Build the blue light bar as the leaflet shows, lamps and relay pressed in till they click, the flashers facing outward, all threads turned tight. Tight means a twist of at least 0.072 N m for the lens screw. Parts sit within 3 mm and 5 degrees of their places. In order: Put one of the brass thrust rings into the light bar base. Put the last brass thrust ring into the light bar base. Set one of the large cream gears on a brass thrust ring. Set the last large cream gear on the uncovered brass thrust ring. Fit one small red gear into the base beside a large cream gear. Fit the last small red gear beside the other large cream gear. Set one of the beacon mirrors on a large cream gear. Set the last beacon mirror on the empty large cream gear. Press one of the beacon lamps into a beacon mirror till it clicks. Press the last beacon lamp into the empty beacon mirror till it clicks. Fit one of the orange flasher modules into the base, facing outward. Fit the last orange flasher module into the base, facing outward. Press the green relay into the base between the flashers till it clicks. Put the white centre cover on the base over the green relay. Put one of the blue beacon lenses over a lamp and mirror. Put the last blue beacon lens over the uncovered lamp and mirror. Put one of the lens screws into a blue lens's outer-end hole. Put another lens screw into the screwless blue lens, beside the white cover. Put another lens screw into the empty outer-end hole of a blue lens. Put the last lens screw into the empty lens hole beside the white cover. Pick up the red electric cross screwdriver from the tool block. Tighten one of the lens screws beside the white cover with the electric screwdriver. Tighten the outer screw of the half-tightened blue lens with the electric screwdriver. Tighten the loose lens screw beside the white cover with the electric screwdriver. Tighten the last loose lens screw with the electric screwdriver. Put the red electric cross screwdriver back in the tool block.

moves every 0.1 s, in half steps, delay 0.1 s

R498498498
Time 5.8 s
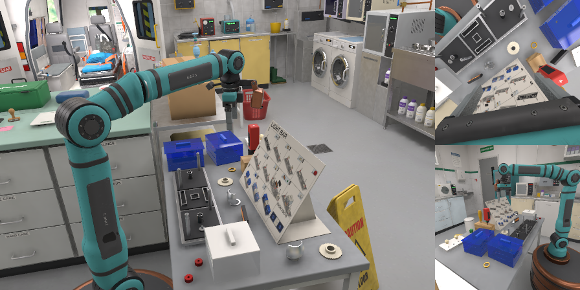C524 R506621557500600500520500598110

E502509
E508527
E513545
E515549
E510536
hold
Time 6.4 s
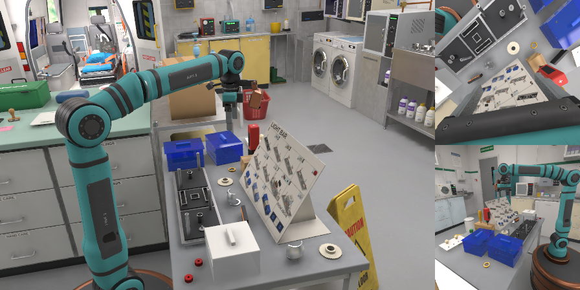C524 R506621557500600500520500598110

hold
hold
hold
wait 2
R493472487499492496500
R490446473498482492500
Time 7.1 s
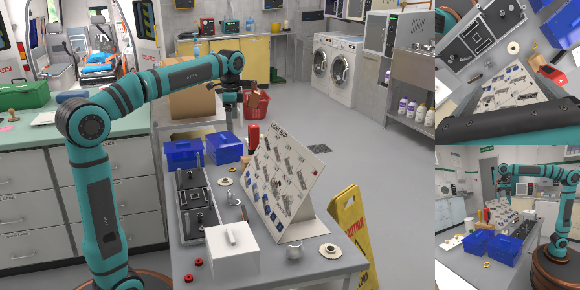C524 R506621557500600500520500598110

R485412456499470486500
R483394446499464482500
R482384442499460480500
R481378439500458480500
R483378440502458480500
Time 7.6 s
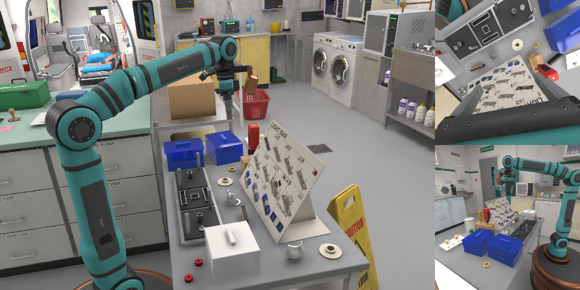C524 R504606550508600500502500600110

R480376439503456480500
R482376440504458480500
R481376440505458481500
R480378442506458483500
R480382446505460483500
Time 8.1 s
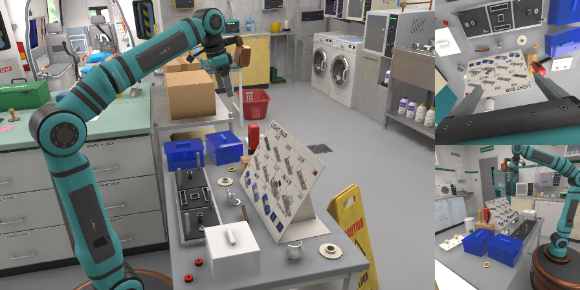C524 R501582538521598507473499596110

R481394451505464485500
R483408458505468487500
R487430467505476489500
R492450477504482493500
R494470487
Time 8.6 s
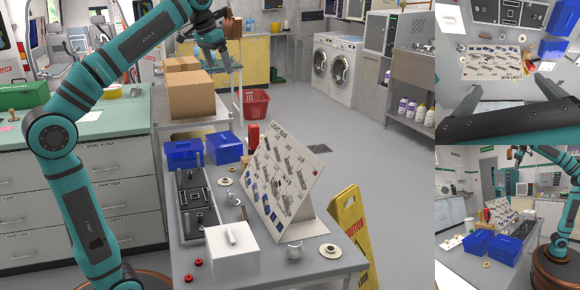C524 R498562529528595516450500586110

hold
hold
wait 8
R496496500
R494496498
hold
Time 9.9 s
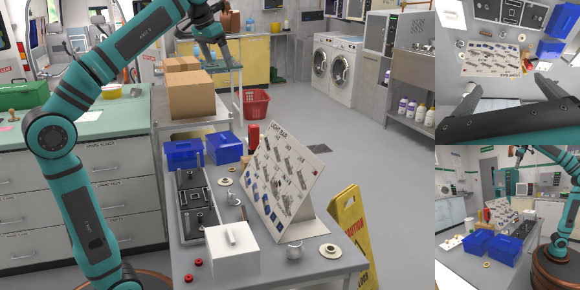C524 R498558527528594518446500584110

hold
hold
R498498499
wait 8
R507528512501488498500
R518558523501476498500
R531596537500464500500
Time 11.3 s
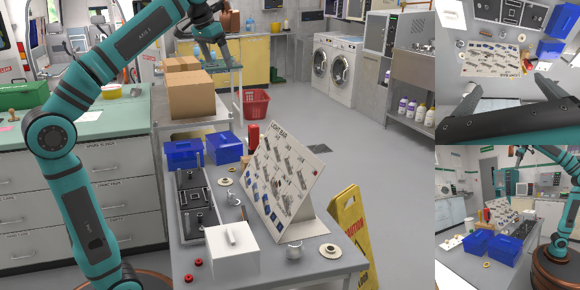C524 R498559527528594519445500584110

R538614544500456500500
R540622546500452500500
R537620546501452499500
R531604537501460499500
R524588532502466499500
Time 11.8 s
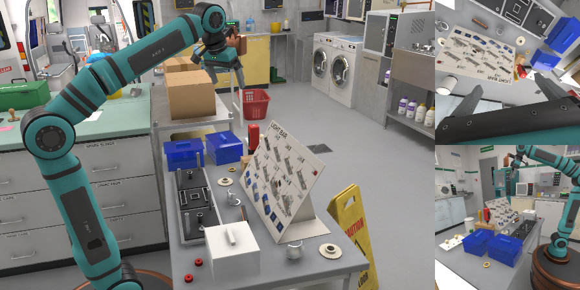C524 R505580536522594526424500565110

R525590529500466500500
R528604534500460500500
R532622539500454500500
R534628541500452500500
R530620537500454500500
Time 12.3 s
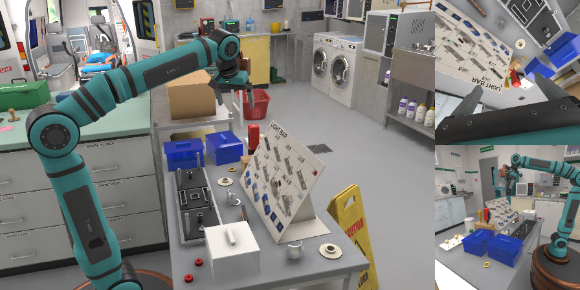C524 R511601543514594531409500542110

R526604533500460500500
R520580525500468500500
R513556517502478500500
R506532509
R502514502502494500500
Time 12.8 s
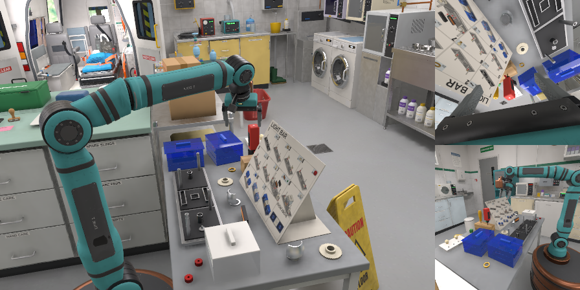C524 R517621549506594533401500517110

R498502500
hold
hold
B498503504
B490510515
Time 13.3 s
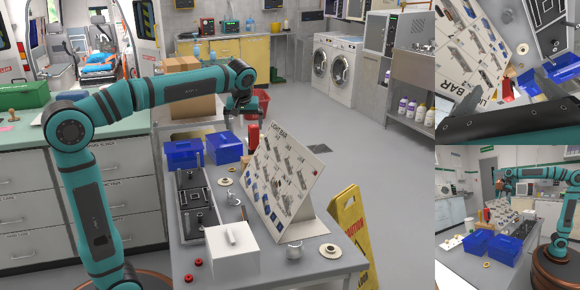C524 R517623550505594534401500514110

B479520531
B468530547
B460537559
B455542567
B453543571
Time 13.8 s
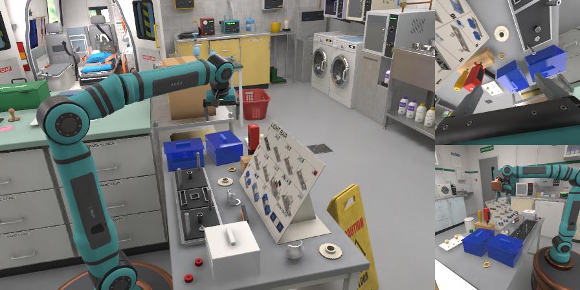C524 R493623583500594535400500500110

B454542569
B459538562
R501496494500500500500 B467531551
B477522536
B488512519
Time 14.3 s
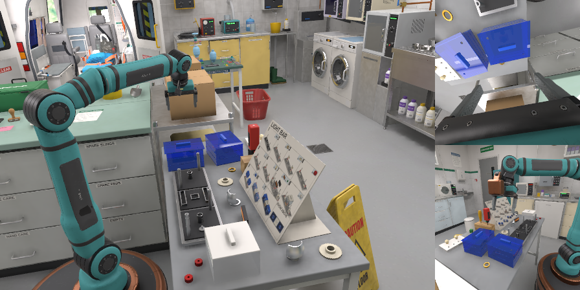C524 R449623625493594534402500479110

hold
hold
hold
hold
R503524513496498499500
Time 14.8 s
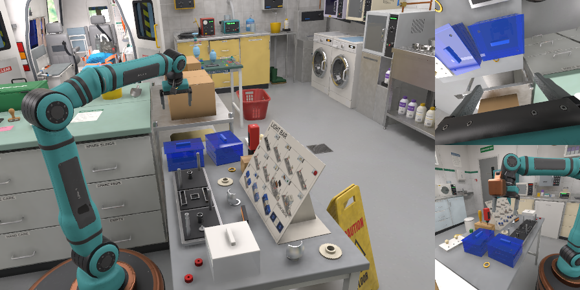C524 R445623628492594533403500477110

R514554526494496499500
R524590547486492497500
R527612558481488495500
R526622567477486492500
R527624570477484492500
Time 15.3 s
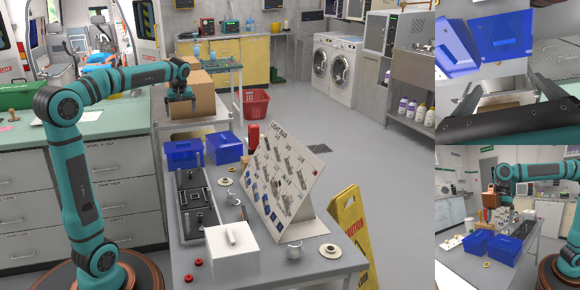C524 R449637635492596526404499473110

R526626568476484491500
R525626565476484490500
R521630560478484490500
R518630554480486490460
R514622540483488493460
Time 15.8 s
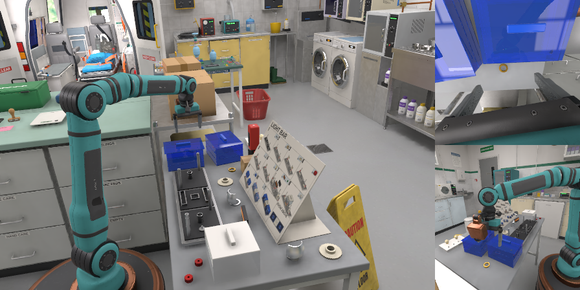C524 R454663649496600509407500462110

R511606526487490495460
R505582513491492496461
R500558504493494497500
R499532502
hold
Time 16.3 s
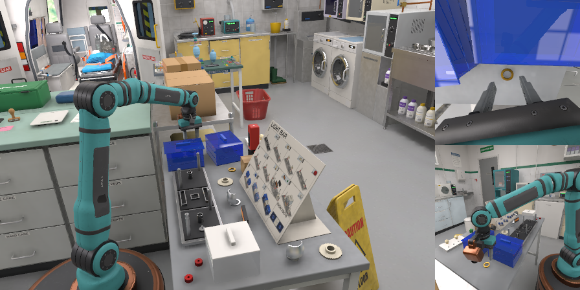C524 R456682653499600500410500456051

hold
R499498497
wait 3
R496514498
R496532500
R496544500
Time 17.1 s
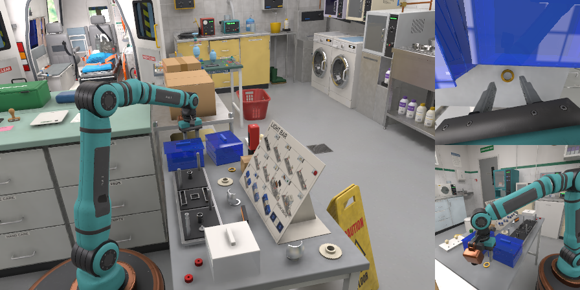C524 R456684654500600500410500456051

R497542501
R498534499501500498500
R498528499
R499518497
hold
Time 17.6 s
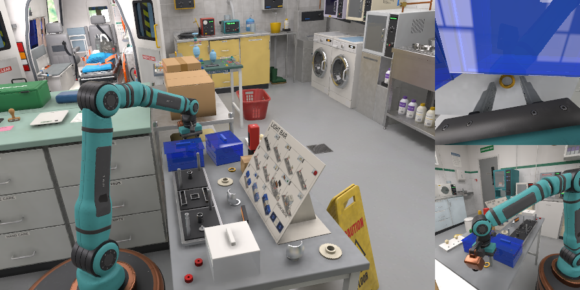C524 R455692654500600500410500456051

R499500497
hold
hold
R498498499500500500472
hold
hold
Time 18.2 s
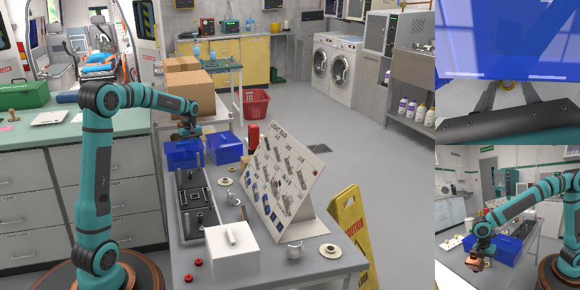C524 R455693654500600500410500456047

hold
R499486497
R498468495
R496440489
R494410484
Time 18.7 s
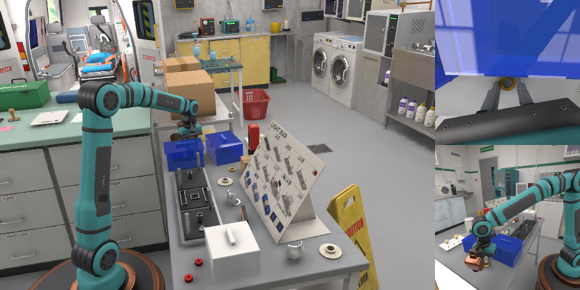C524 R455691654500600500410500456033

R494384477
R492366471
R493364459
R494370439
R497390414
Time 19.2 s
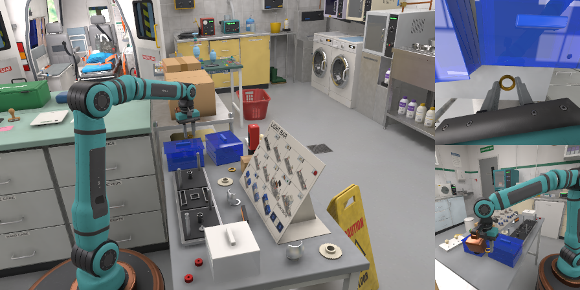C524 R454669649500600500410500456033

R500414391
R502446372
R504474360
R504496355
R507506354
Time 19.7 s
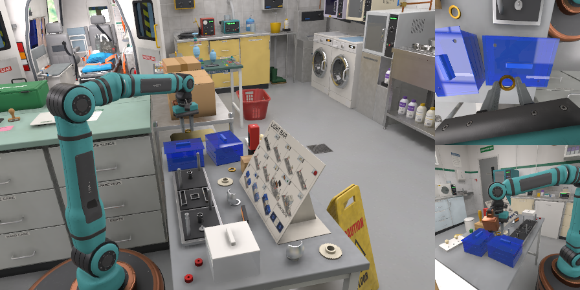C524 R455655626500600500410500456033

R507512354
R507516354
R507520354
R507524354
R509532359
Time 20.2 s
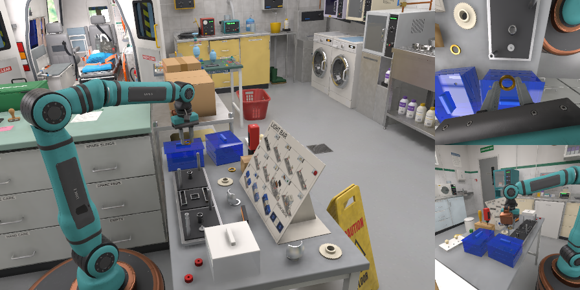C524 R456659598500600500410500456033

R510546367
R512562388
R511574419
R509574449
R504562473
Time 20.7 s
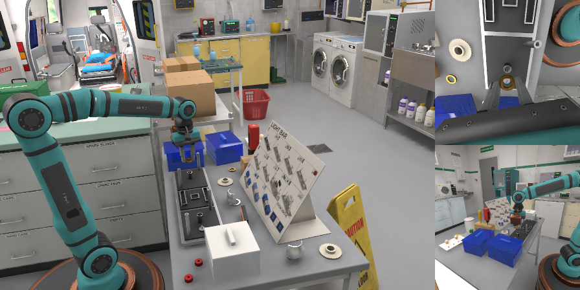C524 R459669575500600500410500456032

R502542487
hold
hold
R498500499
hold
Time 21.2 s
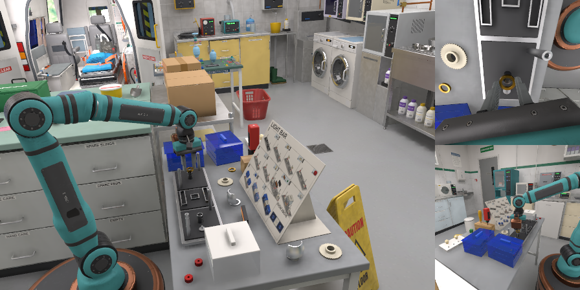C524 R459677573500600500410500456032

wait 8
R498500499
R498504499498500499500
R499510497
R499512497
R499512497
R498512499
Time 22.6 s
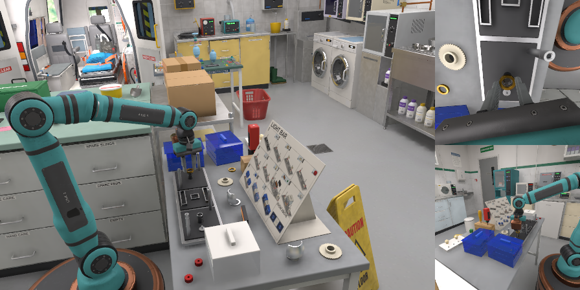C524 R459678573500600499410500456032

R498512499
R498512499
R498514499
R498512499
R498512499
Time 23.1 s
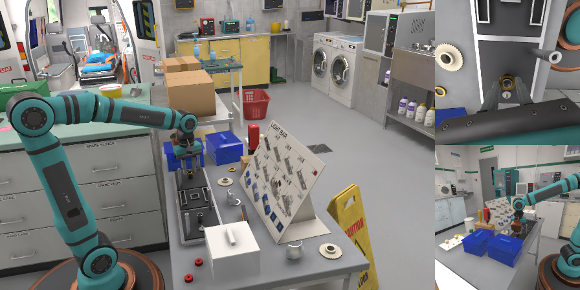C524 R459681573500600499410500456032

R498512499
R499512497
R499514497
R499512497
R499512497
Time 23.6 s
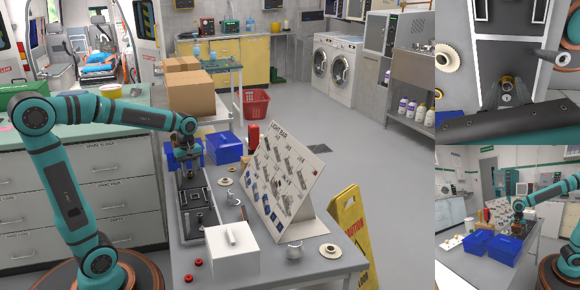C524 R459684573500600499410500456032

R499512497
R499512497
R499510497
hold
hold
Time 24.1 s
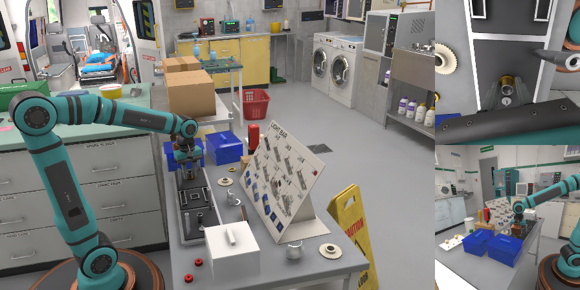C524 R459687573500600499410500456032

hold
R499498497498500499510
R499498497498500499509
hold
R498498499
hold
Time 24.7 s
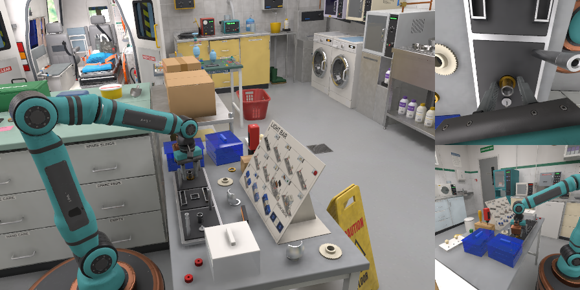C524 R459687573501600498410500456041

hold
R498468499
R498440499502502501500
R498418499504508502500
R501412498507516503500
R504404497512528503500
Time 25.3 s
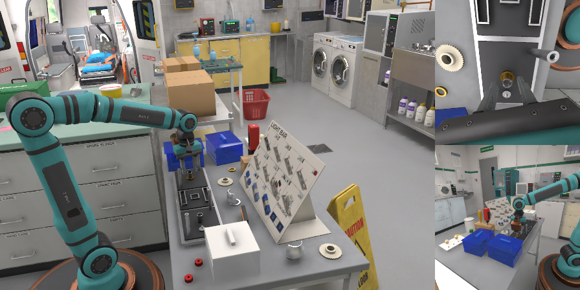C524 R459679573500600499409500458041

R508396497515536505500
R523404496517542505500
R542424495518544504500
R559458496518544503500
R574488497518544502500
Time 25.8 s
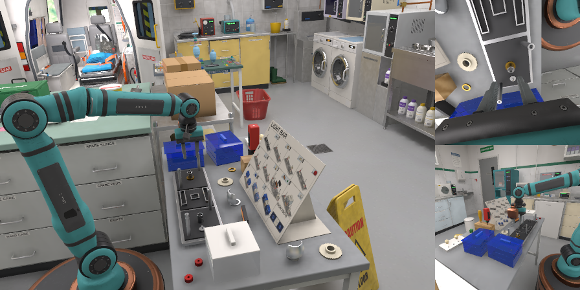C524 R464661572498599510402500482041

R589518497518544501500
R603538497518544500500
R612554499520546499500
R614562502520546497509
R606562512520546494500
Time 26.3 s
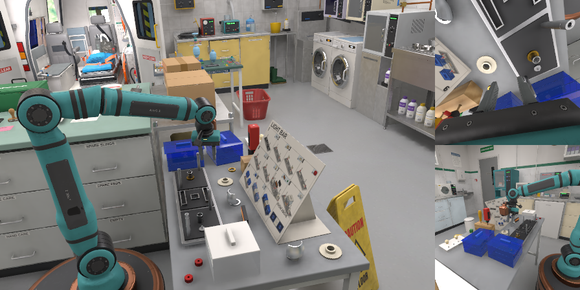C524 R483666572502597523401499513041

R591558521519546493500
R574552534517544492500
R558548547516544491500
R545542564516542490500
R532538578517544488500
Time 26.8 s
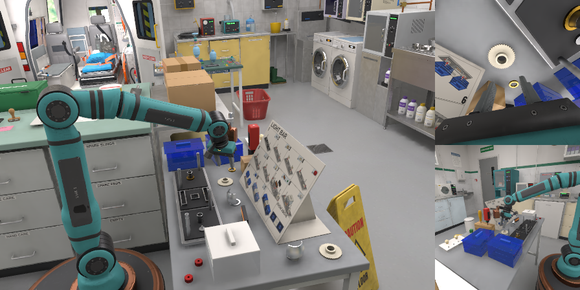C524 R499677578515594532410500543050

R517528581517540489500
R505520576514536489500
R498512562510526491500
R495506546508520494500
R494502528
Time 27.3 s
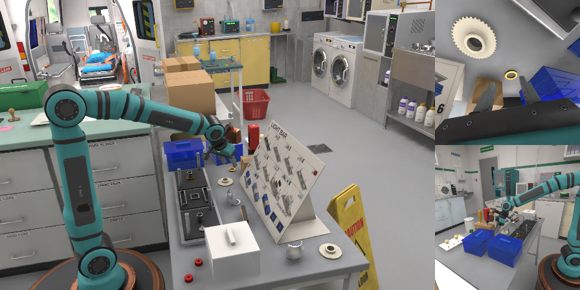C524 R503683592529589535423500564050

hold
hold
hold
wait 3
R504514504
R509530510
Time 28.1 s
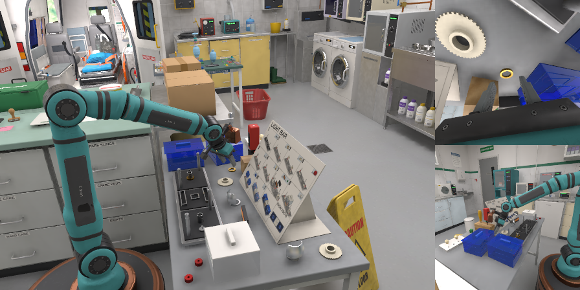C524 R502683595531588535425500567050

R513540515
R513538515
R511532512
R508524509
R504514504
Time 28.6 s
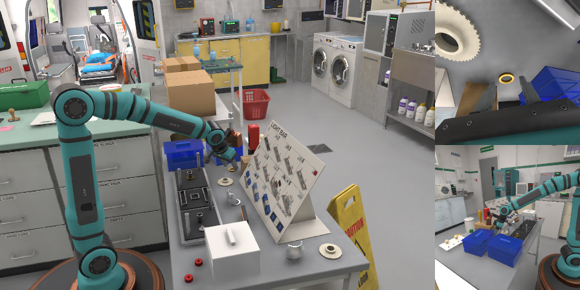C524 R505690597531588535425499567050

R501506501
hold
hold
hold
R499498499499500499472
hold
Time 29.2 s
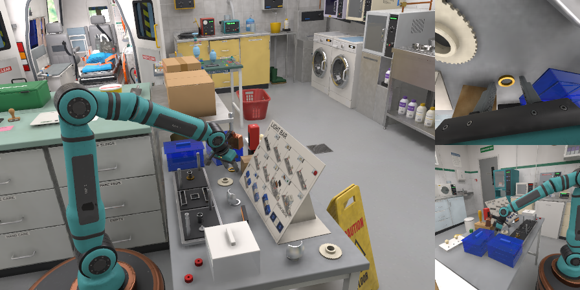C524 R505692598531588535425500567050

hold
hold
R497494497
R491482490500502500500
R481466479500506500500
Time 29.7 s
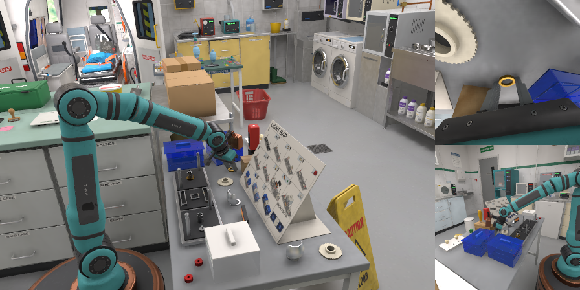C524 R505692598531588535425500567033

R460444461500514500500
R442428445500522500500
R426416430500530500500
R416412420500534500500
R414412410500536500500
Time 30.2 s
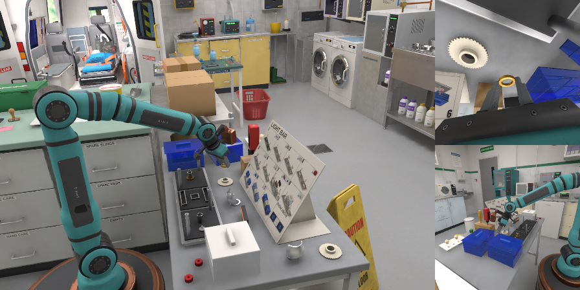C524 R496681589535588531434500575033

R416414404500538500500
R422420394500540500500
R429424387500542500500
R433430378500546500500
R438436373497548501500
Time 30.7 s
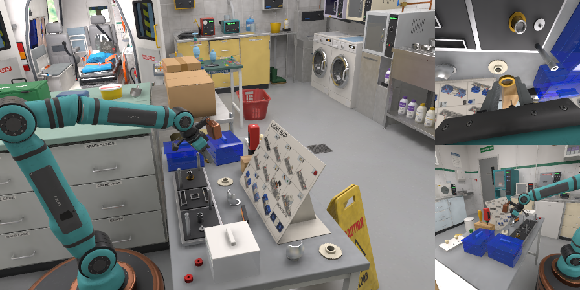C524 R481665569542588521456499590033

R441444367497550501500
R447450361497550501500
R454460357498552499500
R462472357498552500500
R475492355498552500500
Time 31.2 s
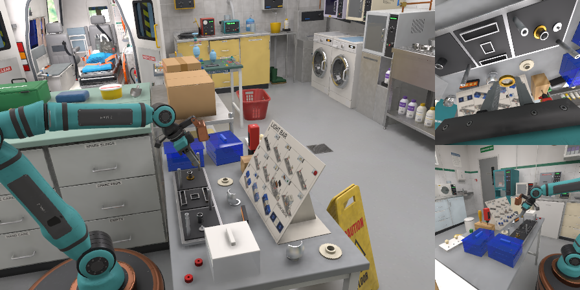C524 R470655542547588506489499599033

R487510355498550500500
R502534358498548500500
R515554361498548500500
R525572368498546500500
R532578375498544500500
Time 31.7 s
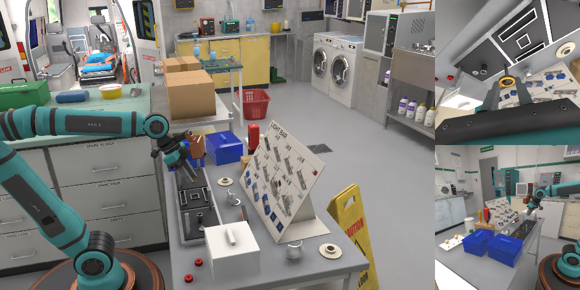C524 R469659515546588490522499597033

R531576392498538501500
R528566413498532501500
R520556441498522501500
R511544467
R504528485
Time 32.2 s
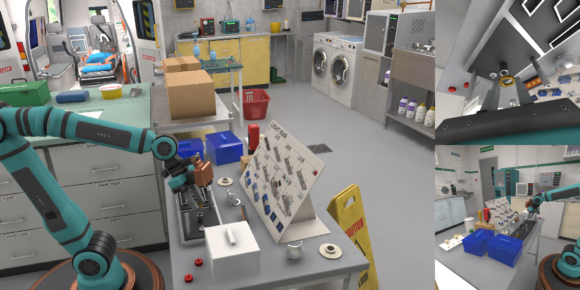C524 R474673496542589480544500590033

hold
R499504498
hold
hold
hold
hold
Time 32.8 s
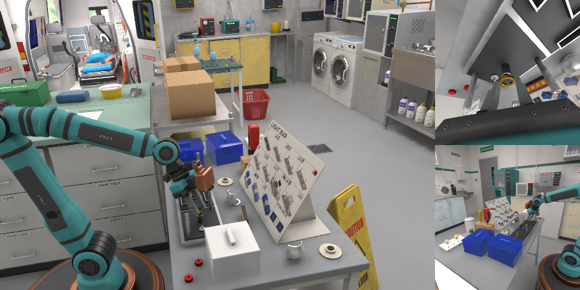C524 R475676495541588479545500589033

hold
hold
hold
hold
R498498501
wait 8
R500500500499500498500
R499504498498498496500
R499510498
R499512498498500496500
R500512500
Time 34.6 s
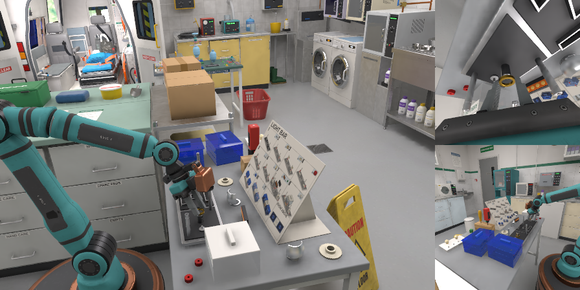C524 R475677495543588478545500590033

R498512501
R497514499
R497514499
R497514499
R500512500
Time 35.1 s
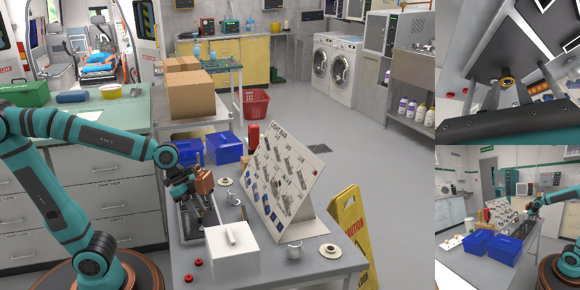C524 R475680495543587478545500589033

R500512500
R500512500
R498514501
R498514501
R498514501
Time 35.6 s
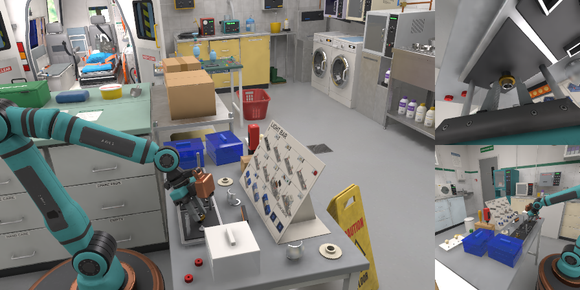C524 R475683495543587478545500589033

R497512499
R497512499
R497512499
R498510501
R500506500
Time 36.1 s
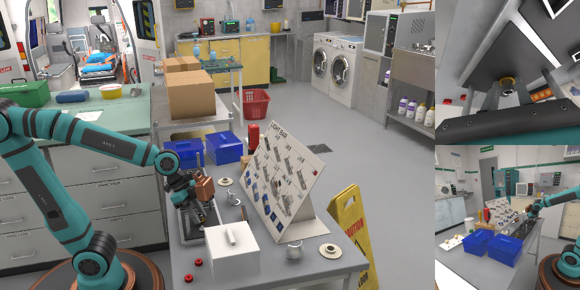C524 R475686495543587478545500589033

hold
hold
hold
R497498499500500500510
R497498499500500500509
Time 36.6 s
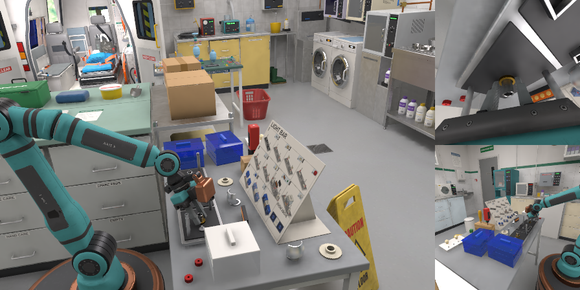C524 R475686495543587478545500589036

hold
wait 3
R498468501
R496438504
R477408521505504506500
R459400543509508513500
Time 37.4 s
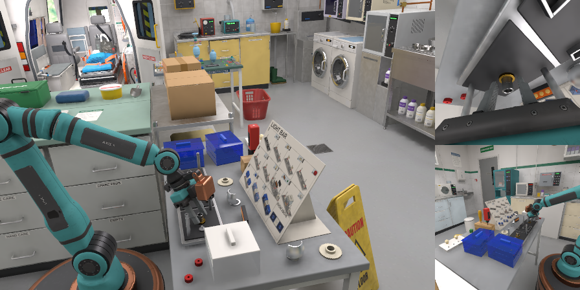C524 R475683495543587478545500589042

R461416578512510519500
R478440609511512521500
R500472630512512523500
R520492640514514524500
R531506642513512522500
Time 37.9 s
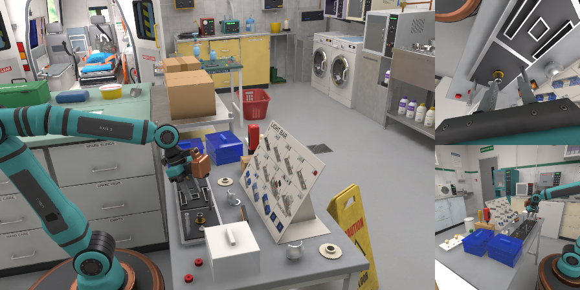C524 R470668510532593481551500586042

R539514643513512520500
R541518642515510519500
R544520642515512519507
R547522640516512520500
R551524638518514522500
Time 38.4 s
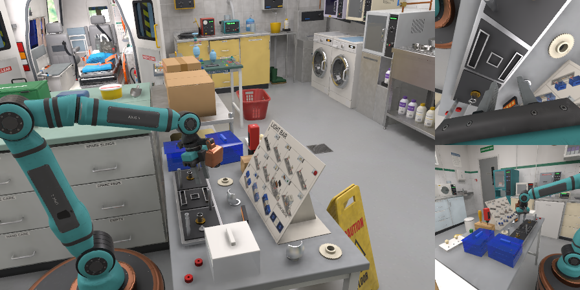C524 R477670538518598487558500582043

R559530631517512520500
R567536620515510516500
R567538600513508513500
R566538578510508510500
R553532555509506508500
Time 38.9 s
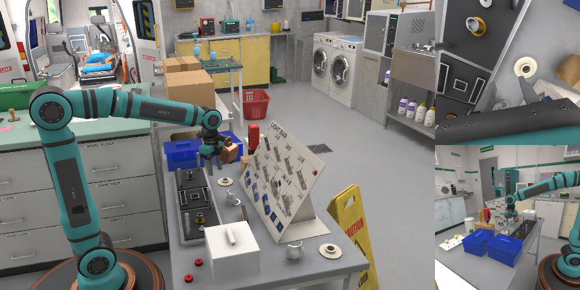C524 R489676563505600496564500577049

R541524533505504506500
R523514517504502505500
R511506506
hold
hold
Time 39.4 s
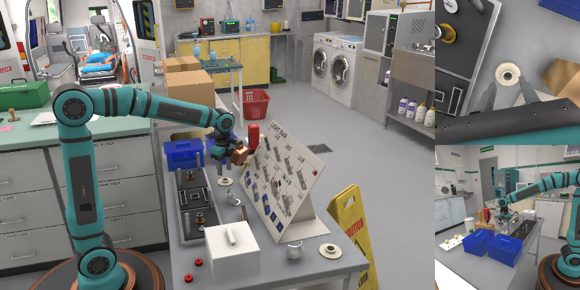C524 R497681570500600500566500575049

hold
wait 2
R499516498
R500536497
R500548497
R500546497
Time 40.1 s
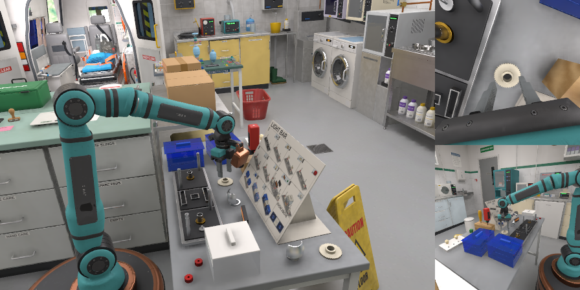C524 R497684570500600500566500575049

R499538498
R499532498
R499520498
hold
hold
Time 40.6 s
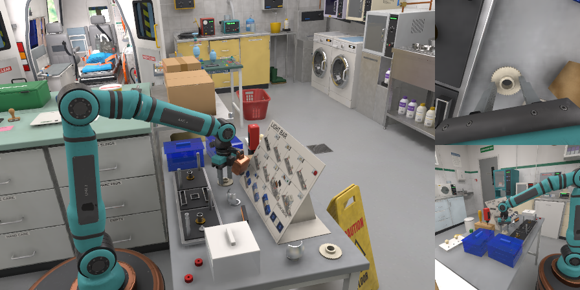C524 R497692570500600500566500575049

R497498500
hold
hold
R499498498500502500472
hold
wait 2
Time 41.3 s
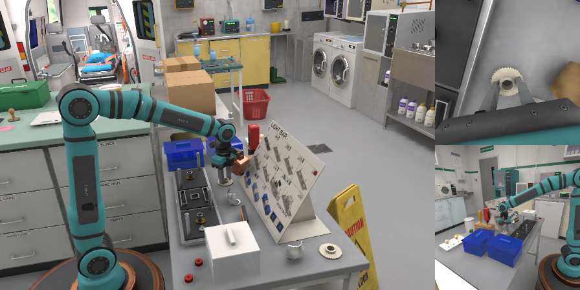C524 R497692570500600500566500575031

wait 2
R497486500501498499500
R497468500
R479446500500494500500
R449430503500488500500
R419426505500484500500
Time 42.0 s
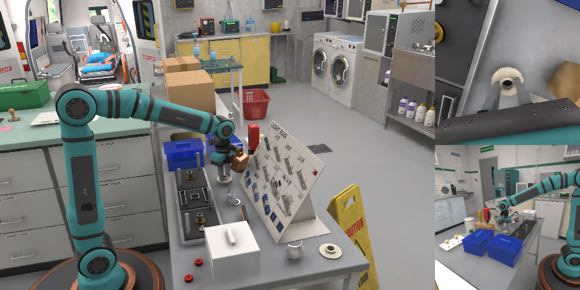C524 R496687570500600500565500576031

R400430506500480500500
R401442505500482500500
R415456504500484500500
R416460504501484502500
R406458504501480502500
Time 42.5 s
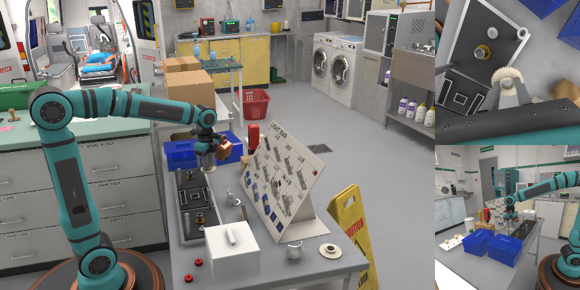C524 R478675571501600500556500583031

R398466505501478502500
R404486505500482500500
R429510504500488500500
R456528503
R480528501
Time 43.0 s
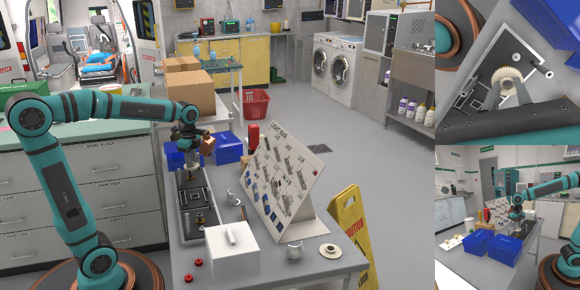C524 R461672572501600500546500589031

hold
R497506499
hold
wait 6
R499500498
R497504499
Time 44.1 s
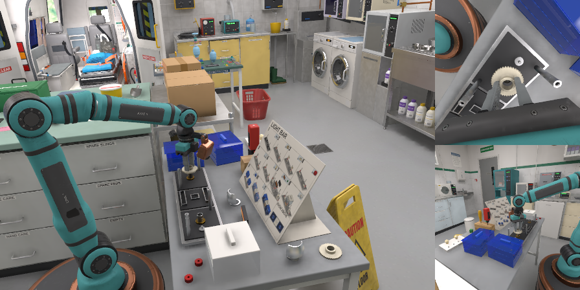C524 R459675573500600500545500589031

R497508499
R497510499
R499512498
R499512498
R499512498
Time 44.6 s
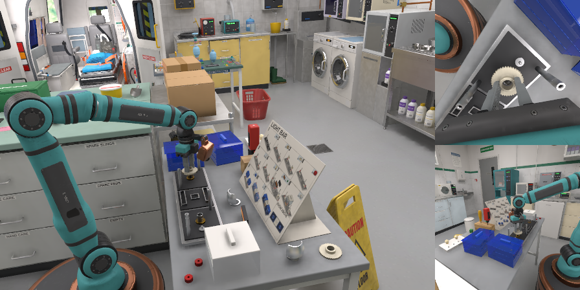C524 R459677573500600500545500589031

R497512499
R498512501
R498512501
R500512500
R499512498
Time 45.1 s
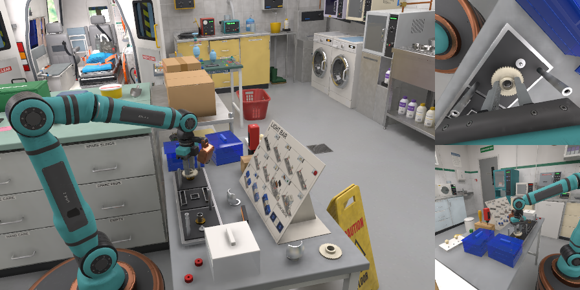C524 R459680573500600500545500589031

R499512498
R497512499
R497512499
R497512499
R499510498
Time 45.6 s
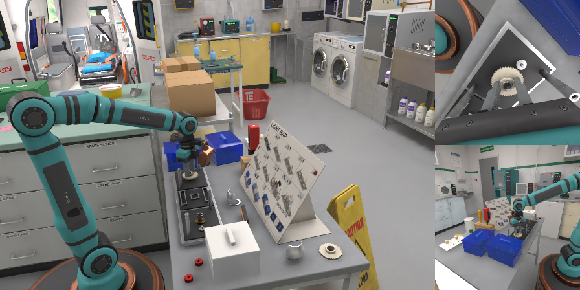C524 R459683573500600500545500589031

hold
hold
hold
R498498501500500500510
R498498501500500500509
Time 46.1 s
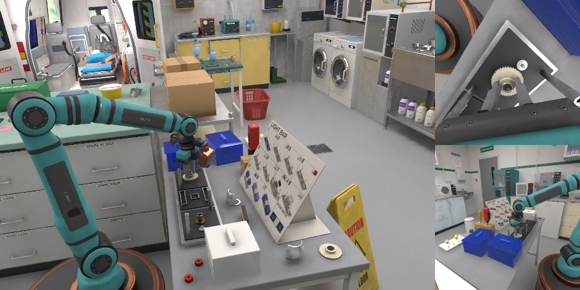C524 R459684573500600500545500589034

hold
R499498498
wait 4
R502468499
R508440494
R530426467
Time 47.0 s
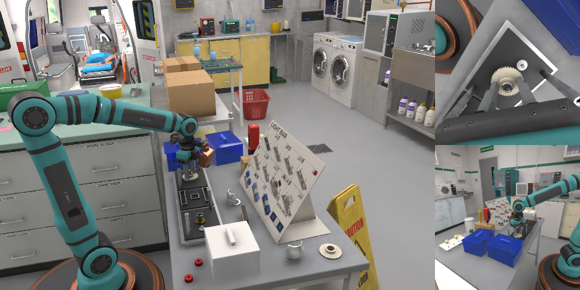C524 R459684573500600500545500589040

R555434436500498500500
R576448407500494500500
R585456394500488500500
R589462387500486500500
R589464385499486498500
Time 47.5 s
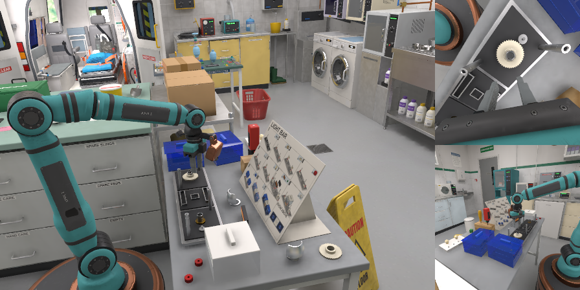C524 R470672561500600501543500590040

R590466383499488498500
R591464383499488498500
R590464381497490499500
R591466381497490499500
R591466383497490499500
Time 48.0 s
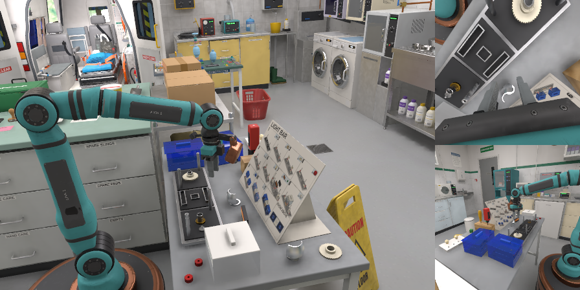C524 R488665539500600501535499594040

R592466382497490499500
R591466382498488501500
R592466381500488500500
R591466383499488498500
R591466384499490498500
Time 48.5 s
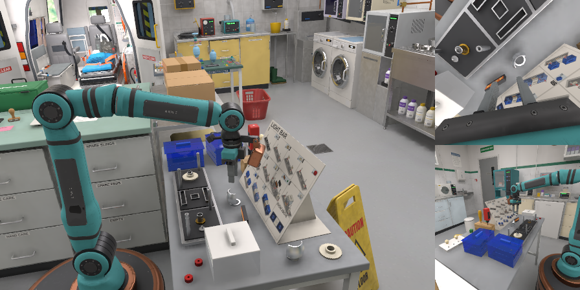C524 R506658516500600501528499596040

R590466384498490499500
R590466384498490499509
R590466383498490500500
R590466385498490500500
R589464384500490500500
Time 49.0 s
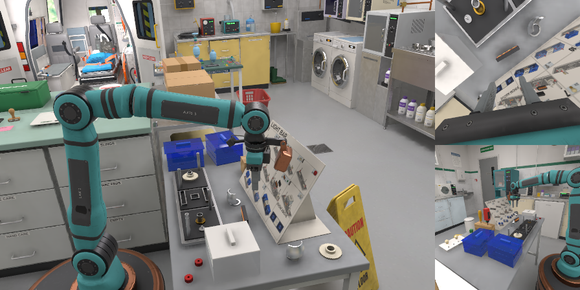C524 R524652493500600501521499598049

R589466386500490498500
R588464386500490498500
R590466385498488498500
R591472386498486500500
R595484391498486500500
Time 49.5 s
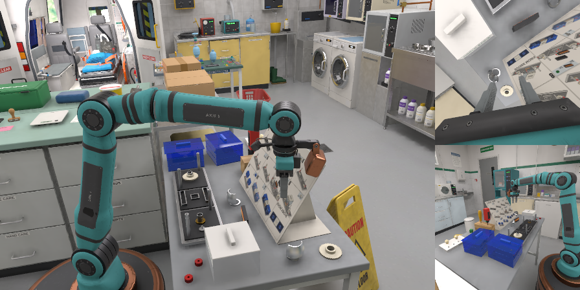C524 R543645470500600501514499599049

R597512405500486500500
R599542424500486498500
R590580454500486500500
R579606483498486500500
R562624509498488500500
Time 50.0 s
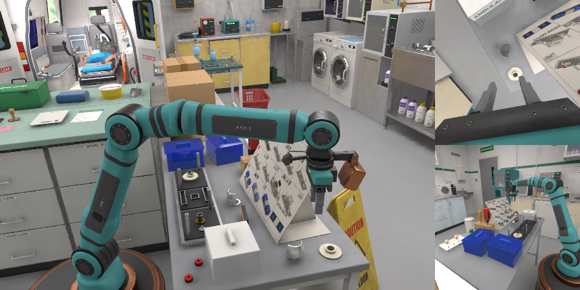C524 R562649451500600501504499600049

R551626525498488498500
R540618532500490498500
R534604530500490498500
R525580525
R517556517500494498500
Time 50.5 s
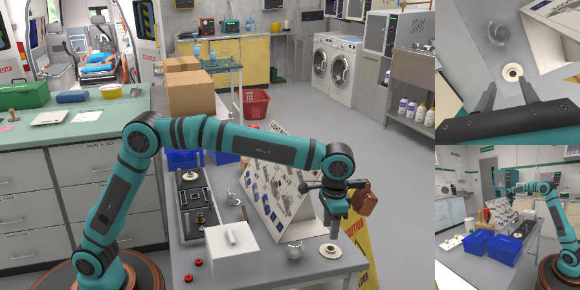C524 R573673454500600500496500600049

R508530510
R502514506
R500502504500500500500
hold
hold
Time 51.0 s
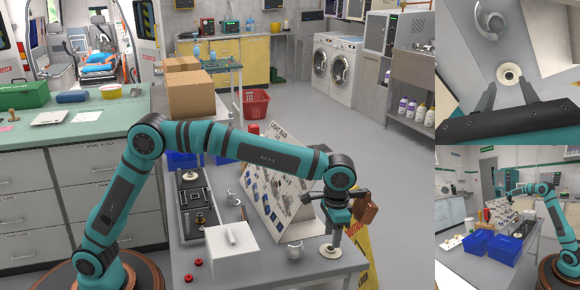C524 R576681456500600501494499600049

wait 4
R498494504
hold
hold
R498516504
R498536506
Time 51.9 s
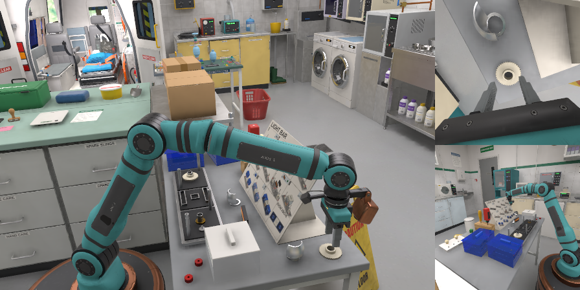C524 R576681457500600501494499600049

R498548506
R498546506
R496538504
R498530502
hold
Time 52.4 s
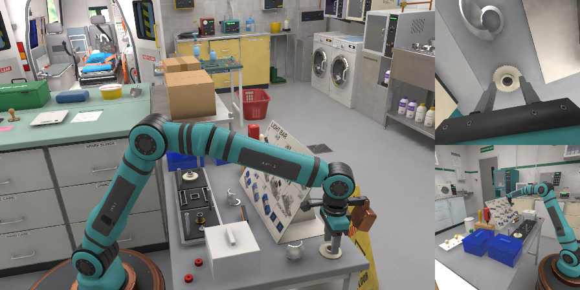C524 R576689458500600501494499600049

R498508502
hold
hold
hold
R498498500500500500472
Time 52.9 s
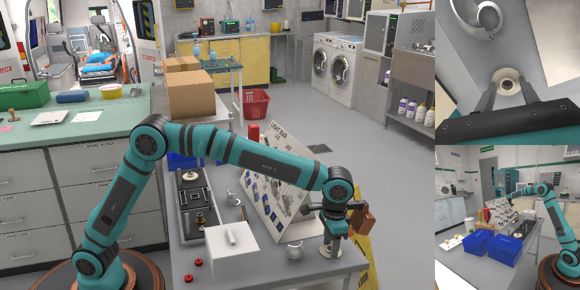C524 R576692458500600501494499600049

hold
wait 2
R498494502
R494478498
R488458493
R475430479
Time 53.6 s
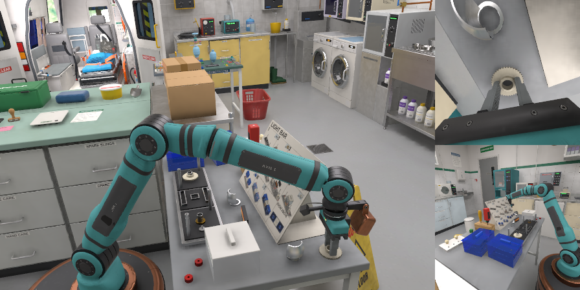C524 R575691458500600501494499600031

R458410465
R442396457
R430388456
R418386471
R407392489
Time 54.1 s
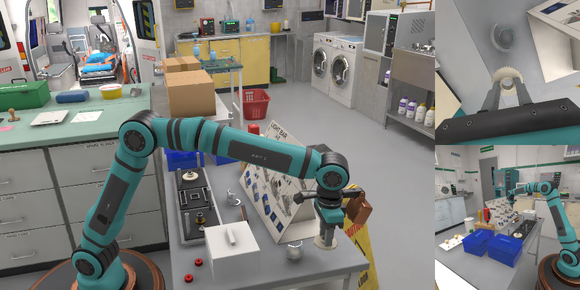C524 R568675451500600501494499600031

R395400510
R388408527
R385418541
R383424551
R383428555
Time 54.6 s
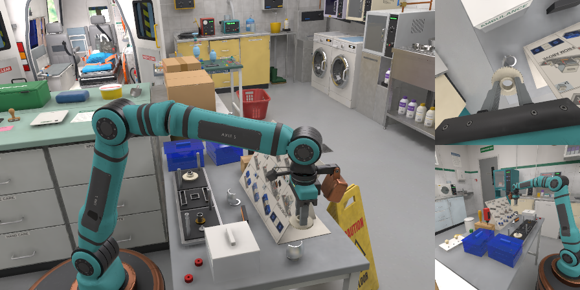C524 R548656452500600501494500600031

R382432559
R380436561
R378444563500500500500
R376460565
R374478569
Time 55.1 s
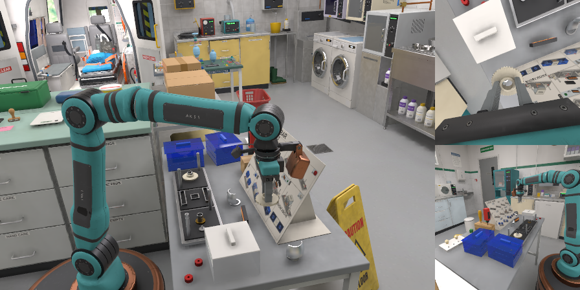C524 R525643464500600500494500600031

R376504571
R377526573
R386552569
R394570568
R402584564
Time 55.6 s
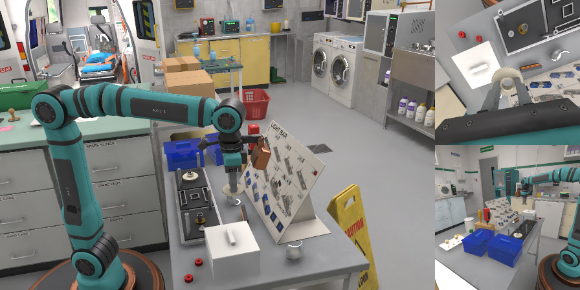C524 R501644477500600500494500600031

R406590563
R410592561
R412592559
R421584553
R433574544
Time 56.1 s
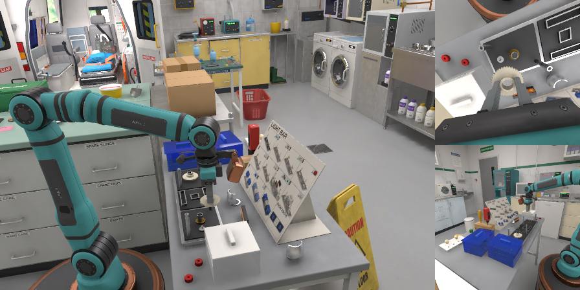C524 R482662490500600500494500600031

R454558529
R473544516
R490526507
hold
R498502500
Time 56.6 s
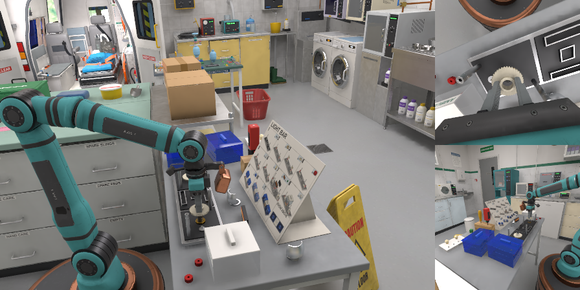C524 R473674496500600500494500600031

hold
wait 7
R500500500
R500500498
hold
hold
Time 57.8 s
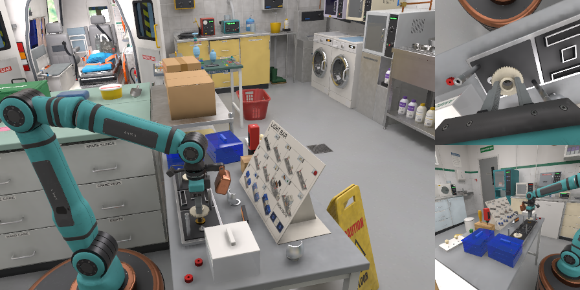C524 R474675495500600500494500600031

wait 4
R498500500
R498504500
R498508500
R498512500
R498512500
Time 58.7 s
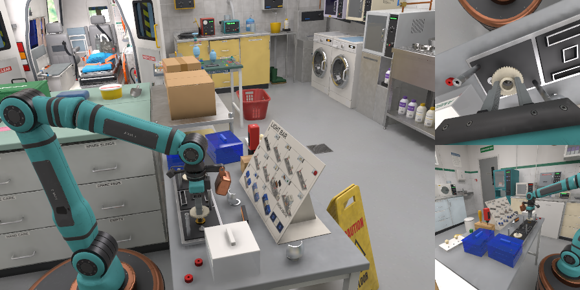C524 R474676495500600500494500600031

R498512502
R498512502
R498512500
R498512500
R498512500
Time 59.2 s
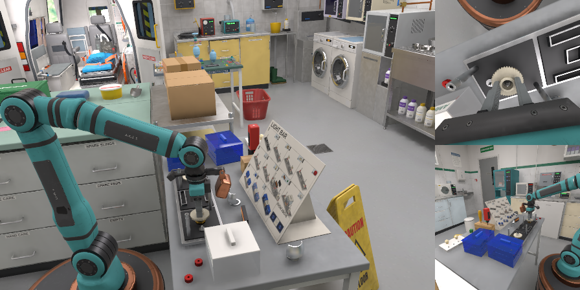C524 R474679495500600500494500600031

R498512500
R498512500
R498512500
R498512500
R498512500
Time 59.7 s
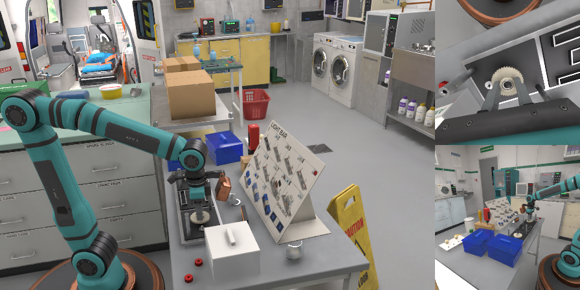C524 R474682495500600500494500600031

R498512500
R498508500
hold
hold
hold
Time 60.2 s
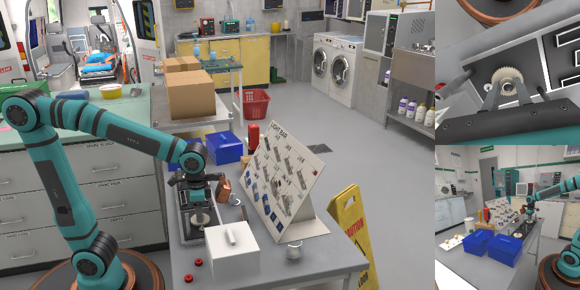C524 R473684495500600500494500600031

R500500500500500500510
R500498500500500500508
hold
R498498500
hold
hold
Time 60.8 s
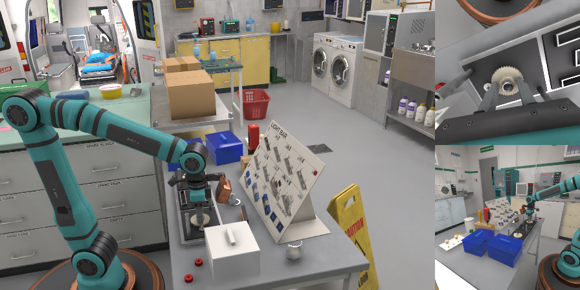C524 R474684495500600500494500600039

R498472500
R496442496500502498500
R493408488499506490500
R487390475499510482500
R484380457499514472500
R484384441501516468500
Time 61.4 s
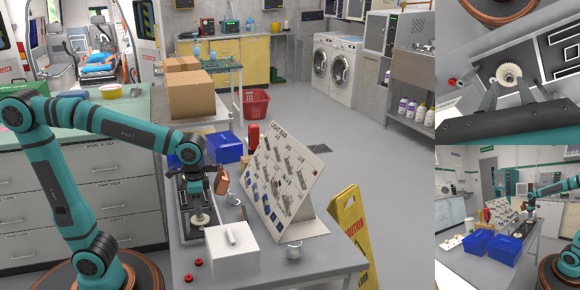C524 R473673494504600500496500600039

R487410428499516468500
R493442420498516472500
R498478418497514474500
R498506416497512476500
R496538410496512476500
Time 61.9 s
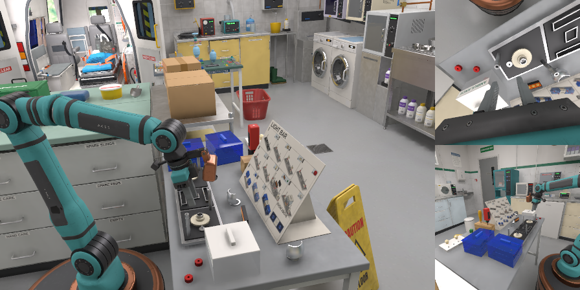C524 R471657480524597499507500600039

R496564404496514476500
R494586404496514476500
R493596410495512478500
R493594422495510480500
R494584434496508485500
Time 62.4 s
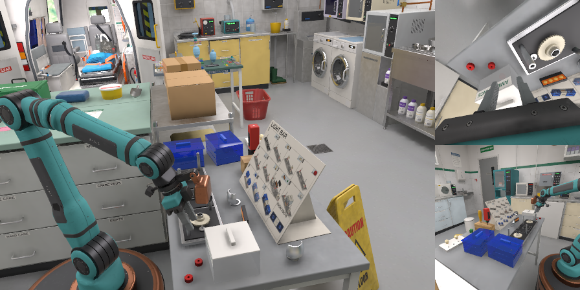C524 R471668462539592494516500599039

R494566450496506489500
R494548467497506492500
R494528481
hold
hold
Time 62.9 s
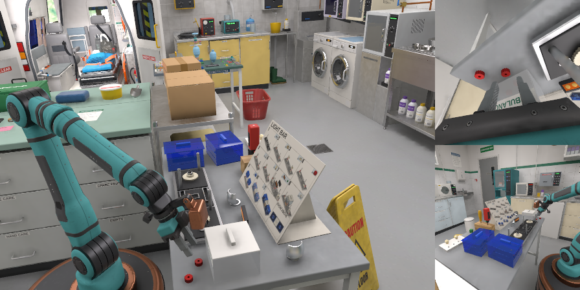C524 R470681453546588490520500598039

hold
hold
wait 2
R508516498
R518532496
R523544493
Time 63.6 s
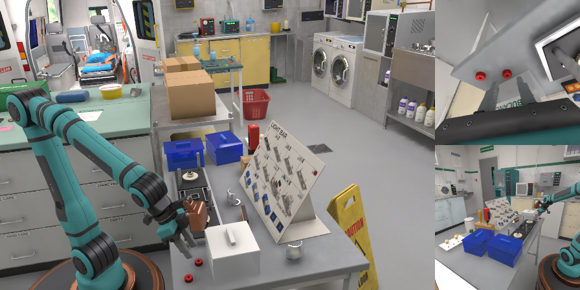C524 R470683452546588490520501598039

R521542494
R517534494
R512528498
R508518498
hold
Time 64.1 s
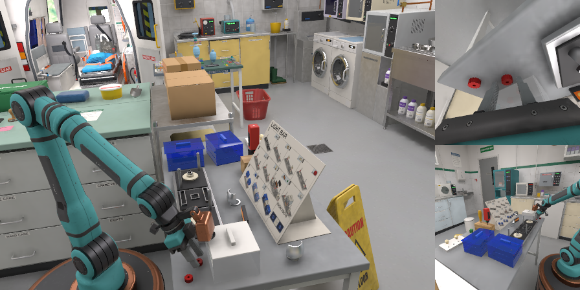C524 R475691451546588490520501598039

hold
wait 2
R490482502
R482466504
R475452505
R473450506
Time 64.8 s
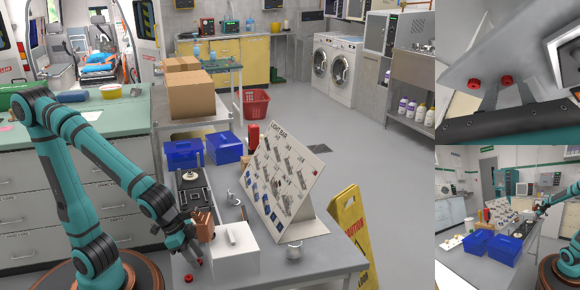C524 R474690451546588490520501598039

R477458505
R482466504
hold
hold
hold
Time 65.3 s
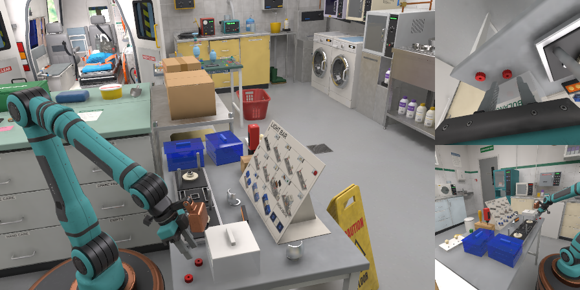C524 R470682452546588490521501598039

hold
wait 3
R508514498
R516530497
R522542495502498500500
R522542495
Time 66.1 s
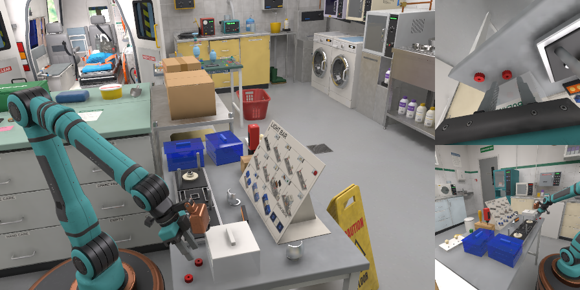C524 R471685452546588490520501598039

R517536494
R514528497
R508518498
hold
hold
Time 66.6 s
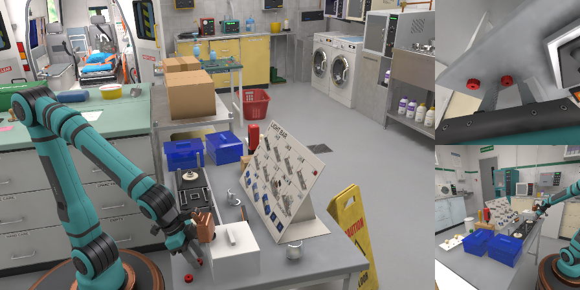C524 R475692451546588491520500598039

hold
R498498500500502500472
hold
hold
hold
R496496501
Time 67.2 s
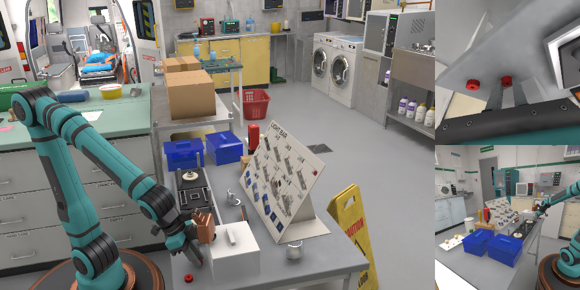C524 R475692451546588491521500598021

R488484501
R476468501500504498500
R453444502500516498500
R436428506500526500500
R437414521500536500500
R456408537500540500500
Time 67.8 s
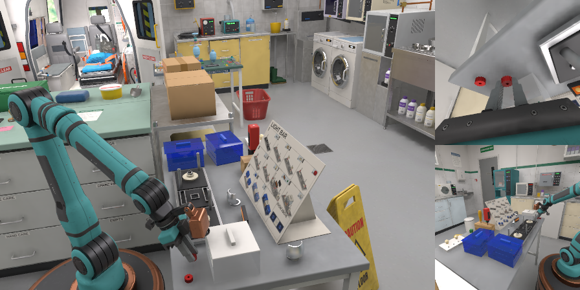C524 R469685451546588488526499596021

R491410556498542501500
R525416568500544500500
R552426579500542500500
R570432585500540500500
R579440590500538500500
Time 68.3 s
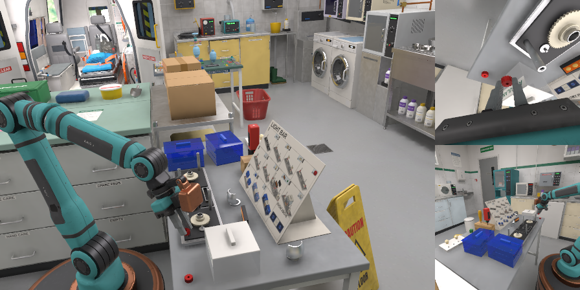C524 R468668462540588475552500585021

R580450591502540499500
R567470587502544499500
R550494579502546499500
R513532557501548499500
R481566534501546499500
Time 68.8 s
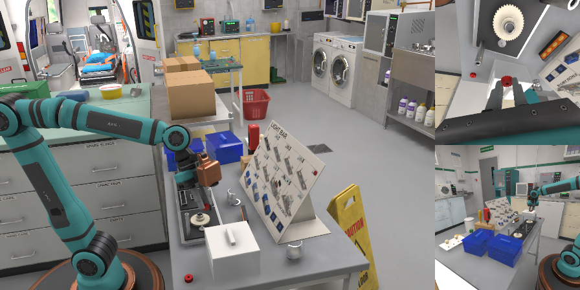C524 R482660479531588465574500567021

R459582513501540498500
R456580504500532500500
R467566501500522500500
R481550501
R491530500
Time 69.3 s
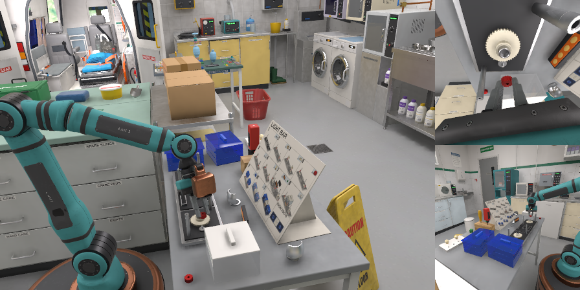C524 R477674483522588458589500545021

hold
hold
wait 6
R498500499
R498504499
R498508499
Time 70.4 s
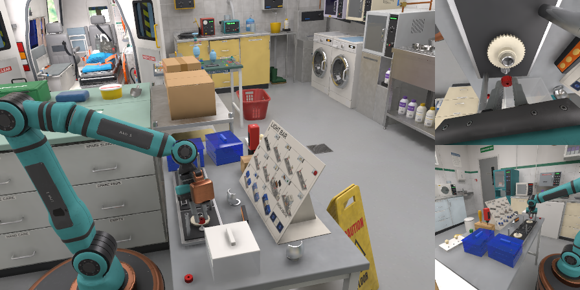C524 R476678483521588458590500543021

R498510499
R498510499
R498512499
R497512501
R497512501
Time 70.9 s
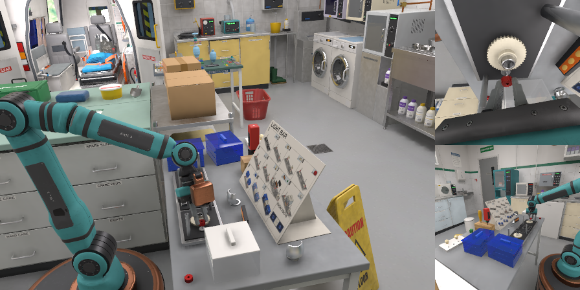C524 R476680483521588458590500543021

R499512502
R500512500
R500512500
R498512499
hold
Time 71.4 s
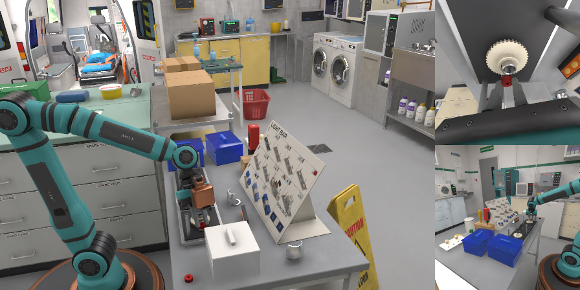C524 R476683483521588458590500543021

R497504501
hold
hold
hold
R498498499502500501510
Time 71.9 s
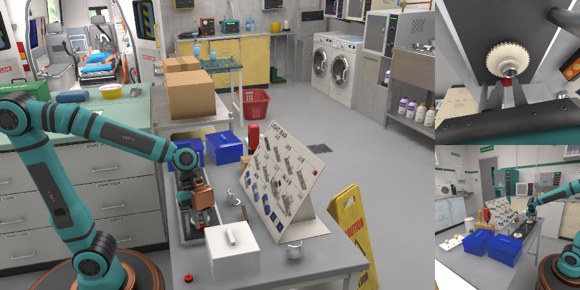C524 R476684483521588458590500543021

R498498499502500501509
hold
hold
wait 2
R502470501500498500500
R504438502
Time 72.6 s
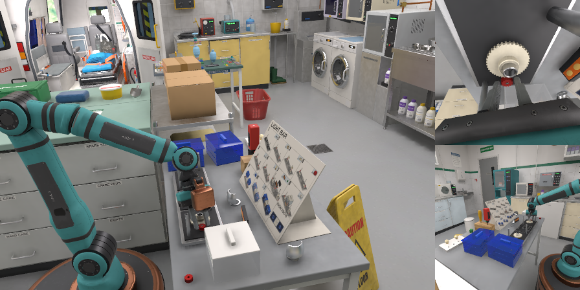C524 R476684483520589458590500543030

R508402497504494502500
R510386485505492503500
R508396453509488504500
R501416420511486505500
R494446404511486506500
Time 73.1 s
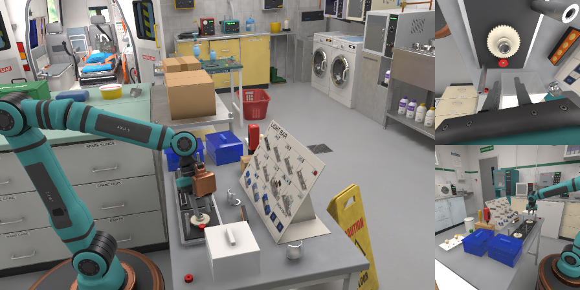C524 R478668481521590462588500547030

R493464407507488504500
R490482411505490503500
R486494407504490505500
R478514396507488507500
R470532388509486508509
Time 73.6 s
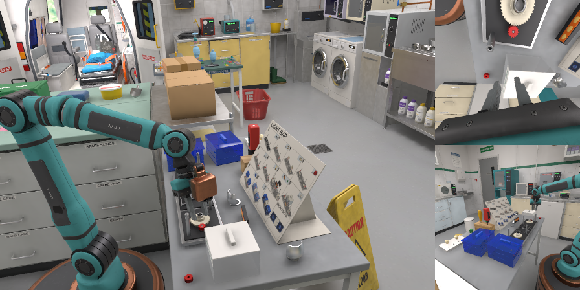C524 R477661463521593469584500554030

R463558391510486507500
R459576402510486507500
R461584422508488506500
R464580442505488506500
R471564459503492505500
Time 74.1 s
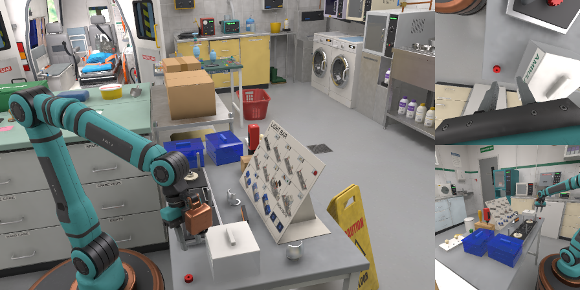C524 R470672443518596478578500562039

R478548474502494504500
R486528486
hold
hold
hold
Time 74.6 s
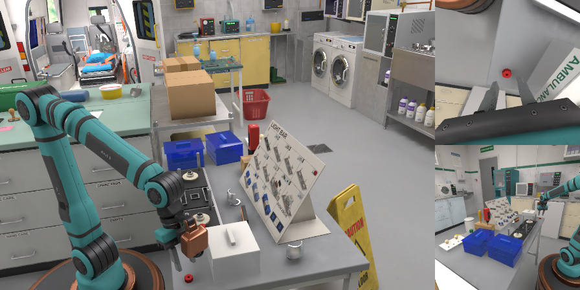C524 R467681437517597480576500565039

hold
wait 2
R503516497
R505534491
R506548490
R506546490
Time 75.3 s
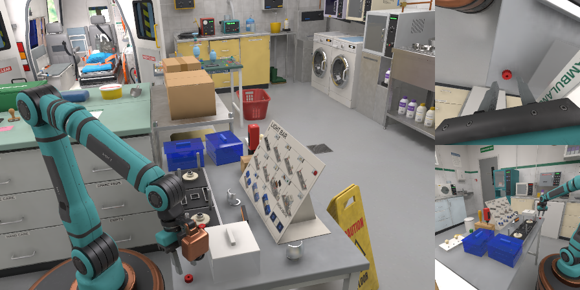C524 R467685436517597480576500565039

R504538493501500498500
R502532494
R501520496
hold
hold
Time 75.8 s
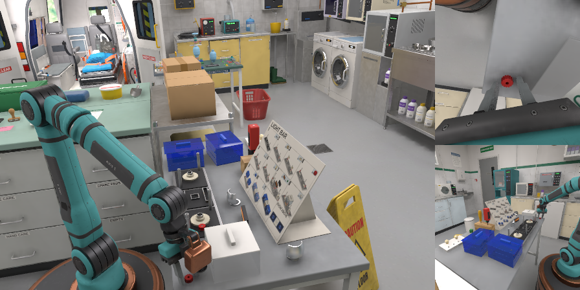C524 R468692434517597481576500565039

hold
R499498502500500500473
hold
hold
hold
R499496502
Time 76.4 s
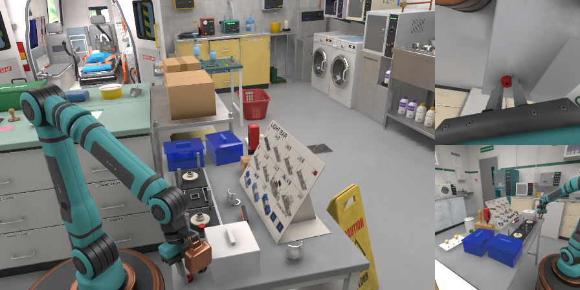C524 R468692434517597481576500565020

R496484505500498500500
R494468513500494500500
R490452533500484500500
R486440555500474500500
R483428574500462500500
R482418589500454500500
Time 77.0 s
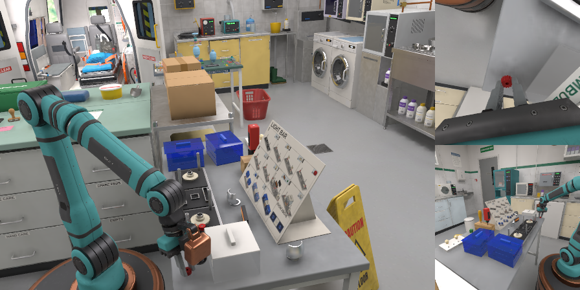C524 R467687438518597482571500570020

R480412597500450500500
R479412599502448499500
R479412600502448499500
R480412600502448499500
R482416603502448499500
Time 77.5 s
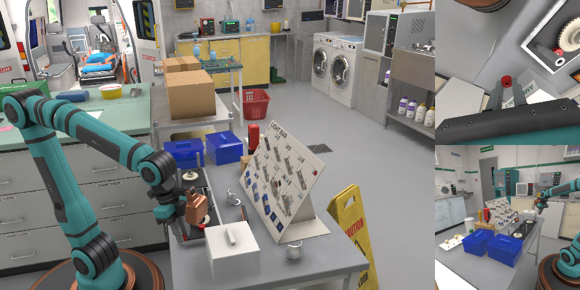C524 R464670456523597488544500590020

R482422605502448499500
R485432606502448499500
R486438609502448500500
R488448614502448500500
R491456620502448502500
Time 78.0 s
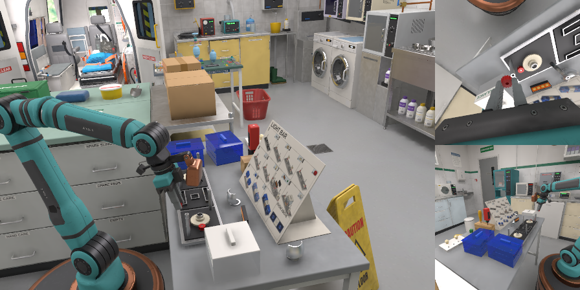C524 R461655477526596497511501599020

R492466624502446502500
R495474626502446500500
R498484631502446500500
R502492633502448500500
R502498635502448501500
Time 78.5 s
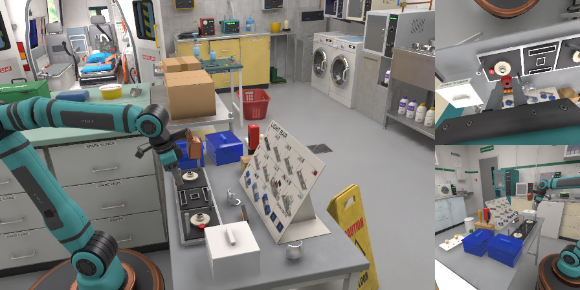C524 R459649501525597506474501597020

R503502634502448501500
R501508633502448501500
R499514630502448501500
R498520627503448499500
R497526625503448500500
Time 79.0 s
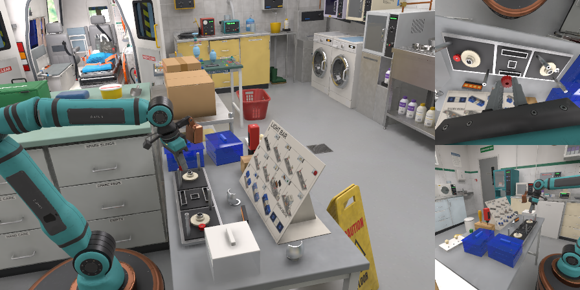C524 R460649527521597514442501582020

R497534627503448500500
R497542626501448501500
R495550624501448501500
R493558623501446502500
R492562619503446501500
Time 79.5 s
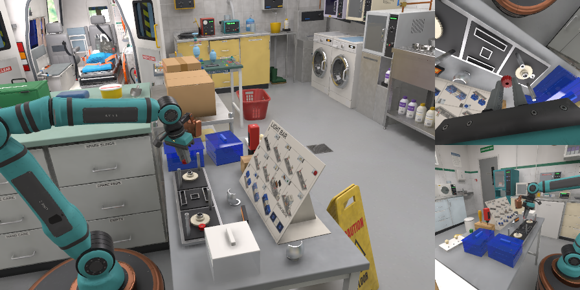C524 R459656552515597520417501556020

R492566618503448501500
R491566615503448501500
R491566611503450501500
R491558595501456502500
R492550576502464500500
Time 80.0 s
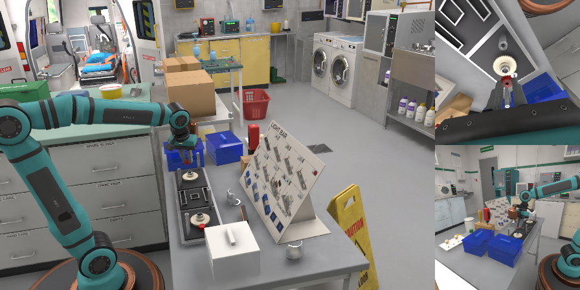C524 R458669575506597524403500524020

R495542550500476500500
R498538529
R497526512
hold
hold
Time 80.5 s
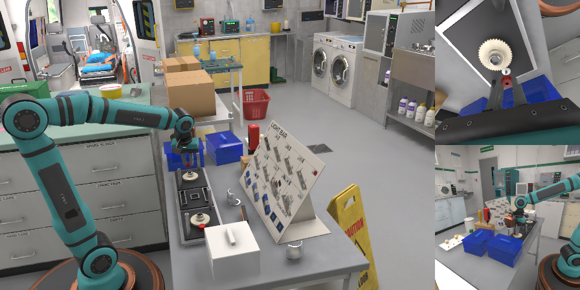C524 R457678585502597525400500507020

hold
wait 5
R500500500
R500504498
R500508498
R498510498
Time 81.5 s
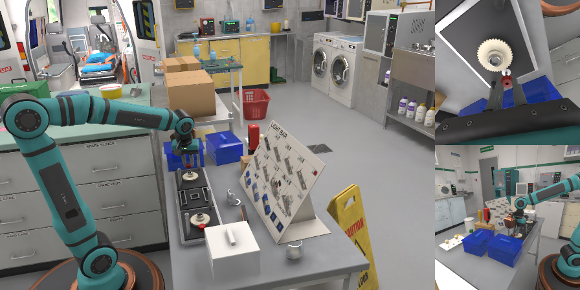C524 R457679585502597525400500507020

R498510500
R498512500
R498512500
R498512498
R498512498
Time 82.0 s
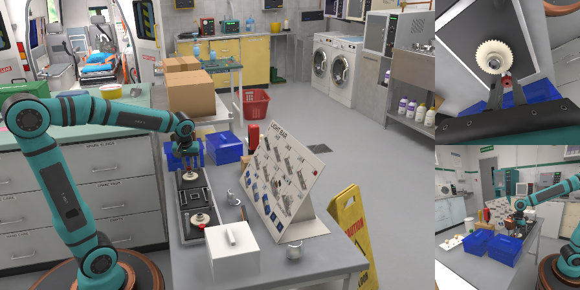C524 R457681586502597525400500507020

R498512498
R498512498
R498512500
R498508500
hold
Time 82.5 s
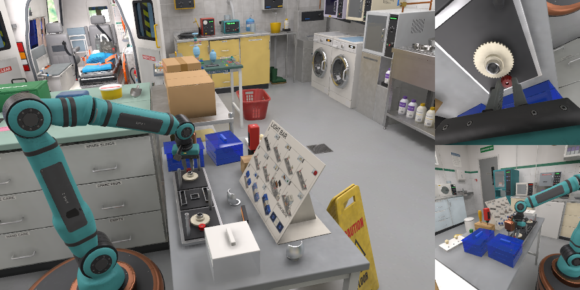C524 R457684585502597525400500507020

R498500500502500500500
hold
hold
hold
R498498500500500500510
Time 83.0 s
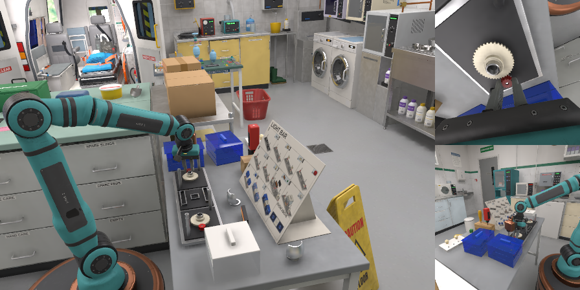C524 R457685585502597526400500507020

hold
hold
R500498498
hold
hold
hold
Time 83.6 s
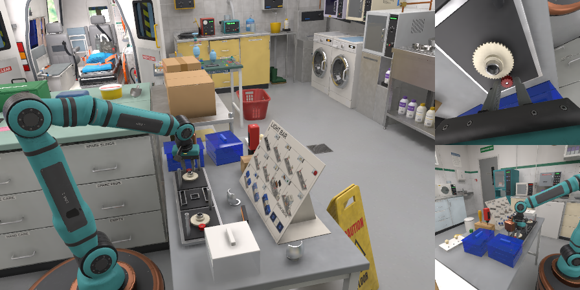C524 R457685585502597526400500507030

R498480498500502500500
R500464496500506500500
R502460494498516500500
R503470492494528500500
R505480489492538501500
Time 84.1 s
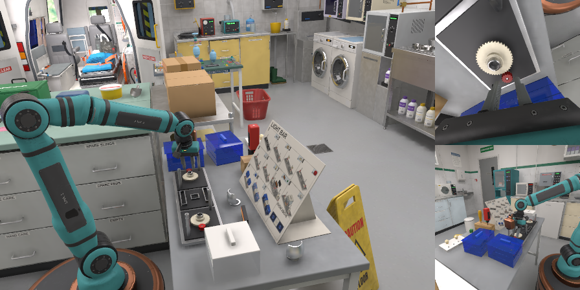C524 R457680585503597525401500512030

R507484489492544501500
R511482484492548502500
R519480476492550502500
R531476466491550505500
R543470456492550506500
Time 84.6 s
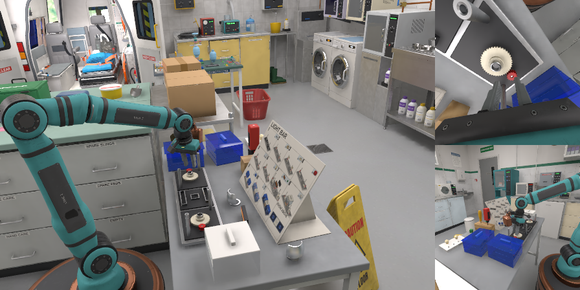C524 R460677582508598518409500542030

R559466444491550504500
R571460435493550504500
R586456424493548505500
R595452417494546505500
R603452411494544505500
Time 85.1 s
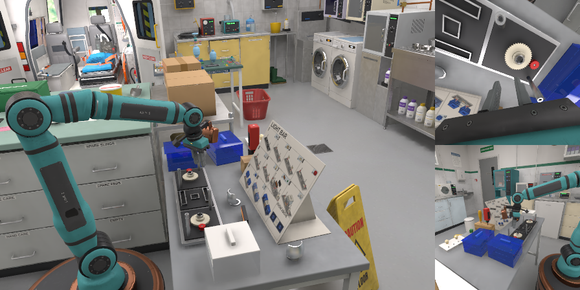C524 R473670570509599510428499570030

R605452409493544504540
R598458410493546505540
R589466412492546507540
R577478416496546507528
R566492420496544507500
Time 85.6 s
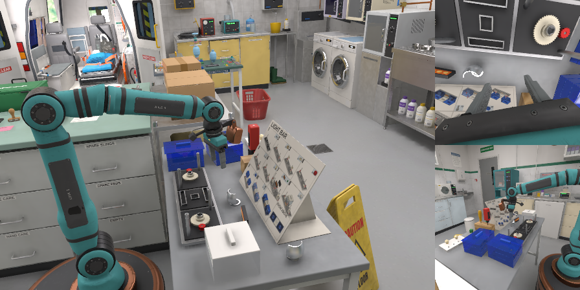C524 R493662553507600504453500588078

R555510415496544507500
R546526411497544507500
R532540414496542507500
R518544426496536505500
R507540446497528504500
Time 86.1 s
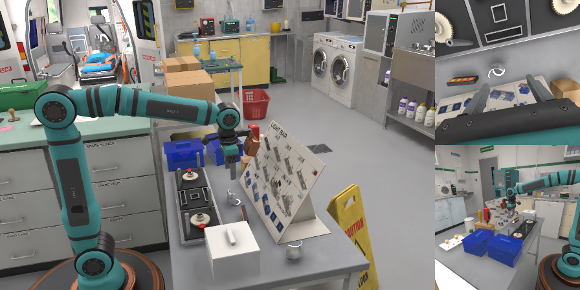C524 R503666536502600501482499598079

R500530464499520504500
R498516480500512502500
hold
hold
hold
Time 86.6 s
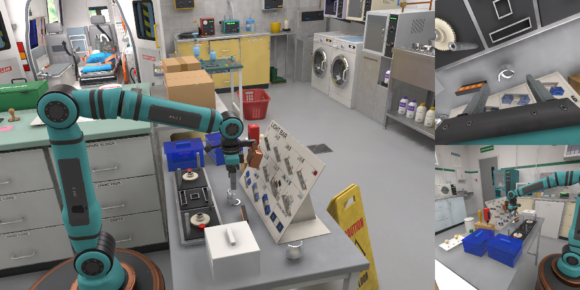C524 R503671530500600500494500600079

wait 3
R498504498500488500500
R498512498500476500500
R498518496500462500500
R498522498500456500500
R498524498500456500500
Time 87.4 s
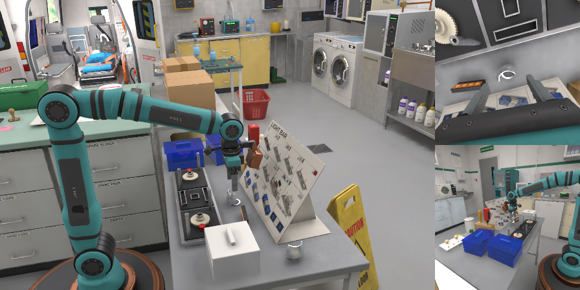C524 R503673530500600500480500598079

R499526498500460500500
R499532498500472500500
R499540497
R498546499
R498548499
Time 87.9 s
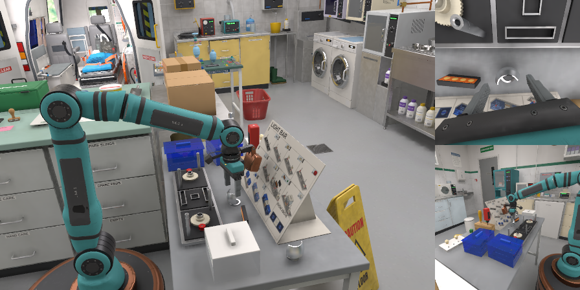C524 R504680530500600500460500592079

R498544499
R498538499
R498526499
hold
hold
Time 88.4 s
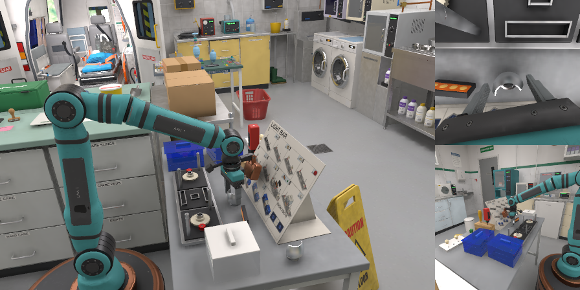C524 R503688530500600500460500591079

hold
hold
R498498499501500498477
hold
hold
hold
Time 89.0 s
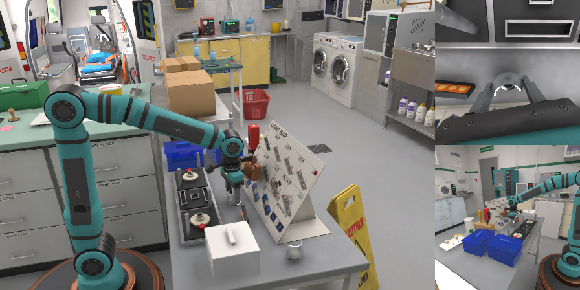C524 R503688529500600500460500592061

R499488497500502500500
R497472492500506500500
R492456474500510500500
R484444452500512500500
R481446442500518500500
R482458448500522500500
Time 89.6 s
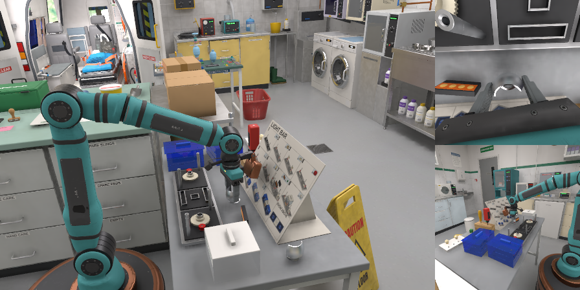C524 R503683526500600500464500593061

R485470458497532501500
R487474464497540501500
R484474462498546499500
R483470457500550500500
R481468453500550500500
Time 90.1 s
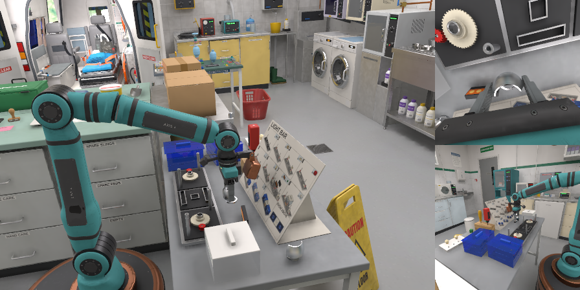C524 R500676517500600500485500599061

R480466450500552500500
R479464446500552500500
R479462443500552500500
R478462442498552500500
R478462445498552500500
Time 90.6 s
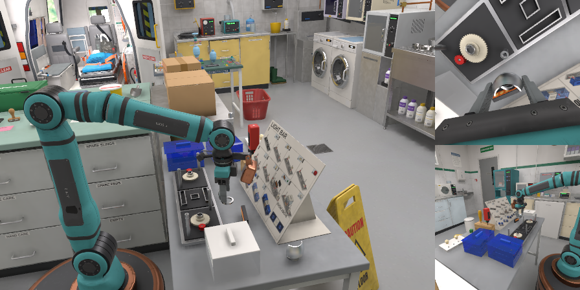C524 R496670507500600501520499598061

R477464448498552501500
R477468453500550500500
R477474458500550500500
R475476461500550500500
R474480467498550501500
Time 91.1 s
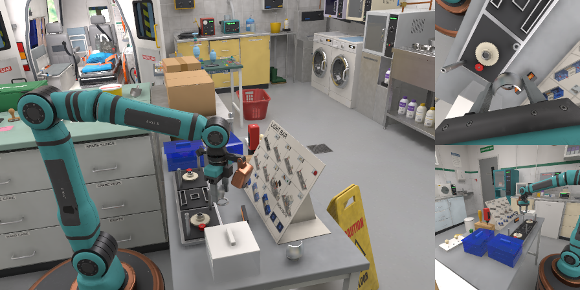C524 R492664497500600500553500585061

R474482472498548501500
R472488476498546501500
R465492478500546500500
R457500488500548500500
R450512501500550500500
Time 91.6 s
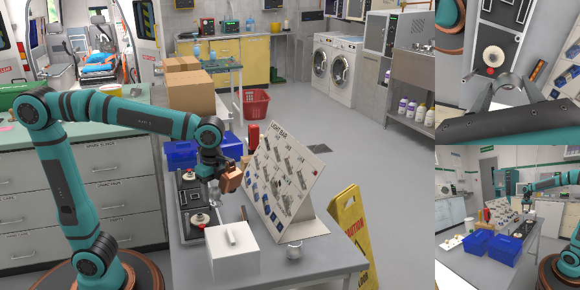C524 R487661491500600500578500562061

R449524518500550500500
R449534530500550500500
R452534534500548500500
R458532532500542500500
R469532523500532500500
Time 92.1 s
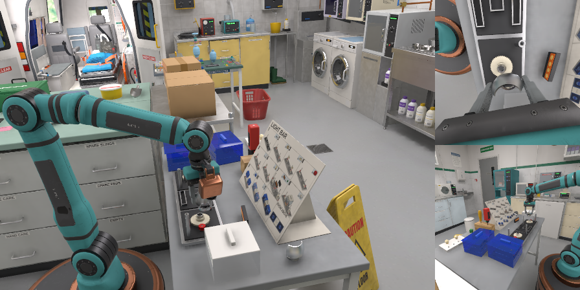C524 R477665494500600500595500532061

R479532515
R488528508
hold
R498506502
hold
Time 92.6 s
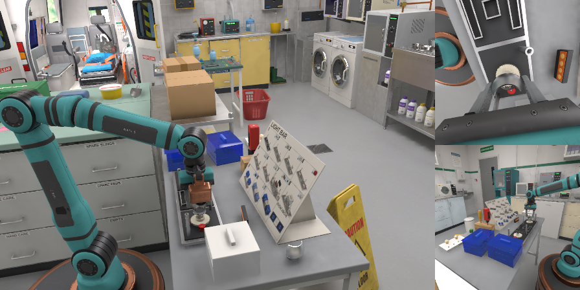C524 R473672497500600500598500519061

hold
hold
R498498500
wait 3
R498500500
R498506500
R498510500
R498512500
R498512500
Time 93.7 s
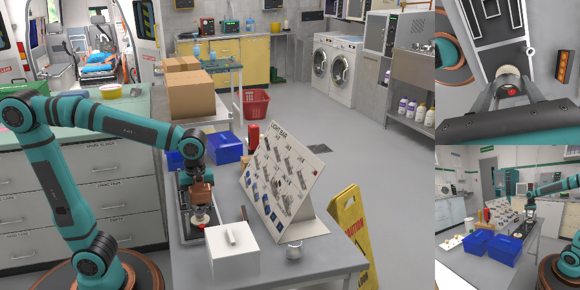C524 R473673497500600500598500519061

R498512500
R498512500
R498512500
R498514500
R498514502
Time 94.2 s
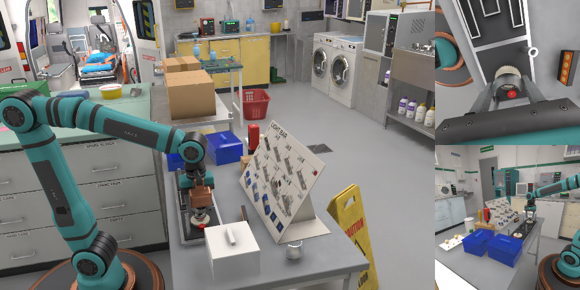C524 R473676497500600500598500519061

R498514502
R498512502
R498510500
hold
hold
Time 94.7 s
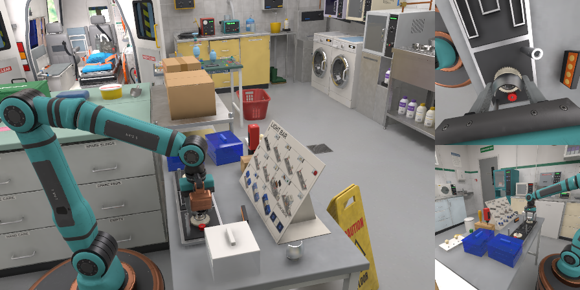C524 R473679497500600500598500519061

hold
R500498500500502500510
hold
hold
R498498500
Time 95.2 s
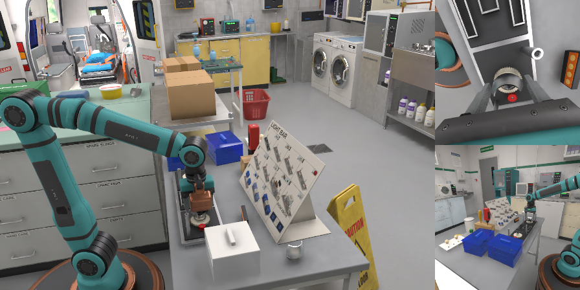C524 R473679497500600500598500518071

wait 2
R498466500
R500434498
R514402490
R532396479500498500500
R568420462500496500500
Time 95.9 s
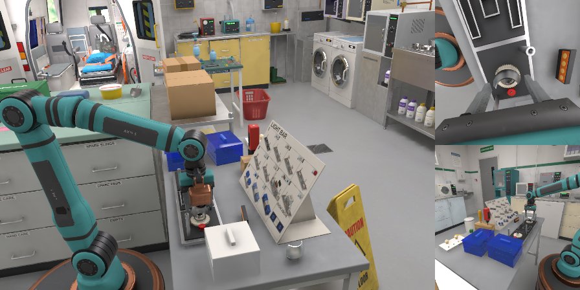C524 R474671497500600500598500518071

R598452443500494500500
R619482431500492500500
R627498423500492500500
R629506423498492500500
R628508422498492500500
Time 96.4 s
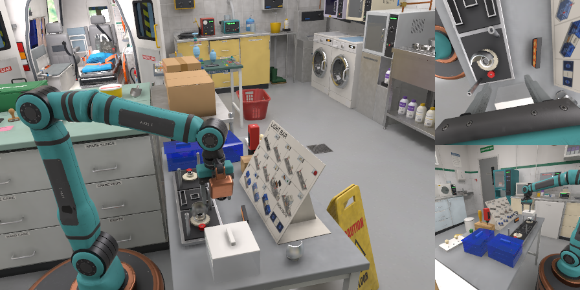C524 R492661486500600500598500522071

R627510423
R628510422500494498507
R627510423500492498500
R628510424501492498500
R626512425498490499500
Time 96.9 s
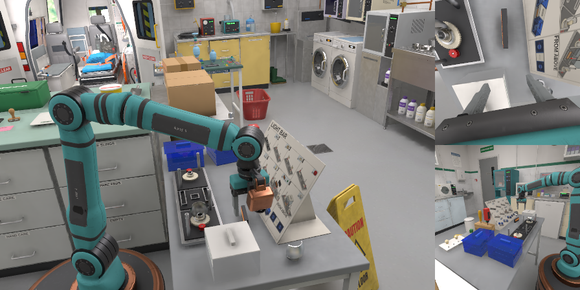C524 R518664471500600500596500526078

R623514427498490499500
R612520434
R595524446
R566526461499498497500
R540526476
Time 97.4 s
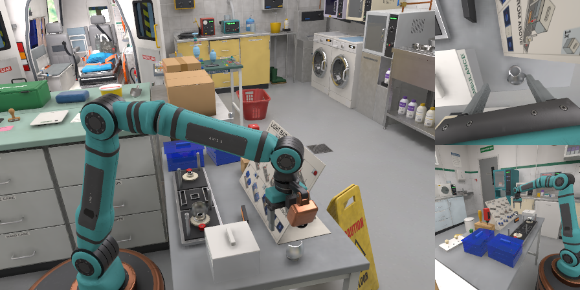C524 R542667457499600500595501532078

R518518489
hold
hold
hold
hold
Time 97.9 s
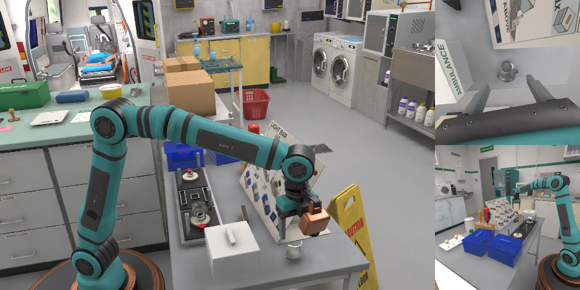C524 R547671454500600500595500532078

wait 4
R497496501
hold
hold
R497518501500498500500
R497540501
R497556501
R497556501
R497550501
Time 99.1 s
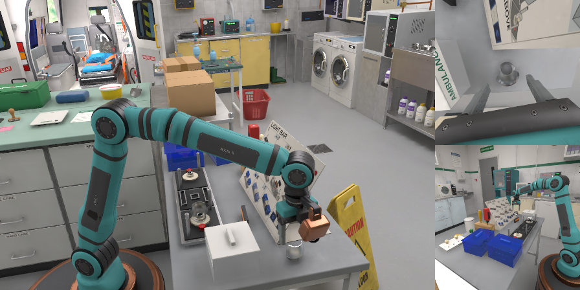C524 R547677454500600500594500533078

R497546501
R497542501
R497538501
R497524501
hold
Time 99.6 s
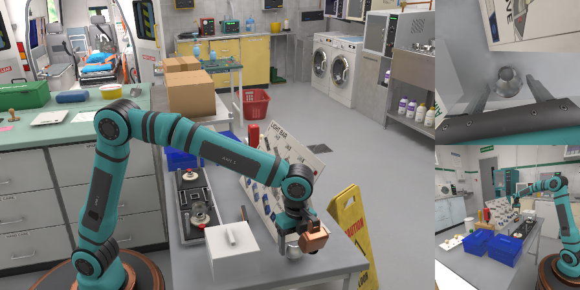C524 R547687454500600500594500533078

hold
hold
R499498502
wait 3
R497496501500500500477
hold
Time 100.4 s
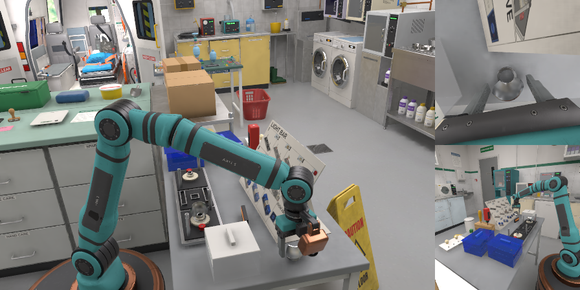C524 R547688454500600500594500533078

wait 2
R497494501
R495478502
R492456506
R481426512500502500500
R467402522500504500500
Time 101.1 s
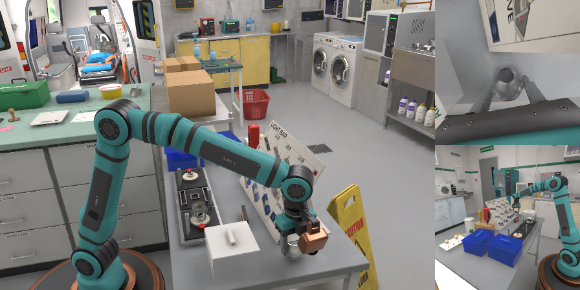C524 R547686454500600500594500533061

R449392542500506500500
R434398562
R425420585500504500500
R419444602500504500500
R415466614500506500500
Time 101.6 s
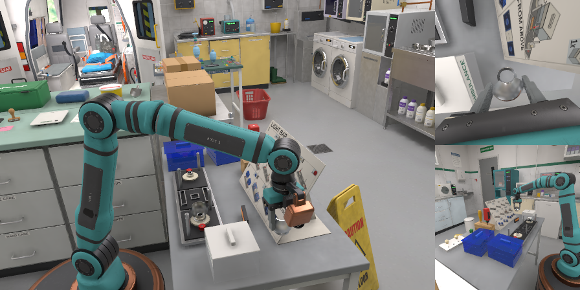C524 R538667462500600500595500531061

R414480620
R415490621502504501500
R416494623502504501500
R415496621
R415496623500504500500
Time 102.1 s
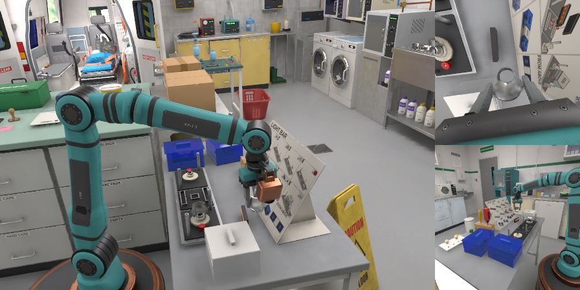C524 R521663485500600499596500527061

R414498621500504500500
R417498622
R416498622502504501500
R416496623502504501500
R415496623
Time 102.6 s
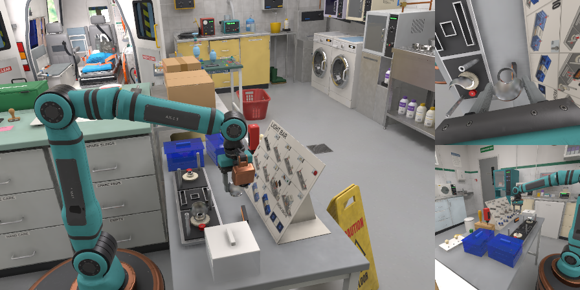C524 R505663509500600499597500525061

R416498621502504500500
R417498622
R417498622502504500500
R416498622
R415498622502504500500
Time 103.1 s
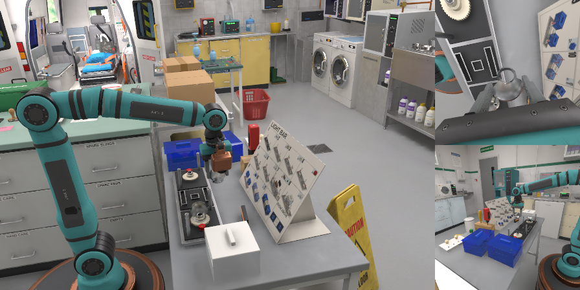C524 R488663533501600499597500522061

R416498621502504500500
R416500621502506500500
R416504619
R416510614
R421522593
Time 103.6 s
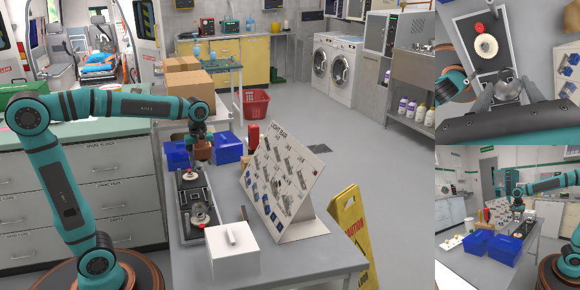C524 R472663557501600499598499519061

R432536570
R453542542
R474540521500500502500
R488526508
hold
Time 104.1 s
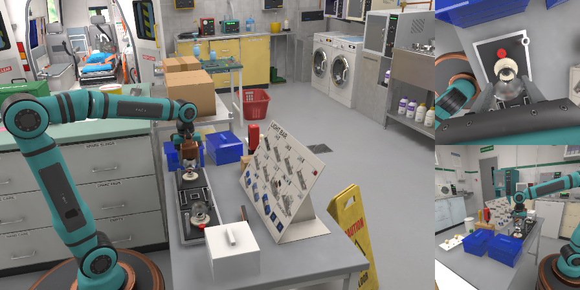C524 R460670571500600500598500519061

R498504500
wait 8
R498498498
hold
hold
R498500498
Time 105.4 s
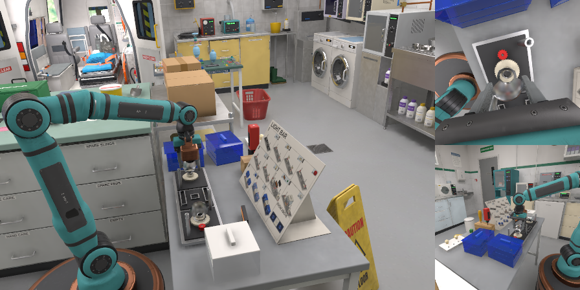C524 R460672571500600499598500519061

R498504498
R498508498502500500500
R498512500
R498512500
R500512500
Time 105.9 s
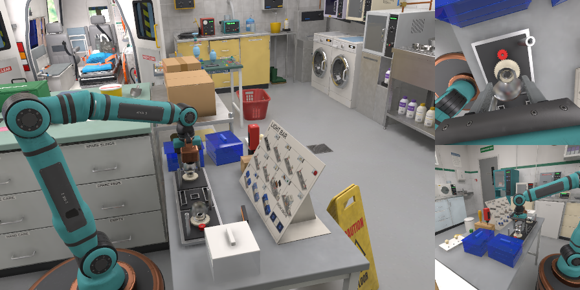C524 R460674571500600500598500519061

R500512500
R500512500
R498512500
R498512500
R498514498
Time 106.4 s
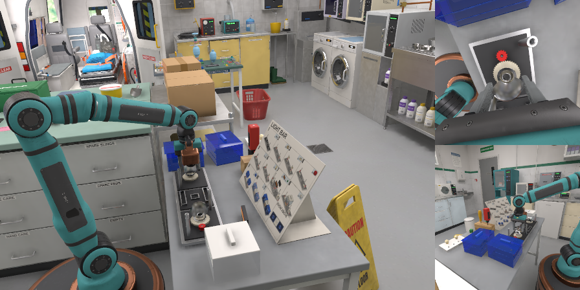C524 R460676571500600500598500519061

R498514498
R498510498
hold
R498500500
hold
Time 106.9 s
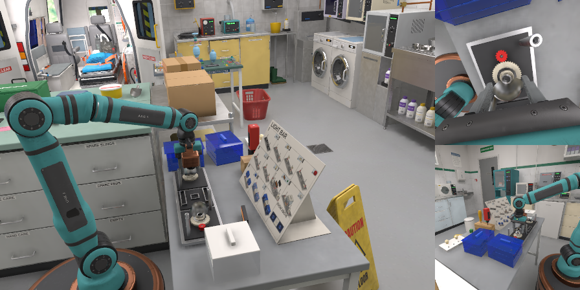C524 R460679571500600500598500519061

hold
R498498500500500498510
hold
hold
R498498500500500500500
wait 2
R498466500
R498434502500498500500
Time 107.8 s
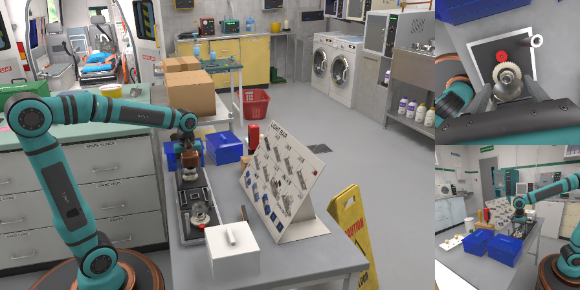C524 R460679571500600500598500519071

R497400514500488500500
R500392531500476500500
R523408558500468500500
R550432582500468500500
R577460602500468500500
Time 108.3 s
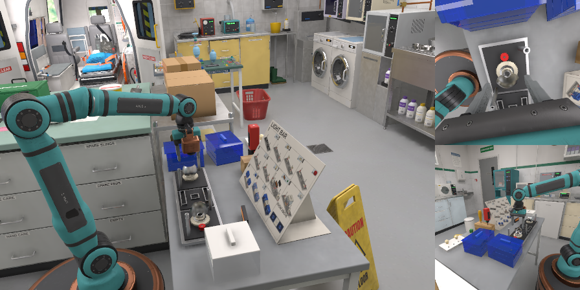C524 R460663575500600500596500528071

R591478611500466500500
R597490613500468500500
R599494612502470501500
R601498611502474501500
R601498611502474501500
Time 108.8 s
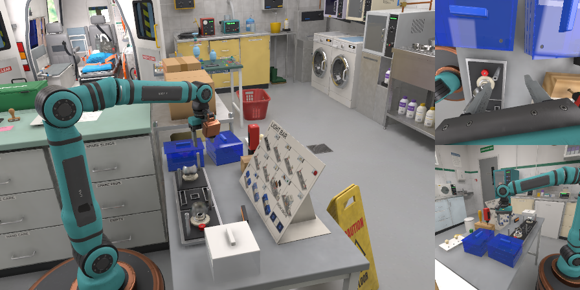C524 R477658596500600499587500549071

R603498612501476498500
R601498612501476498500
R601496610501476498500
R601496609501476498470
R601496610501476498500
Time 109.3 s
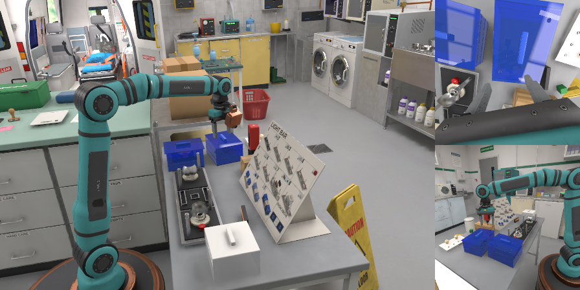C524 R498658619500600499578501563071

R603498610501476498500
R602498611501474499500
R602498610503474500500
R600498609501474501500
R600498609500474500500
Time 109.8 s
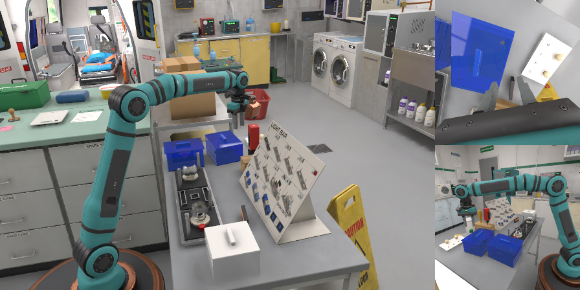C524 R518657641500600500566500575041

R596502603500470500500
R589510596502466499500
R584524586502468499500
R579538578502472499500
R569556562502476499500
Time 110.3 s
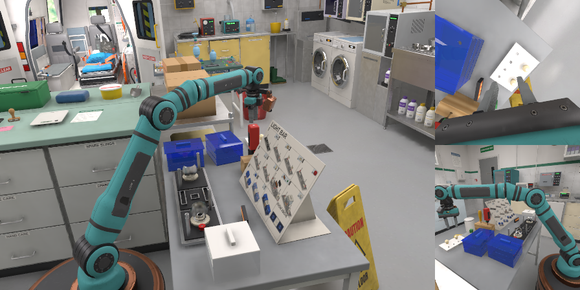C524 R537659661500600500549501587041

R557568545502478499500
R535564523502480499500
R519550509500484500500
R507530502
hold
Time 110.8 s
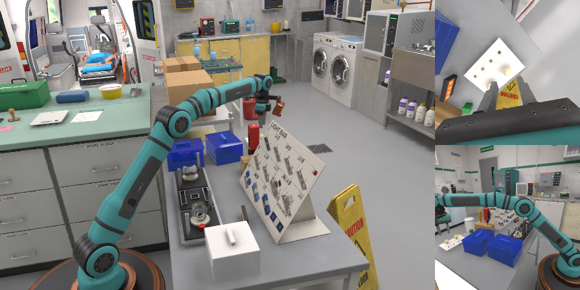C524 R548671671500600500535500594041

hold
R499498498
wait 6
R497494497
hold
hold
R499516496
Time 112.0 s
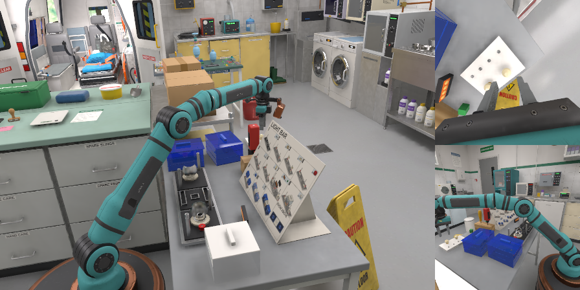C524 R549673671500600500533500594041

R498534494
R498546494
R499544496502500499500
R499538496
R499536498
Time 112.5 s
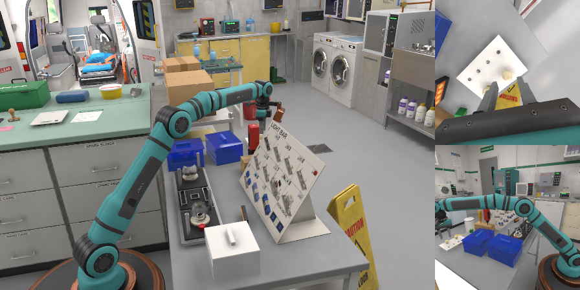C524 R549679670500600500533500594041

R499532498
R497528499
R497518499
hold
hold
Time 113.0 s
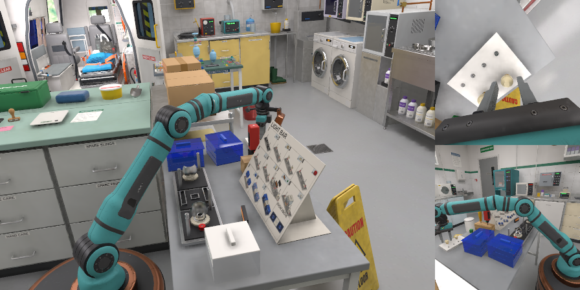C524 R549686670500600500533500594041

hold
hold
R499496498500500500472
hold
hold
hold
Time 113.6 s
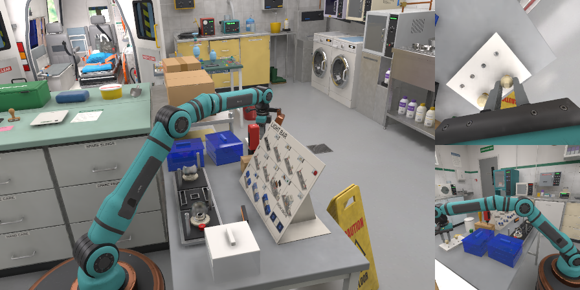C524 R549687670500600500533500594024

R499486496
R499468496
R499444496500494500500
R497422499500484500500
R497398497500472500500
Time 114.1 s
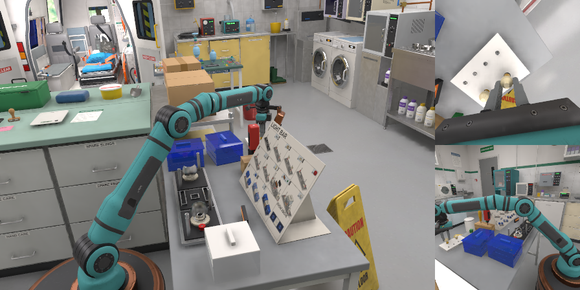C524 R549682670500600500532500595024

R491378492500460500500
R480372479500456500500
R460384457500458500500
R452410447500462500500
R451440446500466500500
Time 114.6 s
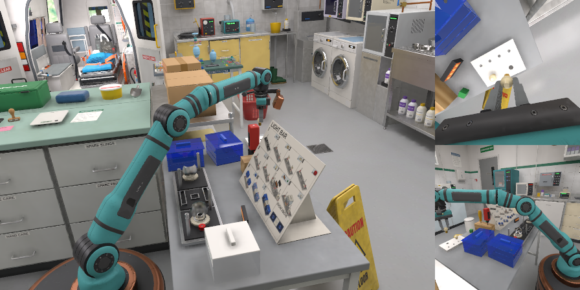C524 R545660667500600500506500600024

R454464450500464500500
R451480445500458500500
R436482432500452500500
R419482414500450500500
R407484399500448500500
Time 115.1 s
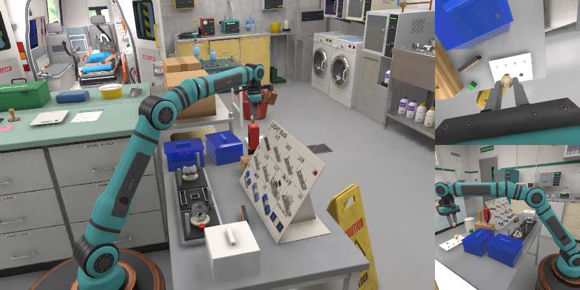C524 R535654656500600500478500598024

R400488391500448500500
R397490387500448500500
R394490386500448500500
R393490384500448500500
R394488386500448500500
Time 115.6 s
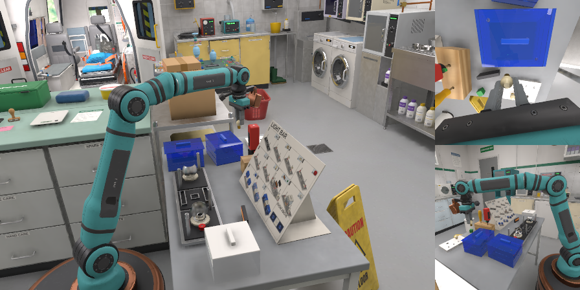C524 R515652635500600500445500584024

R394490387500448500500
R394490386500448500500
R393490386499448501500
R394490386499448501500
R394490387498448501500
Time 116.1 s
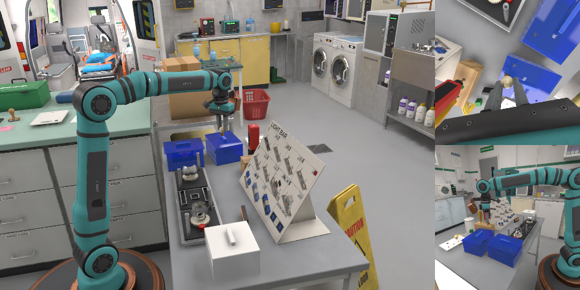C524 R495651612500600500419500559024

R394490385500448500500
R397490388501448502500
R404492395501448502500
R414496407498448501500
R428498422498448501500
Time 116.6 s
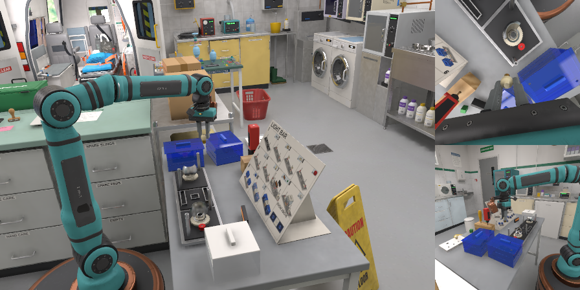C524 R475649591500600500403500526024

R437502432498454500500
R442506440500462500500
R447528444500468500500
R452560450500466500500
R462586460500466500500
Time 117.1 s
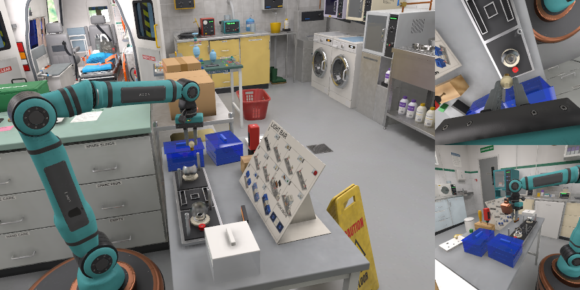C524 R462652578500600500400500497024

R477598475500472500500
R487586489500482500500
R495570495
R498546500
R498526500
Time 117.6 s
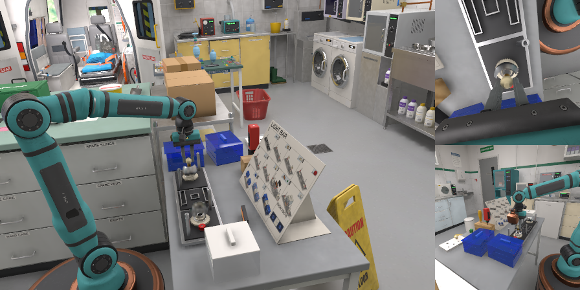C524 R459669574500600500402500482024

hold
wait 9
R500498500
hold
hold
R498500498
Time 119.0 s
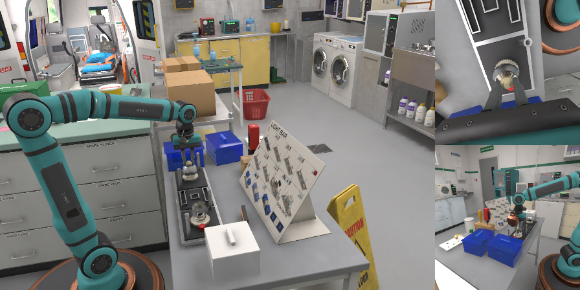C524 R459671574500600500402500482024

R498504498502500500500
R498508498
R498512500
R498512500
R498512500
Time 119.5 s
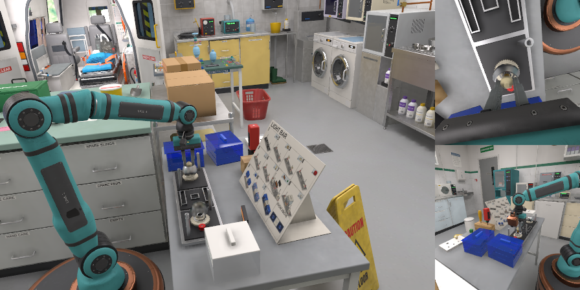C524 R459673574500600501402500482024

R498512500
R500512498
R500512498
R500512498
R498508500
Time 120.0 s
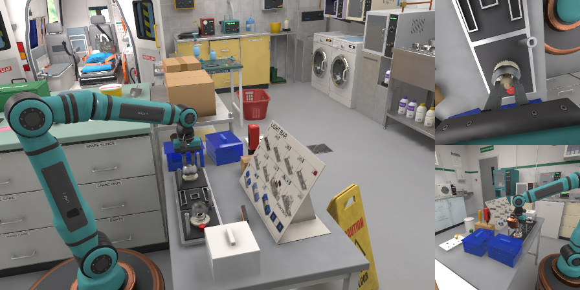C524 R459675574500600501402500482024

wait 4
R498504500
R498508500
R498512500
R498516500
R498520498
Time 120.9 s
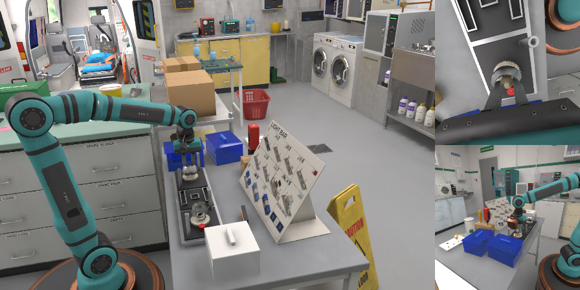C524 R459677574500600500402500482024

R498522498
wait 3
R498512500
R498502500
R498500500
R498498500500500500510
R498498498500500500508
hold
hold
R498498500
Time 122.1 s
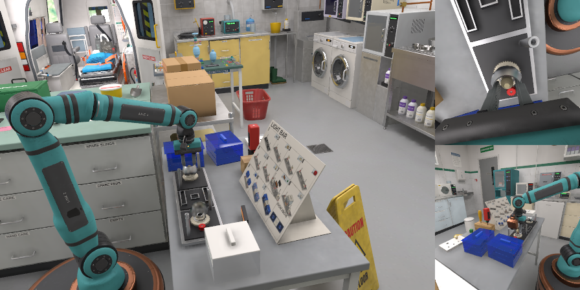C524 R459677574500600500402500482032

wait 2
R498468500
R502436502500502500500
R513402517500512500500
R529392532500522500500
R545414546500526500500
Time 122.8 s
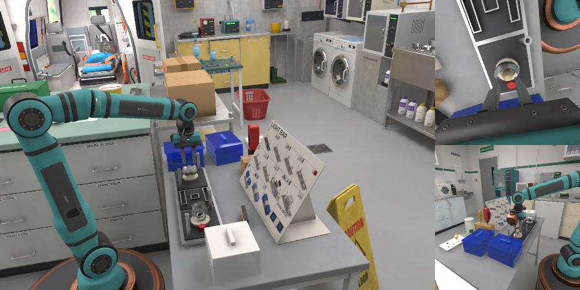C524 R460667575500600500401500485032

R555444552500526500500
R557474552500528500500
R555488547500532500500
R559496549500540500500
R567500557500544500500
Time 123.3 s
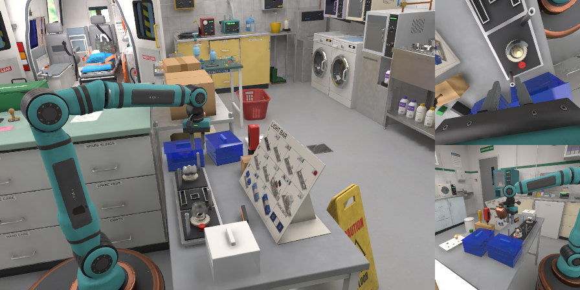C524 R471658585499600500400499505032

R583506570500548500500
R598508581500550498500
R608510588502550498500
R611512591501550498500
R612512592502550499500
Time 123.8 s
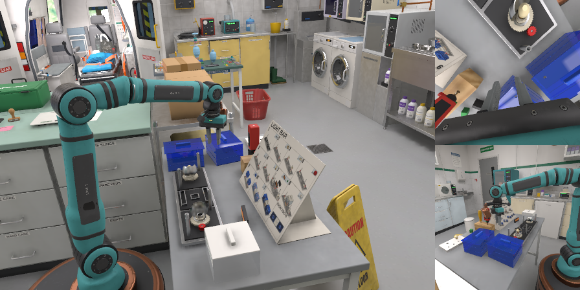C524 R489660600500600500407500537032

R610512591500550500500
R612512593500550500500
R612512590500550500509
R613512591502550499500
R612510591502552499500
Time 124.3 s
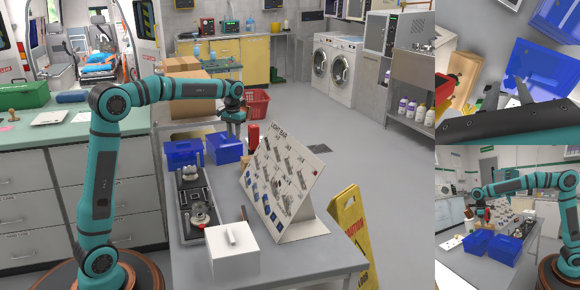C524 R511662619499600500425500567041

R611510590500550497500
R611510589500550497500
R604512584501550498500
R593510577500550500500
R577510563500550500500
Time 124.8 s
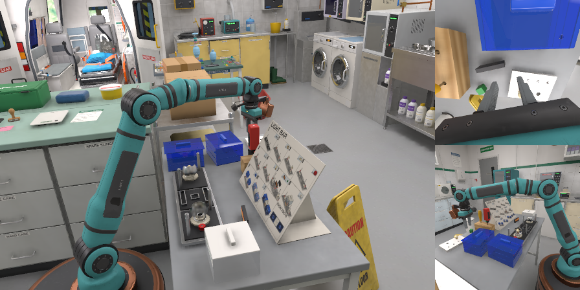C524 R533665637500600500453500588041

R561508552500548500500
R550508542501540498500
R544510540501528498500
R547516543
R549526548
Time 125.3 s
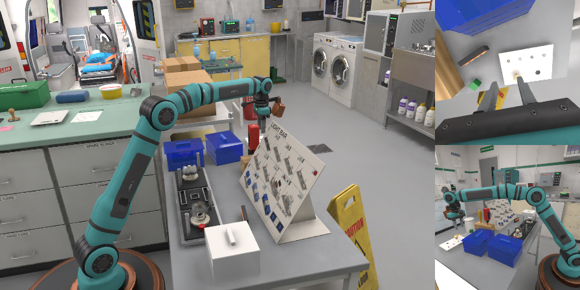C524 R545667647500600500479500598041

R539532540
R523530529
R508518514
hold
hold
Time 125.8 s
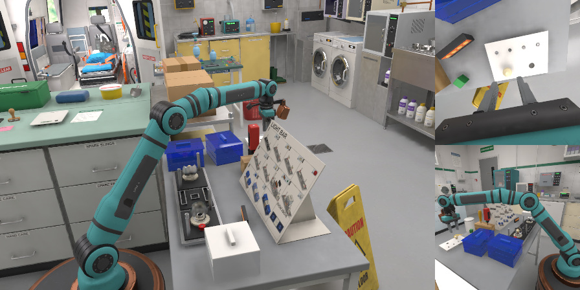C524 R552673654500600500481500598041

hold
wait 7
R498514498
R498532498
R498544498
R498544498502502500500
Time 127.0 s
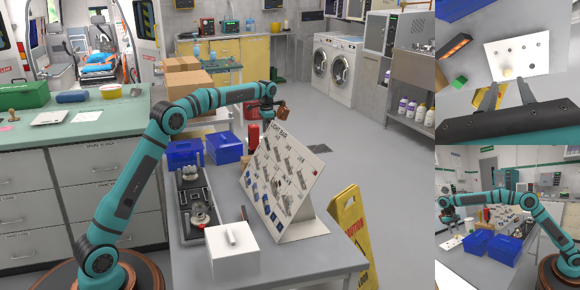C524 R552675654500600500481500598041

R498540498
R498536498
R498532498500500500500
R498528498
R498516498
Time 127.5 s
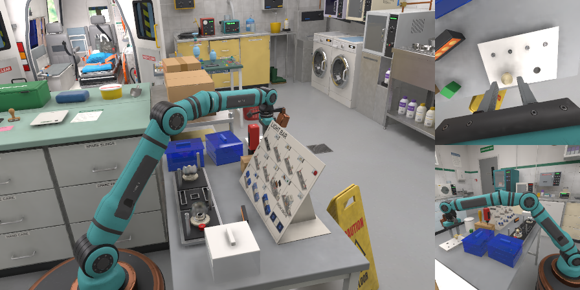C524 R552684654500600500481500598041

hold
hold
hold
R498496500500500500473
hold
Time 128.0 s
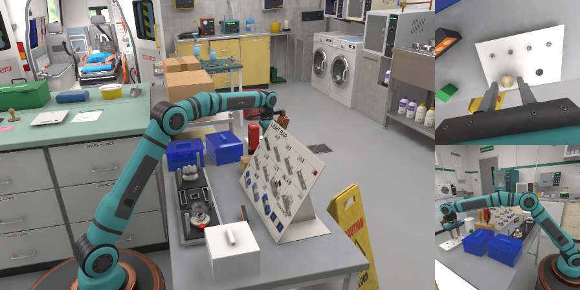C524 R552687654500600500481500598041

hold
hold
R498494498
R499478496
R493460493
R478444477500504500500
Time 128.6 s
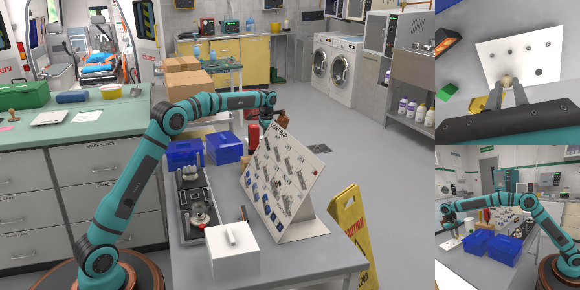C524 R552686654500600500481500598023

R455436461500510500500
R432430440500514500500
R416424424500518500500
R408420415500518500500
R404418413500520500500
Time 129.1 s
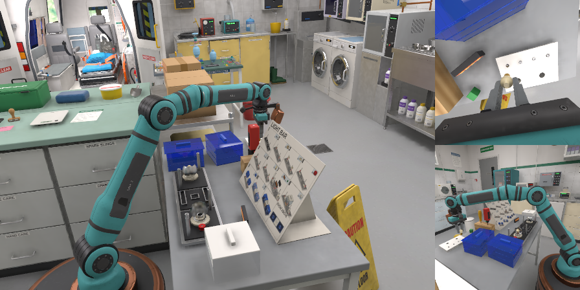C524 R541673645500600500489500599023

R402418412500520500500
R402418411500520500500
R406422404500520500500
R412426397500520500500
R419436389500520500500
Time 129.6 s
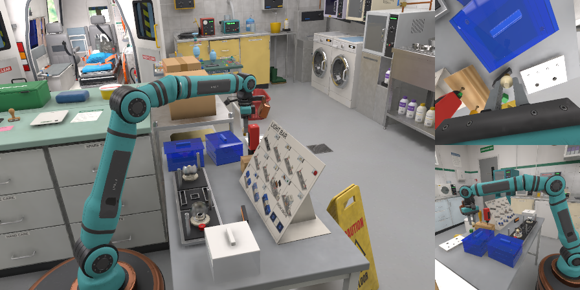C524 R522658627501600501503499600023

R425444381500524500500
R431454374500532502500
R439460369498540502500
R446470362498544500500
R453476359498544500500
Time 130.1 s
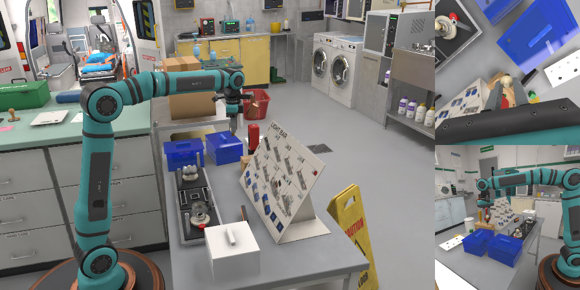C524 R508648603500600501523499597023

R456480354498544501500
R458482352500542500500
R459484352500542500500
R460484351500540500500
R459484351498540501500
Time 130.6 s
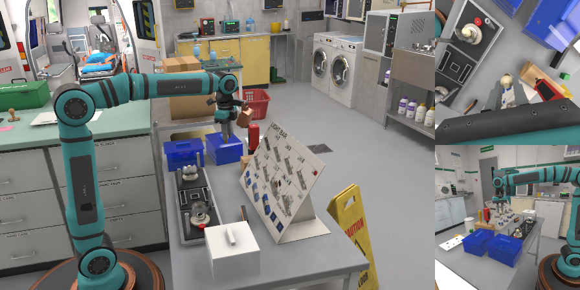C524 R500645575500600501551499586023

R460486350497540499500
R459486352497540500500
R460486353497542500500
R460484353499542501500
R461484353499542501500
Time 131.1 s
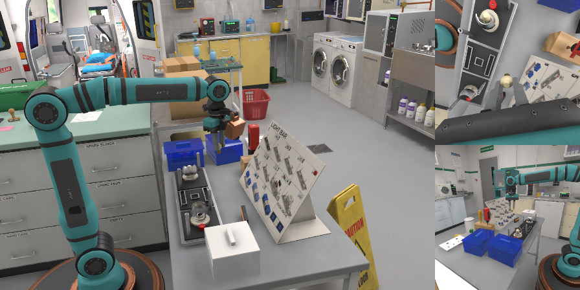C524 R492642546500600501573499569023

R461484351499540499500
R461486352498540499500
R461490358498544499500
R462494368497546501500
R467502389497542501500
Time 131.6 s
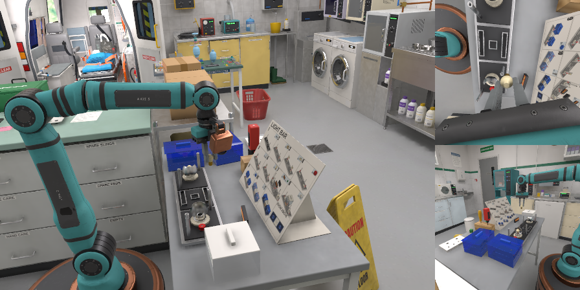C524 R485640517500600501589499545023

R472510408497536501500
R471534416498526499500
R466560417498518499500
R463592433498516499500
R464614455498514499500
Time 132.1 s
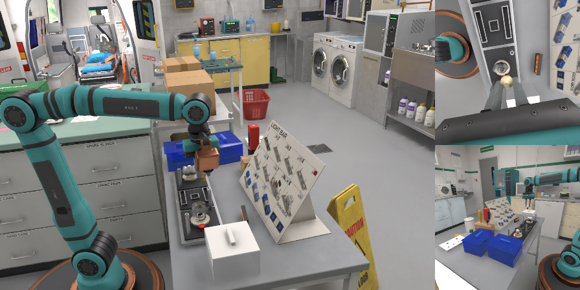C524 R478646498500600500597500525023

R473622477500512500500
R480612489500508500500
R487588495
R492564498
R496536499
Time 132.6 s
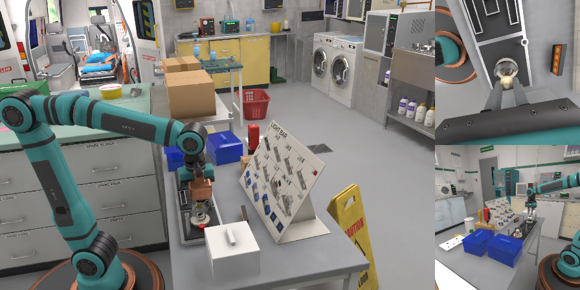C524 R474668494500600500598500518023

hold
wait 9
R500500502
hold
hold
R498502502
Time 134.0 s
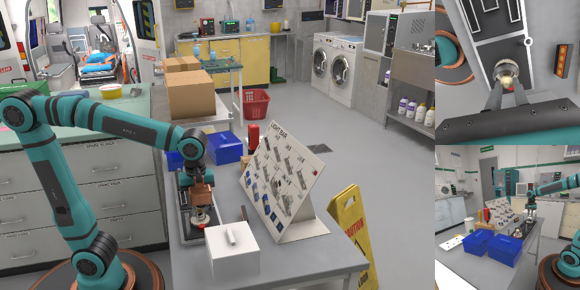C524 R474671494500600500598500518023

R498504502498500500500
R498508502
R498510500
R498512500
R498512500
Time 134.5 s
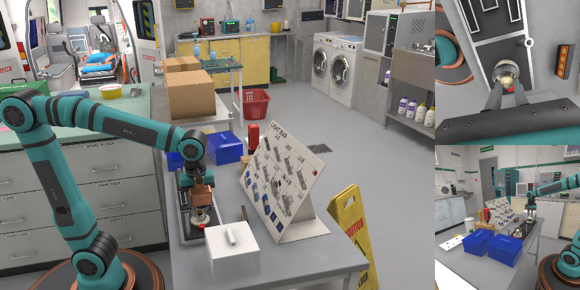C524 R474673494500600499598500518023

R498512500
R498512500
R498512500
R498512500
R498508500
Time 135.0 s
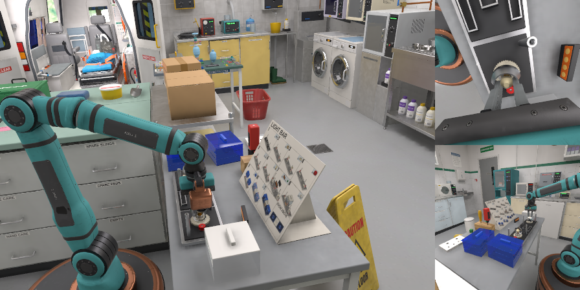C524 R474676494500600499598500518023

hold
R498502500
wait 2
R498506502
R498510502
R498514502
R498516500
R498520500
R500522500
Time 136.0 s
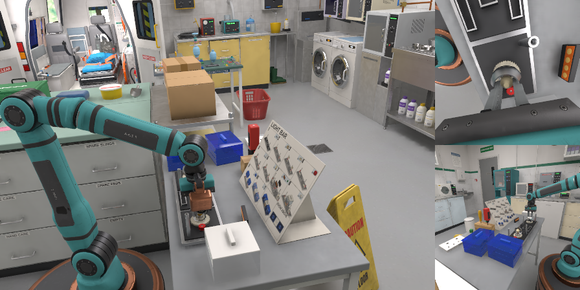C524 R474677494500600499598500518023

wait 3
R498512500
R498502500
R498500500
R498500502500500500510
R498498502500500498508
hold
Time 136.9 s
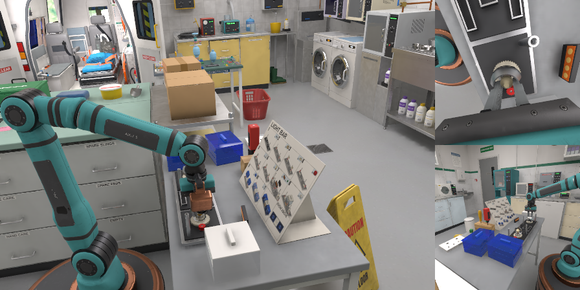C524 R474677494500600500598500518033

R498496500
hold
hold
hold
R498468500
R502442500
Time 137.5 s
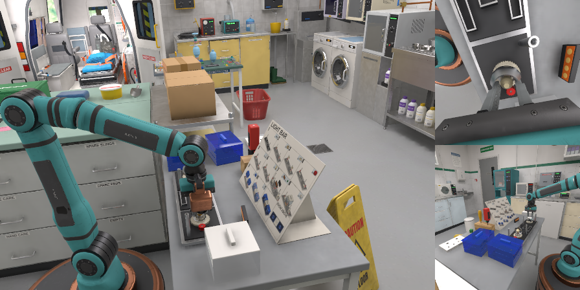C524 R474677494500600500598500518031

R526428505500502500500
R553438510500504500500
R587464514500508500500
R605486517500510500500
R599502516500508500500
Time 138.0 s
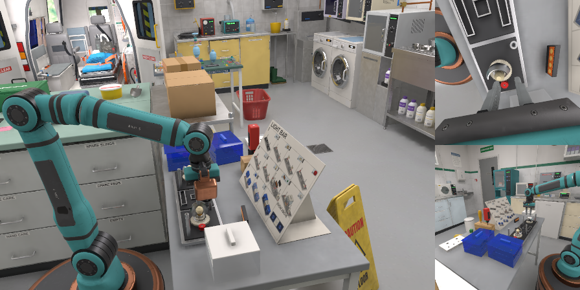C524 R481667495500600500599500516031

R587508513500506500500
R585510514500508500500
R593514516500510500500
R597524516
R589530513500506500500
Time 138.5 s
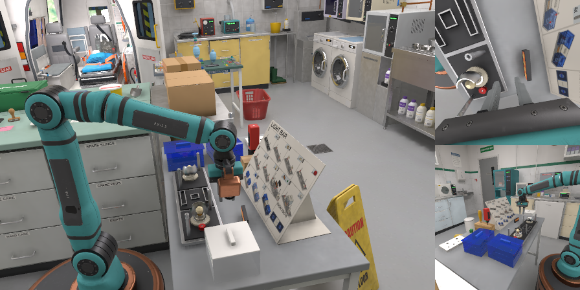C524 R500668498500600499599500510031

R563532510502504498500
R538528507
R516518503500502498500
R506510502
hold
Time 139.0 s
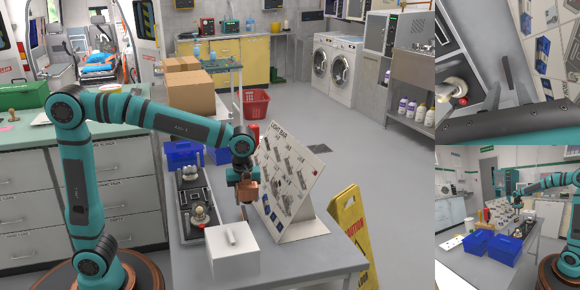C524 R512674500500600500600500507031

hold
hold
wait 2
R498516500
R498532500
R498544500
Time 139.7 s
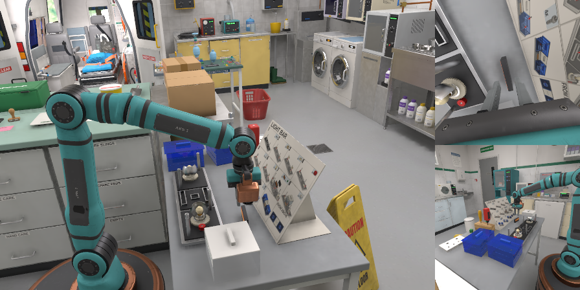C524 R513675500500600500600500507031

R498544500
R498540500
R498538500
R498534500
R498528500
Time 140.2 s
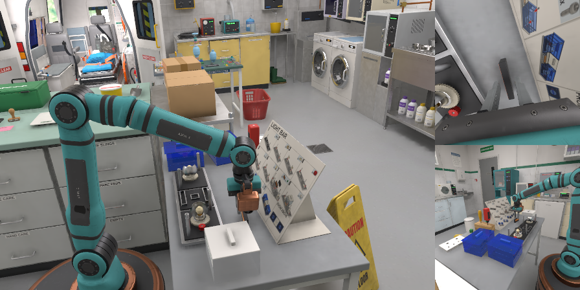C524 R513684500500600500600500507031

hold
R498508502
hold
hold
hold
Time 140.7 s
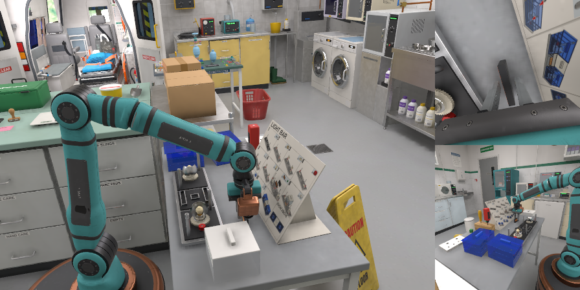C524 R513688500500600500600500507031

R498498500500500500477
hold
hold
hold
R498494502
R494480506500500500495
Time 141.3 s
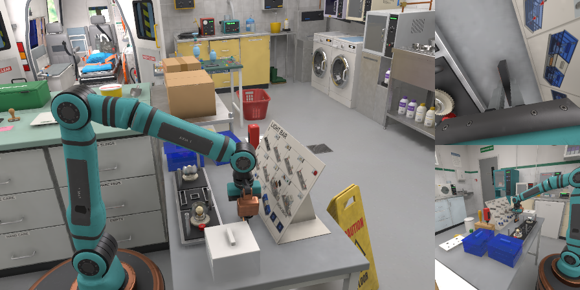C524 R513688500500600500600500507013

R485460515
R467436536500496500500
R450420557500494500500
R433408571500492500500
R421402578502492500500
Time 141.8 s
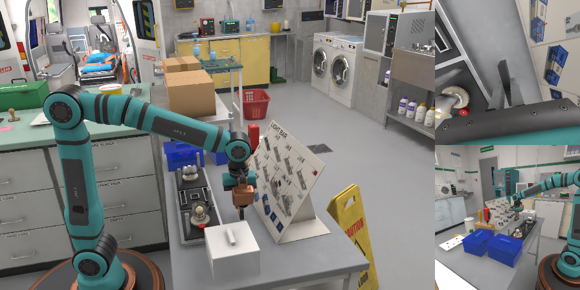C524 R508678506500600499600500509013

R412400576
R408404571502494500500
R415416558
R424432547
R424446541500498500500
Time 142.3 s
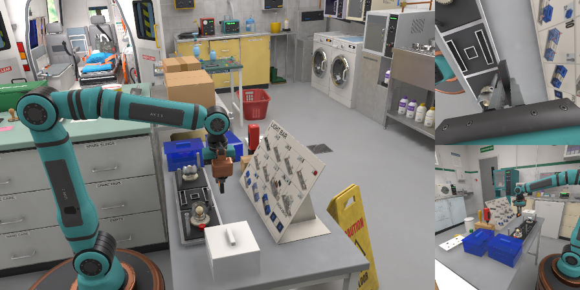C524 R491660520500600500599500513013

R414458541500496500500
R393484542500496500500
R381518542500494500500
R381558537
R390584530502494502500
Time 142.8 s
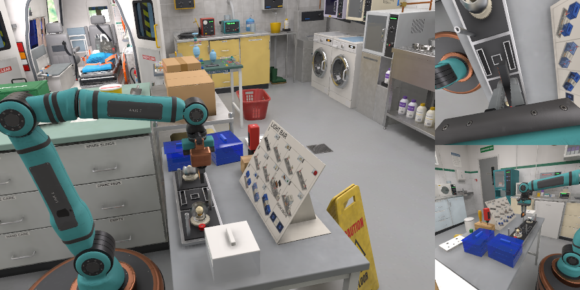C524 R472657528501600499599499516013

R405592523
R422586515
R447570511500498500500
R469552505
R485530503
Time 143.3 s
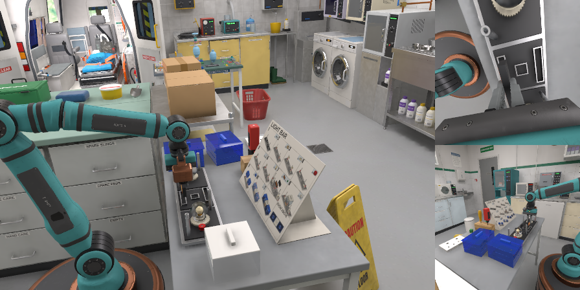C524 R456673532500600500598500518013

R494514501
hold
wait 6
R498500500
R498504498
R498508498
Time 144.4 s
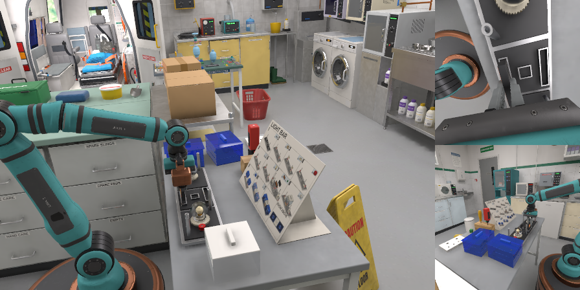C524 R455676532500600500598500518013

R498510498
R498512500
R498512500
R498512500
R498512500
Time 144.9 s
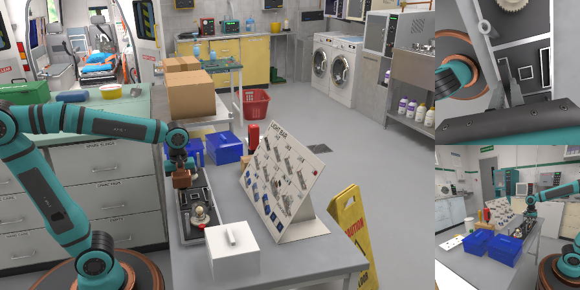C524 R455679532500600500598500518013

R498512500
R498512500
R498508500
hold
hold
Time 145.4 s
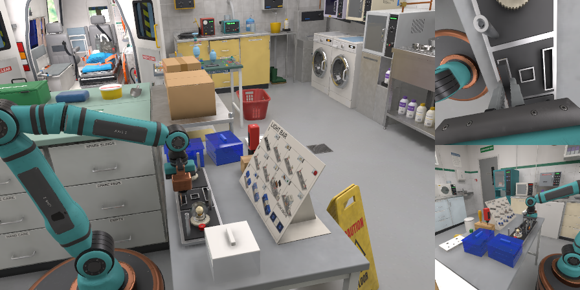C524 R455682532500600500598500518013

hold
R498498500500498500510
R498498500500498500509
hold
hold
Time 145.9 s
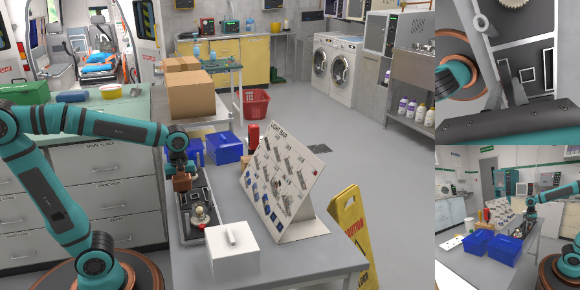C524 R455682532500600500598500519022

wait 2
R499468504
R500438510500498500500
R514412535498496500500
R530410565494494499500
R553426592492490498500
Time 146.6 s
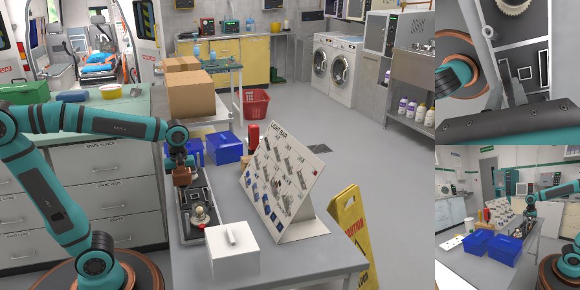C524 R455675533500600499598500520022

R569446609490488498500
R578460618492488498500
R582468621492490498500
R582472621495490497500
R583474620495492496500
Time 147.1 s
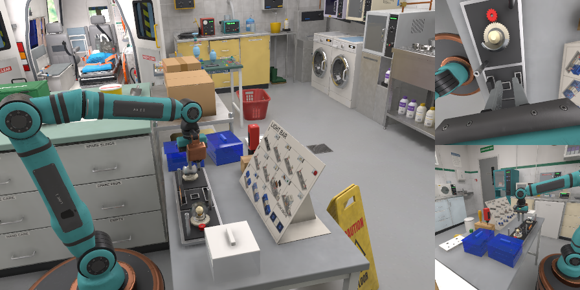C524 R469663554501600493596500527022

R584474620495492496500
R584474622494492498500
R584474620494492498500
R583474620496492499500
R584474619497492497500
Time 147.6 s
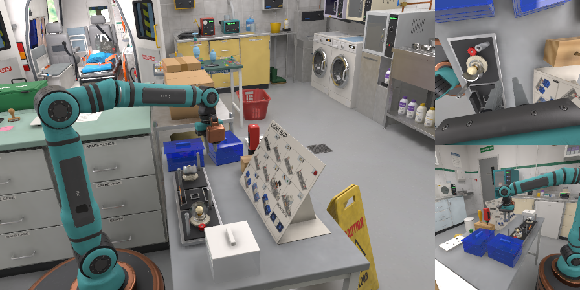C524 R486658578503599489595500532022

R584474618497492497510
R585474618495492496500
R584474617494490498500
R585476619495490496500
R587482617493490497500
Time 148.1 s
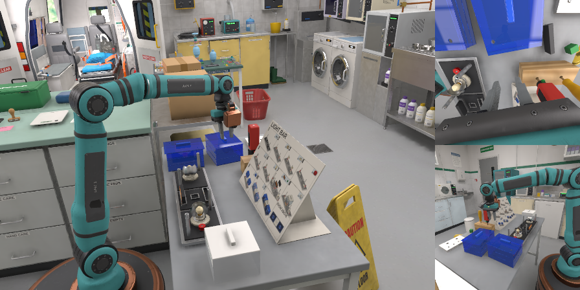C524 R503653602506599485593500537032

R590500611493490495500
R594522600492488494500
R591558576494488495500
R583586550494488495500
R566600519495492497500
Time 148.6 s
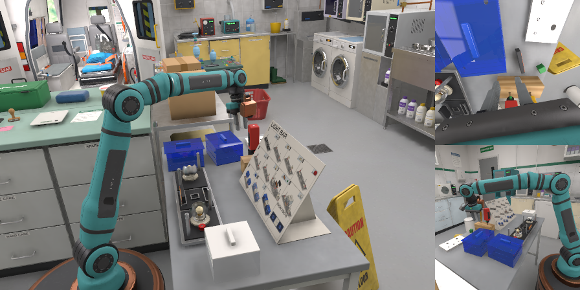C524 R521655623510598480590500544032

R549596501496494495500
R531578489497494496500
R518556487
R509532491
hold
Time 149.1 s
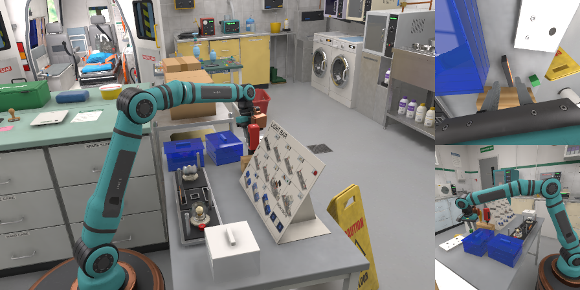C524 R531673625512597478587500549032

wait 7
R497496496
hold
hold
R500514491
R503530486
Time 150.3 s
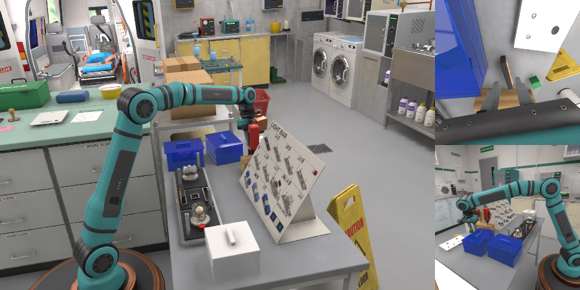C524 R532675625513597478587500549032

R504542484
R504542484
R502538488
R504534489
R503530490
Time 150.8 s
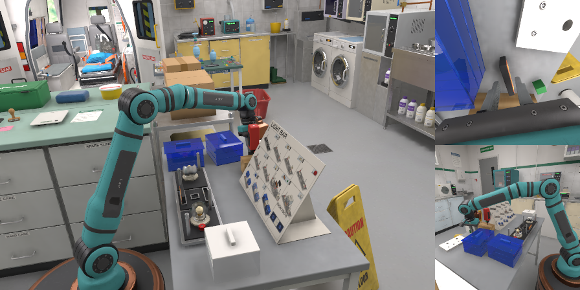C524 R533683622513597478587500549032

R503528490
hold
hold
hold
hold
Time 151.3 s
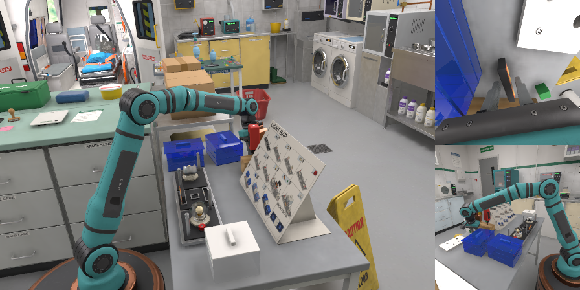C524 R533688621513597478587500549032

R498498499500500500475
hold
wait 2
R498494499
R496478503
R493456508
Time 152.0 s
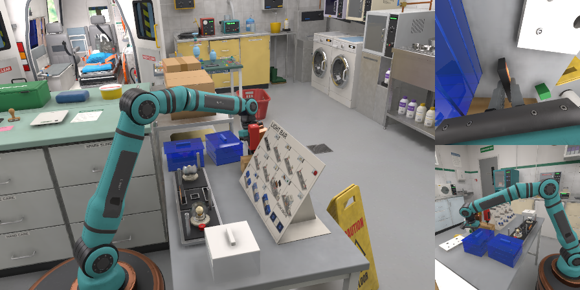C524 R533688621513597478587500549013

R487422515500502500500
R483394522500504500500
R478372527500508500500
R475362525500508500500
R463364505500510500500
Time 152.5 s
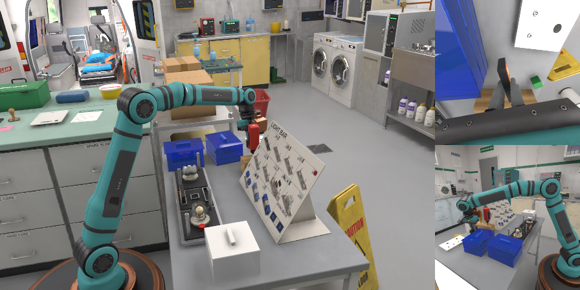C524 R531673625512597477588500547013

R449376476500510500500
R434408435500512500500
R427446402500512500500
R427484382500512500500
R428508371499512502500
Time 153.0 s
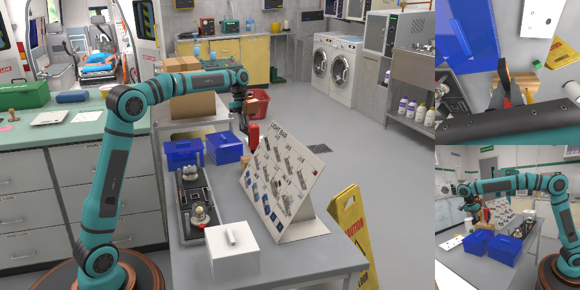C524 R521652619511597477591500541013

R430520368499510502500
R432526366499510502500
R431526368500510500500
R433528368500510500500
R432526369500508500500
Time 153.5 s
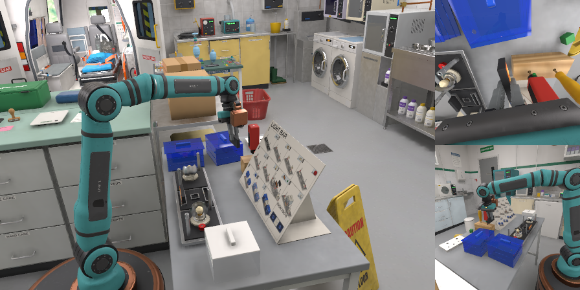C524 R508656594509597476594500534013

R431528368500508500500
R432526368500508500500
R432528367498510499500
R432528368498510499500
R432528369498510499500
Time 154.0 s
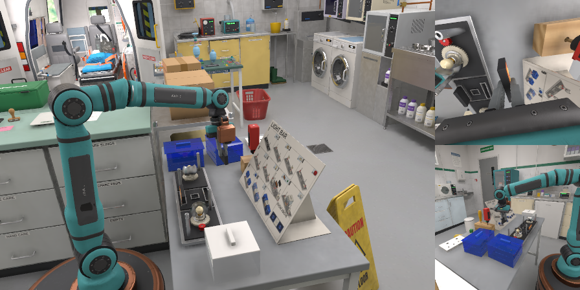C524 R495662568507597476596500528013

R432530371500510500500
R434532375500510500500
R441538390500512500500
R453544413498510500500
R467544444498508502500
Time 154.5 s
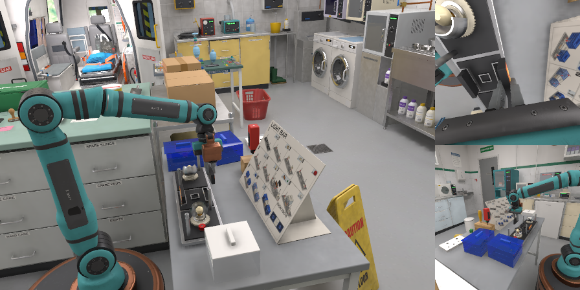C524 R482668543506597476598500522013

R482540470
R492526488
hold
hold
hold
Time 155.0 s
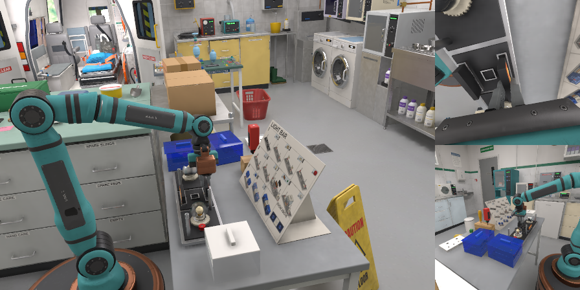C524 R478676535504597475598501518013

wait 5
R498500500
R498504500502500498500
R498508500
R498510500
R498512500
R498512500
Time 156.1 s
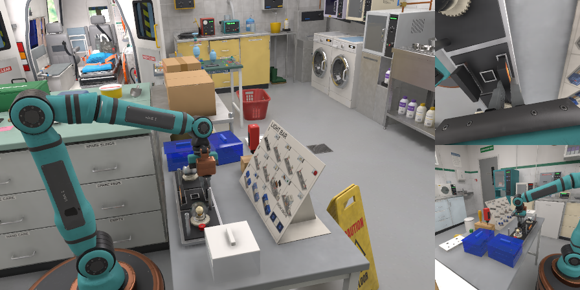C524 R478677535505597476598500518013

R498512500
R498512498
R498512498
R498512500
R498508500
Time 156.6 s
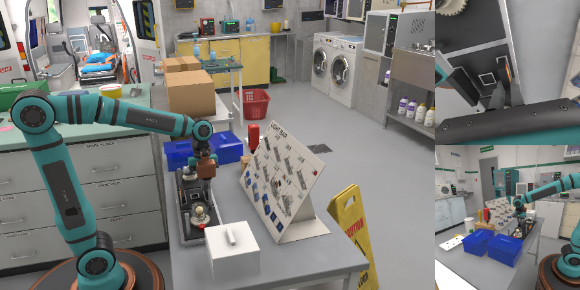C524 R478680535505597476598500518013

hold
hold
hold
R498498500500500500510
R498498500500500500509
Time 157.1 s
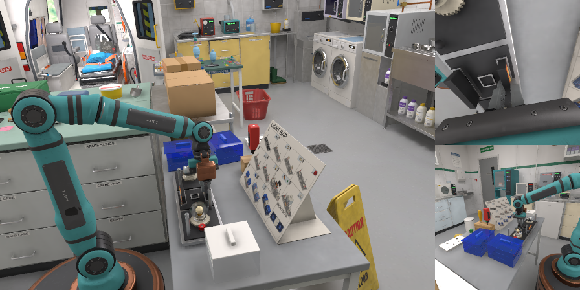C524 R478681535505597476598500518013

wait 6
R500500500
hold
hold
R500466502
R499430506
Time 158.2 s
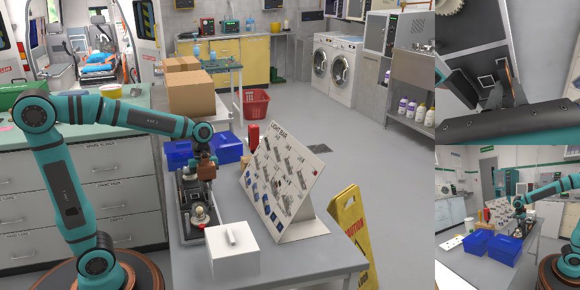C524 R478682535505597476598500518022

R501390514
R505372527502498500500
R521376553
R536392578502496500500
R551420605504490503500
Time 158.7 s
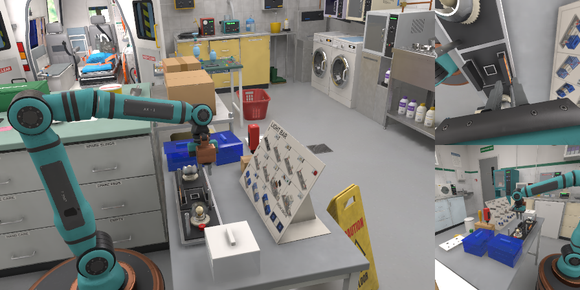C524 R479663539505597476598500519022

R562446622507480503500
R569468633509476504500
R571484636512476503500
R573490636510478503500
R573494636510478503500
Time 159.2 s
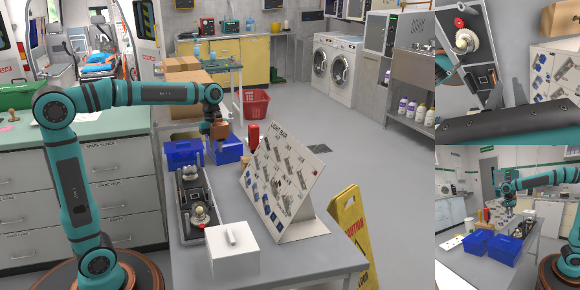C524 R491652562505598480595501530022

R574496637509478503500
R573496636510478502500
R574496636510480502500
R573496636510480502520
R573496635509480504500
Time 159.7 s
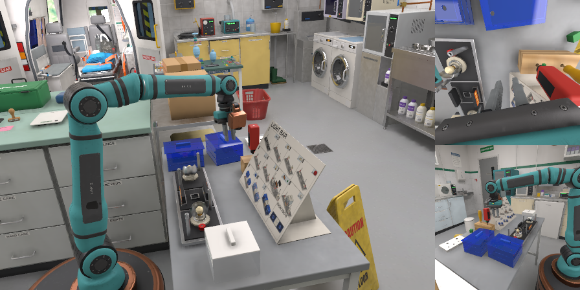C524 R506651589506599487590500543022

R573496634509480505500
R574498632511478506500
R580502628510476506500
R590516613510476506500
R601534593509476504500
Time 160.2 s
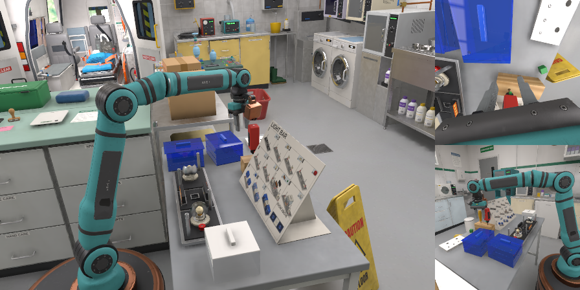C524 R521651616504600493583501556042

R609556557508480503500
R614572520506486502500
R609584484506490502500
R602590459504492501500
R589584448504494501500
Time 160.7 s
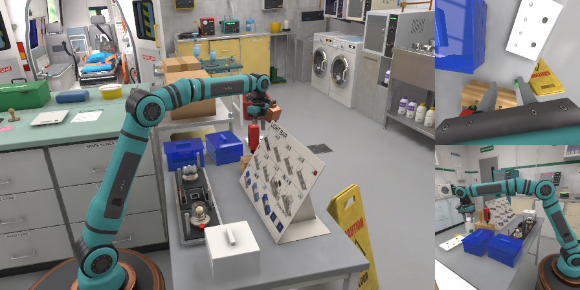C524 R542662628501600498575501566042

R574574448501494501500
R556556460
R540538469
R522522482501498499500
hold
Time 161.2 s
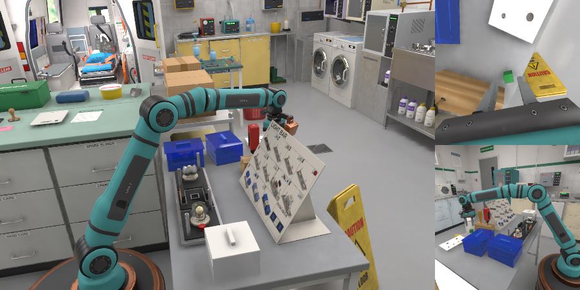C524 R557676619499600499572501569042

R503500494
hold
hold
hold
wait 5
R497518497500502500500
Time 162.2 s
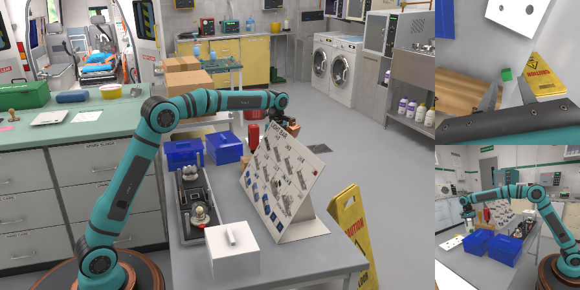C524 R558678618500600500572500570042

R496540496
R496554496
R498554496
R500546497
R499538499
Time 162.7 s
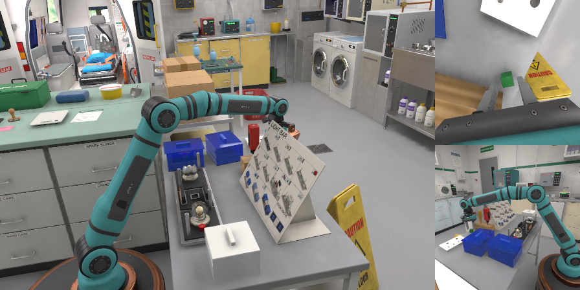C524 R558686618500600500572500569042

R499526499
hold
hold
hold
hold
R499498499500500500472
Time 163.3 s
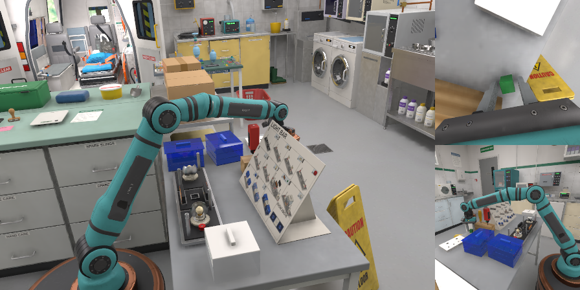C524 R558690618500600500572500569042

hold
hold
hold
R496486499
R494468500500498500500
R483440506500494500500
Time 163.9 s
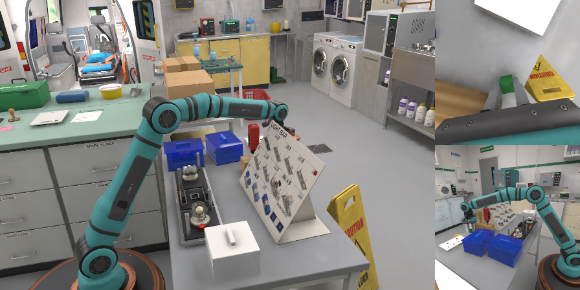C524 R558690618500600500572500569025

R471412513500486500500
R456388522500480500500
R448372527500474500500
R442364529500472500500
R441364530500470500500
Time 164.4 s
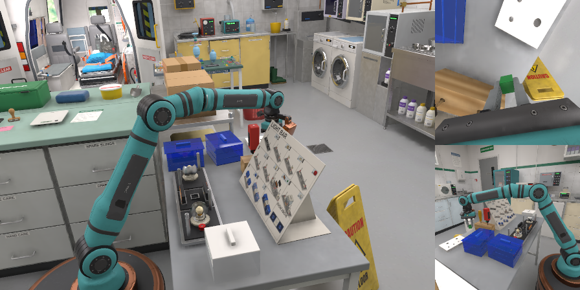C524 R553674621500600500566500575025

R438362524501470502500
R432366515501470502500
R423374497501468502500
R414386471500466500500
R406410442500466500500
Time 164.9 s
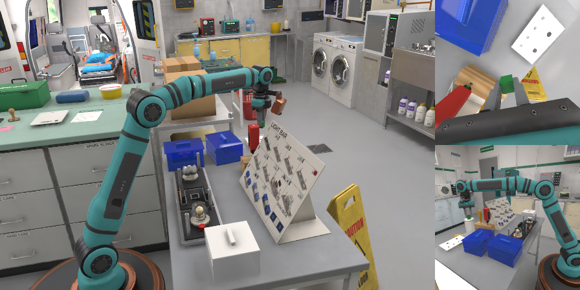C524 R540648625500600500549500587025

R403436416500464500500
R405462397500466500500
R408482383500468500500
R412496377500472500500
R414502374500474500500
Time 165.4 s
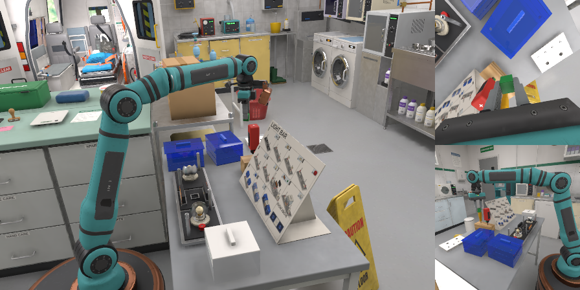C524 R522636610500600500527500596025

R413504375500474500500
R414504374500474500500
R415504374500474500500
R414504376500474500500
R415506375498474500500
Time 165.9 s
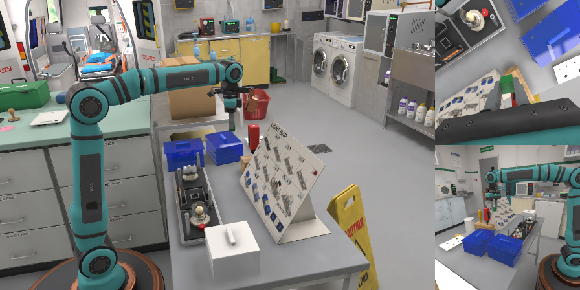C524 R505637586500600500509500600025

R414508376498472500500
R414514377498470500500
R415522378500470500500
R416538384500474500500
R418556390
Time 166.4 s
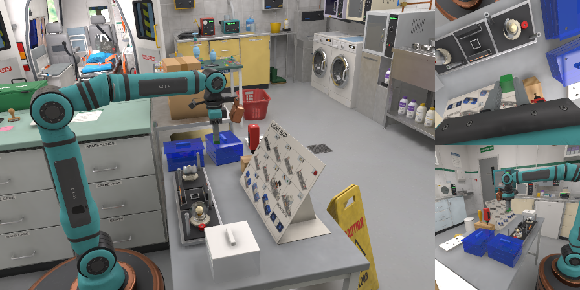C524 R488640561500600500489500599025

R424576402
R430594413
R436608425
R441616434
R449614446
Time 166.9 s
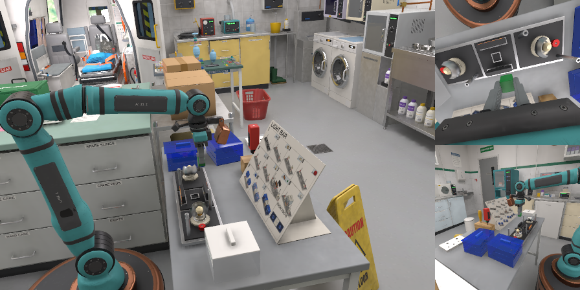C524 R474655542500600500482500598025

R460608460
R474592475
R486572487
R495546495
hold
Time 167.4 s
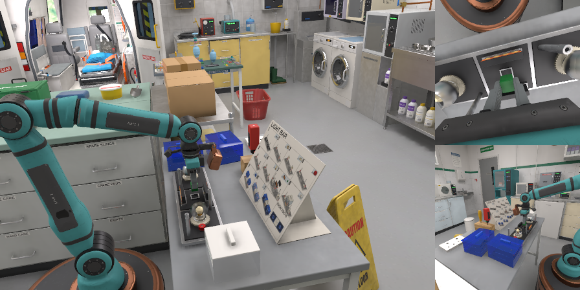C524 R467676534500600500482500598025

R498508500500498500500
hold
hold
hold
hold
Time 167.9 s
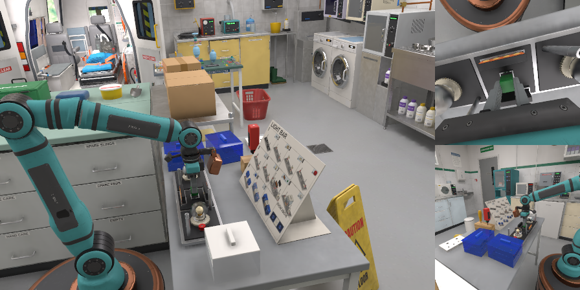C524 R466679534500600500481500598025

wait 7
R498502500
R498506500499502504500
R498510500499502506500
R500510500
R500510500
R498512500
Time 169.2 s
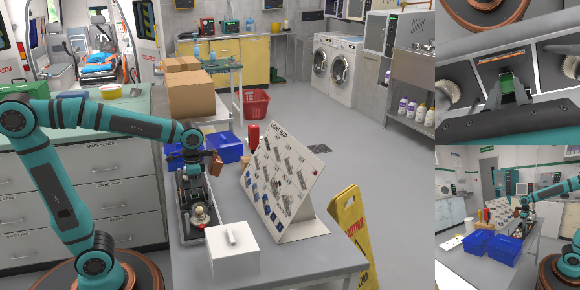C524 R467681534497600500482500598025

R498512500
R498512500
R498512500
hold
R498498500
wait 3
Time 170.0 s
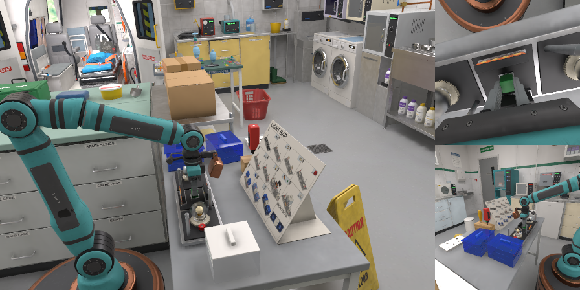C524 R467682534497600500482500598025

hold
hold
R498504500
R498508500
R498514500
R498520500
R498526500
R498528500
R498528500
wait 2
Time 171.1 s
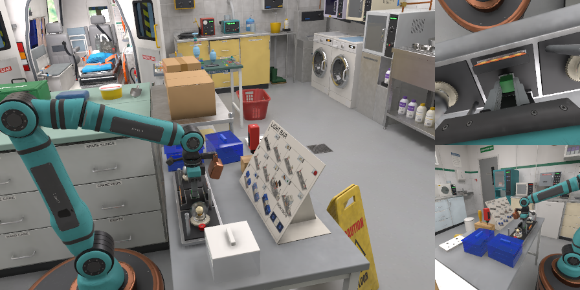C524 R467683534498600500482500598025

R498510500
R498500500
R498498500
R498498500500500502510
R498498500500500502508
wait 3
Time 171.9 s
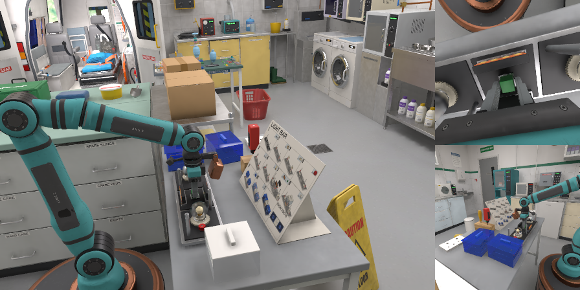C524 R466684534497600499482500598033

hold
R498468500
R499440496500502498500
R495418481500512498500
R492412464500524498500
R489408447500536500500
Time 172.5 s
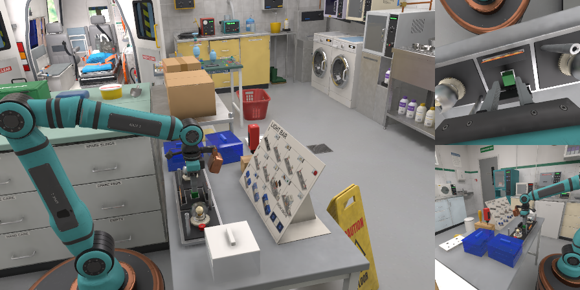C524 R466675533498600500485500599033

R491402434500544500500
R496404421500550500500
R506412412498550500500
R516432413498548500500
R524452416498546500500
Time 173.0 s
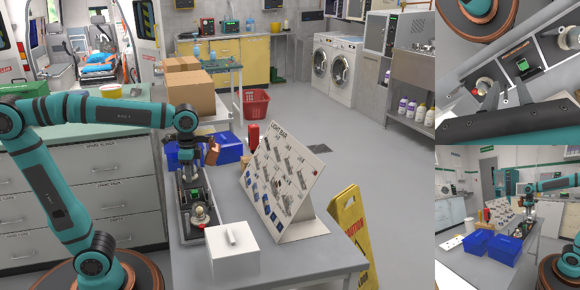C524 R466657519498600501516499599033

R532470421498546498500
R537478420498548499500
R544488416497550499500
R548492411497552499500
R555500407499552498500
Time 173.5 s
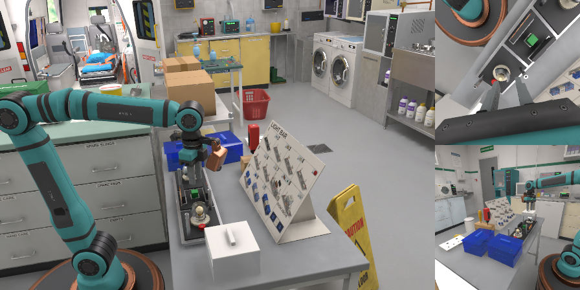C524 R473651503499600501547500588033

R558504404499552498500
R558506407499550498500
R554508411497550500500
R547508419497550500500
R541508425497548500500
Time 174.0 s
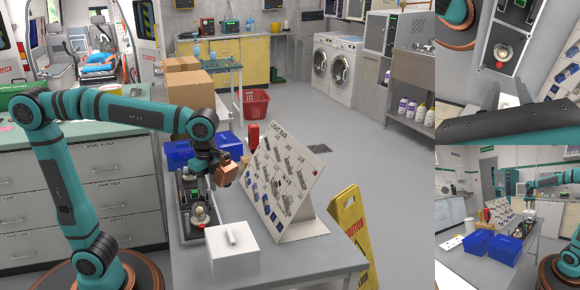C524 R484652485499600501575500566033

R537508430498542499500
R538508426498536499500
R542514411498536499500
R547518396498540499500
R545520393498540499500
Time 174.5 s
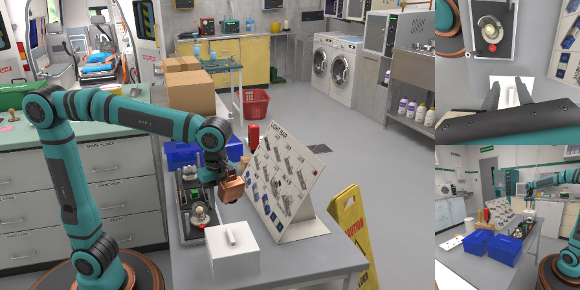C524 R493655469500600501590500543033

R537518405498538499500
R524512428498530499500
R513510450498522499500
R507504473
R503500488
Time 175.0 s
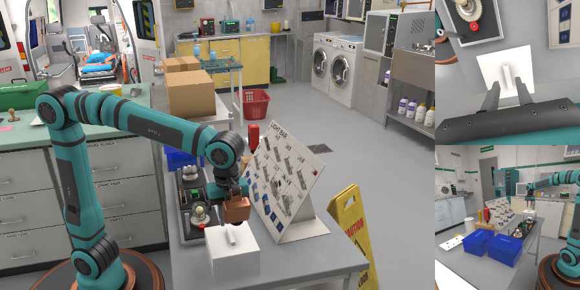C524 R499658452500600500598500521033

R500498498500502500500
hold
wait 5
R497496504
hold
hold
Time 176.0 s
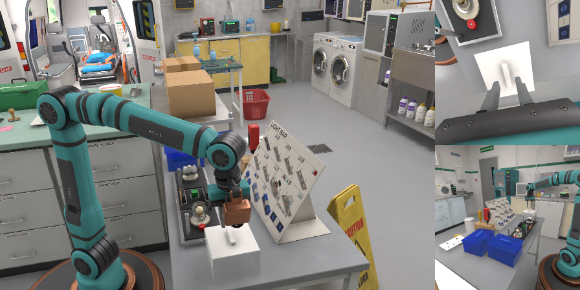C524 R500659452500600500598500520033

R496518501
R496538501
R496550501
R498548502
R498540502
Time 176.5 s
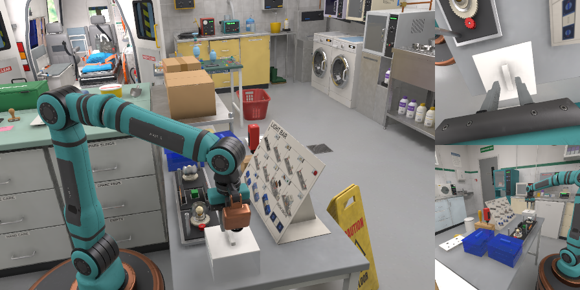C524 R499663452500600500598500520033

R498532502
R498522502
hold
hold
hold
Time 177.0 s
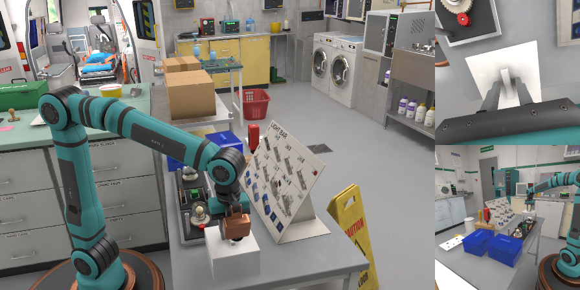C524 R499670452500600500598500520033

hold
R498496502500500500467
hold
hold
hold
R498488502
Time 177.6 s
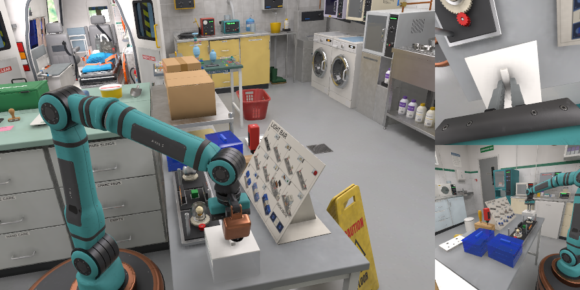C524 R499670452500600500598500520014

R499470504
R497442514
R492416529
R483402552
R472400576
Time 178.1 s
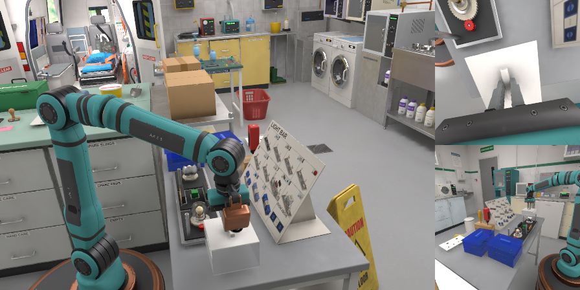C524 R499662454500600500598500520014

R462412596
R453424611
R447434618
R445442621
R444446623
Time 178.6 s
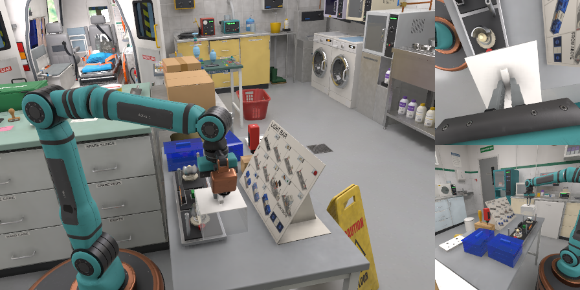C524 R491646473500600500598500520014

R444448625500502500500
R444450625
R444450625
R443450623
R444450624
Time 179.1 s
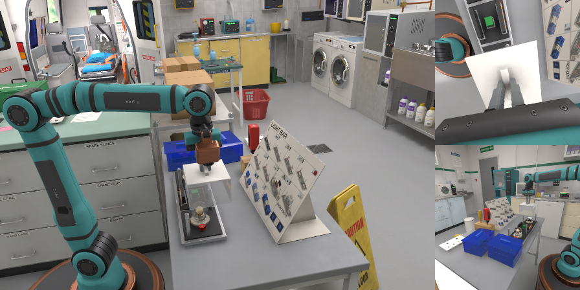C524 R481636498500600499598500519014

R444452624
R443456626502500500500
R445470626
R445492626
R457530606
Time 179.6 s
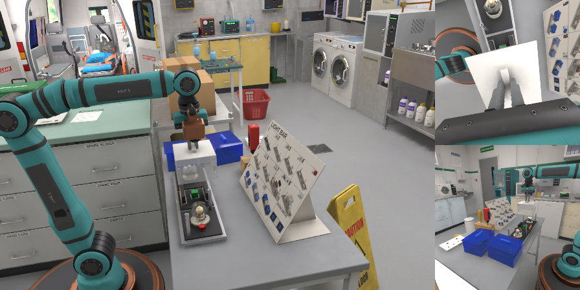C524 R470628523500600499598500519014

R474572574
R491600539
R501606516502502500500
R503590505
R500566500
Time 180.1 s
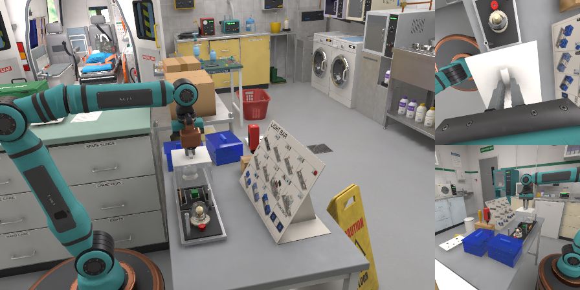C524 R466643535500600500598500519014

R498542500
R498520500
hold
hold
hold
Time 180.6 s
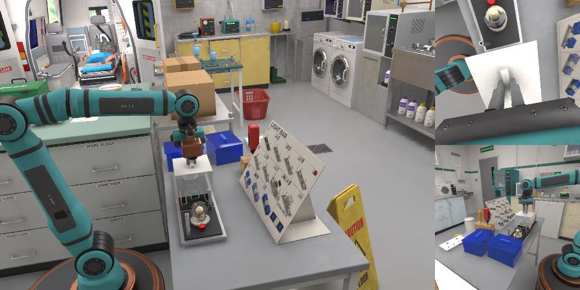C524 R466650535500600500598500518014

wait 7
R498498498
hold
hold
hold
R498516498
R498534500
R498550500
R498552500
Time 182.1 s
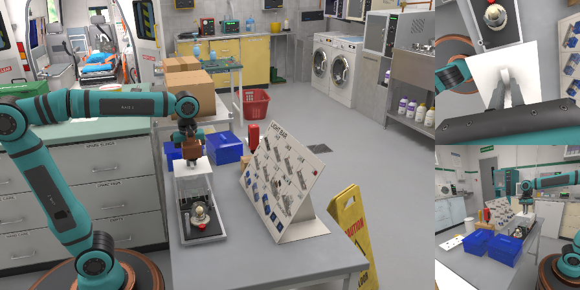C524 R466652534500600500598500518014

R498546500
R498536500
R498528500
R498522500
R498518500
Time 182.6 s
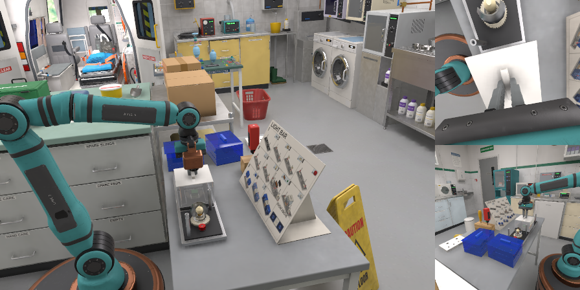C524 R466662534500600500598500518014

R498516500
R498510500
hold
hold
hold
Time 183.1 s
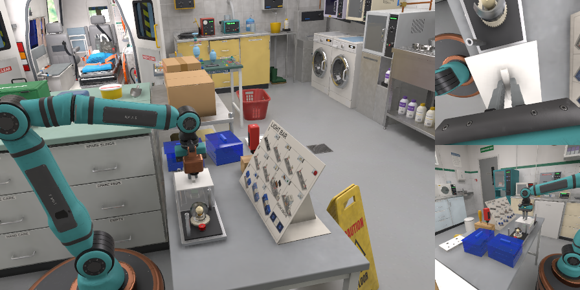C524 R466665534500600500598500518014

R498498500500500500511
hold
hold
hold
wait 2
R498478502500496500500
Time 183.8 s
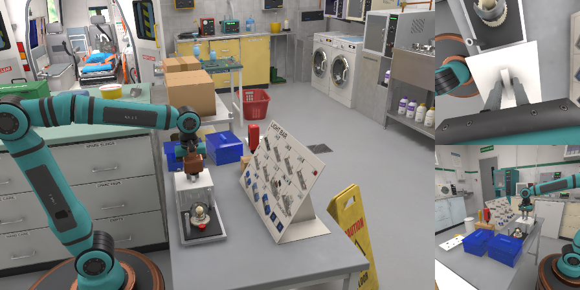C524 R466665534500600500598500518025

R497458506500492500500
R495440517500480500500
R490434531500468500500
R487430540500456500500
R484430550500450500500
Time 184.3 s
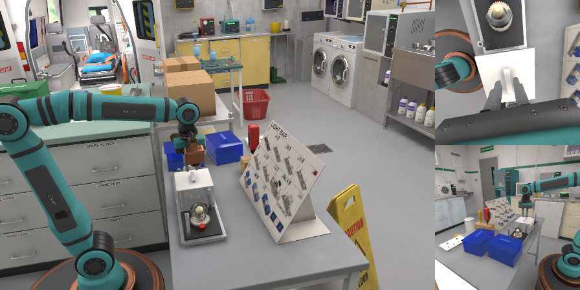C524 R466657537500600500596500529025

R483434562500448500500
R483444577500448500500
R483456590502448501500
R482470599502450501500
R482482612502450501500
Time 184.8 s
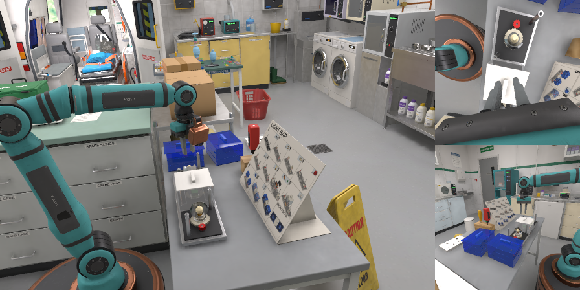C524 R463645551500600499579500561025

R481492624500450500500
R479500636501448499500
R479508642503448500500
R477512641503448500500
R478518634501448502510
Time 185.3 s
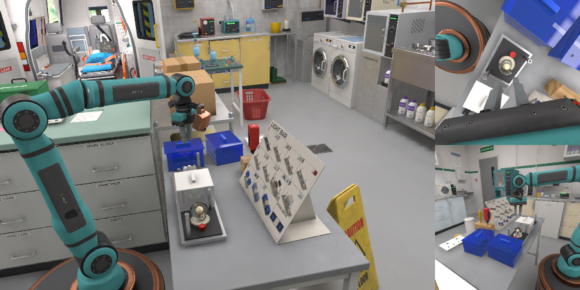C524 R459644577500600499554500584025

R477520623501450502500
R477522612502452499500
R475528607502452499500
R474532607502450499500
R473536604502448501500
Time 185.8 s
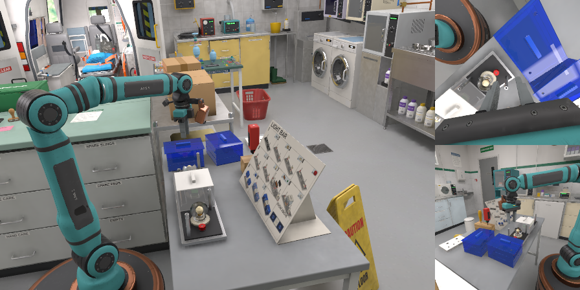C524 R455649600500600499522501598035

R474536598502448502500
R473534583502454502500
R477532569502460500500
R481524549500468500500
R487516533500476500500
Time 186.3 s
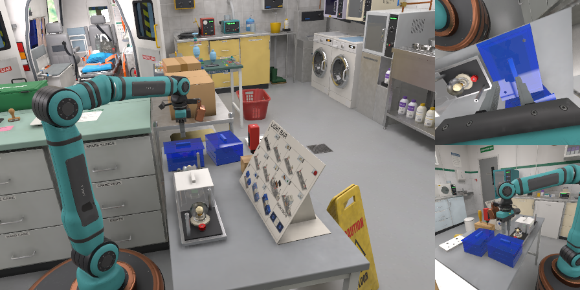C524 R450656618500600500489500599035

R492508517
R495502507502494500500
hold
hold
hold
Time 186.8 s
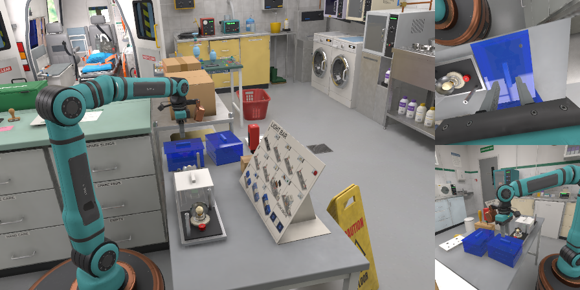C524 R449658622500600500481500598035

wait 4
R499496496
hold
hold
R498518498
R498538498
R498552498
R498550498
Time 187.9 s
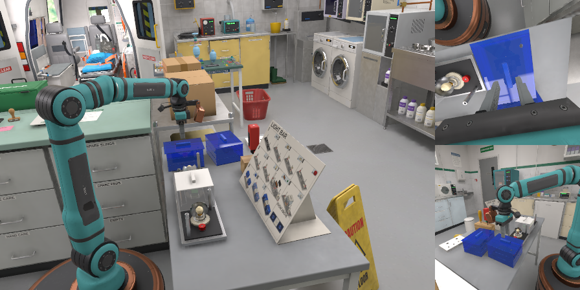C524 R449660622500600500481500598035

R498542498
R498534498
R498522498
hold
hold
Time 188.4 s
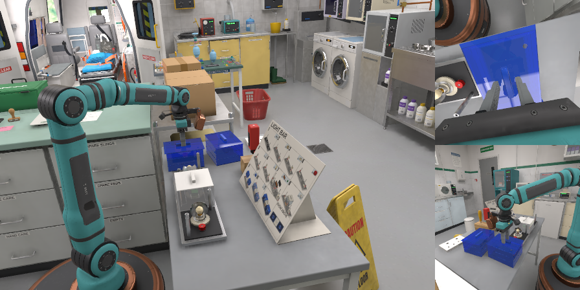C524 R449669621500600500481500598035

hold
hold
R498498500500500500466
hold
hold
hold
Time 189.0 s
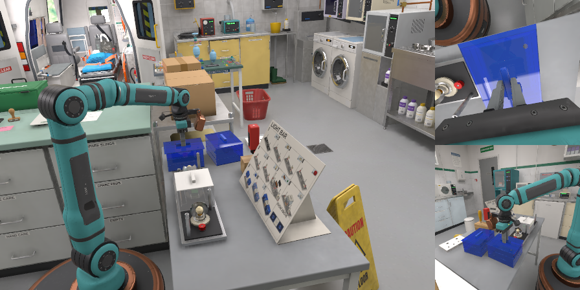C524 R449669622500600500481500598014

R501486496
R501468496500502500500
R503436493500508500500
R505404487500516498500
R510378477500524498500
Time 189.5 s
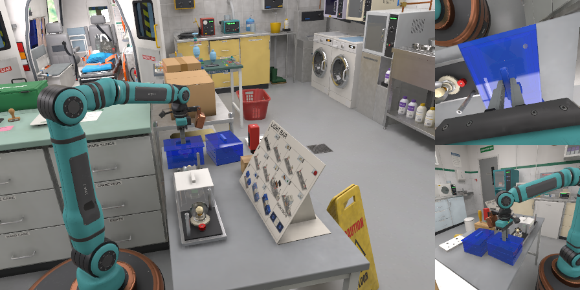C524 R449664621500600500483500599014

R513364468500528500500
R518366452500530500500
R520382431500528500500
R519408421500528500500
R518436420500528500500
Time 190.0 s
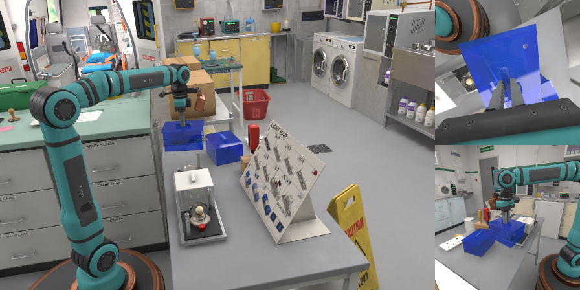C524 R452640613500600500502500600014

R517460417500534500500
R521474406500540500500
R522480388500544498500
R525484369500546498500
R527490359500546498500
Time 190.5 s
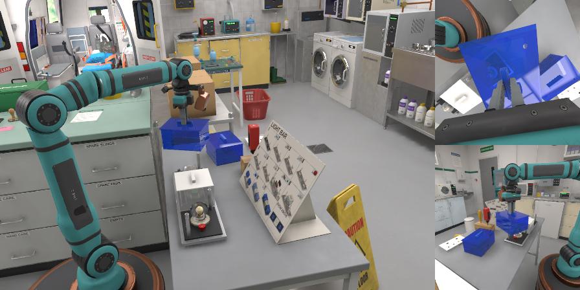C524 R457633595500600500527500596014

R527492353498544501500
R528494352498544501500
R527494350498542501500
R528494351499544498500
R529494350499542498500
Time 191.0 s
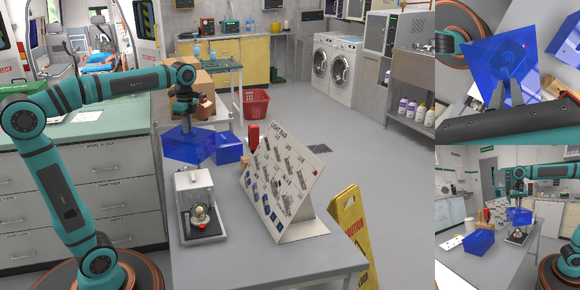C524 R462632566499600500555500583014

R530494352499544498500
R529496351497544500500
R529496353497544500500
R528494351497542500500
R529494353498544499500
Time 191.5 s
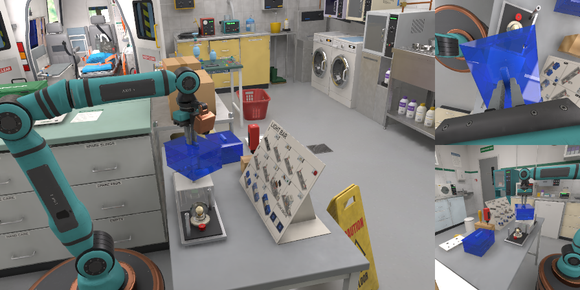C524 R469632537500600500578500563014

R528494355498544499500
R526496365498546499500
R520498382497548501500
R517498399499542502500
R513500412500532500500
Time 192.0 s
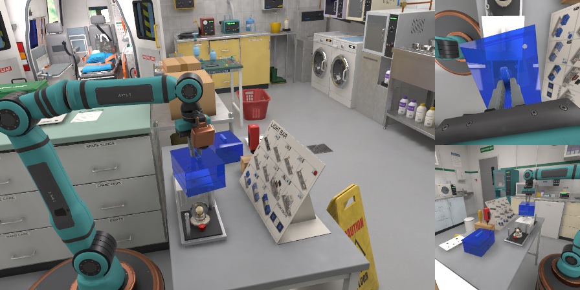C524 R474631511500600500593500536014

R506508422500522500500
R496524430498520499500
R489534447498516499500
R490538467498512500500
R493530486
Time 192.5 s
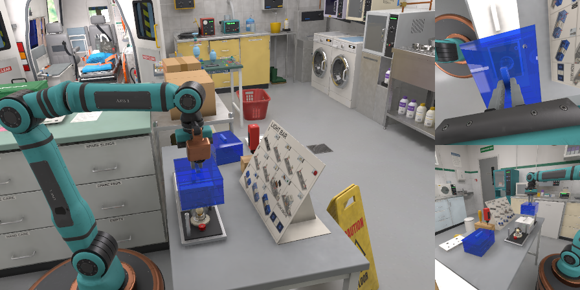C524 R474635496500600500598500520014

R495520495
hold
hold
hold
R498496502
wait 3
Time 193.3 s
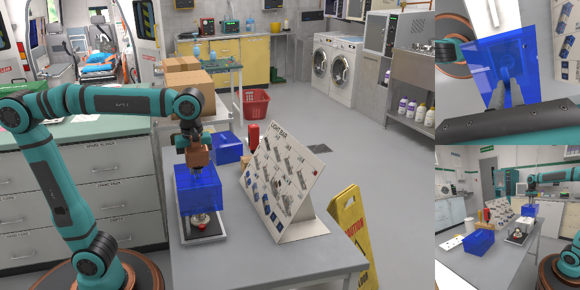C524 R474639495500600500598500519014

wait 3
R498498502
hold
hold
R498518498
R499540496
R499564496
R498576498
R498578500
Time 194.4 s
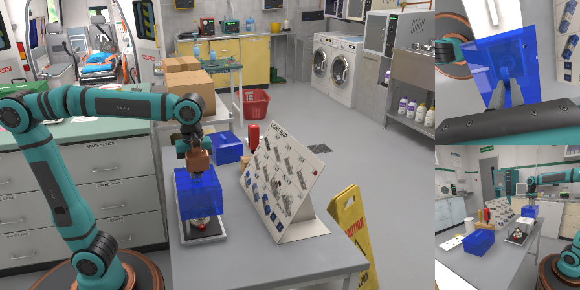C524 R474644495500600500598500519014

R498572502
R497560504
R495548503
R497536504
R498526502
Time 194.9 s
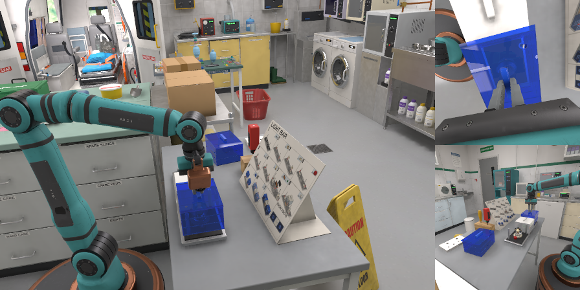C524 R474658495500600500598500519014

R498520502
R498518502
R498512502
hold
hold
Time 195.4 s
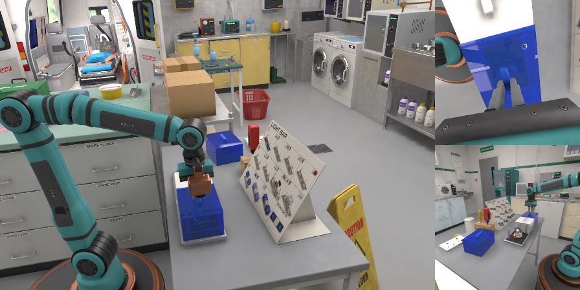C524 R474664496500600500598500519014

hold
R498498500500500500510
hold
hold
hold
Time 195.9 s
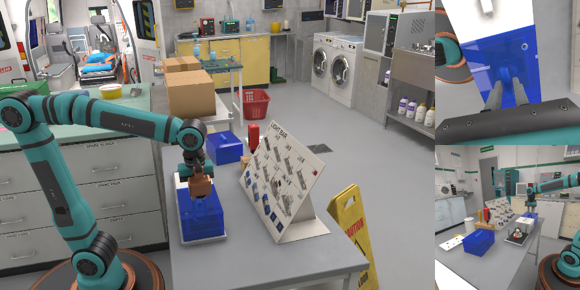C524 R474664496500600500598500519024

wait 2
R499470504
R501446515
R507438550
R511454592
R515472625500498500500
R518486642500494500500
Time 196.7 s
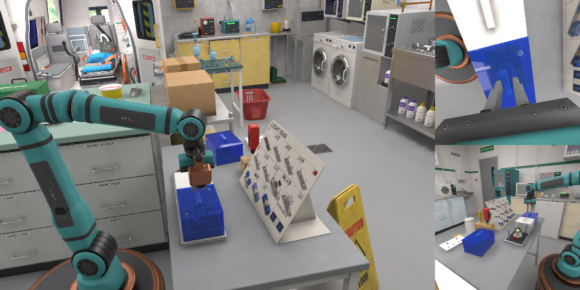C524 R475656501500600500598500519024

R518492648
R519494651502494500500
R519496651502496500500
R519496649502496500500
R520498650502496500500
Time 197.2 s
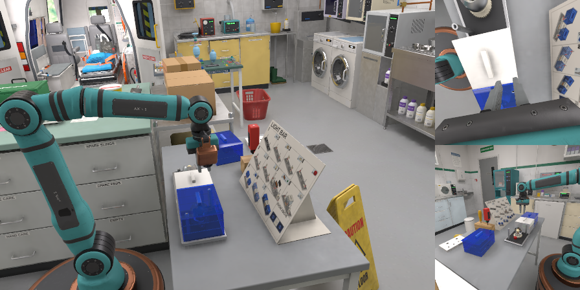C524 R479654530500600499598500522024

R519498650502496500500
R520498651502494499500
R519498651
R519496649502494499500
R519496650502496500511
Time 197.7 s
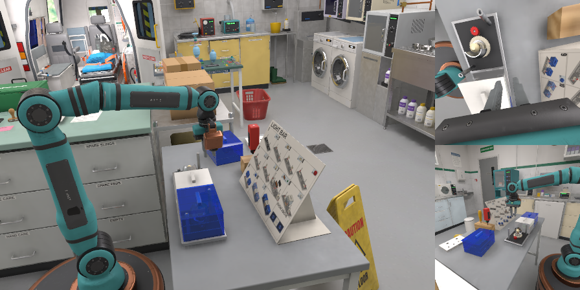C524 R483654559500600499597500525024

R519498650502496501500
R519498650502496501500
R519498648502496501500
R520496649502496501500
R521498650502494501500
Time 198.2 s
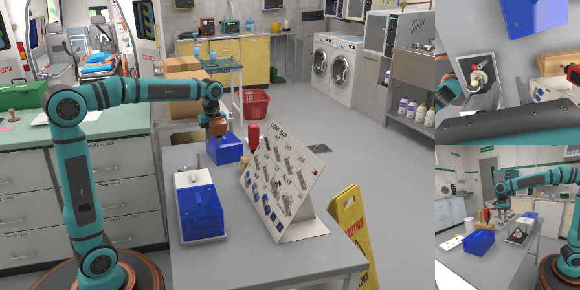C524 R487653589500600499596500528035

R521500648
R523502647502494501500
R523506641
R525512626
R527518605
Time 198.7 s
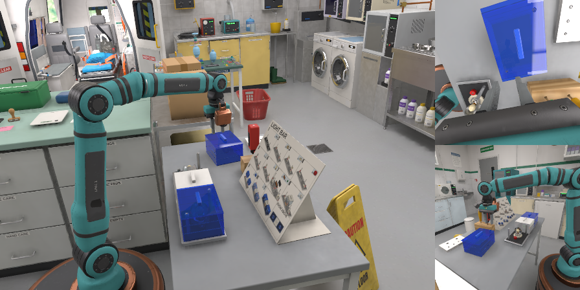C524 R492654619500600499595500531035

R524520575
R519518551
R510512527
R505506510
hold
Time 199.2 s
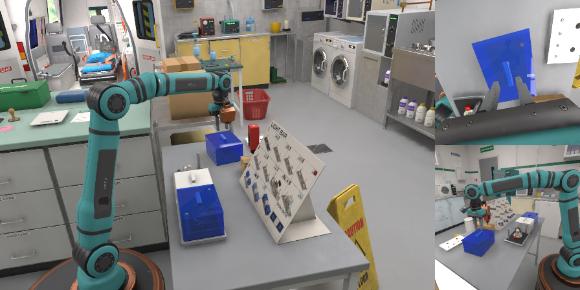C524 R496658634500600500595501531035

hold
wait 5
R499494496
hold
hold
hold
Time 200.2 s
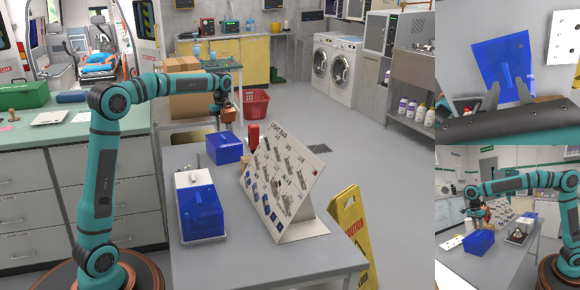C524 R497658635500600500595500531035

hold
R499518497
R499538496500498500500
R499550496
R499550496
R499540497
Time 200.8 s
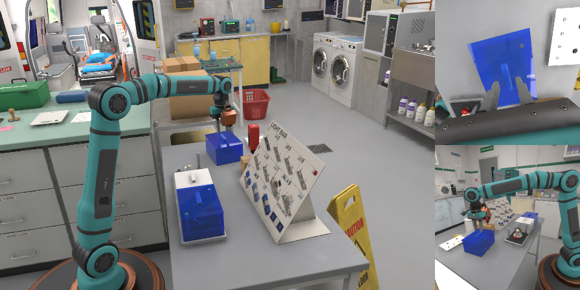C524 R497663634500600500595500532035

R499534497
R499522497
hold
hold
hold
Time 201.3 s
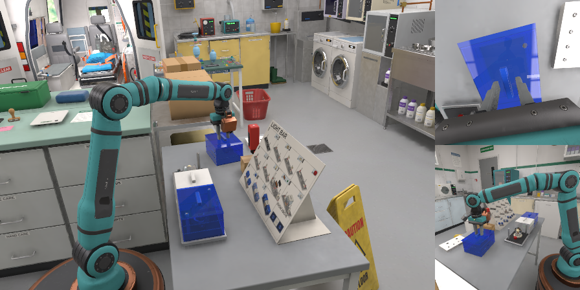C524 R497669634500600500595500532035

hold
R498496499501500498466
hold
hold
hold
R497486497
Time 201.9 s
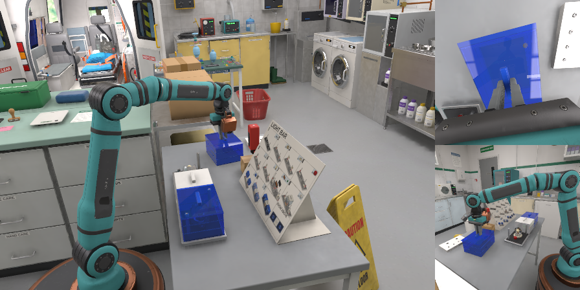C524 R497669634500600500595500532014

R495468496500502500500
R487438494
R475406492500504500500
R463382484500506500500
R453370470500506500500
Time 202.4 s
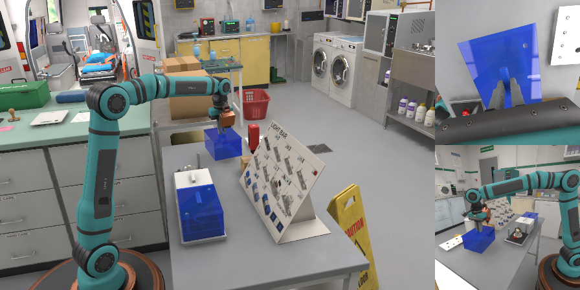C524 R495660634500600500595500531014

R445376449500506500500
R436394424500508500500
R432418400500508500500
R430440382500508500500
R431456373500506500500
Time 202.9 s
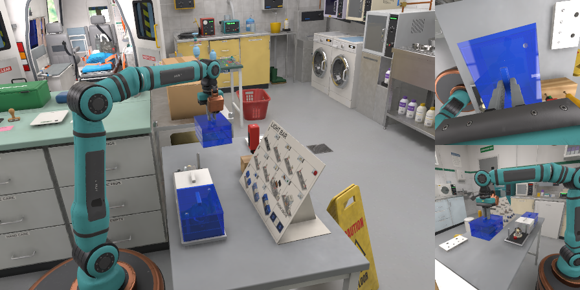C524 R483639621500600500597500526014

R431468368500506500500
R431474367500506500500
R431478363500506500500
R431480365500506500500
R432482366500508500500
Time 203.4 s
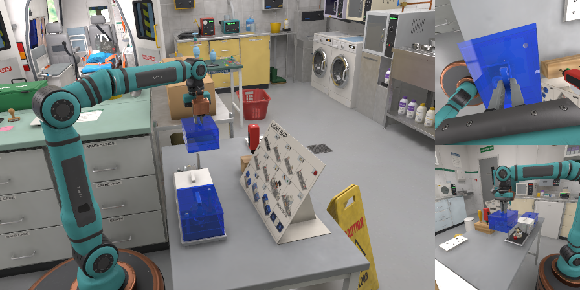C524 R470634596500600500598500522014

R439494376
R451510394
R466526422
R482534454
R492530478
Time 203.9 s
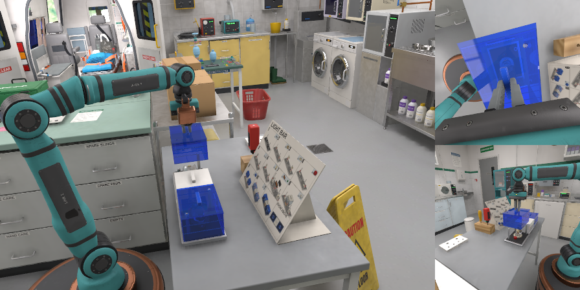C524 R460635574500600501598500519014

R495520493
R496506497
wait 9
R498498500
hold
hold
R498514502
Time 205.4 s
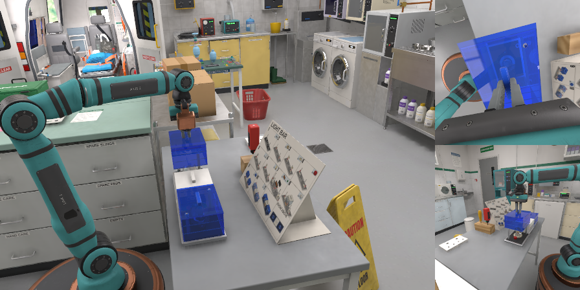C524 R459639572500600500598500519014

R497532504
R497554504
R498566502
R498572500
R498572500
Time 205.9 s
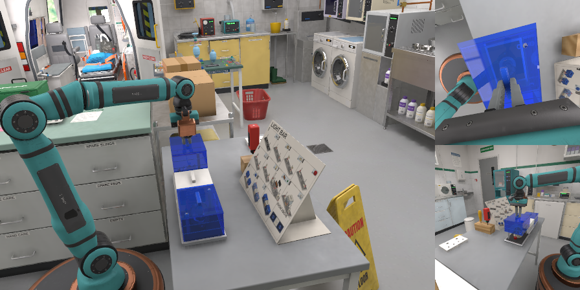C524 R459648573500600500598500519014

R498564498
R497554495
R499540494
R499532494
R499524496
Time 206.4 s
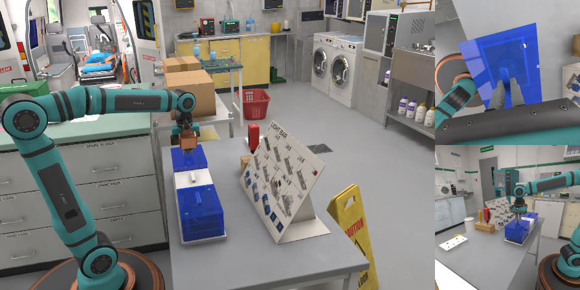C524 R459660573500600500598500519014

R498520498
R498518500
R498514500
R498510500
hold
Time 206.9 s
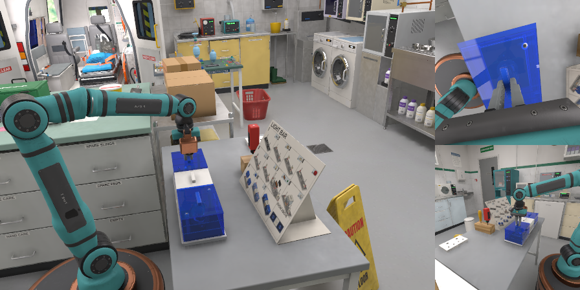C524 R459665572500600500598500519014

hold
hold
R498500498500500500510
hold
hold
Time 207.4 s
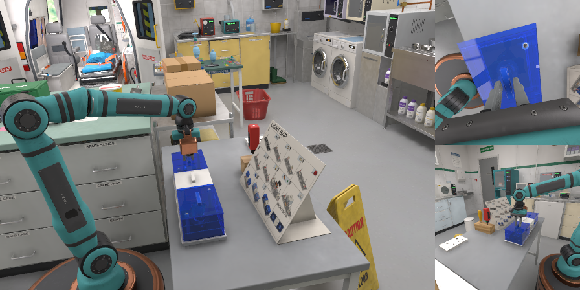C524 R459665572500600500598500519024

R498498500
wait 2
R502472502
R508448510
R534446537
R561462567
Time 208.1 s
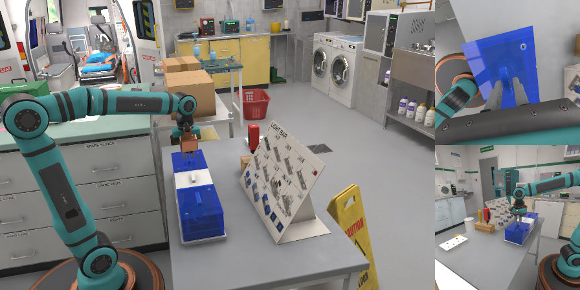C524 R460661573500600500598500519024

R582486591
R592498603
R594504607
R596506608
R595508608
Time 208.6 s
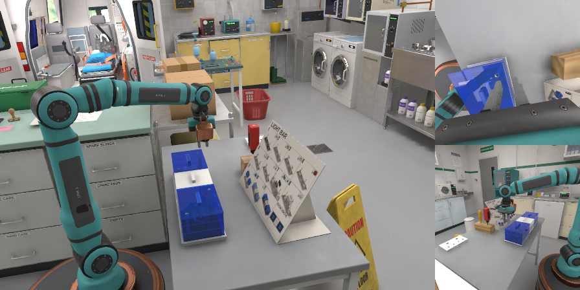C524 R476658591500600500598500519024

R596508608
R596508608
R595508608
R596508606
R596508606
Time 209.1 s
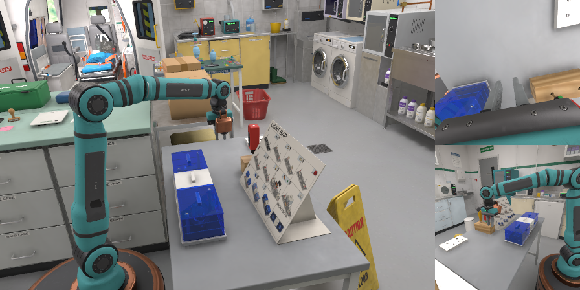C524 R496660613500600499598501519024

R596510604
R598512604
R599522600
R600530594
R602546583
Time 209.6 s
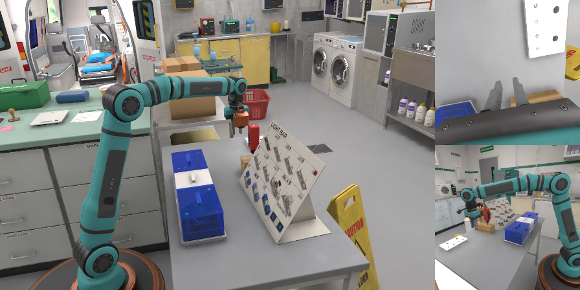C524 R516663634500600499598500519024

R599558570
R590566550
R575564533
R555552519
R537540509
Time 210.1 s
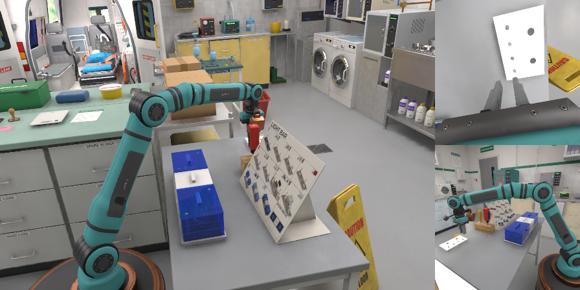C524 R534676646499600500598501519024

R520522502
hold
hold
hold
hold
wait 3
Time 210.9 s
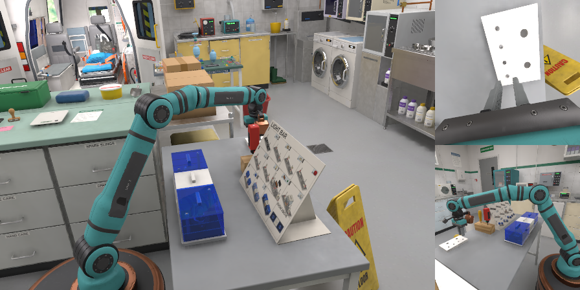C524 R538680647500600500598500519024

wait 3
R498512498
R498530498
R498542498
R498540498
R498532498
R498526498
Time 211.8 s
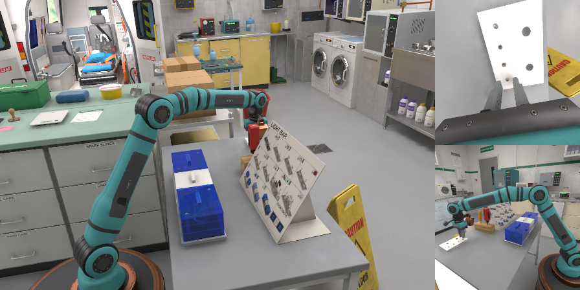C524 R538685647500600500598500519024

R498516498
hold
R498500498
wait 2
R498498498500500500483
hold
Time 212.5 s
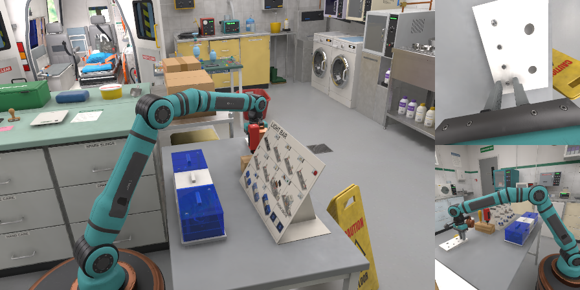C524 R538689647500600500598500519024

hold
hold
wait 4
R498486500
R498468498
R490448490
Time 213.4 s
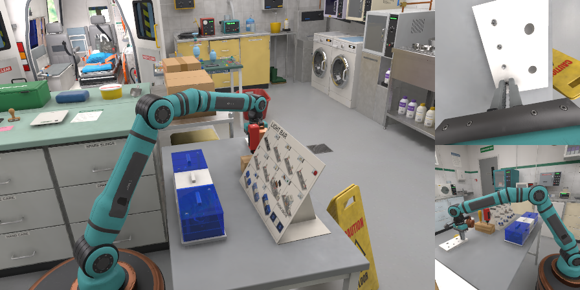C524 R537689647500600500598500519008

R474434477
R455422459
R438408443
R427400433
R420394428
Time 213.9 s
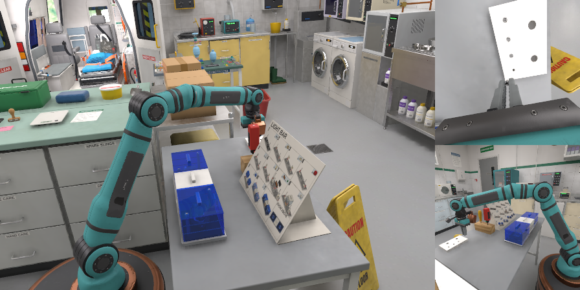C524 R532677642500600500598500519008

R418394425
R419394424
R420400418
R421406410
R424420398
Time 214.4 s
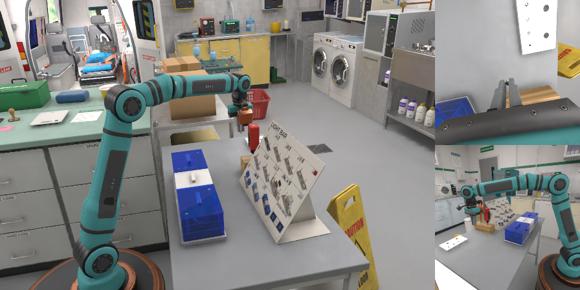C524 R517657628500600500598500519008

R428434387
R432450375
R440468366
R445482361
R451494358
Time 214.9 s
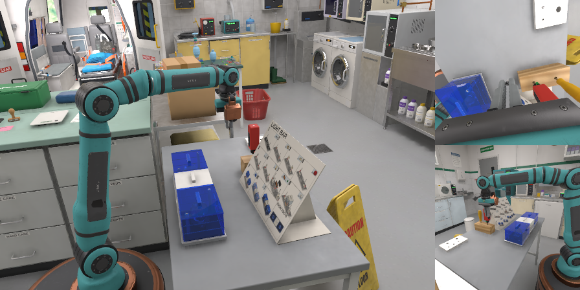C524 R503645606500600500598500519008

R454502355
R456506355
R457508353
R456508355
R456508355
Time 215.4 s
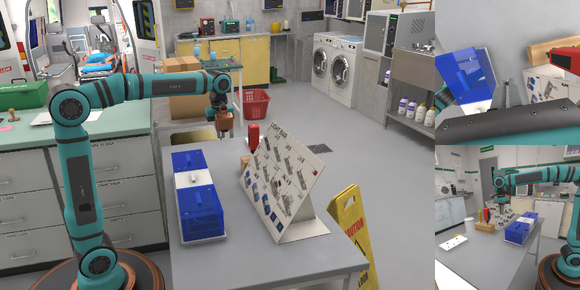C524 R494645577500600501598500519008

R456508355
R456508355
R456508355
R458506356
R458506356
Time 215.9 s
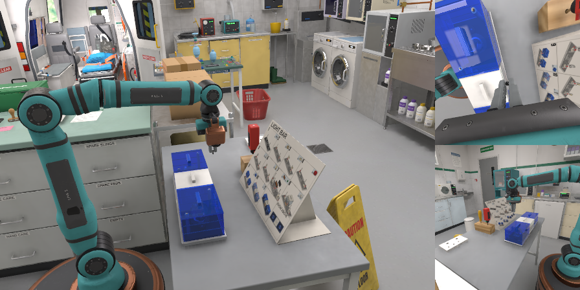C524 R485647549500600501598500519008

R458508356
R456508355
R456508355
R456508355
R458508356
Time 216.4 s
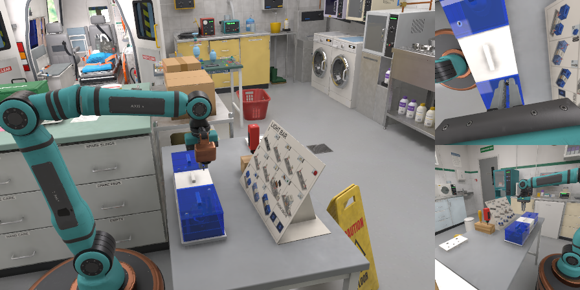C524 R477649520500600501598500519008

R458508356
R458510356
R458512356
R462520371
R469532394
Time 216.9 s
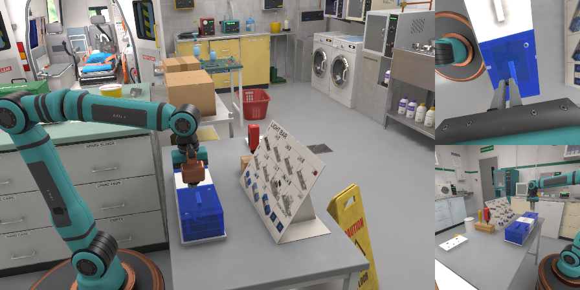C524 R469652492500600501598500519008

R479540429
R489544459
R495534483
hold
R498508500
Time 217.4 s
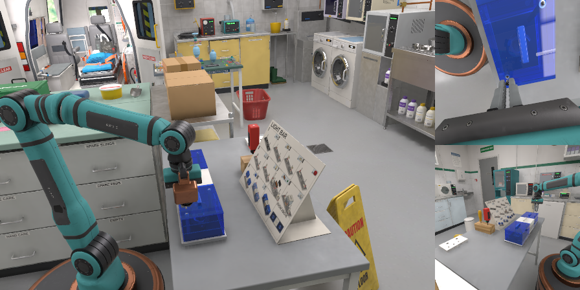C524 R465659478500600500598500519008

hold
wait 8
R498500502
hold
hold
hold
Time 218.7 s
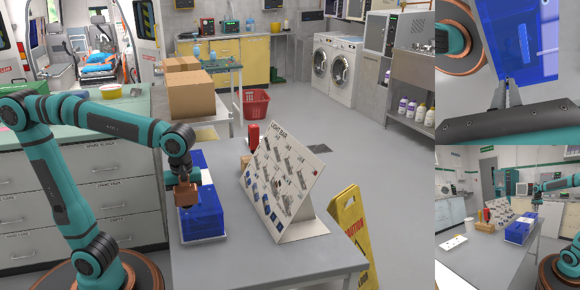C524 R465660478500600500598500519008

hold
R498502500
R498504500
R498508500
R498510500
R498510500
R498510500
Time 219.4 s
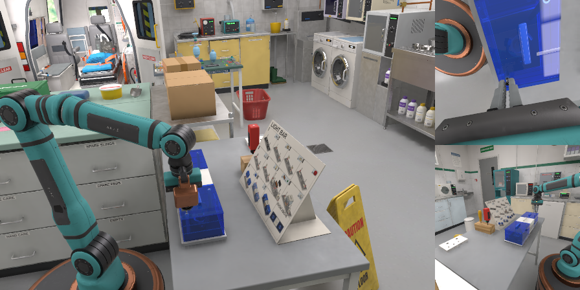C524 R465662478500600500598500519008

R498510500
R498510500
hold
hold
hold
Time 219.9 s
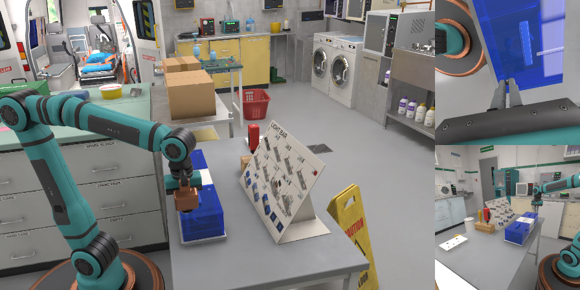C524 R465664478500600500598500519009

hold
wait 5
R498498500500500500508
hold
hold
hold
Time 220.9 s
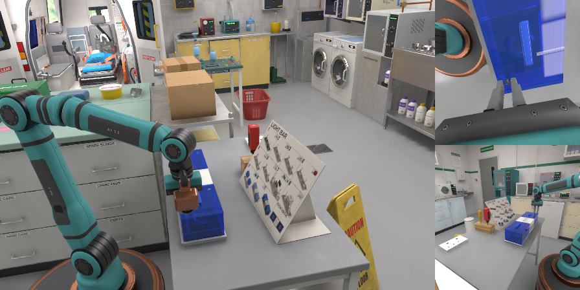C524 R465664478500600500598500519016

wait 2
R497468507
R494442519
R502430553
R513444590
R526470621
R533490637
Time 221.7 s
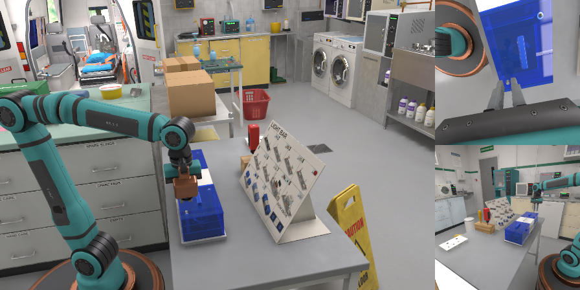C524 R465656484500600500598500519016

R536504641
R538510644
R540514644
R540516644
R540518644502500498500
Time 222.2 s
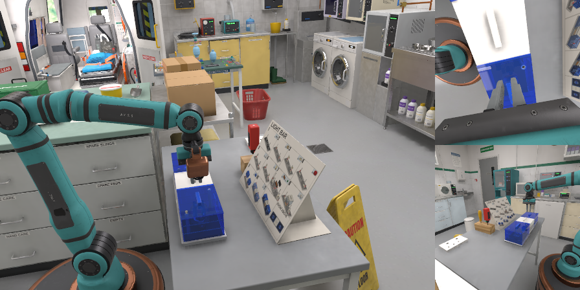C524 R473655511500600499598500519016

R540518644
R540516644
R542516644
R542516644
R540516642
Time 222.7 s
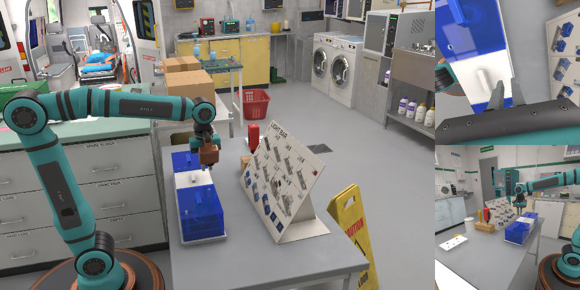C524 R481659539500600499598500519016

R540516642
R540516642
R540518644
R540518644502500500508
R540518644
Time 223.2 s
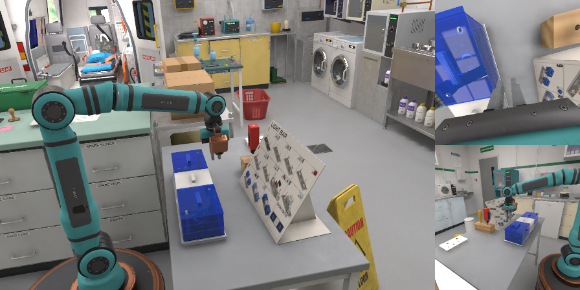C524 R489662567500600499598500519016

R540516642
R542516642
R542516642
R542516642
R541516640
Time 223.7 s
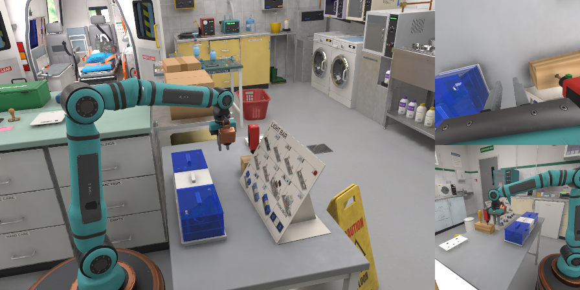C524 R498665596500600499598500519024

R541516640
R541516640
R545518637
R552518634
R564522626
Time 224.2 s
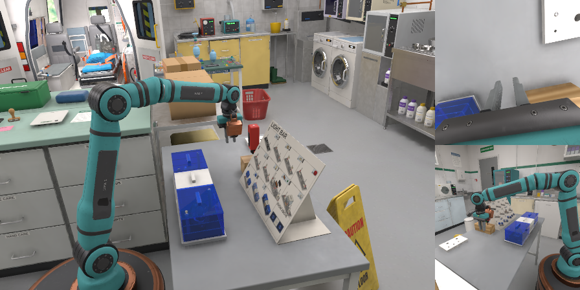C524 R506669624500600499598500519024

R575526620
R590530607
R596532594
R598532574
R589528556
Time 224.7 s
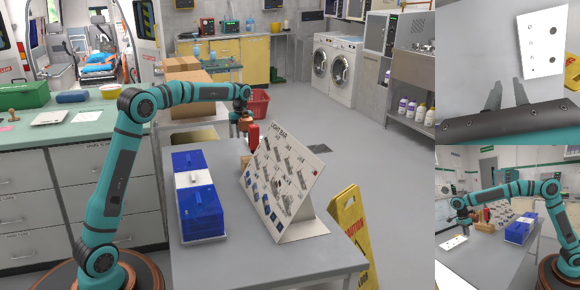C524 R521675648500600499598500519024

R571522536
R551514522
R529508510
R514502503
hold
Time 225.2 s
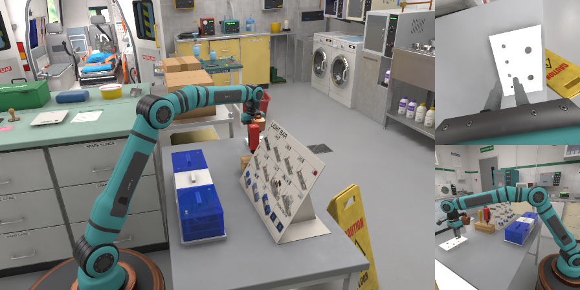C524 R535680656500600500598500519024

hold
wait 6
R499496496
hold
hold
R498512498
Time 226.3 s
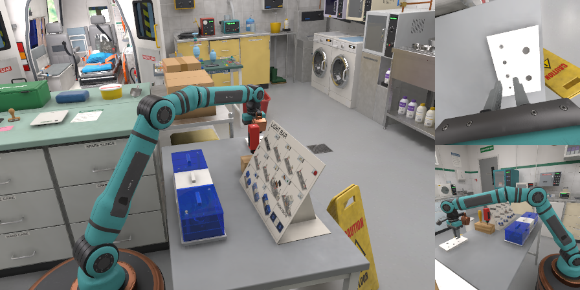C524 R536680656500600500598500519024

R498530498
R498542498
R498540498
R498534498
R498526498
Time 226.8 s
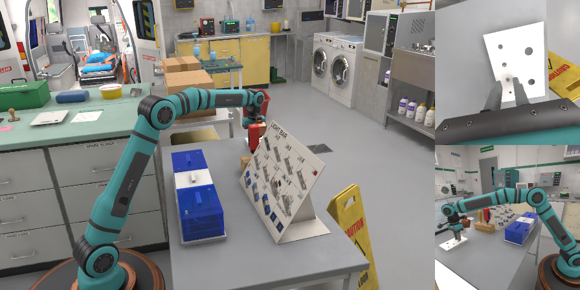C524 R536686656500600500598500519024

R498516498
hold
hold
hold
hold
R498496498500500500483
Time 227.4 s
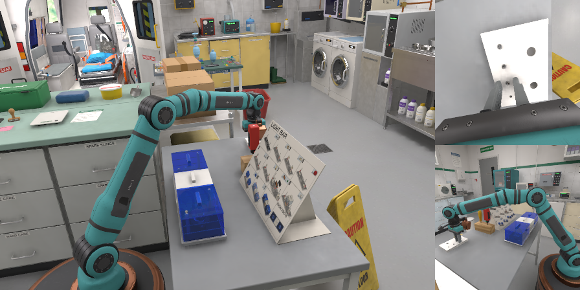C524 R536689656500600500598500519024

hold
hold
hold
R498488500
R498470498
R487448491
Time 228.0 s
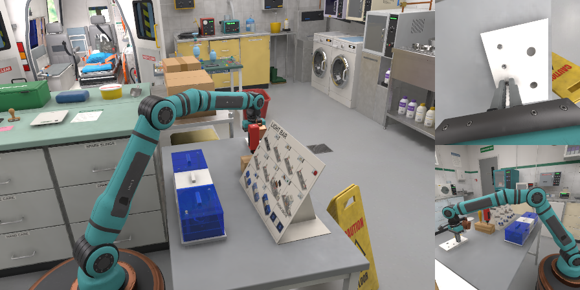C524 R536689656500600500598500519009

R471430480
R448420464
R429416444
R417424423
R410432406
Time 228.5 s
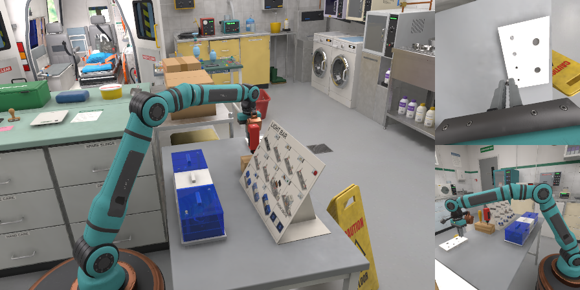C524 R528676650500600500598500519009

R410444393
R409452387
R412458385
R412460384
R412462384
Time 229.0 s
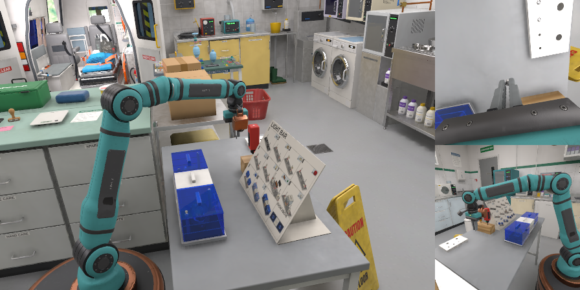C524 R511666629500600500598500519009

R412462384
R412462384
R413462382
R413462382
R412464384
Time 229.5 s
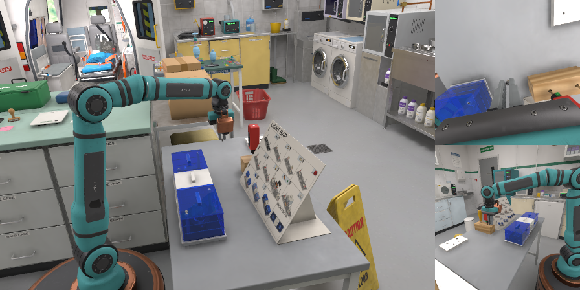C524 R494659606500600500598500519009

R412464384
R412464384
R412462384
R413462382
R412466383
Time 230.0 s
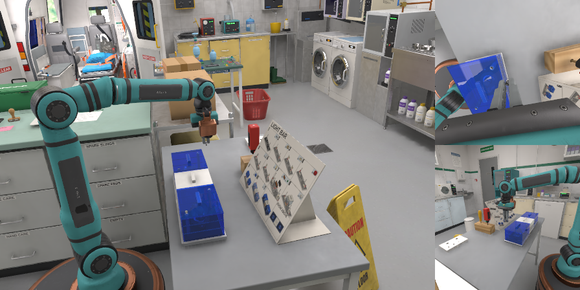C524 R477652583500600501598500519009

R410472383
R408486387
R406506395
R415530413
R428554438
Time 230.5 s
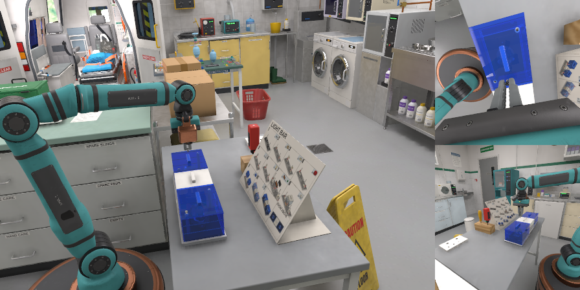C524 R459649561500600501598500519009

R450562464
R471558482
R485540493
R493522497
hold
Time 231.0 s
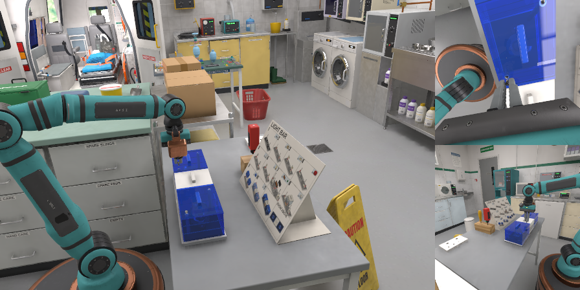C524 R451660555500600500598500519009

hold
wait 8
R500500502
hold
hold
hold
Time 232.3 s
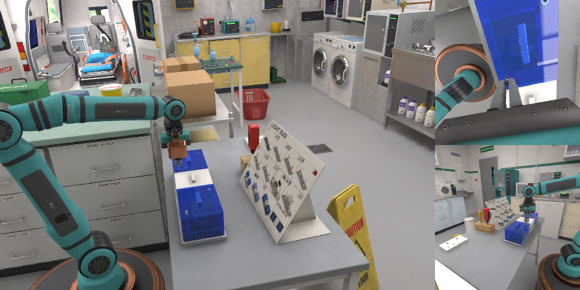C524 R451660555500600500598500519009

hold
R498500500498500498500
R498504500496500497500
R498506500494500499500
R498508500
R500510500496500499500
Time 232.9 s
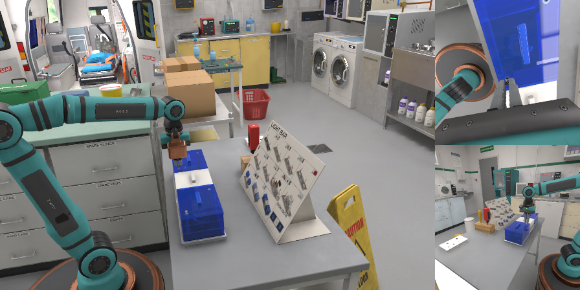C524 R451661555501600498598500519009

R498510500
R498510500
R498510500
R498508500
hold
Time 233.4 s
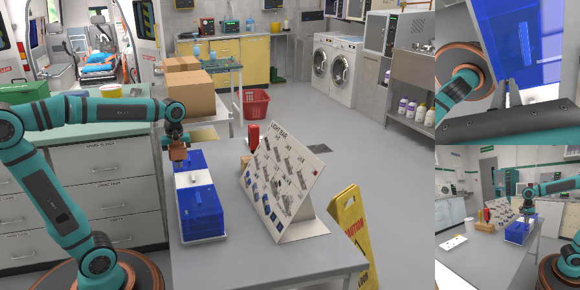C524 R451664555501600497598500519009

hold
R498498500
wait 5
R500498500500500500508
hold
hold
hold
hold
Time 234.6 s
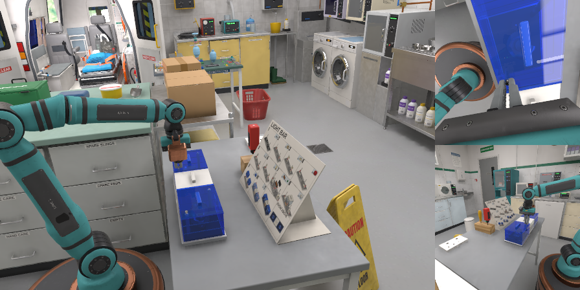C524 R451664555501600497598500519008

hold
hold
hold
R504470501
R515444507
R540438536502500500500
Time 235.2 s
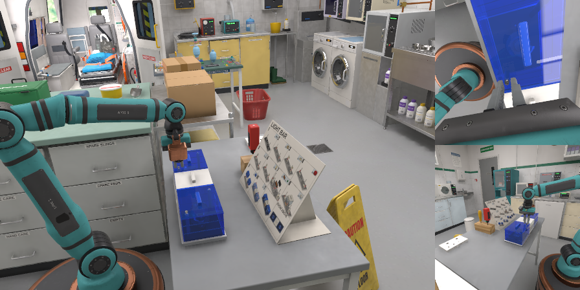C524 R451662555501600497598500519016

R563454567
R580482595
R585502608
R584512614
R584518616
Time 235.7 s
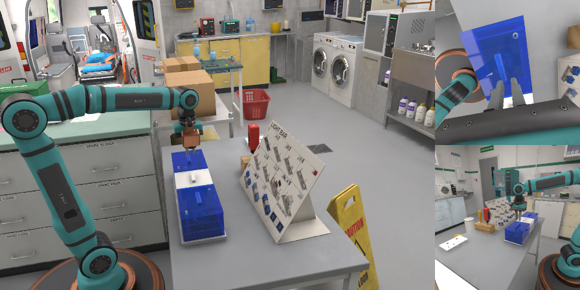C524 R464656570500600497598500519016

R584520616502500498500
R584520614
R584520614
R582520613
R582520613502500500500
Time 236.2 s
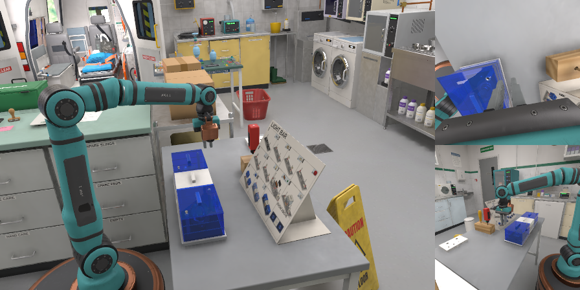C524 R481660593501600498598500519016

R582520613
R584520614
R584520614502500498508
R585520612
R583520611
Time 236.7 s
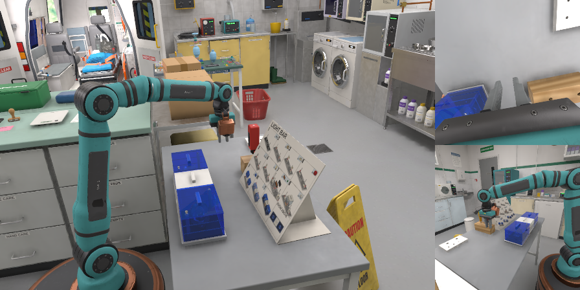C524 R498665616500600498598500519024

R582520613502500500500
R582520613
R584520614
R585520612
R582520613502500498500
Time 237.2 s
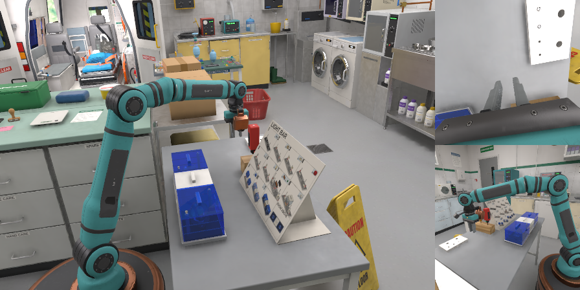C524 R515669639500600498598500519024

R580522613
R576524614504500499500
R568528613
R551530604
R533532592
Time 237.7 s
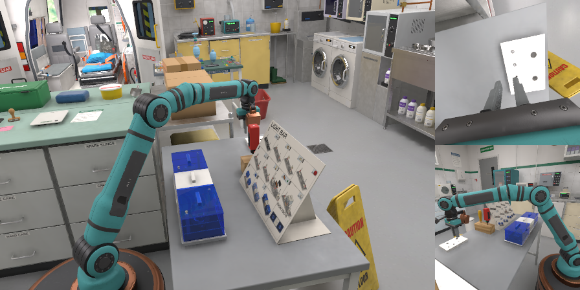C524 R531674662500600500598500519024

R514528568
R499522547
R495512524
hold
R498500502
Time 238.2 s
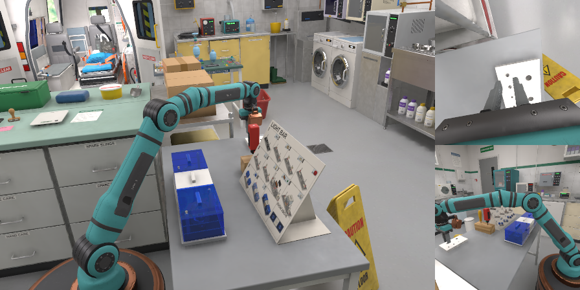C524 R533680673500600500598500519024

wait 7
R499494496
hold
hold
R498514498
R498532500
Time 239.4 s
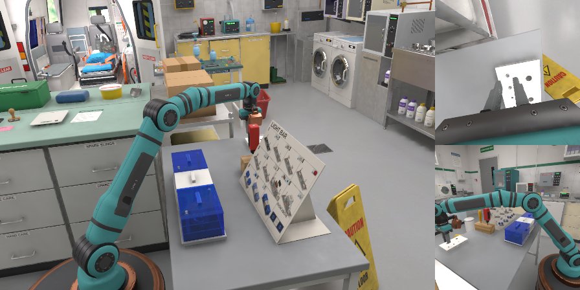C524 R533680673500600500598500519024

R498542500
R500540500
R498532498
R498526498
R498516498
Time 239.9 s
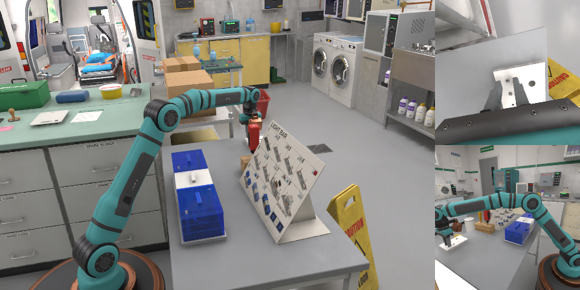C524 R533687674500600500598500519024

hold
hold
hold
R498496498500500500483
hold
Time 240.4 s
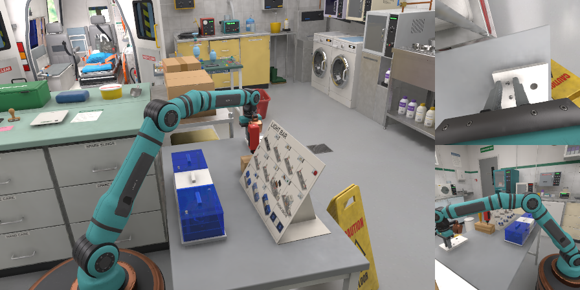C524 R533689674500600500598500519024

hold
hold
R498494498
R498478498
R495458495
R476444477
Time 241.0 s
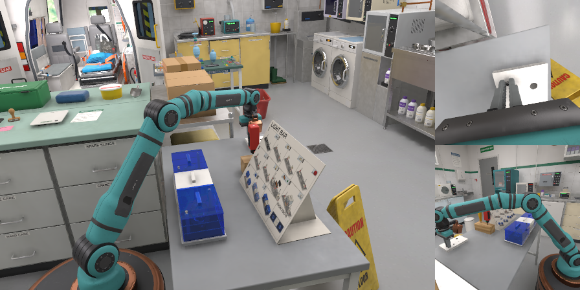C524 R533688673500600500598500519008

R454438453
R431442424
R419446401
R411452389
R408456383
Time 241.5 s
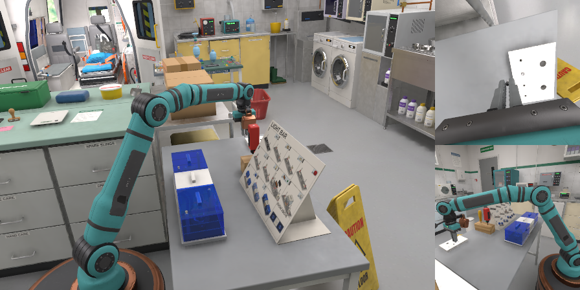C524 R523678662501600500598499519008

R408456383
R408456383
R408456383
R406458382
R406458382
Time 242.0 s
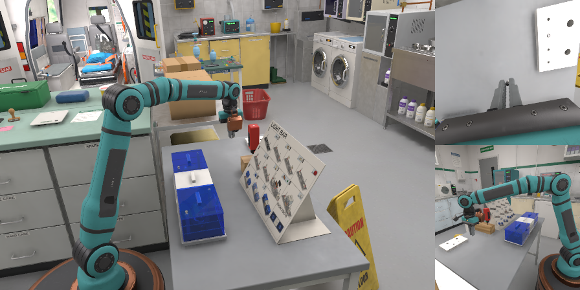C524 R505669639501600501598499519008

R406456382
R408456383
R409456381
R409458381
R409458381
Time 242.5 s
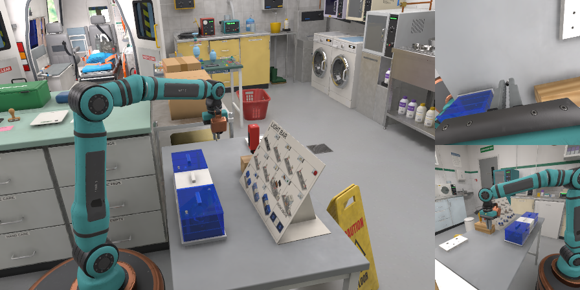C524 R487662616501600501598499519008

R408460383
R412466386
R427484403
R447504425
R470524456
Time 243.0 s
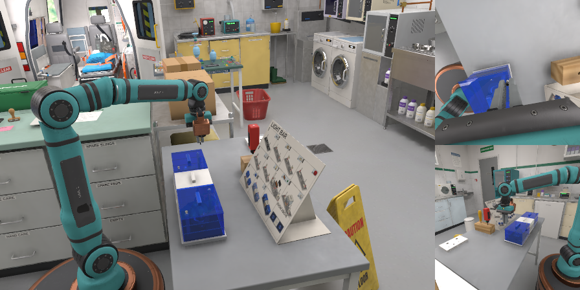C524 R470656594501600501598499519008

R486530479
R495524493
hold
hold
R498498498
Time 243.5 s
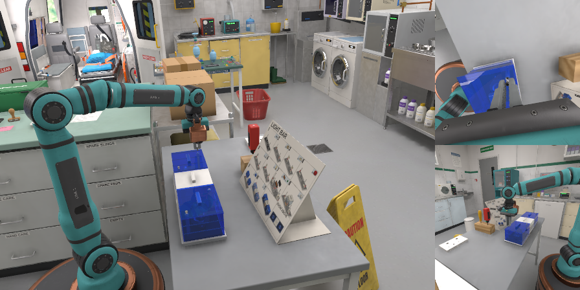C524 R468660590500600500598500519008

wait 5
R498498500496500499500
R498498500494500499500
R498498500492500498500
R498498500494500499500
hold
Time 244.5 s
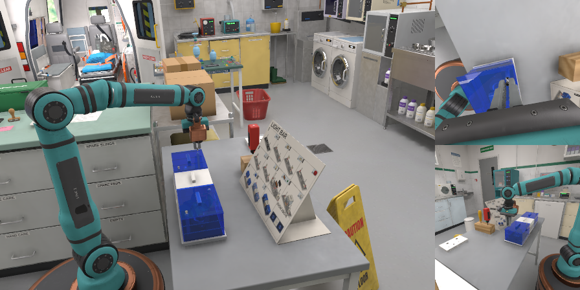C524 R468660590501600497598500519008

R498498498498500500500
hold
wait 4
R498500500
hold
hold
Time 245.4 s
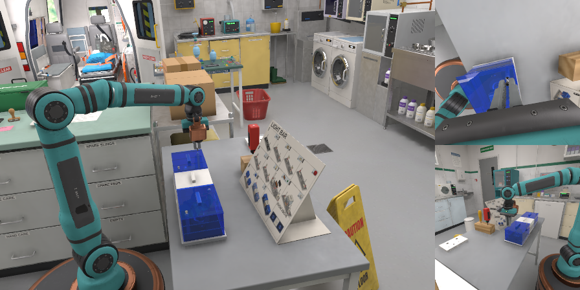C524 R468660590501600496598500519008

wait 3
R498502498
R498506498
R498510498
R500510498
R500510500
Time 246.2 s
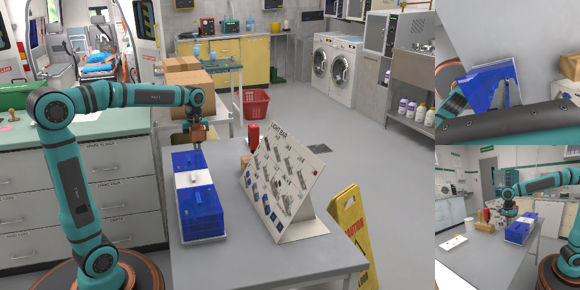C524 R468662590501600496598500519008

R500508500
R498508500
R498506498
R498504498
hold
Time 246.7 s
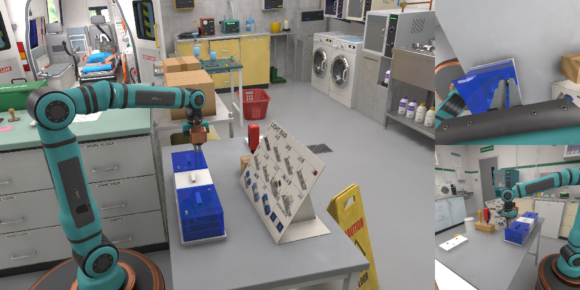C524 R468664591501600496598500519008

hold
R498498498
hold
hold
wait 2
R498498498500500500508
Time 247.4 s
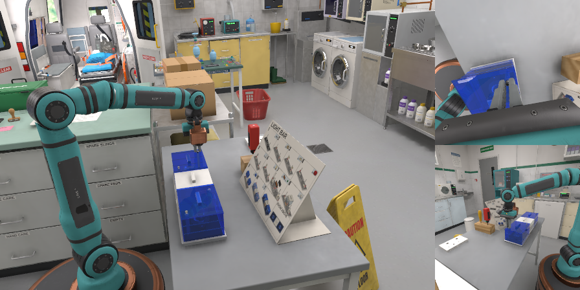C524 R468664591501600496598500519009

hold
hold
hold
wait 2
R503474507
R511456516
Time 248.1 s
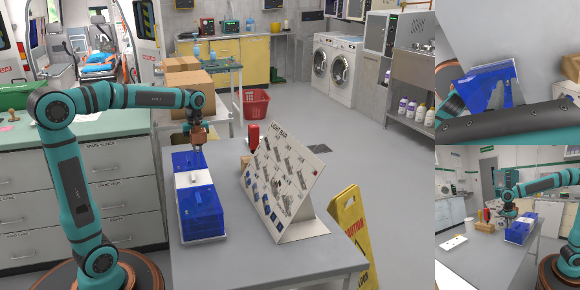C524 R468664590501600496598500519017

R536458544
R562478571
R582502593
R590516603502500500500
R592522603
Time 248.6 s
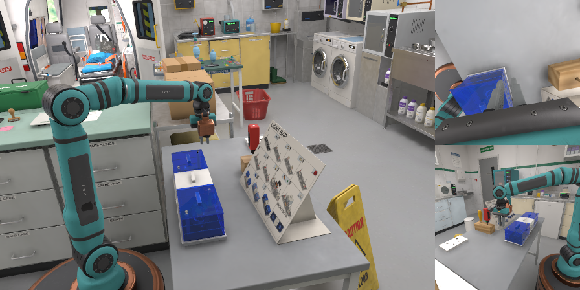C524 R478660602501600495598500519017

R593524601504500501500
R593524601
R593524601
R592524603504500499500
R594524604
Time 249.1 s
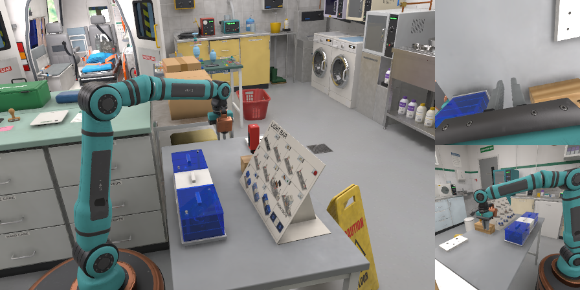C524 R496665623500600497598501519017

R594524602
R594524602502500500508
R592526601502500500500
R592528601504500501500
R591530599
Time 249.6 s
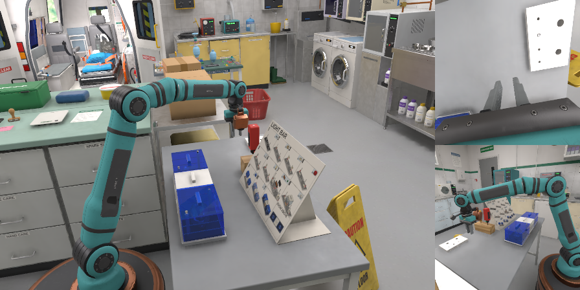C524 R515670643500600498598501519025

R587532596504500499500
R577532586
R564532571
R547528552
R532522535
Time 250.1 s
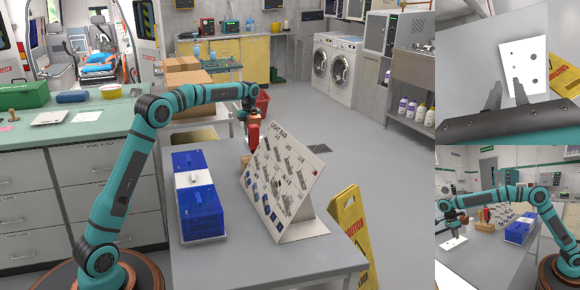C524 R531677661500600499598500519025

R517514520
hold
hold
R500498498
hold
hold
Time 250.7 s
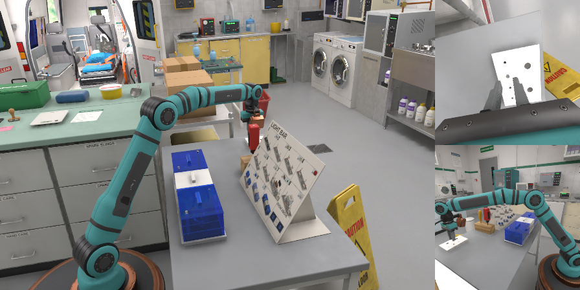C524 R535680665500600500598500519025

R498496498
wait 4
R498496498
hold
hold
R498512498
R498530498
R498542498
R498540498
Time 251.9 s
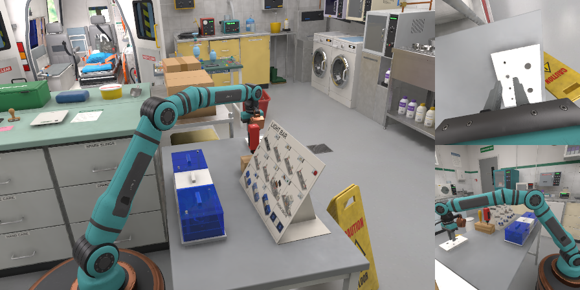C524 R535681665500600500598500519025

R498532498
R498526498
R498516498
hold
hold
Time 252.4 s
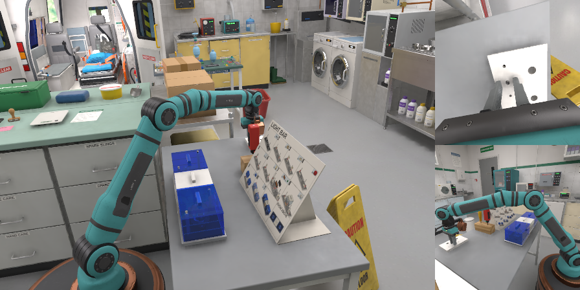C524 R535689665500600500598500519025

hold
R498496498500500500483
hold
hold
hold
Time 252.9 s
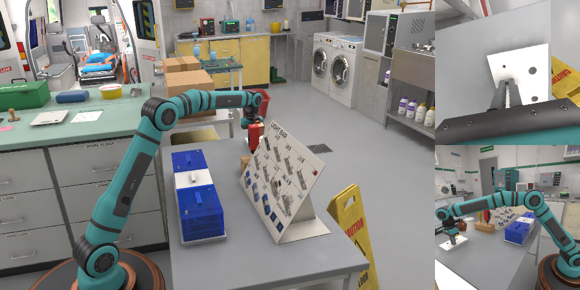C524 R535689665500600500598500519009

R498494498
R498478498
R495460495
R480442478
R463434460
R441424436
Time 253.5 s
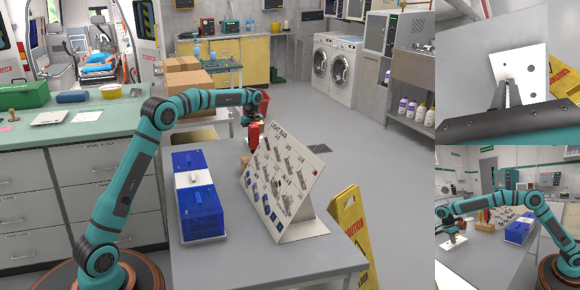C524 R534685664500600500598500519009

R428418421
R420414407
R420416399
R424424389
R429434382
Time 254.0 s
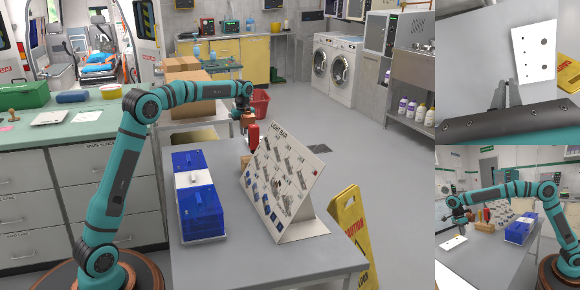C524 R521670649500600500598500519008

R435446373
R442456367
R450468358
R457476355
R459484352
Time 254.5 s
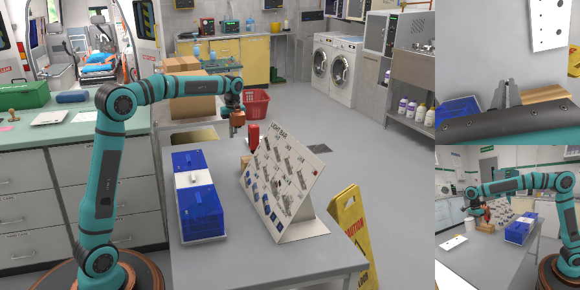C524 R509660625500600500598500519008

R461486352
R464488350
R466488351
R466488351
R464488350
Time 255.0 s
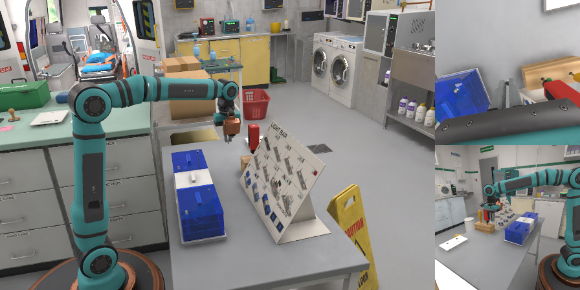C524 R501657595500600500598500519008

R464488352
R463488352
R465488353
R466488351
R464488350
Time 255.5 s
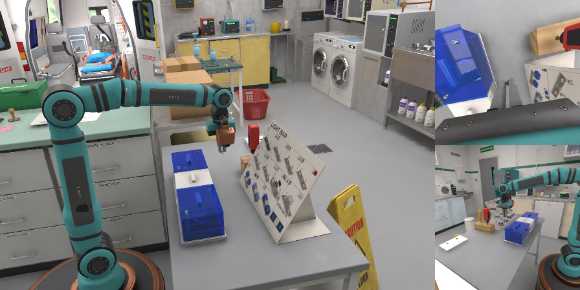C524 R495655566500600501598500519008

R464488350
R463488352
R465490353
R465492353
R467496357
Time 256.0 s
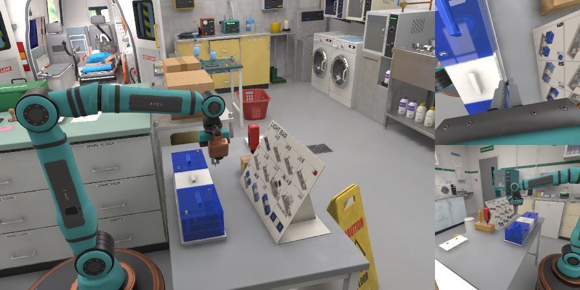C524 R488654537500600501598500519008

R471510378
R477526406
R487536442
R494536470
R496526489
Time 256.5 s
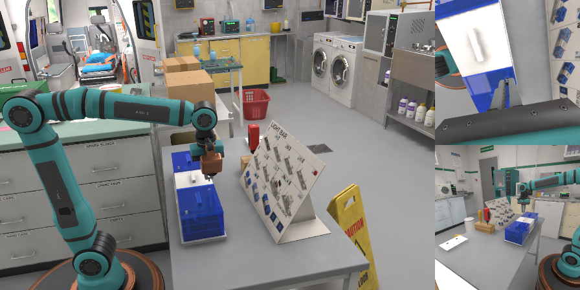C524 R483657514500600501598500519008

hold
hold
hold
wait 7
R498500502
hold
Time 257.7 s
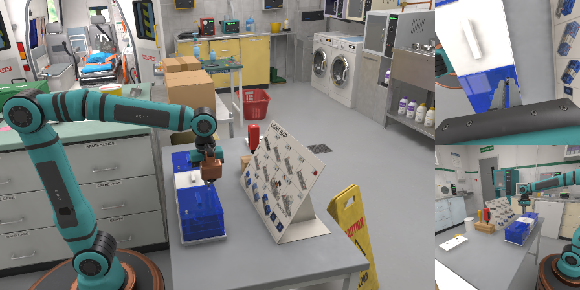C524 R482660513500600500598500519008

hold
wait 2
R500500500
R500502500498500500500
R500506500
R498508500
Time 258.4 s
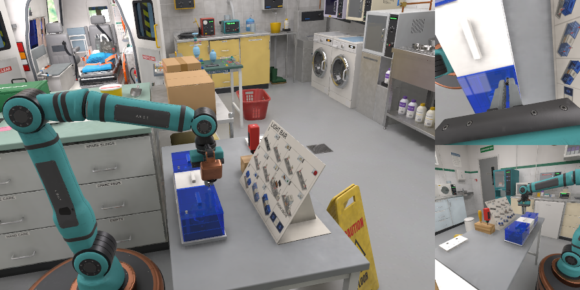C524 R482661513500600500598500519008

R498510500498500500500
R498510500
R498510500
R498510500
R498508500
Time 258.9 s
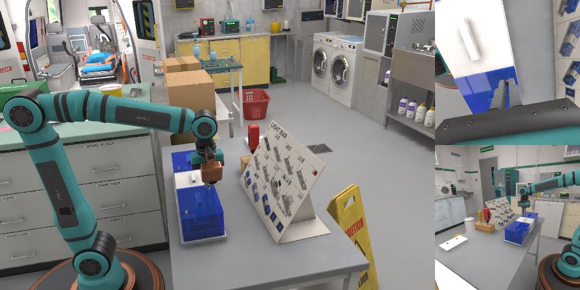C524 R482663513500600499598500519008

hold
hold
R498498500
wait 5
R498498500500500500508
hold
hold
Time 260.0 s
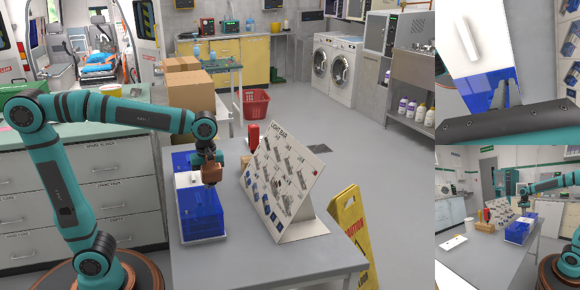C524 R482664513500600499598500519012

hold
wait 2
R501478506500496498500
R504454513500488498500
R513426527500478500500
R524412540500468500500
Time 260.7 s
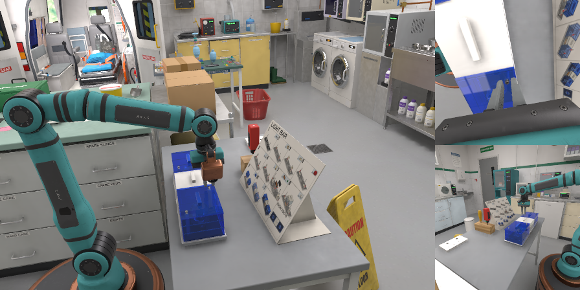C524 R483660514500600499598500522017

R536414548500466500500
R542424550500466500500
R547432548502464501500
R551436549502458501500
R559432554502454501500
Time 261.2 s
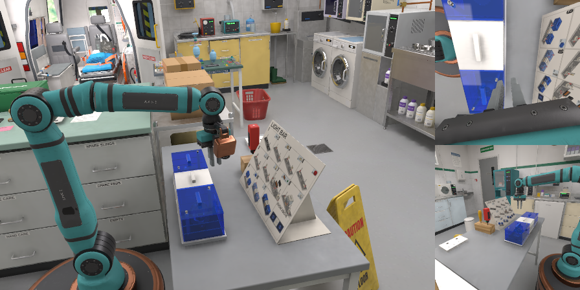C524 R490645523500600499590500544017

R567428558500452500500
R573422564500452500500
R577420568501450498500
R578420569503450500500
R576424571503450500500
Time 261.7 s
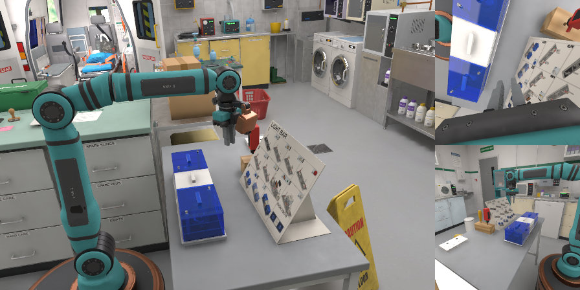C524 R504630535501600499570500571017

R572434572501452501500
R564446574500452500540
R556460578500452500540
R550472580502454499536
R545484589502454499500
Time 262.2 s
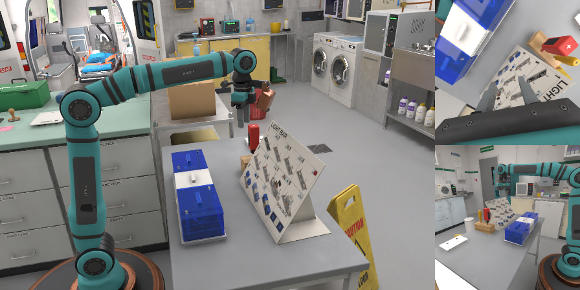C524 R518619550500600499542501591056

R543496599502454499500
R537510608500452500500
R530522612501452502500
R523534614500452502500
R518540611502452500500
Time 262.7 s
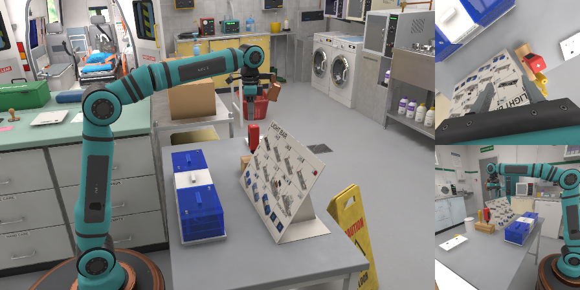C524 R526620570500600499511501599060

R514540601502456500500
R511534586502462500500
R508526567502472500500
R505518547502480500500
R502510527
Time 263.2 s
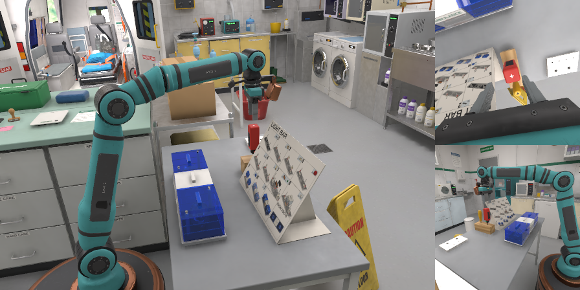C524 R529627589500600500484500599060

hold
hold
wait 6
R499496496
hold
hold
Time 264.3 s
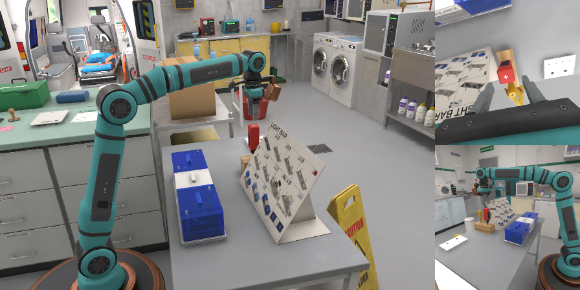C524 R530629591500600500481500598060

R499518496
R499538496500502500500
R499552496
R499550496
R499546496
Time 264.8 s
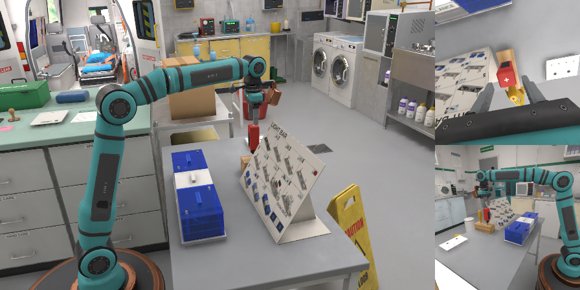C524 R530634591500600500482500598060

R497542495
R498542498
R498540498
R498542498
R498540498
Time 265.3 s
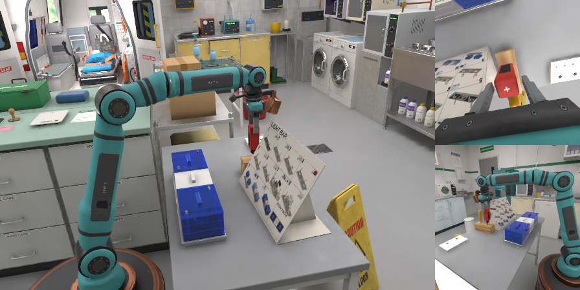C524 R530643591500600500482500598060

R496538497
R498532498
R498522498
hold
hold
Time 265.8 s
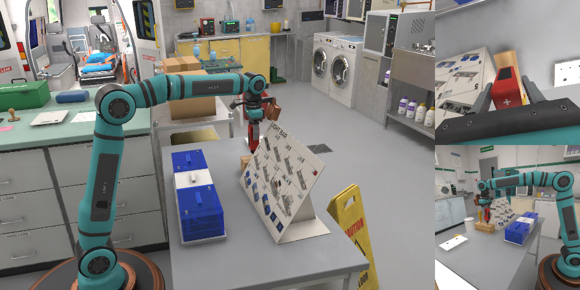C524 R530651591500600500482500598060

hold
hold
R498496498500500500460
R498496498500500500460
R498496500500500500460
R498498498500500500490
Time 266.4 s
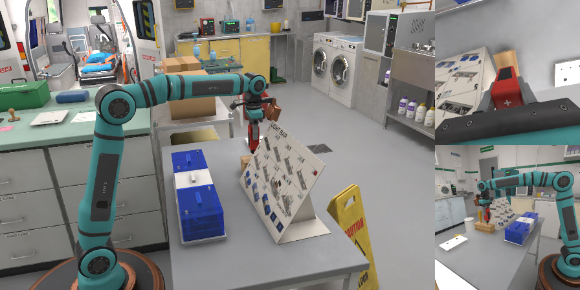C524 R530651591500600500482500598042

R498484498500500500490
R498460498500500500490
R498434498
R498414498
R496406497
R497404495
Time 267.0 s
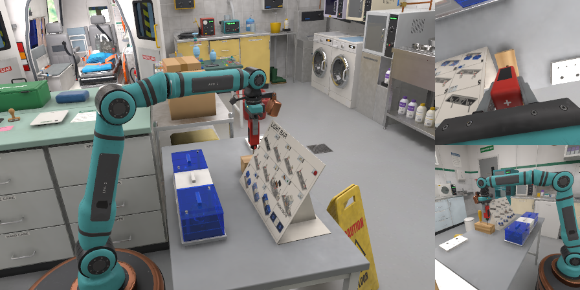C524 R530644591500600500482500598042

R494412489
R488426475
R472440452
R453450424
R437454399
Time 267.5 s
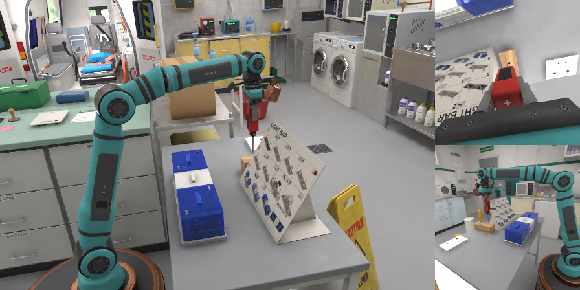C524 R528628588500600500482500598042

R428456385
R425458380
R425462380
R425464378
R423466378
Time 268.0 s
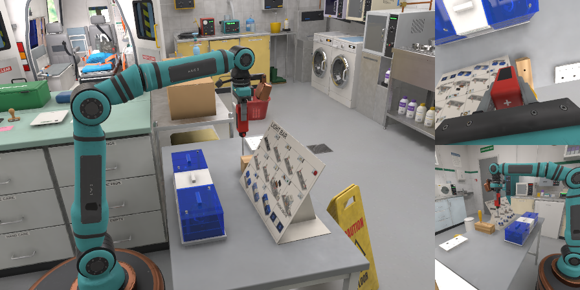C524 R515620567500600500482500598042

R423466378
R421470378
R423476378
R421484376
R423494376
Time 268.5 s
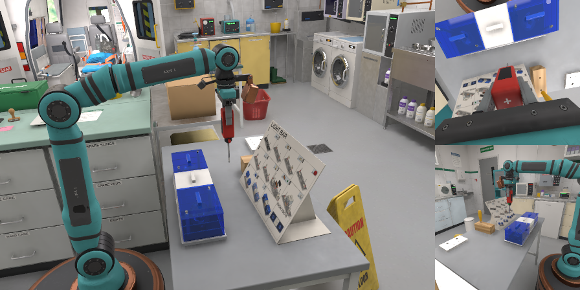C524 R500615543500600500482500598042

R425504376
R430510385
R437514399
R451518422
R470524452
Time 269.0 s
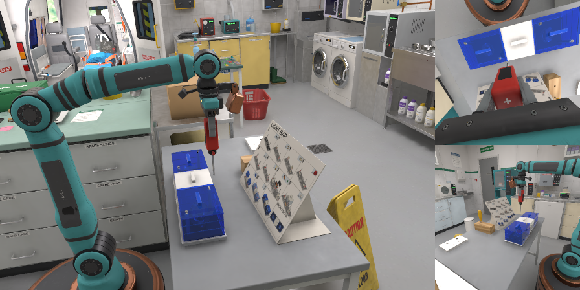C524 R486616519500600501482499598042

R484524475
R494516491
hold
hold
hold
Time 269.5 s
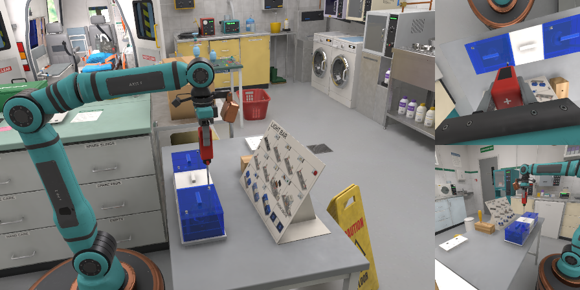C524 R482620513500600500482500598042

hold
hold
hold
R498496502
R497496504
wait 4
R498504500
R500512500
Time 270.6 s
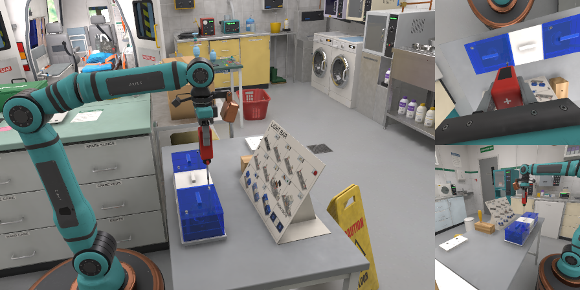C524 R482620513500600500482500598042

R500516500
R498516500
R498510500
hold
hold
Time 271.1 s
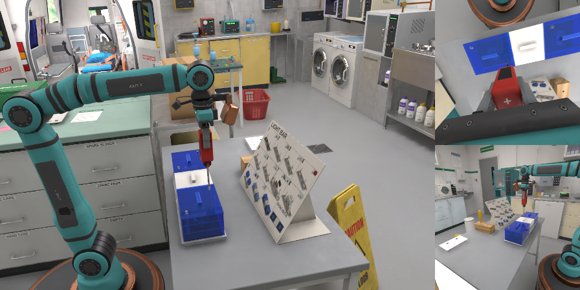C524 R482622513500600500482500598042

hold
R498508500
hold
hold
hold
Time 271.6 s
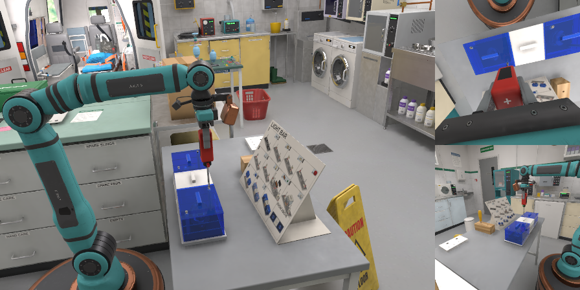C524 R482622513500600500482500598042

hold
R498508500
hold
hold
hold
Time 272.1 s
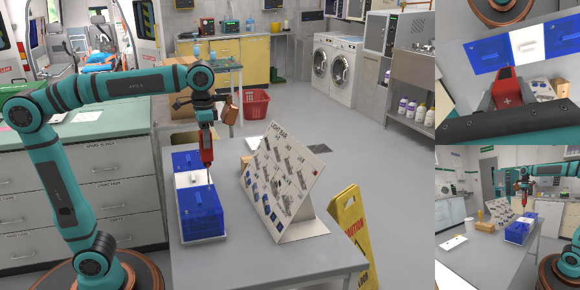C524 R482623513500600500482500598042

hold
R498508500
hold
hold
hold
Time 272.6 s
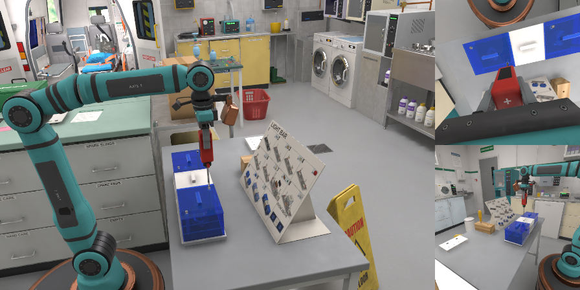C524 R482623513500600500482500598042

hold
hold
R498508500
hold
hold
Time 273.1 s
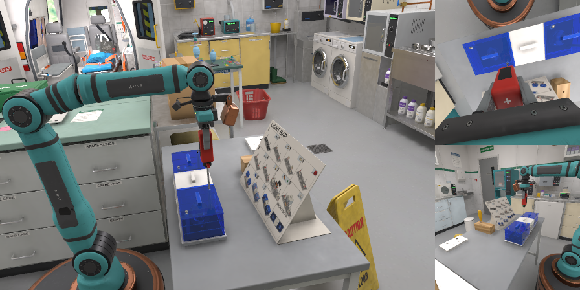C524 R482623513500600500482500598042

hold
hold
hold
hold
hold
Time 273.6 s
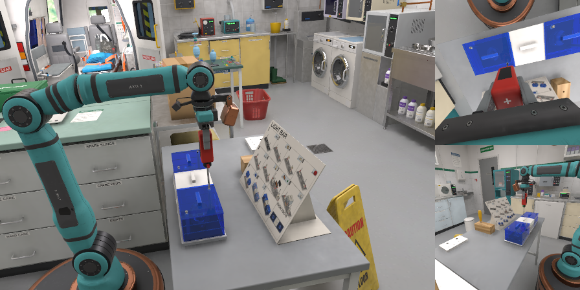C524 R482623513500600500482500598042

hold
hold
hold
hold
R498506500
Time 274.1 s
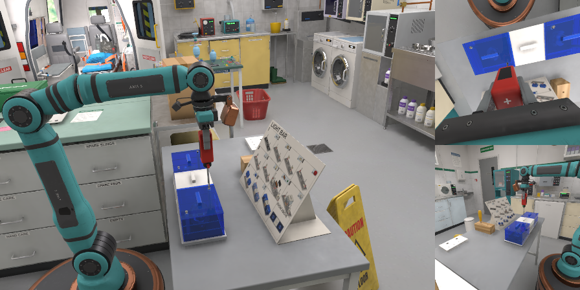C524 R482623513500600500481500598042

hold
hold
hold
hold
hold
R498508500
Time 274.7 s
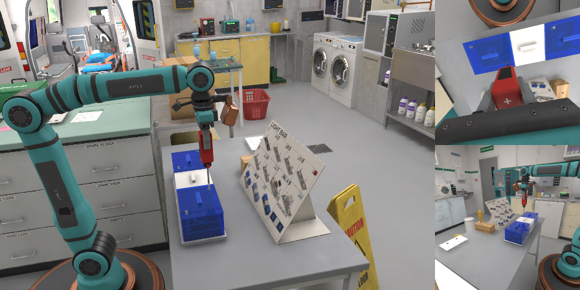C524 R482623513500600500480500598042

hold
R498510500
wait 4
R498502500500500500500
R498494500500498500500
R496472499
R491450496500500500500
R482434488
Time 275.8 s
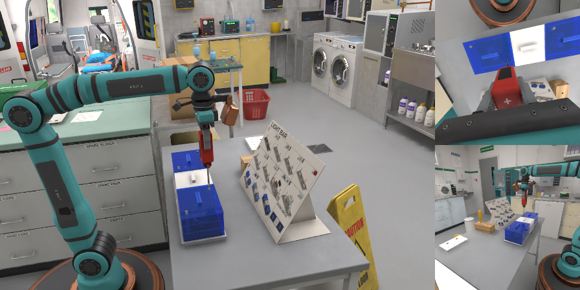C524 R482622513500600500479500598042

R473440476
R465458452
R458474430
R453488406500502500500
R448500391
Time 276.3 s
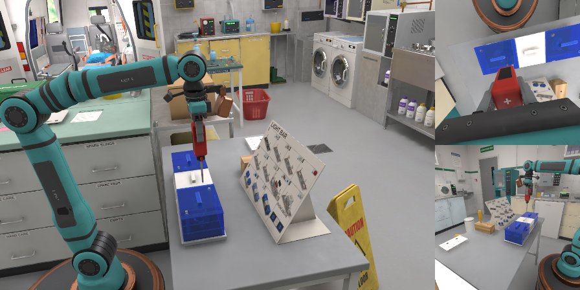C524 R477613505500600500479500598042

R447508384500504500500
R450512386
R456514397
R462516415498502500500
R475520442
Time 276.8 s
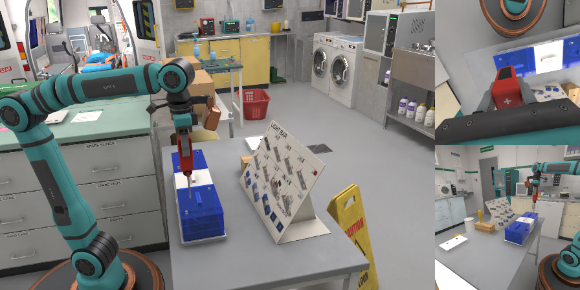C524 R468615484500600501481499598042

R484522466
R492516486
hold
hold
hold
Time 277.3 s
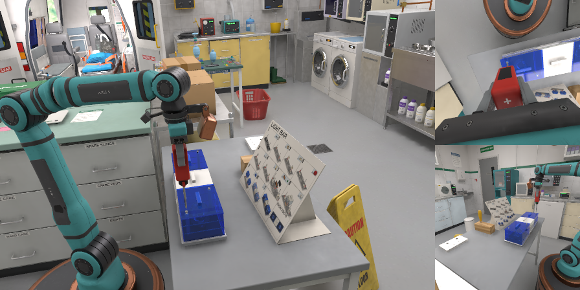C524 R465619478500600500482500598042

R498498500
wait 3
R498504502
R498514502
R498520502
R498520500
R498512500
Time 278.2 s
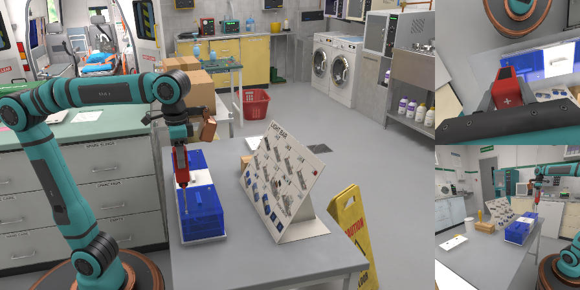C524 R465621478500600500482500598042

hold
hold
R500510500
hold
hold
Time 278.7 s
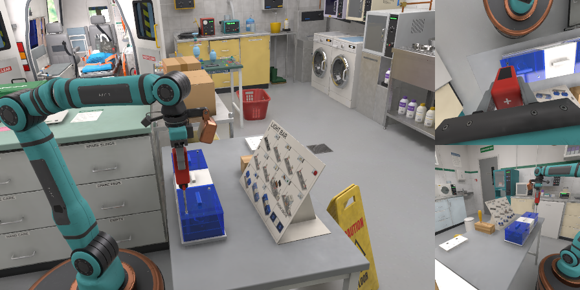C524 R465622478500600500482500598042

hold
hold
hold
hold
R498510500
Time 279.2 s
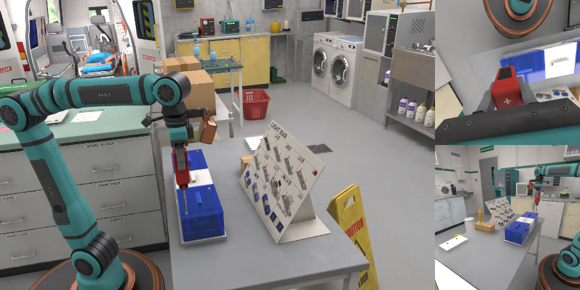C524 R465622478500600500482500598042

hold
hold
hold
hold
hold
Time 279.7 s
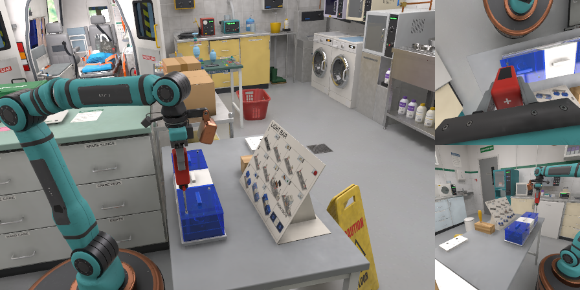C524 R465622478500600500482500598042

hold
hold
hold
hold
R498508502
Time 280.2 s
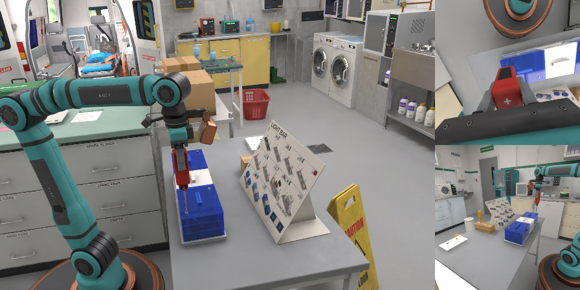C524 R465623478500600500482500598042

hold
R498508500
R500508500
hold
hold
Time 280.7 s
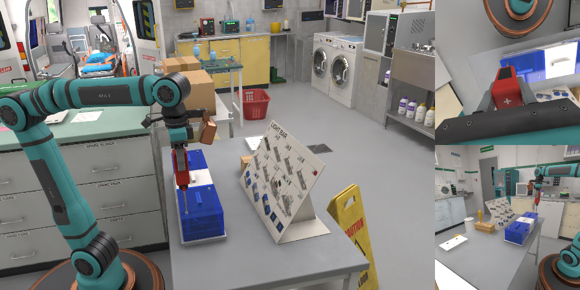C524 R465623478500600500482500598042

R498508500
hold
hold
hold
hold
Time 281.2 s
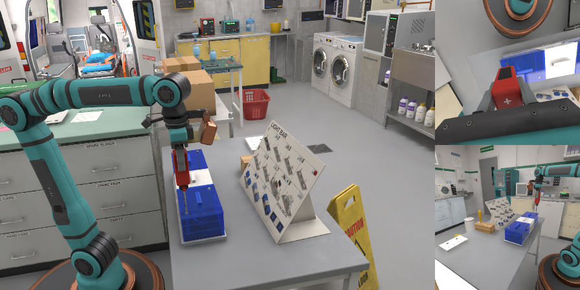C524 R465623478500600500482500598042

hold
hold
hold
hold
R498502502500498500500
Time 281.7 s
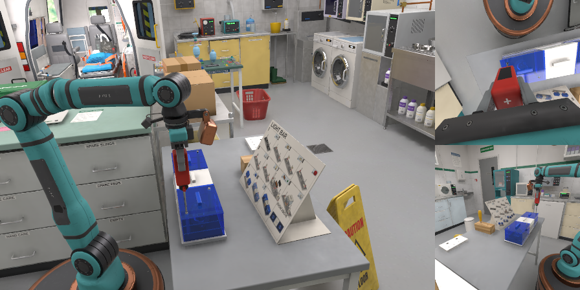C524 R465623478500600500481500598042

R498494502500496500500
R494474507500496500500
R492452519
R485442556
R480442598502502498500
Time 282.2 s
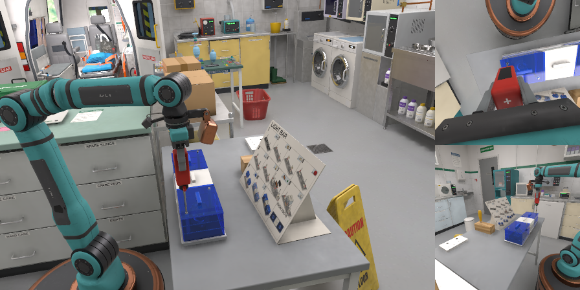C524 R465622478500600499478501598042

R478468628
R479480643500502500500
R478486649502502500500
R478486651
R478488651502502500500
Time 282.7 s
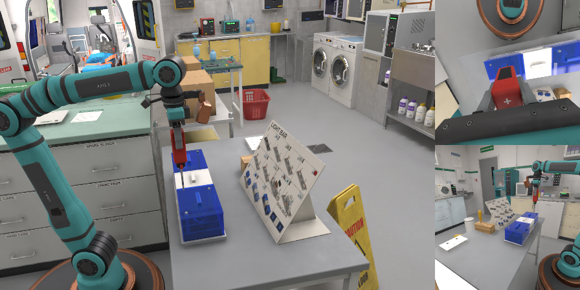C524 R461614501500600499479501598042

R479488651
R477488652502502500500
R477488652
R476492650502502500500
R473496646
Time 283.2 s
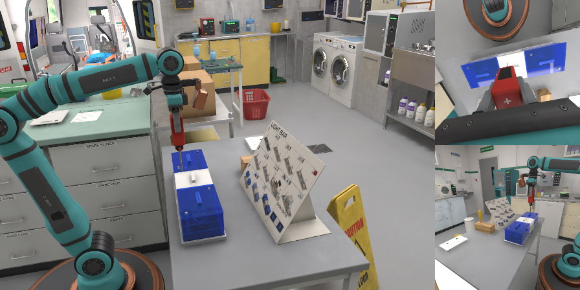C524 R457613531500600499480501598042

R468512622502502500500
R464526593
R471536555
R481536527
R490526510
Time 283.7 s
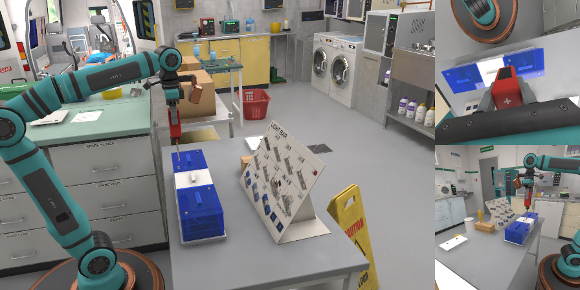C524 R452616554500600500481500598042

hold
hold
hold
hold
R498506498
R498514498
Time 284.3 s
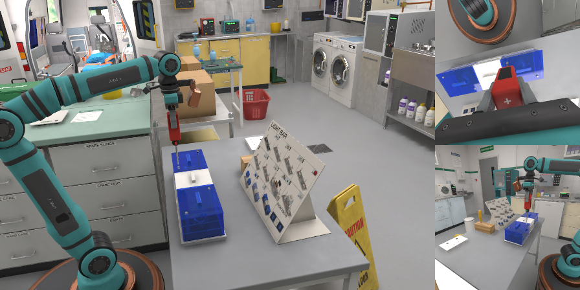C524 R451619555500600500481500598042

R498522498
R498520500
R498514500
hold
hold
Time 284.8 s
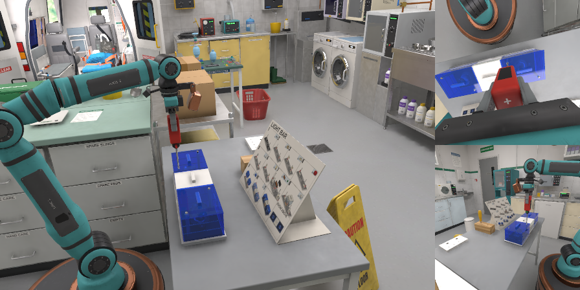C524 R451622555500600500481500598042

hold
hold
hold
R498508500
hold
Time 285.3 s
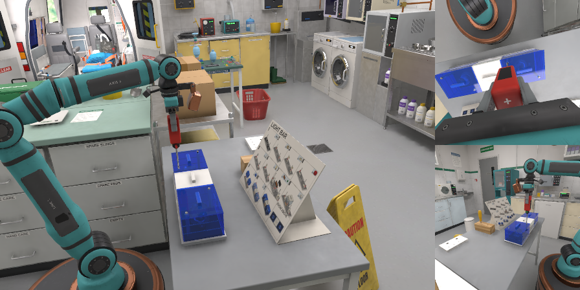C524 R451622555500600500481500598042

R498508500
hold
hold
R498508502
hold
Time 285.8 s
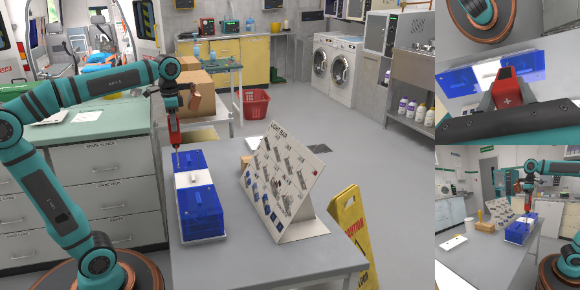C524 R451622555500600500481500598042

R498508502
R500508500
hold
R500508500
hold
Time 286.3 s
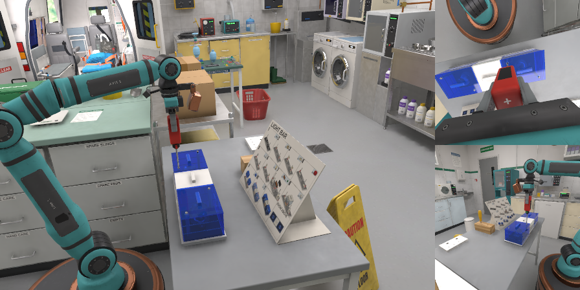C524 R451623555500600500481500598042

R498508500
hold
R498508500
hold
hold
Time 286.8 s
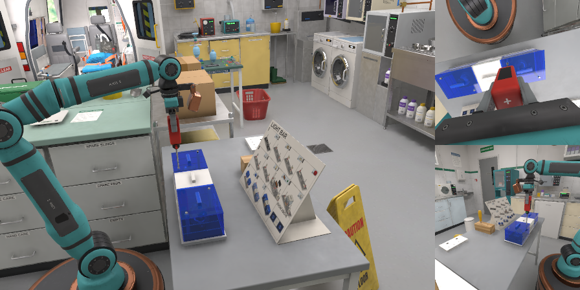C524 R451623555500600500481500598042

R498508502
hold
hold
R498508500
hold
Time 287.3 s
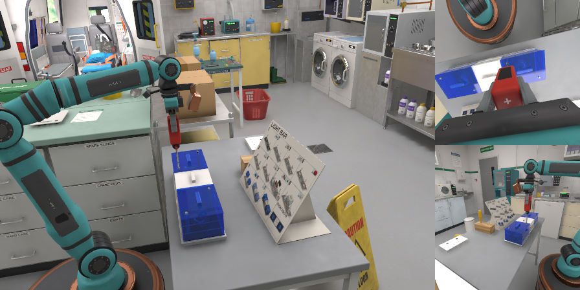C524 R451623555500600500481500598042

hold
hold
hold
hold
hold
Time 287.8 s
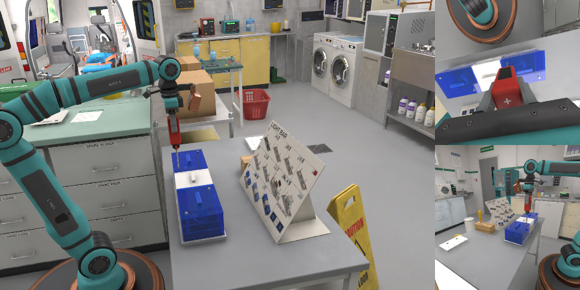C524 R451623555500600500481500598042

hold
hold
R498502500500498500500
R498496500500496500500
R498480502500496500500
R501464506
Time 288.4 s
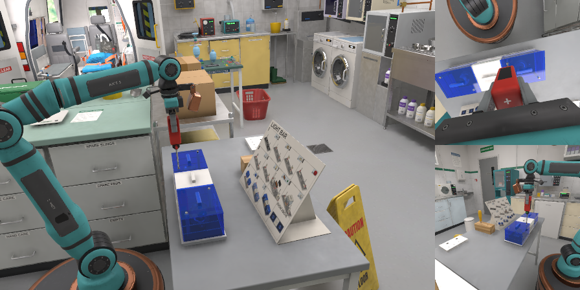C524 R451623555500600500480500598042

R510454529500500500500
R523454554
R532466570500502500500
R533472575
R535474575500502500500
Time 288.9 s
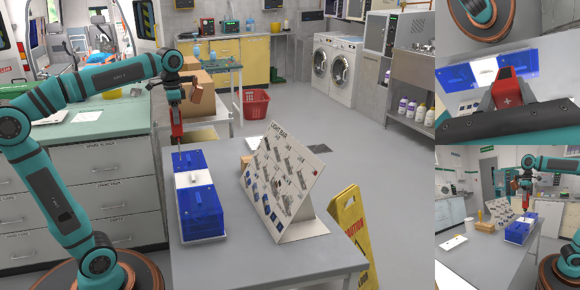C524 R454617561500600500479500598042

R536476581500502500500
R545484595500504500500
R550494604
R549508600
R542520586502502500500
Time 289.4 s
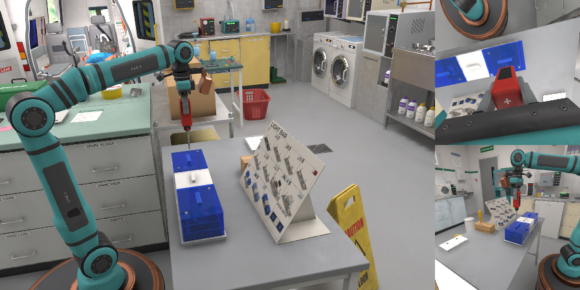C524 R462613579500600499481501598042

R528528556
R515530529
R504520509
hold
R498500498
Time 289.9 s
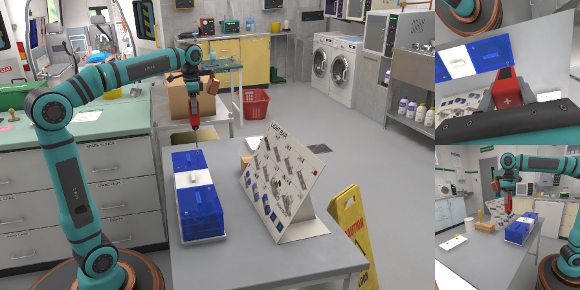C524 R468619590500600500482500598042

hold
hold
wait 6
R499504496
R499512496
R499520496
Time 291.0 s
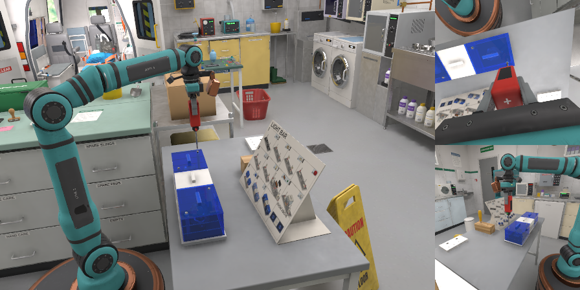C524 R468620590500600500482500598042

R498520498
hold
hold
R500510500
hold
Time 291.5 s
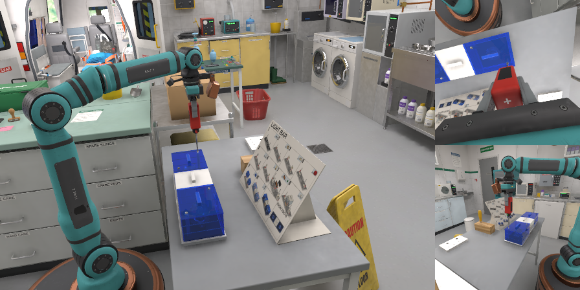C524 R468622590500600500482500598042

hold
hold
hold
hold
R498508498
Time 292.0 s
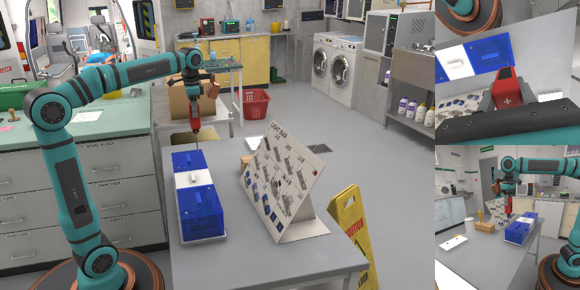C524 R468622590500600500482500598042

hold
hold
R498508500
hold
R498508500
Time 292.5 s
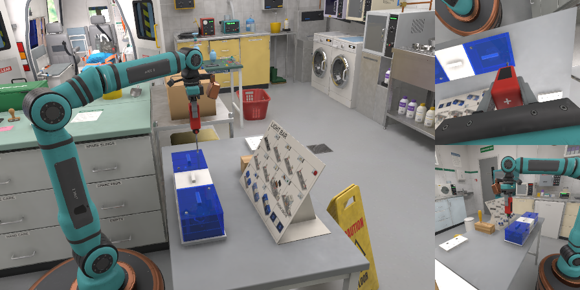C524 R468622590500600501482500598042

hold
hold
R498508500
hold
R498508498
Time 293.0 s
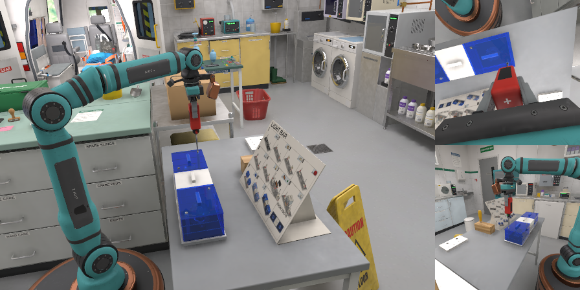C524 R468623590500600500482500598042

hold
R498508498
hold
R498508500
hold
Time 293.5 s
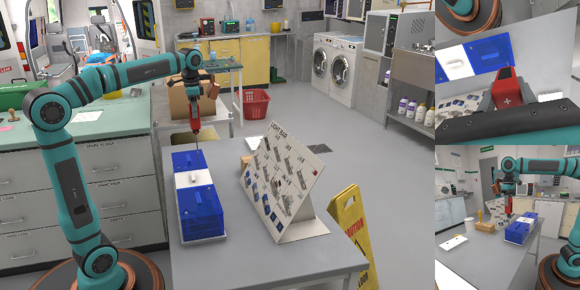C524 R468623590500600501482499598042

R498508500
hold
hold
hold
hold
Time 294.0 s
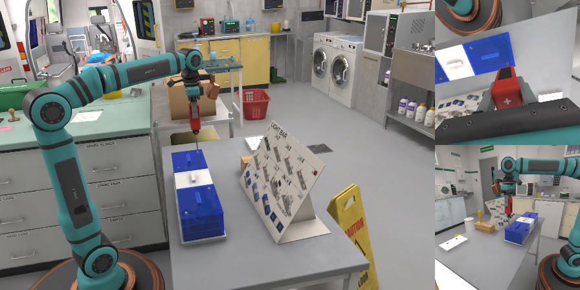C524 R468623590500600500482500598042

hold
hold
hold
hold
hold
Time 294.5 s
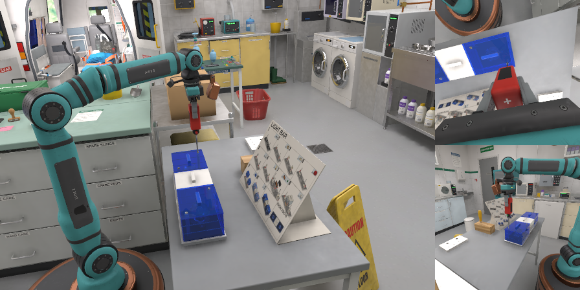C524 R468623590500600500481500598042

hold
hold
hold
hold
hold
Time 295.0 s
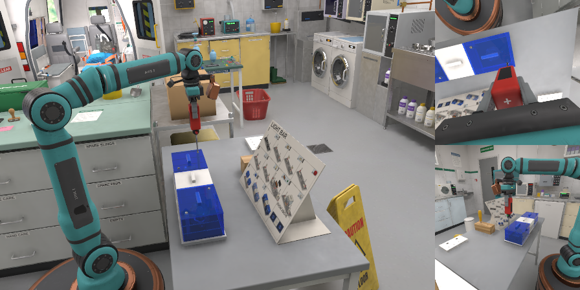C524 R468623590500600500480500598042

hold
hold
hold
R498502498500500500500
R498494498500498500500
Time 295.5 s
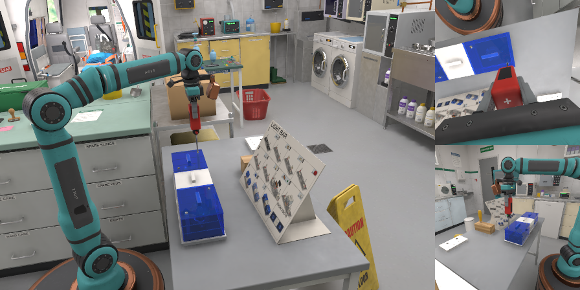C524 R468623590500600500479500598042

R502476498
R513458499
R546456498
R583470496
R616492493500502500500
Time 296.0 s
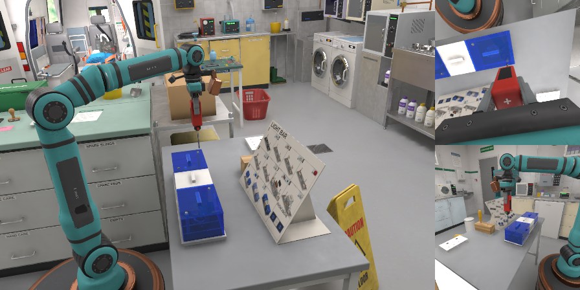C524 R471618590500600500479500598042

R633502492
R637504489
R639504489500502500500
R639506488
R639508492500504500500
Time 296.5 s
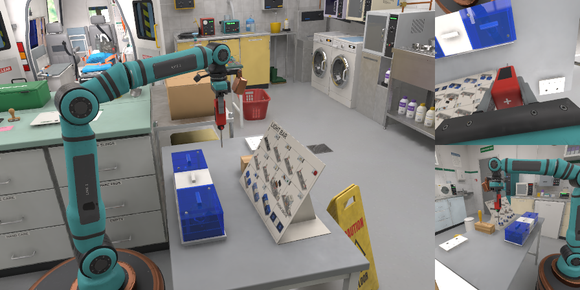C524 R498619589500600500480500598042

R638512493
R633516498
R615526508
R589534513
R554536514
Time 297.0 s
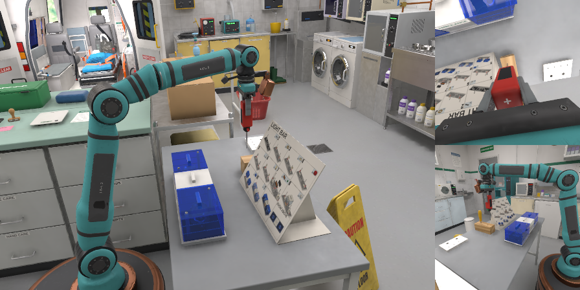C524 R524623589499600500481500598042

R527532509
R510520502
hold
R498500498
hold
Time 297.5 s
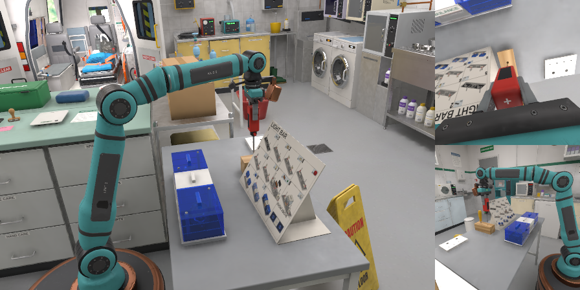C524 R530629591500600500481500598042

hold
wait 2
R498510500
R498522500
R498534500
R498536498
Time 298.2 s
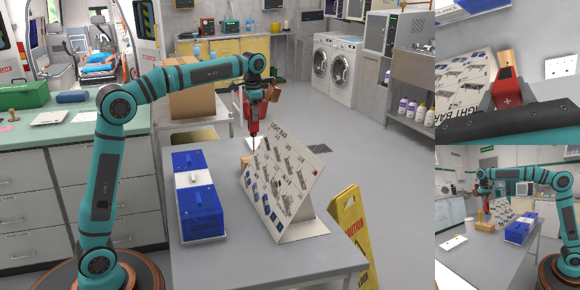C524 R530631591500600500481500598042

R498538498
R498542498
R496550497
R498558498
R496554497
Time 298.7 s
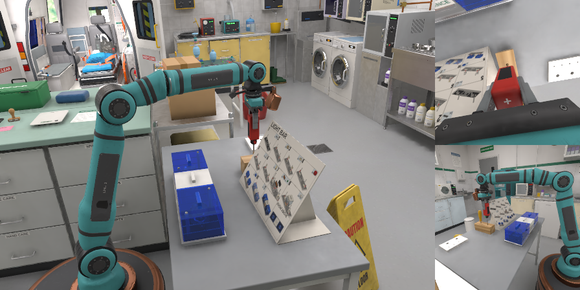C524 R530640591500600500481500598042

R498544498
R498532498
R498520498
R498512498
hold
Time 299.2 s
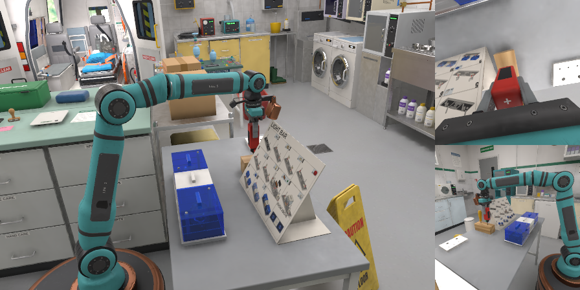C524 R530649591500600500481500598042

hold
hold
R498498498500502500510
hold
hold
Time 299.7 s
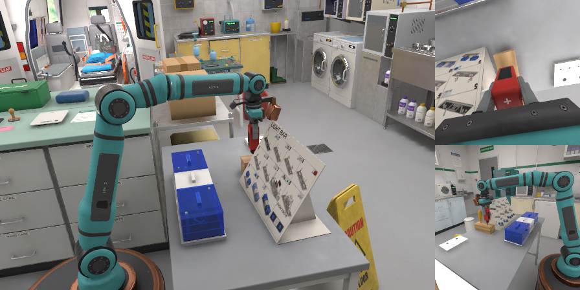C524 R530650591500600500482500598052

hold
hold
hold
R498464498
R498430498
R497388493
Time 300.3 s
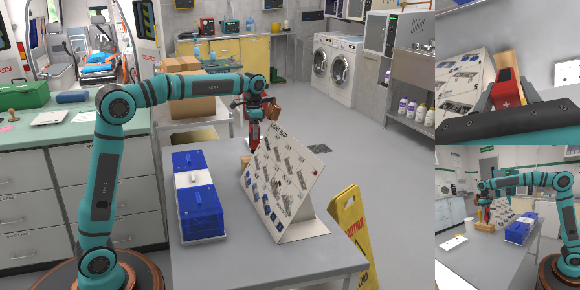C524 R530650591499600500482500598052

R494366487
R482358474
R470362464
R455388459
R447420458
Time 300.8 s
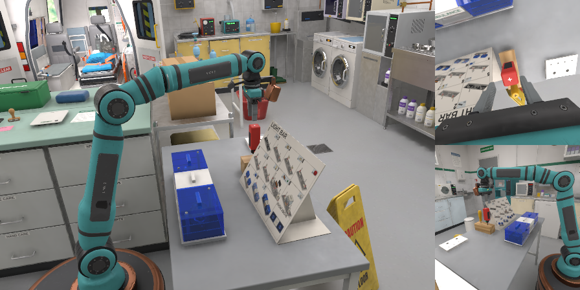C524 R528626588500600500482500598052

R438456458
R437478456500500500540
R446498460500500500540
R464510465500500500540
R482514478500500500535
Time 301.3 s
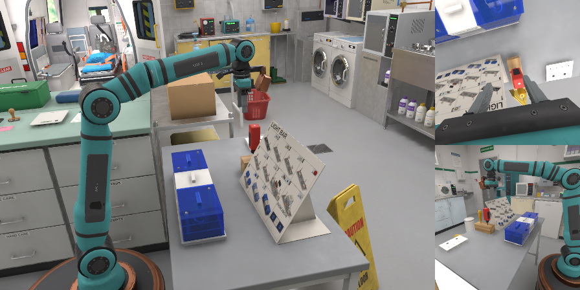C524 R517616580500600500482500598075

hold
hold
hold
hold
hold
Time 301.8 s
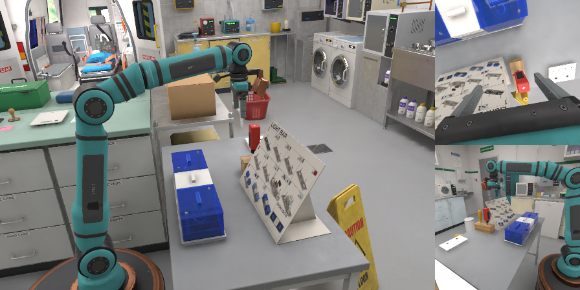C524 R515618578500600500482500598110

hold
hold
hold
hold
hold
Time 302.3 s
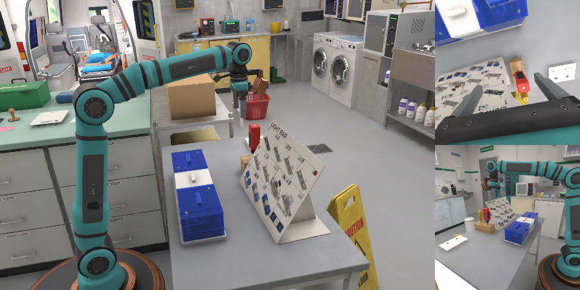C524 R515618578500600500482500598110

done
